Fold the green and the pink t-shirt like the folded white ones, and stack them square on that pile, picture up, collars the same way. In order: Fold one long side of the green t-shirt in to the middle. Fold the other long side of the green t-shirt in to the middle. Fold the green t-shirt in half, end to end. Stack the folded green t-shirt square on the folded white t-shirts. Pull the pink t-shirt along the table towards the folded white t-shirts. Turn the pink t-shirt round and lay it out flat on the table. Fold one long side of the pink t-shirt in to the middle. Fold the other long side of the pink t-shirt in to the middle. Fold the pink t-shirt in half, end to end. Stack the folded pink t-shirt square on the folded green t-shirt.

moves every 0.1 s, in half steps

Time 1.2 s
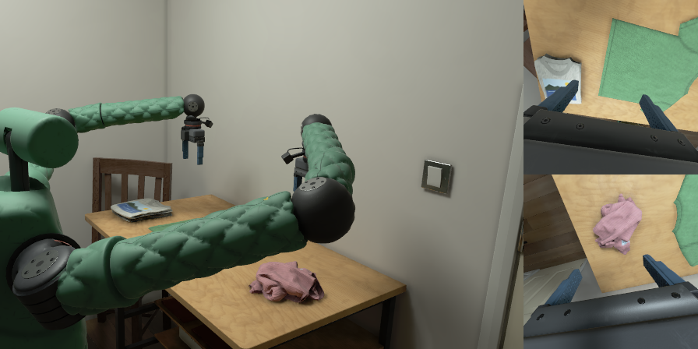C514 R542599579500600500442500581110e531562454 L438601715500600500558500419110e315566691

R500498496 L500496496
hold
L500496496 B500501500
L502496494 B500502500
L502496492 B500503500
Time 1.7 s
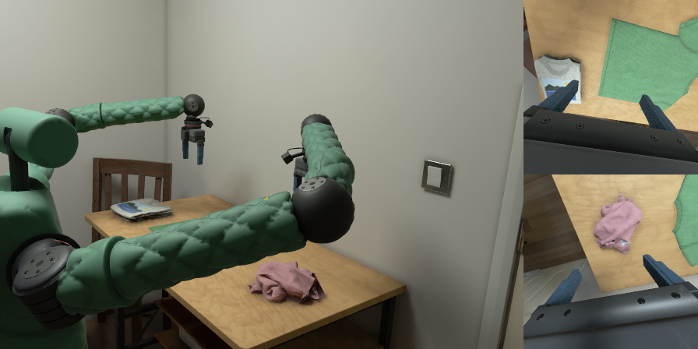C514 R542599580500600500442500581110e531562454 L438601715500600500558500419110e315565692

L504496490 B500504500
L506496490 B500505500
L506496488 B500505500
L508496486 B500506500
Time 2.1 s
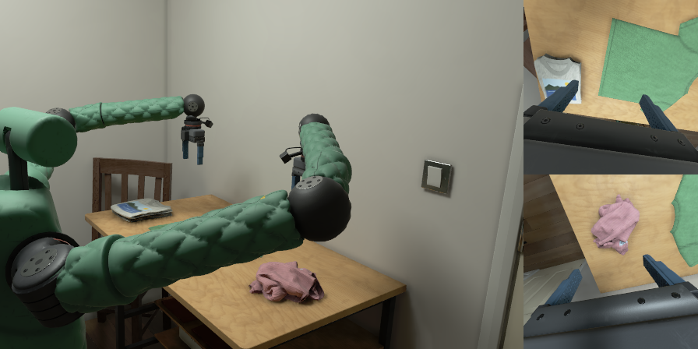C514 R541599581500600500442500581110e529562456 L438601715500600500558500419110e315565693

L509496484 B500508500
L509496484 B500509500
L507496484 B500509500
L511496480 B500510500
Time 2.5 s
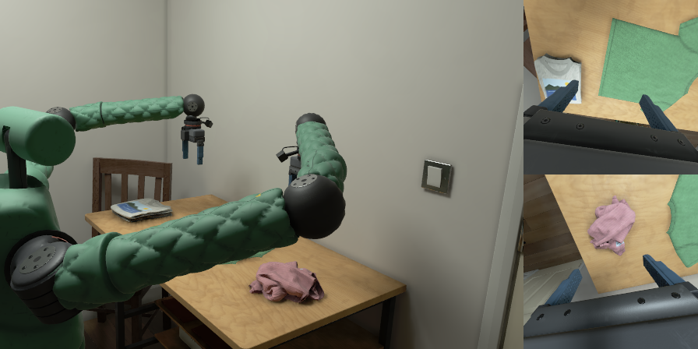C514 R539599584500600500442500581110e527562459 L438601715500600500558500419110e314565696

L513496478 B500510500
L513496480 B500511500
L513496478e524490499 B500512500
L513498478e526490499 B500513500
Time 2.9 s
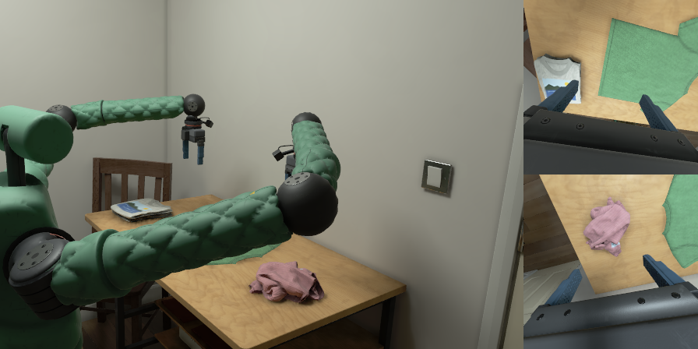C514 R536599588500600500442500581110e524562463 L439600715500600500558500419110e314563700

L513498476e528492499 B500513500
L515496473e528492499 B500514500
L517494471 B500514500
L517496471 B500515500
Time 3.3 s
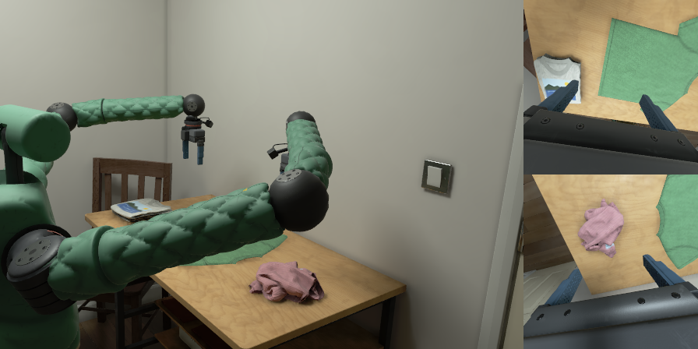C514 R532599593500600500442500581110e521562468 L439600715500600500558500418110e313561704

L519496471 B500516500
L517496473 B500516500
L517498471 B500516500
L519498469 B500516500
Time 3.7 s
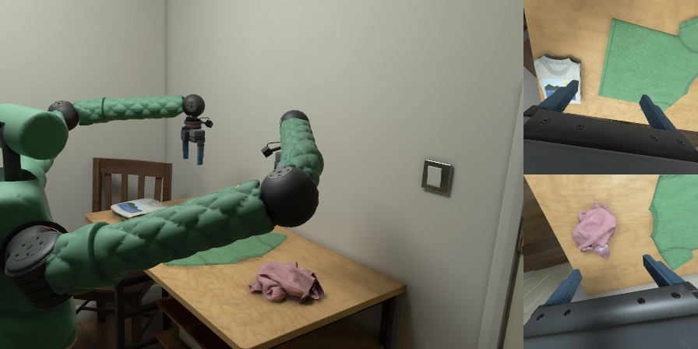C514 R528599599500600500442500581110e517562473 L439601715500600500558500419110e312560710

L519496469e534486497 B500516500
L521494467 B500517500
L519494469 B500517500
L517498471 B500517500
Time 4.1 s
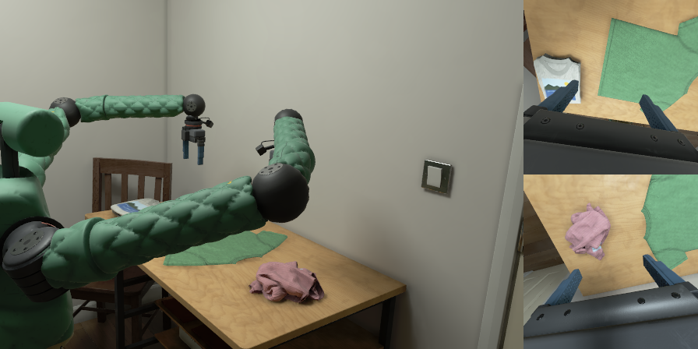C514 R523599605500600500442500581110e513561479 L439601715500600500558500419110e312557715

L519496469 B500517500
L519496469 B500517500
L521496467e536488495 B500517500
L519496469 B500517500
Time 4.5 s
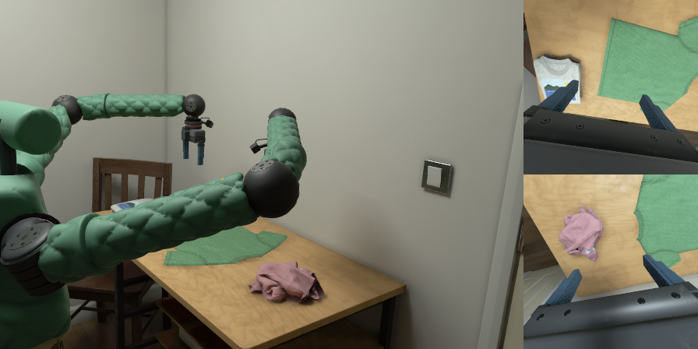C514 R519599611500600500442500581110e508561485 L439601714500600500558500419110e312555720

L519496469 B500517500
L519498471 B500517500
L519496469 B500517500
L517496471 B500516500
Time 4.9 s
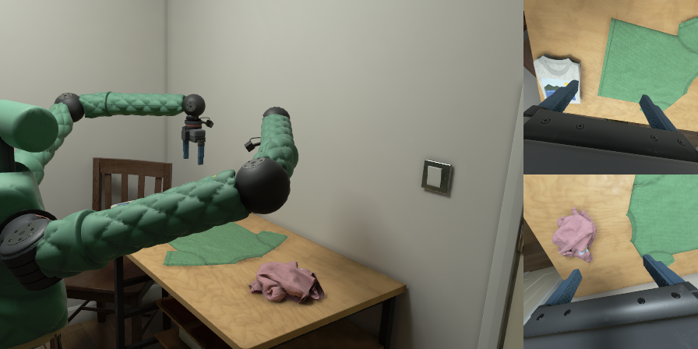C514 R515599617500600500442500581110e504561491 L439600715500600500558500419110e313554725

L517498471e534492493 B500516500
L517498471 B500516500
R498496498 L517496473 B500515500
L517496473 B500514500
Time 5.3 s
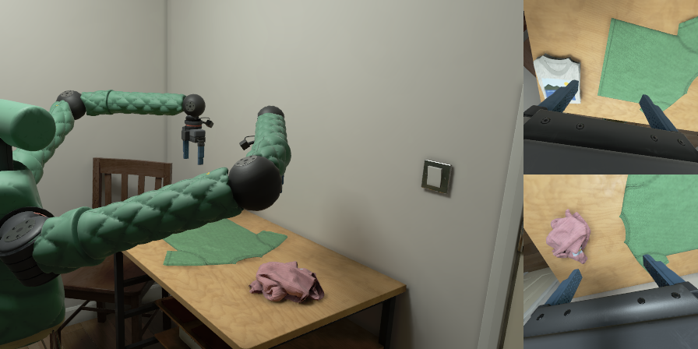C514 R511599623500600500442500581110e500562497 L439600715500600500558500419110e313552730

L515498475 B500513500
L515496475 B500513500
L513496476 B500513500
L511496478e530492493 B500513500
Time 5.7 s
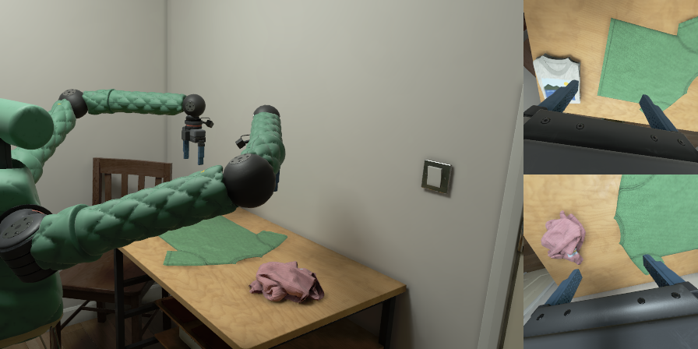C514 R508599627500600500442500581110e496562502 L439601714500600500558500419110e314551733

L511498480 B500512500
L511496482 B500511500
L511498482 B500510500
L509496482 B500509500
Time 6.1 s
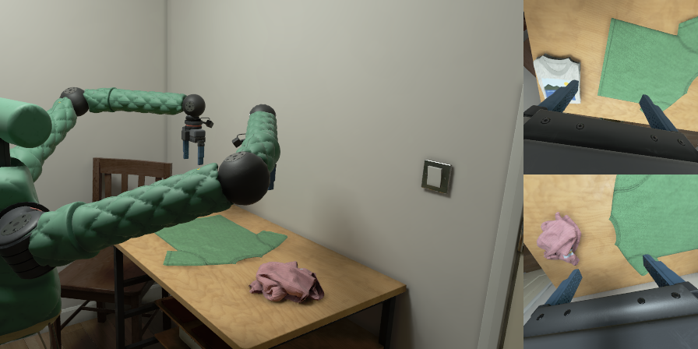C514 R505599631500600500442500581110e493562506 L439601714500600500558500418110e314549736

L507496484 B500508500
L508496486 B500507500
L508498488 B500506500
L506498490 B500506500
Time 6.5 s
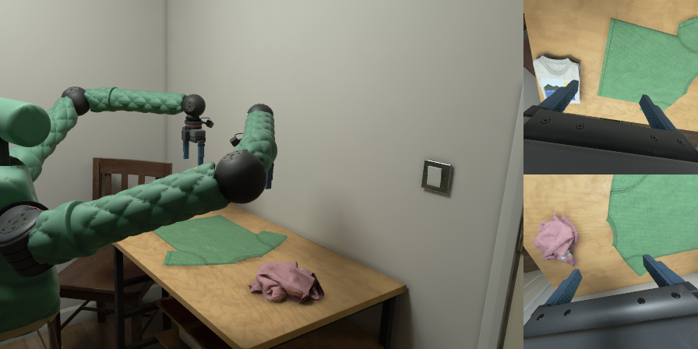C514 R503599634500600500442500581110e492562508 L439601714500600500558500418110e314548738

L504496490 B500505500
L502496492 B500504500
L502496494 B500503500
L502498496
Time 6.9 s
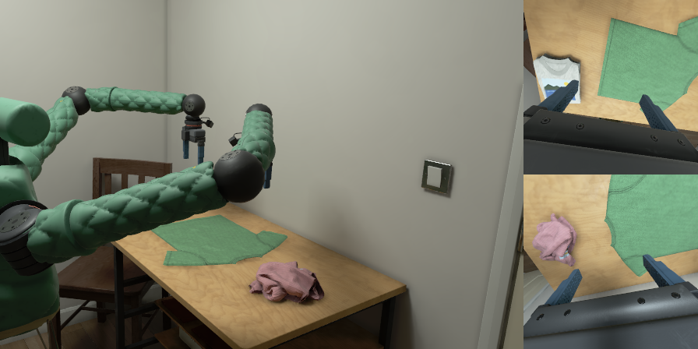C514 R502599635500600500442500581110e491562510 L439600714500600500558500418110e314548739

L500498496 B500501500
hold
hold
hold
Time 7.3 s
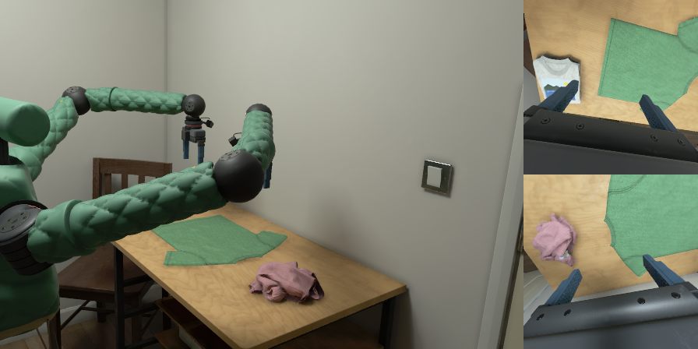C514 R502599635500600500442500581110e490562510 L439601714500600500558500418110e315548739

R488500494500514500500 L488498494500486500500
R476504493500530500500 L478500493500470500500
R470504491500534500500 L472498493500466500500
R472502491500534500500 L472498493500466500500
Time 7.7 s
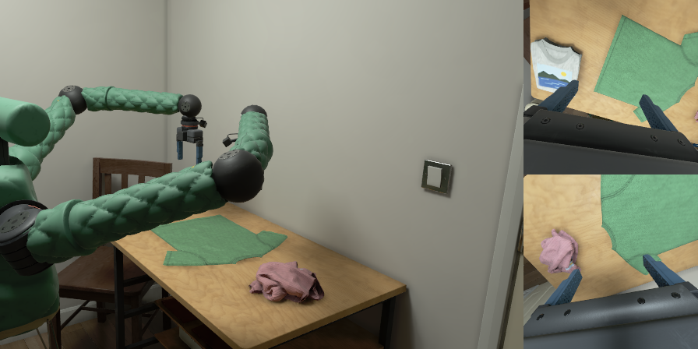C514 R497600634500600500460500592110e490561509 L435601713500600500574500432110e311547740

R472504493500534500500e498494502 L474500491500466500500e490492496
R472504493500534500500e496490502 L474500491500466500500
R472504491500534500500 L472498491500466500500
R474504491500532500500 L474498493500466500500
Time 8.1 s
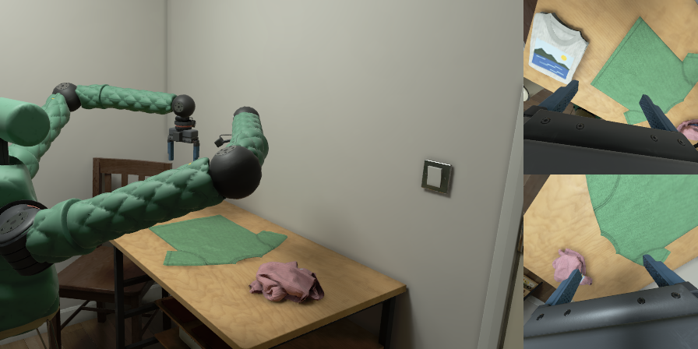C514 R491602632500600500485500599110e489558507 L429601711500600500589500454110e306545739

R474504493500534500500 L474500491500466500500
R472504493500534500500 L474500491500466500500
R472504491500534500500 L474498491500466500500e490492496
R472504491500534500500 L474498491500466500500e490492496
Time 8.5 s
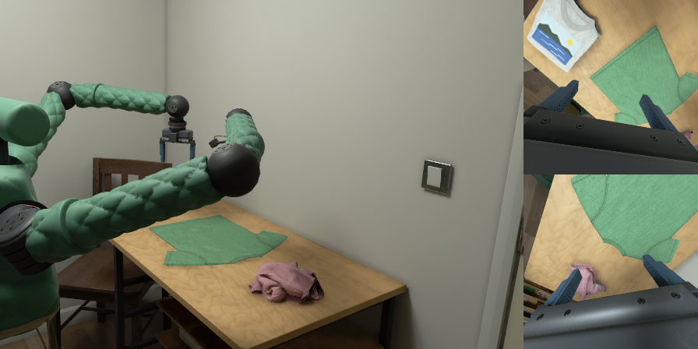C514 R486603631500600499511501599110e488557505 L423602710500600500598500479110e301544738

R472504491502534500500 L474498491500466500500e490494496
R472504493502534500500 L474500491500466500500
R474504491500534500500e496490504 L474500493500466500500
R474504491500532500500e496490504 L476498493500468500500
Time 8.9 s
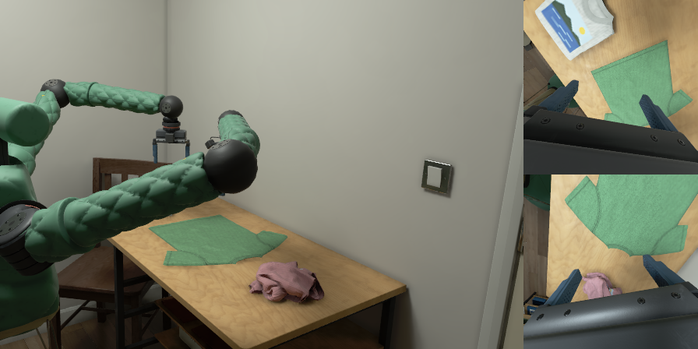C514 R480605629500600500536500593110e486555503 L418602709500600500600500504110e295542738

R472504491500534500500e496492504 L474498491500466500500
R474504491500534500500e496492504 L474500491500466500500
R474504491500534500500e498492504 L474498491500466500500
R472504491500534500500e498492504 L474498491500466500500e492512506
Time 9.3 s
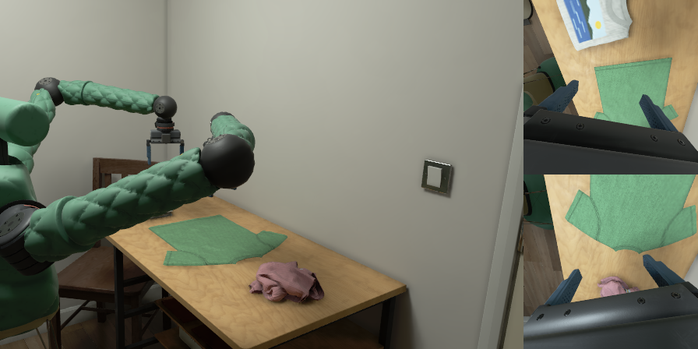C514 R474606628501600500559500581110e485552502 L413602707500600500595500530110e290541737

R472504491500534502500e496492504 L474500491500466500500e493526516
R472506493500534502500 L474502493500466500500e490522512
R474504493500534500500 L474498491500466500500e490504502
R474502491500530500500 L476498489500468500500
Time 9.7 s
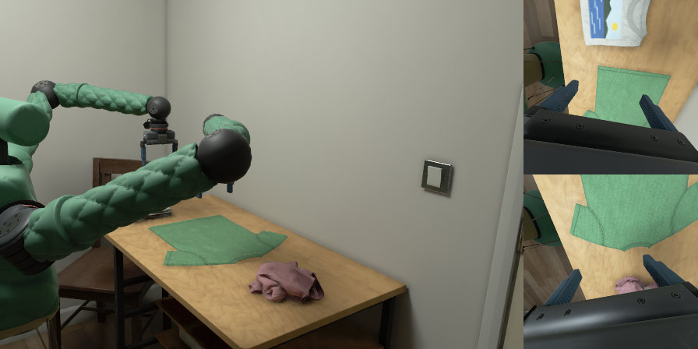C514 R469608627500600500576500565110e483549501 L408603706500600500586500551110e285544738

R484500493500520500500 L484496493500480500500
L494498496
R500500498
hold
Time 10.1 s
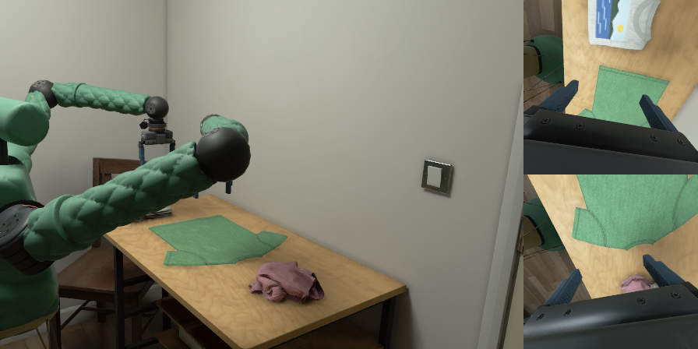C514 R467608626500600500581500558110e483548501 L406603705500600500581500558110e284544738

hold
hold
R498496496 L498494496
R496494496 L498494496
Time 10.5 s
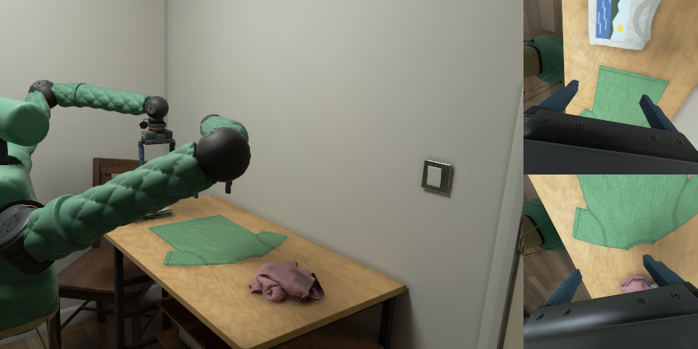C514 R467608626500600500581500558110e483548501 L406603705500600500581500558110e283544738

L498494496
R498496496
hold
hold
R468528493502500500489 L500534488500500500488
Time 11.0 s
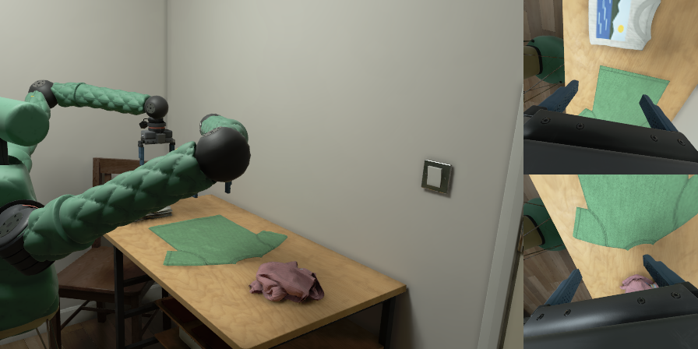C514 R467608626500600500581500558110e482548500 L406603705500600500581500558110e283543738

R434560488502500500478 L499570480500500500477e526516511
R426570486 L499580478e528516511
R430564486500500500484 L499574478500500500482e530516511
R434562486 L499572480e530518511
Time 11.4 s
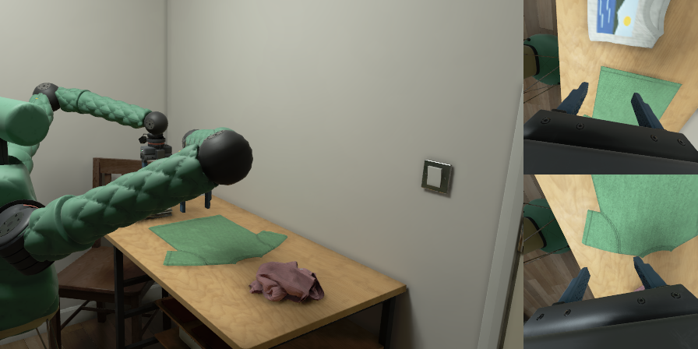C514 R452622623500600500581500558077e484550502 L406619701500600500581500558075e287547740

R440560488500500500489 L501568482500500500488
R448558490e509510530 L501564482
R454556489500500500489e509510530 L499562484500500500488
R460554491e511514530 L500562488
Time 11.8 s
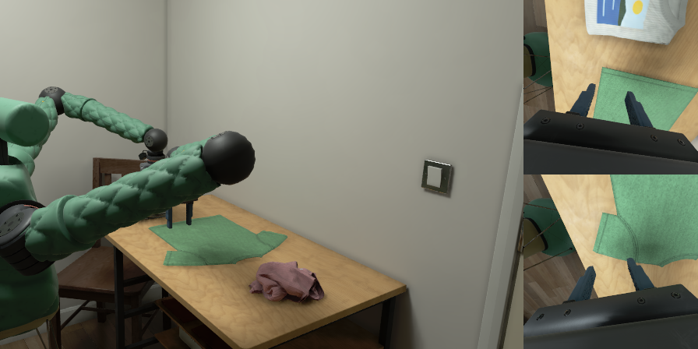C514 R440636621500600500581500558055e485551507 L406635697500600500581500558051e292550742

R466552493500500500489e513518530 L500558490500500498489
R476550493e515522526 L500554492e527536519
R486548494e515524522 L498550494e525552525
R492546496e513524520 L498546496e523544519
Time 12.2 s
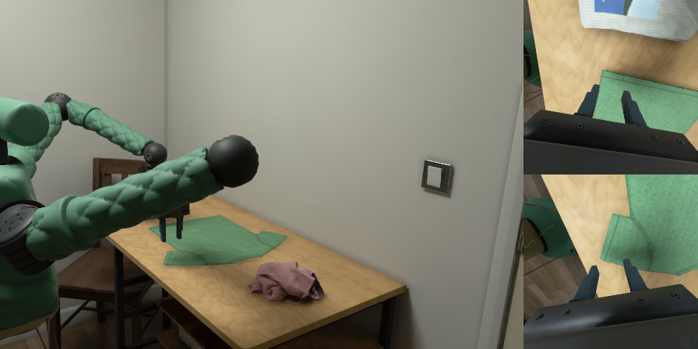C514 R435647620500600500581500558044e488554513 L406647696500600500581500558040e295557746

R496544496e513526518 L498544498
R498540496e513524516 L500540496
R498538496e513524516 L500538496
R498536496e513522516 L500536498
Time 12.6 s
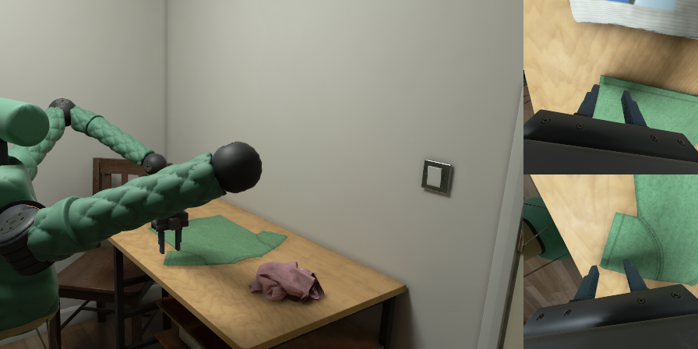C514 R434656620500600500581500558044e489558516 L406656696500600500581500558040e298562748

R500532498e510522514 L500530500e518532511
R500518498e506516510 L500516498e514530512
Re504510504 Le512516506
R498496498
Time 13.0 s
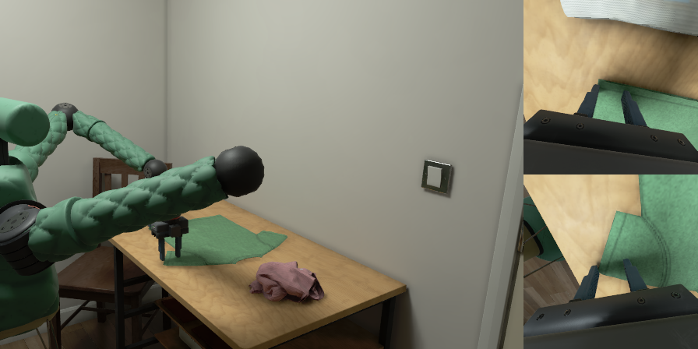C514 R434662620500600500581500558044e491560517 L406662696500600500581500558040e299566749

hold
hold
R500498498
hold
R502500498 L502498498
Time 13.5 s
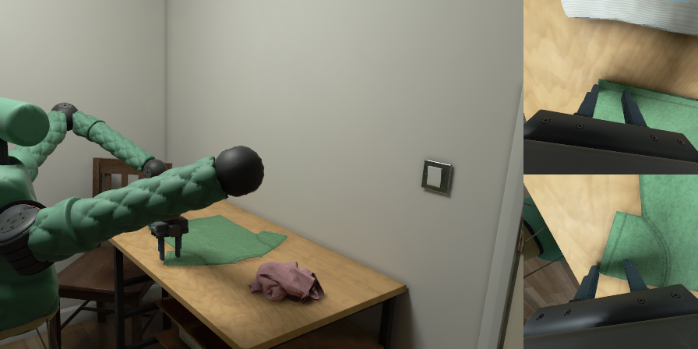C514 R434662620500600500581500558044e491561518 L406662696501600500581500558040e299566749

hold
hold
hold
R500504496 L498504498
R500510494 L496512496
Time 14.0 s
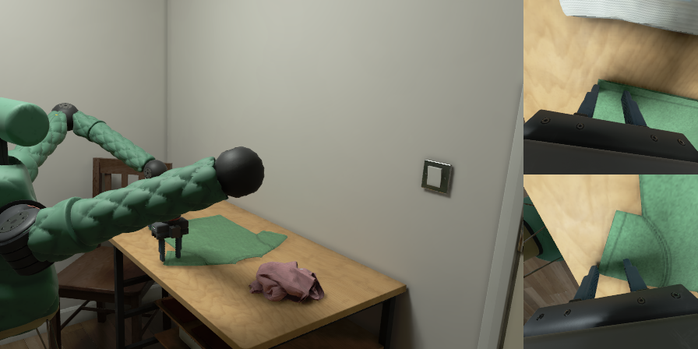C514 R434663620500600500581500558044e491561518 L406662696501600500581500558040e299566749

R498512494 L496512496
R498510496 L498508496
R500506496 L498504496
R500504496 L498502498
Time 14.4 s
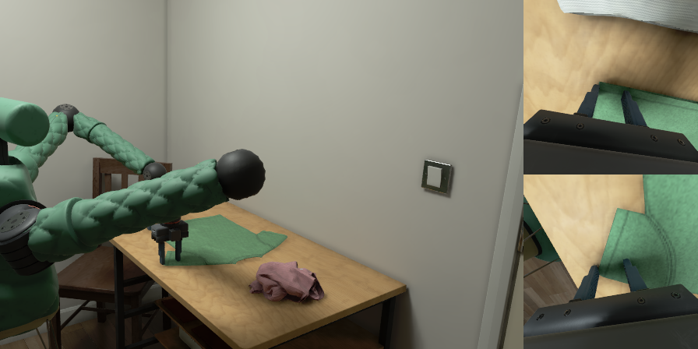C514 R435665619500600500581500558044e491562518 L406665696501600500581500558040e299568750

L498502498
hold
R500502498 L498502498500500502497
L498502498500500502496
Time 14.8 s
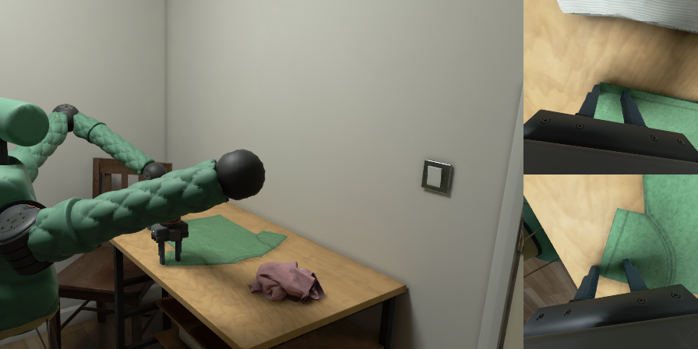C514 R434665619500600500581500558044e491563518 L406665696501600500581500558037e300568750

hold
L498502496500500502503
hold
hold
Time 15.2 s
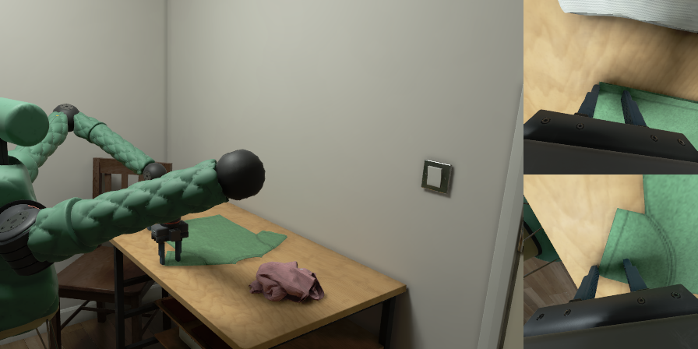C514 R434665619500600500581500558044e491563518 L406665695500600500581500558040e300567750

hold
R502502500500500500490 L502502500500500500492
R504502502500500500490 L504502502500500500490
R506502504500500500490 L504502504
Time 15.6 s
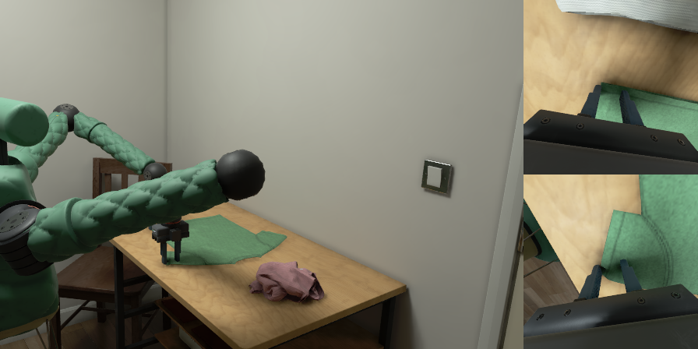C514 R435665620500600500581500558034e491563518 L406665696501600501581499558030e300568750

R506502502500500500490 L504502502498500502490
R504502502 L504502502
R504502502502500500490 L504502502500500500490
R506500502500500500490 L504502502500500500490
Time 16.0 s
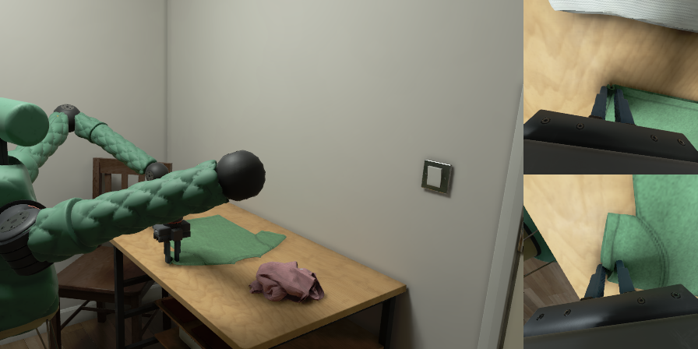C514 R436665621500600500581500558015e492563518 L408665697500600500581500558014e301568750

R504500502500500500490 L502502500500500500496
R504502502 L502502500
Re502502504
hold
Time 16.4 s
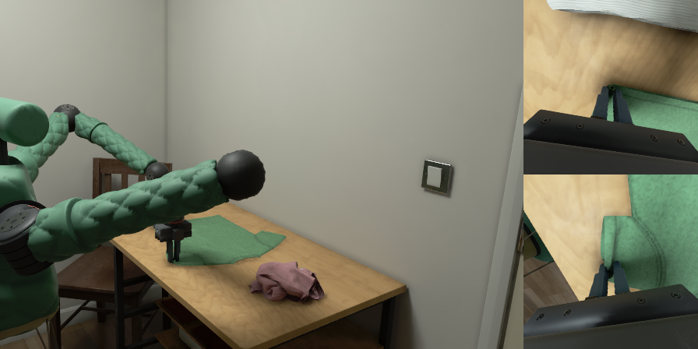C514 R437665621500600500581500558011e492563518 L408665697500600500581500558010e301568750

L500502498
hold
R502500500500500500495 L500502500500500500496
L502502500
hold
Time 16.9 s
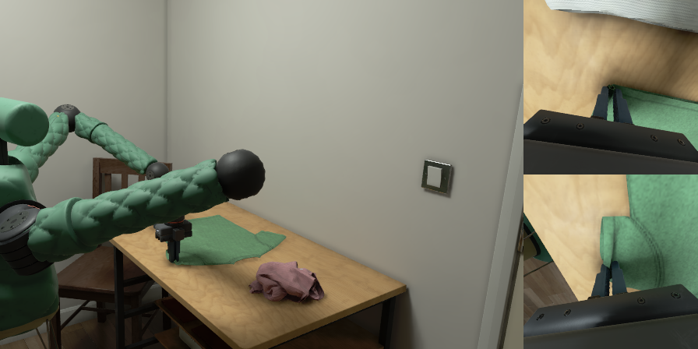C514 R437665621500600500581500558004e491563518 L408665697501600500581500559006e301568750

R500502498500500500504
R500502498500500500495
hold
hold
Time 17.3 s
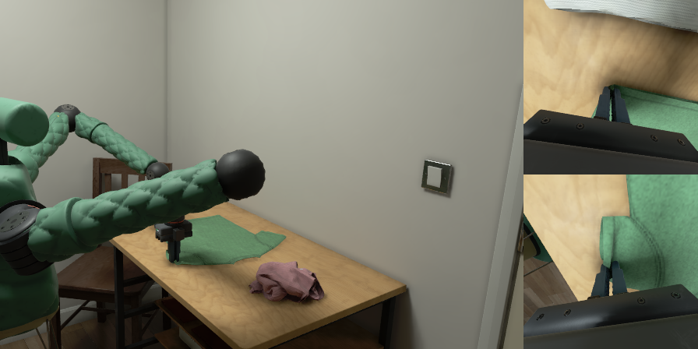C514 R437665621500600500581500558004e492563518 L408665697501600500581500559005e301568750

hold
hold
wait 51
R508476504496500506500 L502492500498500506500
R516450511494500510500 L504482502494500510500
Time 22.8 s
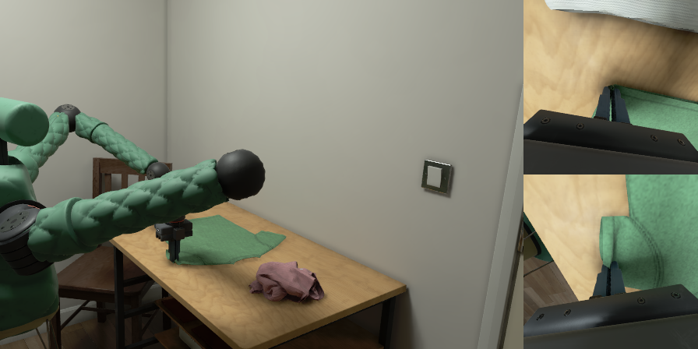C514 R438663622499600499581502558003e491563518 L408665698499600499581501559005e302568750

R523444515492500510500 L508478502492500510500
R525448515492500510500e498494504 L506478502492500510500
R529454519492500512500e498496508 L508482504492500512500
R533460523492500512500 L508484506492500512500
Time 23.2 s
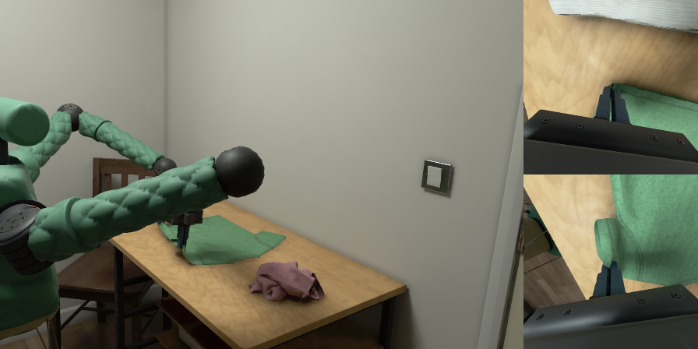C514 R444653626490599493581512558003e490560516 L410661699491599494581511558005e305567749

R539466527492500510500 L512486508492500510500
R541472529492500510500 L512486508492500510500e532498497
R541478529492500510500 L512486506492500510500e532498497
R545480531492500510500 L514486508492500510500e536504497
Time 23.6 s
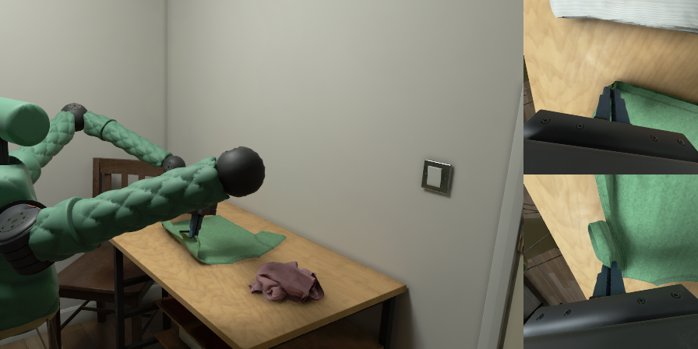C514 R453646632482598487579522557003e491561520 L413658701483598487579522557005e309566748

R547484530492500510500 L514490508492500510500e534508499
R547488532492500510500 L514494508492500510500e536510499
R547496532492500510500 L514496510492500510500e540510497
R545502533492500510500 L512496510492500512500
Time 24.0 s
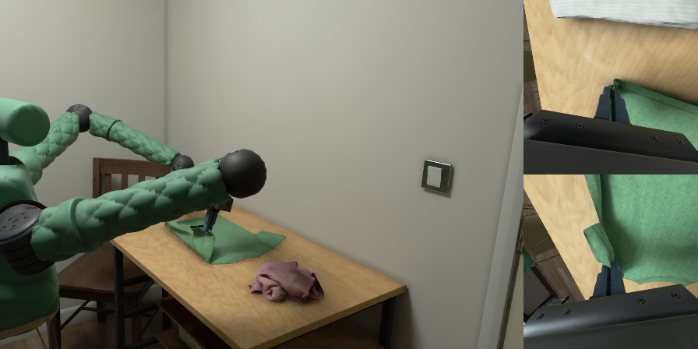C514 R463644640474595481577532555003e492564528 L417657703475595481577531556005e314567748

R545502531494500510500 L512496508492500512500
R545504531494500510500 L514496508492500510500
R545512529492500510500e506528554 L512498508492500510500
R541516529492500510500e504528558 L512500508492500510500
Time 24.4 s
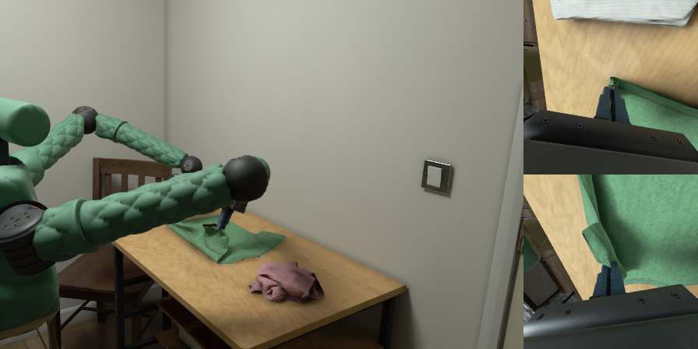C514 R472646646467592477574540553003e493569536 L419657705468592476574540553005e320568747

R537522527492500510500 L510502508492500510500
R533526521492500510500 L510504506492500510500
R527526517494500508500 L508506504494500508500
R522526513496500506500 L506504502496500508500
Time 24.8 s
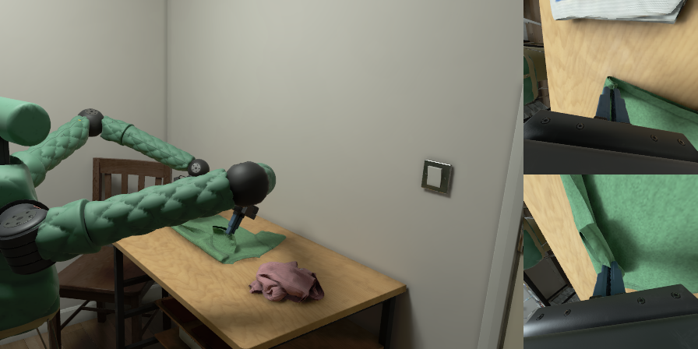C514 R480651652460587471571549551003e494575545 L422658707461587471571549551005e325571747

R518526511494500506500 L504504502496500508500
R516528509494500508500 L504506500494500508500
R512530508496500508500 L502508500494500506500
R508528504496500506500e499530536 L502506500496500506500
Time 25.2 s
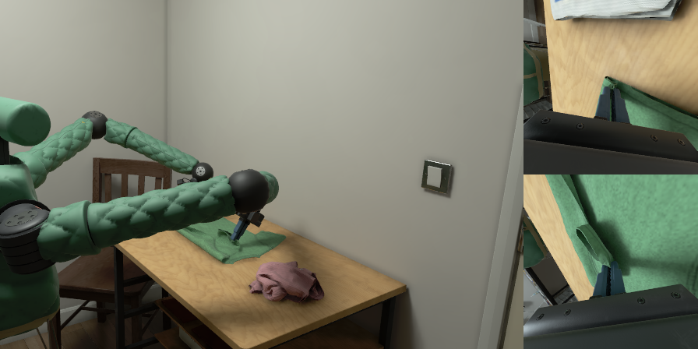C514 R485659656454583468568556548003e495582550 L423661708455583467567556549005e329573747

R502518500 L500502498
hold
hold
L500496498
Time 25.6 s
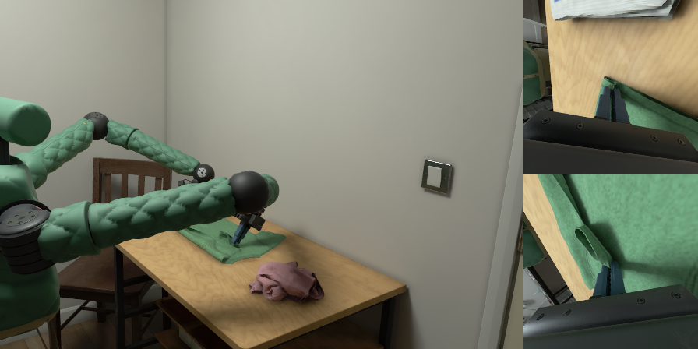C514 R485661656454582467567557548003e495582552 L423661708454582466567557548005e330573747

hold
R498498496 L498498496
R490496490 L492498492
R484494487500500500513 L486496488500500500511
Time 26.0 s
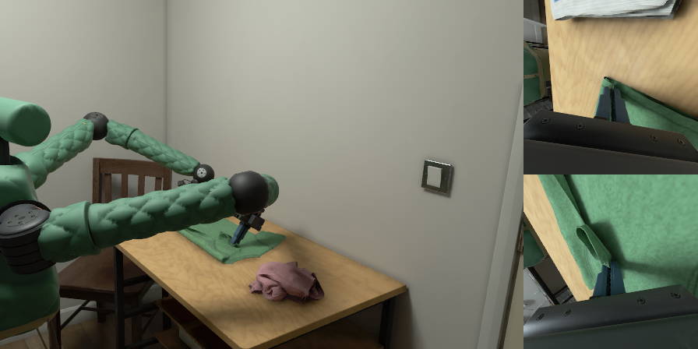C514 R485661656453582467567557548003e495582551 L423661708454582467567557548005e330574747

R484492487 L486492486
R488490488500500500529 L488490490500500500523
R492488492 L492488492
R494488494 L494488494e512498496
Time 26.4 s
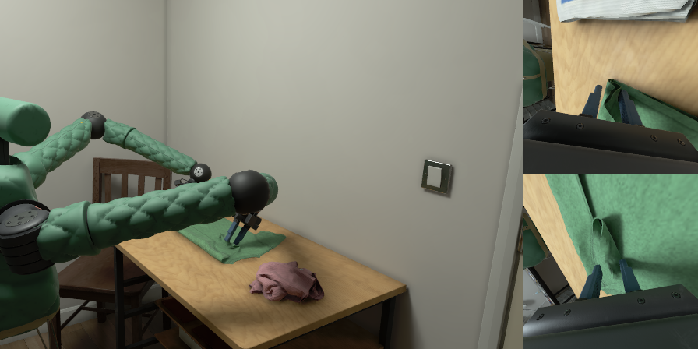C514 R482660653454582467567557548032e495581549 L420660706454582466567557548031e327573747

hold
L498494496
hold
hold
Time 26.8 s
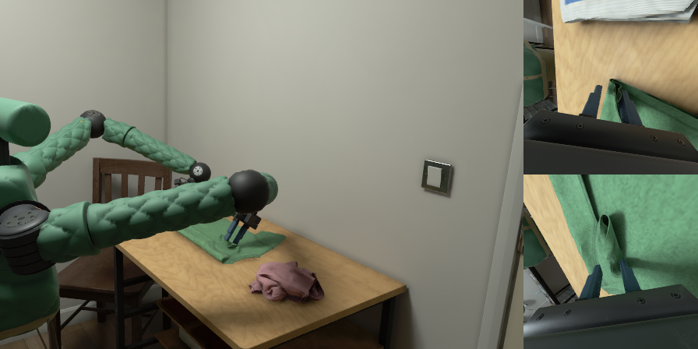C514 R481659653454582467567557548032e495581549 L419659705454582466567557548031e327572747

hold
hold
R498496500508498490511 L508496504
R498496502515498479522 L516494509
R500496504519500475500 L518490511
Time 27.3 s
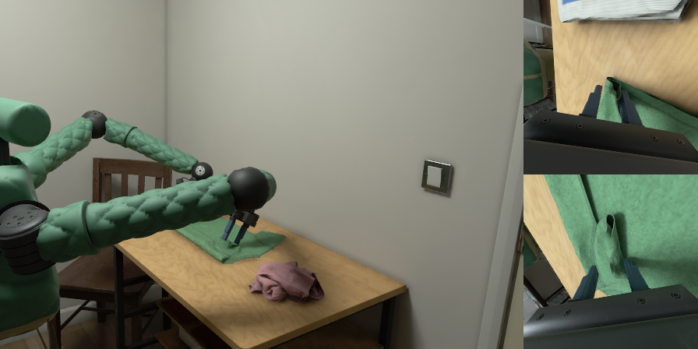C514 R481659654462588473572547552054e495579546 L422659707454582466566557548031e328572747

R500498504519500475519e498482488 L518488511
R498498504517500475500 L518490509
R496498504517500475500 L518490509502500498500
R496504502517500477500 L516490511506500492500
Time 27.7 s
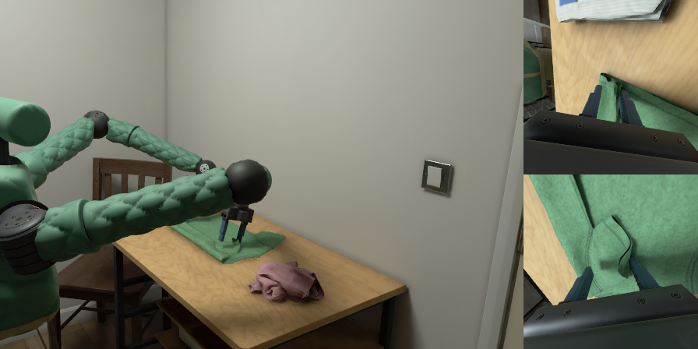C514 R481659655479597485578526557066e494573541 L426657710455583467567556548031e331572746

R494506500515500479500 L516488511512500486500
R492508498513500482500 L516486509513500482500
R492510498513500482500 L516484509513500482500
R494510498513500482500e498492498 L518486511513500482500e502488496
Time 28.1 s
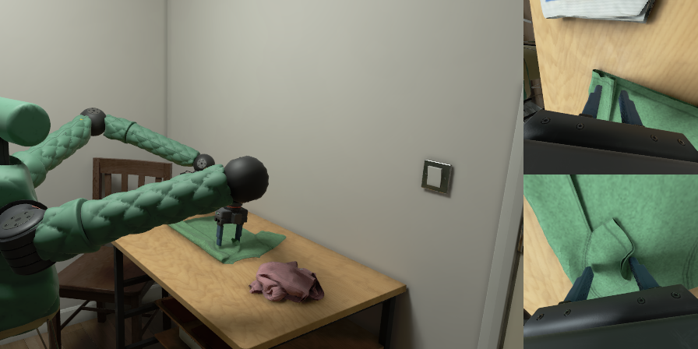C514 R479662655494600495581508558066e493570537 L430655713466591475574542553031e328569746

R498508500513500484500 L520488513513500482500
R506502502508500490500 L520488513513500482500
R514500506 L523490515515500481500
R522498513 L525490517515500481500
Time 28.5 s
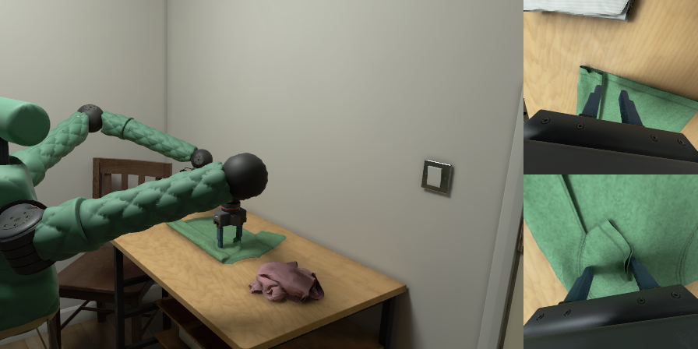C514 R481663656500600500581500559066e493568536 L434653716477596484578528556031e326566745

R531498517 L525490517513500480503
R537496521 L527488517513500480500
R541496523 L529488519513500482500
R541496521e501516530 L529490517513500482500e512496496
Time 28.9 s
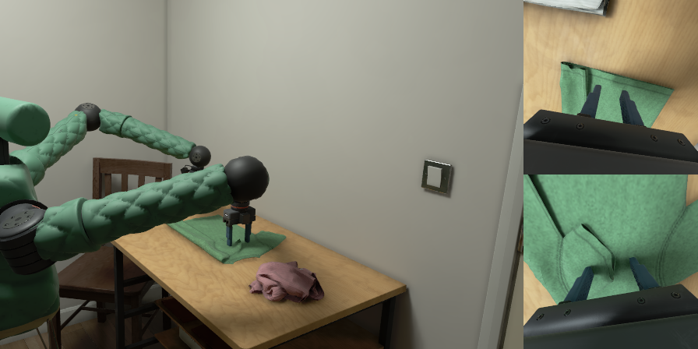C514 R489663661500600500581500559066e493570540 L440652720492599494581510558034e323564745

R539498521e499514530 L529490519513500482500e512496496
R535496519 L529488519e522502495
R531496517 L527488517504500496500
R531496517 L529490517
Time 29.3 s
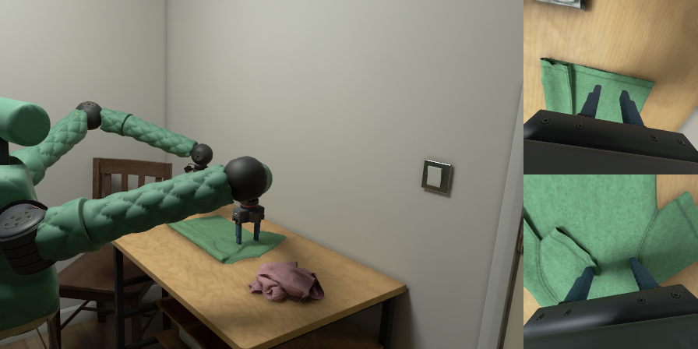C514 R497663666500600499581500559066e493571544 L447650725500600500581500558034e325563744

R529496515 L529490519500500500500
R531494515 L531488521
R526494513 L529490519
R516494507 L518492511
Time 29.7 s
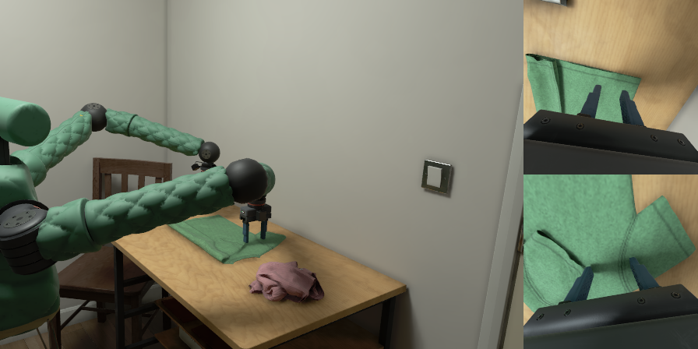C514 R504662670500600499581500559066e493573547 L454649730500600500581500558034e330564744

hold
hold
hold
hold
L500498498
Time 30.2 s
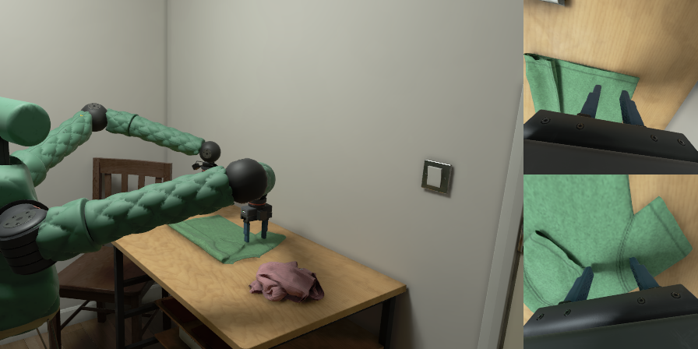C514 R504662670500600500581500559066e493573548 L454648730500600500581500558034e330564743

R514494508502500500491 L506502504
R541486527 L518510513e536514495
R557482538500502500481 L527516519
R559484540 L527520519
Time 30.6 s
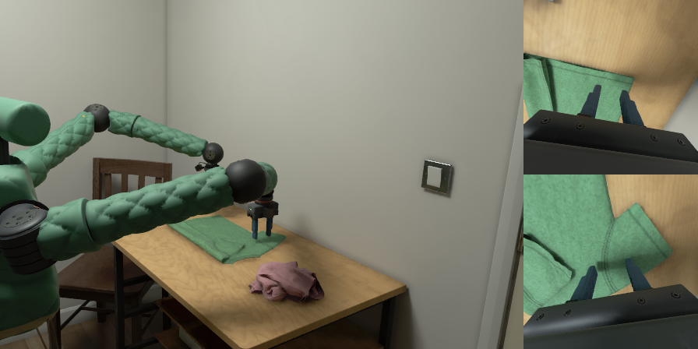C514 R511660675500600500581500558047e493575553 L458650733500600500581500558034e334565743

R553488536500500500490e490524560 L521522517
R547492532 L516520513
R541496527 L514522510
R541504525 L512528508
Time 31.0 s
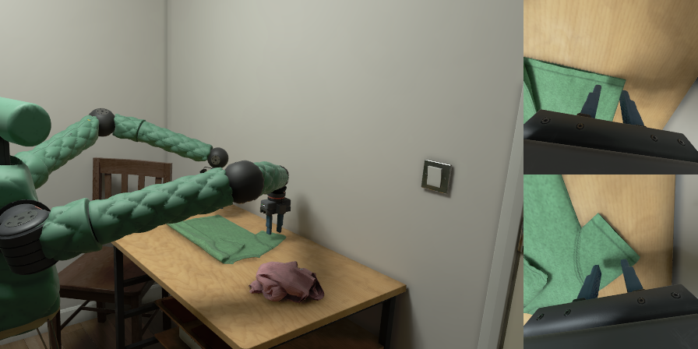C514 R522659683499600500581501558037e491578562 L462656737500600499581500558034e338569743

R535510523 L510528506e536522495
R527514517 L508528504e532522495
R516514509 L504522502
R506514504 L500518500
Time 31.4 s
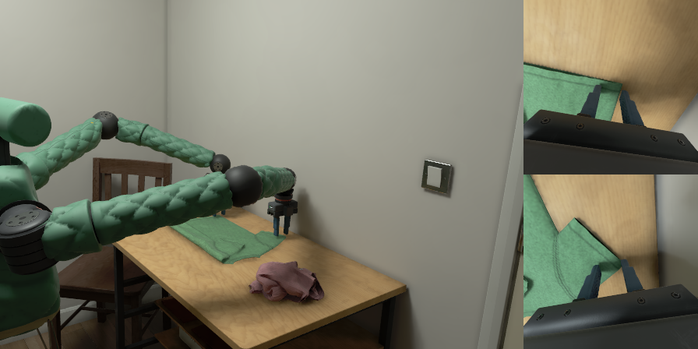C514 R528662687499600500581501558037e490583568 L464663738500600500581500558034e341572743

R500512500 L500510498
R498512496 L500506496
R500508496 L500502496
hold
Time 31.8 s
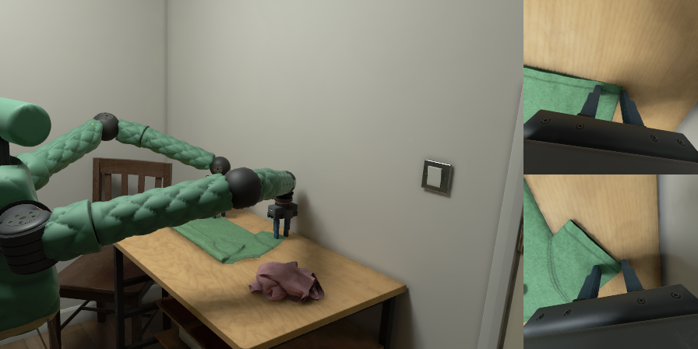C514 R529665688500600500581500558037e490584568 L464665738500600500581500558034e341573743

L500502498
R500502496
hold
R498502496500500500490 L498502496500500500490
R496502494500500500490 L496502494500500500490
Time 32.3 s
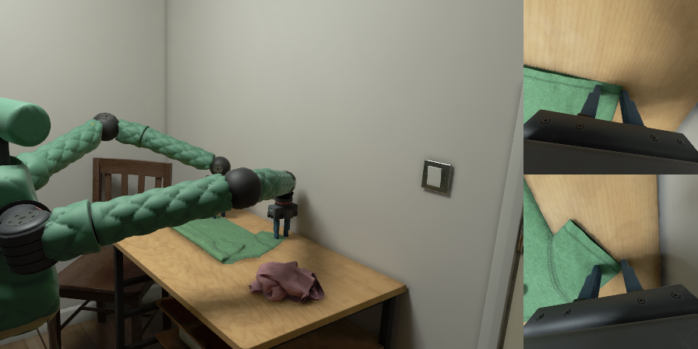C514 R528665688500600500581500558027e490584568 L464665738500600500581500558031e342573743

R494502492500500498490 L494502494502500500490
R494502492500500498493 L492502494502500500494
R492502492500500500490 L492502492500500500490
R492502492500500500493 L492502492500500498492
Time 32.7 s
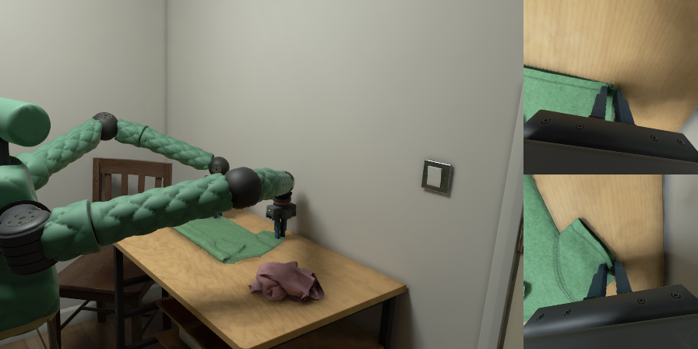C514 R527665687500600500581500558013e490584567 L462665737500600500581500558011e341573743

R492502492500500500492 L492502492500500498493
R492502492 L492502492500500500500
R494502492500500500495 L494502494
R494502492 L496502494
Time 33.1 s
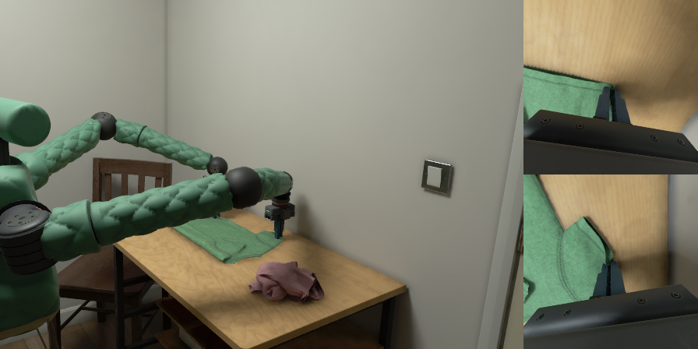C514 R526665686500600500581500558003e491583566 L461665736500600500581500558006e339573743

L496502496
L496502496
hold
hold
R490476490504500496500 L496492494504500496500
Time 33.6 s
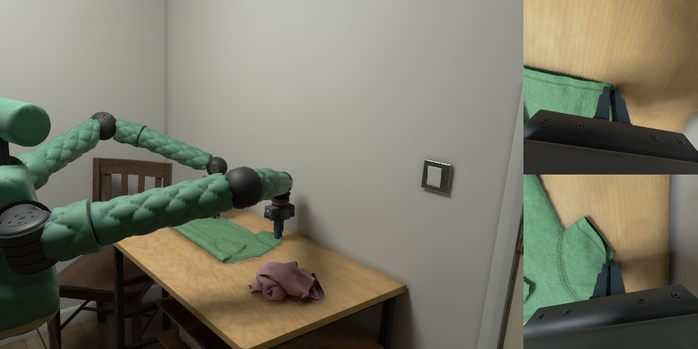C514 R526665685500600500581500558003e491583565 L461665736500600500581500558006e339573744

R479448483508500492500e501472480 L494484492506500492500
R473434479508500490500e497460472 L490478490508500490500
R469440477508500488500 L488476490508500488500
R467452473508500490500 L488480490508500490500
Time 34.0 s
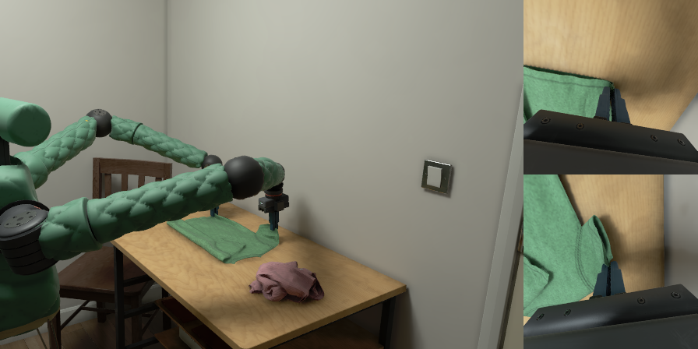C514 R520654682508600505581490558003e491573556 L459662735508600505581491558005e333570745

R463458471508500490500 L490484490510500490495e494488498
R459464467508500490500 L490486490510500490500
R455468465508500490500 L486484488508500490500
R453472464508500490500 L484488489508500490500e484512509
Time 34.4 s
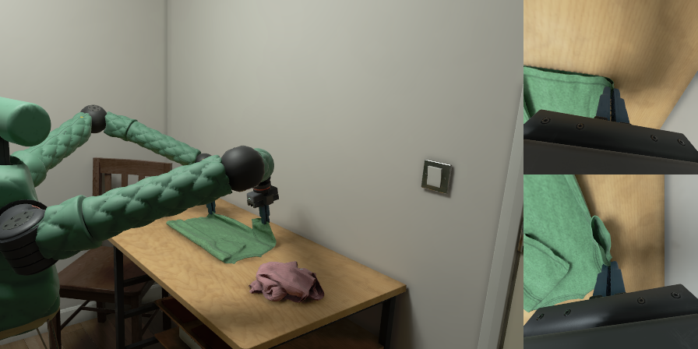C514 R512647675516598511580480557003e490564545 L457659733516598511580481557004e328566745

R449478464508500490500 L486488488508500490500e484518511
R449484462508500490500 L486492486508500490500e482522513
R449486460508500490500 L484492487508500488500e484520511
R449492462508500490500 L484494487508500488500e486516508
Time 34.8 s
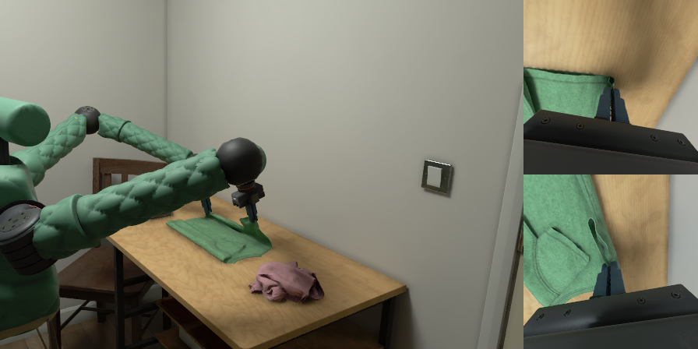C514 R502643668523596516578472556003e489558535 L454658731523596516578472556004e321568747

R449498462508500490500 L486494486508500490500
R449502462508500490500 L486498486508500490500e492514506
R451506462508500490500 L486498486508500490500e488524510
R453512464508500490500 L484500489508500490500e486530512
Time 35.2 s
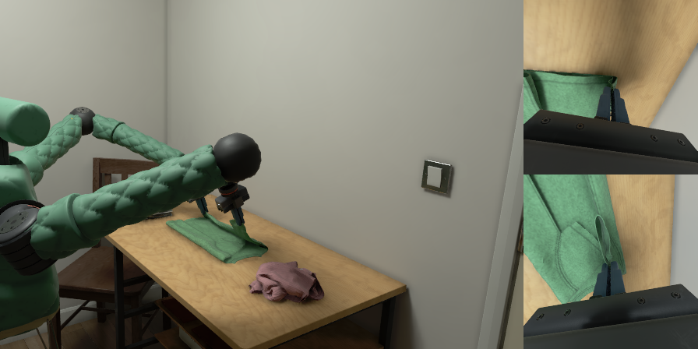C514 R490644660531592522575462554003e488554527 L450657728531593522575463554004e316570749

R453516466508500490500 L486502488510500490500e490528510
R455524467508500490500 L488504488510500488500e488536512
R463526471508500490500 L490502488508500490500e490536512
R469526475506500492500 L490504492506500490500e492534510
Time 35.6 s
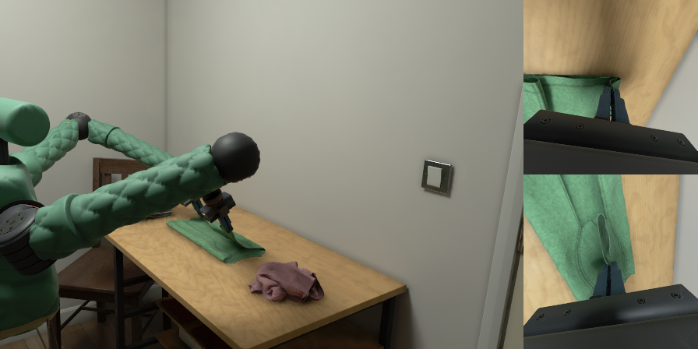C514 R480649653539588528571452551003e488554523 L447658726539588528571452551004e311576752

R473528479506500494500 L492506492506500492500e496530508
R479530481506500492500 L492506492506500492500e500526506
R481532483506500492500 L494506492506500492500
R484532489506500494500e509518518 L496506494506500494500e502522506
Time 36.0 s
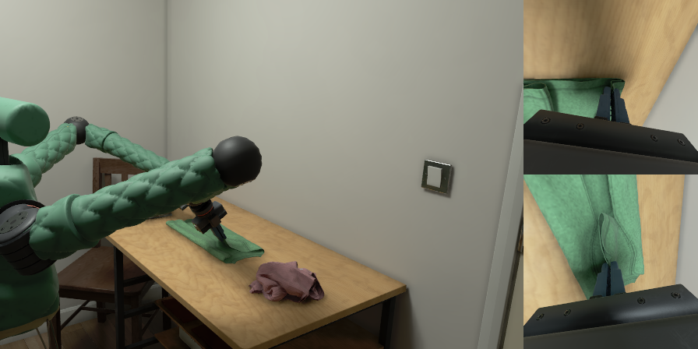C514 R475656649544584532568446549003e489556523 L446660725544584531568446549004e308581753

R490530492504500494500 L496508496506500494500
R496518494502500496500 Le506522504
R498506496502500498500 L500498498
hold
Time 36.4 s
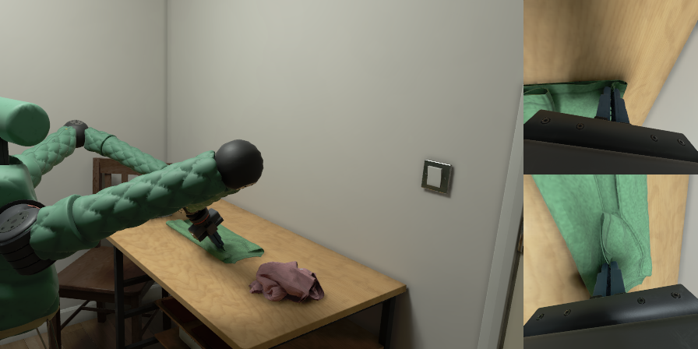C514 R474660648546582533567443548003e490558525 L445662725546582533567443548004e307584754

hold
hold
hold
hold
R506492500500500500513 L506492504500500500512
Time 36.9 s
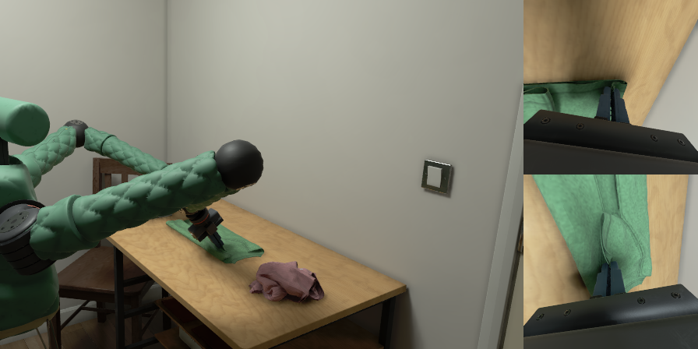C514 R473660648546582534567443548003e490558525 L445662725546582533567443548004e307584754

R512486504500500500529 L510486508500500500528
R512486506 L510486506
R508490504500500500511 L506490502500500500530
R504492502492500510500 L502492498494500510500
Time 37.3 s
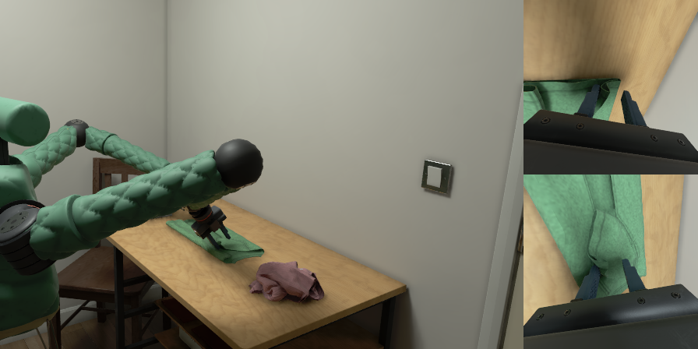C514 R476658650545583533567444548041e490558524 L447660726545583532567444549040e308584754

R500494500485500521509 L496494496487500520508
R498494498483500525500 L494496494483500525500e532488493
R496496498483500525510e501502516 L492498492483500525508
R496494500483500525500 L492498492483500525500
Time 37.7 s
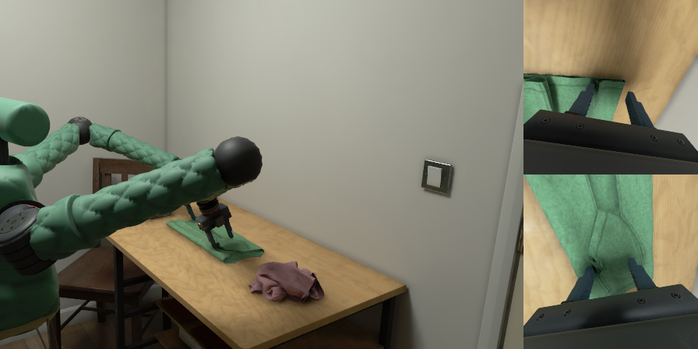C514 R476658650529593521576464555060e489557525 L446659726529593521576464554056e312580752

R496496500483500525503 L492498492481500525500
R498506500481500525500 L490504492481500525500
R498512500481500527503 L488506490481500527504
R498514500481500529500 L488506486481500529500e546504493
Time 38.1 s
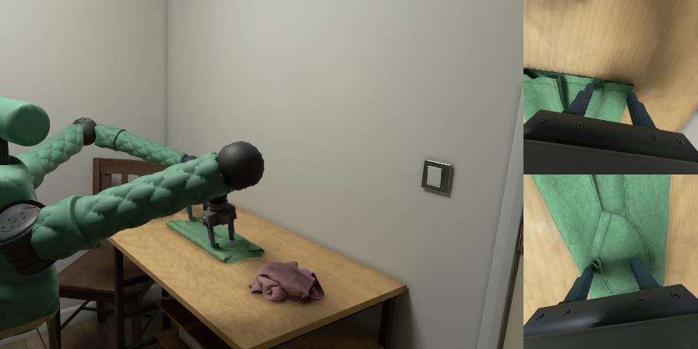C514 R475659651510599507581487558066e490560529 L444661724510599507581487558060e317581752

R498512496481500527500 L483504485481500527500e542504493
R492506490489500516500 L477500483489500516500
R481498485e502506506 L473496479
R469494475e500498498 L463492471
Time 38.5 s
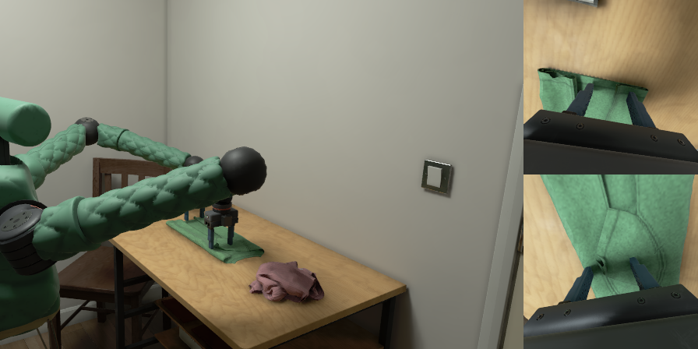C514 R473661648500600500581500558066e491563531 L439662720500600500581500558060e319580751

R463494471e500498492 L457494467
R461496469e500502492 L461496469
R465496471e502502492 L467494473
R467496473e502502494 L475490479500510502500
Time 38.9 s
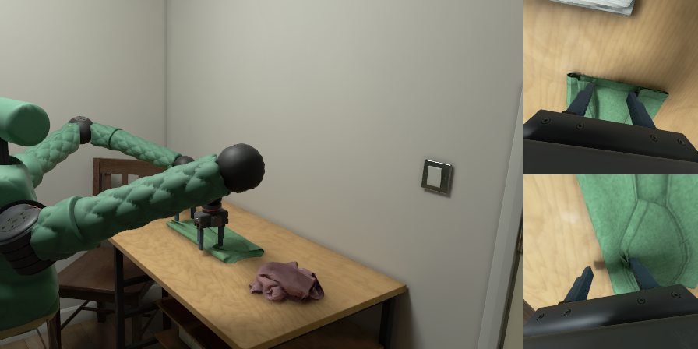C514 R464660642500600500581500558066e491561527 L431661714500600500582500558060e313580752

R469496473e500502496 L481486481500520502500
R471494473e500502494 L487480480500522500500
R473492475e500502496 L491474478500522500500
R477492481e502502498 L493470480500522500500
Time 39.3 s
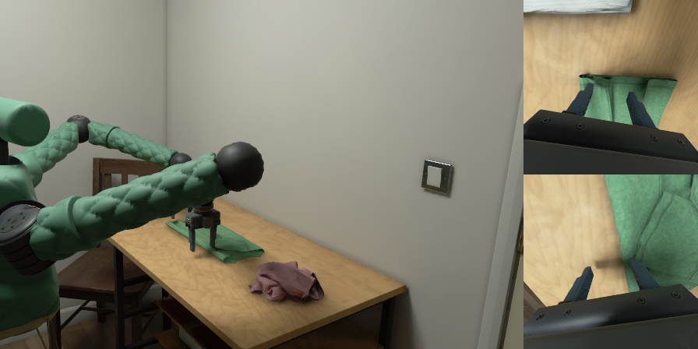C514 R459660638500600500581500558066e490559524 L428658711500600500589500545060e311579752

R485490484500502500497e502504498 L495468480500524500500
R498484488500514502500e498498498 L497466478500526500500
R510478492500528502494 L499466478500528500500
R520464489500534500500 L501462476500528500500
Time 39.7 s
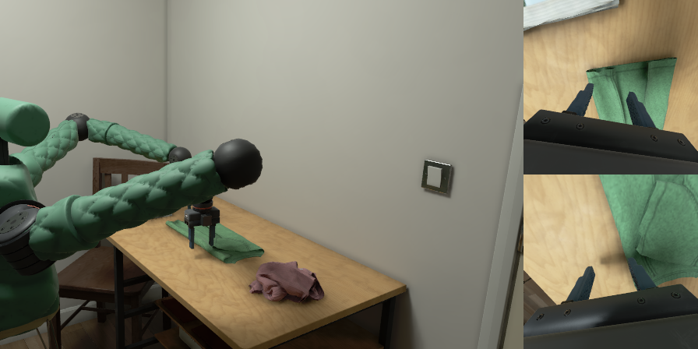C514 R459656635500600500589500546060e489557521 L428650706501600500597499524060e311576752

R530454485500534500500 L503460476500528500500
R542442485500534500500 L507456474500528500500
R550434484500534500495 L509452472500528500500
R562426488500536500500e487478472 L509450472500528502500e528480489
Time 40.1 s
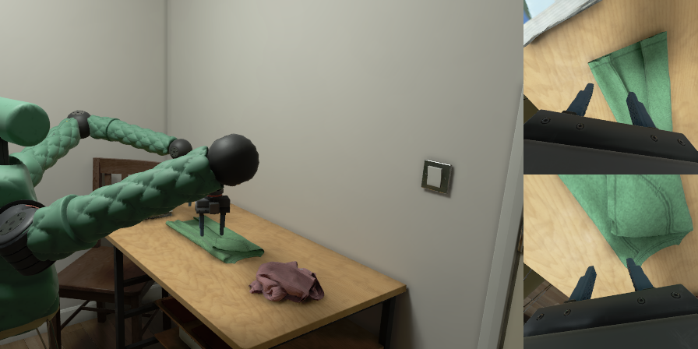C514 R468643633500600500598500522055e487553513 L429641701500600500600500503060e313574750

R562430488500532500500 L509452474500526500500
R540452493500520498500 L507468484500516500500
hold
hold
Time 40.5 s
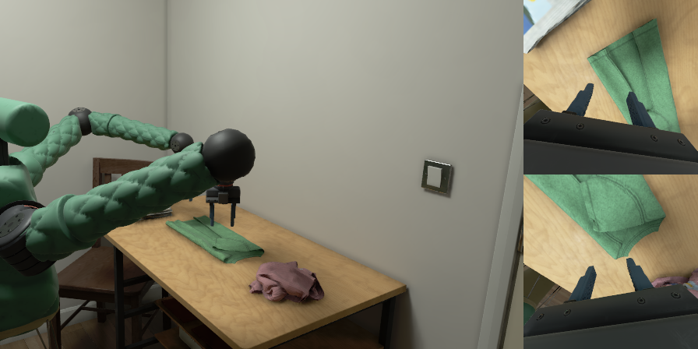C514 R476636631500600500600500510055e485550509 L431636698500600500600500493060e315570749

L498498500500500500500
hold
R498496498
L496496496
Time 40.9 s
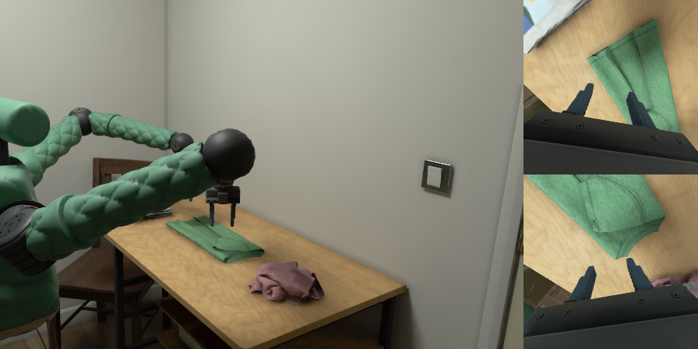C514 R476636632500600500600500510055e485550509 L431636698500600500600500493060e316570749

R496496500
hold
R498496498
hold
hold
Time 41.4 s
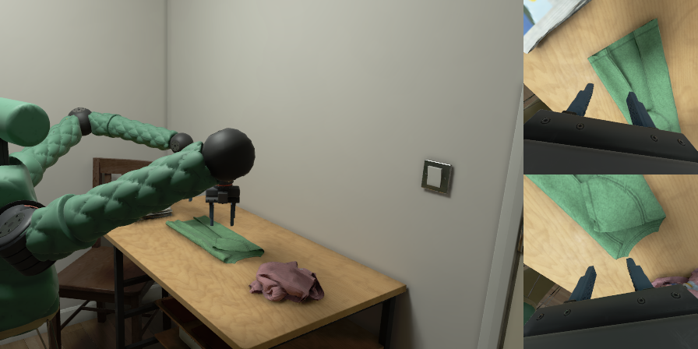C514 R475635632500600500600500510055e485549509 L431636698500600500600500493060e315570749

R528498509500512500500 L515496471500510500500
R557498522500526500500 L532498445500520500497
R569500526500532502500e507508536 L544500435500524500500e576492484
R565500524500530500497e505504536 L544502435500524500497
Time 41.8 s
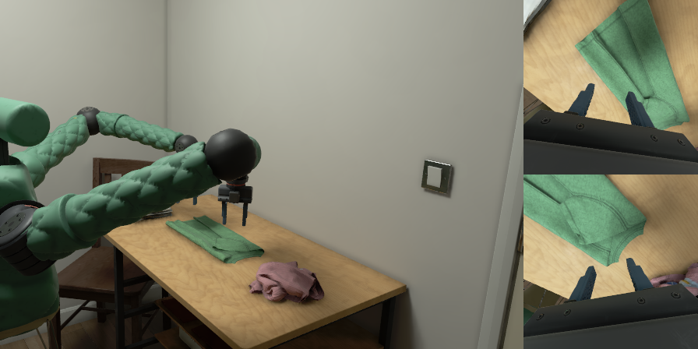C514 R487636636499600500600501492055e485550513 L438636687500600500598500479056e325569747

R557500520500530498500e505506534 L538500435500522500500
R553500520500530498497e507510536 L538500433500522498500
R547500521502530498500e507508536 L538498437500522498500
R543502519502530500500 L540500437500524500497
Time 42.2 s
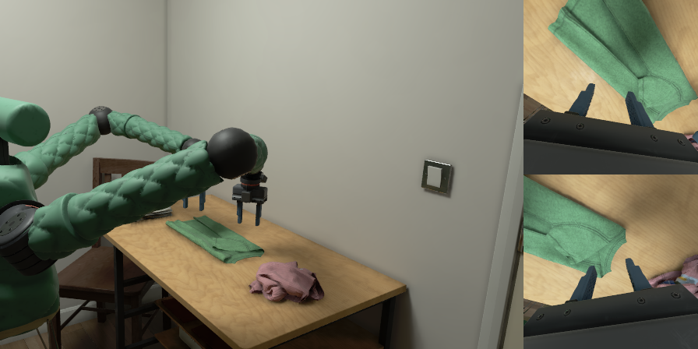C514 R499636641500600500595500469052e486550518 L447636673500600500593500462053e339567742

R537504517500530500500 L540502435500524500500
R533504515500530498500 L540504435500522500500
R524502513500532498500 L542504435500522498500e573508468
R516502509500530500500 L540504435500522498500e571508466
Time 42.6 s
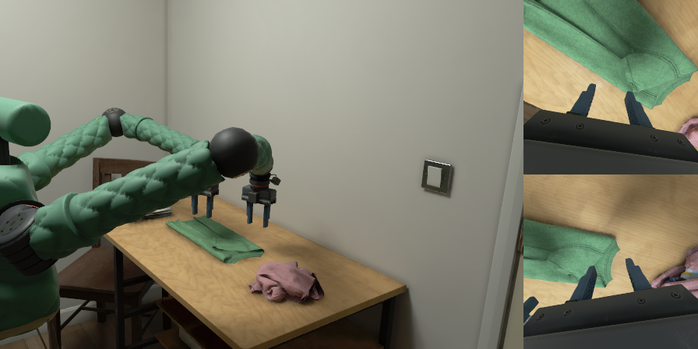C514 R506638644500600500585500447052e486550522 L456638659500600500585500447053e354567735

R510506508500526500500e511522524 L542508431500524500500e577512461
R508512508500524498500e519540517 L546512428500522500497e579518457
R506520508500524498500 L552520422500522500500e584522451
R504524508500522500500 L551524420500522498500e584526449
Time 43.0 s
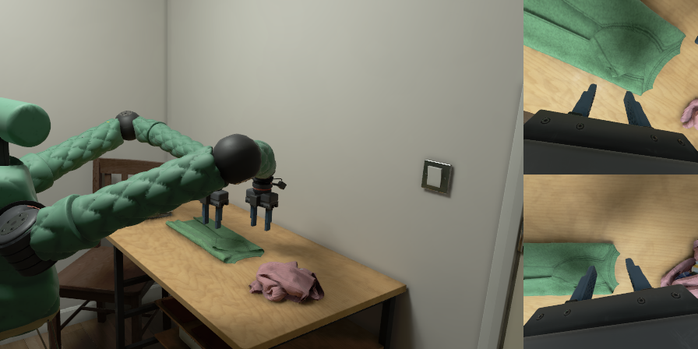C514 R508642646500600500574500433052e488554524 L467642643499600501574501433050e370568725

R502526510500522500500 L550526422498524498500e580530449
R500530508500522500500 L542530433498524500500
R498530506500522500500 L532532447500522500500
R498530504500522500500 L525532459500520498500
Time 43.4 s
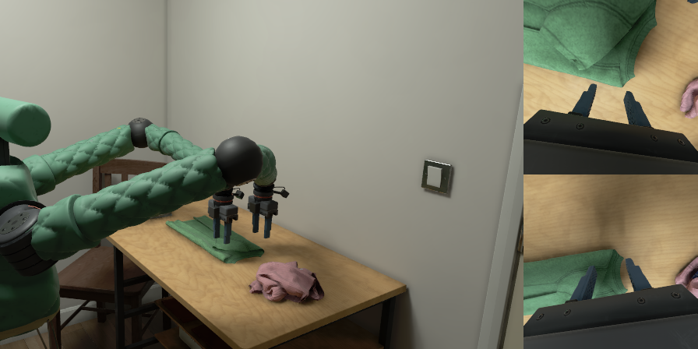C514 R509648647499600500563500423052e489556527 L475648630499600500563501422050e385573715

R498530502500514498500 L513532476500512498500
R496532500 L506530488
R496532500e518546509 L504532494e518526491
R498530500e524560503 L502532496e514524494
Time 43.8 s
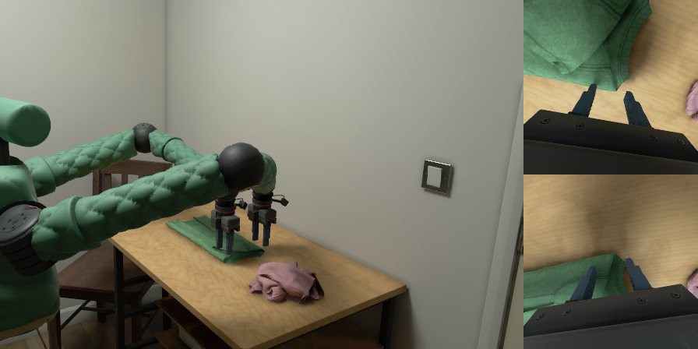C514 R508656648500600500558500419052e490560528 L478656626500600500559500419050e389578713

R500520498 L500518496
L498504500
hold
hold
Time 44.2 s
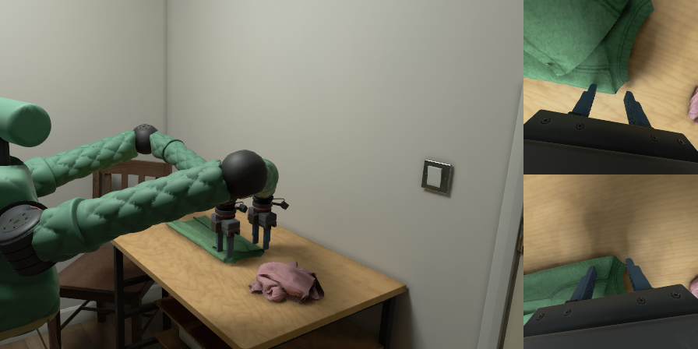C514 R509659647500600500558500419052e492564528 L478659626500600500559500419050e390579712

hold
hold
R498498502
R498498502 L498498502
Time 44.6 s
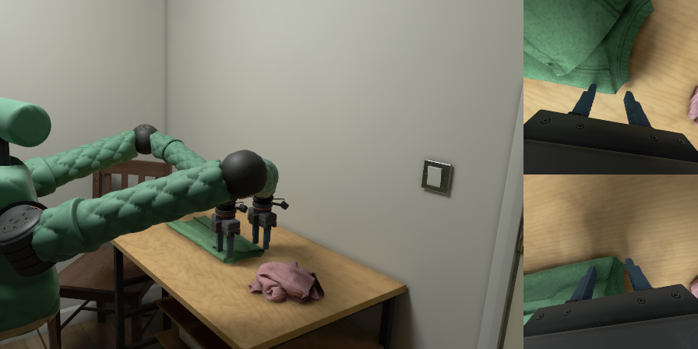C514 R509659647500600500558500419052e492564528 L478659626500600500559500419050e390579712

hold
hold
hold
R500514500500500500494 L496514498500502500496
R502528500 L496528496
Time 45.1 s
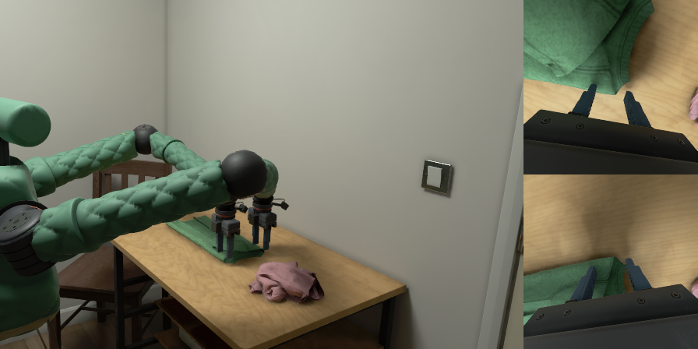C514 R509660648500600500558500419052e492565528 L478660626500600500558500419050e390580712

R502528500 L498528498
R500516500 L500516500
R496508498 L498508500
R496504498 L496504498
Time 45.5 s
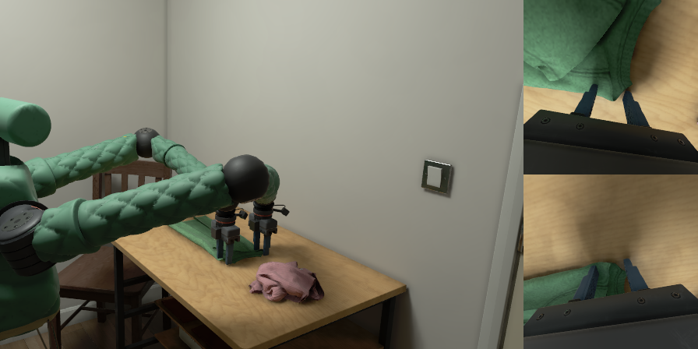C514 R509665647500600500558500419046e493567529 L478665626500600500558501419046e391582712

hold
L498504500
R498504500
hold
R498504500500500500492 L498504500498500498492
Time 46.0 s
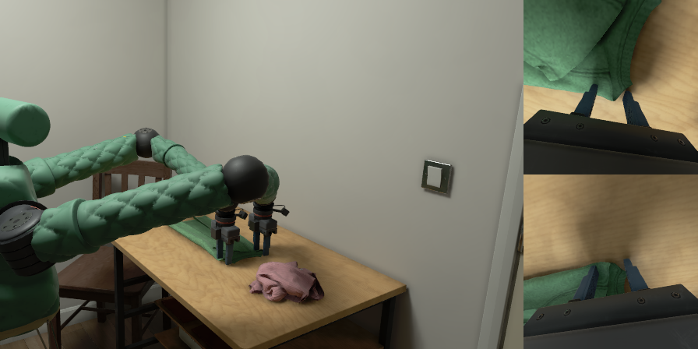C514 R509665648500600501558500419046e493567529 L478665626500600501558501419046e391582712

R496504502 L496504502
R494504504498500500491 L494504504498500500485
R494504504 L494504506
R494504504498500498490 L494504504500498498490
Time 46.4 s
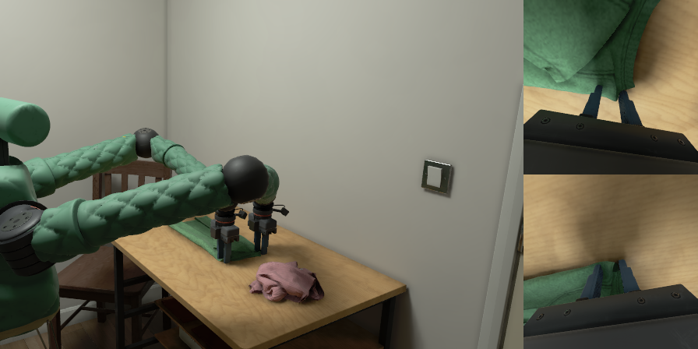C514 R509665648499600500558501419030e493568529 L478665626499600500558501419030e391583713

R492504506500500498490 L492504506500498498490
R492504504500500500492 L492504506498500500490
R492504506 L492504506
R494504506498500500493 L494504504498500498495
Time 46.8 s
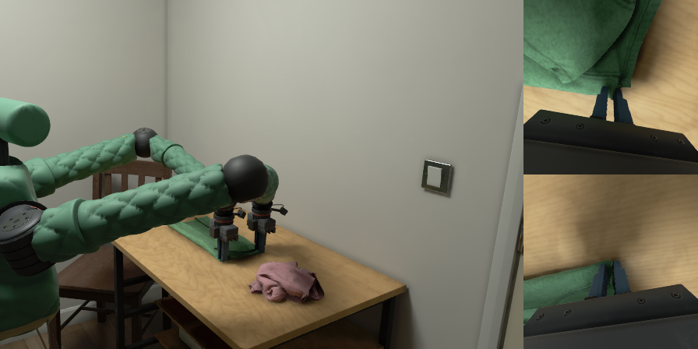C514 R508665650500600501558501419006e493568530 L477665628500600500558500419008e389583714

R492504506 L492504506
R492504504 L492506506500500500500e500506502
R494504504 L494506504
R494504502 L494504502
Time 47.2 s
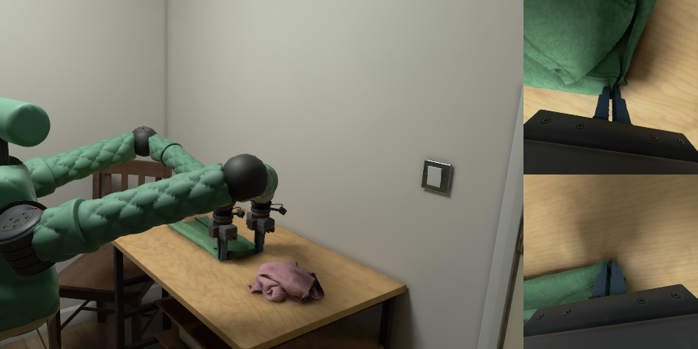C514 R507665651500600500558500419005e493567532 L476665629500600500559500419007e388582715

hold
R496504502
hold
hold
hold
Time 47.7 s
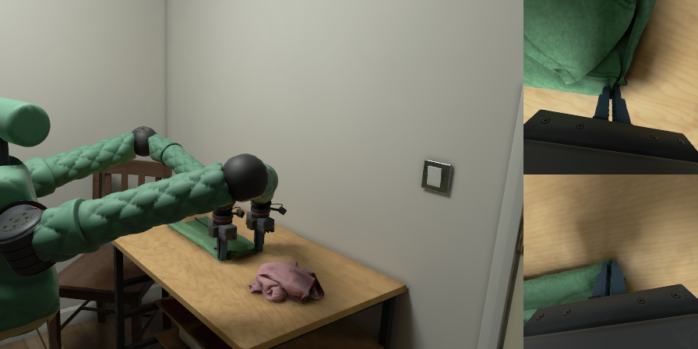C514 R507665651500600500558500419005e493567532 L476665629500600500559500419007e388582715

R486472512496500496500 L486472514494500496500
R477440527490500492500 L477442527490500492500
R467426539488500490500e476458563 L469428537488500490495
R465430539488500490500 L465432539488500492500
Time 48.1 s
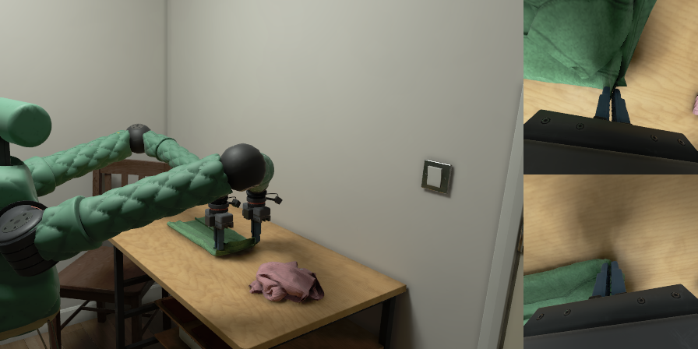C514 R503655656504600494558493419004e489560539 L472655634505600494558492419006e379580723

R463440543488500490500 L463440543488500492500e438498548
R462448551488500492500 L462448549488500492500
R458458555490500492500 L458460555490500492500
R454464562490500490500 L454468562490500492500
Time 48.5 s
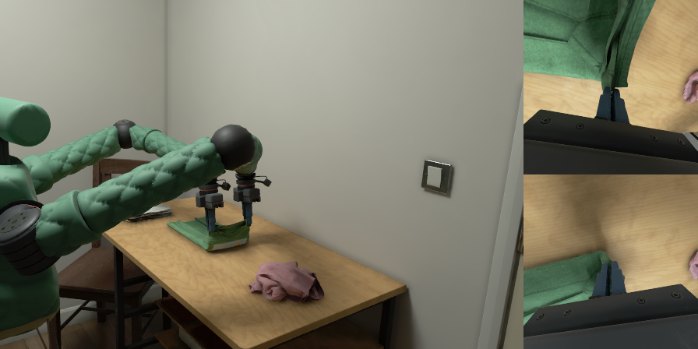C514 R495644667510598485557482420004e483552553 L464644645511598485558482420004e363579734

R448470566488500490500 L448468566488500492500e414526553
R446474568488500490500 L446472568488500492500e408524551
R444478570488500490500 L444478570488500490500e402530549
R446484570490500492500 L446484568488500490500e405540543
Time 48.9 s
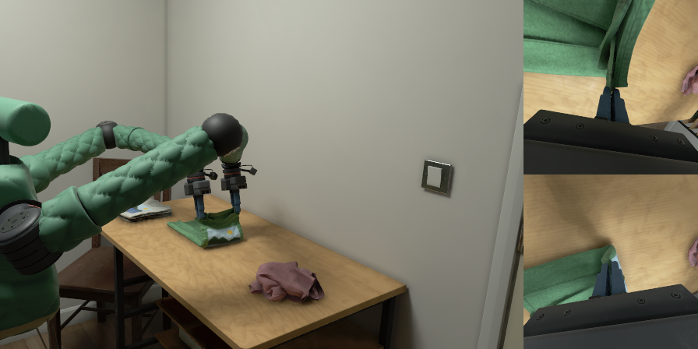C514 R484639682517596476556471422004e474548573 L453639660517596477556471422004e341582746

R446494572490500492500 L446492570488500492500e403542539
R448500570488500490500 L446500570488500492500e403542533
R446502568488500490500 L448504568488500492500e405546529
R448504568490500492500 L448506568488500492500e409548523
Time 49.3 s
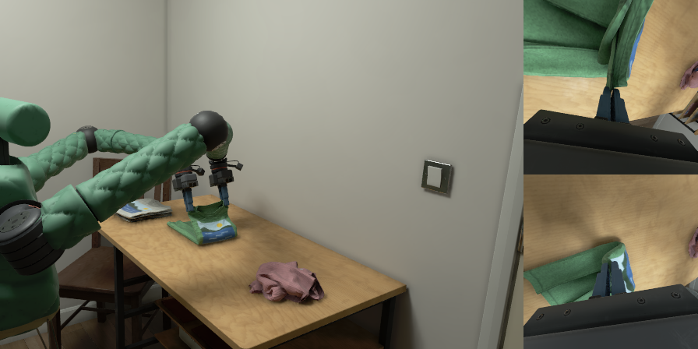C514 R472639698523592467553460425004e462550594 L441639676523592468554460426004e318590754

R452510564490500492500 L450512564490502492500e411548519
R452520562490498490500 L452520562490500492500e410548515
R456528555490498490500 L458526555488500492500e422544509
R462530549490500490500 L462530549488500490500
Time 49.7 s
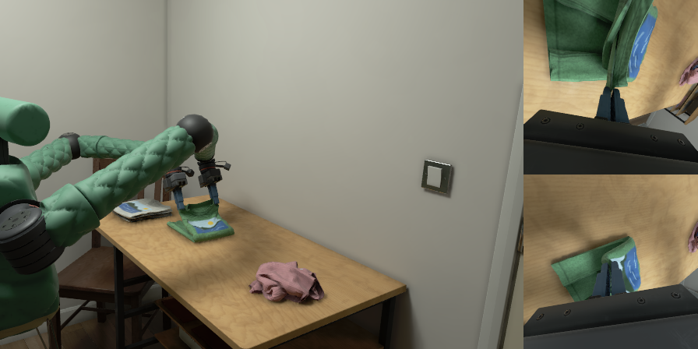C514 R463642711528588461551452429004e450556612 L432642689528588461551452429004e298599757

R469532539490500492500 L469532539490500492500
R475532533492500494500 L473532531492500494500
R479534525494500494500 L479534525494500494500
R481538521494500494500 L481536525494500494500
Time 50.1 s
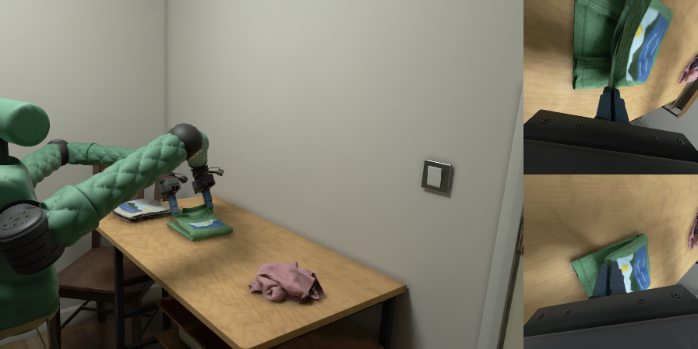C514 R456651721533582454548443433004e442565624 L425651698533582454548443433004e285606757

R485538517494500494500e474566549 L485538519492500494500
R490536512494500494500e485574540 L490536510492500494500
R494520504496498496500e493558528 L496522504
R500506498
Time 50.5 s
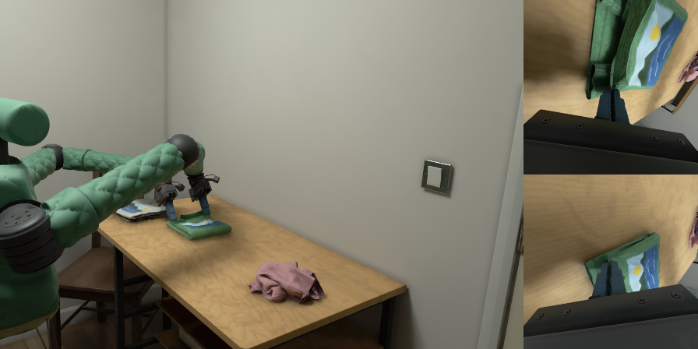C514 R453659724536579450546439436004e440574630 L422659702536579450546438436004e280611757

hold
hold
hold
hold
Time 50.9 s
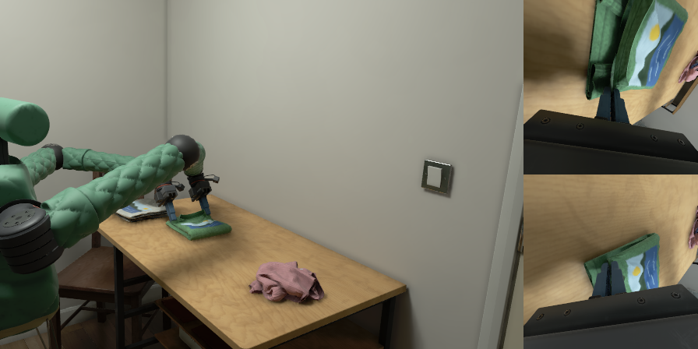C514 R454658724536579450546439436004e440574630 L422658702536579450546439436004e280611757

R500498496 L500498496
R500498494
R502498494500502500500
L500496496
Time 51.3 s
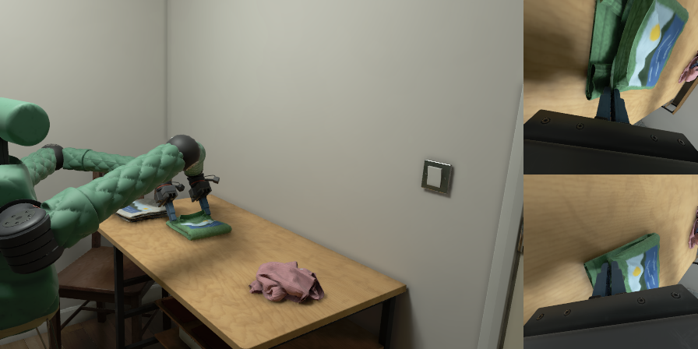C514 R454659724536579450546439436004e440574630 L422659701536579450546439436004e280611757

hold
R498496498
R500494496500500500512 L500496496500500500513
R504490490 L506492490
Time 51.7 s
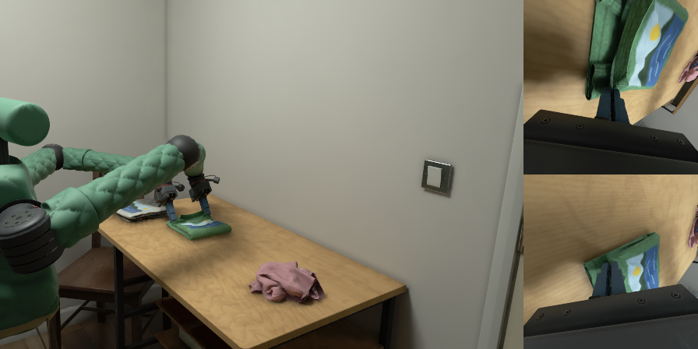C514 R454659724536579450546438436008e440574630 L423659701536579450546439436004e280611757

R507486484500500500526 L509488484500500500530
R507486484 L509486484
R506488490502500502512 L506488488502500502512
R500494498510500508500 L498494496510500508500
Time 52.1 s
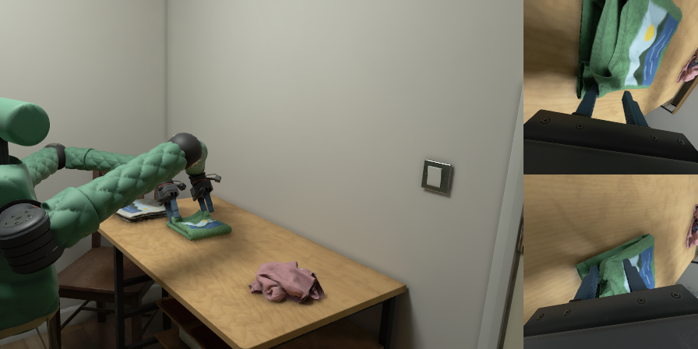C514 R455657721536579450546439436044e442572627 L424657699536579450546439436043e283610757

R494498504520500513512 L494498502520500513512
R492498506525500517500 L492498506525500517500e534470501
R492498508525500517512 L490498508525500517512
R490498510527500519500 L488498510527500519500
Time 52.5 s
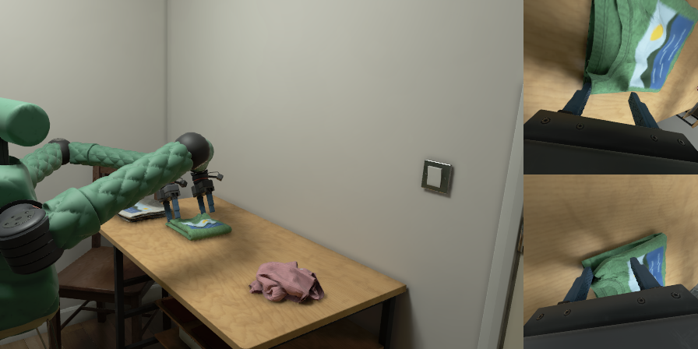C514 R454657723526590464552456427070e450570621 L423657701526590464552456427069e289604757

R490498510527500519507 L488500508525500519507
R492500508525500517500 L490498506525500517500
R492502506523500515506 L492500506523500517507
R492500506523500515500 L492502506523500515500
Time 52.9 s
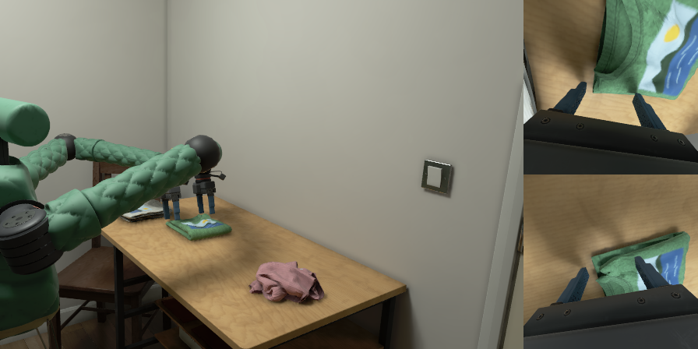C514 R452657726514597481557477421083e458571613 L421657703513597481557477421083e296599757

R492502506523500517507 L494502506523500515506
R494502506523500517500 L494502506523500517500
R496502504521500515500 L494502506521500515500e544480495
R496500500514500510500 L496500502514500510500
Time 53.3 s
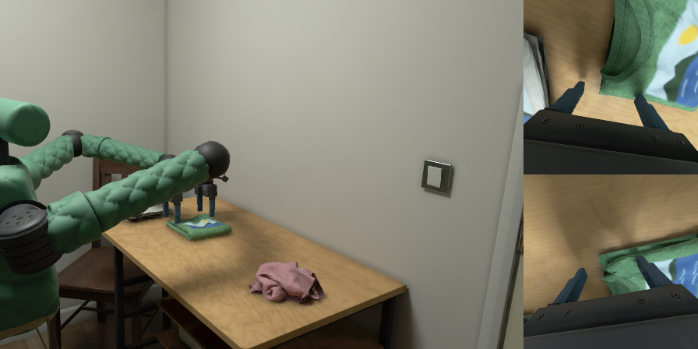C514 R451658727502600498558497419090e466574605 L420659705502600497558497419089e304594756

L496498498
hold
hold
hold
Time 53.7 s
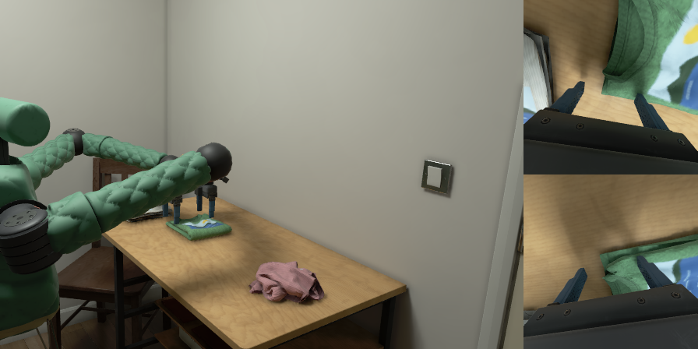C514 R451659728500600500558500419090e467575604 L419659705500600500558500419089e304593756

hold
L502496496
L502496496
hold
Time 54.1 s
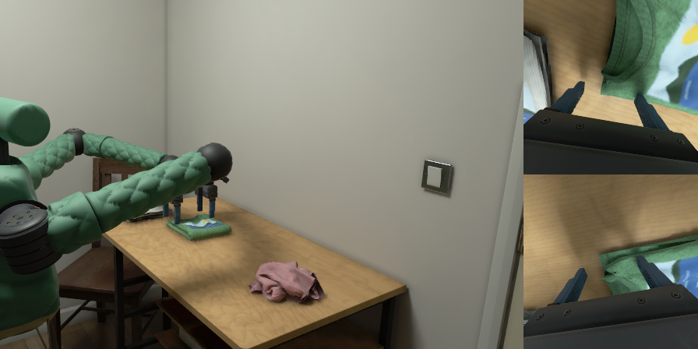C514 R451659727500600500558500419090e467575604 L420659705500600500558500419089e305593756

hold
R498498488496500498484 L506498496496500496484
R495498482492500494468 L512498496492500494468
R495500484490500492500 L510500498490500492500
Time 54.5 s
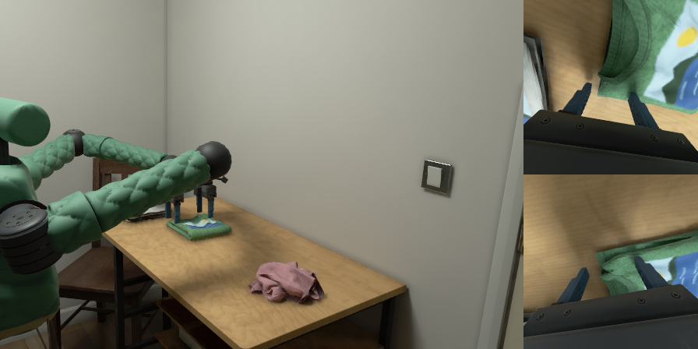C514 R450659726503600496558495419071e467574605 L421659704503600496558495419058e304594756

R498504488490500492500 L506504498490500492500
R500518492492500494500 L504518496494500494500
R500526496e489522522 L502526496498500498500
R500522496 L502522496
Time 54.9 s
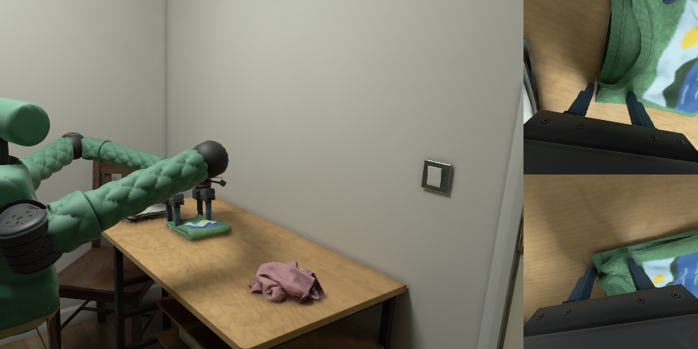C514 R450663725506599491558489419058e464574608 L422663704506599492558489419057e303597756

R500512496 L500512498
L498506498
R500502498
L500502498
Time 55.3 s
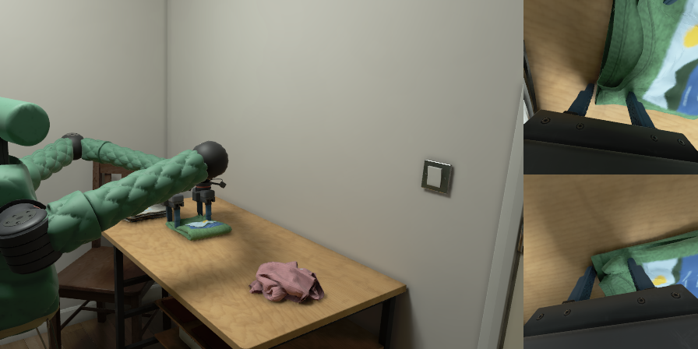C514 R450665724506599491558489419058e464574608 L422664704507599491558489419058e302598756

hold
hold
R500500496500500500493 L500502496500500500493
R502500496500500500486 L502502494500500500486
R504500494 L504502492498500500500
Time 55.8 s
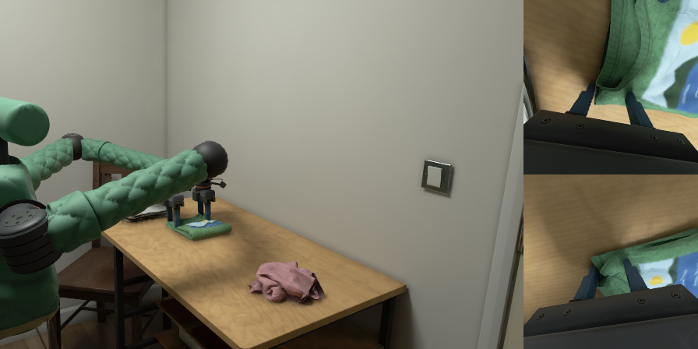C514 R451665724507599490558488419044e464574608 L422664704507599491558488419045e303598756

R504500492498500498490 L504502490498500498482
R504502490498500498490 L504502492498500498500
R502502492498500498492 L502502494498500498490
R504502490496500496500 L504502492496500498490
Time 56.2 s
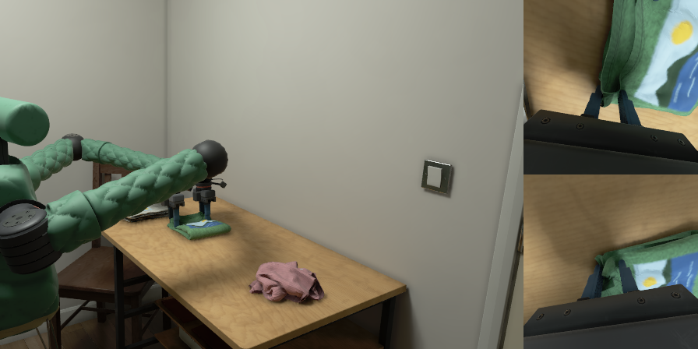C514 R452664723509599488558485420027e464574608 L423664702509599488558485420027e303599757

R504502492496500496493 L504504492496500498492
R506502492494500496500 L504504490494500496500
R506502490494500496490 L504504490494500496490
R504502490492500494490 L504504492492500494500
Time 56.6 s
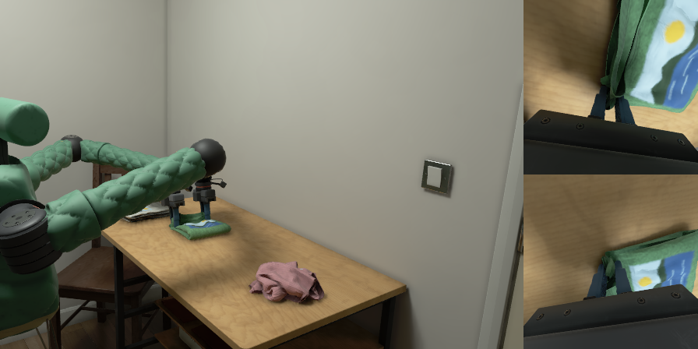C514 R452664721511598484557480420015e462573609 L424664701512598484557480420015e302600757

R506502490490500492492 L504504492490500494492
R506500492492500492493 L504502490492500494500
R506502492494500496494 L504504490494500496494e502504500
R504500490498500498494 L504504490498500498494e506504500
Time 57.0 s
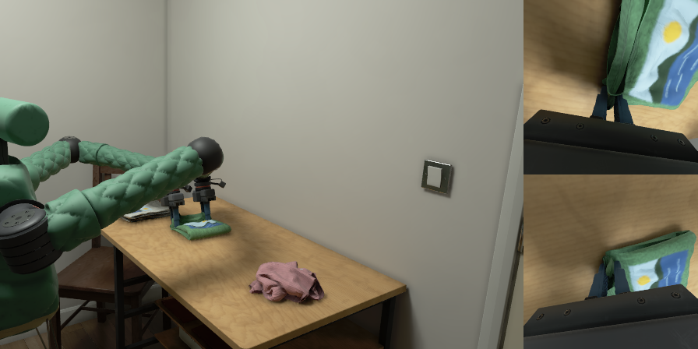C514 R453664720516596477556473422011e460572612 L425664700516596478556472422012e299602757

R502500492500500498494 L502502492500500500494
hold
R500502498
hold
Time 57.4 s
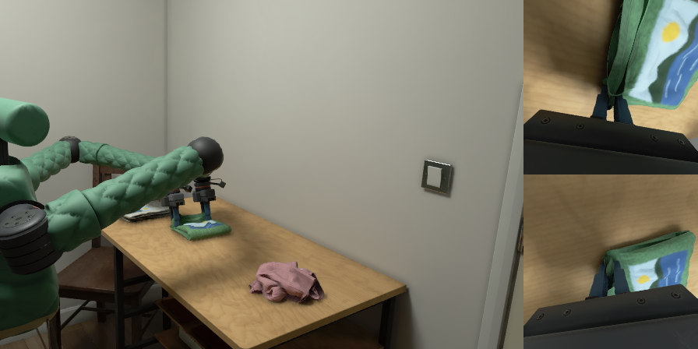C514 R454664720516596478556472422011e460572612 L425664700517596478556472422011e299602757

hold
R502488496 L502490494
R504472494 L502476492
R504462490 L504464490
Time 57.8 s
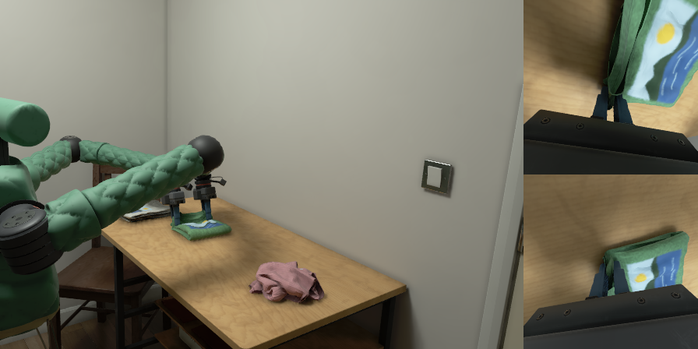C514 R454661719516596478556472422011e460570611 L426661699516596478556473422011e300601757

R504458488 L504456488
R506452488 L506452488
R508450486 L508452486e518484497
R509448484 L509448484e518480497
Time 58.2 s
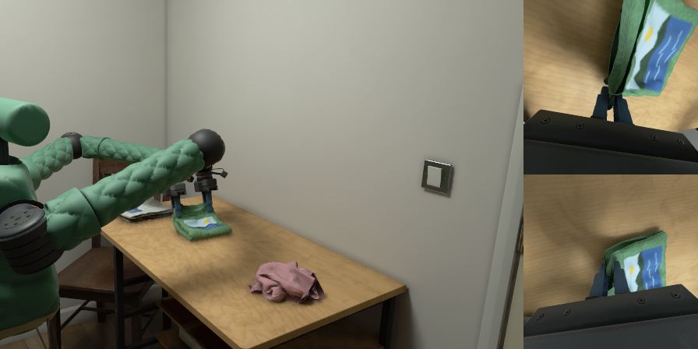C514 R456651717516596478556472422011e461565607 L427651697516596478556473422011e302597756

R511444482 L511444482e520482497
R513442478 L513442478e526480495
R515444477 L515442477
R509462484 L509464484
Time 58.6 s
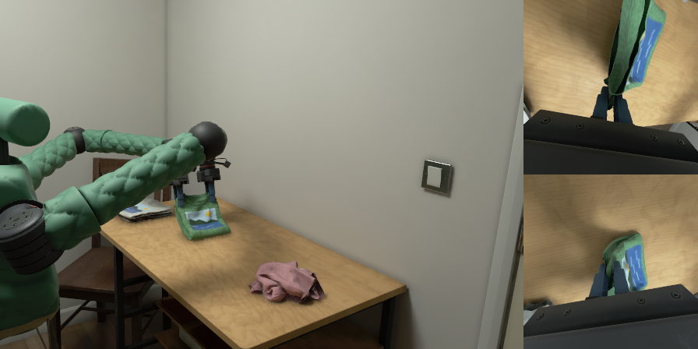C514 R459640713516596478556473422011e462559602 L430640693516596478556473422011e306591755

L502486492498500500500
hold
hold
hold
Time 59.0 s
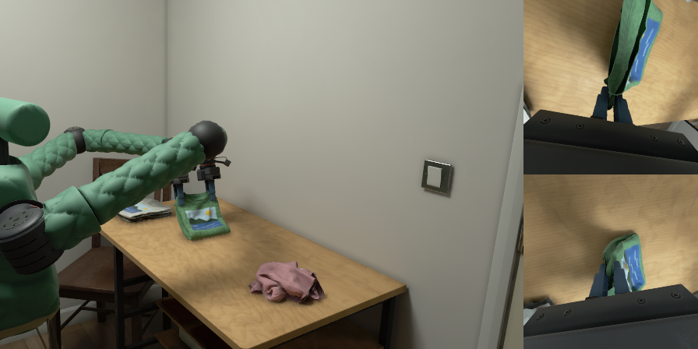C514 R459639713516596478556472422011e462558601 L430639693516596477556472422011e306591755

hold
hold
hold
hold
R498466498500502500500 L496464496500502500500
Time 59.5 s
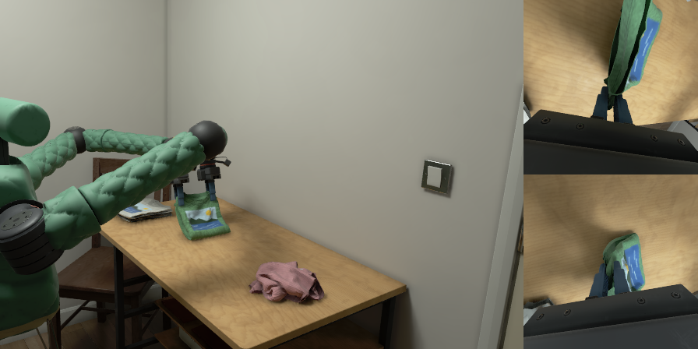C514 R459639713516596478556472422011e462558601 L430639692516596477556472422011e307591755

R496434496500506500500 L492432496500506500500
R494420492500508500500 L488422498500508500500
R492428490500508500500 L486430500500508500500e498480496
R490444492500508500500 L484442503500508500500
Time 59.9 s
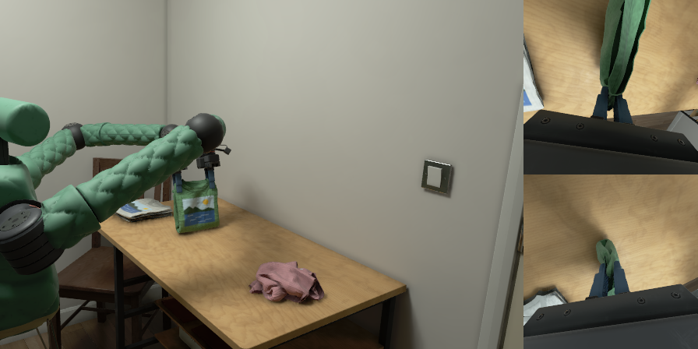C514 R457625712515596477552473419011e460552599 L428625693515596477552472419011e305586754

R488454492500510500500 L482456505500510500500
R484468495500516500500e484494515 L478468507500516500500
R480474495500522500500 L472474509500522500500
R474476493500526500500 L462478513502526500500
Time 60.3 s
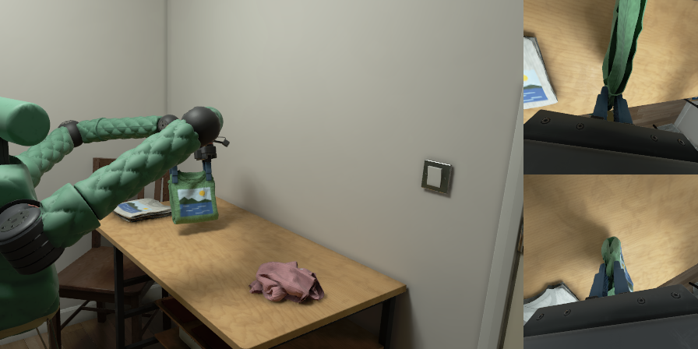C514 R454618711512596476542473413011e457547598 L423617695512596475542472414011e301584754

R468478493502526500500 L457480517502526502500
R460482493502526500500 L453480522502526502500
R456482495502526500500 L449482526502526500500e462508501
R452484496500526500500 L443484528502528500500
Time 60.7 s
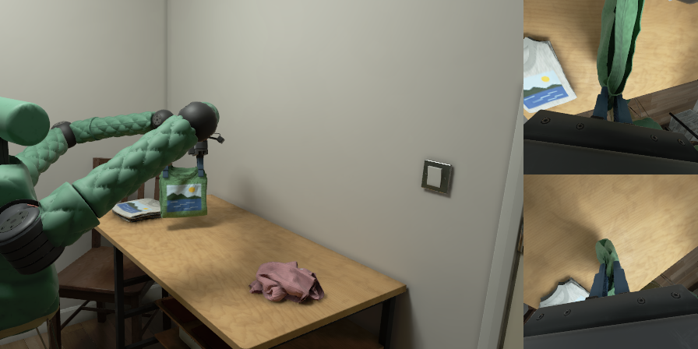C514 R446614711507597475524474407011e455544598 L413614700507596475525474407011e293586755

R448484496500528500500 L439484532502528500500
R446488498502526502500 L441486532500526502500
R446488498502526502500 L439488534500526502500
R446490496502526500500 L441490534502526500500
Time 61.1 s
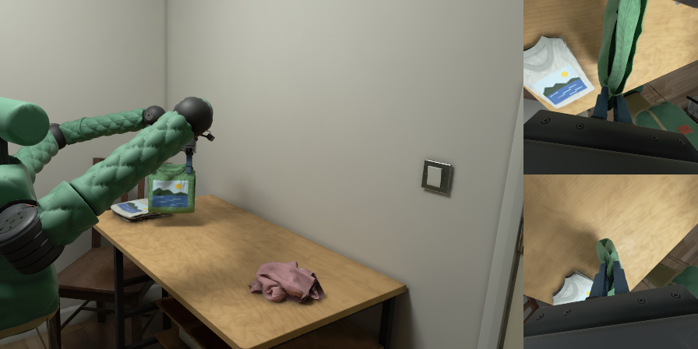C514 R436612711503597475508475404011e452541599 L402612707502597474508474404011e282589755

R444490496502528500500 L441492532502528500500
R446492496502528500500 L445492530502528502500e460514497
R448494498500526502500 L447494528502526502500e462508495
R448496498500526502500 L451496526502526500500
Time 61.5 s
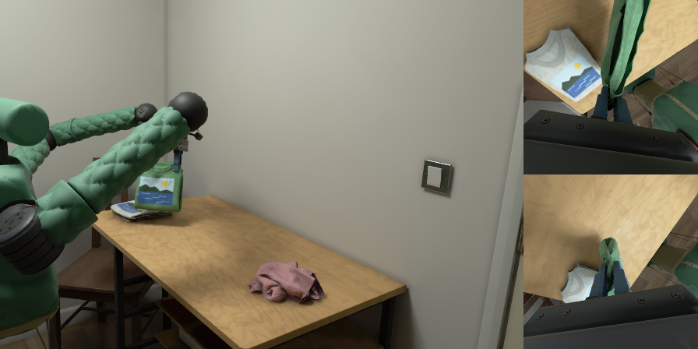C514 R422611711497597476486476404010e448537600 L388611715497597476486475404010e272591754

R450496496502526500500 L455496523502526500500
R448496496502526498500 L455496523502526500500
R448496496502524500500 L457496521502524500500
R446498496502524500500 L455498523502526500500
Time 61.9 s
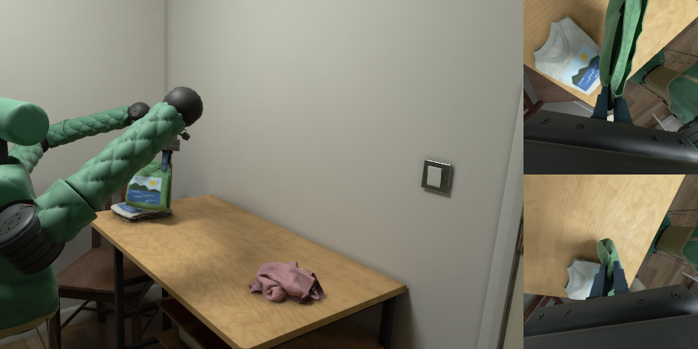C514 R412611710493597477470477408010e445534600 L379611720493597477470476407010e264594753

R446498496500526500500e473492519 L457498523502526500500
R446498498500526500500 L459498523502524500500
R444498498502524500500 L459498523502526500500
R446496496502524500500 L459498523502526500500
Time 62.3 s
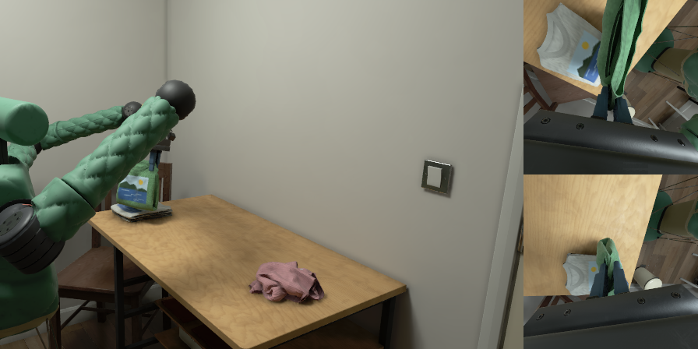C514 R399611710489597480451478416010e439529601 L368611727489597481451478416010e257597751

R444498496502526500500 L459496521502526500500
R442498496502526500500 L461496521502524500500
R440498496502524500500 L461498521502524498500e468506489
R442498498500524500500 L461498521500526500500e466494487
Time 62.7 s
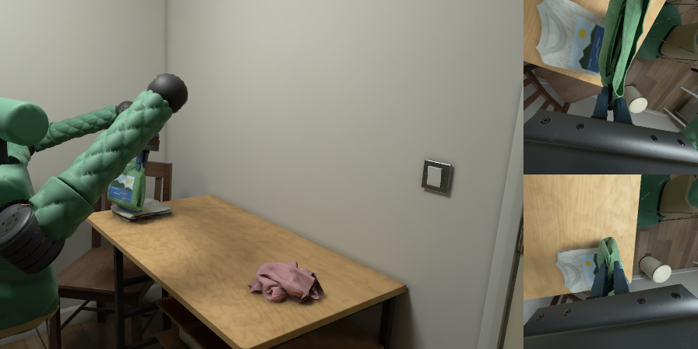C514 R386611710486598484436479426010e433525602 L360611733486598484436479426010e249599749

R446498498500524500500 L463498519500524500500e466494487
R464498497502516500500 L478498511502514500500e478492491
L494498502502506500500e496498498
hold
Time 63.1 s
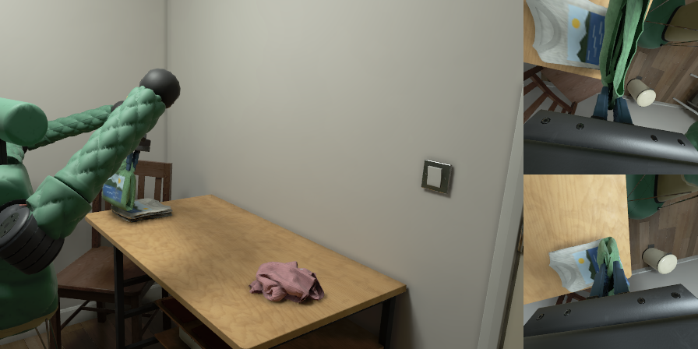C514 R378612710485598486428480434010e429523602 L355612736485598486428479434010e245597747

hold
hold
hold
R496496496 L496496496
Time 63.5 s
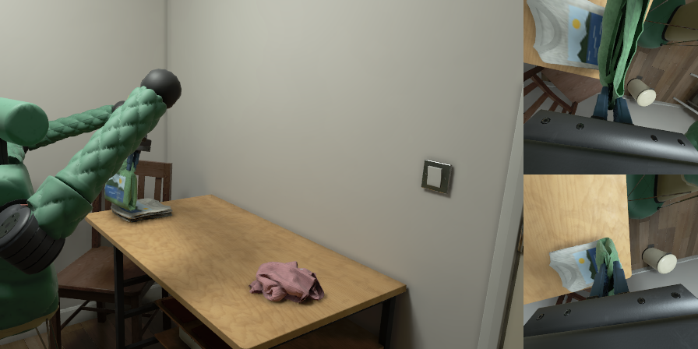C514 R379612710485598486428479434010e429523602 L355612736485598486428479434010e245597747

R496496496 L496496498
hold
hold
R500496498
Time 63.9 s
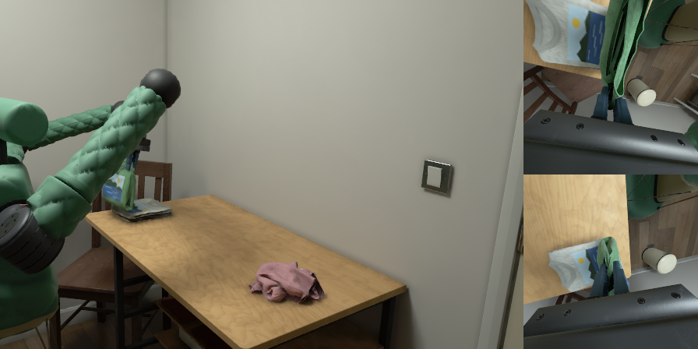C514 R378611710485598486428479434010e429523603 L354612736485598486428479434010e244597747

hold
hold
hold
hold
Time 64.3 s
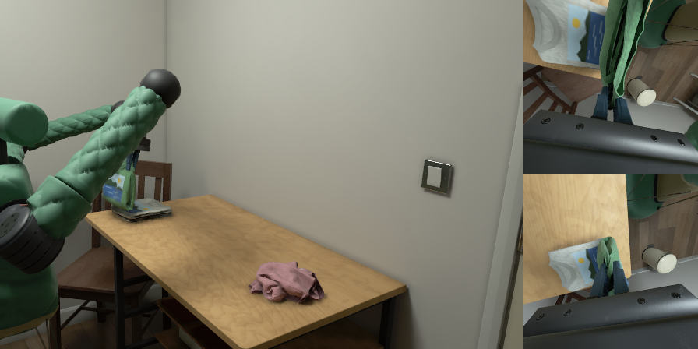C514 R378611711485598486428479434010e429523603 L354612736485598486428479434010e244597747

hold
hold
hold
hold
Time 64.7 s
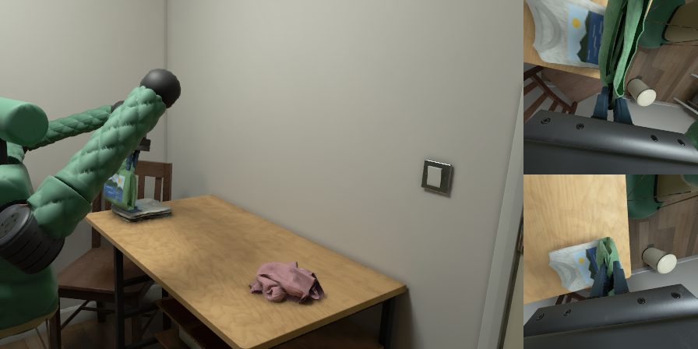C514 R378611711485598486428479434010e429523603 L354612736485598486428479434010e244597747

R504512502 L506510502
R510526506 L512524506
R514532512 L516530509
R518530513 L518528513
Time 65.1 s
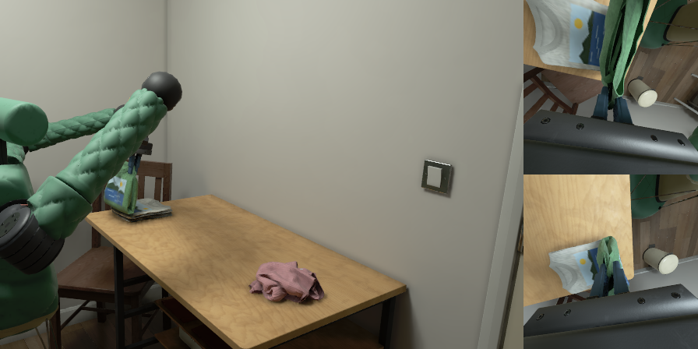C514 R380616712485598486428479434010e430525605 L357616738484598486428479434010e245598747

R521528515498500502500 L521524517498500500500
R523524519496500504500 L525522519496500502500
R527524523496500504500 L529524523496500504500e532494511
R531524525496500504500 L531526525496500506500e532490511
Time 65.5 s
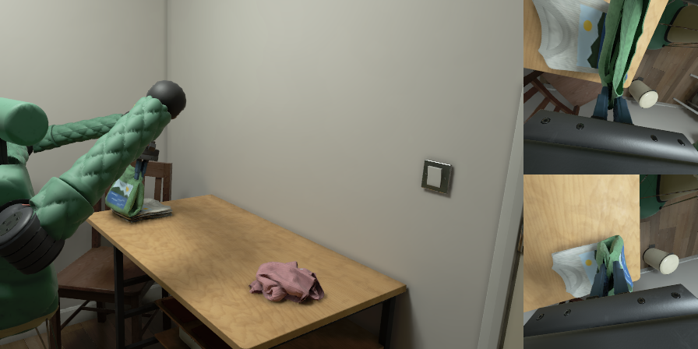C514 R385623717482597484429476434010e432532610 L362623743482597483429476434010e250598749

R533528525494500506500 L531528527496502506500
R533532527494502506500 L531530529494502506500
R533534529494502506500 L531532527494500506500
R531538529494500506500 L531536527494500506500
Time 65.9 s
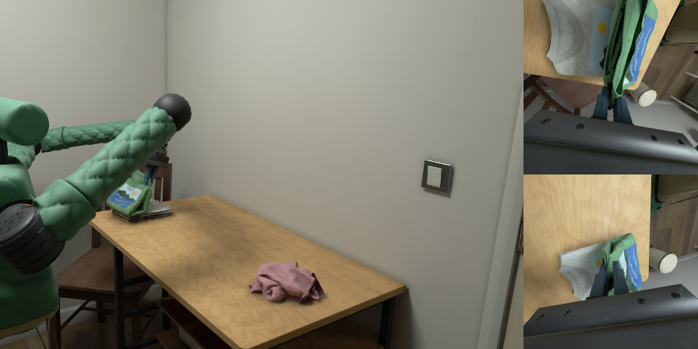C514 R393630724478595479430469436010e435542616 L369630749477595479430469435010e258597751

R529540525494500506500 L531540525494500506500
R529542523494500508500 L529544523494500506500
R525542519492500508500 L525542519492500508500
R521542515492500508500 L521538517492500508500
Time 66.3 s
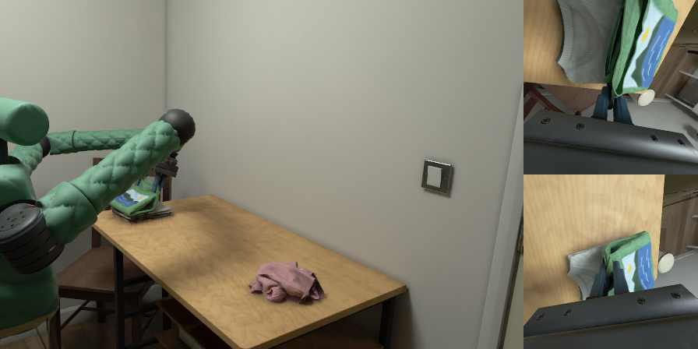C514 R399640730472592474432462437010e437554623 L376640755472592474432462437010e266599754

R514534512494500506500 L514534512494502506500
R512530508496502504500 L510530508496502504500e532506507
R508526506496500504500 L510526506496500504500e528500505
R508522506496500504500 L508520504496500504500e528502505
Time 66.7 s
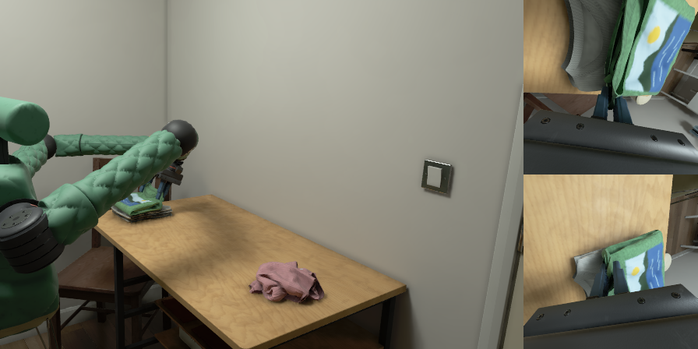C514 R402647732469590471433457439010e438563627 L378647758469590471433457439010e271599755

R506520502496500504500 L506518504496500504500e526510505
R504516500496500504500 L504516502496500504500
R500510498
R500500498 L500498498
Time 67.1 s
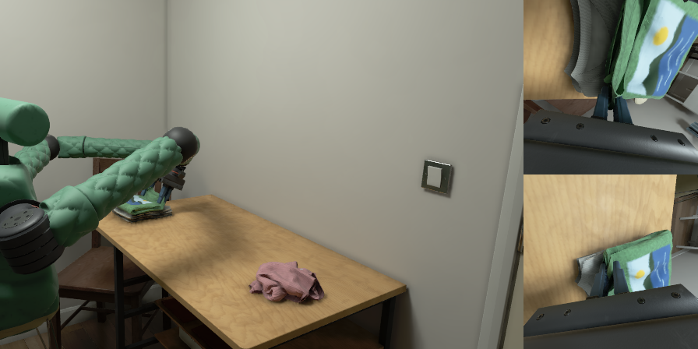C514 R403652733466588468435453440010e438568629 L380652759466588468435453440010e274600755

hold
hold
hold
hold
R502498498 L500498498
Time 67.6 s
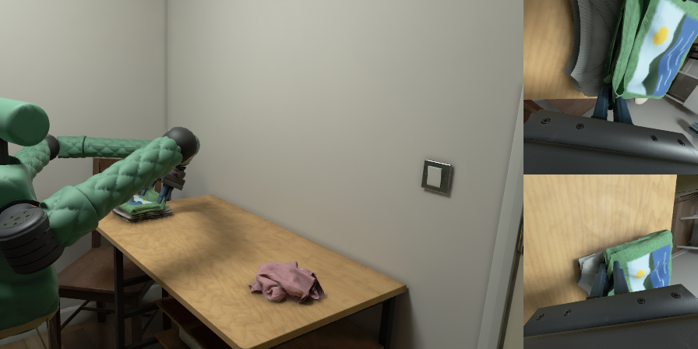C514 R403652733466588468435453440010e438568629 L380652759466588468435453440010e274600755

L502498498
R502498496
hold
hold
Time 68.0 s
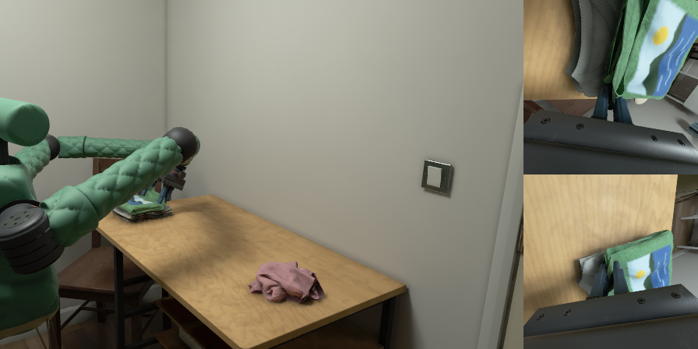C514 R403652733466588468435453440010e438568629 L380652759466588468435453440010e274600755

hold
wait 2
R500498498504500496510 L500498498504500496510
R502500500508500492511 L502498500510500492511
R502498502510500490500 L502498502512500490500
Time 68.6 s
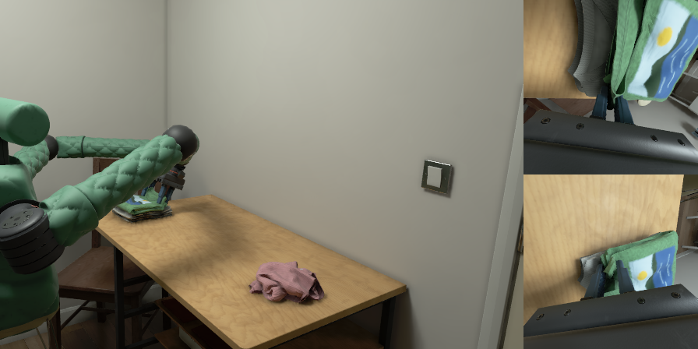C514 R404652734469591472433458438021e438566628 L380652759470591472433459438020e272600755

R504498502512500490511 L504498502510500490519
R506500504512500488500 L504500504510500488500
R506498504512500488513 L506500504512500488514
R506496506512500488500 L506498506512500488500
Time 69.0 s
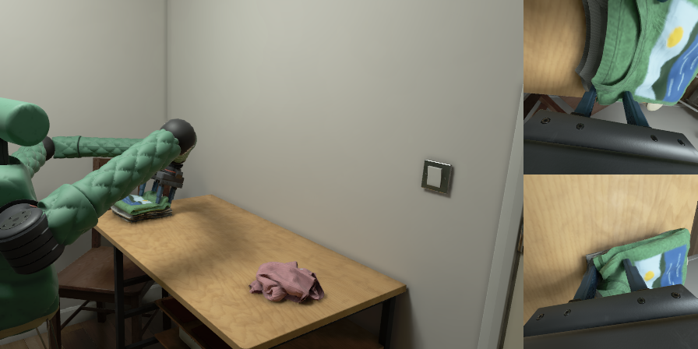C514 R405653735478595480430470435045e437561626 L382653761478595480430470435046e269601754

R508498506510500490514 L508496508510500490513
R510498508510500490500 L510496508510500490500
R512496508512500490513 L512496508510500490513
R512496508512500488500 L512496508512500488500
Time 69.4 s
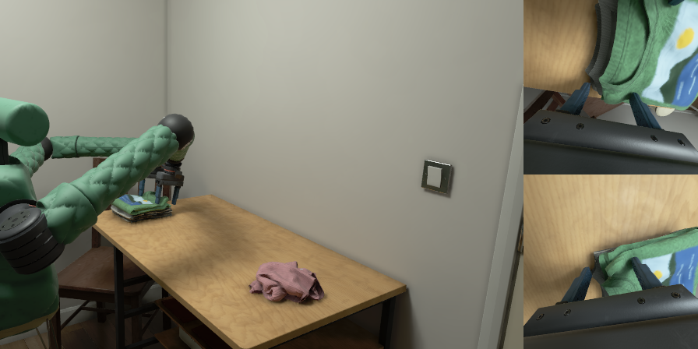C514 R408653738486598487428481433072e435557625 L384653763486598487428480433072e267601754

R510494506510500488503 L510494506512500488503
R506488504508500492500 L506490506508500492500
R504482502506500494500 L506482502506500494500
R504474502504500496500 L506474500504500496500
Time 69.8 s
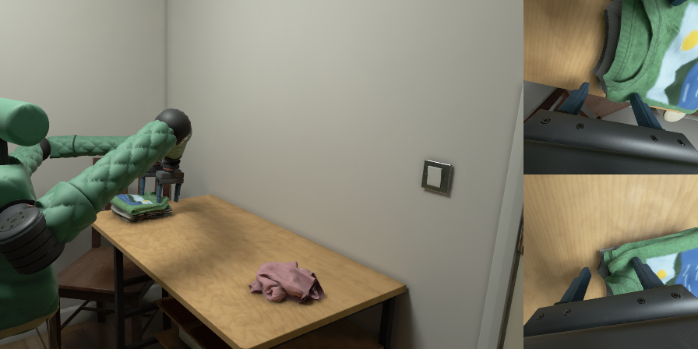C514 R409651739492599492427488432075e434553624 L386651764492599492427489433075e265601754

R502464502504500496505 L504464500504500496505e504486500
R504456500506500496500 L502454500504500496500e504486500
R502454498506500496500 L500452500504500496500
R500470498 L500470498504500498500
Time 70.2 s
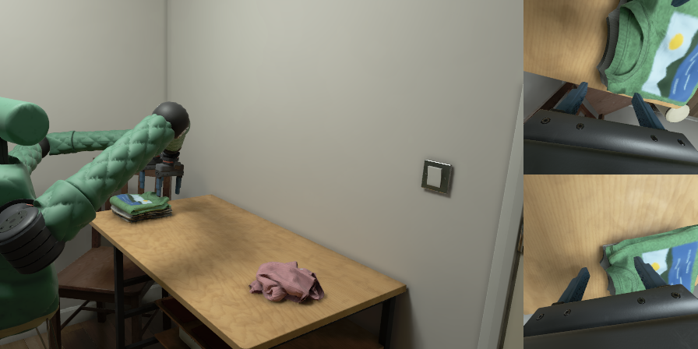C514 R410642739495600495427493432080e432548622 L386642765495600495427493432080e264599753

hold
hold
hold
R508464488502496498500 L504468492502502498500
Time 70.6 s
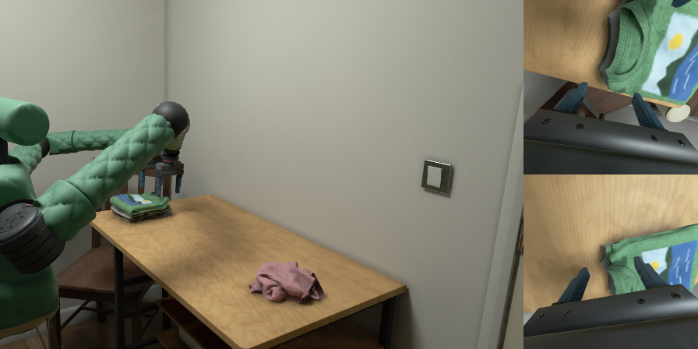C514 R410642740495600495427493432080e432547622 L386642765495600496427493432080e264598753

R513430478504490496500 L509440484504502496500
R519418471506488496500 L513430478504502494500
R521428471504488496500 L513438480504504496500
R525442471504488496500 L515448479504504496500e518482501
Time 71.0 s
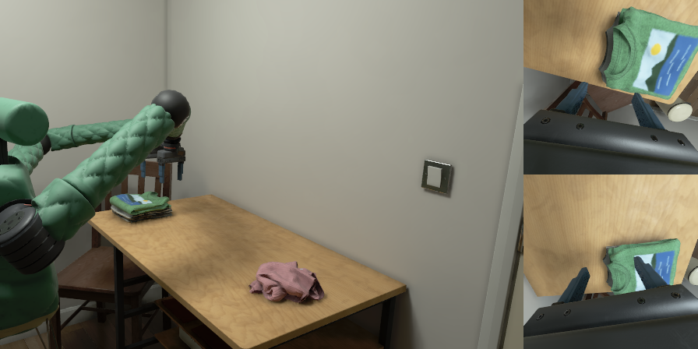C514 R414626734499600499433498426080e434538614 L389628761498600499425498434080e266595753

R527458469504488496500 L517462477504502496500
R529470465502486498500 L519470473502502498500
R533476461500484500500 L523474467
R539484455500484500500 L527478461500502500500
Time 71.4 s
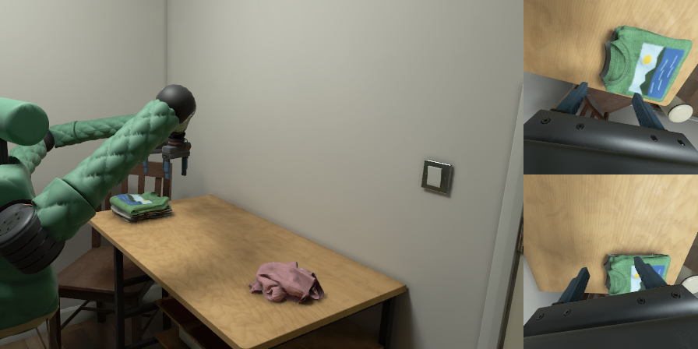C514 R421620727500600500442500419080e439533605 L394622755500600500424500435080e270592753

R544484451500484500500 L529480457500502500500
R548484448500482500500e535502467 L530482453
R550484446500482500500 L532482451500502500500
R556486442500484500500 L534482449500504500500e544484503
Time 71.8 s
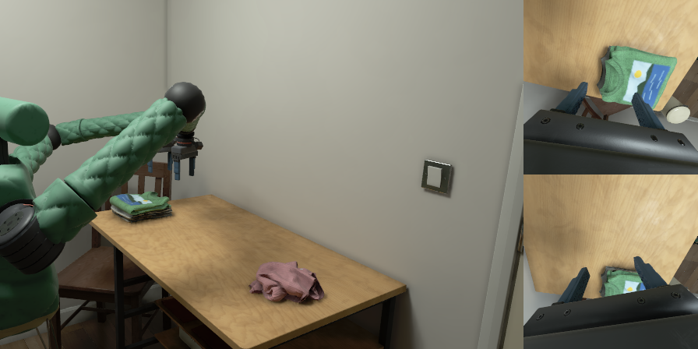C514 R432618716500600500453500412080e447531594 L401619746500600500423500436080e277589754

R560486440500484500500 L538484447e548482502
R564488438500484500500 L542484443e552484502
R566488436500484500500 L544486439500502498500e556488502
R570490434500484500500 L546486436e560488500
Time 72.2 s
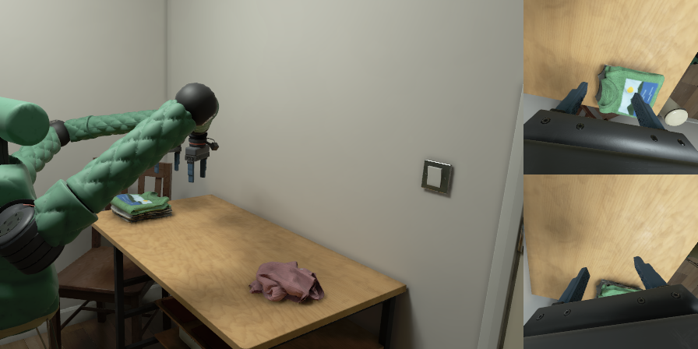C514 R446616702500600500464500407080e457530580 L410617733500600500422500438080e287585754

R568490434500484500500 L544486437500502500500e564484498
R572490430500484500500 L546488434
R574490430500482498500 L548488432500502500500
R572492430500484498500 L550492432500502500500
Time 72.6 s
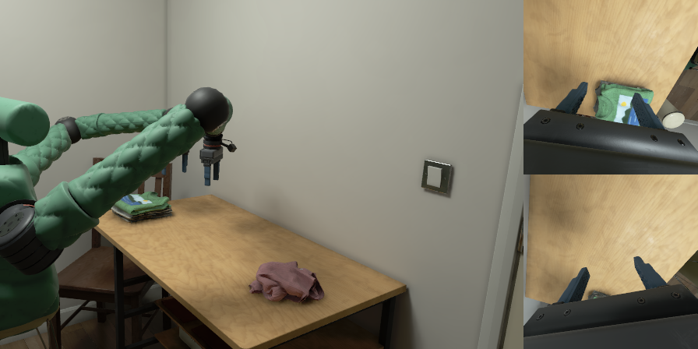C514 R462614688500600501477501403080e466532564 L421615719500600500421500439080e300581754

R570494432498484500500 L550492434500502500500e572486492
R574492430498484500500 L550492432500502500500e574480488
R574494430500484500500 L550490430500502498500
R572494430500484500500 L550492430500504498500
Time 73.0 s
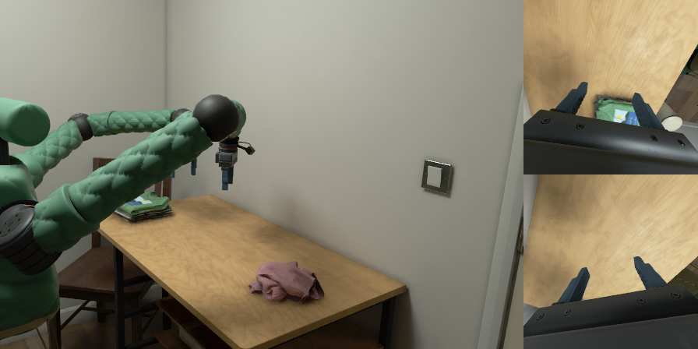C514 R478614673500600500489500401080e473535549 L432614705500600500420500440080e314576751

R570494432500482500500e528524449 L550494430
R566494436500484500500e522522453 L548496432500502500500
R566496434500484500500 L548496432
R564500434500484500500 L548496434e575490476
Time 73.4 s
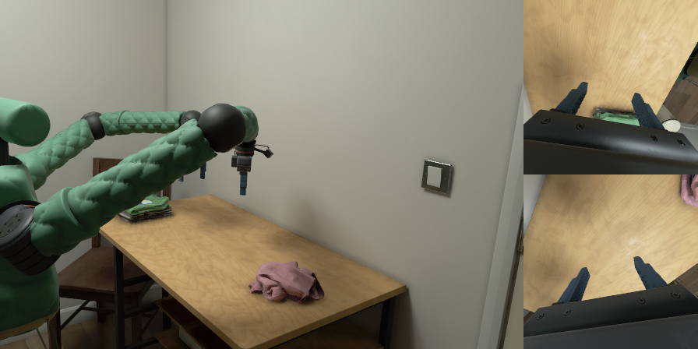C514 R491613661500600500500500400080e478539535 L441613692500600500419500441080e329574747

R564500436500484498500 L550498434e575488474
R562502436500484498500 L550500434e577494471
R560504438500484500500 L550502434e579500469
R560506438500484500500 L550504436e577500467
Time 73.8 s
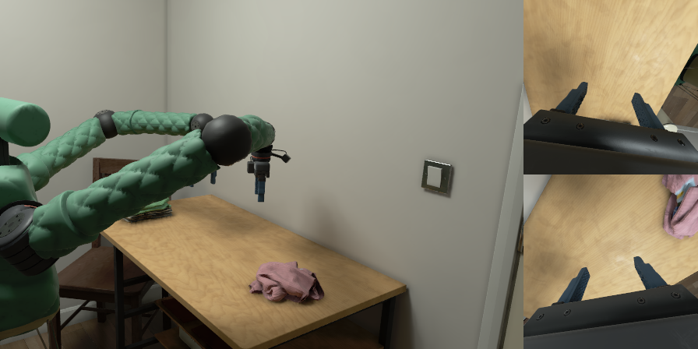C514 R505614647500600500512500401080e482543522 L453614678500600500419500441080e344570741

R560508438500484500500 L552506436e577502465
R560510438500484500500 L552508436e577504463
R562514438500484498500 L554510432e579506459
R560516438500484498500 L554510434e579508457
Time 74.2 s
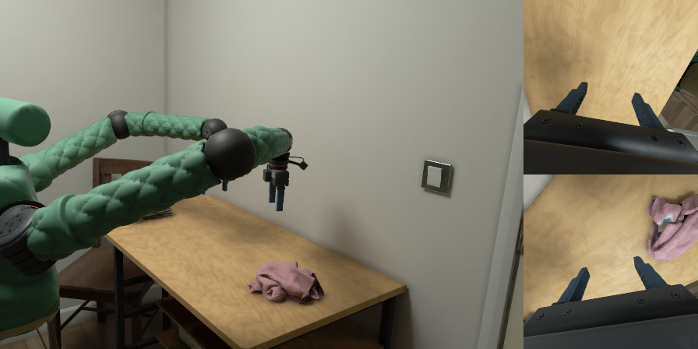C514 R521618631500600501526501403080e485549511 L466617662500600500419500441080e359569733

R560518438498484500500 L554512434e579510453
R560518438498484500500 L556514432e580512449
R560520438500486498500 L558516432e578514447
R560520438500486498500 L558516432e576516446
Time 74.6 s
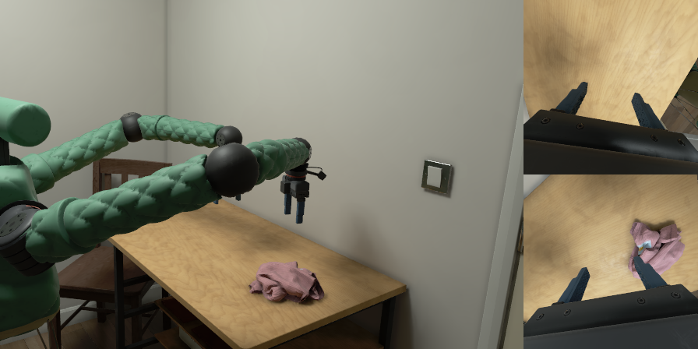C514 R535623617500600500537500407080e486555501 L479620647500600500419500441080e375569722

R558522438500484500500 L556516432e576518442
R560524438500484500500 L558518432e574518438
R562524438500484500500 L560520432e574520434
R558526438500484498500 L560522432e572524432
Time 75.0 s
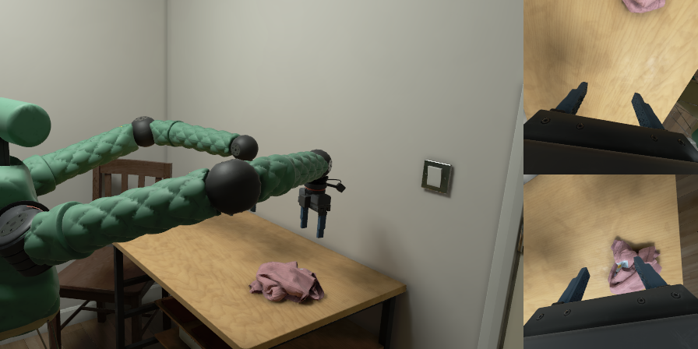C514 R549629604499600500549501413080e488562493 L493625632500600500419500441080e390571709

R558526438500484498500 L560522432e572526428
R558528438500484500500 L560522430e570528424
R556526442500486500500 L556520436e564526424
R533514465498492498500 L533512461
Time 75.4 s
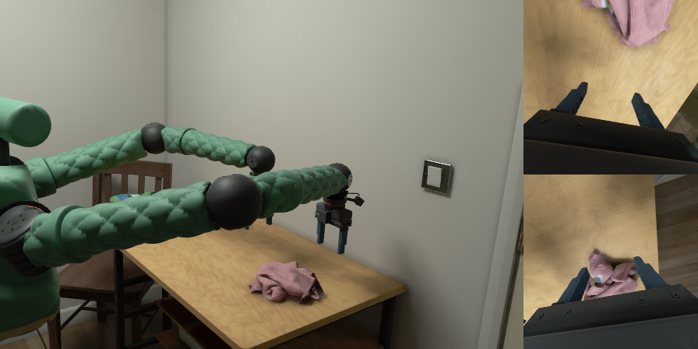C514 R562636591499600501558501418080e488568487 L506631617499600500419500441080e403574694

L510502488
R494492504
L494494502
hold
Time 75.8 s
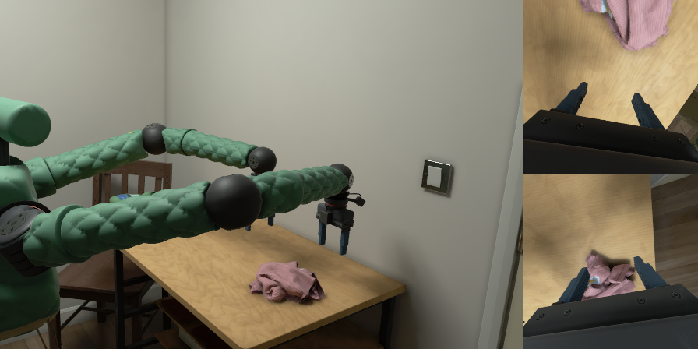C514 R562636591500600500558500419080e488569487 L506631617500600500419500441080e404574692

hold
hold
R496496502
L496496502
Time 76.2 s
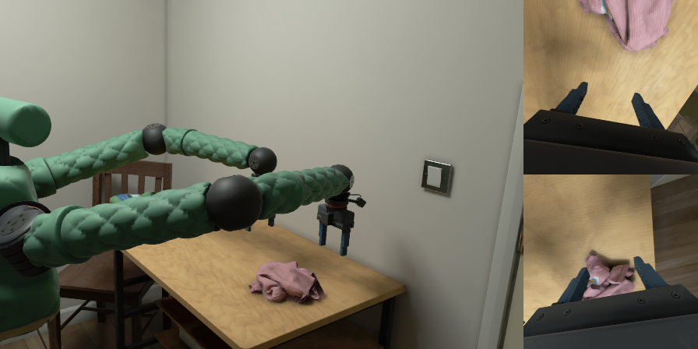C514 R562636590500600500558500419080e488569487 L507631617500600500419500441080e404574692

hold
hold
hold
R502498488502512504500e510526506 L494498490500486500497
R507498478504522506497e512540496 L491498480500470500500
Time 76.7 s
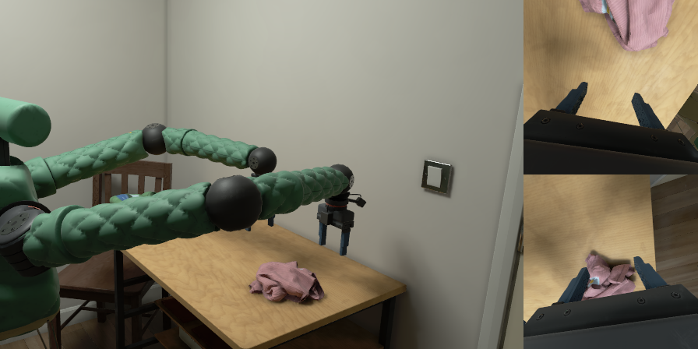C514 R562636590499600500555501417080e489570486 L506631616500600500421500438080e404574692

R509498472504528506500e510534496 L489498474500464500500
R507496474504528506500 L489498476500464500493
R505496476502528508500 L489500478500466500500
R505496478502528508500 L489500478500466498497
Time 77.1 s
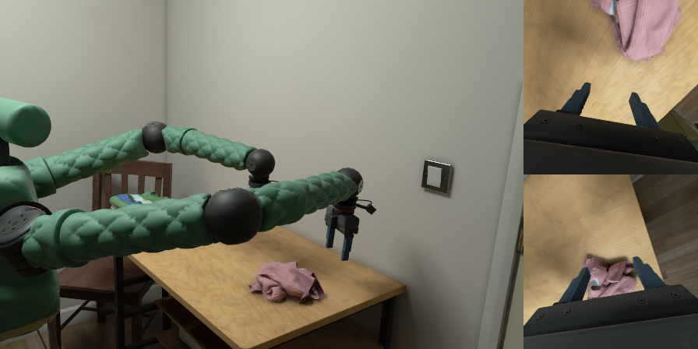C514 R565636584494600504536506407077e489574482 L505631611500600500441500419070e405572690

R505498478504528506500 L491502478500464498500
R503498476504528506497 L491502480500464500497e513502480
R501500476502526508500 L491502478500466500500e513498478
R501500480502526508500 L491502480500466500496e513502480
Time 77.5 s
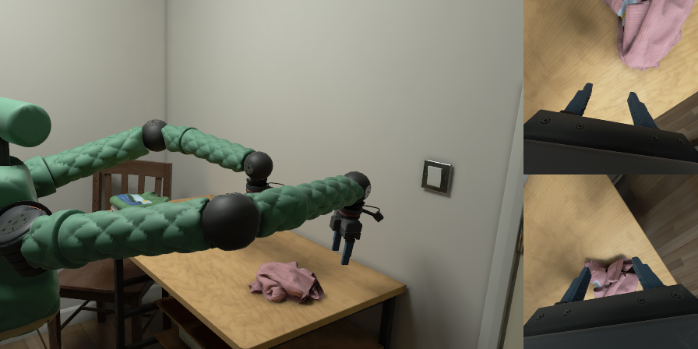C514 R566637579490599508516510402074e488576478 L503632606500600501465501406064e406570687

R499500482504528506500 L491504480498464500500e513506482
R497500482504528506500 L491506482498464500497e513508482
R497500482504526506500 L491506482500466500500e513506480
R497500484502526506497 L493504480500466500497e513504478
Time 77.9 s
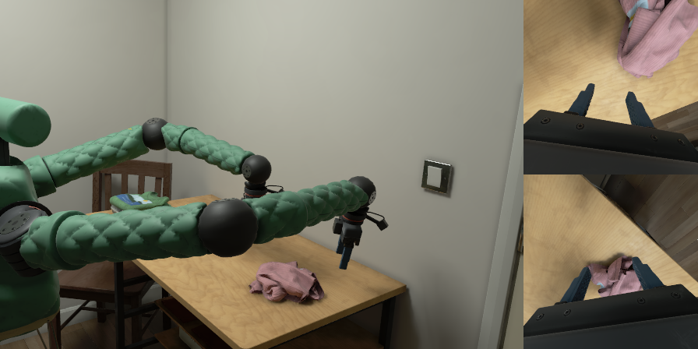C514 R566638575487598514494513401074e487578473 L502634602500600500491500400057e406568685

R496500486502528508500 L493504480500466500500
R492502488504528508500 L493506484500464500496
R492502488504528506500 L493508484500464498500
R492502490502528508500 L493508484500466498500
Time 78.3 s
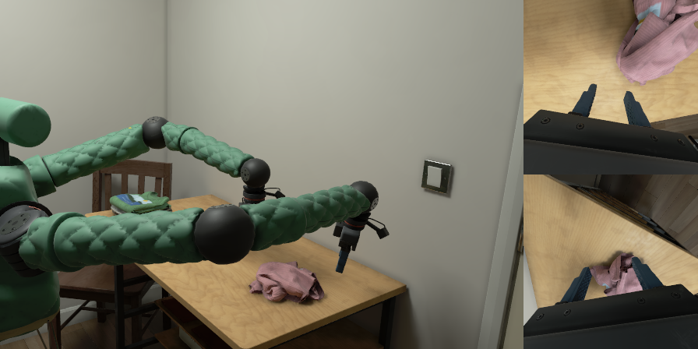C514 R566639572485597519472515405071e485579469 L501636598500600500519500402050e407567682

R490504490502526510500 L493508484500468500500e513504478
R486506492504524514496 L495510484500468500496
R486508490504524514500 L495512482500468500500
R486512490502524514500e504512502 L495516484500470500500
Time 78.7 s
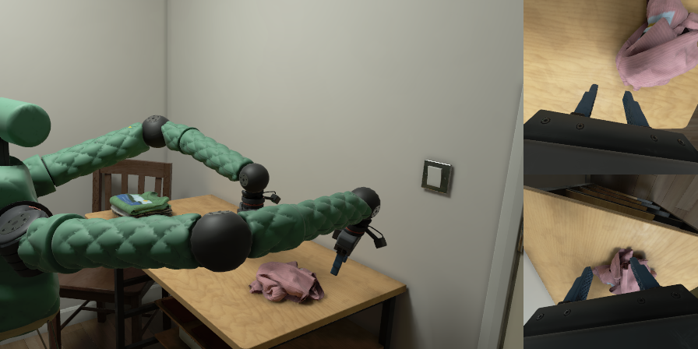C514 R564641570481595525453514413067e484582466 L501639594500600500542500409046e408565679

R484516491502524514500e504510502 L496518486500470500500
R482518493503524516500 L496520486500468498496
R482520493503524516500 L496522486500470498500
R482522491502524514496 L496524486500470500500e515514477
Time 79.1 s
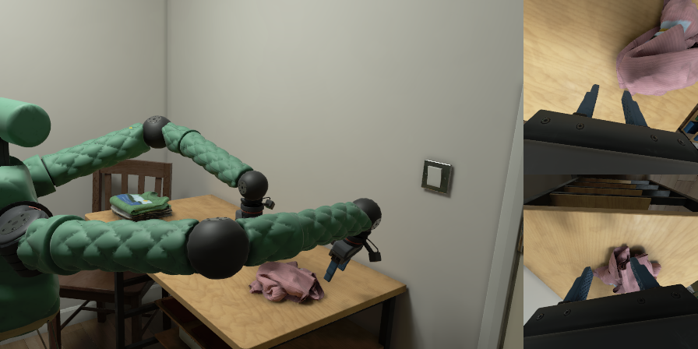C514 R560646568475592531437509423067e483584462 L500644591500600500562500422042e410566677

R482524489504526514500e502534488 L496526486500468500500e515514477
R482526489504526514496e502542486 L498524486500468500496e515516479
R480526491503524516500e502536490 L498528488500470500500e517518479
R482524493502522514500 L498526490498472498500e515518481
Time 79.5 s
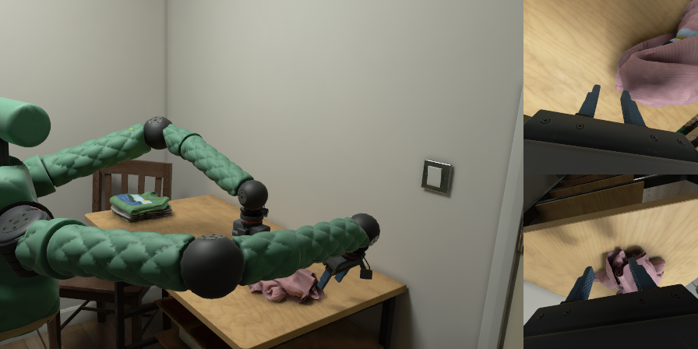C514 R557652565472588538423502437062e481591456 L500651588500600501579501439038e411566674

R488514496502514508500 L496514494498482498500
L496502498500494500500
L498496500
hold
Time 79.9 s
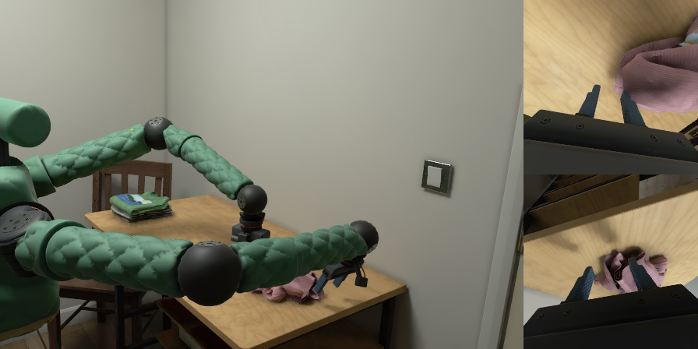C514 R556655565471587541419500442062e480593454 L500653587500600500584500445038e411566673

hold
hold
R496494500 L496496502
L494496502
hold
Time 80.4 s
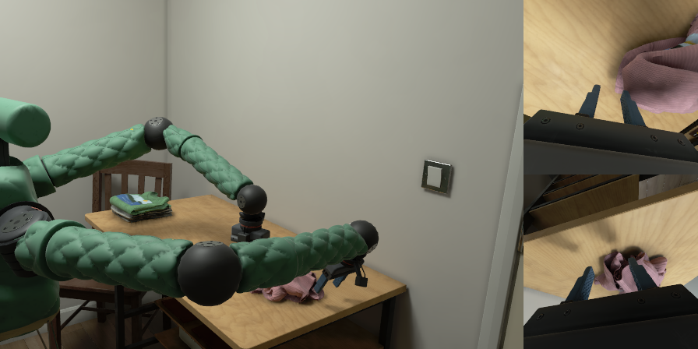C514 R556654565471587541419500442062e480593454 L500653587500600500583500445038e411566673

hold
hold
R490512508500500500497 L500514490
R483526517 L501532482500500500497
R481528519 L501536482500500500497
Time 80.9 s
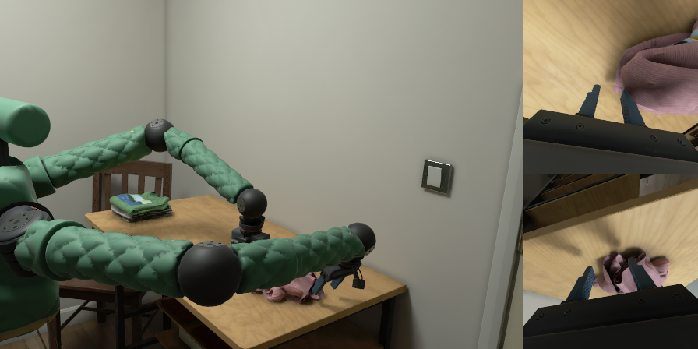C514 R554657566471586541419500442061e481593455 L500656585500600500583500445038e413568671

R487520516 L502528488
R486516514 L498524492
R488514510 L496520498
R490510508 L496516500e512520488
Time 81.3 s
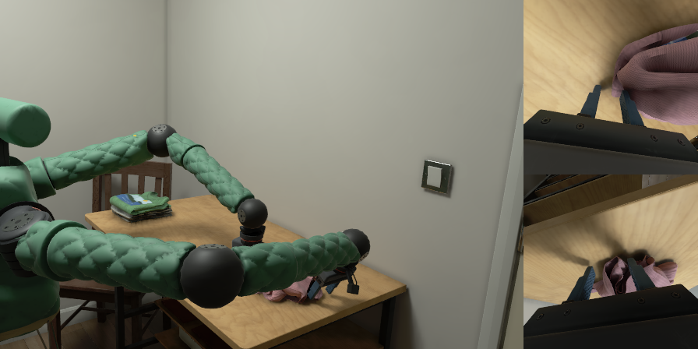C514 R552662570471586541419500442059e481595456 L501663583500600500583500445035e415572670

R492506506500500500497 L498512500
R496500504500500500497 L498506500
R498498502500500500497
hold
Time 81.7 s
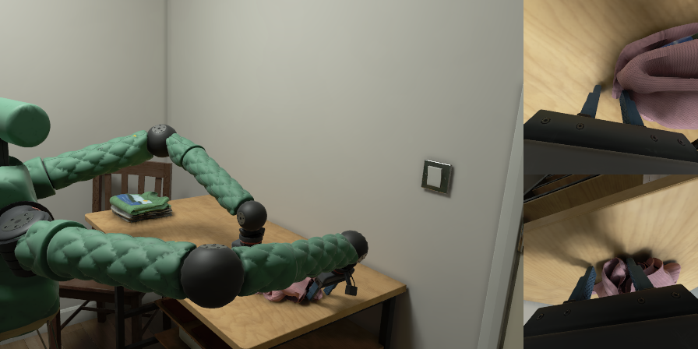C514 R551664571471586541419500442056e482595456 L501664583501600500584499445034e415572670

hold
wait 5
R496496500500500500490 L498504500500500502494
R496496498500500500478 L500504498500500502487
L502504498
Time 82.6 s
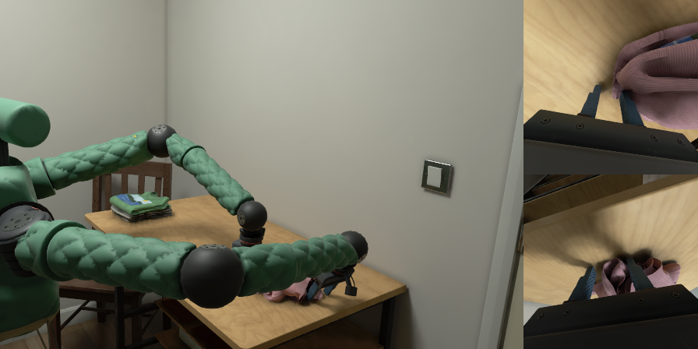C514 R551664571471586541419500442048e482595456 L501664583501600500584499445033e415572670

R496494498500500500475 L502504498500500502481
L502498498
R494494500500500498490 L502498498500500500494
R494496500500500498490 L502498498
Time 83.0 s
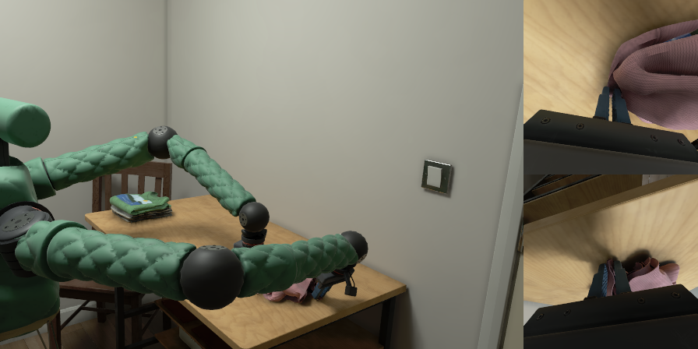C514 R551664570471586541419500442013e481595455 L502665582500600500583500445006e416573669

R496496498500500500493 L502498498500500500495
R496496500500500500493
R496496500 L500498500
hold
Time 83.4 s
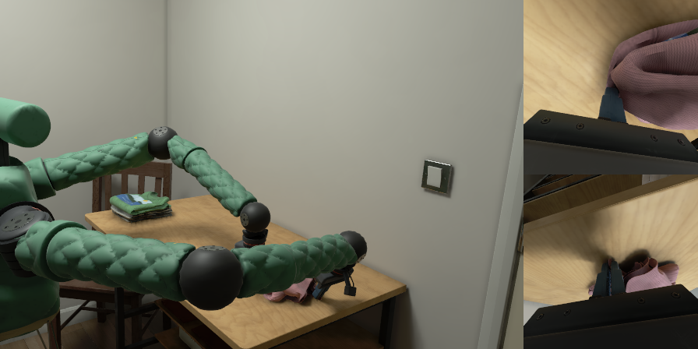C514 R550664570471587541419500442004e481595455 L503665582500600500584500445000e416573668

hold
hold
L496482502
L496466504500500500515
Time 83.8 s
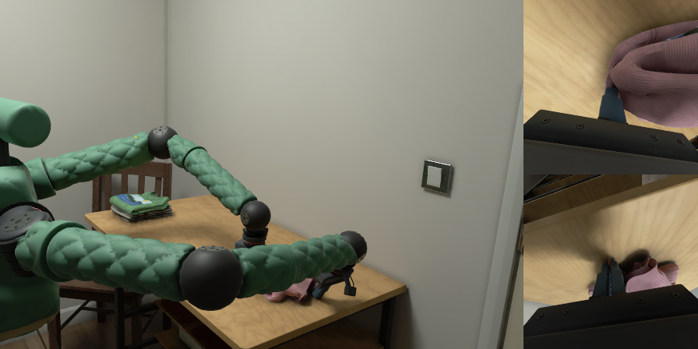C514 R550664570471587541419500442004e481595455 L503664582500600500583500445000e416573668

L496462508
L494466512502500500526e500494496
L493470516e498494500
L493476518500500498514e498500506
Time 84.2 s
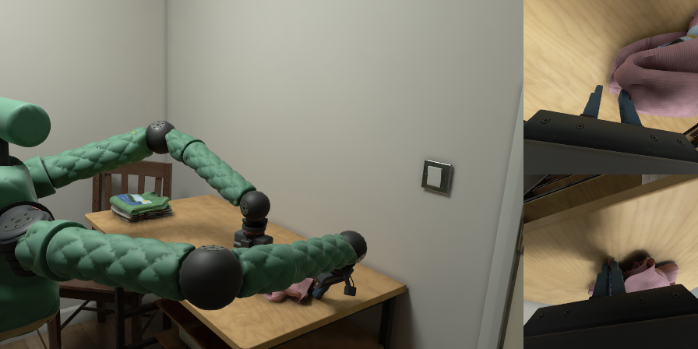C514 R550664570471587541419501442004e481595455 L502657585500600501583500445039e414569670

L491482522e498506510
L491486524e498508510
L493490516e502510504
hold
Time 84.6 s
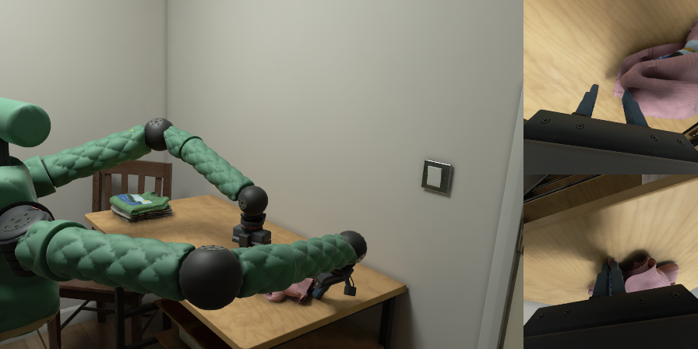C514 R550664570471587541419500442004e481595455 L501654589500600500583500445043e411567674

hold
hold
hold
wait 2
L494496500500514498500
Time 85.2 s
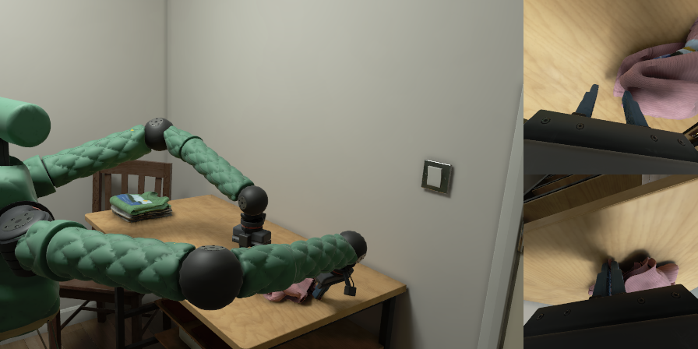C514 R550664570471587541419500442004e481595455 L501655589500600500583500445043e411567674

L490498498500530496500
L488498498502536496500
L488498498502536496497e506516500
L488500498502536496497e506516500
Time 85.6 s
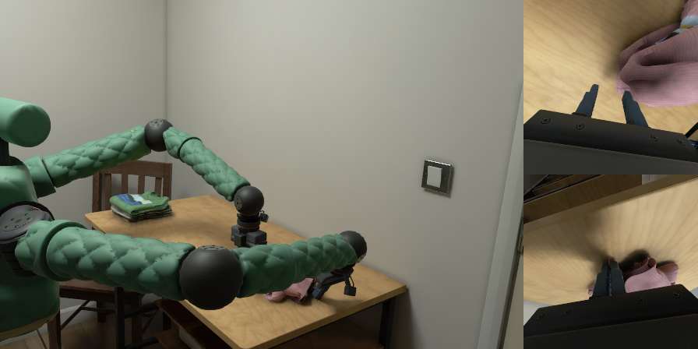C514 R550664570471587541419500442004e481595455 L499655588503600501567498426043e411568676

L490500498500536496500e506520504
L492500498500536496500
L492500498502534496500
L492500498502534496500
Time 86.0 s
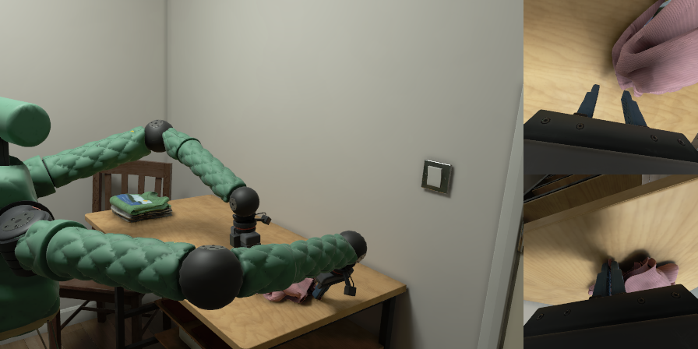C514 R550664570471587541419500442004e481595455 L498655588506600500545497411040e410570679

L494500498502536496500
L494502498500536496500
L494502500500536494500e504518504
L496502500502536494500
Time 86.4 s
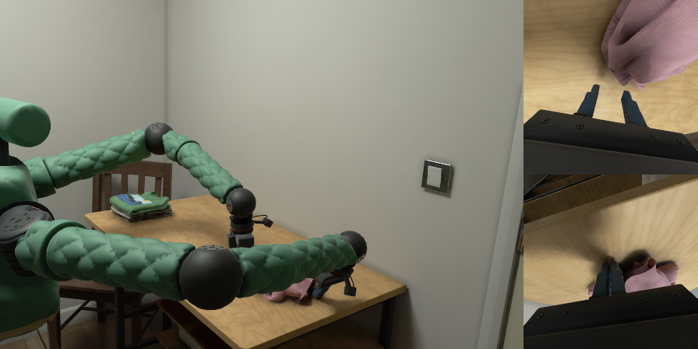C514 R550664570471587541419500442004e481595455 L497656587510600498519496402040e410572681

L496502498502536496497
L496504498500536496500
L496506500500534496500
L498504500502534496500
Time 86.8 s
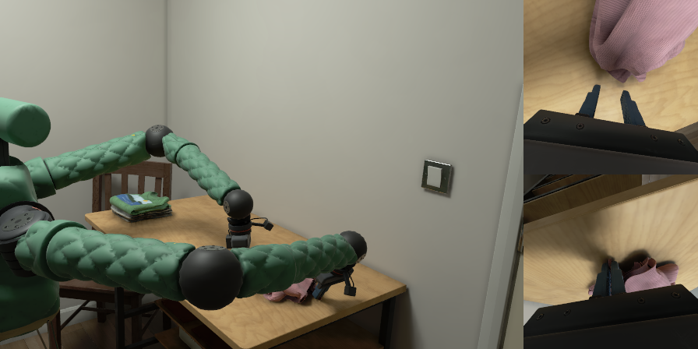C514 R550664570471587541419500442004e481595455 L497658587512599496491497400037e409575684

L498504498502536494500e508524500
L498506498502536494500
L498506500500536496500
L498506500500536496500
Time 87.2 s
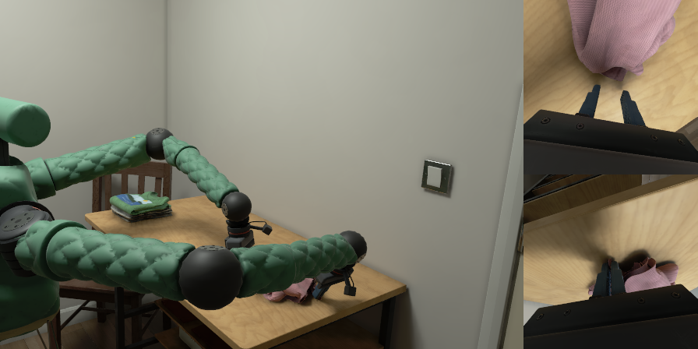C514 R550664570471587541419501442004e481595455 L497660587514599493465499406037e409579686

L500506500502532496500e508524498
L512512490502520498500
L523514481
L525510483
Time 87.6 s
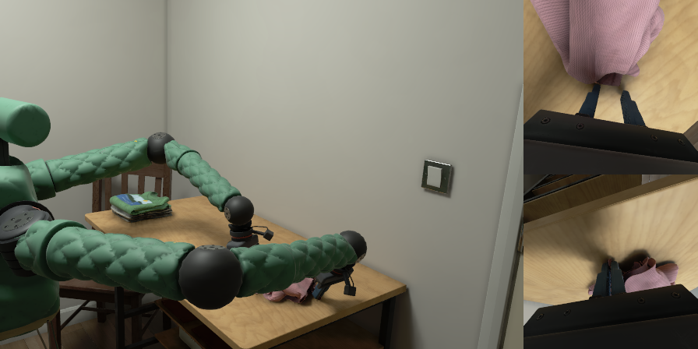C514 R550664570471587541419501442004e481595455 L500663585515599492450500413037e411582684

L520500489
L512496494
L508496496
L504500498
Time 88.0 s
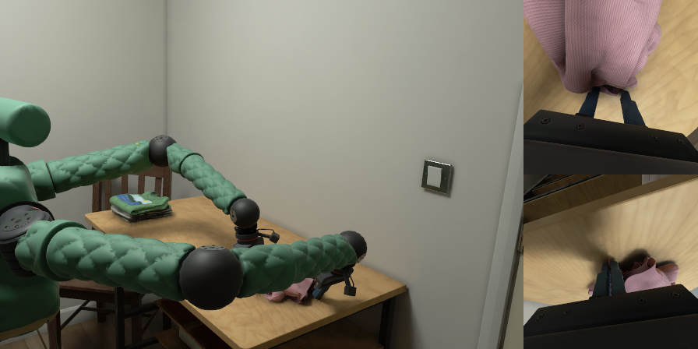C514 R550664570471587541419500442004e481595455 L503663583515599492451500413037e413584681

L500504498
L496506500
L496508500
hold
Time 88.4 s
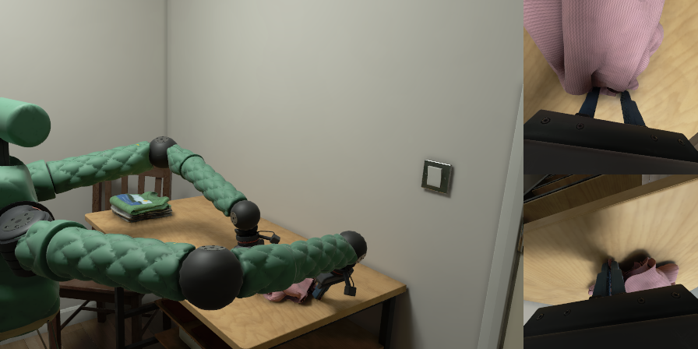C514 R550664570471587541419500442004e481595455 L504665583515599492451500413037e414585681

hold
hold
L500500502498500500491
L500500504498500500484
L500500506e506512494
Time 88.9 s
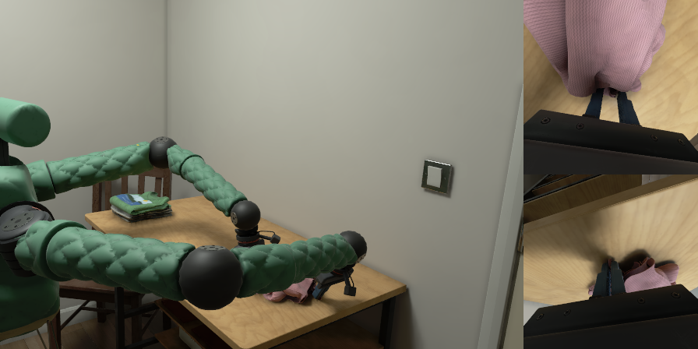C514 R550664570471587541419500442004e481595455 L504665583515599492451500413022e413585681

L500502504500500500490e506510492
L500502506500500500490
L500500506500500500495
L500500506
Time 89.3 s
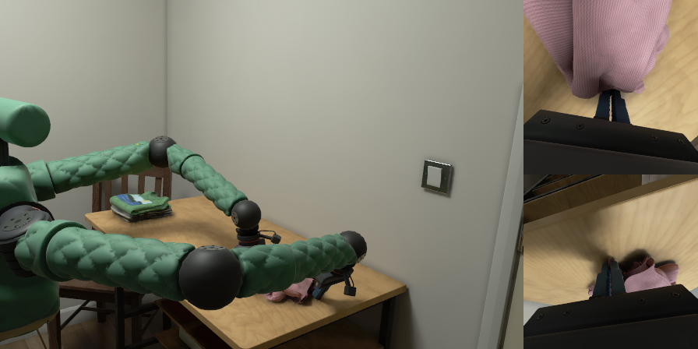C514 R550664570471587541419500442004e481595455 L505665584515599492451500413005e413584682

L500502506500500500495
hold
L500500504
hold
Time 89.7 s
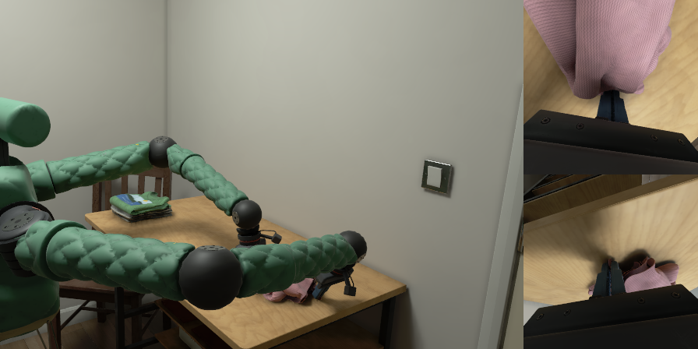C514 R550664570471587541419501442004e481595455 L505665585515599492451500413002e413585682

hold
hold
R500484500 L492486508
R502472498 L488472514
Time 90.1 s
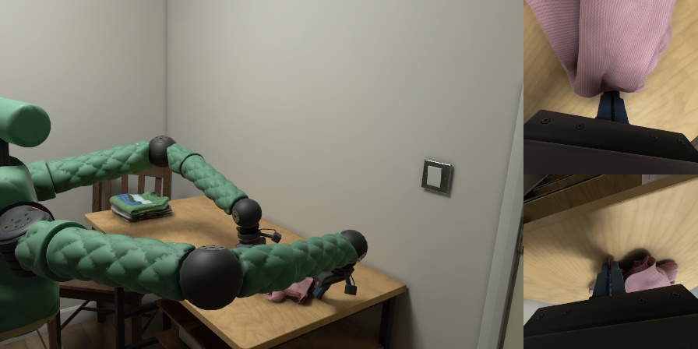C514 R551662570471586541419500442004e481595455 L505663586515599492451500413002e413584683

R500464498e506488514 L487462516
R500464500 L485458519
R502462500 L485456523
R502462500 L485458525498502500500e487488516
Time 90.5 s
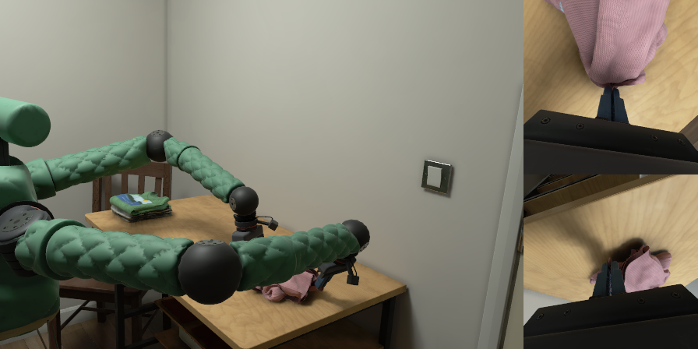C514 R551656570471587541419501442004e481592455 L502656590515599492451500413002e409580687

R500458502498500500500 L485456529496510496500
R498456502496500498500 L487454532496518492500
R498450504 L487450542494522490500
R498448504498500498500 L490450548492522490500
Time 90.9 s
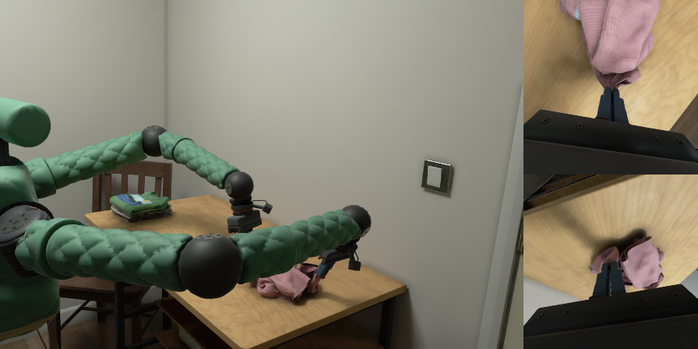C514 R552646570472588539419500442004e481590456 L499645599519597485439500421002e402577696

R496448506496500498500 L492450554492522492500
R496446506496500498500e507478522 L492448560494522492500e468514547
R496446506496500498500e507476522 L492446564494522490500e466512547
R494444506498500498500e507480520 L492446564494522490500e465518545
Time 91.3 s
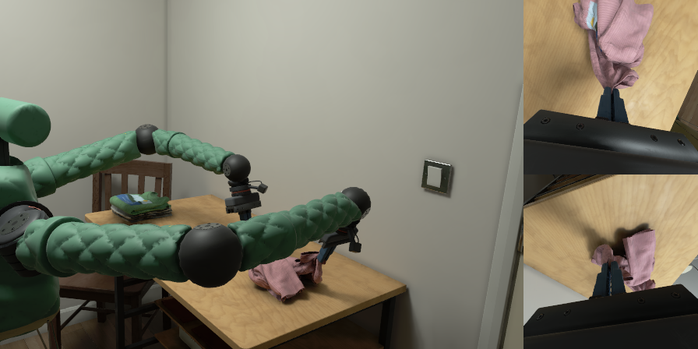C514 R552635572473589537419500442004e480585457 L498634612523595477427501432002e393578709

R494442508498500496500 L492446564494524490500e467522543
R494444508496500496500 L492448562494522490500e469524539
R494444508496500498500 L490446560492522490500e469522537
R494446508 L488446558494522492500
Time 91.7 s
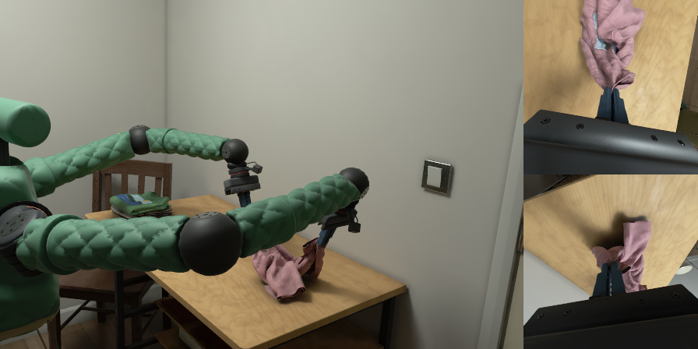C514 R551623573475590535419500442004e480580459 L497623626524591467416503445002e384581719

R492446510 L486446556496514494500
R492448512 L484448553
R490446514 L484448555500500500500
R489448516 L484450553
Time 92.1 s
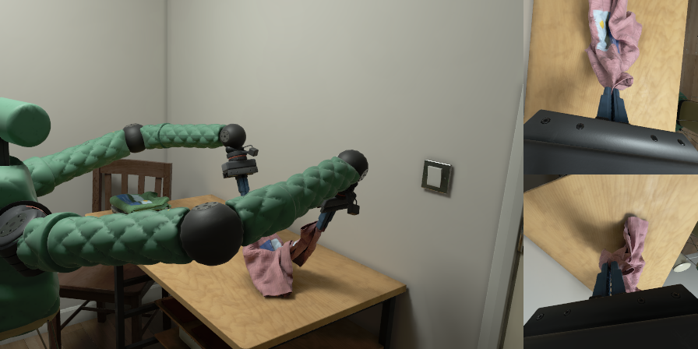C514 R550613576475590535419500442004e480577461 L494614636525591465414504449002e376581725

R489448516 L484450553e480488511
R487448520 L482446553e480486511
R485448523 L482448553e482492511
R485448523 L482448553e484494509
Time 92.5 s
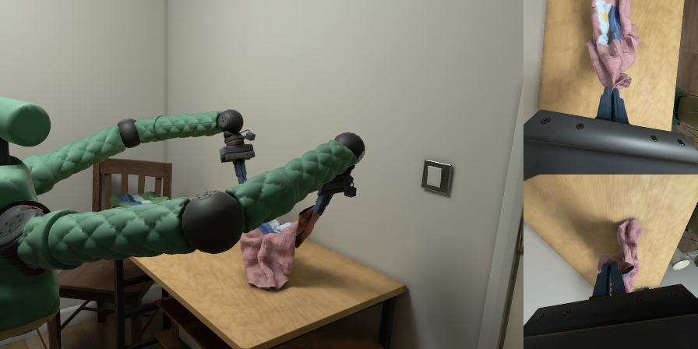C514 R547601581475590535419500442004e481572464 L491602649525591466414504448002e370577729

R483448523 L482450553e482492509
R483448525 L482450549
R481448527 L482450549
R479450529 L480450551
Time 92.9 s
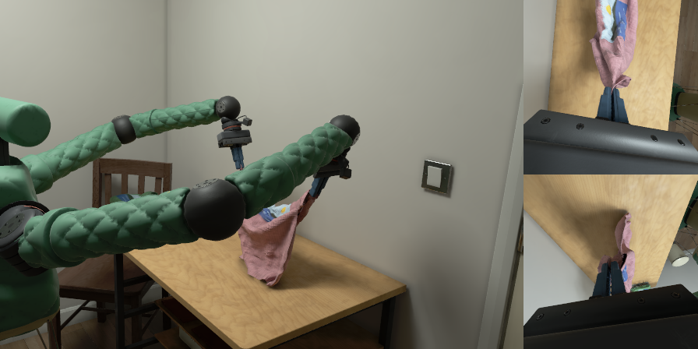C514 R544591586475590535419500442004e481567468 L487591661525591466414504448002e364574732

R479450531e505470538 L480448549
R479448531 L478448549
R477448531 L478448549e488488502
R479452529 L479454545e486488502
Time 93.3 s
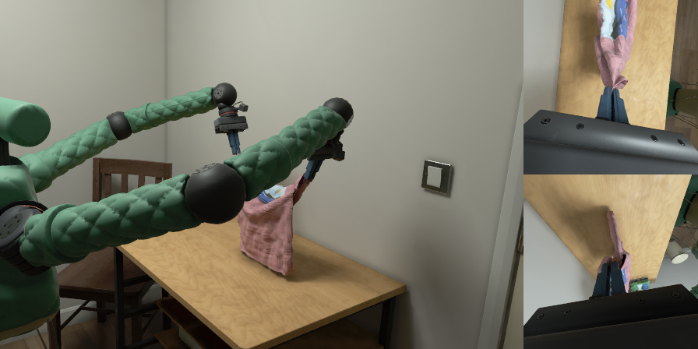C514 R540582592475590535419500442004e481561473 L484582670525591466414504448002e358570734

R487468518 L485468527e500496498
hold
hold
L500498500
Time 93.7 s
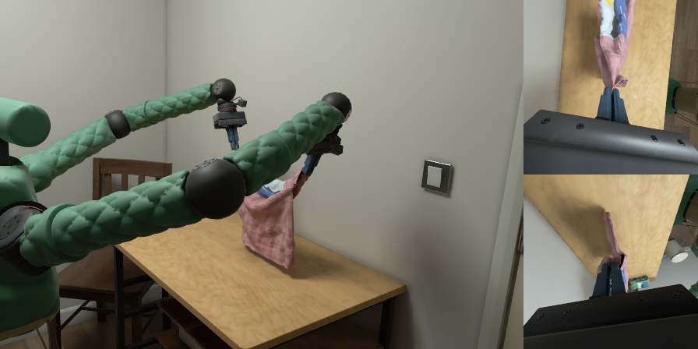C514 R539578595475590535419500442004e480559475 L482578673524591466414504448002e357569734

hold
hold
hold
hold
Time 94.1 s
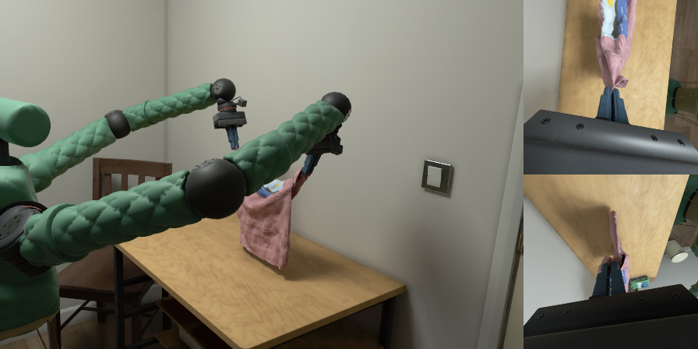C514 R539578595475590535419500442004e481559475 L482578674525591466414504448002e356569734

hold
hold
hold
hold
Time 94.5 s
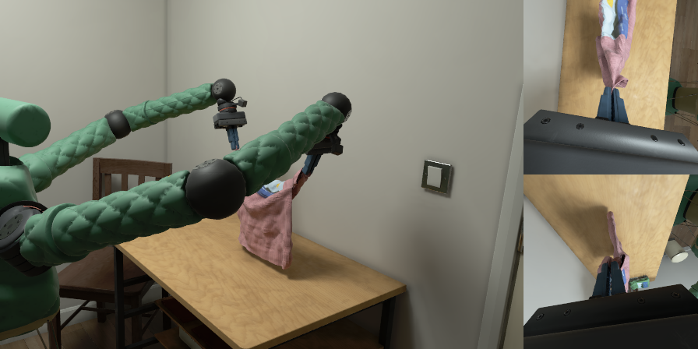C514 R539578595475590535419500442004e480559475 L482578674525591466414504448002e356569734

hold
hold
hold
hold
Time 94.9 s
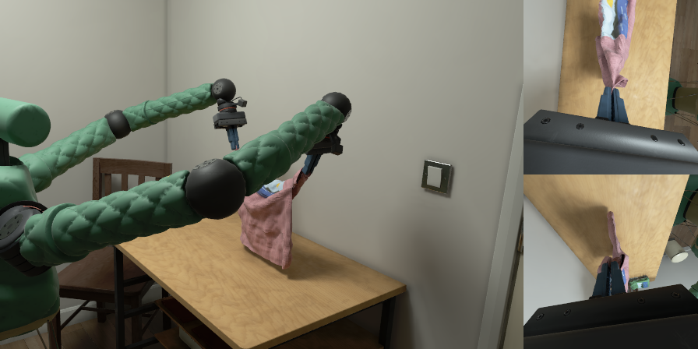C514 R539578595475590535419500442004e480559475 L482578674525591466414504448002e356569734

hold
hold
hold
hold
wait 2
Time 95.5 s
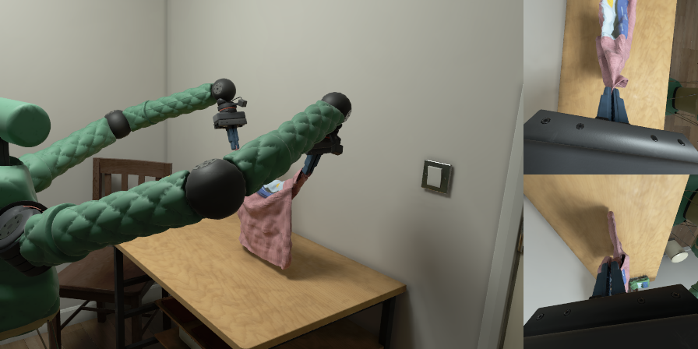C514 R539578595475590535419500442004e480559475 L482578674525591466414504448002e356569734

hold
hold
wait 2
R496496500
R498494512 L497494516
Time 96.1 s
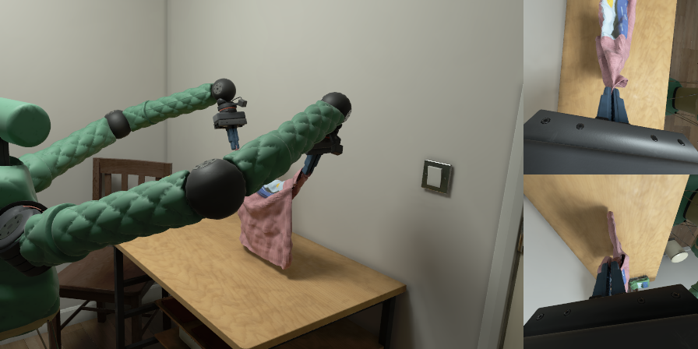C514 R539578595475590535419500442004e480559475 L482578674524591466414504448002e356569734

R503488534 L495488544
R506484552498500498500 L496484564
R504482556 L496486570e500506502
R506482552 L496486564e502502500
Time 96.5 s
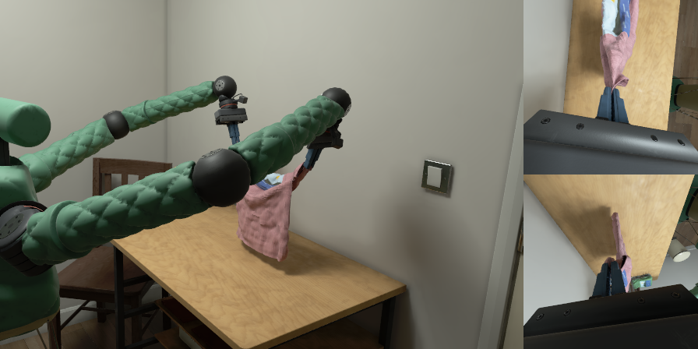C514 R541576606475591534419500442004e482556485 L482576688525591465414503448002e354570736

R507486546 L496484558e504506500
R505488546 L498486558e506508500
R506490548 L498490560
R506490548 L496492560
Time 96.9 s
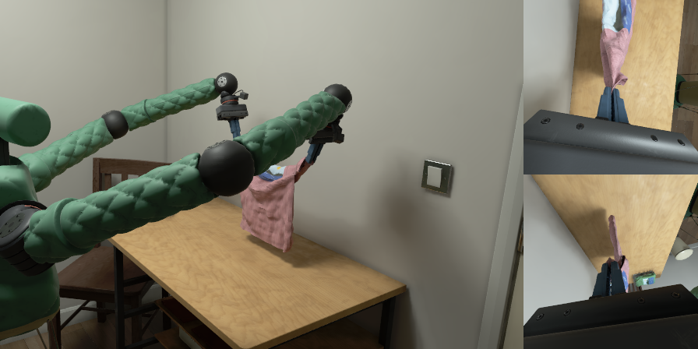C514 R543574616475591534419500442004e484553495 L483574700524591466414503449002e352570737

R505492546 L496494560
R505494542 L498494554
R505496540 L498494550
R505496540 L498496550e512504496
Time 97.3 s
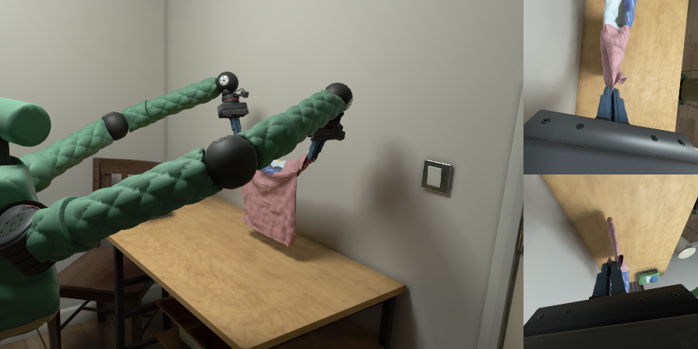C514 R545573625475591534419500442004e485552505 L483573713524591465414503448002e352571738

R503496542 L498498552
R503496540 L496498552
R503498538 L498500548
R505498538 L498498548
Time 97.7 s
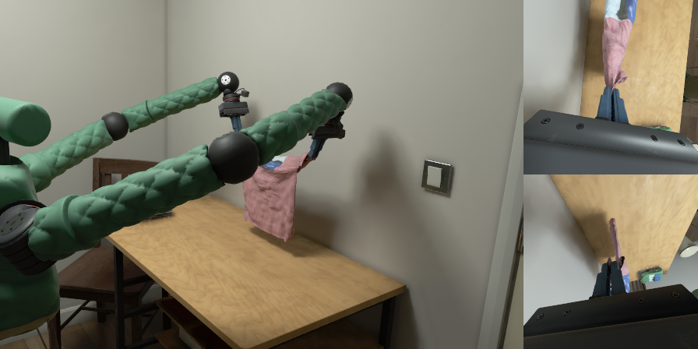C514 R547574634475591534419500442004e486552514 L483574724525591466414504448002e352572738

R505500538 L497500544
R505502536 L497502544
R505502536 L499502544e522506489
R503502532 L499504542e522504489
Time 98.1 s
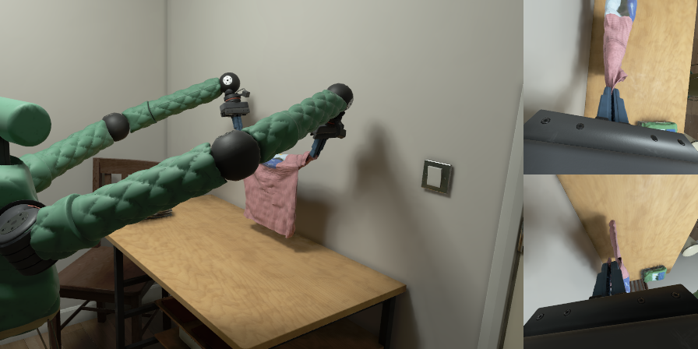C514 R549575641475591534419500442004e487552523 L483575733524591465414503448002e353572738

R503504530 L497504538
R503502522 L497502528
R500500512 L496500514
hold
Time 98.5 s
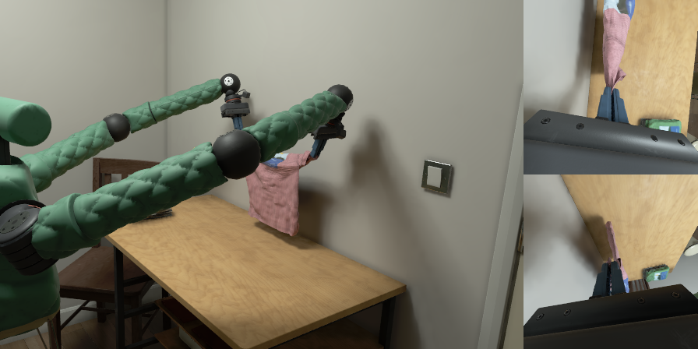C514 R550576647475591534419500442004e487552528 L483576739524591466414504448002e353572738

hold
R496496496
hold
hold
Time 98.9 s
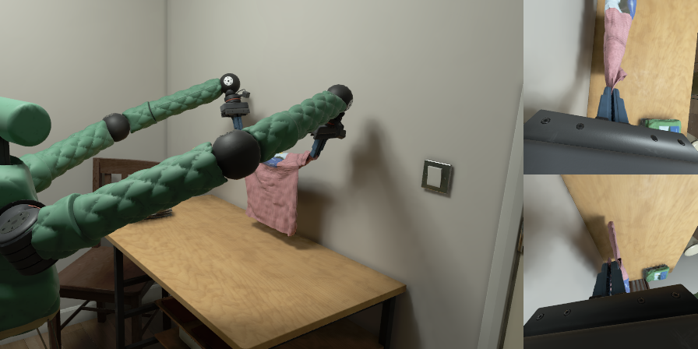C514 R550576646476591534419500442004e487552528 L483576739525591466414504448002e353572738

hold
hold
hold
hold
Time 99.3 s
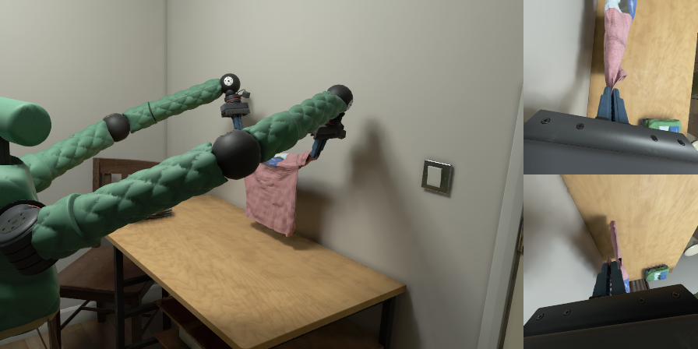C514 R550576646476591534419500442004e487552528 L483576739525591466414504448002e353572738

hold
R490510488 L484512495
R481526477 L472526491
R475532471e507516474 L466532487
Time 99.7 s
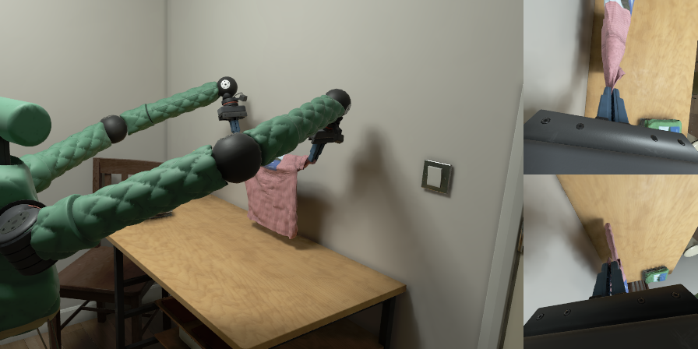C514 R547580643476591534419500442004e488553523 L480580738525591466415504448002e349575740

R471534471e507516472 L463534481
R465538473e507520470 L461538477
R463540473e507522468 L461540475e471528519
R459542471e507522464 L459544473e467530519
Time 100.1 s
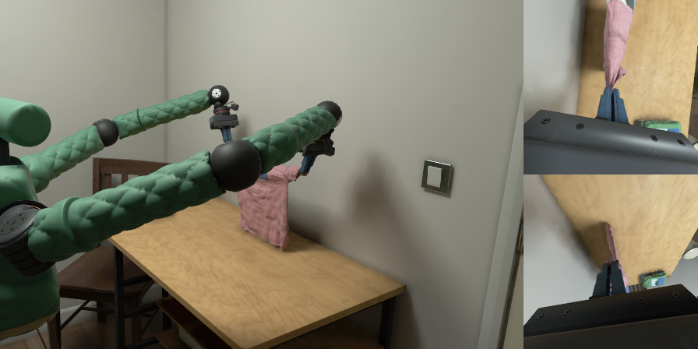C514 R540589637476591534419500442004e488555511 L472589733525591466415504448002e339580746

R455544467e507522462 L455546469e467532519
R453546466e505524462 L453548466e465534519
R453548466e505526462 L451548466e465534517
R451550466e503526462 L451552466e463536517
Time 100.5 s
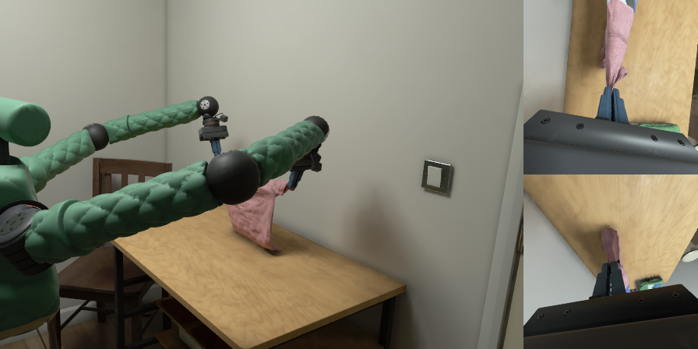C514 R531599631476591534419500442004e488559498 L463599726525591466415504448002e328586751

R451550466e503524464 L451550468e464534513
R451552466e501526464 L451550466e464532513
R451550464e501526464 L449552466e464532511
R449552462e501528462 L447554464e462532511
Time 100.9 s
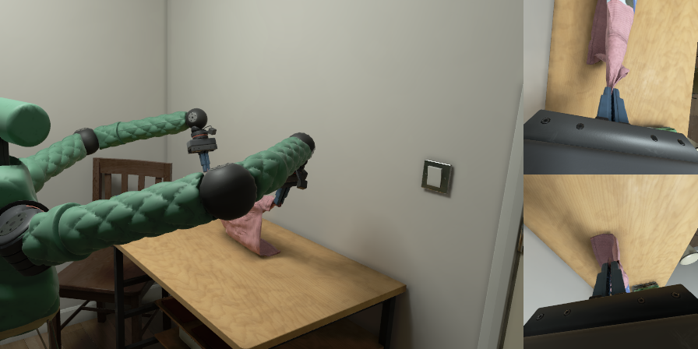C514 R521611623476591534419500442004e486564486 L452611719525591466415504448002e317592754

R449552462e499526464 L447552464e462530509
R447556462e499528464 L447556462e462532507
R445556462e497530464 L447556462e462532509
R447552464e497526468 L447552464e464528505
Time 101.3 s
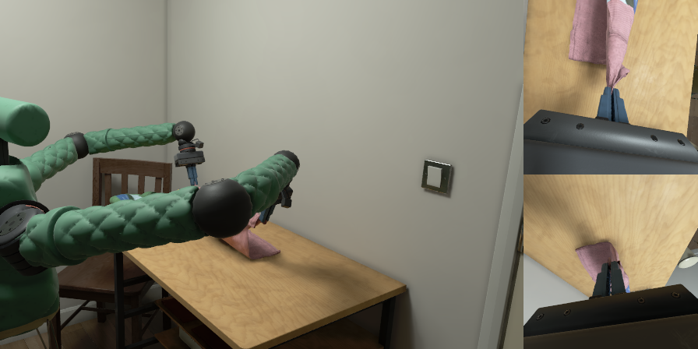C514 R508625614476591534419500442004e485569475 L440625709525591466415504448002e306597756

R447554462e497528468 L447556464e464528503
R449552464e497528470 L449554464e466526503
R449554464e495528470 L449556464e466526503
R449554464e495528470 L449556464
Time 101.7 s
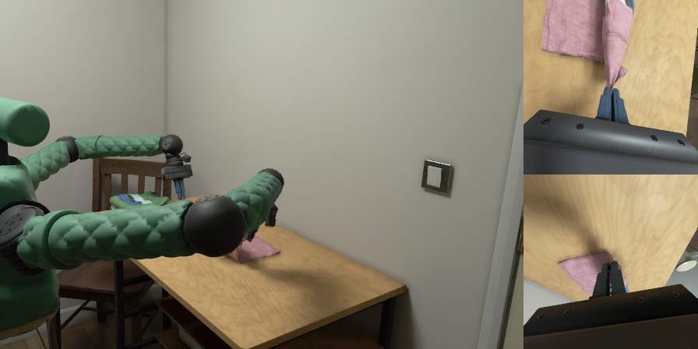C514 R497638606476591534419500442004e482575465 L429638702525591466415504448002e296602757

R449556464e495528472 L447554464
R451552464e493524472 L451552466
R453550466 L453552468
R457544469 L455544469
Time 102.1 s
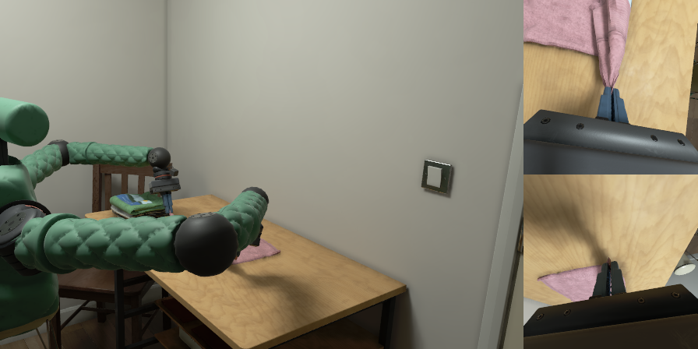C514 R487650599476591534419500442004e480581457 L418650694525591466415504448002e288607757

R459540471 L457540471
R461534473e497532482 L463532473
R465530475e497540480 L465530475
R469524477 L469526477
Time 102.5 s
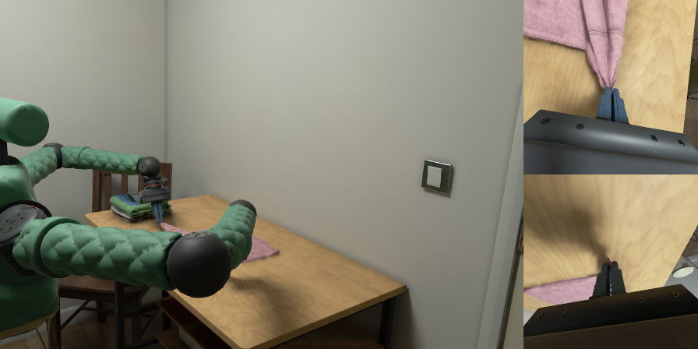C514 R479657593476591534419500442004e477589451 L411658688525591466414504448002e282610757

R471524479 L469524479
R471518481 L471518483
R475514483 L475514485
R486506490 L486508490
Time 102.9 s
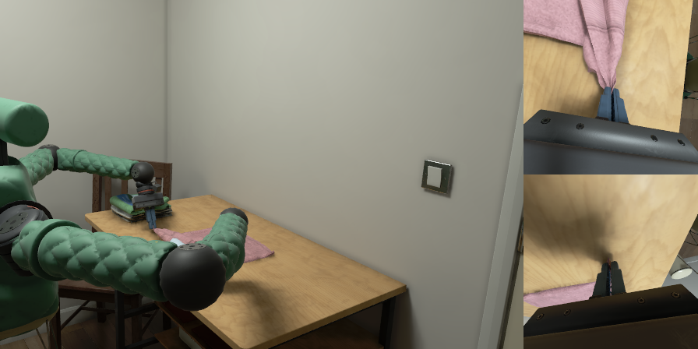C514 R474662589476591534419500442004e475593446 L405662685525591466414504448002e277612756

hold
R498498500
hold
hold
L498496498
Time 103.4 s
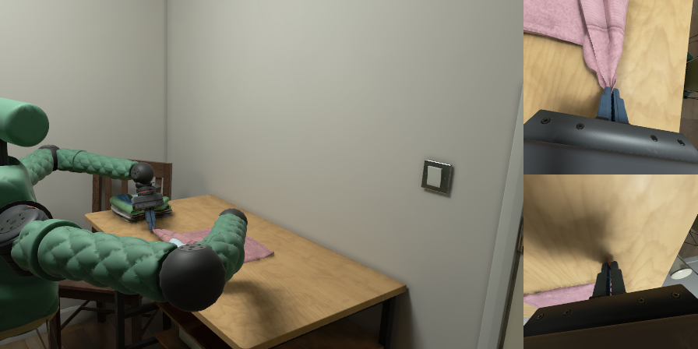C514 R473662589476591534419500442004e475593446 L405662685525591466414504448002e277613756

R500498498500500500514 L498496498500500500516
hold
R500498496500500500532 L496498502500500500534
R502498496
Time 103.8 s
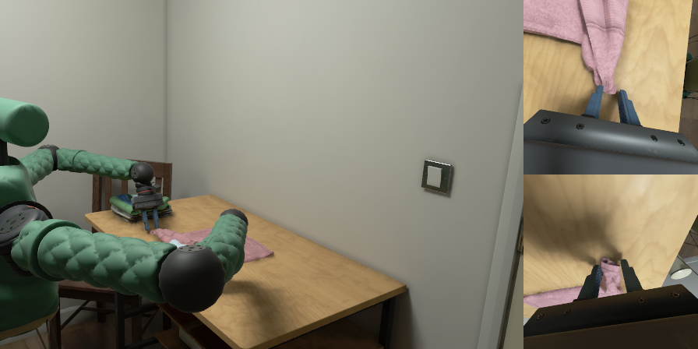C514 R474662589475591534419500442036e475593446 L405662685525591466415504448036e277613756

R504494492 L494492504500500500511
R510484486 L490484512
R513474482500500500504 L487474518e484490497
R513464484 L487466518
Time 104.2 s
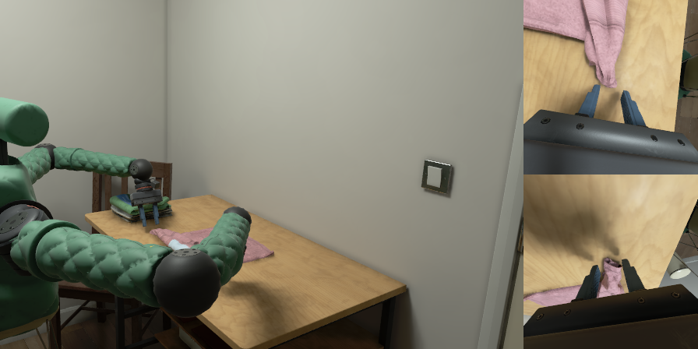C514 R476659586475591534419500442040e473594443 L403659687525591466415504448038e274611756

R510460490498500498500 L493462516504498502500
R506464500490500492500 L502464510510496508500
R507464516484500487500 L516462499514494514500
R505464530482500487500 L530464493517494515500
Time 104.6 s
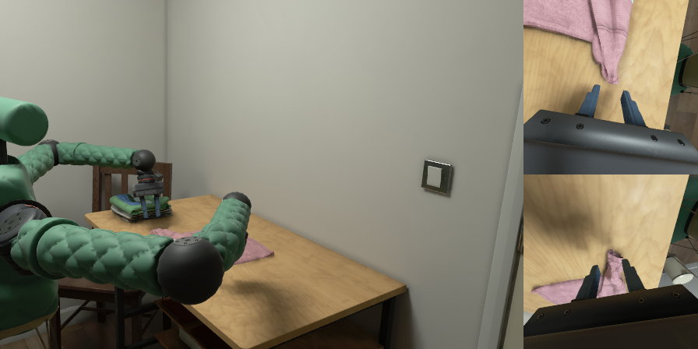C514 R478651587481595526419500442040e475589446 L405650689519595474416502446038e278607756

R501460542480500487500e537434583 L542462487519492515500e604458507
R500458552482500487500e535424595 L551458478519492515500e614452500
R495464546486500488500 L545464479514494512500
R495478526 L524478487
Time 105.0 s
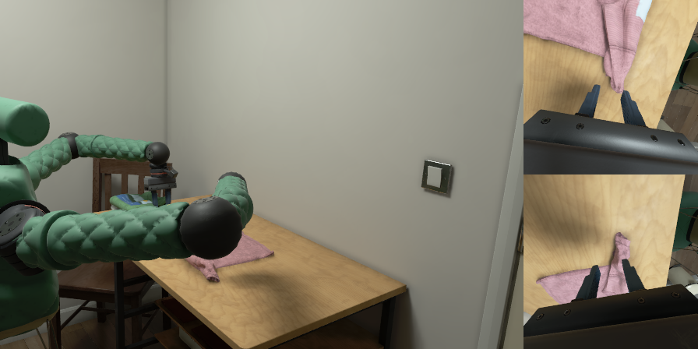C514 R479643597490598514419500442040e481575463 L415643686510598486419500442038e300598757

R496492506498500498500 L504492496
L496496498500500500500
hold
hold
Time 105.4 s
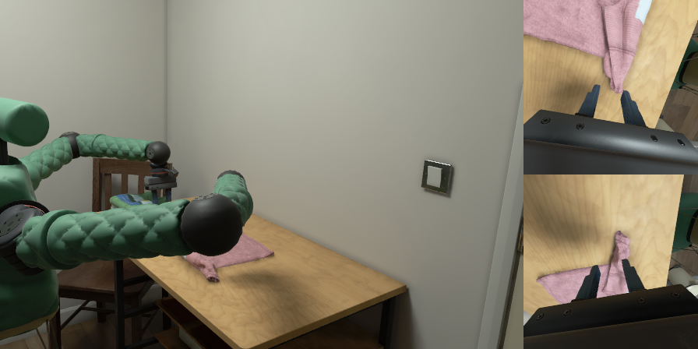C514 R478643597490598514419500442040e481574464 L415643685510598486419500442038e301598756

hold
R500500500 L500500502
L500500502
R500498498
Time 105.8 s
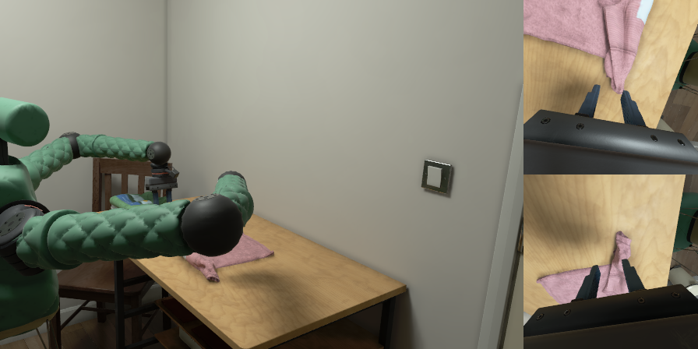C514 R479644597490598514419500442040e481574464 L416643686510598486419500442038e301598756

hold
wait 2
R500496500 L500498500
R502496502 L504498500 B498501500
R506498502 L508498502 B496502500
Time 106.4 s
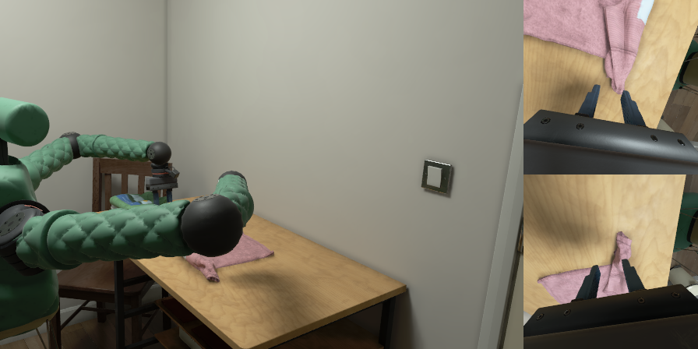C514 R479644597490598514419500442040e481574464 L416643686510598486419500442038e301598756

R510498502 L508496502 B494503500
R512496502 L512496502 B492504500
R516496503 L516498503 B491504500
R520496505 L520498505 B490504500
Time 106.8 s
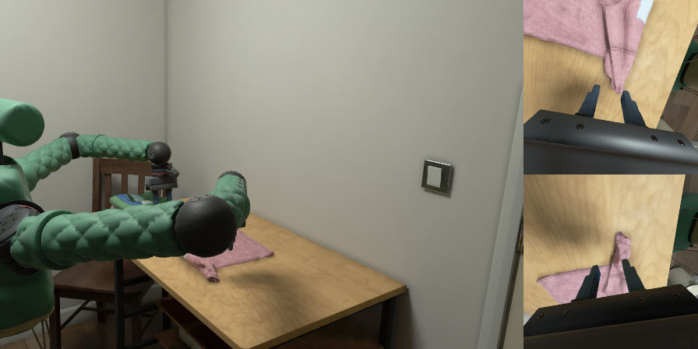C514 R479643597490598514419500442040e478575464 L416643686510598486419500442038e301598756

R524498505 L524498505 B489505500
R524498505 L524498505 B488506500
R526496507 L526498505 B487506500
R526496507 L528496505e530496497 B486507500
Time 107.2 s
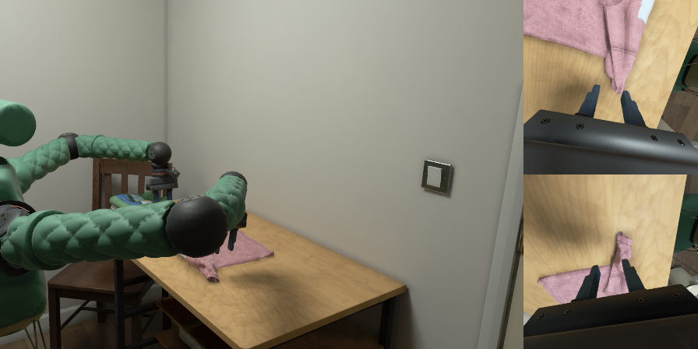C514 R480644597490598514419500442040e473575464 L416643686510598486419500442038e300598754

R528496505 L528496505 B486507500
R528496505 L528496507 B486507500
R530498507e509494522 L530500507 B485507500
R530496507 L528498507 B485507500
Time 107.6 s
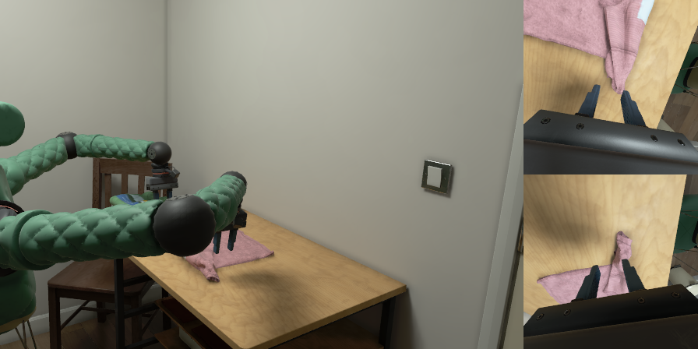C514 R479644598490598514419500442040e467575465 L416643686510598486419500442038e299597752

R528496505 L528498505 B486506500
R526498505 L528498505 B486506500
R526498505 L526496505 B487506500
R524496505 L522496505 B488506500
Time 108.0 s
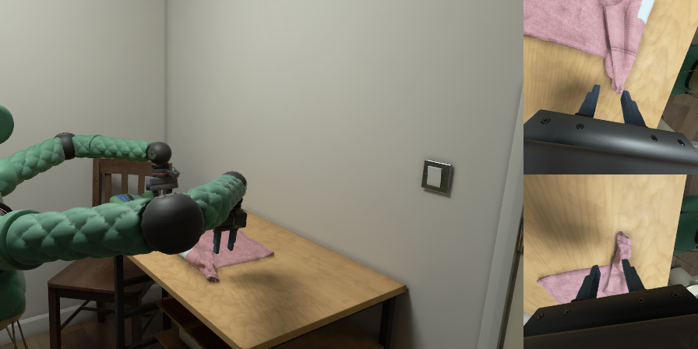C514 R479644597490598514419500442040e461575466 L416643686510598486419500442038e298597750

R520496505 L520498505 B489505500
R518496505 L518498505 B490505500
R514496504 L516496503 B492504500
R512496504 L512496504 B494503500
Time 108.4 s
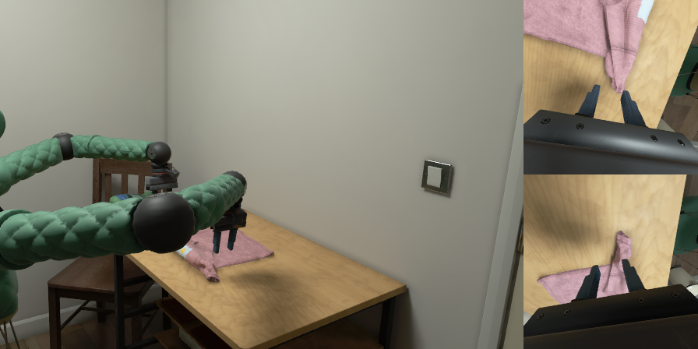C514 R479644598490598514419500442040e458575467 L416643686510598486419500442038e297597748

R508496502 L510498502 B495502500
R504498502 L506498502 B496502500
R502498500
L498496500
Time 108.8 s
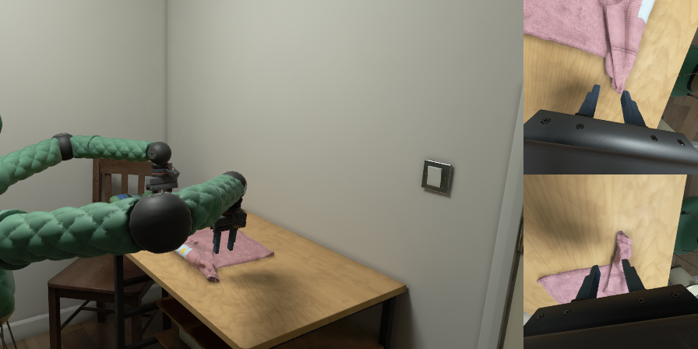C514 R479644598490598514419500442040e456575467 L416643686510598486419500442038e296597748

R498496500
hold
hold
hold
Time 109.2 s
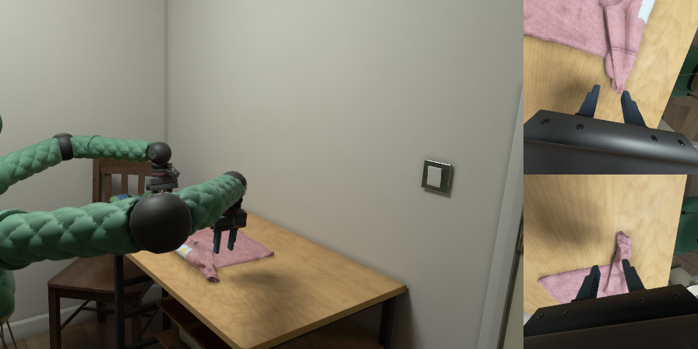C514 R479644598490598514419500442040e456575467 L416643686510598486419500442038e296597748

R481500535496500496500 L525502473504500502500
R468506569492500494500 L554508446508500506500
R465512579490500494500 L562514440508500508500e607488465
R468514571492500492500 L554514448510500506500
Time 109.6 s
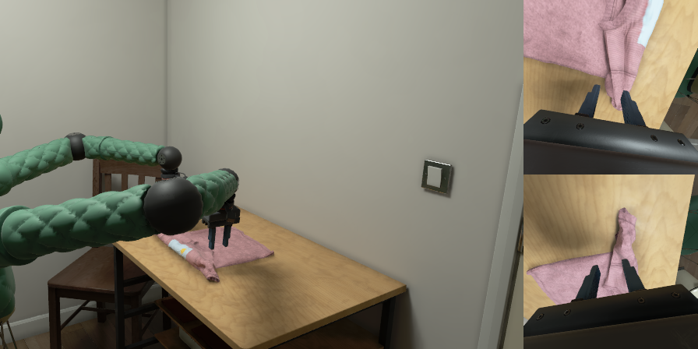C514 R475646609493599509419499442040e459571480 L425646677506599490419499442038e311596743

R468510561492500492500e515474592 L546510452510500506500
R470510551492500492500 L537512457508500506500
R475514545492500492500 L531516465508500506500
R479518539492500494500 L527520469510500506500
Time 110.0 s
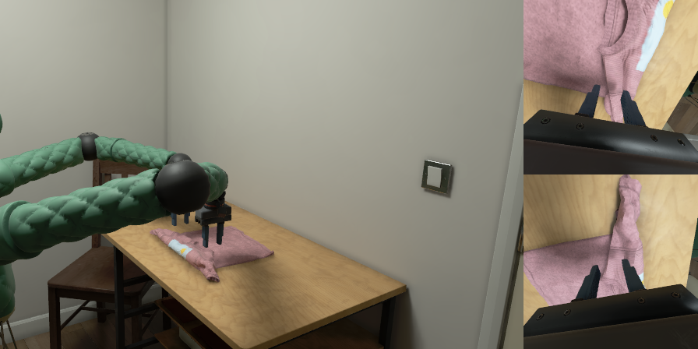C514 R468650622499600502419500442040e461565496 L435650667501600498419500442038e327593736

R483518531494500496500 L523520477
R483520527498500498500 L515522479
R483524523 L509524484
R488524514 L508524490
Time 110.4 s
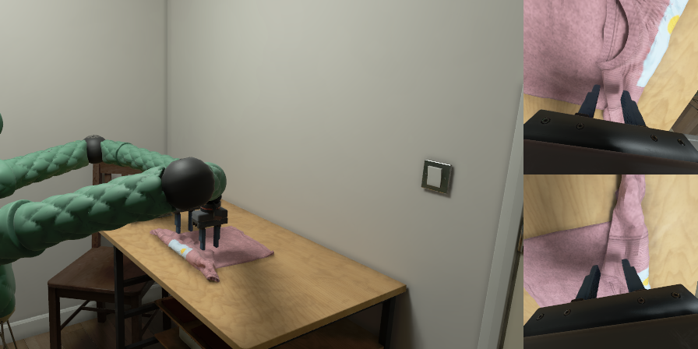C514 R466654627500600500419500442040e463565505 L439655663500600500419500441038e333595733

R492516506 L504516494
R496504502
hold
hold
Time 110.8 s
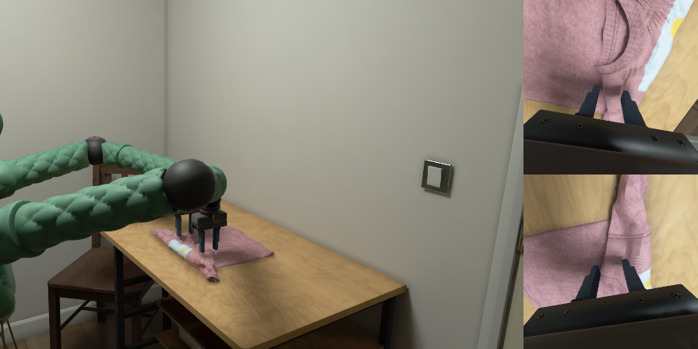C514 R465657628500600500419500442040e463566506 L440657662500600500419500441038e334597732

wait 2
R496496500 L498496500
R496494500
hold
L496496500
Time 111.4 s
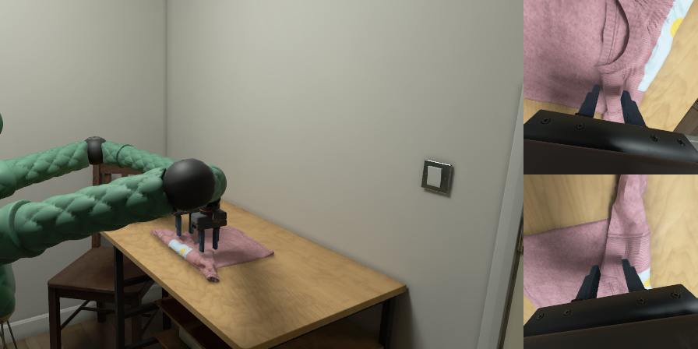C514 R465657628500600500419500442040e463566506 L440657662500600500419500441038e334597732

hold
hold
R498512502 L500512502
R500524504 L502524504e510516496
R502528504e507516522 L502528504
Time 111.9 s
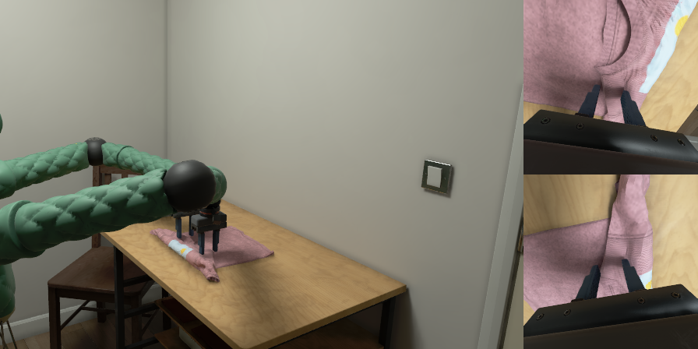C514 R465659628500600500419500442040e464568507 L440659663500600500419500441038e335598732

R502522502 L502520502
R498514500 L498516500
R498512498 L496512500
R498508500 L498508500
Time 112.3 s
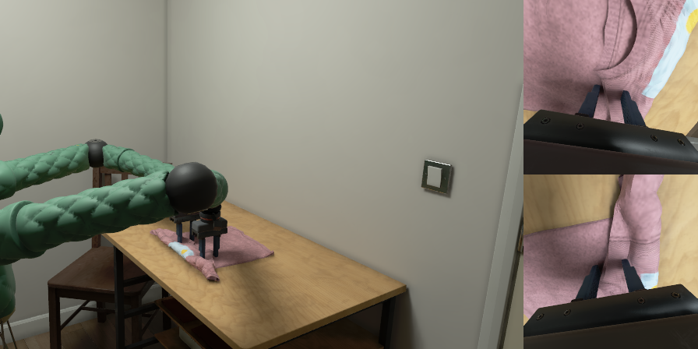C514 R466664629500600500419500442040e464569508 L440664663500600500419500441038e335599732

R498506500 L498506500
hold
R498502500 L498506502
hold
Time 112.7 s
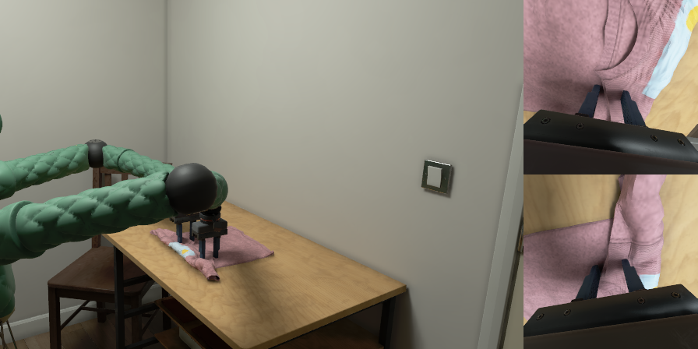C514 R466665629500600500419500442040e464569508 L441664663500600500419500441038e335600732

hold
hold
R496502498500500500490 L496504498500500500495
R494502498500500500490 L492504496502500500488
R492502496500500498490 L492506496
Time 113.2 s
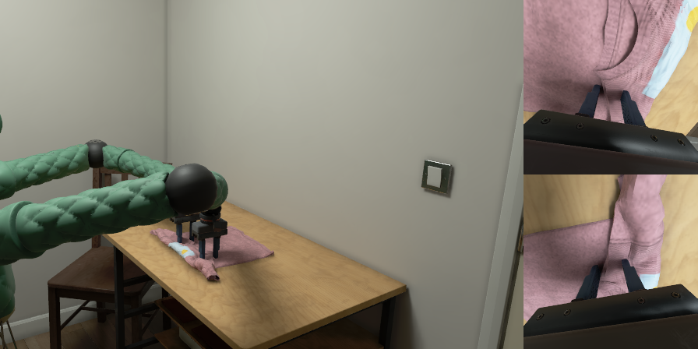C514 R465665629499600500419499442032e464570508 L440664663499600500419499441032e335600732

R492500496500500498490 L492504496500500498490
R492502496500500500490 L492504498500500498490
R492502496500500500490 L492506498500500500490
R492502496 L494506498
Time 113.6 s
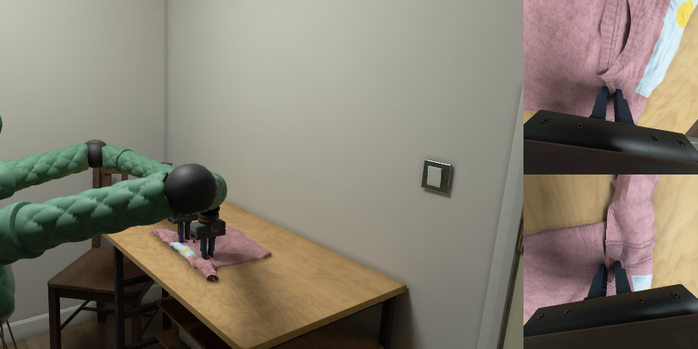C514 R464665628499600500419499442014e464569508 L439664662500600500419500442013e335600732

R494502496500500498493 L494504496500500500494
R492502496500500498493 L492504496502500498494
R492502496 L492506496
R494502496500500500500 L492506496500500500500
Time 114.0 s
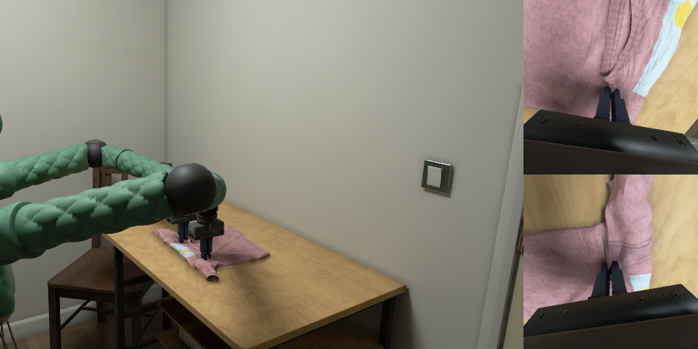C514 R463665627500600500419500442006e464569507 L438664661501600500419501441005e334600733

R496502496 L492504498
hold
R496502498500500500490
hold
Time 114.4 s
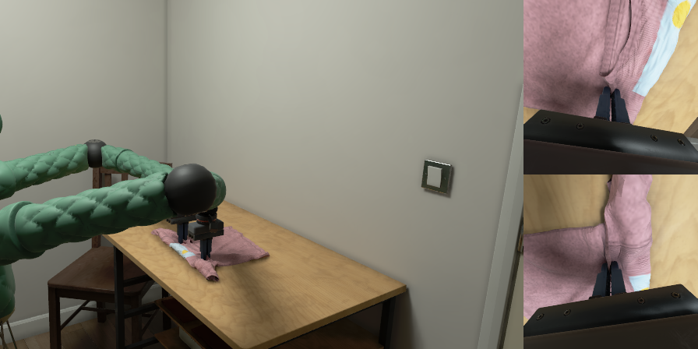C514 R463665627500600500419500442004e464569506 L438664661500600500419500441005e334600733

hold
hold
R496500498
R494490496 L494494498
R492480496 L492482496
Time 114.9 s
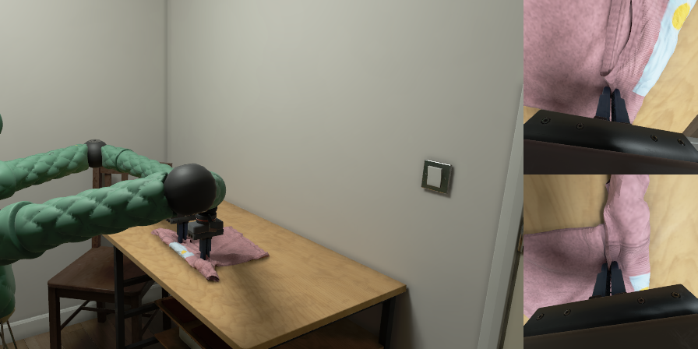C514 R462664626500600500419500442004e464569506 L437663661500600500419500441005e334600733

R490472494 L490474496
R488470492 L488470494
R486472490 L486472492e502492498
R484474491 L484474491e502492498
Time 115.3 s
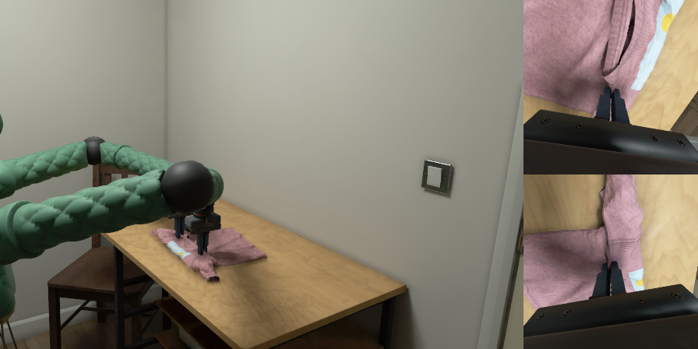C514 R460658625500600500419500442004e463567503 L435658659500600500419500441005e333597733

R482476489 L482476489e502494498
R478476487 L478476487e498494500
R475478485e496492496 L473478485
R475478483 L473480483
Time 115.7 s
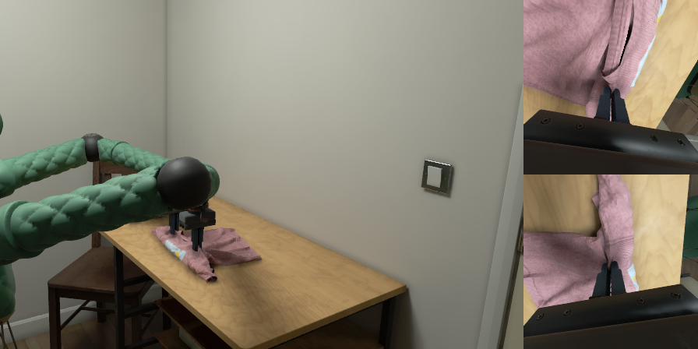C514 R455654622500600500419500442004e461564500 L431654656500600500419500441005e331594734

R484486489 L484488489
R492494496
L498498500
hold
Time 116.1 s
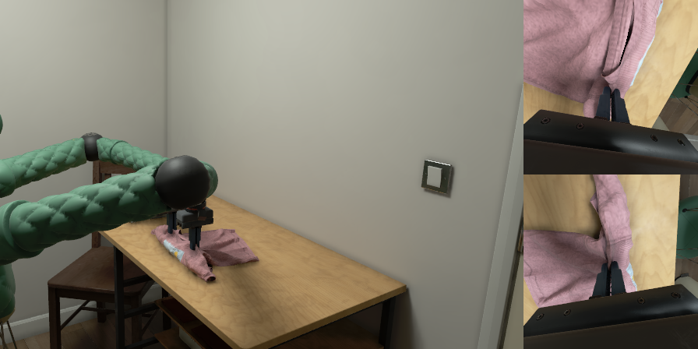C514 R454653621500600500419500442004e461563499 L430653655500600500419500441005e331593734

hold
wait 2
R498498500
hold
hold
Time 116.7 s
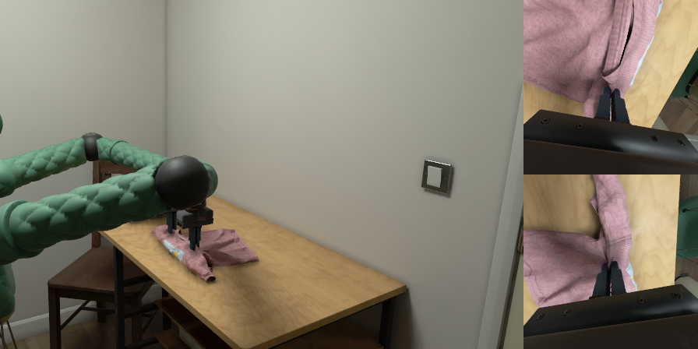C514 R454653621500600500419500442004e461563499 L429653655500600500419500441005e331593734

hold
R484498491 L484500491
R471502483 L471504481
R473504481 L473504483
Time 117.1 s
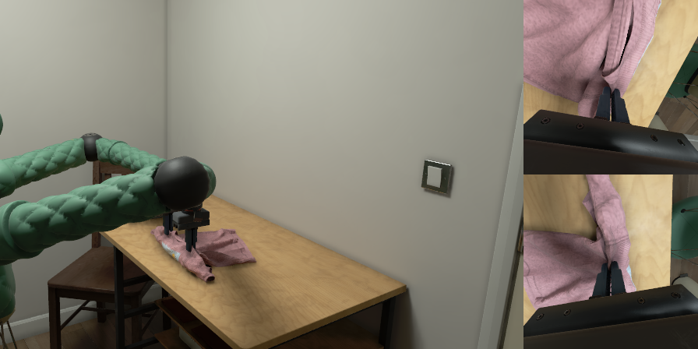C514 R451654618500600500419500442004e461563497 L426654653500600500419500441005e330594734

R480504487500500500513 L480504489500500500512
R488506492 L488506492
R494506498 L494506496
R496502500 L496502500
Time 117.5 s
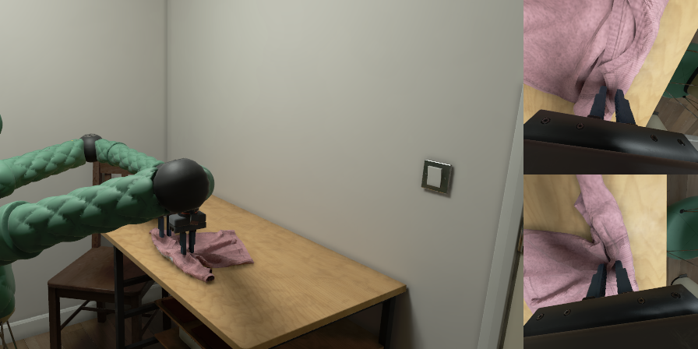C514 R449655617500600500419500442017e461564496 L424655651500600500419500441017e330595735

L496500500
hold
hold
L498496500
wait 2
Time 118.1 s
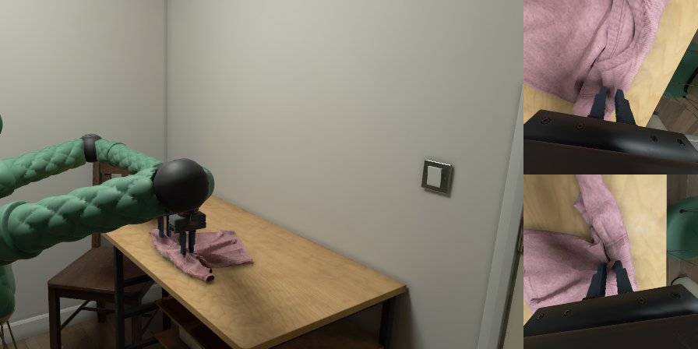C514 R449655617500600500419500442017e461564496 L424655651500600500419500441017e330595735

R494504494500500500509 L494490502500500500511
R490510490500500500519 L492486504500500500521
R486510486 L490484504
R485508484 L488488506
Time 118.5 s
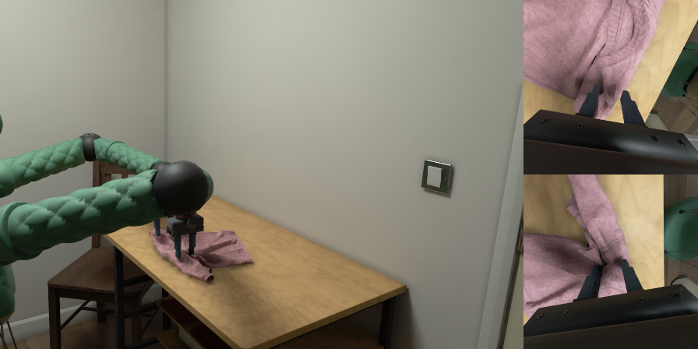C514 R447658614500600501419500442036e461565494 L423653652500600500419500441038e329594735

R485508482 L486490510e488498506
R483506481 L484492513
R481504477e500502494 L482492515
R479504473500500500504 L482494515
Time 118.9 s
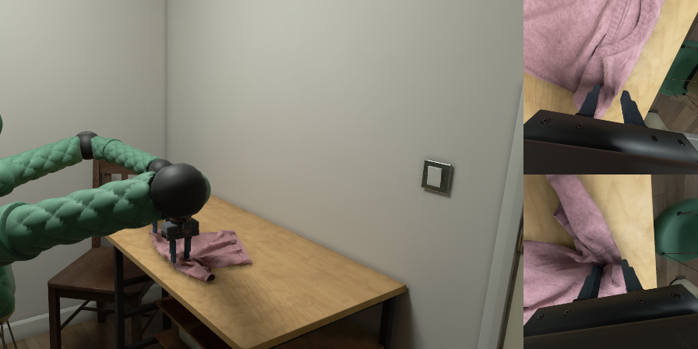C514 R444660610500600500419500442036e460566491 L420652655500600500419500441038e325592737

R477502473 L484496515
R477502473 L486498512
R475500471 L490498508
R473500469 L492498506
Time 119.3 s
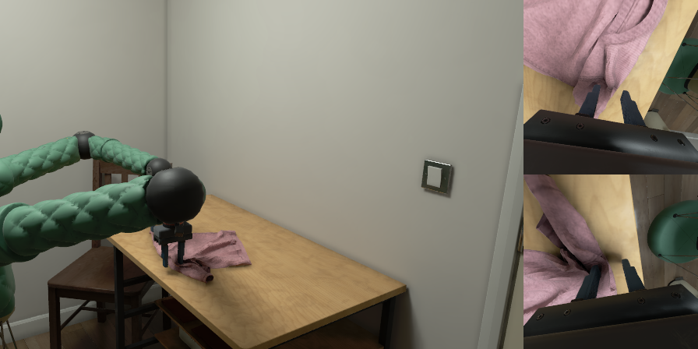C514 R440660604500600501419500442040e460567485 L418652657500600500419500441038e322593738

R471500469 L494498504
R471498471 L494498502
R479498475e496500490 L494500502
R487496480e496498494
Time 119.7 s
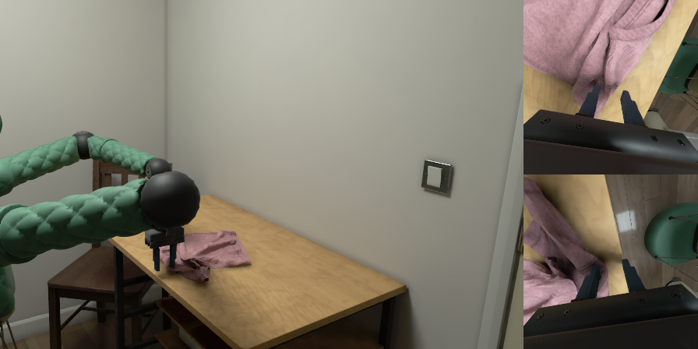C514 R434661597500600501419500442040e458567480 L417652658500600500419500441038e321593739

R494488486e498502494
R500480490 L498500500
R504468492 L498500500
R504460494
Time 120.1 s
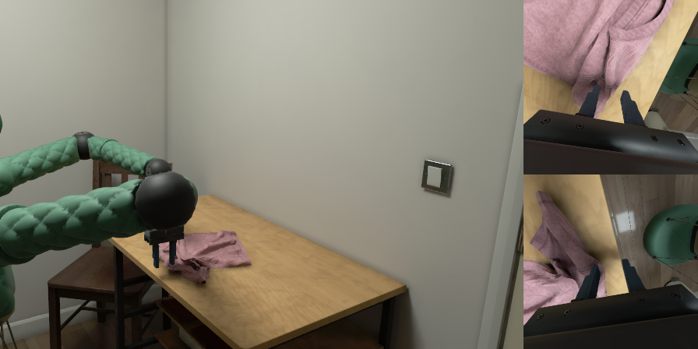C514 R435656595500600501419500442040e457567476 L417653658500600500419500441038e321593739

R500472496
hold
hold
R498496502
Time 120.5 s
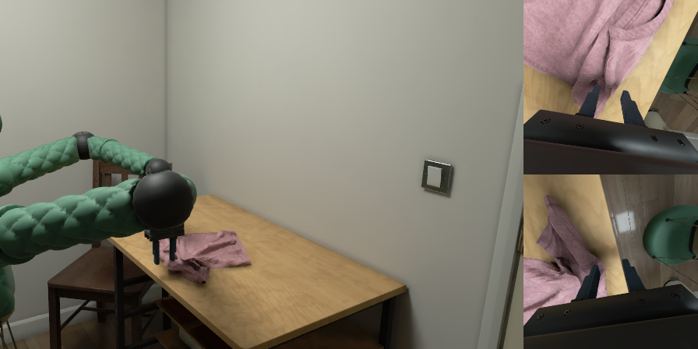C514 R435654595500600501419500442040e456566474 L417653658500600500419500441038e321593739

L498498500
hold
R506498504 L496498502
R522500511 L496500506
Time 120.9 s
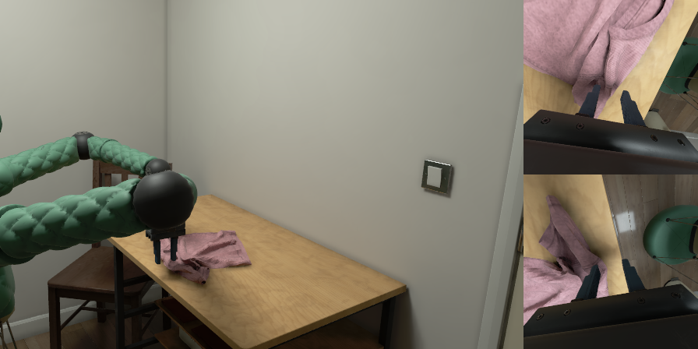C514 R436654595500600501419500442040e456566475 L417653658500600500419500441038e321593739

R531502515 L498502508
R527504515 L498504506
R518510509 L498506504
R510520506500500498500e509504522 L498510500
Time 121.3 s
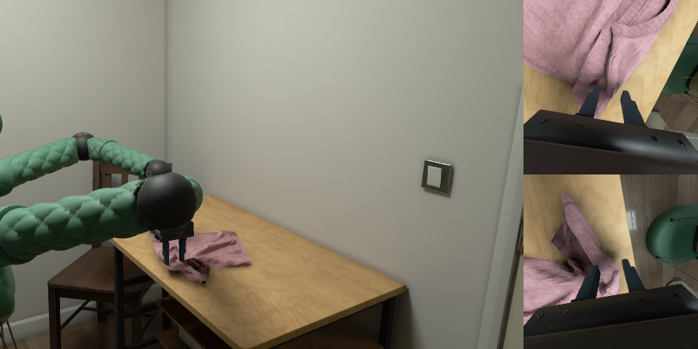C514 R442656598500600500419500442040e457567477 L417654659500600500419500441038e320594739

R504528504 L498512500
R502532502 L496512500
R500530500 L498510500
R498520500 L498508500
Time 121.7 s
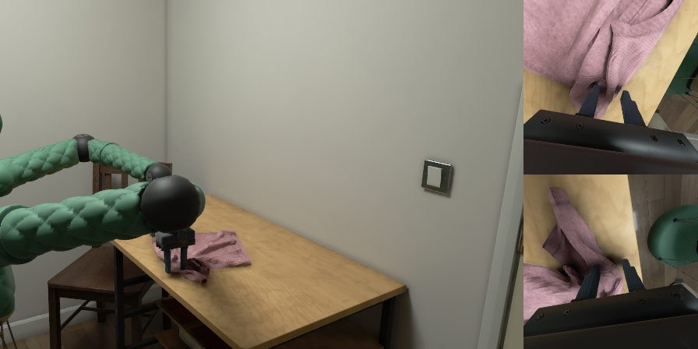C514 R443663598500600500419500442040e459569479 L417658659500600500419500441038e320596739

R498512500 L498506500
R498508500 L496506500
R496504500 L496504500
hold
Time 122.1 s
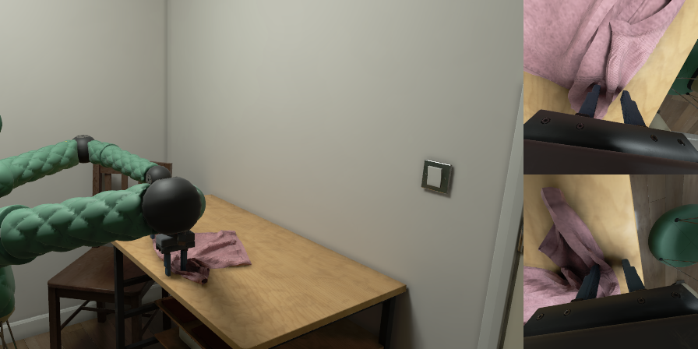C514 R443665598500600501419501442040e459570479 L417659659500600500419500441038e320597740

hold
R498502500
hold
R498502500498500502493 L498498500500500500492
hold
R500502502500500500487 L500498500500500500486
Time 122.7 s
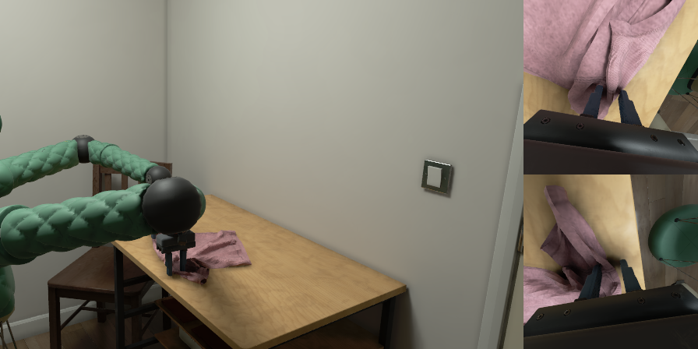C514 R443665599500600500419500442033e459570479 L417659659500600500419500441030e320597740

R502502504
R502502502498500502490 L498496500500500500494
R502502504498500502490
R502502504500500500494 L498496502500500498494
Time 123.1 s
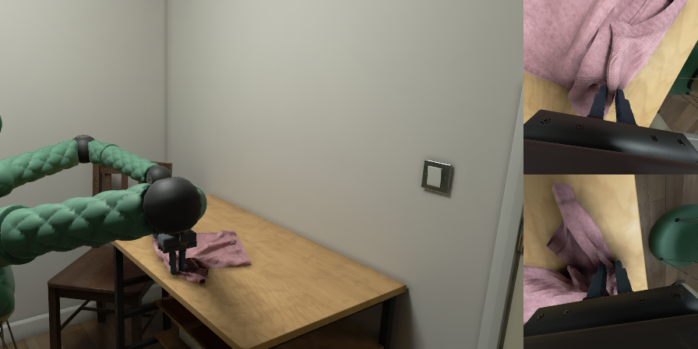C514 R444665599500600500419500442012e459570480 L417659659500600500419500441012e321597739

R502502504500500500500
R502502502498500500496 L498498500500500500495
R504502504
R502502504 L498498500500500500504
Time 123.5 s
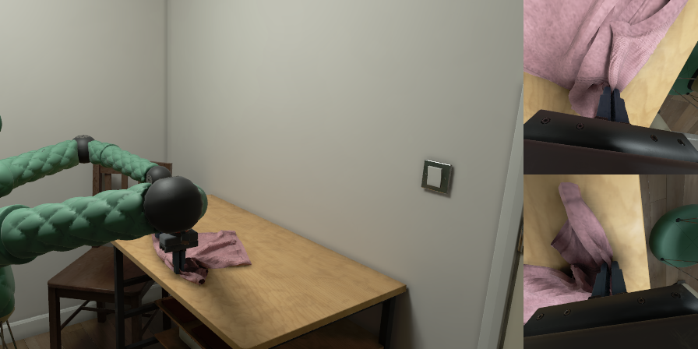C514 R445665600500600500419500442006e460570481 L417659659500600500419500441003e320597740

R500502502500500500495 L498496500500500500495
hold
R498502500
hold
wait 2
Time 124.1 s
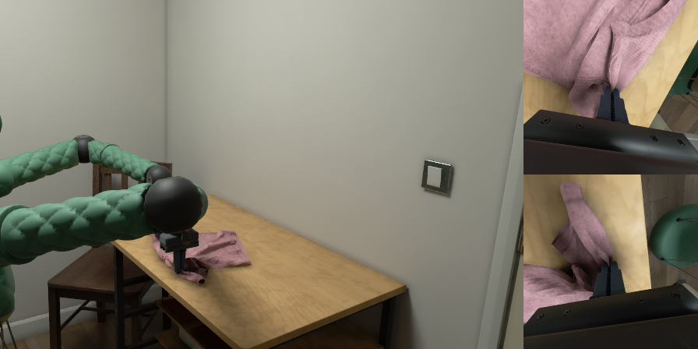C514 R445665600500600500419501442003e460570481 L417659659500600500419500442002e321597739

hold
hold
R500482502 L496484502
R502460504e496484506 L496468504
R506446506e494478506 L496458504e498482498
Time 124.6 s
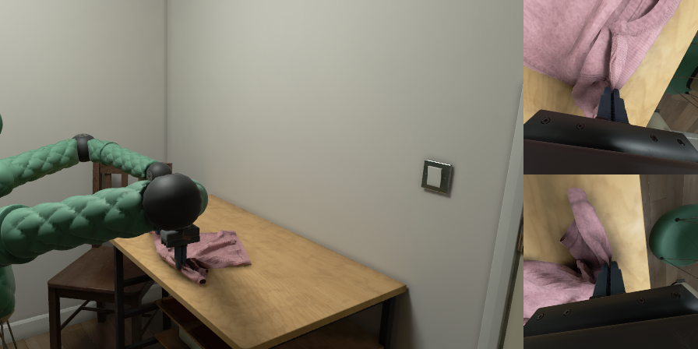C514 R446660601500600500419500442003e459569481 L417655660500600500419500442002e320596740

R506444508e494482506 L494456504e500480500
R510442510e496484508 L496454504e500484498
R512442510e496484508 L498454504e500486498
R514440512e496482512 L502450506e502484496
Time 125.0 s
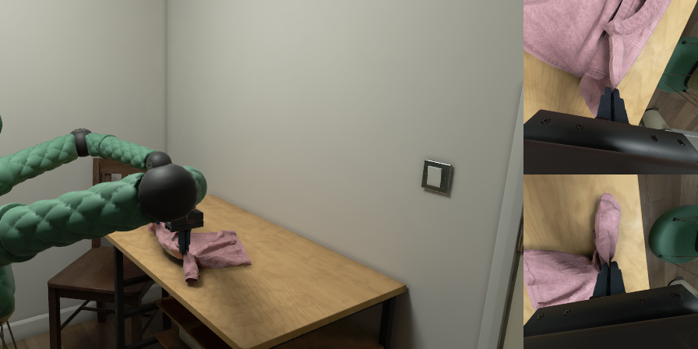C514 R449648603500600500419500442003e457564480 L417645661500600500419500441002e319590739

R518438513e496482514 L502448508e502484496
R523436517e499482518 L506444512e504482496
R529432521e499482522 L513440516e506480494
R533430525500500500500e501480528 L517438517e508480492
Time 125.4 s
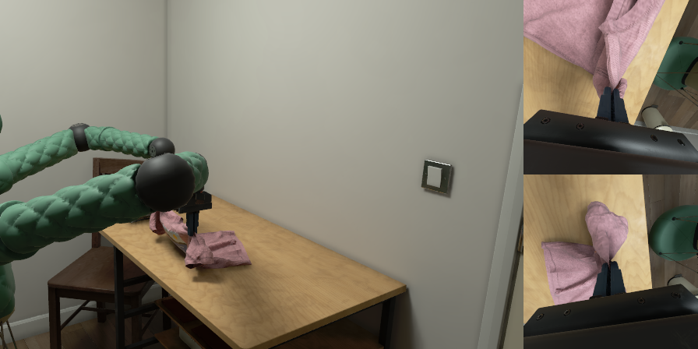C514 R455634607500600500419500442003e455559481 L419633663500600500419500442002e318585738

R537432527e501482532 L519438519e510482492
R541428531e501480536 L523432523e512478490
R541432529e501482536 L523436523e514480490
R525456517 L512456514
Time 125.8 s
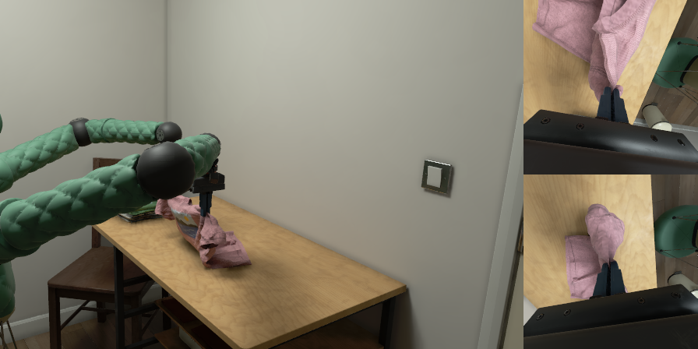C514 R464620613500600500419500442003e454554486 L425620668500600500419500441002e319579736

R506484506 L502484504
hold
L498498500
hold
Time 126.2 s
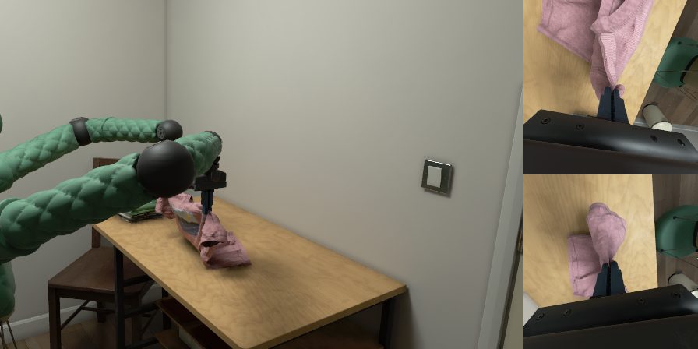C514 R465619613500600500419500442003e454554487 L425620668500600500419500442002e320578736

R496494500 L498494500
R496488500e504496512 L496488500e506500500
R498478500e504486512 L496480500e506490500
R496470500e506476514 L496470500e506480500
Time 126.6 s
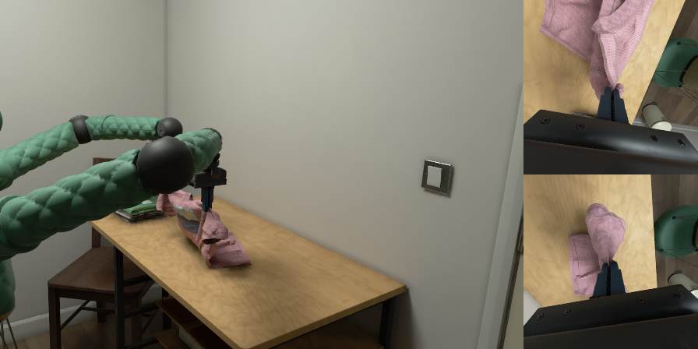C514 R465616613500600500419500442003e454552487 L425617668500600500419500442002e319576736

R496462500e506468514 L498462500e508472500
R498454500e506462512 L498454500e508464498
R498446500e504460512 L496448500e506462498
R496444500e504460512 L496444500e506462498
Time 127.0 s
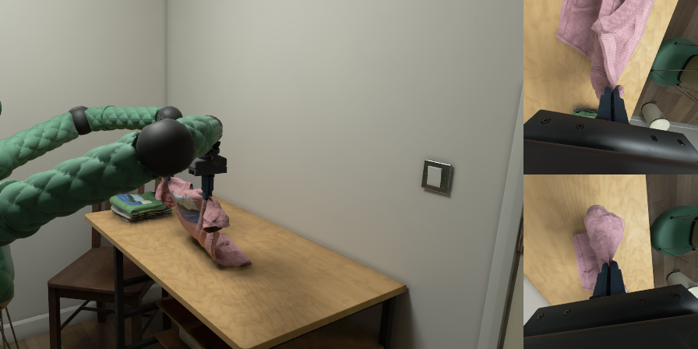C514 R465606613500600500419500442003e454543487 L425607668500600500419500442002e319567736

R496452500e504462514 L498452500e508466498
R498458500e506464514 L498458500e508468498
R498458500e506464514 L498458502e508468500
R496454500e506462514 L496454500e506466500
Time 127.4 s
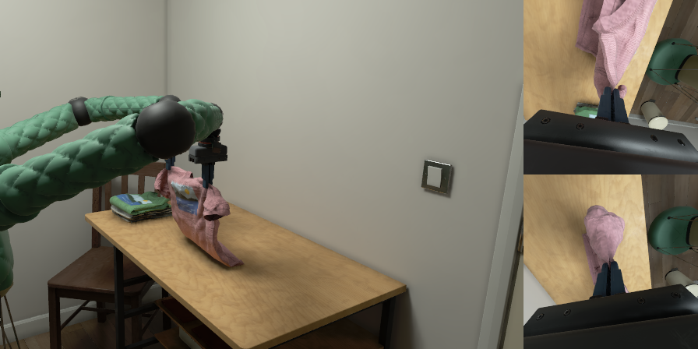C514 R465597613500600500419500442003e454533487 L425597668500600500419500442002e319558736

R496454500e504462514 L496454500e506466500
R496454500e504464514 L496456500e508466498
R496460500e506468514 L496460500e508470500
R498456500e506466514 L498458500e508468500
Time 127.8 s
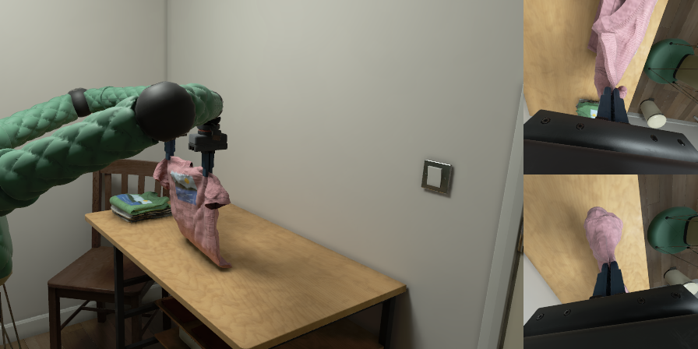C514 R464588613500600500419500442003e454525487 L425588668500600500419500442002e319549736

R498456500e506464514 L498458500e508468500
R496456500e506462514 L496456500e508466500
R496456500e506460514 L496454500e508464500
R496454500e506460514 L496454500e508464498
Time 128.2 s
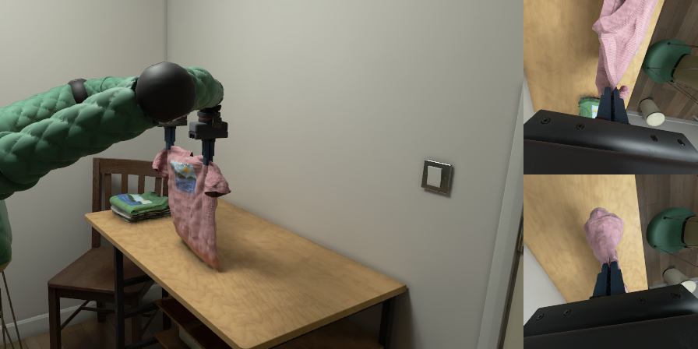C514 R465579613500600500419500442003e454515487 L425579668500600500419500442002e319540736

R496452500e504460514 L496454500e508464498
R496456500e506464514 L498458500e508468498
R498456500e507464516 L498456500e508468500
R498456500e507462516 L496456500e508466500
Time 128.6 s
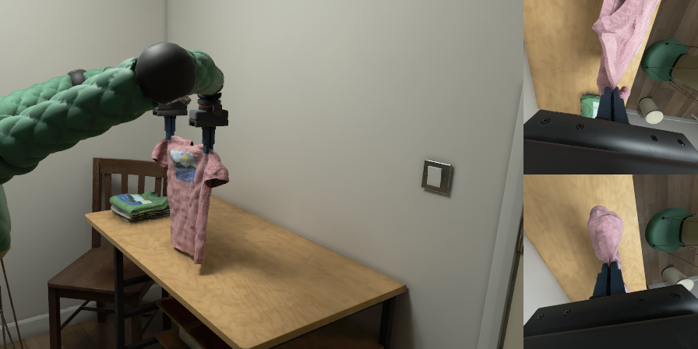C514 R465570613500600500419500442003e454506487 L425570668500600500419500442002e319531736

R496452500e507460516 L496452500e508464498
R496454500e507462516 L496454500e508466498
R496454500e507464516 L496456500e508466498
R496460500e507466516 L496462500e508470500
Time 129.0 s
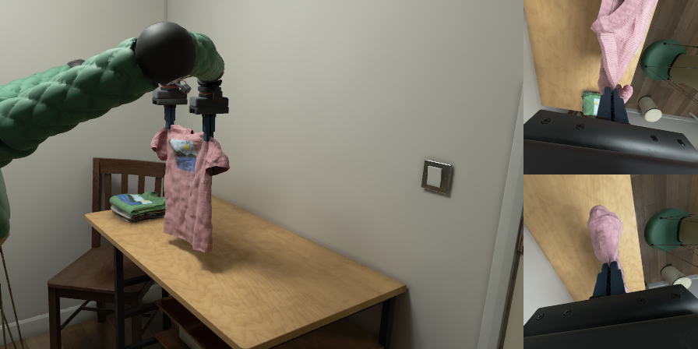C514 R465560613500600500419500442003e454497487 L425561668500600500419500442002e319521736

R496468500e509468516 L498468502e508472500
R496478500e509478516 L498478502e508482500
Re507492516 L496488500
R498494502
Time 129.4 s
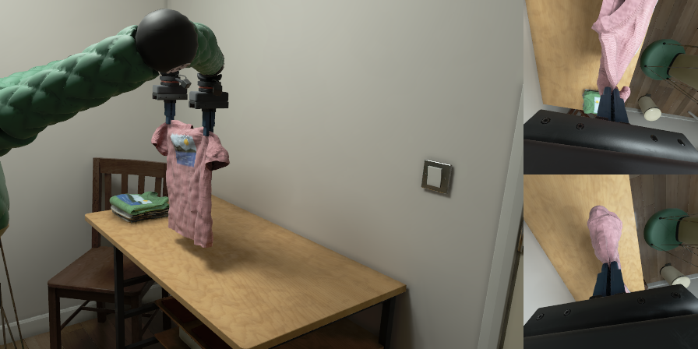C514 R464557613500600500419500442003e454491487 L425557668500600500419500442002e319516736

hold
R496494500
L496496500
hold
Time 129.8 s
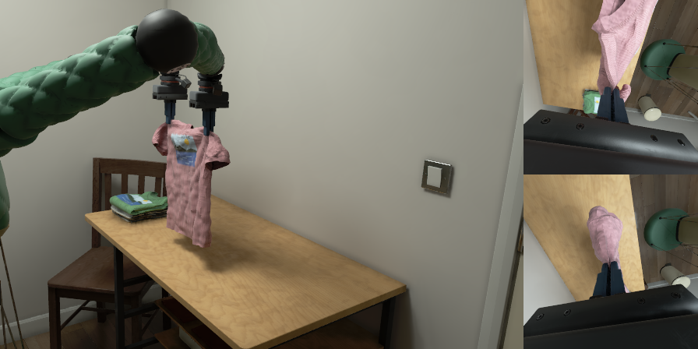C514 R465557613500600500419500442003e454491487 L425557668500600500419500442002e319516736

hold
hold
hold
hold
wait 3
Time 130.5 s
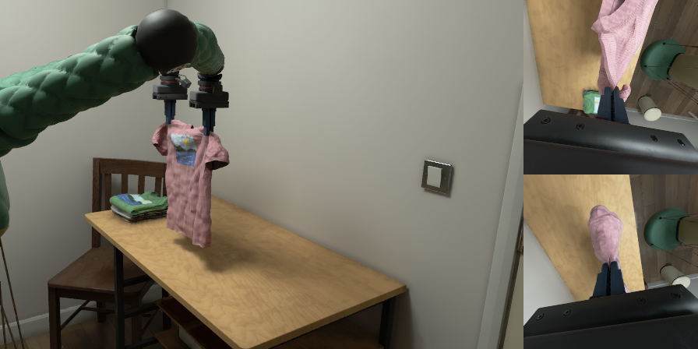C514 R465557613500600500419500442003e454491487 L425557668500600500419500442002e319516736

hold
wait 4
B504499500
B510497500
B516495500
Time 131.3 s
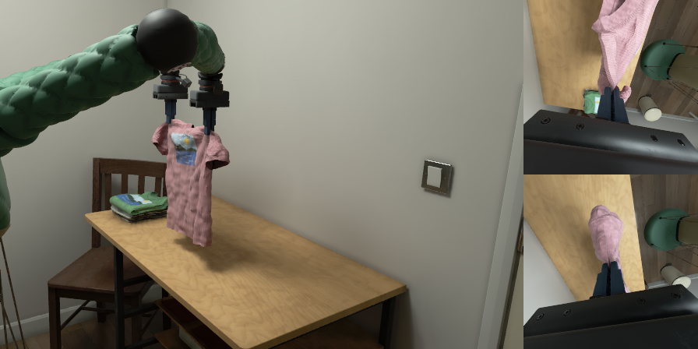C514 R466556613500600500419500442003e456491487 L426557669500600500419500442002e321516737

B520494500
B523493500
B526492500
B527492501
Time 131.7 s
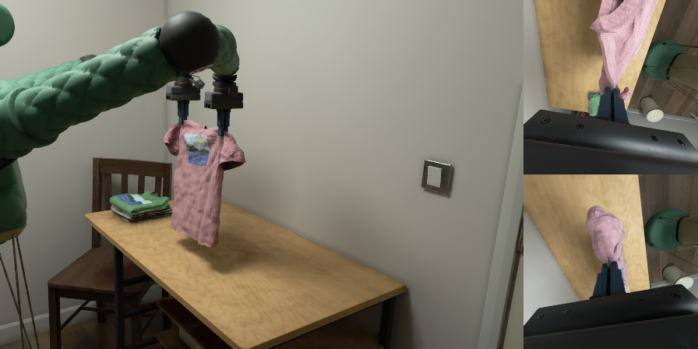C514 R477557617500600500419500442003e466491491 L437558672500600500419500441002e331516740

B526493501
B524493500
B521494500
B516495500
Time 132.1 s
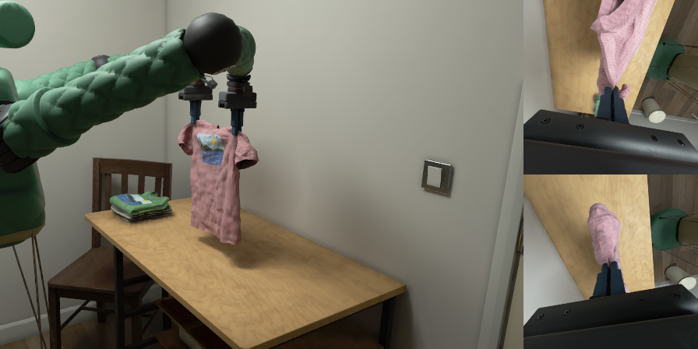C514 R486557621500600500419500442003e476491494 L447557676500600500419500441002e341516744

B511496500
B505498500
hold
hold
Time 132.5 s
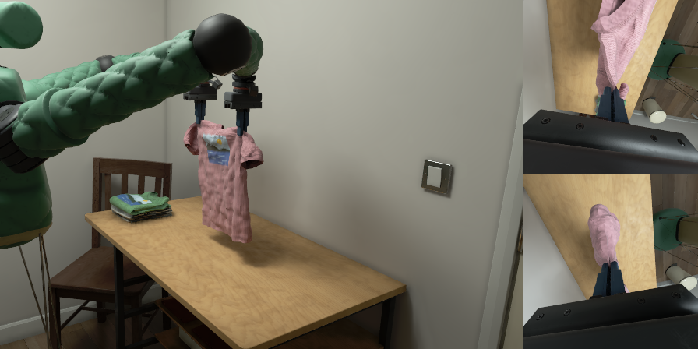C514 R489557622500600500419500442003e479491495 L449557677500600500419500441002e343515745

hold
hold
hold
hold
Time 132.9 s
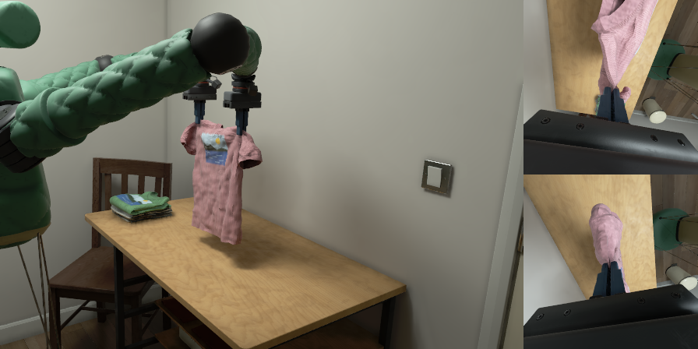C514 R489557622500600500419500442003e479491495 L449557677500600500419500441002e344516745

hold
hold
R494496500 L494496500
hold
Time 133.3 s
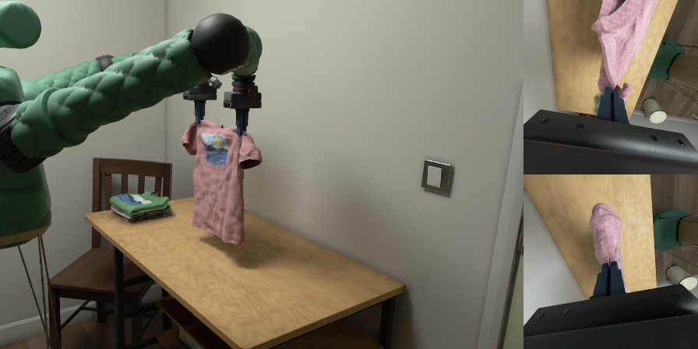C514 R489557622500600500419500442003e479491495 L449557677500600500419500441002e344516745

R498496510500494500500 L490498504500498500500
R503496528500484500500 L476496509500492500500
R503494544500478500500 L466494511500488500500
R500492548500476500500 L462494513500488500500
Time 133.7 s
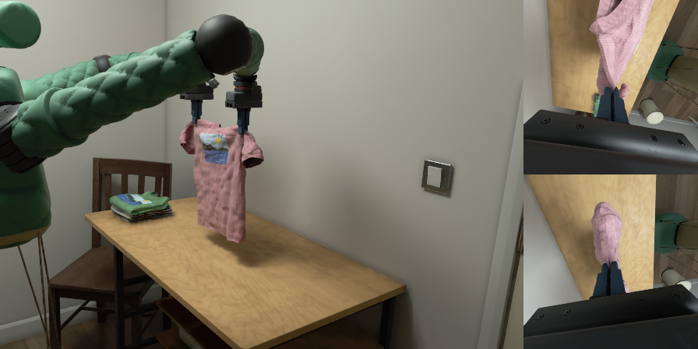C514 R490557627500600500425500434003e480491501 L446557678500600500422500437002e340516746

R499494546500474498500 L462494511500488500500
R499494544500474498500 L464492509500486500500
R499494544500474500500 L466492509500486500500
R499494544500476500500 L466494509500488500500
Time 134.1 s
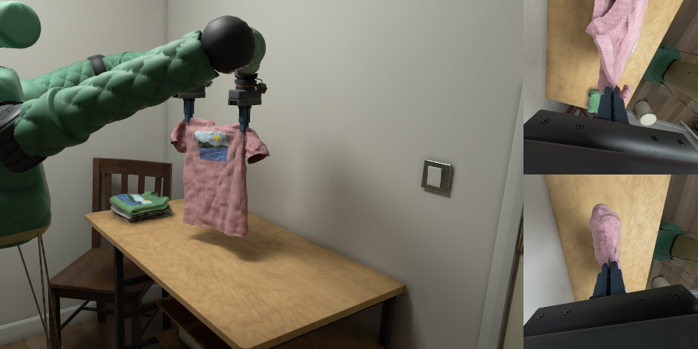C514 R491556637500600500439500421003e482491510 L438556681500600500429500430002e333516749

R499494546500476500500 L468496509500488500500
R497494546500476500500 L468494509500488500500e480500507
R495496544502474500500 L468494509500488500500e478500507
R495494546502474498500 L470494509500488500500e480504507
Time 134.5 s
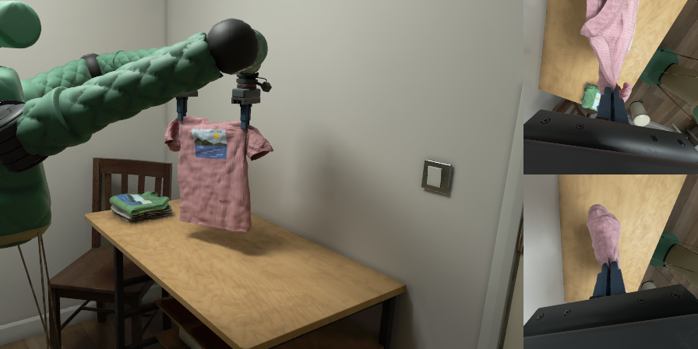C514 R491556647500600500455500411003e483492520 L432556683500600500435500424002e327515751

R495496546500474498500 L470496509500486502500e482506507
R493496544500476500500 L472494509500486500500
R493496544500476500500e502508560 L472496507500488500500
R493496544502474500500e500506562 L472496507500488500500
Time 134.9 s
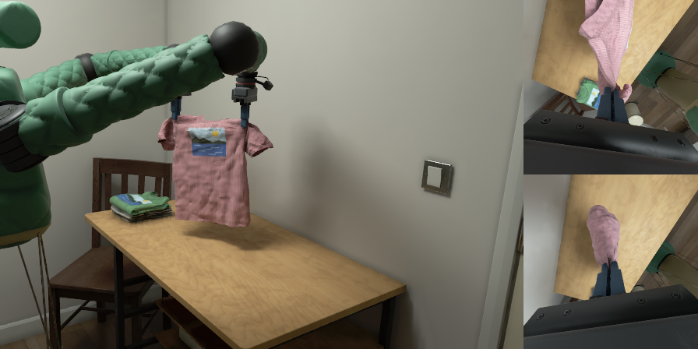C514 R490555658500600500473500404003e483492531 L426556685500600500443500418002e321515752

R491496546502474500500e502512562 L474494507500488500500
R491496544500476500500 L476494507500488500500
R491496542500476498500 L478496505500488500500
R491496542502476498500 L478498505500486500500
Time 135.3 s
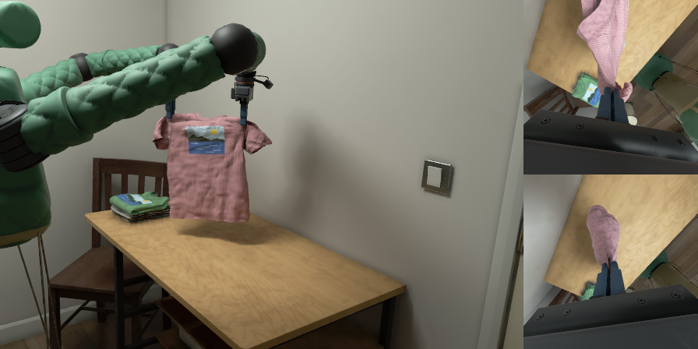C514 R489555668500600500491500400003e483493541 L421555687500600500451500413002e315515754

R487496542502474500500 L480498505500486502500
R487496542500474500500 L482496505500488502500
R487498542500474500500 L482496505500488500500
R487498542500474500500 L482496505500488500500
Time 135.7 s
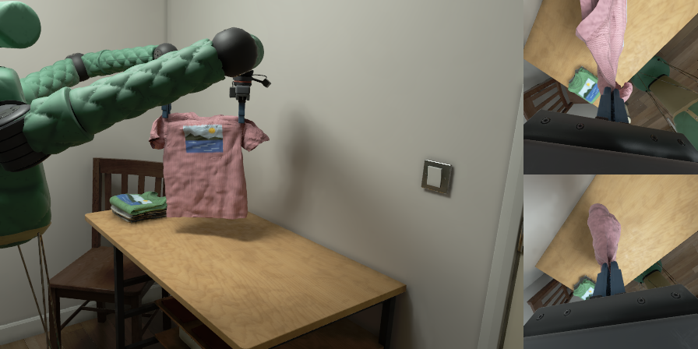C514 R486555678500600500511500401003e482494551 L417555689500600500460500409002e311515754

R485498542500474500500 L482496503500488500500
R485496544500474500500 L484496503500488500500
R485496542502476500500 L484498503500488500500
R483496543502474500500 L484498503500488500500
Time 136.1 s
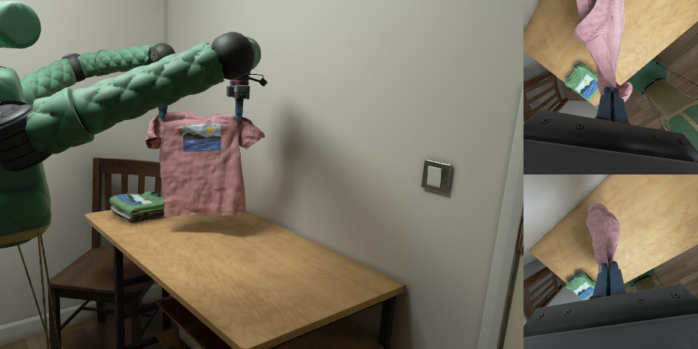C514 R483555689500600500530500405003e481497561 L414555691500600500468500405002e307516755

R483498545502474498500 L484496503502488500500
R481500545500474498500 L486496502502488500500
R481498545500474500500 L486498502500490500500
R479498547500474500500e480518567 L486498502500488500500
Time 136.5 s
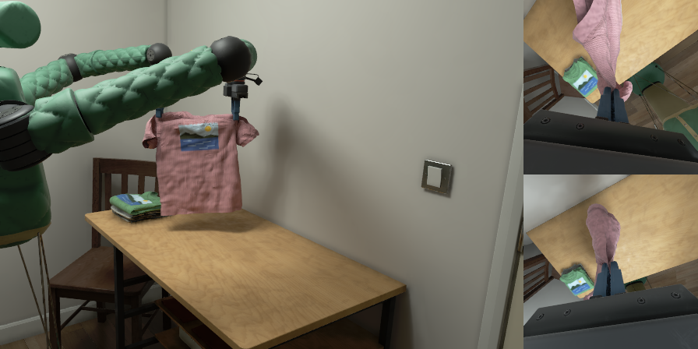C514 R479555699500600500548500413003e478499572 L410555692500600500476500403002e303516756

R479498545500476500500e478516565 L486498502500488500500
R479496545502474500500 L486498502500488500500
R479498545502474500500 L486498502500488500500e492500500
R477500545500474500500 L488498500500488500500
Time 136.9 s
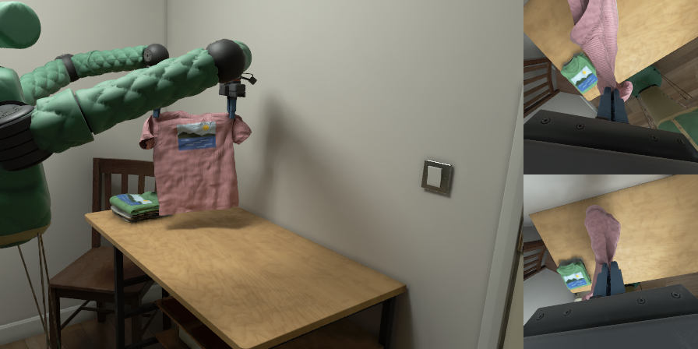C514 R475556710500600500564500424003e474500582 L407556694500600500485500401002e300516756

R478498547500474500500 L490496500500488500500
R478498549502474498500 L490498500500490500500
R476498547502476498500 L490500500500490500500
R474498547500476500500 L490500500500488500500
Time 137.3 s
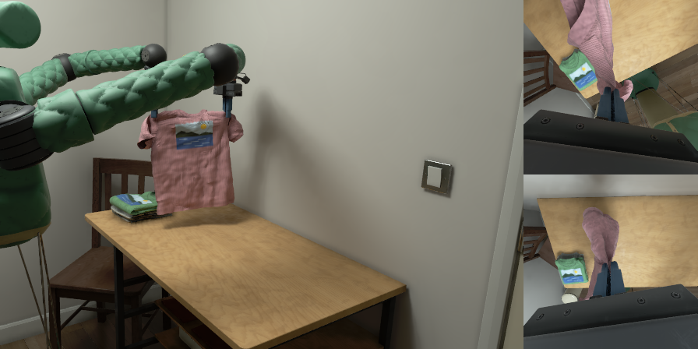C514 R470556722500600500578500437003e469503594 L405556695500600500494500400002e297516756

R473498545500474500500 L490498500500488500500
R472500547502474500500 L492498500500488500500
R472500547502474500500 L492498500500488502500
R472500547500474500500 L494498500500488502500
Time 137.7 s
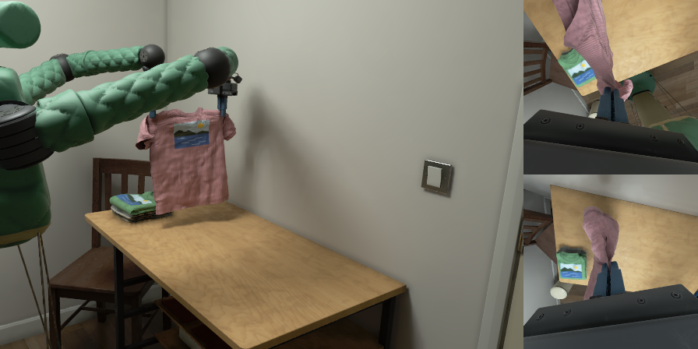C514 R464557733500600500589500454003e463506605 L403557696500600500503500400002e295516756

R479498535500480498500 L496498500500490500500
R488498514 L498498498
R498496498502498500500
hold
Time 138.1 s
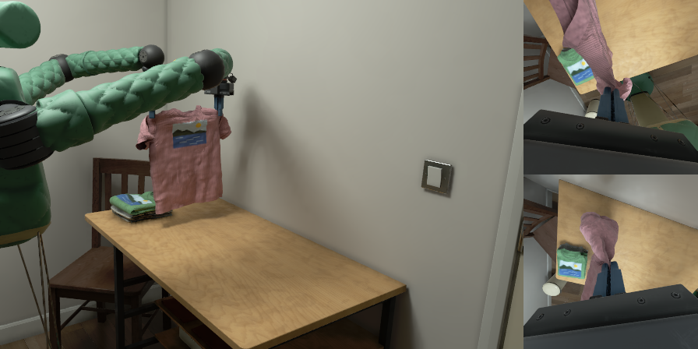C514 R461557738501600500592499462003e459507610 L403557696500600500507500400002e294516756

hold
hold
hold
L498496496
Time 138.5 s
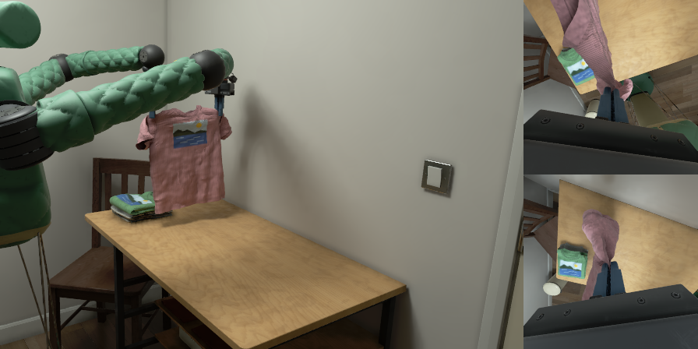C514 R461557738500600500592500462003e459507610 L403557696500600500507500400002e294516756

L500496494
hold
hold
R500496494
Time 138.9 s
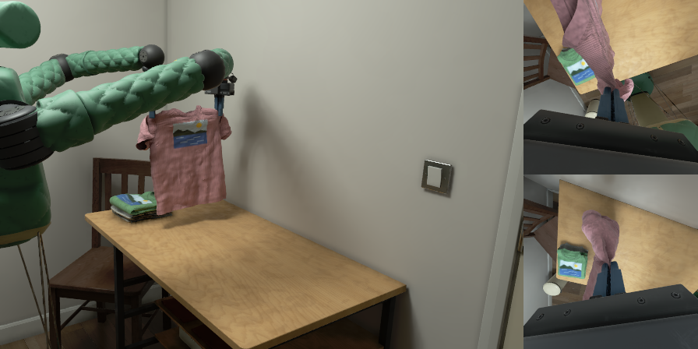C514 R461557738500600500592500462003e459507610 L403557696500600500507500400002e295516756

hold
hold
hold
R510514486502504502500 L507514484502496502500
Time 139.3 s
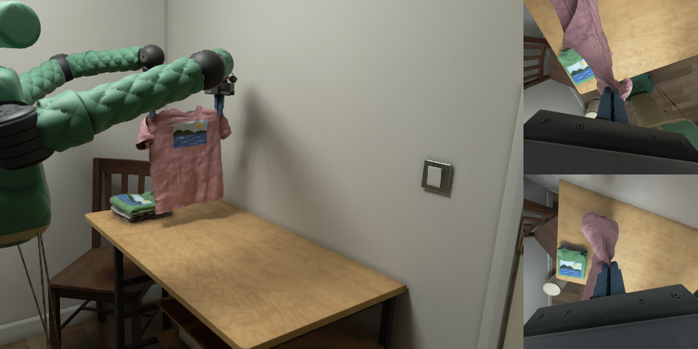C514 R461557738500600500592500462003e459507609 L403557696500600500507500400002e294516756

R519530473502506502500 L517530473504492502500
R527538465504508504500 L527538467506492502500
R525538463504510504500 L527538465504492502500e548504496
R525540461504508504500 L523542461504492504500
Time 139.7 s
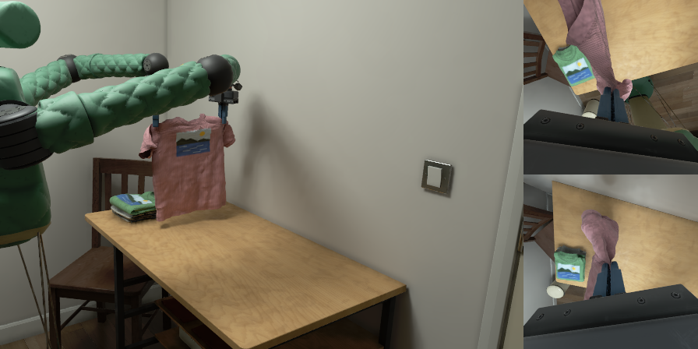C514 R466565732498600503590503456003e467511602 L408565690498600503513503401002e304516756

R523538461506504504500 L521540461506494504500
R525540459506504504500e529530471 L523542459506494504500
R529544457506506506500 L529544455506494504500
R531542457506506506500 L530544453506494504500
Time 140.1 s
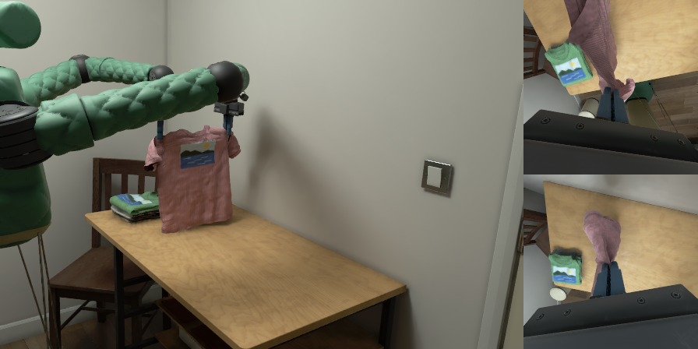C514 R472575724495600507588508453003e475515592 L414575682495600507517508402002e317516754

R532546453506506506500 L530546453506494504500
R532546451506506504500 L530546451506496504500e577512481
R532546453506504504500 L530544451506496502500e573508480
R530544453506504504500 L530546453506494502500
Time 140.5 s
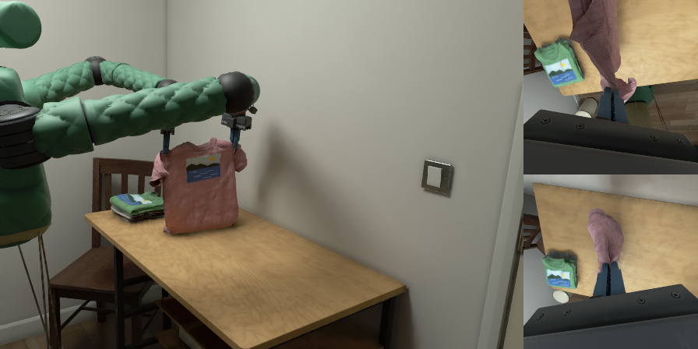C514 R480586714492599512585513450003e482521580 L421586672491599512521513403002e333517749

R528544453506506506500 L531544455506494504500
R530546453504506506500 L530546453508494504500
R533544455504506506500 L530546453508494502500
R530546453506506506500 L530548453506494502500
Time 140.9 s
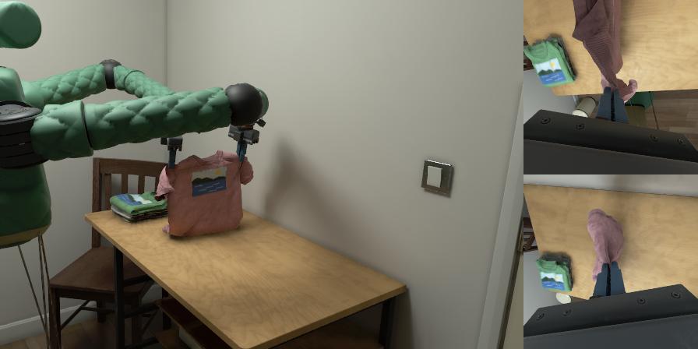C514 R486596704489598515583518446003e488528569 L428597662488598516525519405002e350520743

R530548451506506506500 L530548453506494504500
R530546453506506506500 L530548453506494504500e577524459
R531546455504506506500 L530546453508494502500
R530546453504508506500 L530548453508494502500
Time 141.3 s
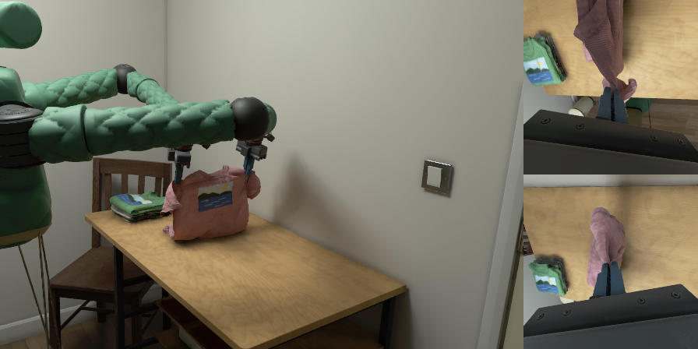C514 R494608694485597520579524444003e492536557 L435608652485597521529524407002e365524735

R529546455506506506500 L529548455506494502500
R531548455506506506500e509538466 L529546455506494502500
R531546455504506506500e507538470 L529546457506494502500e564532452
R529544457504506506500 L529546457508494502500
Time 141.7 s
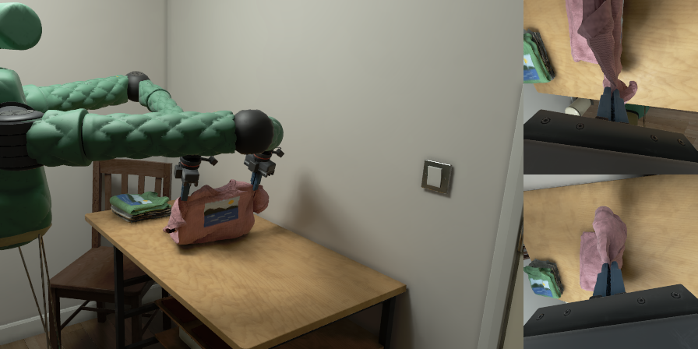C514 R501619684482595525575530441003e495542546 L442619642482595525532530410002e380530725

R527544457506506506500 L529544457508494502500
R529548455506506506500 L529548455508494502500
R531546455506506506500 L531546455508494502500
R529546457504506506500 L529544455508494502500
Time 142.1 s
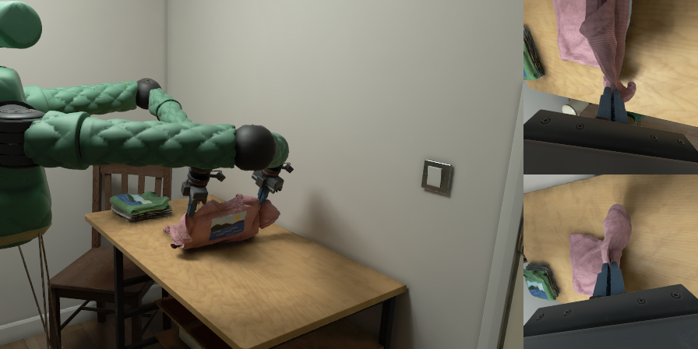C514 R508629674479593530571536439003e496550536 L449629633479593530536536414002e392536713

R531544457504508506500 L529546457508494502500e552536440
R529542459506506506500 L529544459508494502500
R527542457506506508500 L527542459508494502500
R525540461504506508500 L525540459508494502500
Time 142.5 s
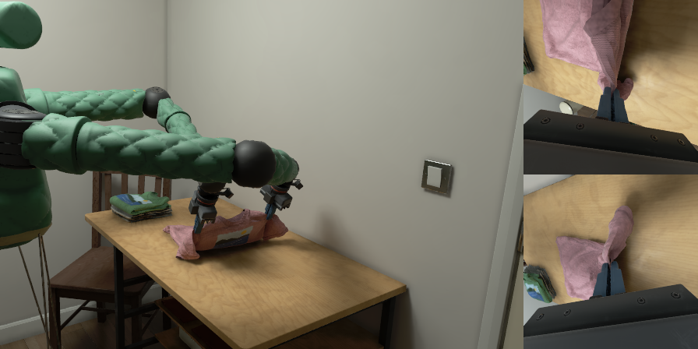C514 R514640665475591534566542437003e496558526 L456640623475590535539542418002e403543700

R525538463504506506500 L523540463508494502500
R523540465504508506500 L523540465508494502500
R521536467506508508500 L521536469508494502500
R519534469506508510500e496536492 L519536469510492500500e532534439
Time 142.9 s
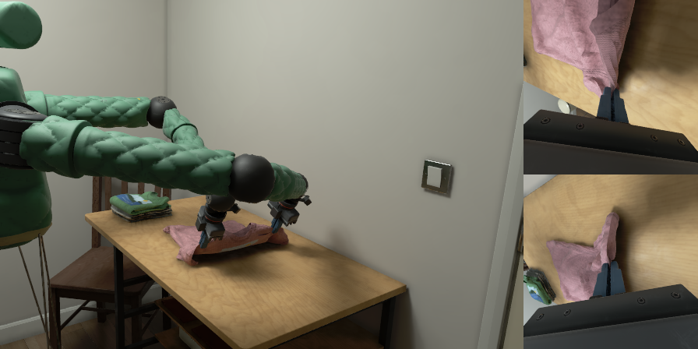C514 R520649657472588539560548436003e495565520 L462649615471588539542548423002e410550688

R519536467504508510500e496536494 L519536469510492500500e530532433
R519532471504508508500 L519532469510492502500
R517532473504508508500 L517532473510492502500
R517530475504508508500 L515532475510492500500
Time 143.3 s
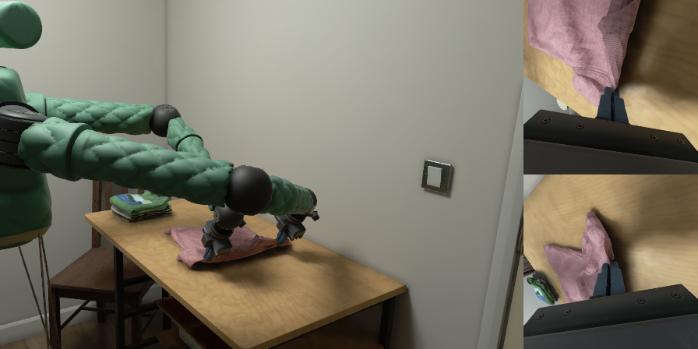C514 R525657650468584544552554434003e494570515 L466658609468584544546555430002e416556676

R513528478504508508500 L513528478510494500500
R508514488 L508514486506496500500
hold
R496494502500500500500 L496496502
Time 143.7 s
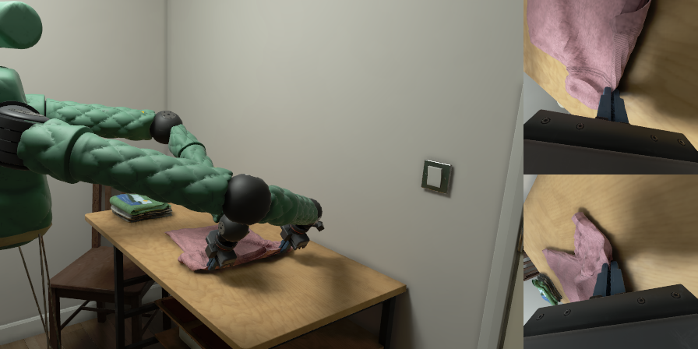C514 R527662647467582547548557433003e494574513 L469662605466582547548558434002e418559670

hold
hold
hold
L498498500
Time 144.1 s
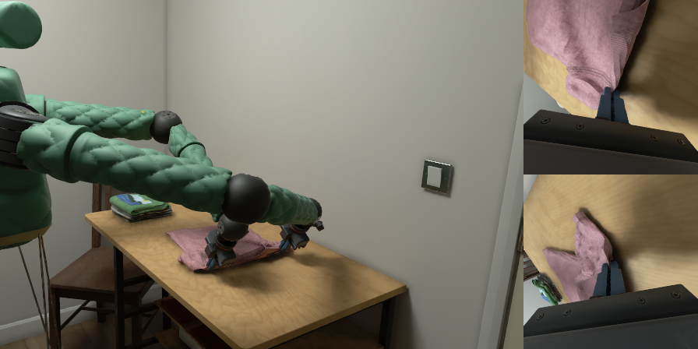C514 R527661647467582547548557433003e494574513 L469662606466582547548558434002e418559670

R496496502
hold
hold
hold
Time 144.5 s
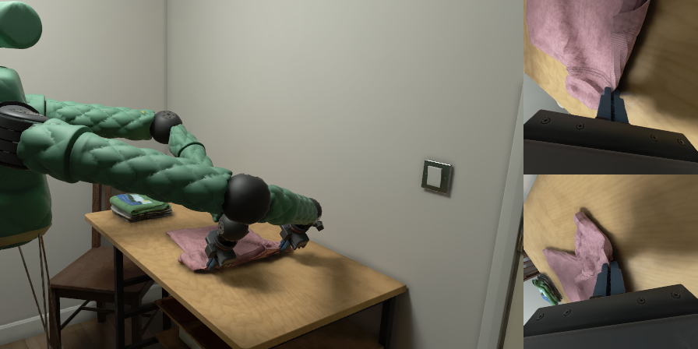C514 R527661647467582547548557433003e494574513 L469662606466582547548558434002e418559670

R498496500
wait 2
R490490508500500500513 L490492508500500500514
R485486517500500500529 L485486517500500500530
R486486514 L486484514
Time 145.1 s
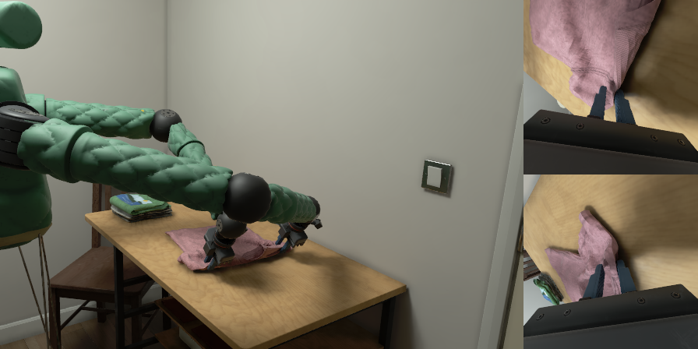C514 R525660650467582547548557434032e494574514 L467660608466582547548558434027e417558672

R494488506498500498514 L494486504498500498521
R504492492492500494500 L504492492492500494500
R511496480486500488506 L511496480486500490506
R519496469482500487500 L517498471482500487500e500512500
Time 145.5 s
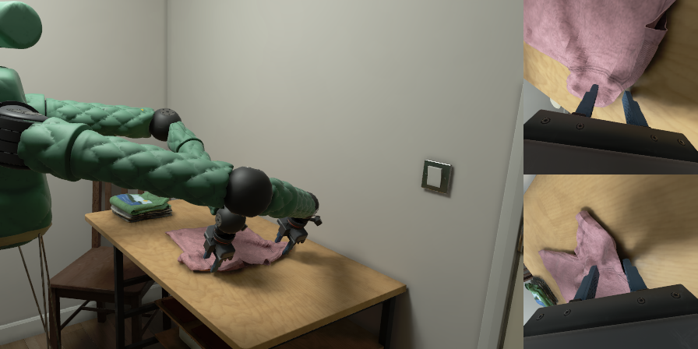C514 R527659647471587540551550430044e494570514 L469659605470587540550550430044e416558675

R525494463482500487500 L523496465481500485500
R529492459482500487500 L529494459481500485500
R529490455480500487500 L529492455482500487500
R527486459480500487500 L529488459482500487500
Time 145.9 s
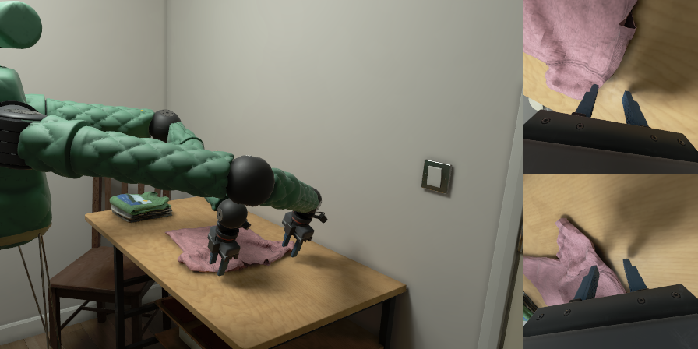C514 R534658638480594527555534423044e495564514 L475658596480594528555534424044e416559675

R523480463482500487500 L525480463482500487500
R515456475482500487500e505464520 L515458475482500487500e493496516
R508432486481500485500 L508434486481500485500e487480532
R504418494479500485500 L504422492479500485500e483478541
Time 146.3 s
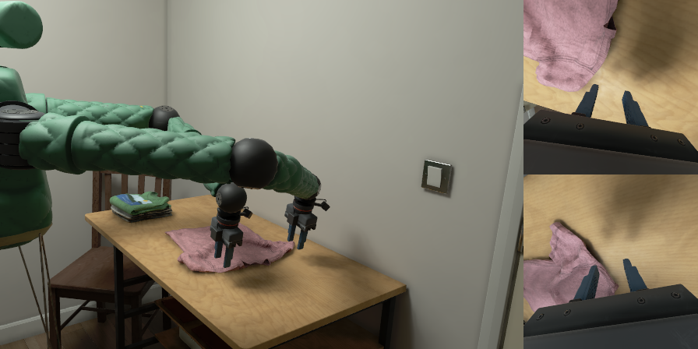C514 R538648633491599514558517420044e496553514 L479648591490599514558517420044e414556680

R500426494482498489500 L500428494482500489500
R500446496488494492500 L500446496490494492500
R500468494496490496500 L498466500496488496500
R498482494498488498500 L496482500498486498500
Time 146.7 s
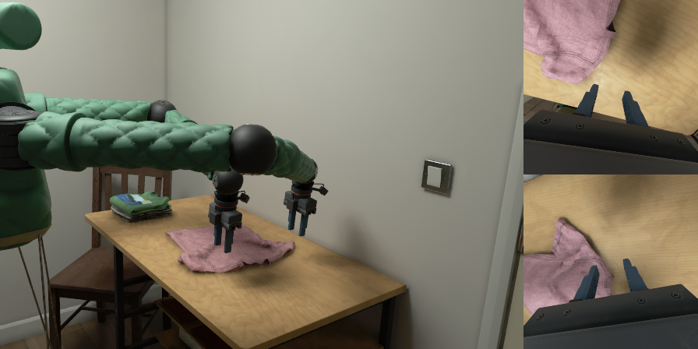C514 R538638632495600507562508422044e496546514 L479639591495600507563508423044e411552686

R494480494498486498500 L494482504500484498500
R490478496500486498500 L490480510500484500500
R490478496500486500500 L486480514500486500500
R488480496500486500500 L484482515500486498500
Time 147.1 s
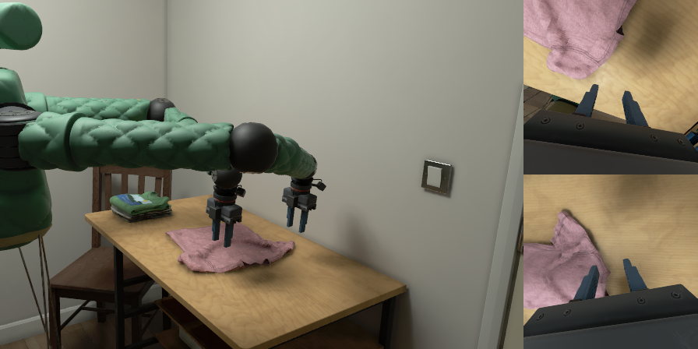C514 R537635631495600506570508429044e496545513 L478635593495600506571508430044e409551689

R488482494500488498500e500496506 L485482517500486498500
R488484490498488498500 L485482519498486500500
R486482488498486498500 L483484523498486500500
R482486489500486500500 L481486525500486498500
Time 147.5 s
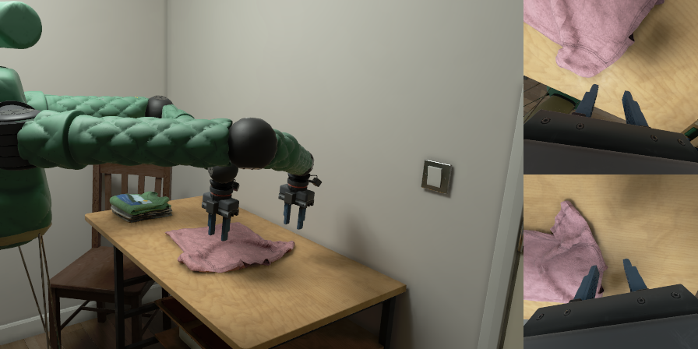C514 R534632629496600505577506437044e495542511 L474632597495600505579507439044e406549695

R482484489500488500500e502510506 L479484527500486498500e487494520
R482484487500488498500e500502498 L477484527500486498500
R480484487500486498500e500500498 L475486531500486498500
R478484487498486500500e500504498 L473486535500486500500
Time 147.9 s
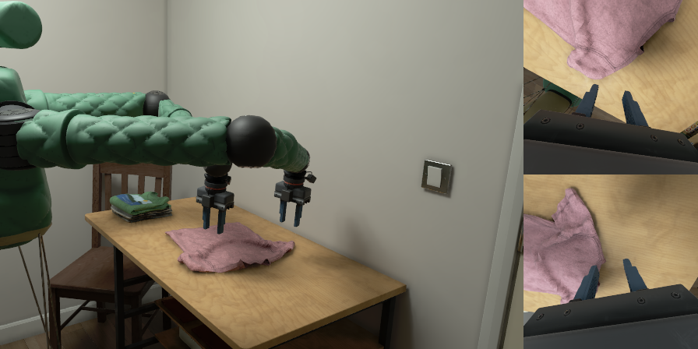C514 R531629626496600505582506444044e495540507 L471630603496600504584505446044e402545701

R475488485498488500500e500506498 L471488537500486500500
R475488483500488498500 L469486541500484498500
R473488483500486498500 L467488541500486498500
R473488483498486500500 L467488543498486500500
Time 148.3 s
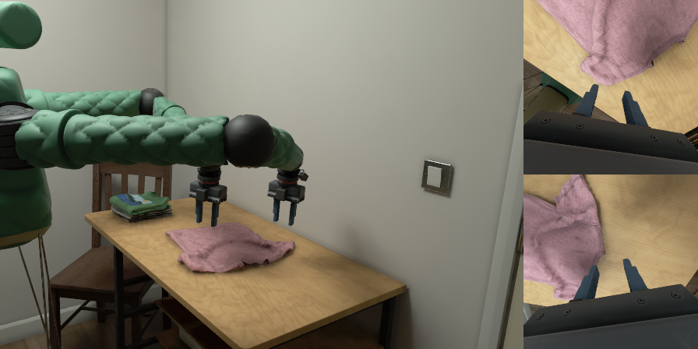C514 R525627622497600503588504453044e494539502 L464627612497600503590504457044e395544710

R473488481498488500500 L465490545498486500500
R471490479500488498500 L462490547500486500500
R469490479500486498500 L462490549500486498500
R467490479500486500500 L460490553500486498500
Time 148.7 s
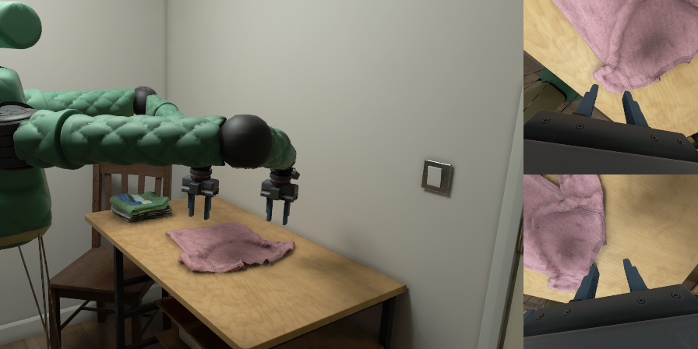C514 R520626618497600503593503463044e493539497 L456626623497600502594503467044e386543720

R465490477498488500500 L458492557500486500500e455498541
R465492477498488498500e498500490 L456492557500486500500e451496544
R465492475500486498500 L454492560500484500500e447500544
R463490475500486500500 L452492564500484498500e441502546
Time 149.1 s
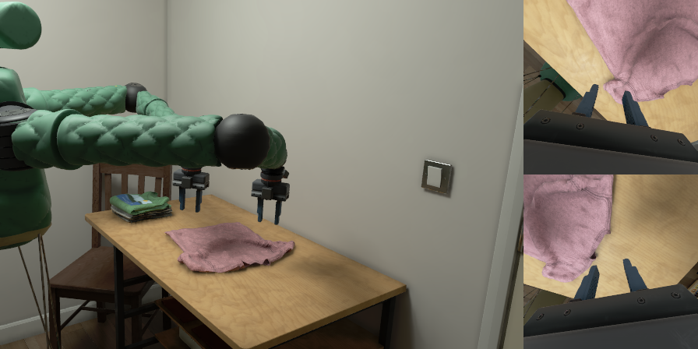C514 R512625612498600502596502472044e491538491 L447625636498600502598503478044e374541731

R461494473498488500500 L450494566500486498500e436504548
R461490473498488498500 L450492568500486500500e433502546
R459494471500486498500 L448496570498486500500e431504542
R459494471500486500500 L446494572498486500500
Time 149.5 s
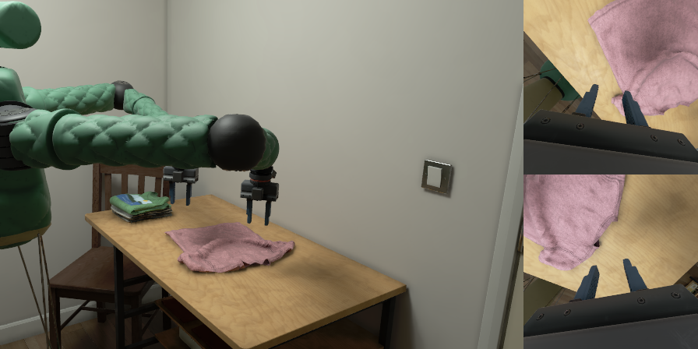C514 R504624606499600501598501482044e489538484 L436624651498600501599502489044e358540742

R457494471498486500500 L444494576500486498500
R455498469498488500500 L442498576500486500500
R455496467500488500500 L441496580500486500500e411502537
R455496469500486500500 L439496582500486500500e405500535
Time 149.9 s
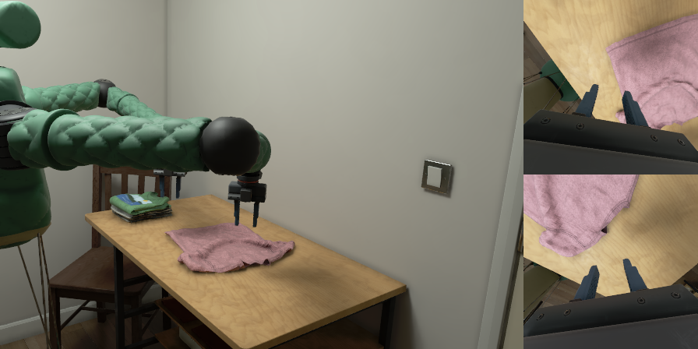C514 R495623600499600501600501491044e487539477 L424623669499600500600501499044e338540752

R453496468498486498500 L437496584500486498500e399504531
R451496468498488498500e491500482 L437496588500484498500e395506529
R455496469500488500500 L439496582500486500500e403508521
R471496481500492500500 L460496553500492500500e442506510
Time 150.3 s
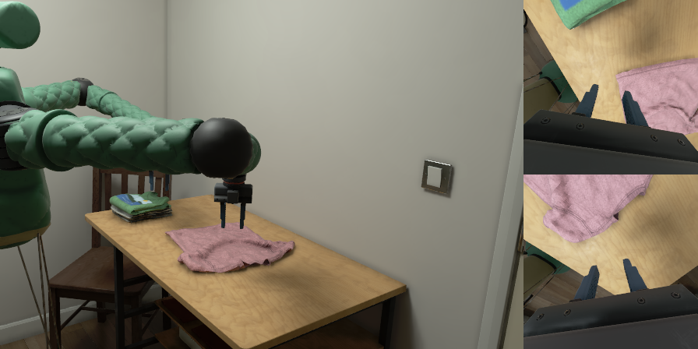C514 R485623593500600501600500501044e484539470 L411623687500600500599500510044e313540758

R490498492
hold
hold
R498498500 L498498500
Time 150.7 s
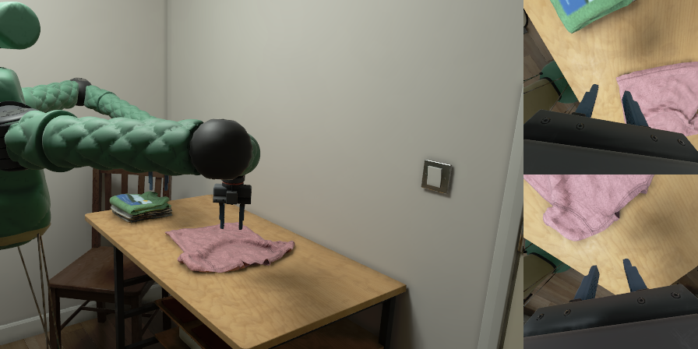C514 R485623593500600500600500501044e483539469 L411623687500600500599500510044e310541759

hold
R494494500 L494496500
R494496500 L494496500
hold
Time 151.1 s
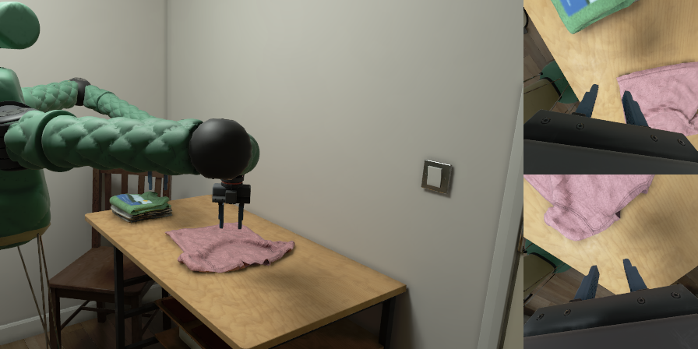C514 R485623593500600500600500501044e483539469 L410623687500600500599500510044e310541759

hold
R498496500
hold
R508498514500496500497 L518502509500496500500
R529502539500488500500 L557508528500488500500
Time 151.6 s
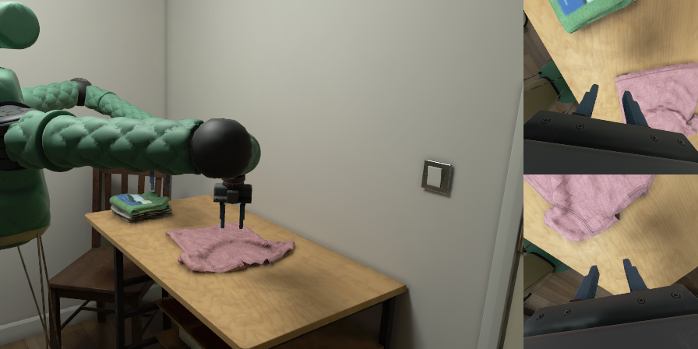C514 R487623595500600500600500504043e484539470 L414623689500600500599500513044e311541759

R544506557500482500500 L583516539500484500497e562510490
R548510562500480500497e529496577 L587520541500484500500e568510488
R546512559500480498494e526498575 L585520539502484498500e566514486
R540512555500480498500e522504571 L579518535502482498500e566518486
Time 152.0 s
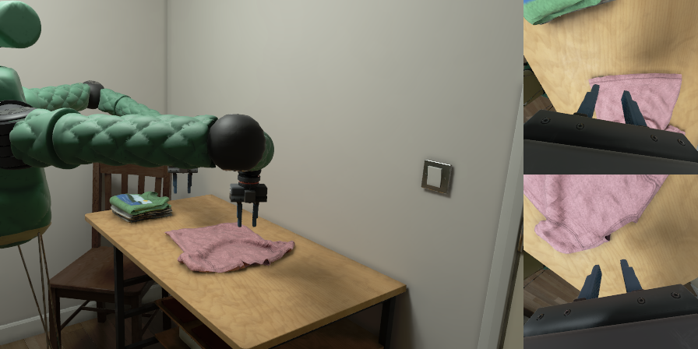C514 R498627608500600500598500519035e489538484 L433628698499600500597501525041e324543756

R536514551502480500497e520510567 L573518534500482498500e560520484
R538514551502480500500e518510569 L571520532500482498500e562518484
R538518549500480498497 L569524532502484498500
R536522549500480498500 L567526530502484498500
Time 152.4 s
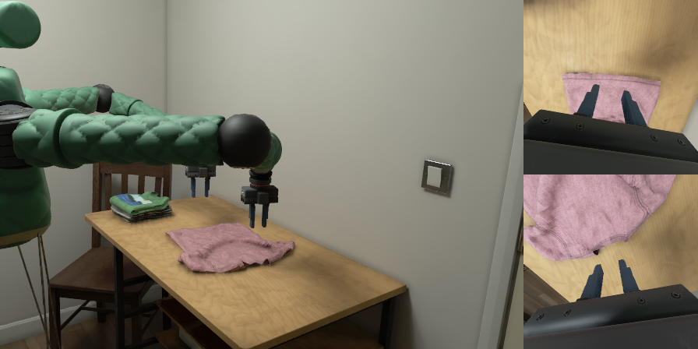C514 R506631619500600500594500533029e493539496 L450634704499600500593501537041e335546753

R533524545500480498497 L563526528500482498497
R531524545500480498500 L561524526500482498500
R527524541502480500497 L557526522502484498500e559522474
R527524539502480500500 L553526520502484498497
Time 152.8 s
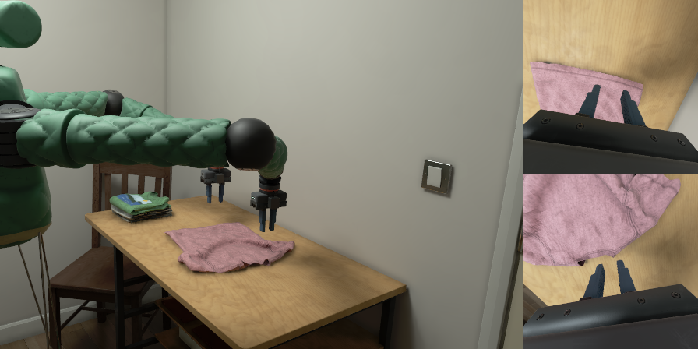C514 R514637629499600500588500548023e495543507 L464640710500600500587500549037e346550749

R527526537500482498497 L549526518500484500500
R523530537500480498500 L545528519500482500500
R523528537500484498500 L543528517502486498500
R519532533 L540530515
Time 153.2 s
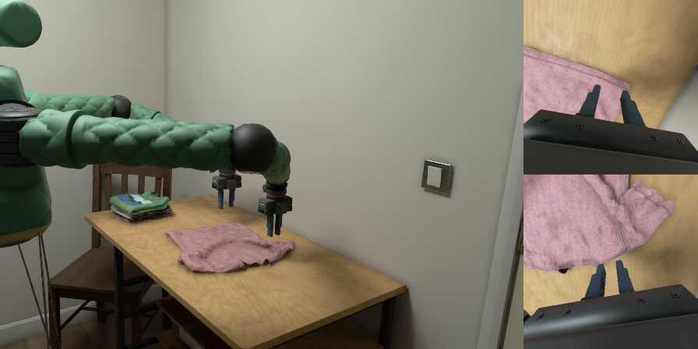C514 R520645637500600499581500558020e496546517 L474647714499600500581500559037e355555744

R519536531 L536534513
R517540529502500500500 L534534511e551532468
R515546528e500536558 L530538511e549532468
R513548526 L528538507
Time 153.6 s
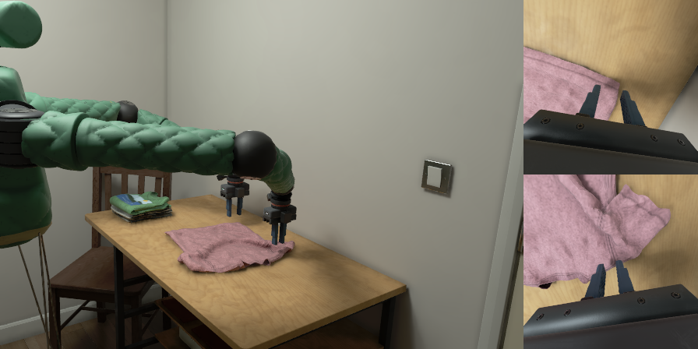C514 R524655643500600500581500558020e496552526 L482656716499600500581500559037e362560739

R509536520 L518528505
R502514508 L506510502
hold
hold
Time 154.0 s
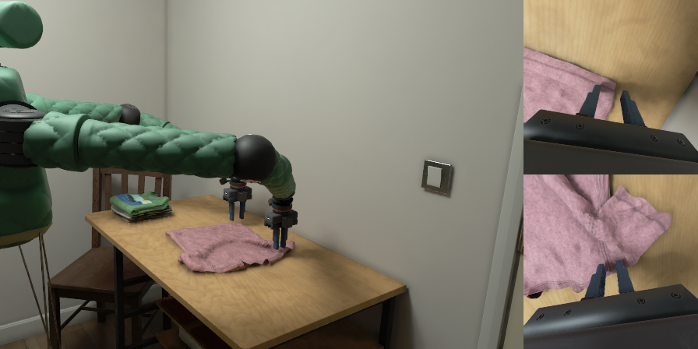C514 R525659645500600500581500558020e496555530 L484659716500600501581500559037e365562738

hold
hold
L500500502
R500498502 L502500502
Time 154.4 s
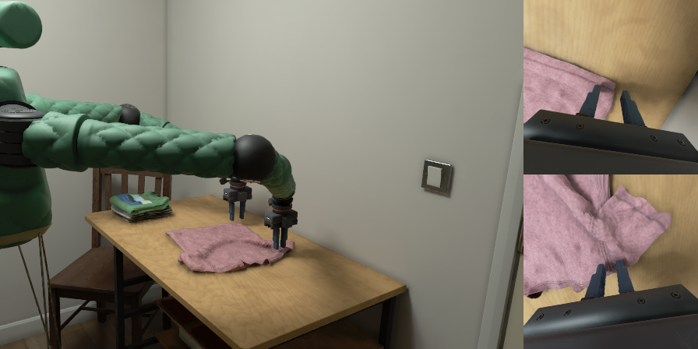C514 R525659645500600500581500558020e496555530 L484659717500600501581500559037e365563737

R500498502
hold
hold
R494504492 L494504496
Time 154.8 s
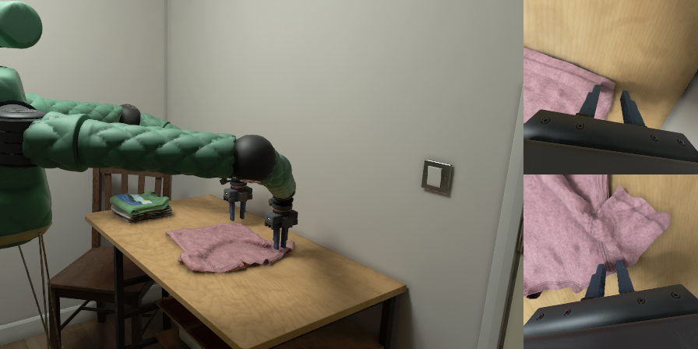C514 R525659645500600500581500558020e496555530 L484659717500600501581500559037e365563737

R489512484 L490514492
R491516484 L490518492
R494514490 L494514496
R494512496 L496512498
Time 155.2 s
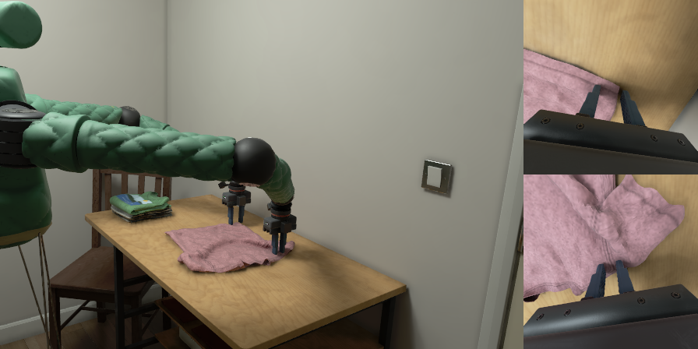C514 R524663642500600500581500558020e496556528 L483663715500600501581500559037e365565737

R496512498 L496510500
R498510500 L496506500
R498508500 L498506500
hold
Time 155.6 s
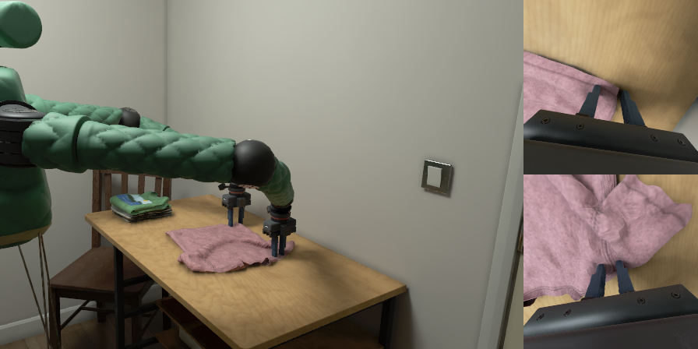C514 R524665642500600500581500558020e496558528 L483665715500600501581500559037e365566737

hold
R498502500
hold
L496502500500500500492
L494502498
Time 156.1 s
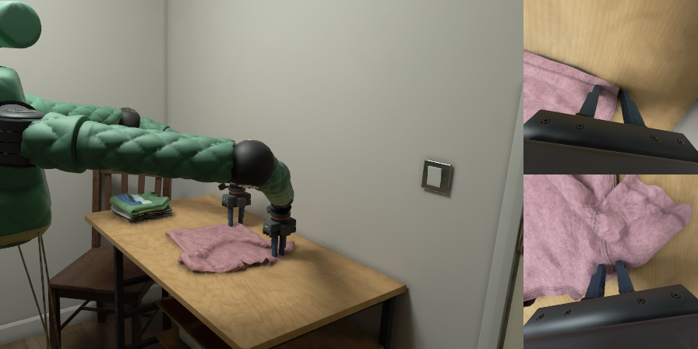C514 R524665642500600500581500558020e496558529 L483665715500600500581500559037e365566737

L494502496500500500485
L492502496
L492502496500500498490
L490502494500500498490
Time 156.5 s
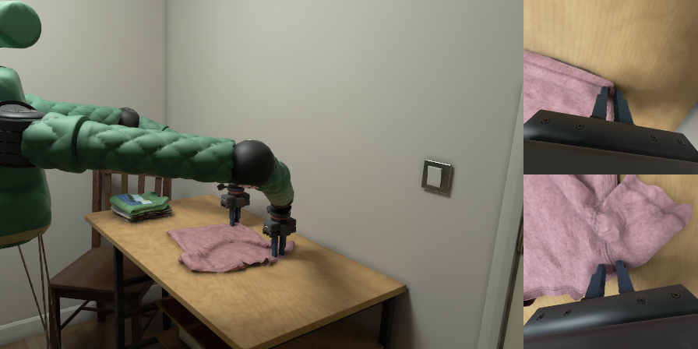C514 R524665642500600500581500558020e496558529 L482665715500600500581500559012e364566737

L492502496500500500495
L492502496e516506489
L492502494500500500495
L492502494
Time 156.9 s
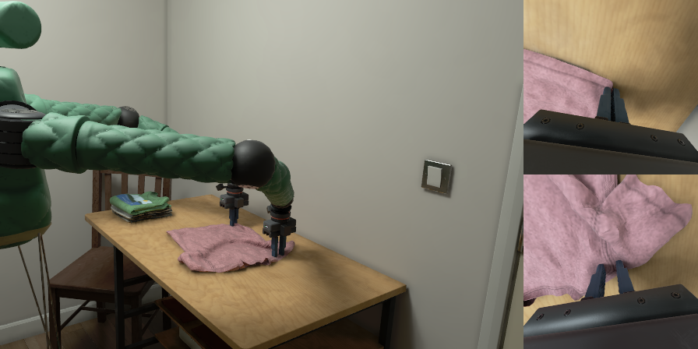C514 R524665642500600500581500558020e496558529 L481665714500600500581500559003e364565738

L492502498
hold
hold
hold
L494496504
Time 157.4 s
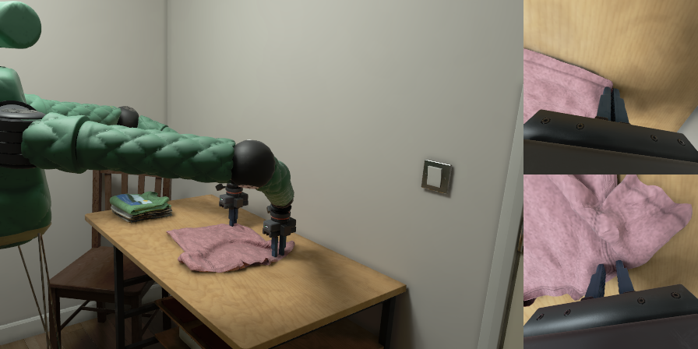C514 R524665642500600500581500558020e496558529 L480665714500600500581500559003e363565738

L490490510
L488490514
L489492516
L490496514
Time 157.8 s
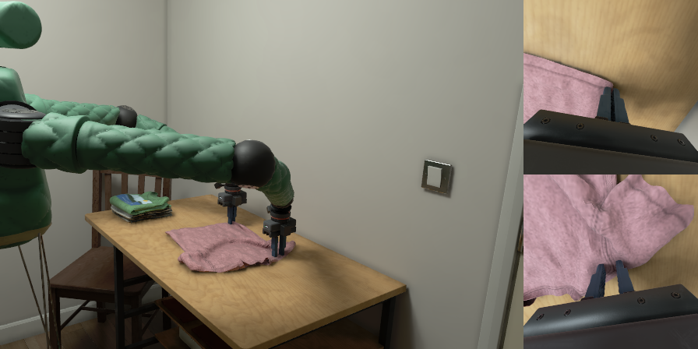C514 R524665642500600500581500558020e496558529 L479664717500600500581500559003e361564739

L490496514
L489498516
L489498516
L490498514
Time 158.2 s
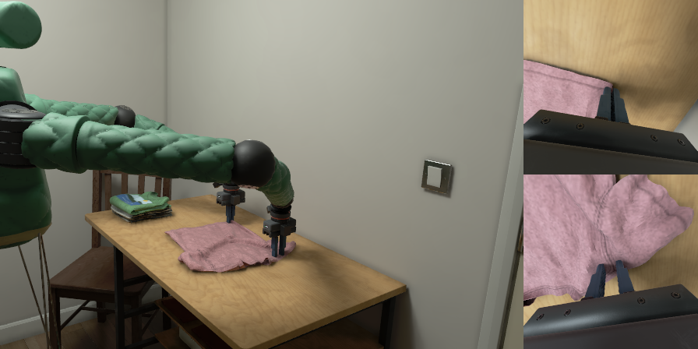C514 R524665642500600500581500558020e496558529 L477664720500600500581500559003e359565741

L492496514
L494496510
hold
R498502498
hold
R498498498500500500503
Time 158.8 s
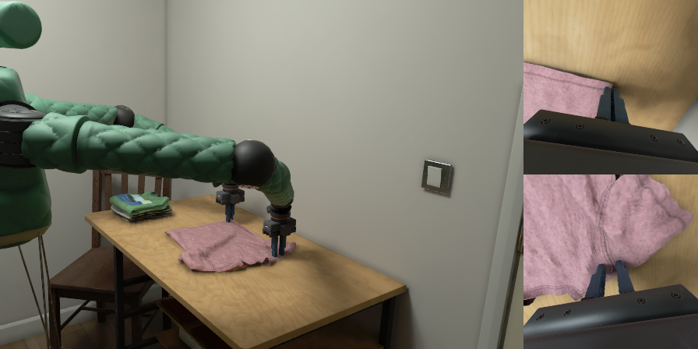C514 R524665642500600501581500558020e496558528 L476664722500600500581500559003e358565741

R498482500
R500464502498500500504
R500458504
R500468508500500500505
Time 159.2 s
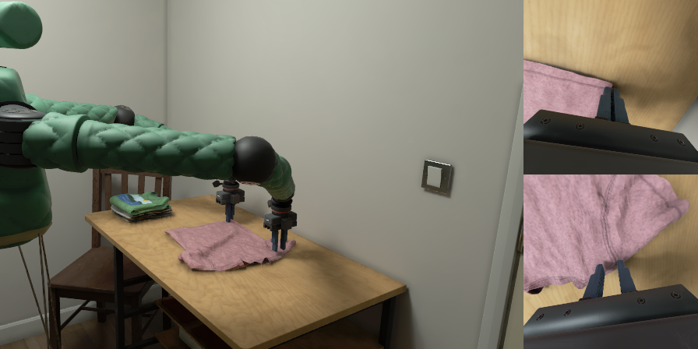C514 R525659643500600500581500559029e496555528 L476664722500600500581500559003e358565741

R509480522e497502538
R517488537500500498504
R528492559
R532496569500500500505 L496502500
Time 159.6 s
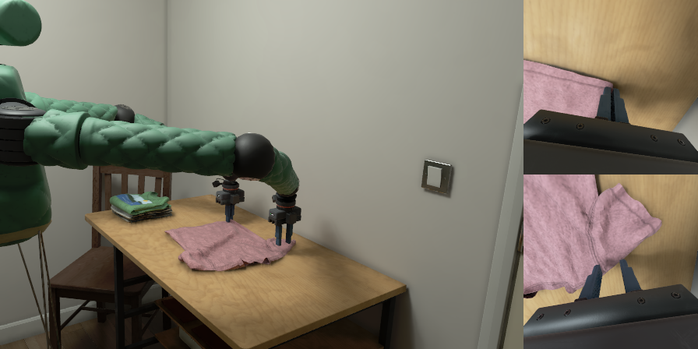C514 R530657653500600500581500558038e496555536 L476664722500600500581500559003e358564741

R534494573
R534496563
R528504551
R523514535
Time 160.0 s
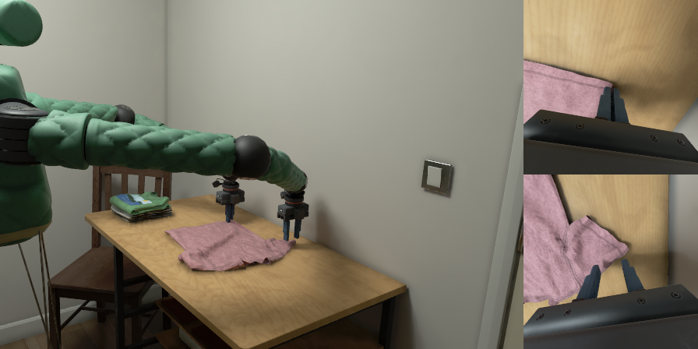C514 R537658666499600500581500558038e494559552 L476664722500600500581500559003e358564741

R513512518
hold
R498496500
hold
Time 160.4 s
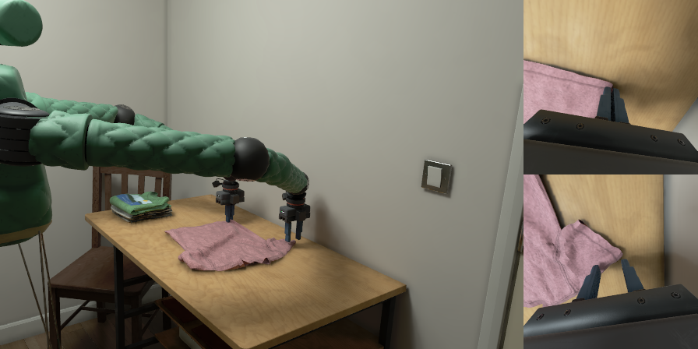C514 R538660667500600500581500558038e493561555 L476664722500600500581500559003e358564741

hold
hold
R498496498
hold
hold
R498496498
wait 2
R496504508
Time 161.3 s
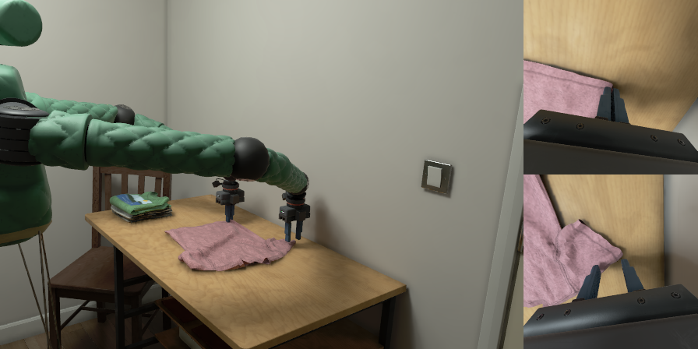C514 R538660667500600500581500558038e493560555 L476664722500600500581500559003e358564741

R493510518
R493514518
R496512510
R496510504
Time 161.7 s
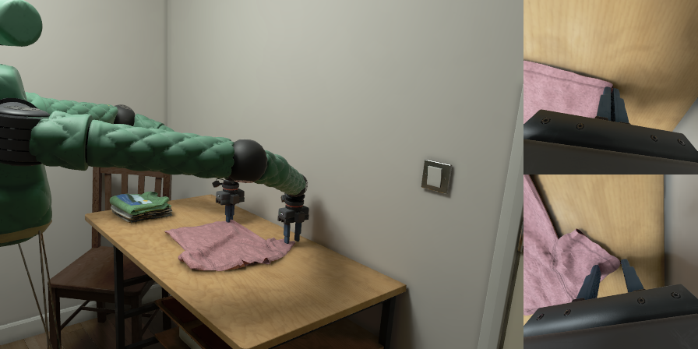C514 R538663671500600500581500558038e492563559 L476664722500600500581500559003e358564741

R496508500
R498508498
R498506498
R498502500
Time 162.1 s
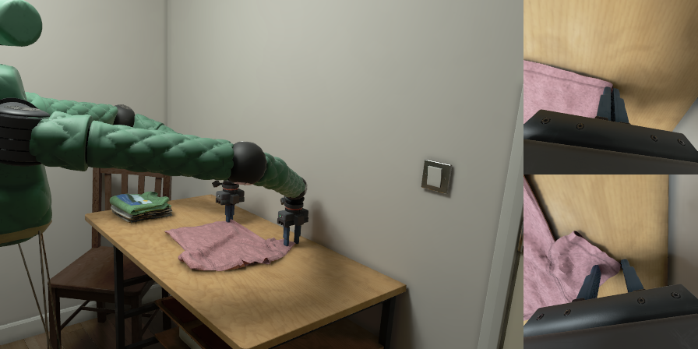C514 R537665671500600500581500558038e491564560 L476664722500600500581500559003e358564741

hold
hold
R496500496500500500490
R494500494500500500490
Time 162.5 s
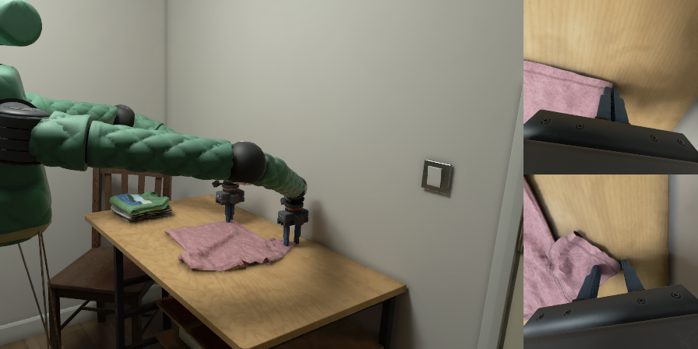C514 R537665671500600500581500558038e491564560 L476664722500600500581500559003e358564741

R492500494500500500490
R492498494500500498490
R492500494500500498490
R490500494500500500490
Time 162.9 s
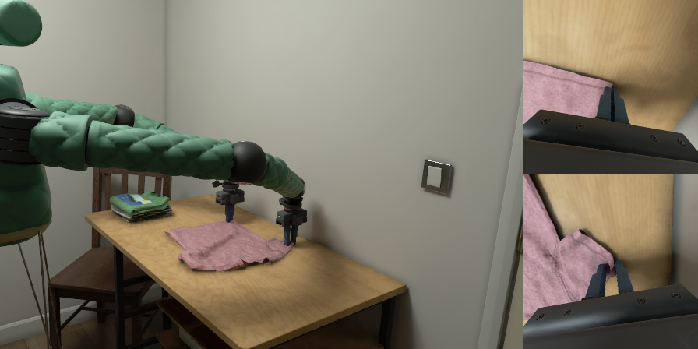C514 R536665670500600500581500558019e492564559 L476664722500600500581500559003e358564741

R490500492500500500491
R492500492502500500492
R494500494
R496500494500500500495
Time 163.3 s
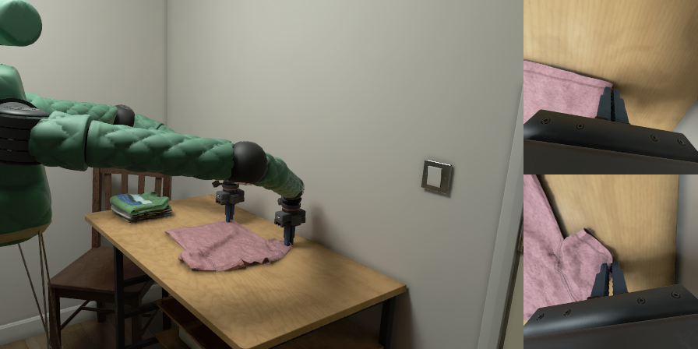C514 R535665669500600501581500558007e492564557 L476664722500600500581500559003e358564741

R496500496
hold
hold
R488474490504500496500 L496490496504500496500
R479450485506500492500 L492482494508500492500
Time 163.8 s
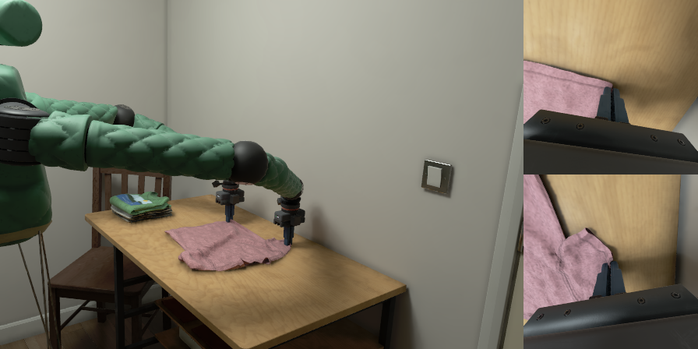C514 R534664668501600501581498558003e493562555 L476664722501600501581499559003e357563742

R475440481508500488500 L488478492510500488500
R471446481508500490500 L486480492508500488500
R467454477508500490500 L488486490508500490500
R465460477508500490500 L488488490508500490500
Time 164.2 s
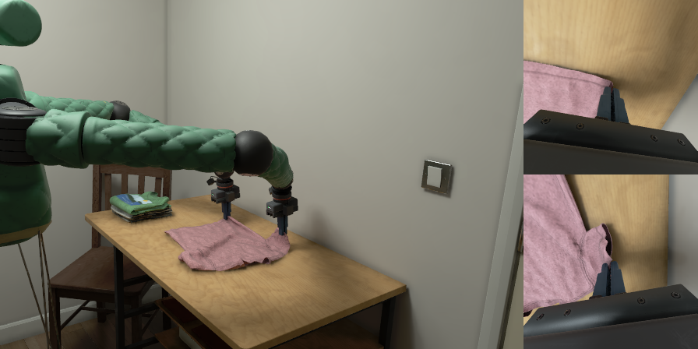C514 R528652664510599507580488558003e495554543 L474660720509599507580488558003e352560745

R461468473508500490500 L486488490508500490500
R459470471508500490500 L484488491508500490500
R453474470508500490500e503484470 L482490489508500488500e492498504
R451478468508500490500 L482490487508500488500
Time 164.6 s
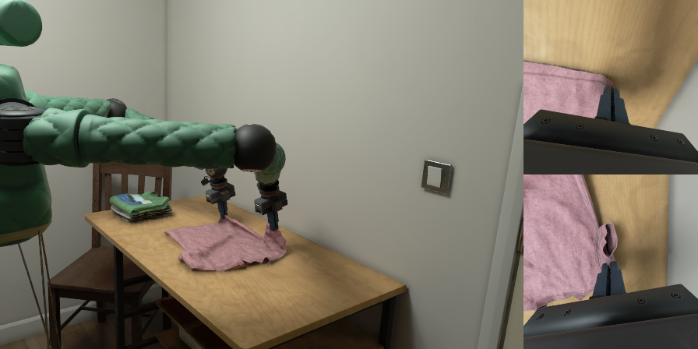C514 R519647658518597513579478557003e496548532 L471658718518598513579478557003e348558747

R451482468508500490500 L482492487508500490500
R451490468508500490500 L482494489508500490500
R453494466508500490500 L482496489508500490500
R451498466508500490500 L482498489508500490500
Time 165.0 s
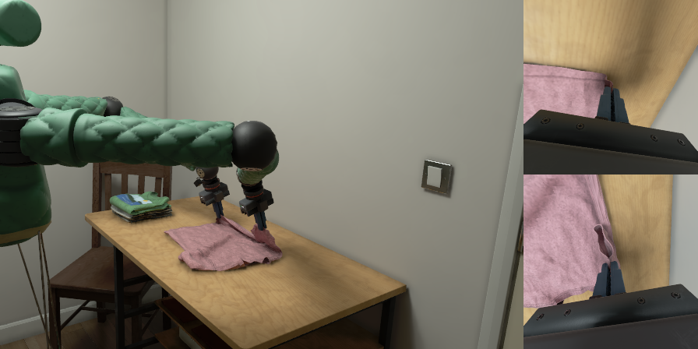C514 R510644652525595518577469556003e496546522 L468657716525595518577469556003e344557749

R451502468508500490500e499510478 L482500487508500490500
R453506468508500490500e499510482 L480500489508500490500
R453510470508500490500e499514484 L480500489508500488500
R455516471508500490500 L484502489508500488500e488530502
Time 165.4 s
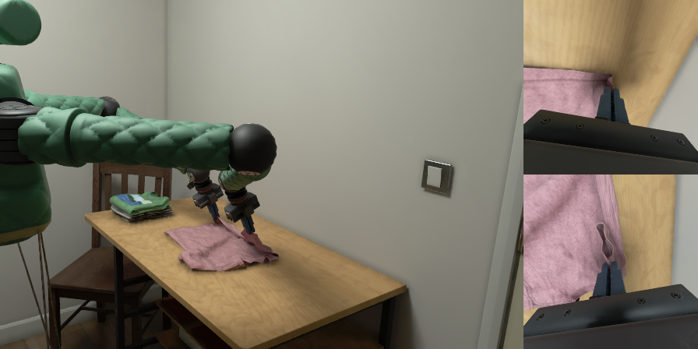C514 R499646644533591524574459553003e496547515 L463657713533591524574459553003e340558751

R459522471508500488500 L486506488508500490500e492534500
R463522477508500488500 L488504492508500490500e490532500
R469524481506500492500 L488504492508500490500e488546498
R475526483506500492500 L488506494506500492500e482556499
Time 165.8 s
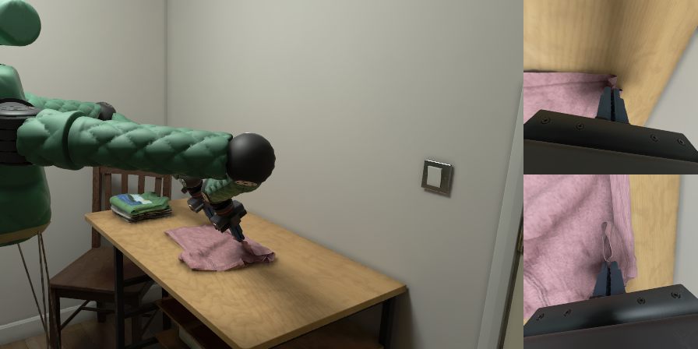C514 R491651639540587529570450551003e495552510 L461659711540587529570450551003e335565752

R479528485506500492500 L492506494506500492500e484558497
R480530489506500492500 L492506496506500492500e484558495
R486530490504500494500 L494508496506500492500e484554495
R490528494504500494500 L496506498506500492500e490548492
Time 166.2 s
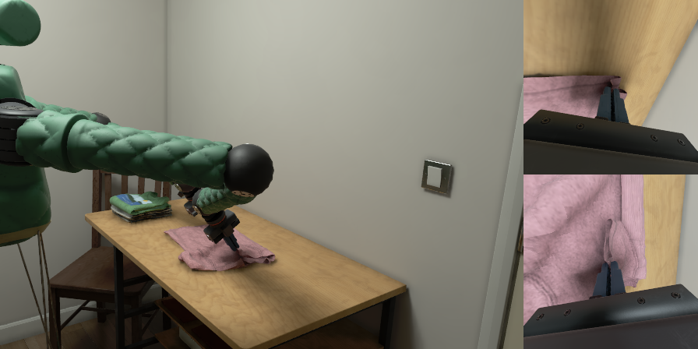C514 R487658636545583532567445549003e495558509 L459661710545583532568445549003e330576752

R494518496504500496500 L498502498
hold
hold
L498498498
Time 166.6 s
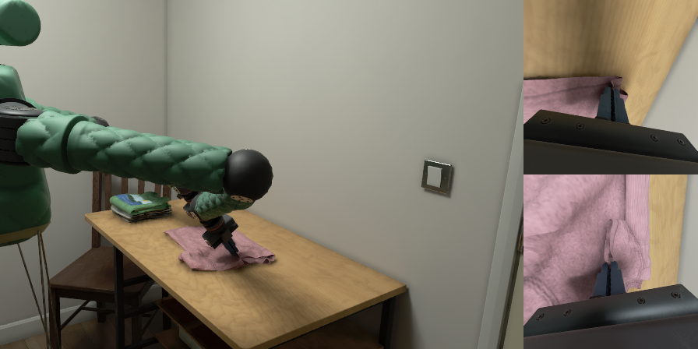C514 R487661636546582534567443548003e495560509 L459661710546582534566443548003e329579751

hold
hold
hold
L498496498
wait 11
R494498498 L492498496502506504500e500510498
R490498496 L486498494502512508500e500514496
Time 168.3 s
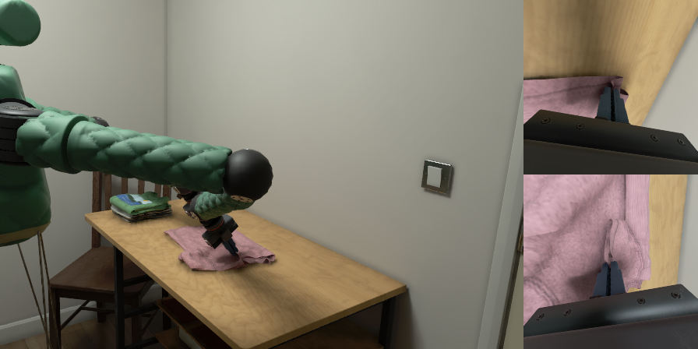C514 R487661636546582534567443548003e495560509 L459661709546582533568443546003e328580751

R490496496 L484498495502512510500e500514496
R490496496 L484498497502512512500e498512498
R492498496 L484498497502514512500
R492498496 L486498496502512510500
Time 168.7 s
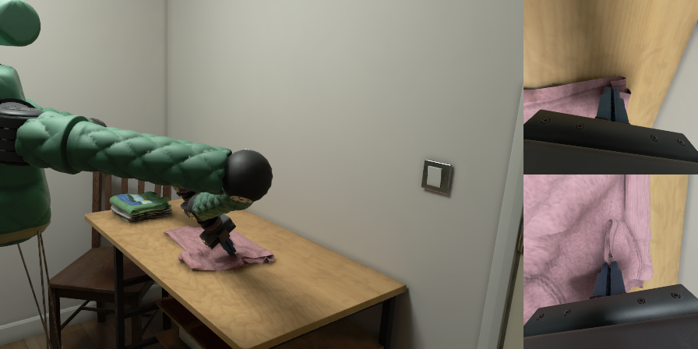C514 R485661635546582534567443548003e495561508 L456662708542586530577449538003e326581752

L490496496500506506500
L496496498500502502500
hold
hold
hold
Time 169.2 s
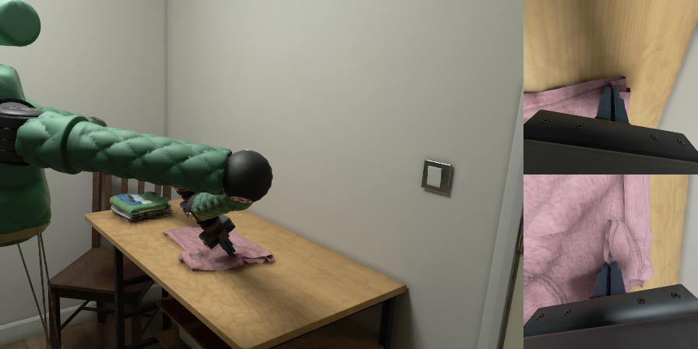C514 R484661635546582534567443548003e495561508 L455661708540587530579451536003e326580752

R502492504500500498512 L504492504500500500513
R508488508500500498528 L508488508500500500529
R510488508 L508488508
R508490506498500502517 L506490504498500502510
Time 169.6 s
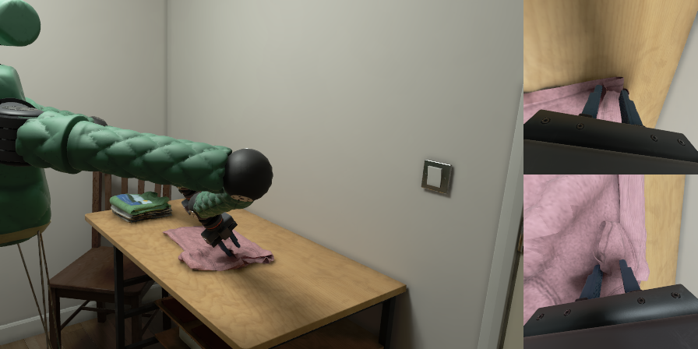C514 R486659636547582533566443548040e495560509 L457660710540587529579451536039e327579752

R504490504492500510500 L500492500494500508500
R498492500487500520509 L494496496488500514508
R496494500483500525500 L492498494487500518500e524490495
R496496498481500525510 L492498496487500520508e526486495
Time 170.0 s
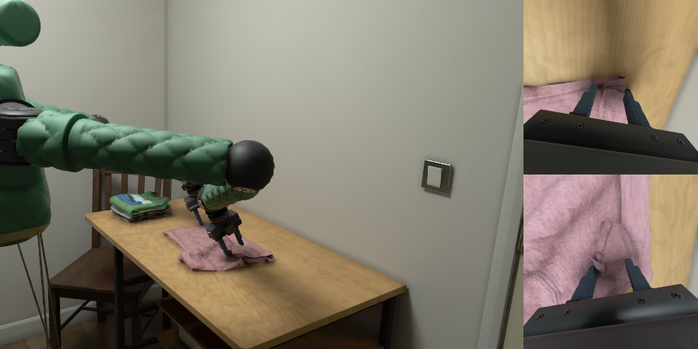C514 R487658637534591524574458553059e495556511 L456660709530593522584464540055e329577752

R496496500481500525500 L492496496485500521500
R496498500483500525500e503486536 L492500492485500521500
R496502502481502527500 L490502490485500523500
R496508500481500527506 L488504490483500525504
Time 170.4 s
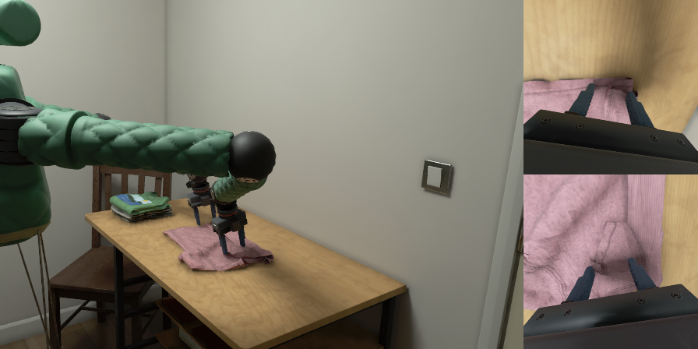C514 R486659637515598511580481557066e496551517 L454660708514598511589483543060e333575751

R496512500481500527500 L486506488481500525500
R494510498481500527500 L484506487483500523500
R490504494489500516500 L479502483488500514500
R484500489496500504500e500504514 L473498481496500506500e506502498
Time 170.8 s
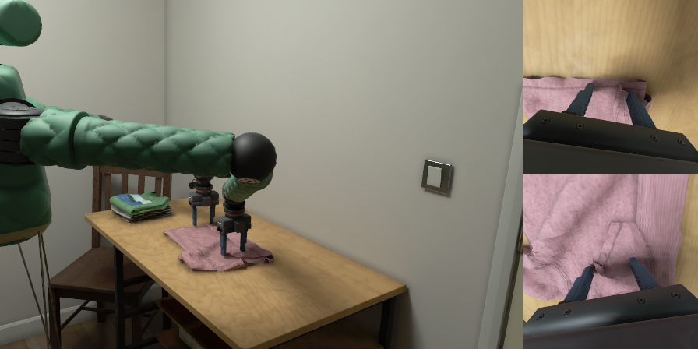C514 R485662636500600500581500558066e496553522 L451662705500600500590500544060e336577749

R475496481e500500504 L465494477
R467494477500500500500 L461492473
R463496473 L461494471
R465496471500500500497 L463494473500500500495
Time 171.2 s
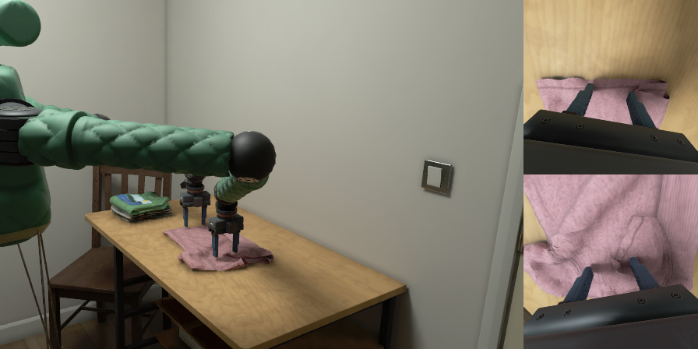C514 R478661631500600500581500558066e496552519 L443661699500600500590500544060e332576751

R467492469 L465486475
R467484469 L467478477500500500490
R469478469500500500497 L469474477
R477476471500500500483e499490484 L469476477500500500496e496492502
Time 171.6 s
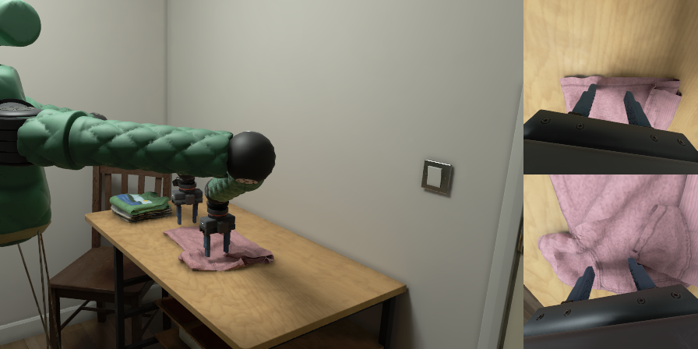C514 R472658625500600500581500558050e496551512 L436657694500600501590500544046e328575752

R487480472 L467484477500496500500e494494502
R497484474500500500487 L465492475500494500496e492500502
R503490474 L463498473498492500500
R507490472498500500487 L463498473498492500496
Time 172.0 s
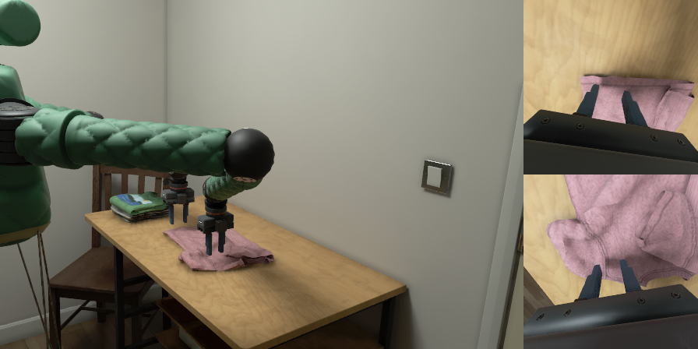C514 R471656620500600501581499558033e495548506 L429656689500600500588500547042e324574754

R513492470 L461498473500492500500
R515492471500500500500 L461498473500494500500
R509494480 L473498483500496502500
hold
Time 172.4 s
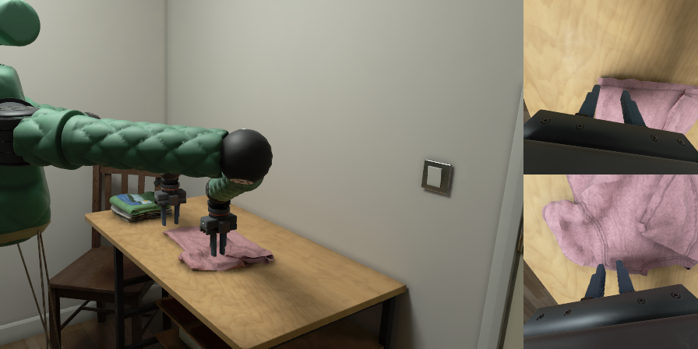C514 R474654614500600500581500558020e494548500 L422656684500600500586500551038e321575754

L498498498500500500500
L500498500
hold
hold
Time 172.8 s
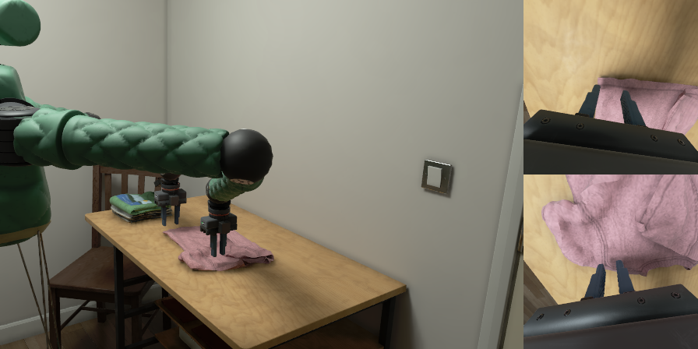C514 R474655614500600500581500558020e494548500 L423656684500600500586500551038e321575754

R500514498 L492512494
R502532498 L488528490
R502534498 L490530492e508518494
R500528500 L492526494e508510496
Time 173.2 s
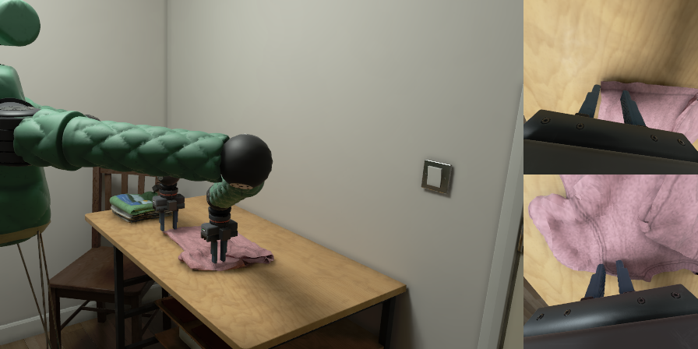C514 R475660614500600500581500558020e494551501 L421661683500600500586500551038e321578754

R498522500 L494520496
R498518500 L496516498
R498512498 L498510500
R498508498e503504516 L498506500
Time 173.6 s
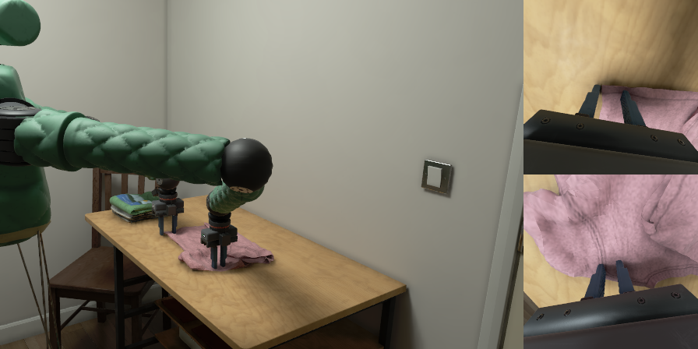C514 R475665614500600500581500558020e494553502 L420665682500600500586500551038e321579753

hold
hold
hold
hold
L502500502500500500492
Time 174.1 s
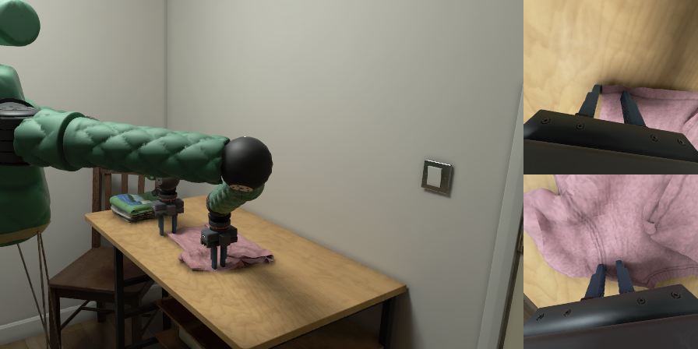C514 R475665614500600500581500558020e494553503 L421665682500600500586500551038e321580753

L504500504500500500485
L504500504
R498500500 L504500502500500500490
L504500504500500500490
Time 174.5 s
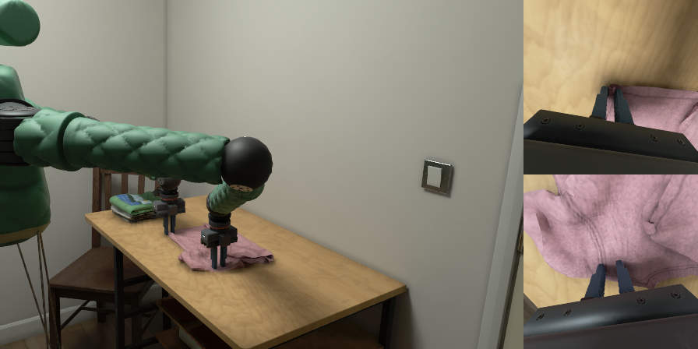C514 R475665614500600500581500558020e494553503 L422665683500600501586500551013e321580753

L504500504500500500495
L504500504
L504500502500500500495
L504500502
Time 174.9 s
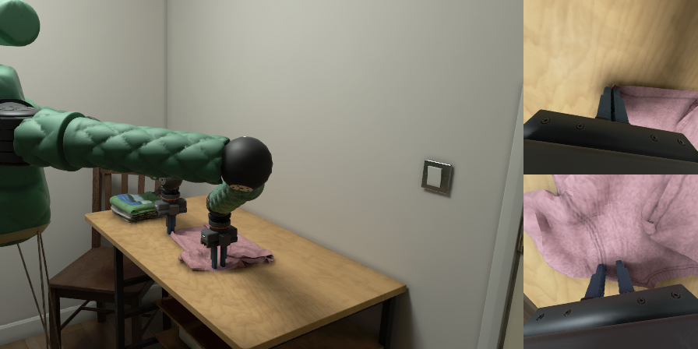C514 R475665614500600500581500558020e494553503 L423665684500600501586500551002e322580753

L502502502
hold
L498500502
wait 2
L494494504
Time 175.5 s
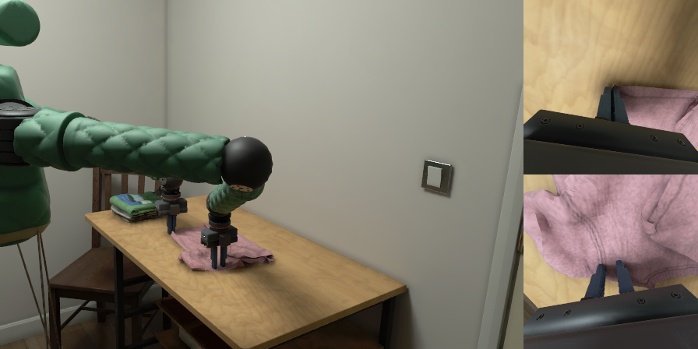C514 R475665614500600500581500558020e494553503 L424665684500600500586500551002e322580753

L490488508
L488490510
L486494510
L486496510
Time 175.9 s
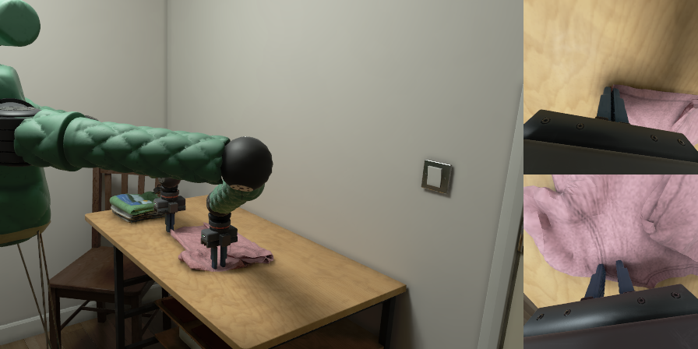C514 R475665614500600500581500558020e494553503 L421664687500600500586500551002e319579754

L488498510
L488498510
L488498510
hold
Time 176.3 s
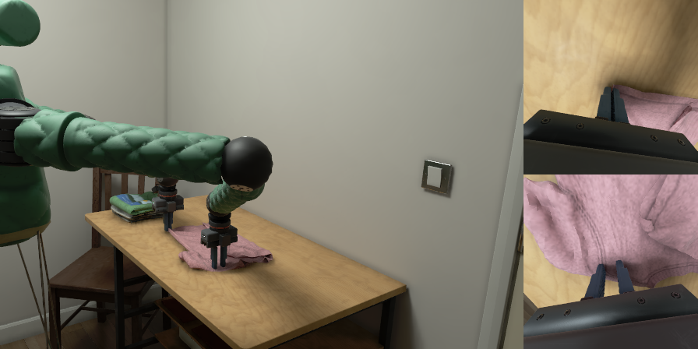C514 R475665614500600500581500558020e494553503 L419664689500600500586500551002e316578755

hold
hold
R498478498
R494458498500500500504
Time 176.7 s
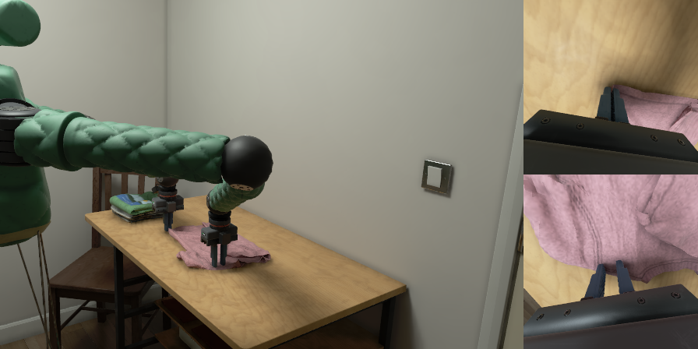C514 R475664614500600500581500558020e494552502 L419664689500600500586500551002e316578755

R492454500
R488460502500500500507
R482470503
R472480505500500500507
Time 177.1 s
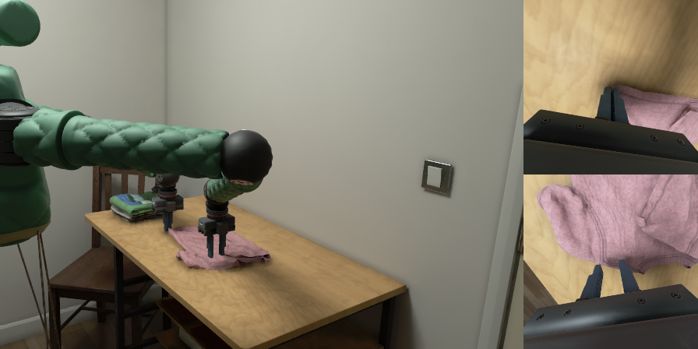C514 R472655614500600500581500558037e494549500 L419664689500600501586500551002e316578755

R458486507 L498498500
R446486510500500500506e507498534
R434486512e507498542
R424488514500500500507e508504548
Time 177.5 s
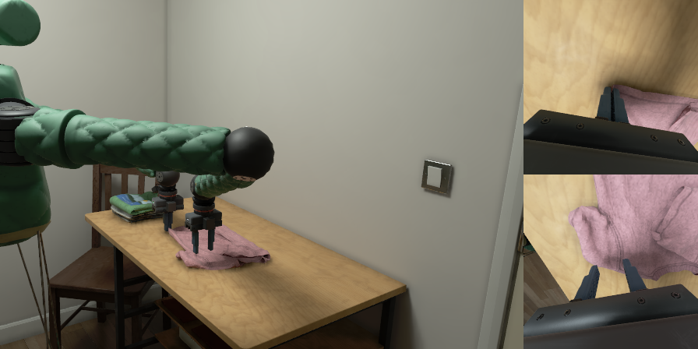C514 R460653617500600500581500558050e495548505 L419664689500600500586500551002e316578755

R412492517e506510558
R412494517
R444496512
R480498503
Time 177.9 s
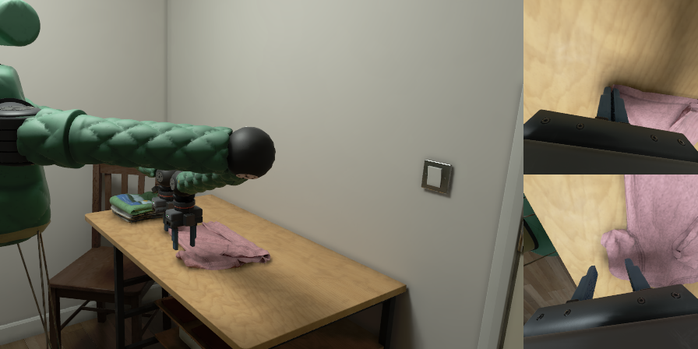C514 R446652620500600500581500558050e496549514 L419664689500600500586500551002e316578755

hold
hold
hold
hold
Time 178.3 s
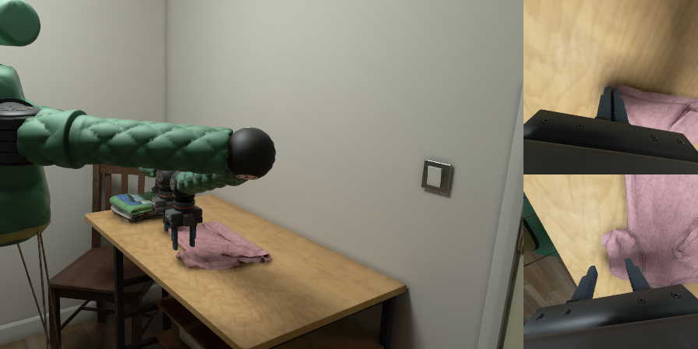C514 R446652620500600500581500558050e496549515 L419664689500600500586500551002e316578755

R510514492500500500495
R519530483500500500490
R519534481
R514528486
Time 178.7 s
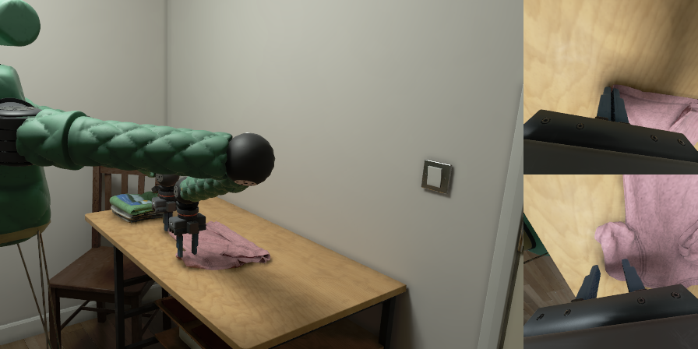C514 R449657617500600500581500558040e496552512 L419664689500600500586500551002e316578755

R506524492
R500520496
R500518498e500508514
R500516498
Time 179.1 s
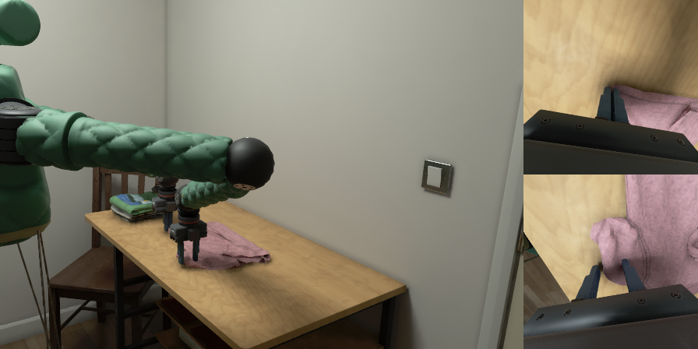C514 R450663616500600500581500558040e495554511 L419664689500600500586500551002e316578755

R500512498
R498510498
R498504498
R498502498
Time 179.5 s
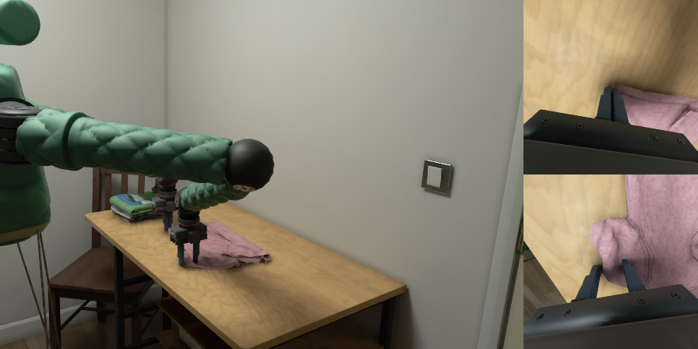C514 R450665616500600500581500558040e495555512 L419664689500600500586500551002e316578755

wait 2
R500502500500500500492
R502502502500500500484
R504502502
R504502502498500500490
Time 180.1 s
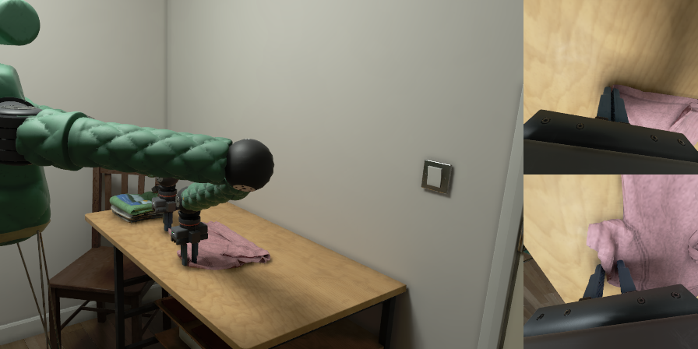C514 R451665617501600501581499558024e495555512 L419664689500600500586500551002e316578755

R504502502
R504502502500500500492
R504502504500500500492
R504502502
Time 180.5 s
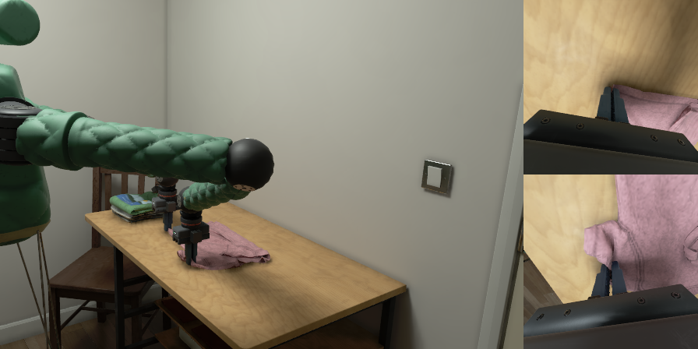C514 R452665618501600500581499558006e496555512 L419664689500600500586500551002e316578755

R504502502
R502502502
hold
hold
hold
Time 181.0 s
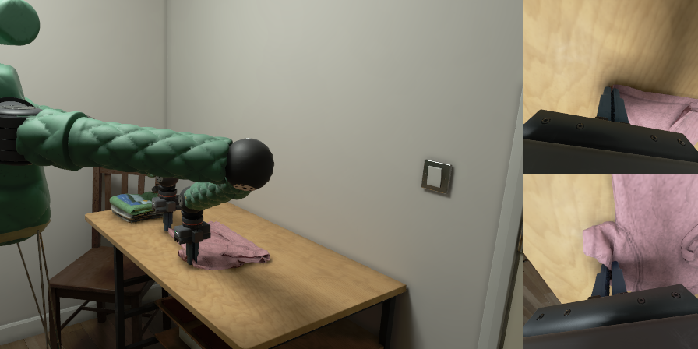C514 R453665618500600500581500558006e496555513 L419664689500600500586500551002e316578755

R504480502496500506500 L502490500496500506500
R510460508492500510500 L504484502492498510500
R514452512492500510500 L506482504492498510500
R514456512492500510500 L506484504492498510500e524492497
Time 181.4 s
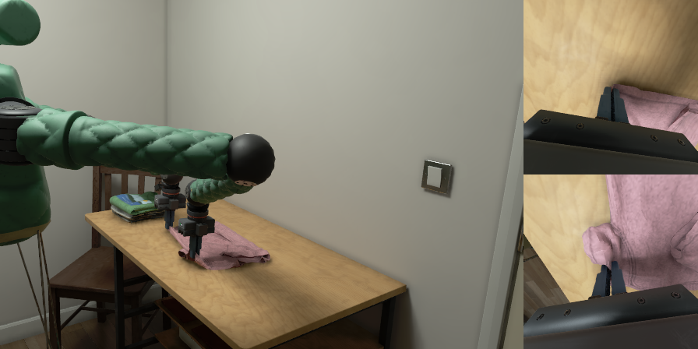C514 R455659620495600496581507558005e496552513 L420662690494600496585507552002e318577754

R518460511492500510500e503480516 L508484504492498512500
R521464515492500510500 L510484506494498512500
R525470517492500510500 L510486508494498510500
R527474517492500512500 L512488510492498510500
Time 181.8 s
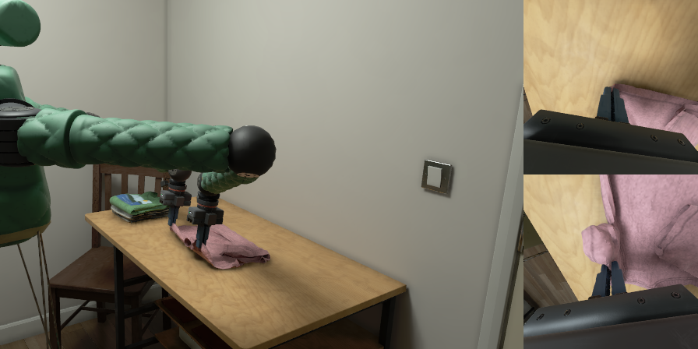C514 R459652623488599491580515558005e496548515 L422659691487599492584515553002e322575754

R529476519492500512500 L512490510492498510500
R529480519492500510500 L514492508492498510500
R529484519492500510500 L514492510492498512500
R531488519492500510500 L512494510492498512500
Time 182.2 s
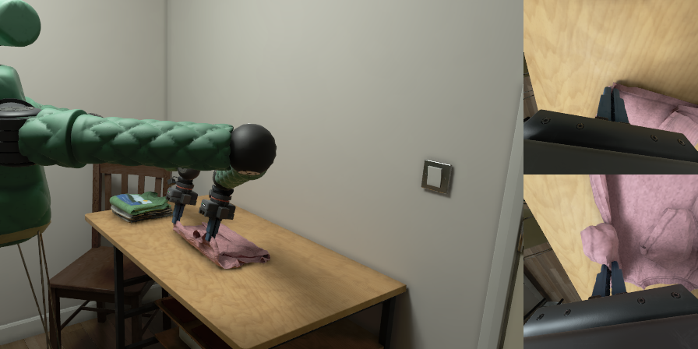C514 R467647627478596485578527556005e496548519 L426657693478596485581527553002e326576753

R533492521492500510500 L514496510492498510500
R531496521492500510500e501506544 L514496510492498510500
R529500521492500508500e502508548 L512496510494498510500
R529500521492500508500 L512498508494498510500e536506487
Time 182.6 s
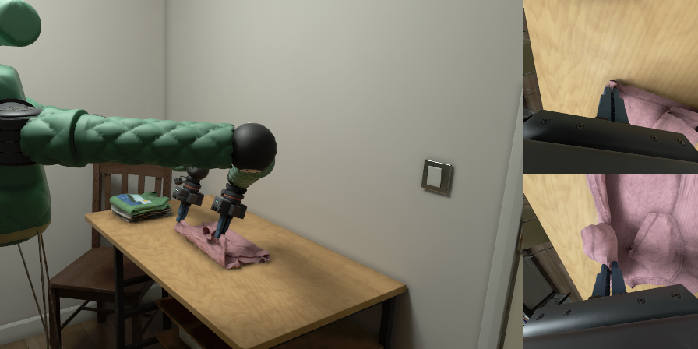C514 R474647632470593479576536554005e496548526 L429657696470593479577536552002e330577751

R527504519492500510500 L512500508492498512500
R527506517492500510500 L514500508492498512500
R525516515492500510500 L512506508492498510500
R523518515492500510500 L510504508492500510500
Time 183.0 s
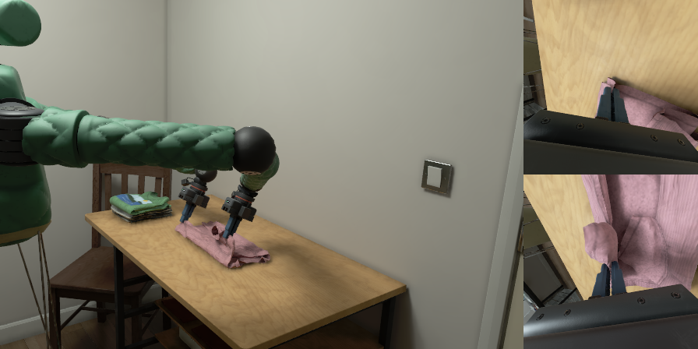C514 R480649637463589473572546552005e496551533 L433658698463589473573546551002e336578749

R520524511492500510500 L508504506494498510500
R516526511492500510500 L506506504494498510500
R514530510492500510500 L506510504492498510500
R510534508492500508500 L504512504492498510500
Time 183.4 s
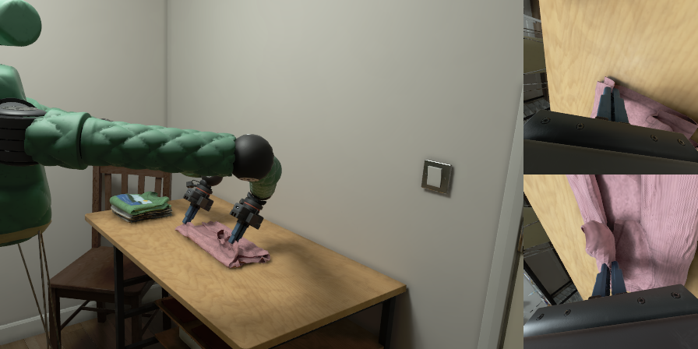C514 R484656639455584468568555549005e495557541 L435660699456584468568555549002e340580747

R506522504496500504500 L502506502496500506500
hold
hold
hold
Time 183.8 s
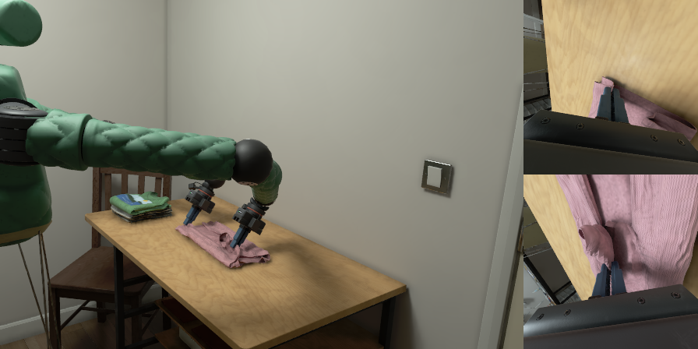C514 R485659640454582467567557548005e495560543 L435661699454582467567557548002e341581746

L498498498
hold
hold
hold
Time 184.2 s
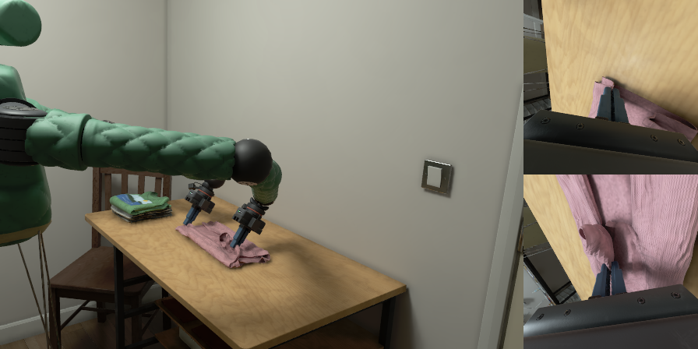C514 R485659640454582467567557548005e495560543 L435661699454582467567557548002e341581746

R500498500 L504498504
R502498500 L510498508
R502500500 L512498508
R502500502 L512498508
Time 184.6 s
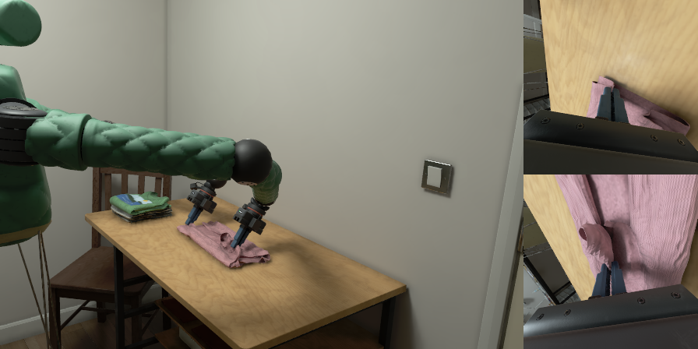C514 R486659640454582467567557548005e495560543 L437662701454582467567557548002e343582745

L506496506
hold
hold
R498496498 L498498498
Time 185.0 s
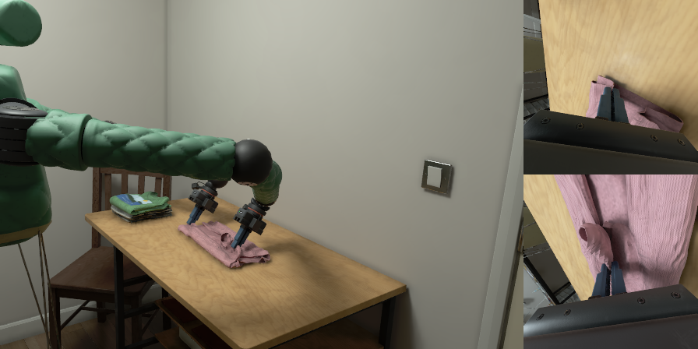C514 R486659641454582467567557548005e495560544 L438661702454582467567557548002e343581745

hold
R496496496500500500512 L498496498500500500513
R492492494 L492492494
R488488492500500500529 L488488490500500500524
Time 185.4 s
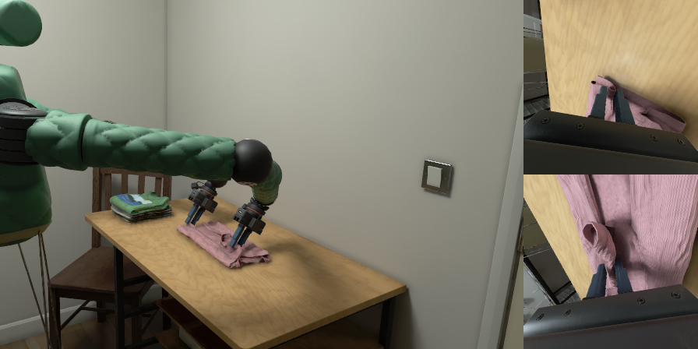C514 R485659640454582467567557548027e495560543 L437661701454582467567557548025e343581745

R490486492 L488488492
R494490494502500496512 L494490496502500498504
R498492500510500488500 L502492500508500490500
R502494502515500479512 L508494504513500482504e498488504
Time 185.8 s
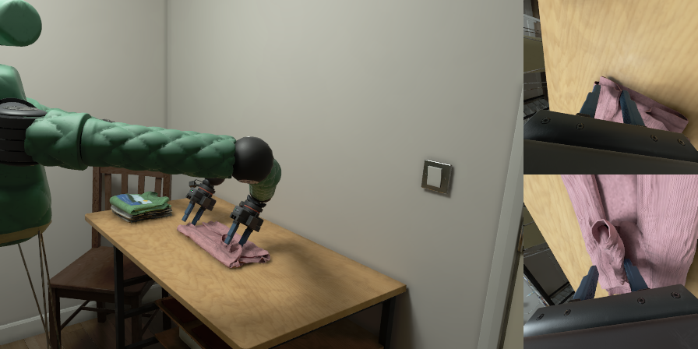C514 R484657640459586471570550550056e495558540 L437660701458586470569552550040e341580746

R504494504519500475500 L512496508515500479500e498486504
R504494504519500475512 L514496512517500477504
R504496504517500475500 L514496512515500477500
R502498506517500475503 L514498512515500479500
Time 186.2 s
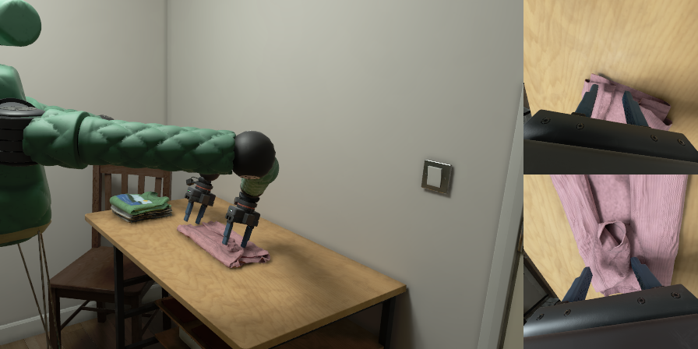C514 R485657641476596483578529556073e496554534 L440659703473594480576534555044e337576749

R502498506515500477500e500490496 L514498512515500479500
R502498504513500482503 L514498512515500477504
R500500502513500482500 L514498512515500477500
R498504500513500482504 L512500510517500477500
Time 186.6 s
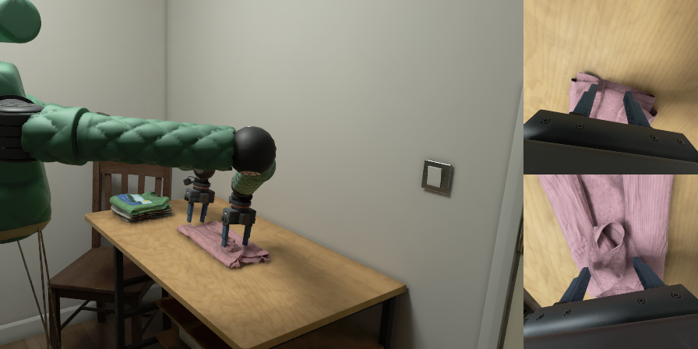C514 R486657642491599493581511558080e496550530 L444660706489599492580514558048e334574750

R498500502513500482500 L516494509517500477500
R498500500511500484500 L514496510513500482500
R498498500 L506498506508500490500
R498498500502500498500 L500498502502500496503
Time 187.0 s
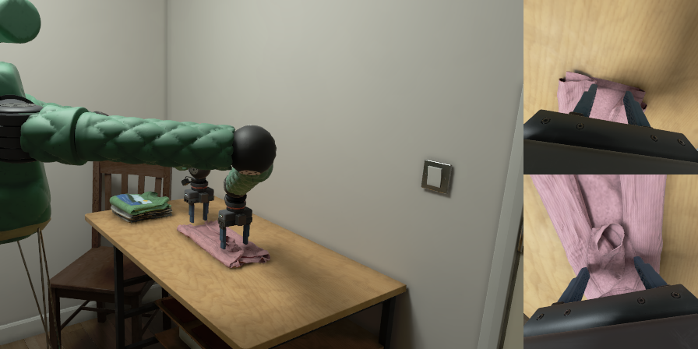C514 R486658642500600500581500558080e496549527 L446659707500600500581500558048e332573751

R498498500 L498496498500500500503
L498496498500500500503
hold
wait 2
R498504502 L500492500
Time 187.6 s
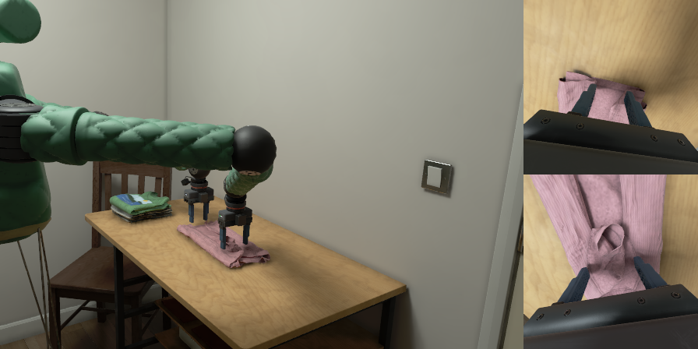C514 R486658642500600500581500558080e496549527 L446659707500600500581500558051e331573751

R498512504 L502486502
R498514506 L502480502
R502508506 L500480500
R506502508 L498478498500506500500
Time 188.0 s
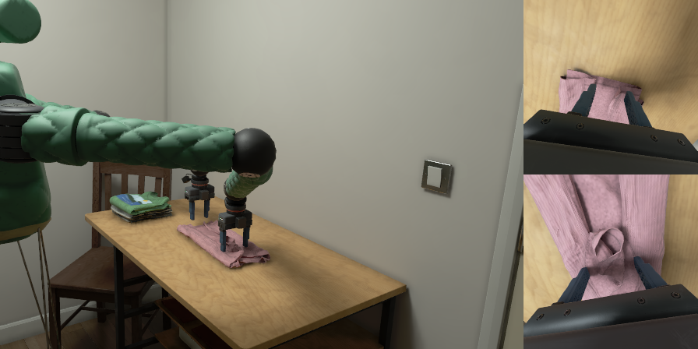C514 R486661643500600500581500558080e496551529 L447656708500600500581500558051e331572752

R512498510 L496476496500514500500
R518496513 L496474496500518500500
R525496517 L494474494500518500500
R529496521 L492472492500516500500
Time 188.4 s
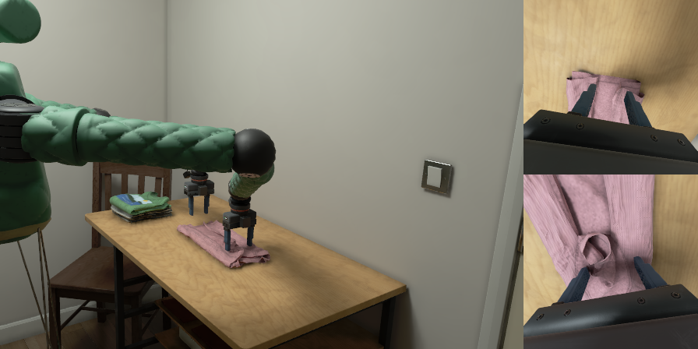C514 R490661646500600500581500558080e496552531 L446651707500600500587500548051e331570752

R531496523 L492472490500516500500
R531496521 L492474490500518500500
R529496519 L490476490500518500500e508488500
R527496519 L490478488500520500500
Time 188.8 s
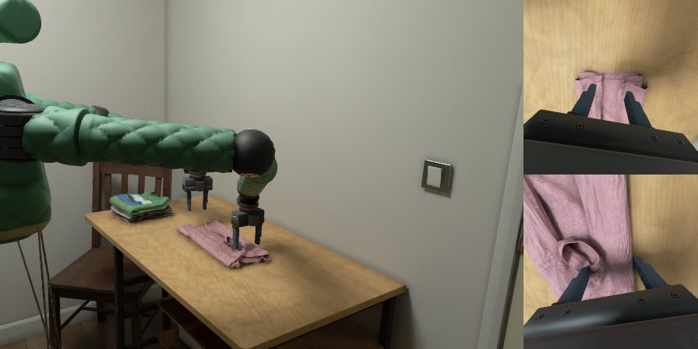C514 R497661651500600500581500558080e496553535 L445646705500600500593500537051e330567753

R527496519e497508532 L490478488500522500500
R527496515e497508530 L488482488500522500500
R527494515e495512530 L488482486500522500500
R527494515 L487482482500522500500
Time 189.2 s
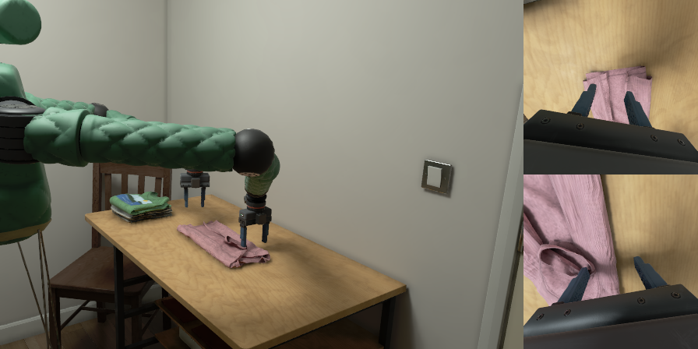C514 R504660656500600500581500558080e496553539 L442642703500600500598500520051e328564754

R524496511 L487486480500522500500
R522498507 L487488480500524502500
R522490507502502500490 L489482480500522500500
R522480499502514500500 L491484472500522500500
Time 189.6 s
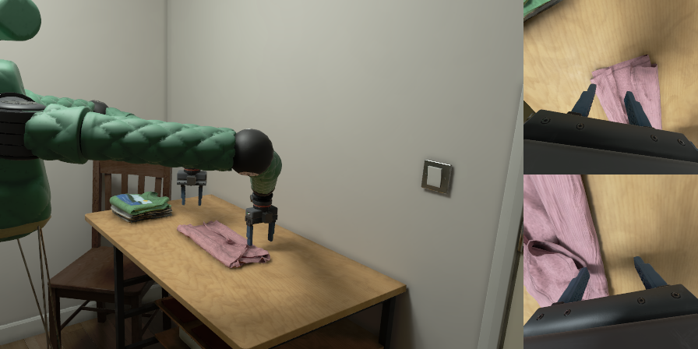C514 R509660658500600500582500558072e495554541 L440640699500600500600500503051e328562754

R522464491500528498488 L495486466500522500500
R522444487500534498500 L501486456500524500500
R519440483500532500500 L503486456500522500500
R514458488500520500500 L501490470
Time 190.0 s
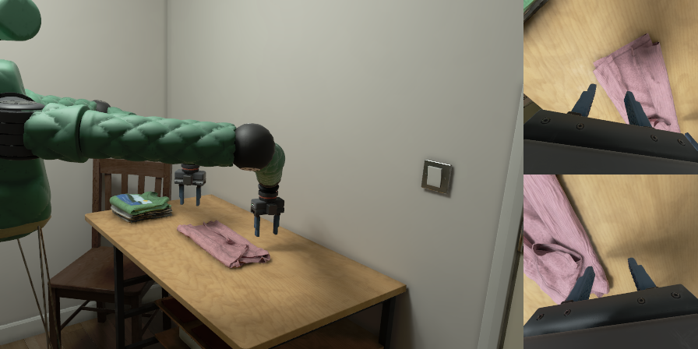C514 R514650656500600500593500538060e496549537 L440637691500600500599500486051e332561753

L500496490500504500500
hold
hold
R502492492500514500500 L507498482500506500500
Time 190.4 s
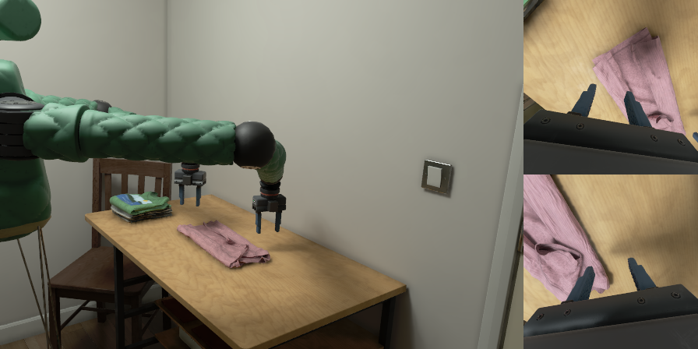C514 R515648655500600500593500535060e496548537 L440637690500600500599500484051e332561753

R507486484500528500497 L517496465500512500500
R509486480500532500500 L523496455500516500500
R507490480500530500500 L523498455500516500500
R505490482500530500500 L523500455500516500500
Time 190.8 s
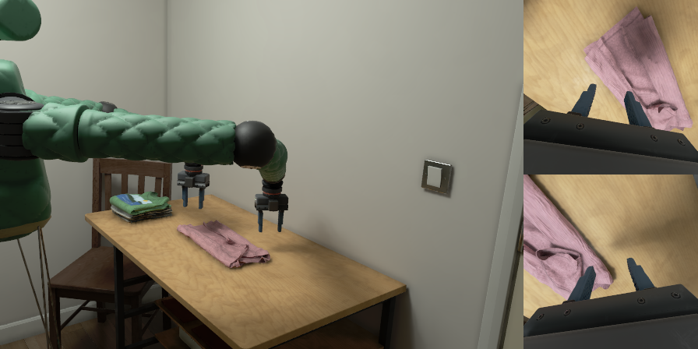C514 R517646652500600500599500514057e496547533 L445637681500600500596500473051e340563750

R505490484500530500500 L525500455500514500500e553504476
R505492484500532500500 L524500453500514500500
R503492484500532500496 L526498451500516500500
R501494484500530500500 L526500449500516500500
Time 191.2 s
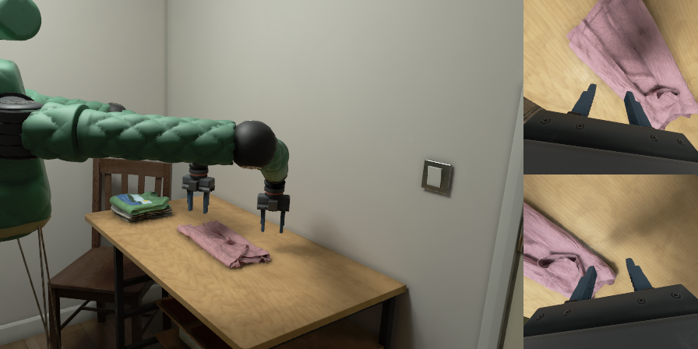C514 R518645648500600500599500490053e496547530 L451638671499600500593501462051e351563745

R501494484500530500500 L528500449500514500500
R501494484500532500500 L528500449500514498500e555508468
R500494486500532500500e500502506 L528500447500516498500e555506466
R500494486500530500500 L530500445500516500500e555508464
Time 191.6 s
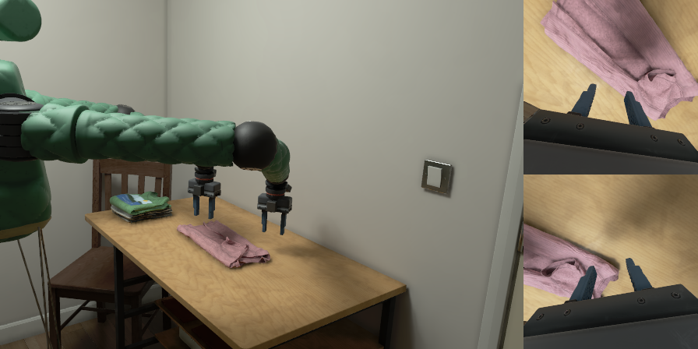C514 R519645645500600500594501466053e496546527 L458639659500600500588500452051e361564739

R500494486500530498497 L530500445500516500500
R498498486500532498500 L530502445500516500500
R498496488500532500500 L532504441500516498500
R496498486500526500497 L536506437500516498500
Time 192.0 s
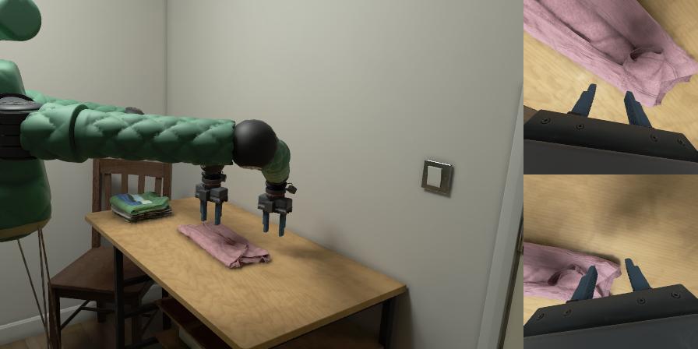C514 R519645642500600501584500445050e496545524 L465640647500600501581501441051e373565731

R491502482498524500500 L540510431500518500497e562516444
R489506480500522500500 L544514423500520500500e570514434
R487510482500522500500 L547520416500520498500e570518428
R487512482500522500500 L547526418500520498500e564528426
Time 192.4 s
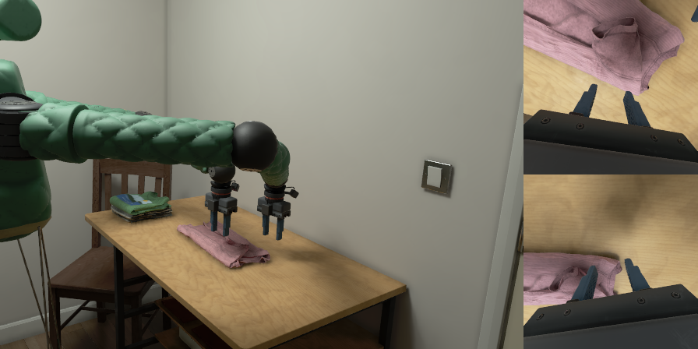C514 R518646638500600500574500433049e496546520 L474643633499600501573501432048e387567718

R487514484500524500500 L544528425500522500500e558530426
R490518486500524500500 L532528443500522500500e546522438
R492518490500520500500 L523528461500518498500
R494520494500512500500 L513528478498510498500
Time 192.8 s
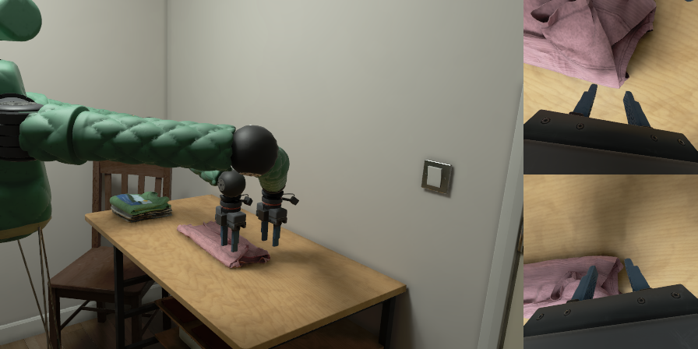C514 R516651635500600500560500420049e496548518 L483651617499600501560501420048e396571705

R496524498 L506530488
R496530500 L502532496
R496532500 L500530496
R498520498 L498520496
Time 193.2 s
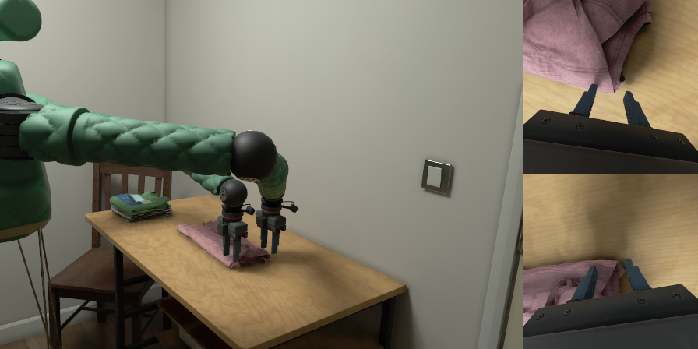C514 R516658634500600500558500419049e496551519 L485658615500600500559500419048e397576702

hold
L498496500
hold
hold
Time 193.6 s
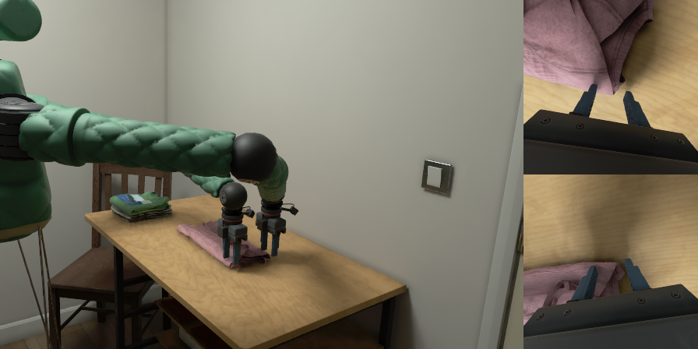C514 R516659634500600501558500419049e496552519 L485659615500600500559500419048e397577702

hold
R496496502 L498496502
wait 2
L498496500
hold
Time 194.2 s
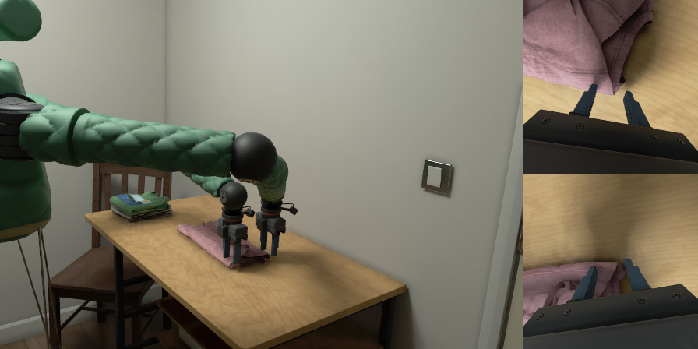C514 R516659634500600500558500419049e496552519 L485659615500600500559500419048e397577702

hold
R494506500502500502500 L496506500504500502500
R492516498504500504497 L494514500506500504500
R494518498506500504500e498522502 L492516500506500506500
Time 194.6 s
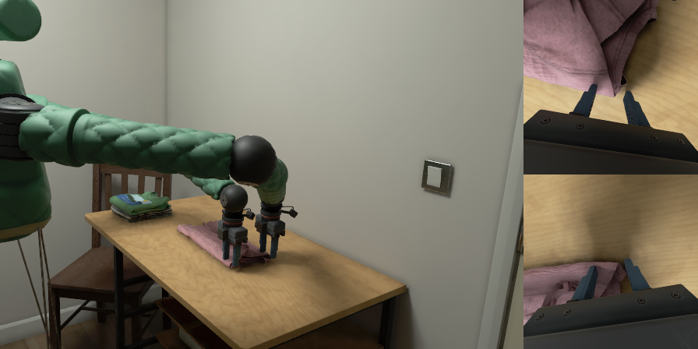C514 R515662634498600503558503419049e496553519 L484661615498600503559504419048e398577701

R496514500508500504500e498518506 L494512502506500504500
R494510500 L496510502504500502500
R494510500 L496512502
R496508502 L496510500
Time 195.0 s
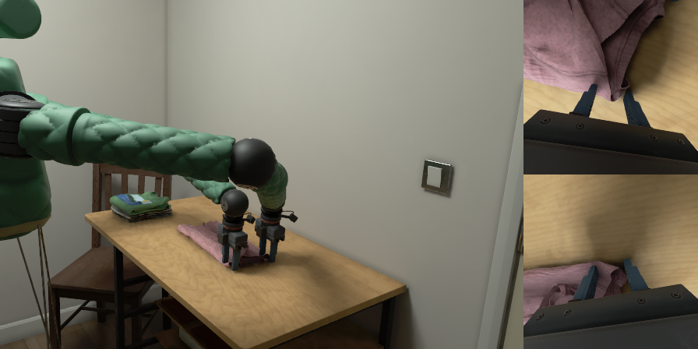C514 R515665634496600505558506419046e496555518 L484665615496600505559507419048e399577699

R498506502 L496506500
hold
R498500498
hold
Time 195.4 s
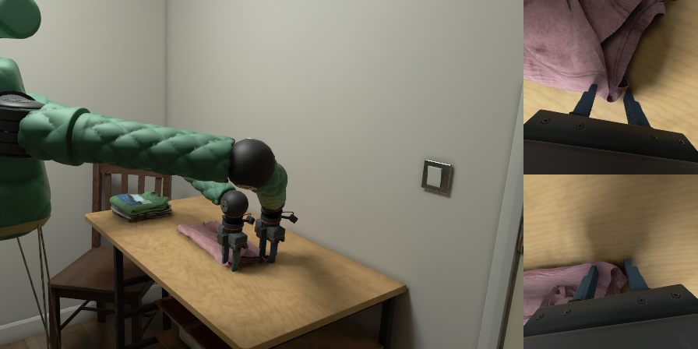C514 R515665634496600506558507419046e496555518 L484665615496600505559507419048e399578698

hold
R498500500500500500493 L496502500500500500492
R496500502500500500485 L496500502502500500484
R494500504500500500500 L494502504502500502500
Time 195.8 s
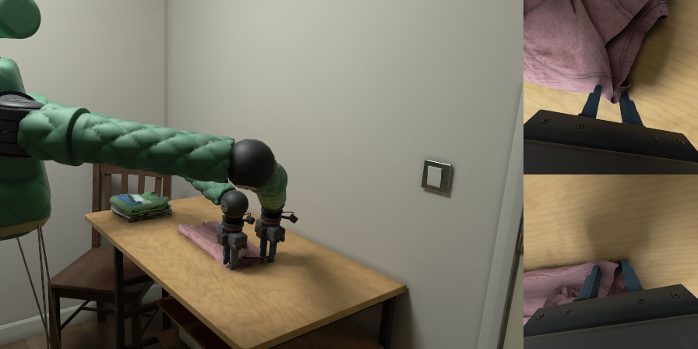C514 R514665635496600506558507419032e496556518 L484665616496600507559508419032e399578698

R492500506502500502488 L492502504500500502490
R492500508 L492500508502500502500
R492502508504500502490 L492502508504500502490
R490502508504500504500 L490502508504500502490
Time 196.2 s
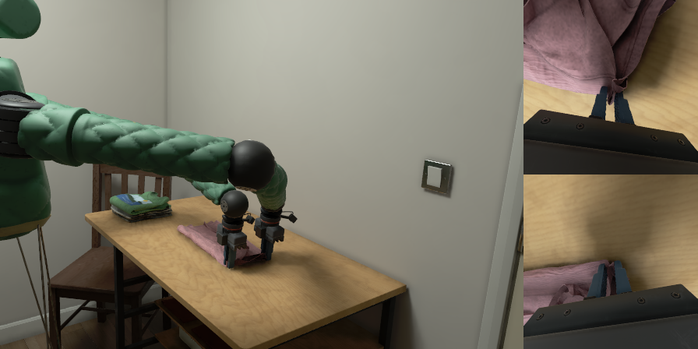C514 R513665636495600508558510419015e496556518 L483665617494599508558510420014e399577698

R492502504504500504492 L490502508504500504493
R490500506502500502492 L490500508
R490500506 L492502506500500500503
R492502506500500500503
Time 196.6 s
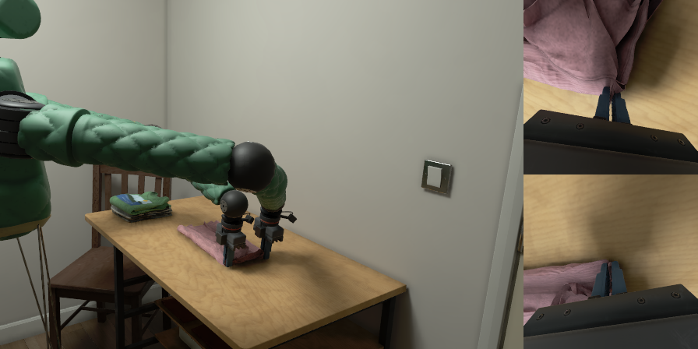C514 R512665638493599510558512419006e496557518 L482665618493599510558512420009e399577699

hold
L496500502500500500497
R498496500 L498496500
hold
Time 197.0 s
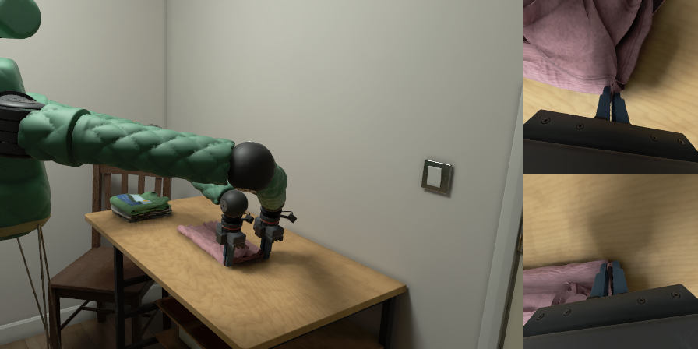C514 R512665638492599510558513419009e496557518 L482665618493599510558512420004e399577699

hold
L496498500
hold
R496498498500500500495
hold
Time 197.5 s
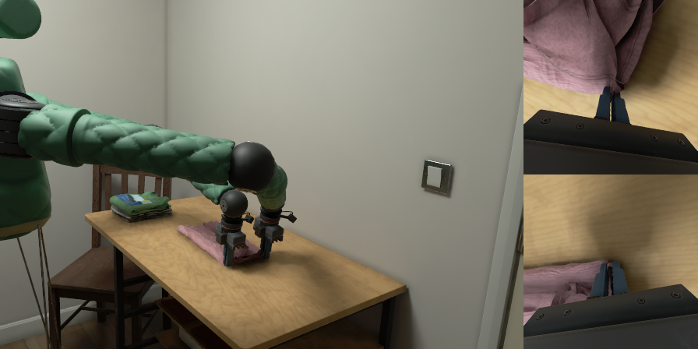C514 R512665638492599510558513419009e496557518 L482665618493599510558512420004e399577699

hold
hold
hold
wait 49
R494484506496500496500 L494486504496500496500
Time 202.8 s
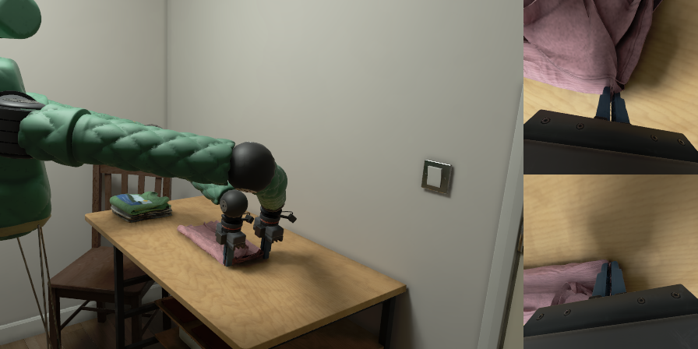C514 R512665638492599510558513419004e496557518 L482665618493599510558512420004e399577699

R492472510492500492500 L490472508492500494500
R490464512492500492500 L488466512490500492500
R490464510492500492500 L488466510490502492500
R490464510492500494500 L490466510492500494500
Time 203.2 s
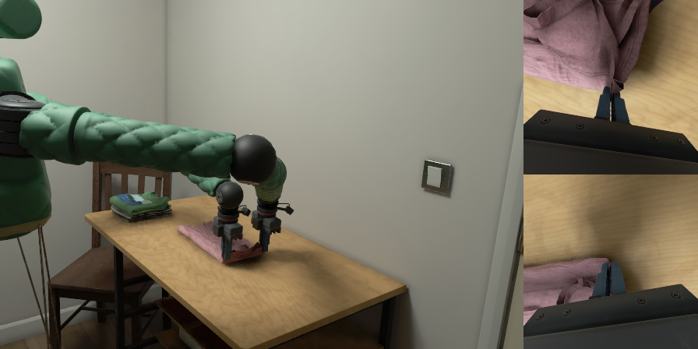C514 R511659640497600504558505419004e496553522 L480659621498600504558504419004e394575706

R490468508492500494500 L492468508492500494500
R494478504494500496500 L494480504
hold
hold
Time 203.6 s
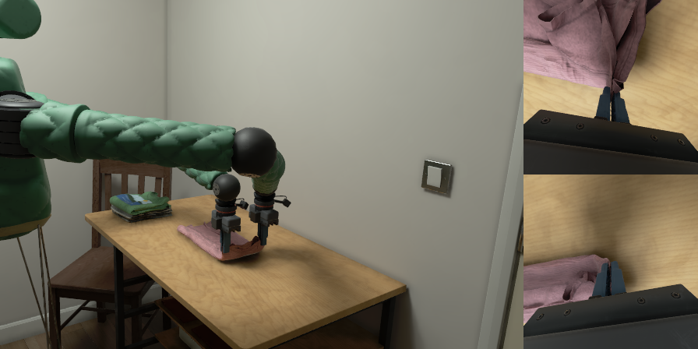C514 R510654641500600500558500419004e496550524 L479655622500600500558500419004e392574709

hold
hold
hold
hold
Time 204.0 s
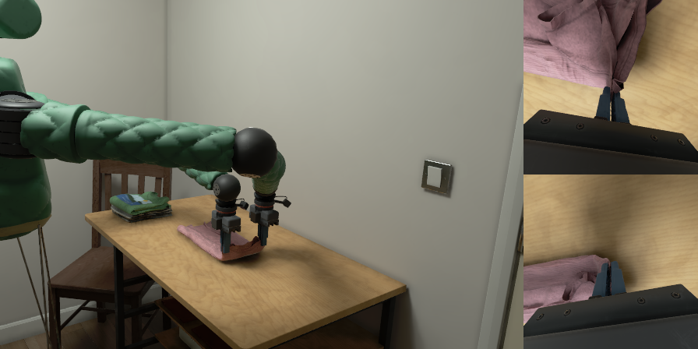C514 R510655641500600500558500419004e496550524 L479655622500600500558500419004e391574710

L496498500
L496498500
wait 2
R485478521494500494500 L483476521494500494500e479496527
R471458543488500488500 L469456541486500490500e450492558
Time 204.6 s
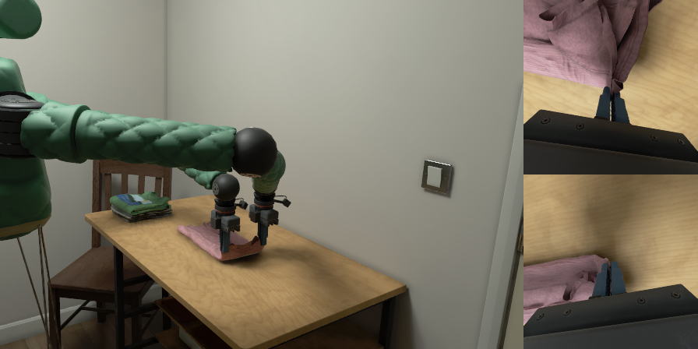C514 R510654641500600499558499419004e496549527 L479655622501600500558499419004e389574712

R460450557484500487500 L464450555482500489500
R458454557484500489500 L460456555484500489500
R460464555484500489500 L460464555486500488500
R462466557484500489500 L462468555484500489500
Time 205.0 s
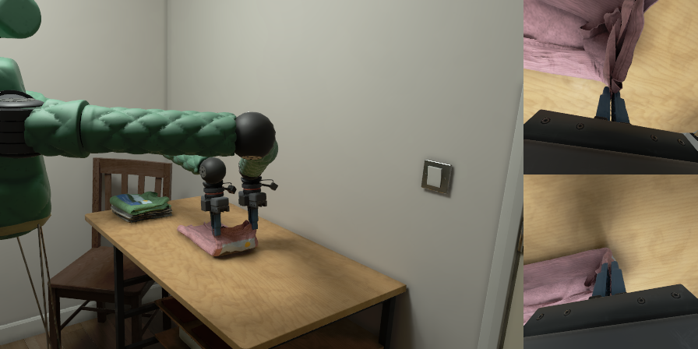C514 R501644655510599487557483420004e495542544 L470644635511599486557483420004e373573728

R458470561486500490500e479486607 L458472559486500490500e420504557
R452472568488500490500e476486611 L454474568488500490500e416500557
R450476570488500490500 L452478570488500492500e414504551
R448484572488500490500 L448484570488500492500e409510547
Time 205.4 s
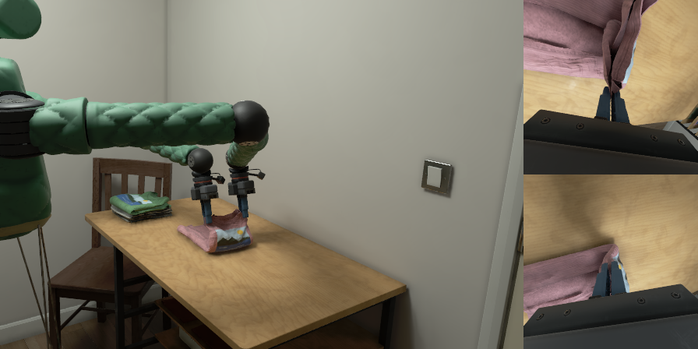C514 R493640667516596478556473422004e491538564 L462640647517596478556472422004e354572741

R450490576488500490500 L448490572488500490500e403512543
R452500570488500492500 L450500568488500492500e407516535
R450502570490500492500 L452504570488500492500e407516531
R452506568490500490500 L454506566488500492500e411516525
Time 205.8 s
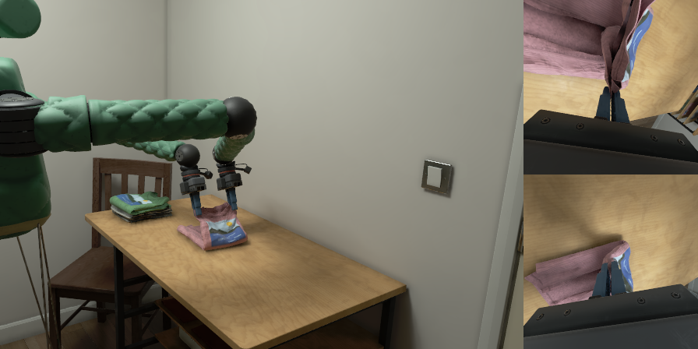C514 R481639685523592468553461425004e483538586 L450639666524592468553460425004e332574750

R456512563488500490500 L454514562488500492500e415518521
R456518561488500490500 L458518561490500492500
R460526555490498490500 L462526555490500492500
R468528549490498490500 L466530547488500490500
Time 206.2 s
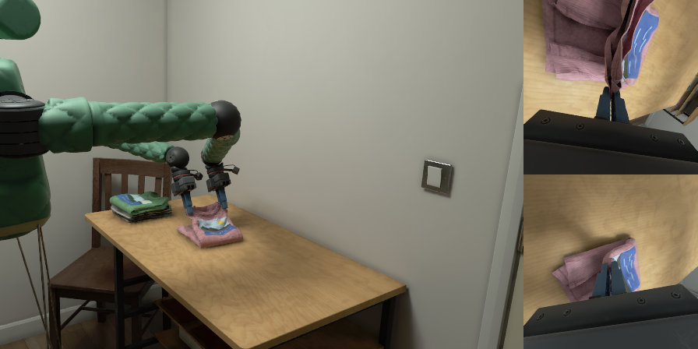C514 R472643699529587460551450429004e471543606 L441643679529587460551451429004e313577755

R471532539492500492500 L471534539490500492500
R475534533492500494500 L475534533492500494500
R481534527492500494500 L481534525492500494500
R483538523494500494500 L483538523492500494500e474520495
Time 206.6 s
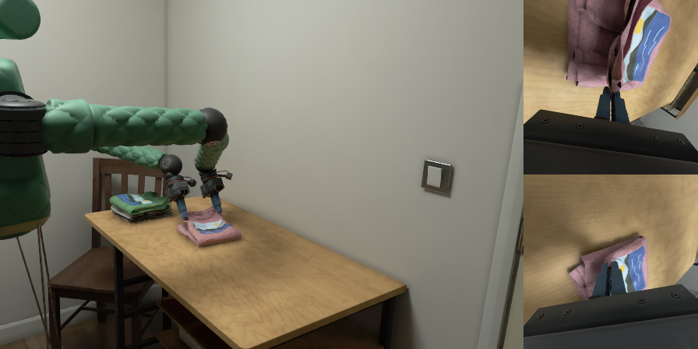C514 R467650707532583454548444433004e461551618 L436650687533583454548444433004e301581755

R489536518494500494500 L487538516494500494500
R492536510494500494500 L490536510494500494500
R494522502496498496500 L496522502
hold
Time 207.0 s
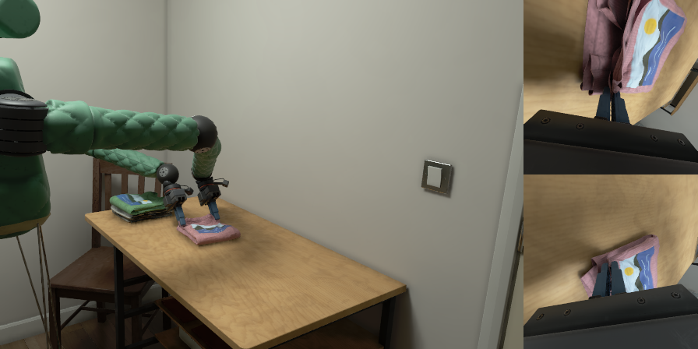C514 R464659711536579450546438436004e454557624 L433659690536579450546438436004e297585754

L500496496
hold
hold
hold
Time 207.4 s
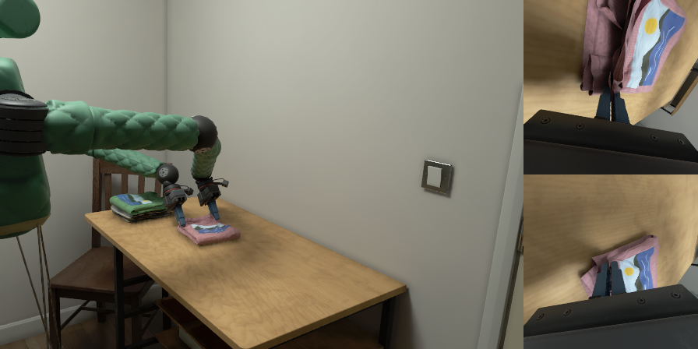C514 R464659711536579450546439436004e454557624 L433659690536579450546438436004e296585754

R500498496 L502498496
R502498494 L504498494
L502496494
hold
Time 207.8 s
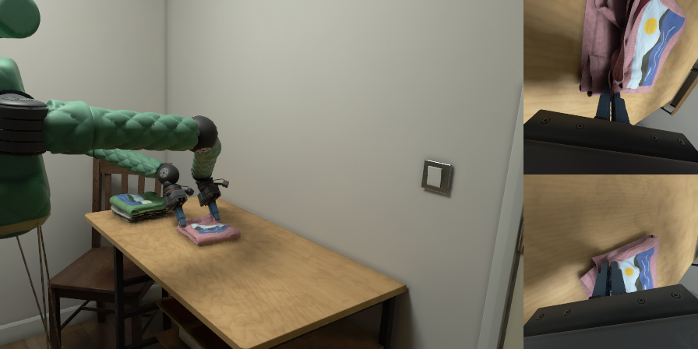C514 R465659711536579450546438436004e454557624 L434659690536579450546438436004e297585754

hold
hold
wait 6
R496496502 L496498500
R494496504500500498513 L494498502500500500513
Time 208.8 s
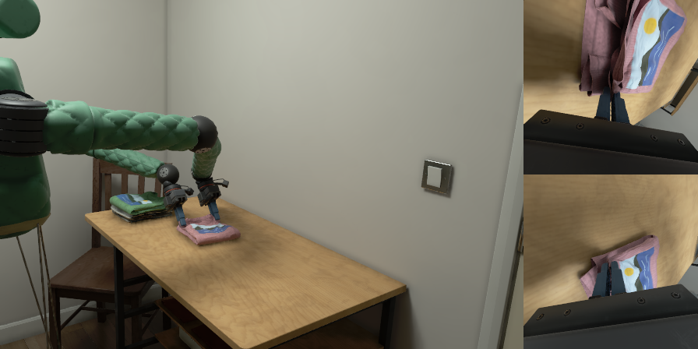C514 R464659711536579450546439436004e454557624 L434659690536579450546438436004e297585754

R496494498 L498494498
R504490490500500500530 L506488490500500500530
R510486486 L509486484
R508486486502500502516 L508486486502500502514
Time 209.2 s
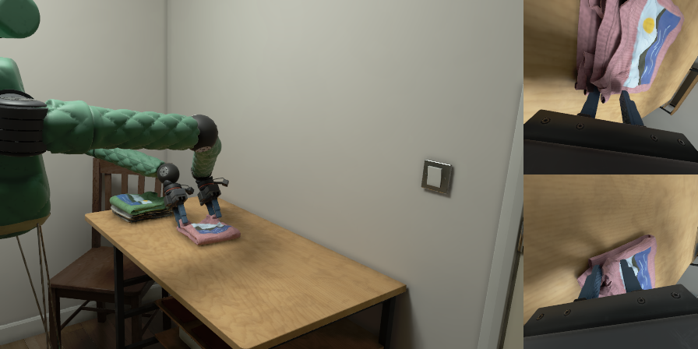C514 R465658710536579450546438436034e455556624 L434658689536579450546438436034e298585754

R500492494510500508500 L500492494510500508500
R496496502520500513512 L494496502520500513512
R492500506525500517500 L492500508525500517500
R490500506525500519512 L492498510525500519512
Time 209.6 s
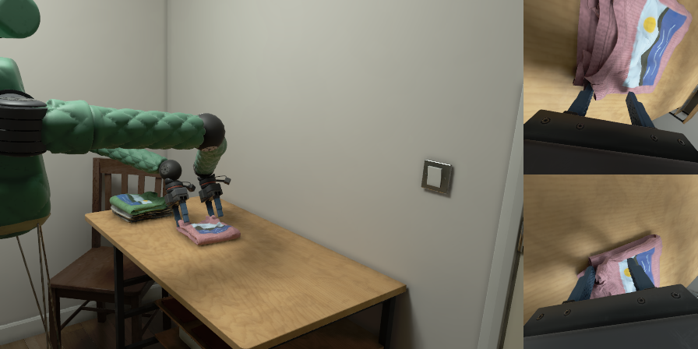C514 R464657711529587460551450429057e461554617 L434657690529587460550450429058e303581755

R488500508527500519500 L490500510527500519500e546476503
R488498508527500519507 L490500510527500517507e548476500
R490500508525500517500 L492498508525500517500
R490500506523500515507 L492498508523500517507
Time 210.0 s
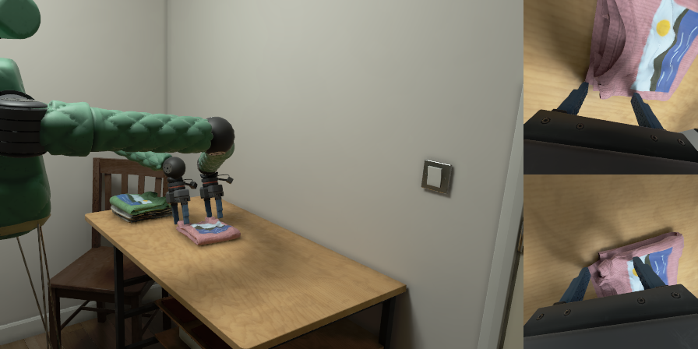C514 R462658713517596478556472422077e469556608 L432658692517596477556472422077e311575755

R490502504523500515500 L492502506523500517500
R492502504523500517506 L492502506523500517506
R494502506523500517500 L494502506525500515500
R492502504521500515500 L494502504523500515500
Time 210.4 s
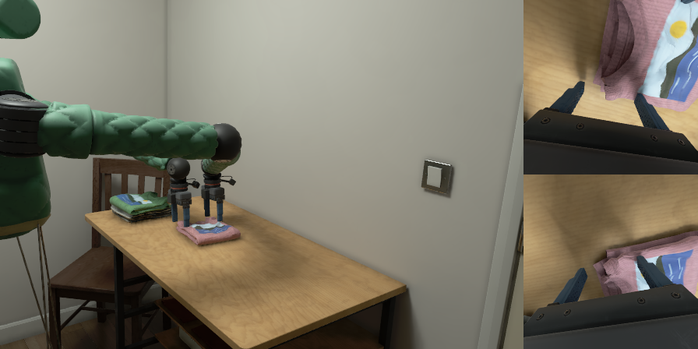C514 R460659715505600494558492419090e474559599 L431659694505600494558492419090e320573754

R496500500514500510500
L498498498504500504500
R498496500 L498498500
hold
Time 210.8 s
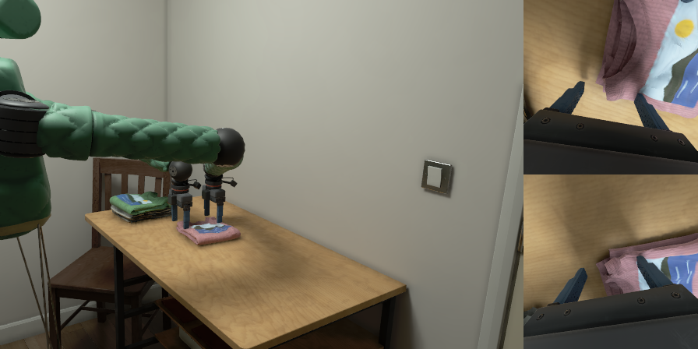C514 R460659715500600500559500419090e476561596 L430659695500600500558500419090e323572753

hold
hold
hold
hold
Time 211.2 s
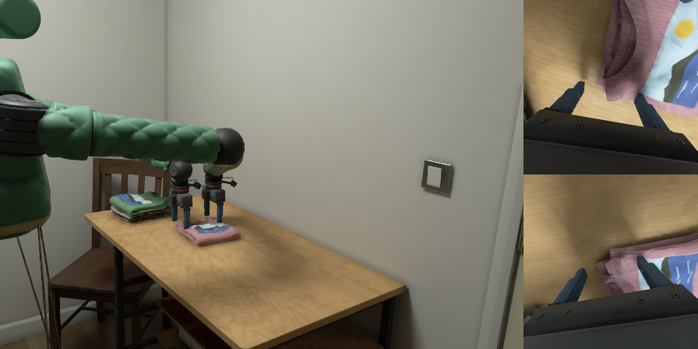C514 R460659715500600500559500419090e476561596 L430659695500600500558500419090e323572753

hold
R498498494496504498488 L502498500496502496488
R498498490492506494476 L506498502492506494476
R498498490490506492500 L506500502490506492500
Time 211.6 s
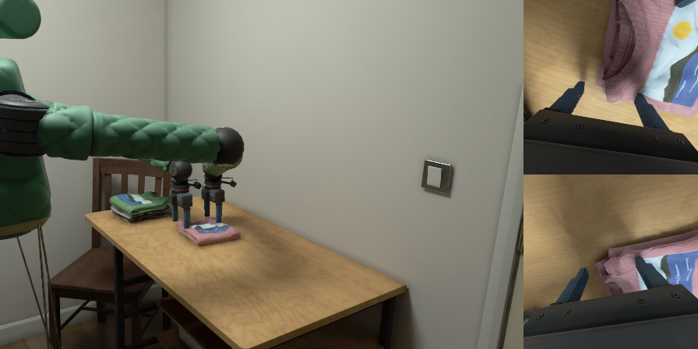C514 R460660714502600497557496418073e475561597 L431659695502600497557496418090e321573754

R498500490490506492500 L506502498492506492500
R498514492 L502514498494504496500e502510496
R500526496 L500526498
R502524496 L502522496
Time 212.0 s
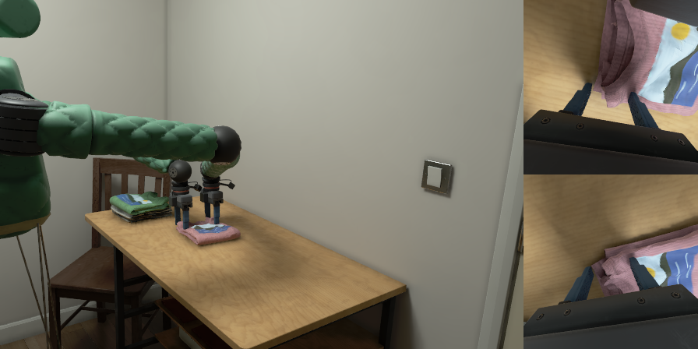C514 R460663713505600492554491417065e473561600 L432663696505599492554490416066e320574754

R500514498 L500514496
R498504498 L498504498
R498504496 L498504498
hold
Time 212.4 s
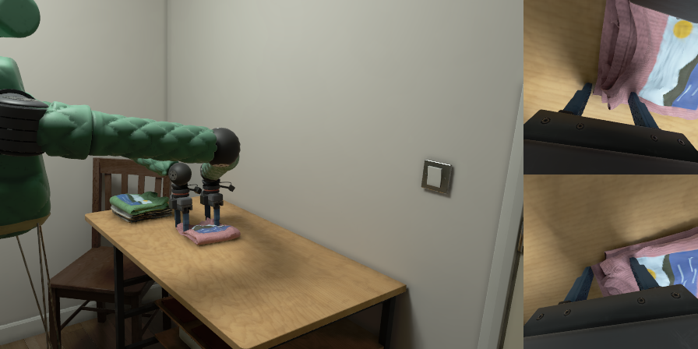C514 R460664713506600492554490416066e473562600 L432664695506599491554490417066e320575753

hold
R500504496500500500493 L500504496500500500493
R500504494498500500490 L500504494500500500486
R502504492498500500490 L502504492
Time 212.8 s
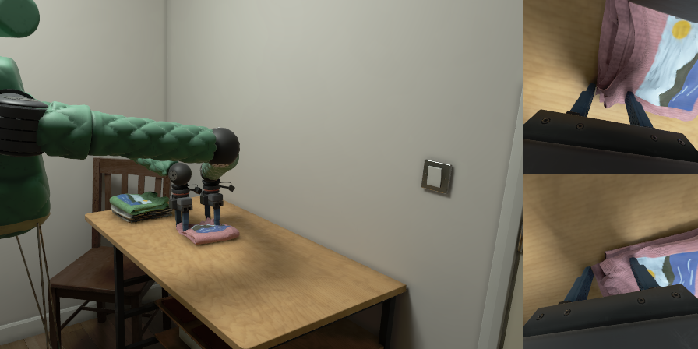C514 R460664713506599492554490417064e473562601 L432664695506599491554489417052e320575753

R504504490498500500490 L502504492500500500490
R504502490498500498490 L504504490498500498490
R504502488498500498490 L502504492498500498493
R502502490498500498490 L502504490498500500500
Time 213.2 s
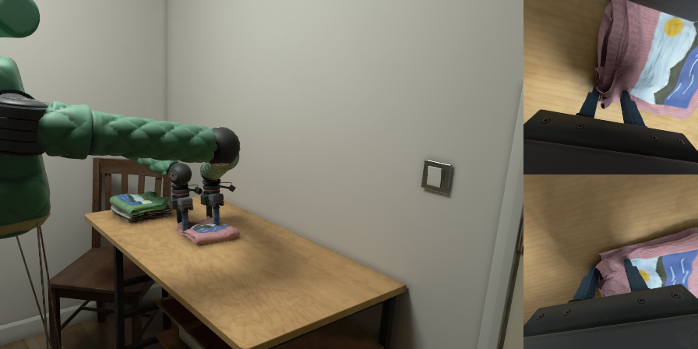C514 R461664712507599490554488417046e473562601 L433664694508599489554487417036e320576753

R504502490498500498490 L502504490498500500492
R504504490496500498491 L504504490496500498500
R504502488494500498490 L502504492496500498493
R502504490494500496494 L504504490496500498500
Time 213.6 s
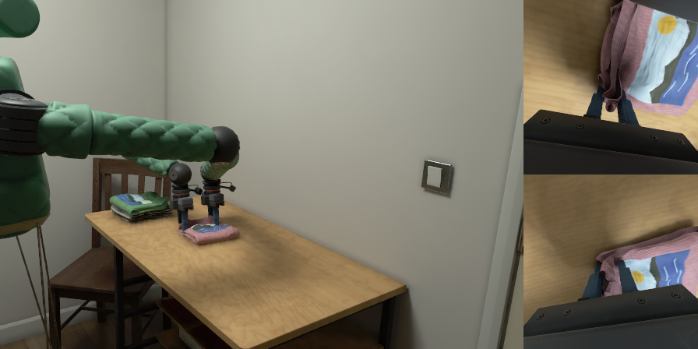C514 R462664710509599486554484417026e473561601 L434664692510599486554483417022e319577753

R504504490494500496490 L504504490494500496490
R504502490492500494500 L504504490492500494490
R504502490490500494491 L502506490490500494492
R506502488492498494491 L502504490492500494492
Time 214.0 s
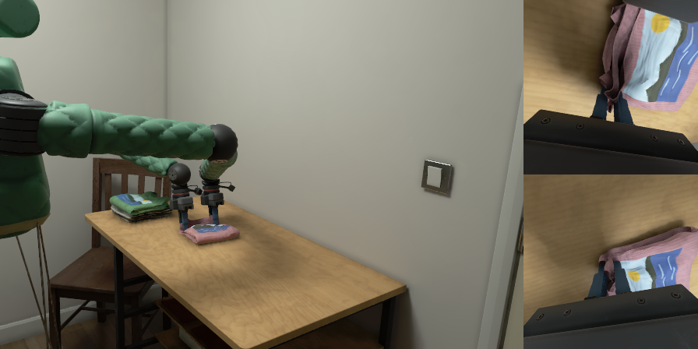C514 R462664709513597480553476418013e471560604 L435664691514597480553476419011e317579753

R506504486494498494494 L504504490494500496494
R504502490496500498494 L502504490496500498495
R502504492498500500495 L500506492
R500506494500500500495
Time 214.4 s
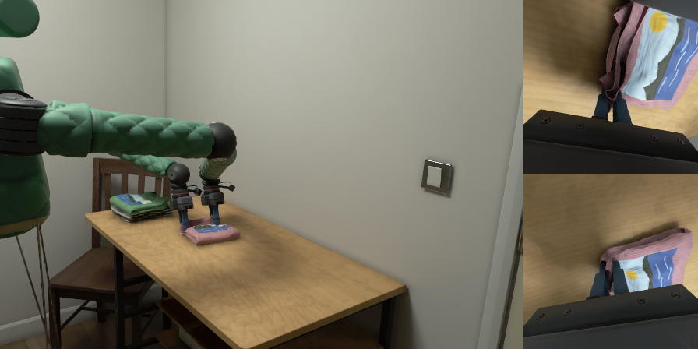C514 R463664708515596477553472420010e470559605 L436664690516596477552472420009e316580753

R500506496500500500495
hold
hold
hold
hold
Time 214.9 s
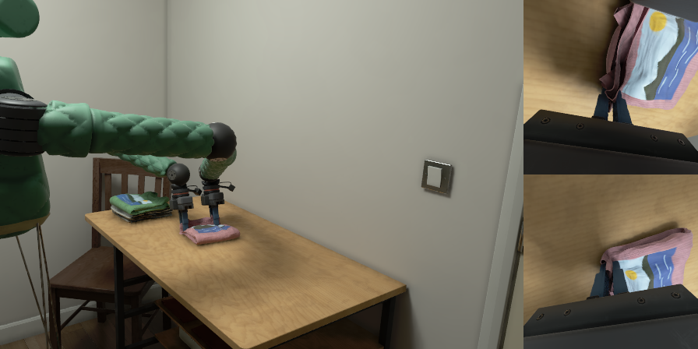C514 R463664708515596476553472420009e470560605 L436664690516596477552472420009e316580753

R500492494 L500492494
R502480494 L500480492
R502470492 L502470492e512488502
R502460492 L502462490
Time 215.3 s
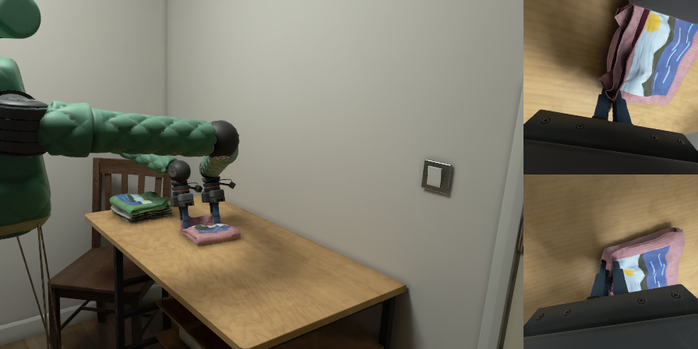C514 R464660707515596477553472420008e472557604 L436660689516596477552472420008e316578754

R504456490 L502458488
R504456488 L504456488
R506456486 L508454488
R507454484 L507454484
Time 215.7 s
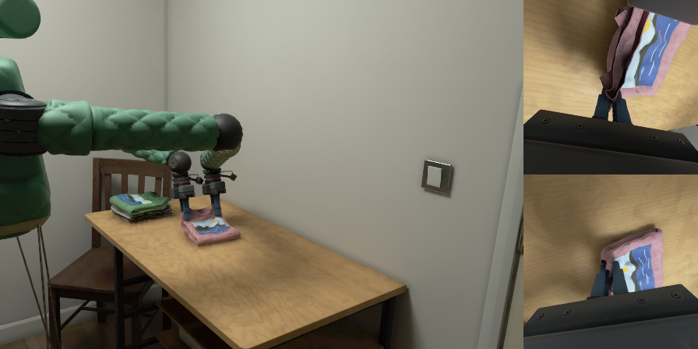C514 R465650705515596477553472420008e474552601 L437650687516596477552472420008e317574754

R509450482 L509452482
R509454482e504480494 L509454482e524484499
R506470488 L506470488
R502486494
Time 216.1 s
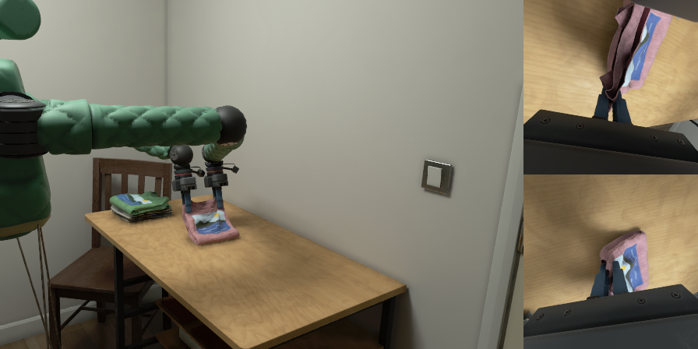C514 R467643702515596477553472420008e477545597 L439643684516596477552472420008e320570755

hold
hold
hold
L500496496
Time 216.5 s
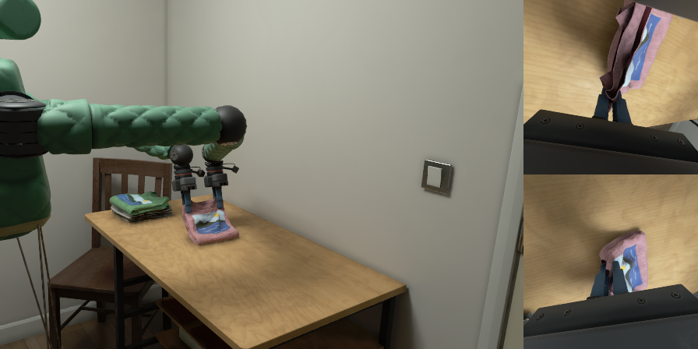C514 R467643702515596477553472420008e477545597 L439643684516596477552472420008e320571755

hold
R500498496 L500496496
R500498496
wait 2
L500498496
hold
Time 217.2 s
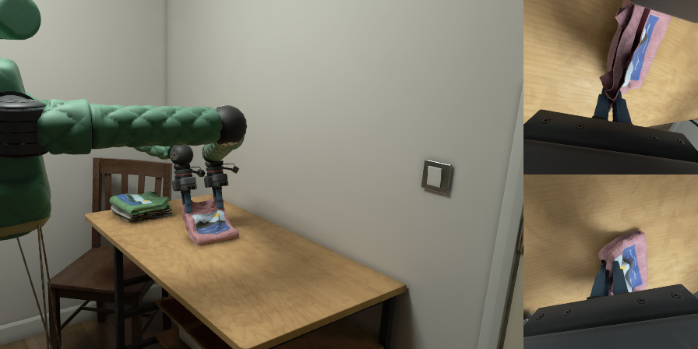C514 R467643702515596477553472420008e477545597 L439643684516596477552472420008e320570755

hold
hold
R498464496500502500500 L498464498500502500500
R498434496 L498434498
R498420496502504500500 L496422496500502500500
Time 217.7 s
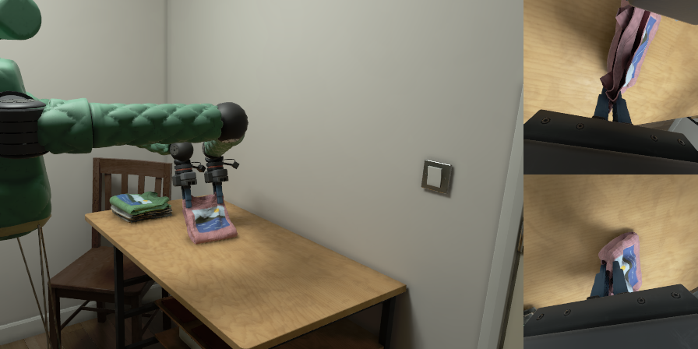C514 R467636702515596477552472419008e478541596 L439636684516596477552472419008e320568755

R494428494 L494428494500504500500e504472504
R494432494500502500500 L494432496e504472502
R494440494498504500500 L494440498500502500500e502478502
R496450494 L492450498500502500500
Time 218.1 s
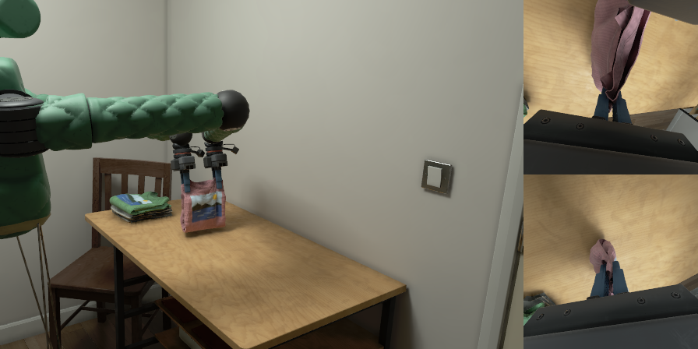C514 R466623701515596477550473418008e478533594 L438623684515596476550472418008e318561756

R494460494500504500500 L490460498500504502500
R488462494500512500500 L484462503500512502500
R482468495502520500500 L476468505502522500500
R472472499502524500500 L466472513502524500500
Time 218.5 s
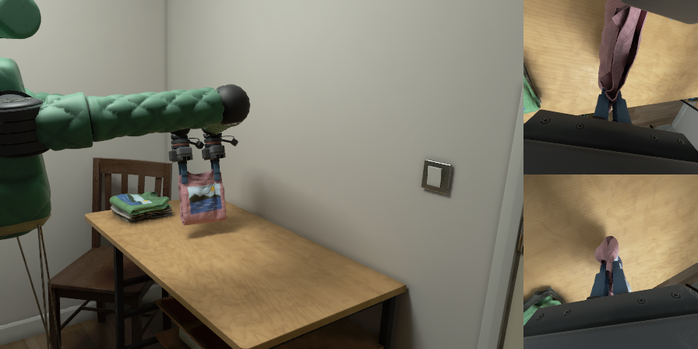C514 R463615701513596476543473414008e479530593 L434615685513596476542473414008e316557757

R464472501500524500500 L459472521500524500500
R454474505500524500500 L447474530500524500500
R448476508502526500500 L439476536502526500500e448488508
R444478510502524500500 L435478538502524502500e444486508
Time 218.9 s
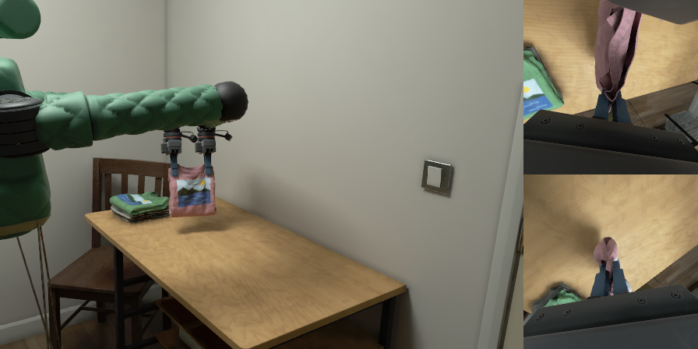C514 R454610703508596475526473407008e477528595 L423610692508596474526473407008e305555759

R440480510502524502500 L431480542502524502500e438490506
R438482512502524502500 L431482542502524500500e434494502
R438482512502526500500 L431482544502524500500e434492500
R436486510502524500500 L431488544502524502500
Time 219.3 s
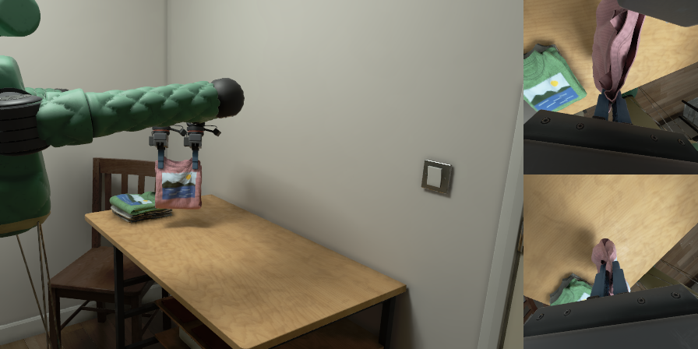C514 R441606706503597475508475404008e474526600 L408606702504597475509474404008e289551760

R434492510500524502500 L429492544502526502500
R438488510502526502500 L435490540502526500500
R440494508502526500500 L441492536502524500500
R442496504502526500500 L445494534502526502500
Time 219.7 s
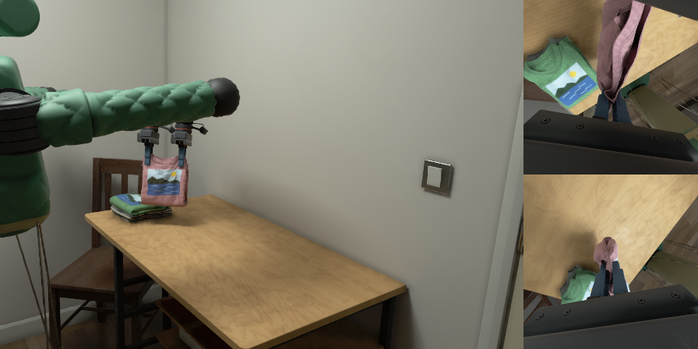C514 R427605709498597476491476403008e471526604 L394605712499597476491476403008e274550759

R444496504502526500500 L449496534502526502500
R444496504502526500500 L451498532502526500500
R442498504500528500500 L451498530502528500500
R444496504500528500500 L453496528502528500500
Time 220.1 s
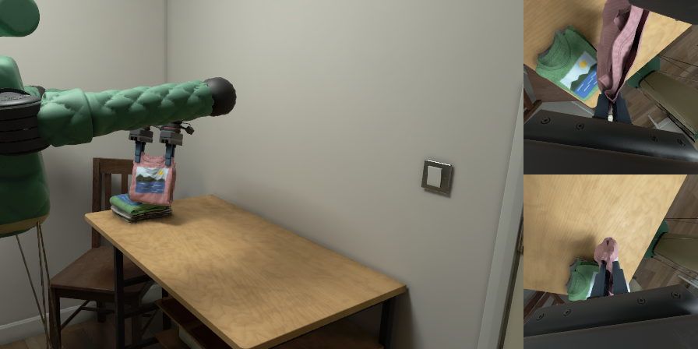C514 R415605710494597477471477407008e468526608 L383605719494597477471477407008e263550758

R442496502502526500500 L453496530502526500500
R442496502502526500500 L455496529502526500500
R442498502502526500500 L455498527502526500500
R440498500502528500500 L455498527502528500500
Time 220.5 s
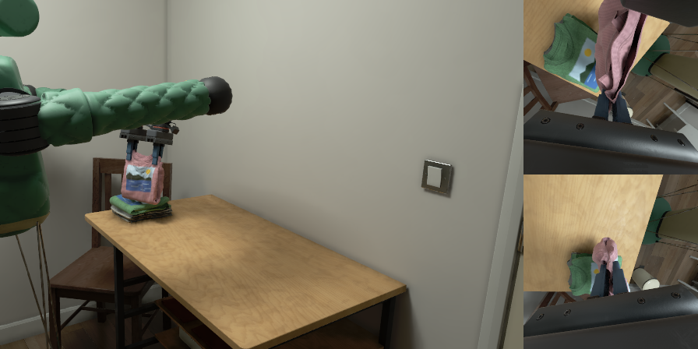C514 R402605711490597480453478414008e465526612 L373605727490597480453478415008e254549755

R440496500502528500500 L455496527502528500500
R438496500502528500500 L457496529502528500500
R438496500502526500500 L457496529502526500500
R442498500500524500500 L461496525502524500500
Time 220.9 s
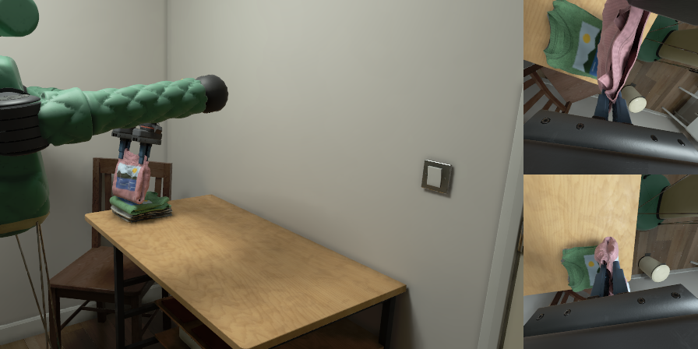C514 R388605712486598484437479425008e462525615 L363605733486598484437479426008e245548753

R446496500500524500500e465474529 L465496523500524498500
R462496499502518500500e465452525 L476498515500518500500e486496494
Re477474517 L488496504
R498494496500502500500 L500494498
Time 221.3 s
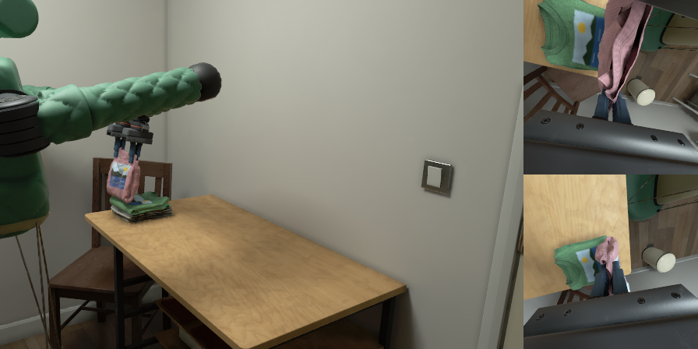C514 R380604713485598486428480434008e457516618 L358605737485598486428479434008e241546751

L502500496
hold
hold
hold
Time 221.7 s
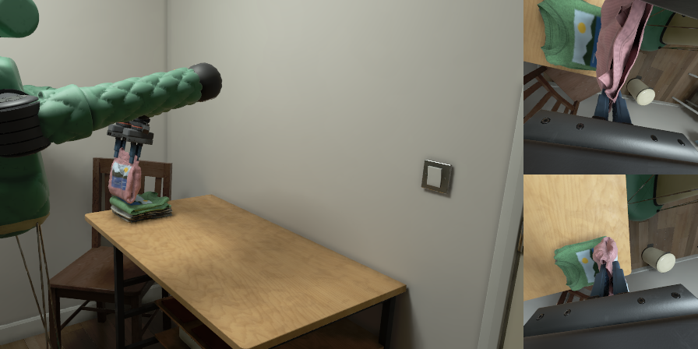C514 R381605713485598486428479434008e457517618 L358605737484598486428479434008e241547751

R496496498 L496496498
hold
hold
hold
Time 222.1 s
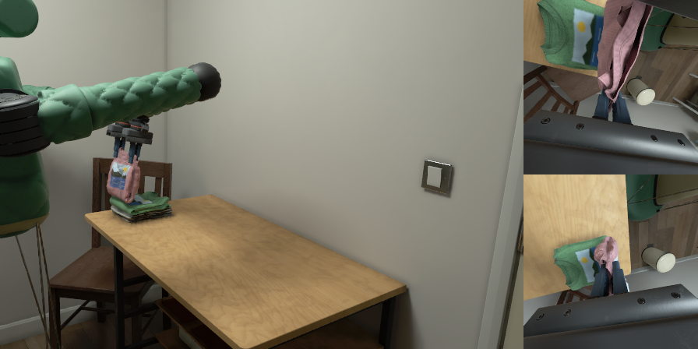C514 R380605713485598486428479434008e457517619 L358605738485598486428479434008e240547751

hold
hold
hold
hold
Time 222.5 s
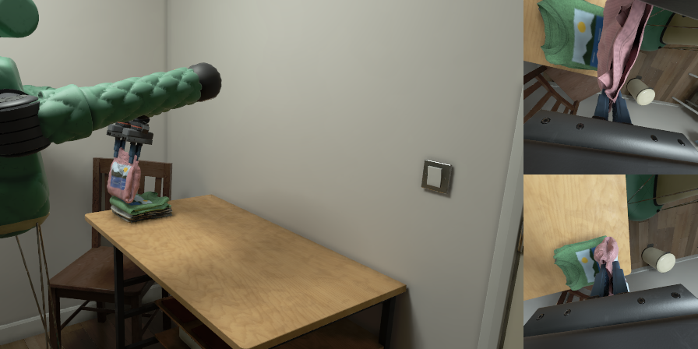C514 R380605713485598486428479434008e457517619 L358605737484598486428479434008e240547751

hold
R502514498 L500512498
R504530500 L502528498
R504534502 L504532500
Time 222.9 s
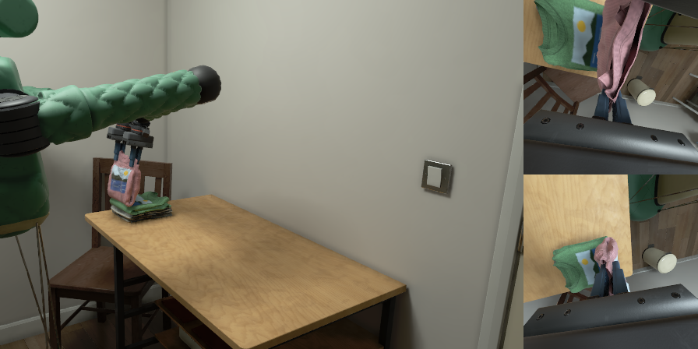C514 R381609713485598486428479434008e457519619 L358609738484598486428479434008e241547751

R506530504 L506530502
R514528508500500502500 L512528508498500500500
R521524515498500504500 L519524515498500502500
R529524521496502504500 L527524523496500504500
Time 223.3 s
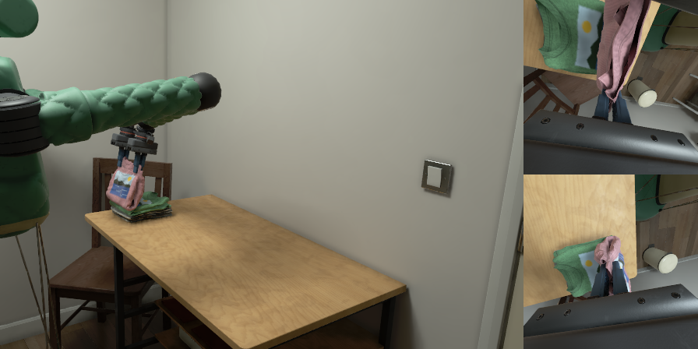C514 R384616716483597484429477434008e457524620 L361616741483597484428477434008e244549752

R531526527494500504500 L533524527496500506500
R533528529494500506500 L533528527496502506500
R531530527494500506500 L533530527494502506500e557512516
R531534525496500506500 L531534527494500506500
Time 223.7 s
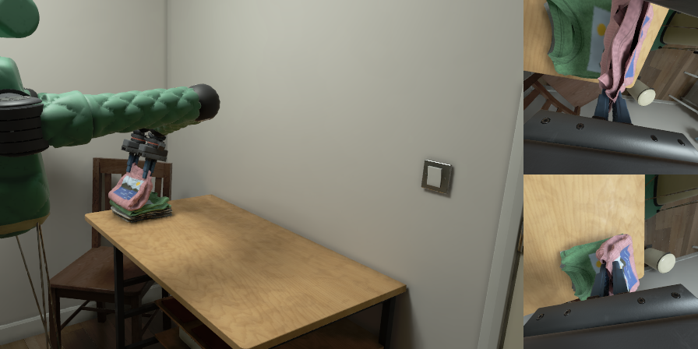C514 R391622722479596480430471435008e456533623 L368622747479596480429471435008e254552755

R531536525496502506500 L531534527494500506500
R529538523494502506500 L527538523494500506500
R527542523492500506500 L527540523494500506500
R523542519492500508500 L525542519494500508500
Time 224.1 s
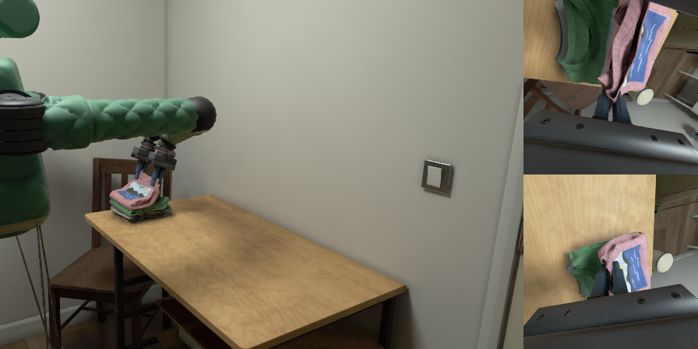C514 R398633729473593475432463437008e453542626 L375633754473593475432463437008e264556757

R521542515492500508500 L521542515494500508500
R516536511494500506500 L516536511494500506500
R510532508496500504500 L510530508496500504500
R508528504496500504500 L506526506496502504500e540514503
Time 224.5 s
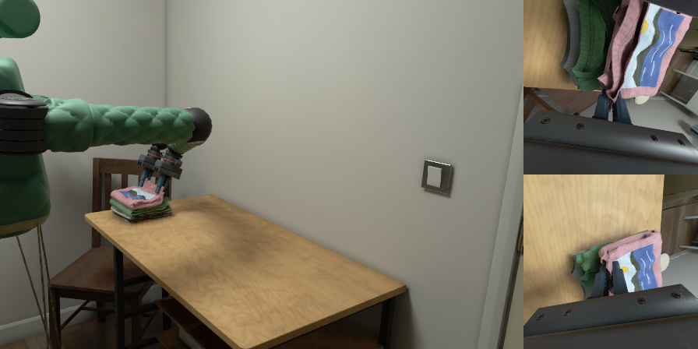C514 R401641732469590471434457439008e449551629 L378641756469590471433457439008e272560758

R508524504496502504500 L508524504496502504500e540512503
R506520502496502504500 L506520504496500504500
R502520500496500504500 L502518502496500504500
L502508498
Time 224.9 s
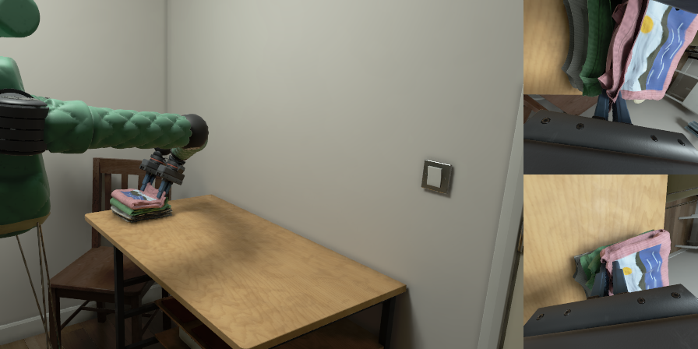C514 R403646733466588468435453440008e446557631 L380646757466588468435453441008e277562759

L500500496
hold
hold
hold
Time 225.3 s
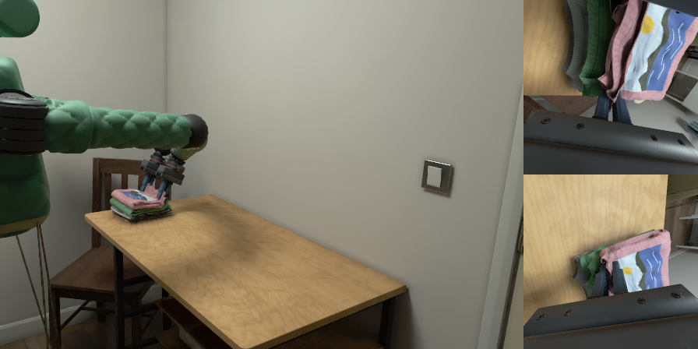C514 R402646733466588468435453440008e446557631 L380646757466588468434453441008e277562759

hold
R500500498 L500498498
L502498498
hold
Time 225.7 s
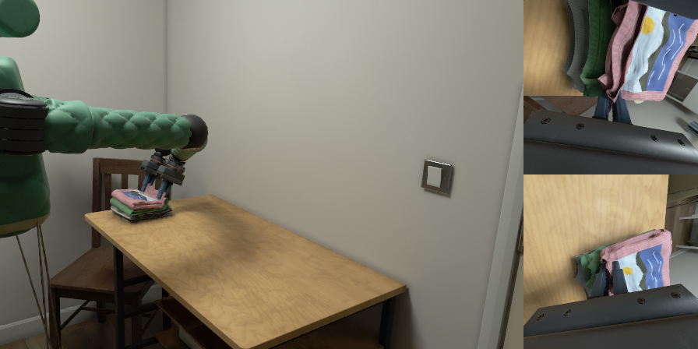C514 R403646733466588468435453440008e446557631 L380646757466588468434453441008e278562759

R502496496
hold
hold
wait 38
R500498498504500496510 L500498500504500496503
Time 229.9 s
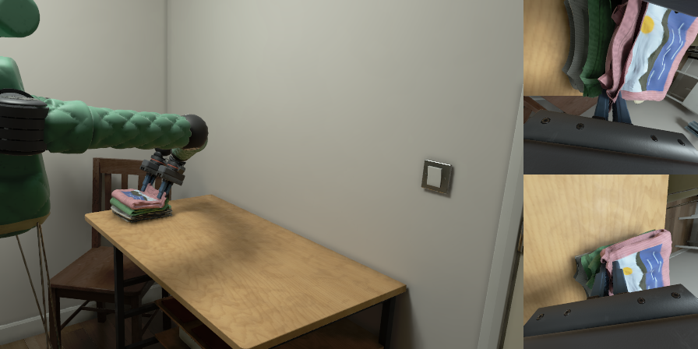C514 R403646733466588468435453440008e446557631 L380646757466588468434453441008e278562759

R500500500510500492513 L502498502510500492513
R502498502512500488500 L502498502512500490500
R504498504510500488517 L504498502510500488511
R504498504510500490500 L504500504510500488500
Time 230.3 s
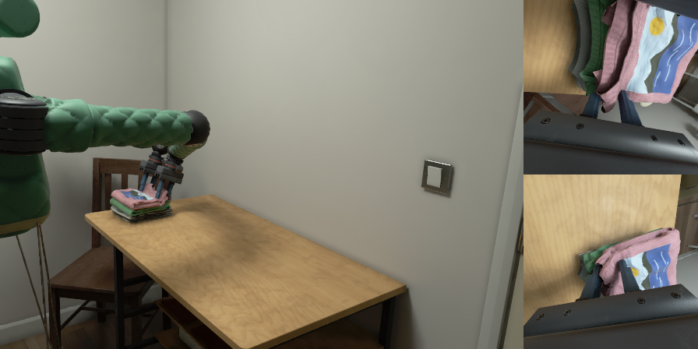C514 R403647734473593475432463437032e447554630 L381647758473593474431463437032e274561758

R504500502510500490513 L504500506512500490513
R506498504512500488500 L508498506512500490500
R508496508512500488514 L510496506510500488514
R512496508512500490500 L510496508510500488500
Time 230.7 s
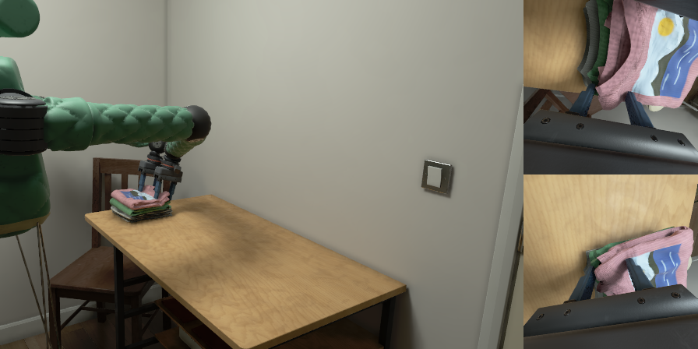C514 R404647735480596481429473435055e448550630 L382647760480596481429472435055e271561758

R512496508510500490513 L510496510512500490513
R512496508510500488500 L512496508512500490500
R510494508510500488503 L510494506510500488503
R508490506510500492500 L506490504508500492500
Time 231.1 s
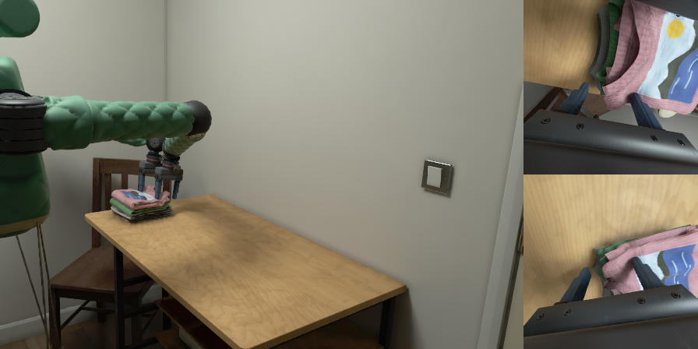C514 R408647738489599489427485433075e449546630 L385647763489599489427485433075e268560758

R504482502506500494500 L506482504506500494500
R504472500504500496500 L506472502504500496500
R504464500504500496505 L504464502504500496505
R504458500504500496500 L502456500506500496500
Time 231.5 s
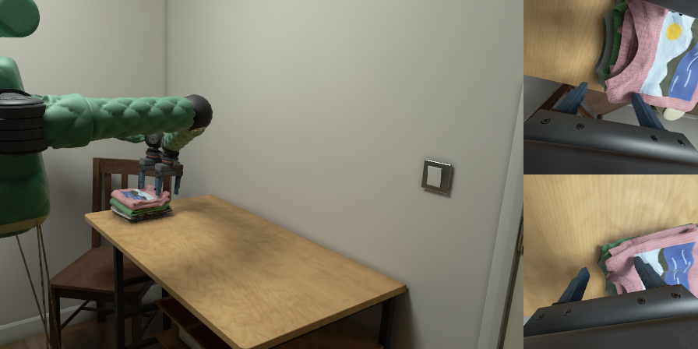C514 R409642739493600493427491433080e449541629 L386642764493600493426490433080e267559758

R502456500504500496500 L500454498504500496500e500486502
R502468498 L500470498
hold
L502496498500500500500
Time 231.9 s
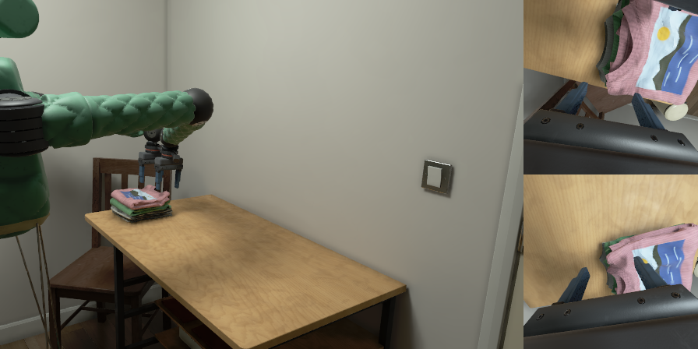C514 R409636739495600495427493432080e450537628 L386636764495600495426493433080e265556758

hold
R498496498
L498496496
R498494496
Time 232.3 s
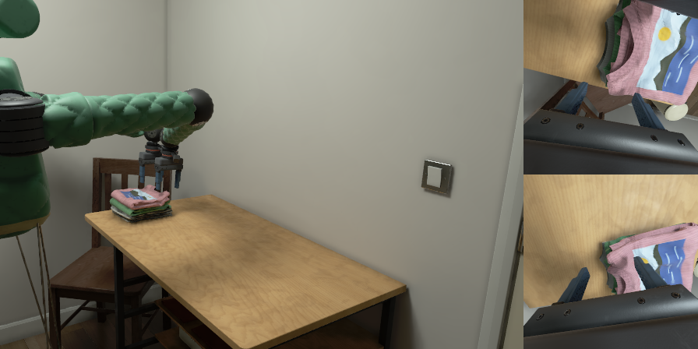C514 R409636740495600495427493432080e450537629 L386636764495600495426493433080e265556758

R498494496 L498496494
R498494496
hold
hold
hold
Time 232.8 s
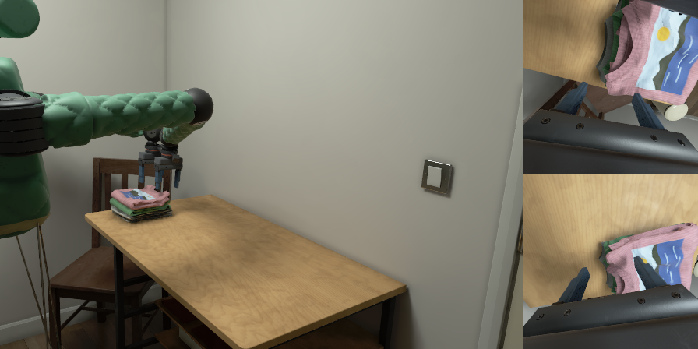C514 R409636739495600495427493432080e450536628 L386636764495600495426493433080e265556758

R502466492502500500515 L496464502502500500515
R506436488502500500530 L492434506502500500530
R509422484 L488422510
R511432478 L486432512
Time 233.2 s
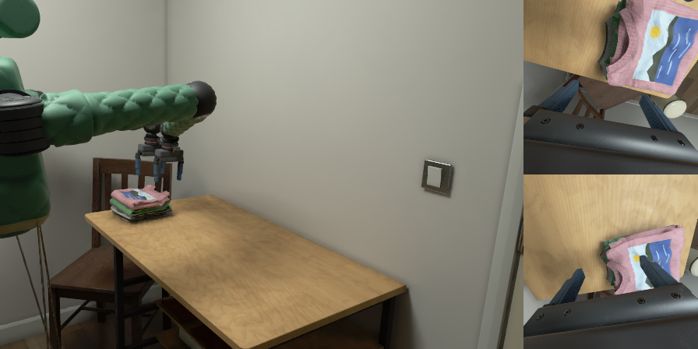C514 R410626738495600496427494432109e453529625 L385626765495600496426493433110e262553757

R515436475 L485436517
R519440471 L483438521
R525442467 L477440523
R527442459 L471440525
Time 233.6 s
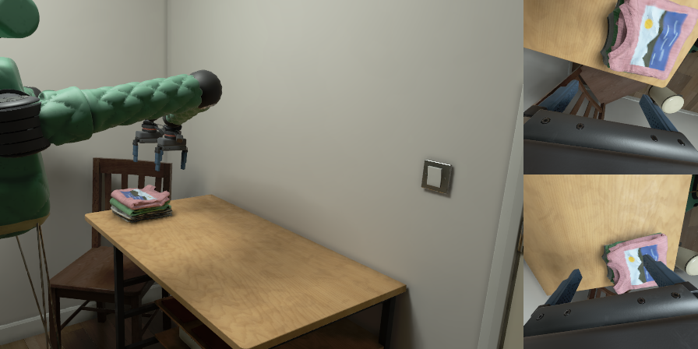C514 R414613732495600496427494432110e458521619 L381613770495600495426493433110e258550756

R530442453 L467444525e482484497
R534444447 L463446527500500500500e484482497
R536450443 L461450531
R538456443 L461456531
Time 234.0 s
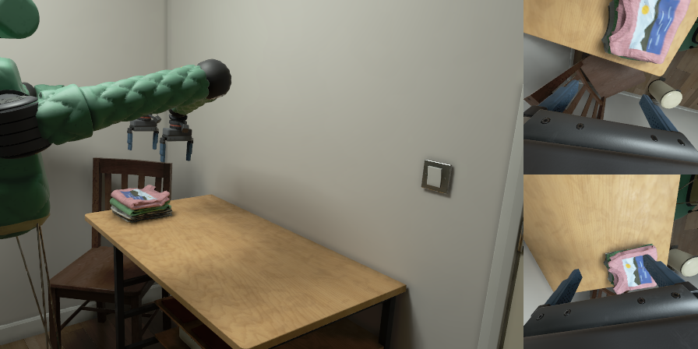C514 R421601721495600496427494432110e466513607 L373602777495600495426493433110e251546755

R523474465 L475474519
R508490488 L490488506
R500498498
hold
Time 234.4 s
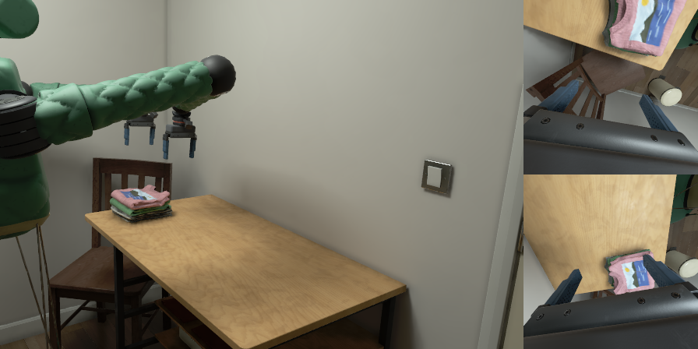C514 R425598717495600496427493432110e468511603 L370599780495600495426493433110e249545754

hold
hold
R500496494 L500494494
L502494494
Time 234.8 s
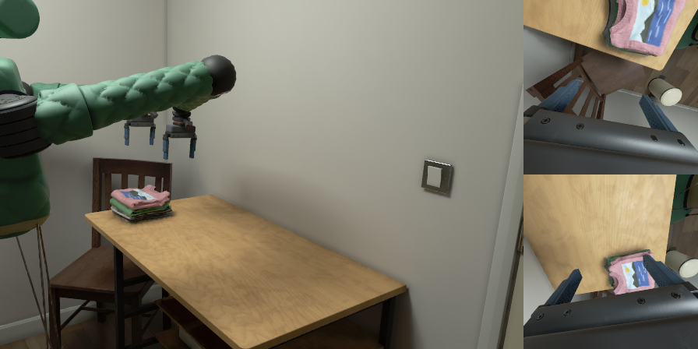C514 R425599717495600496427493432110e468511602 L370599780495600495426493433110e249545754

R502498496 L502496496
hold
hold
hold
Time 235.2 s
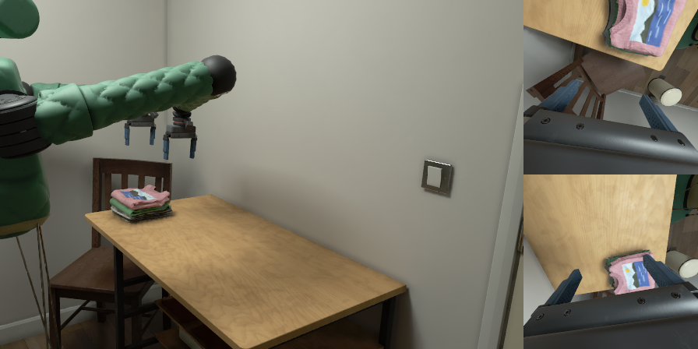C514 R425599717495600496427493432110e468511602 L370599780495600495426493433110e249545754

hold
hold
hold
hold
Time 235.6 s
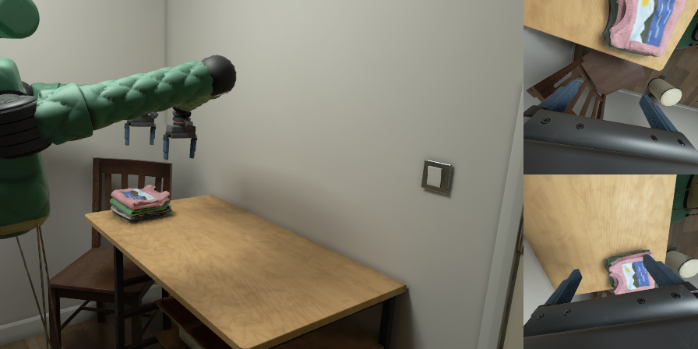C514 R425599717495600496427493432110e468511602 L370599780495600495426493433110e249545754

hold
hold
hold
hold
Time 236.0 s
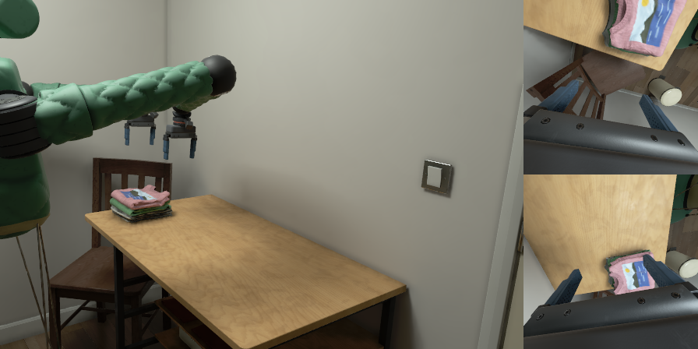C514 R425599717495600496427493432110e468511602 L370599780495600495426493433110e249545754

done
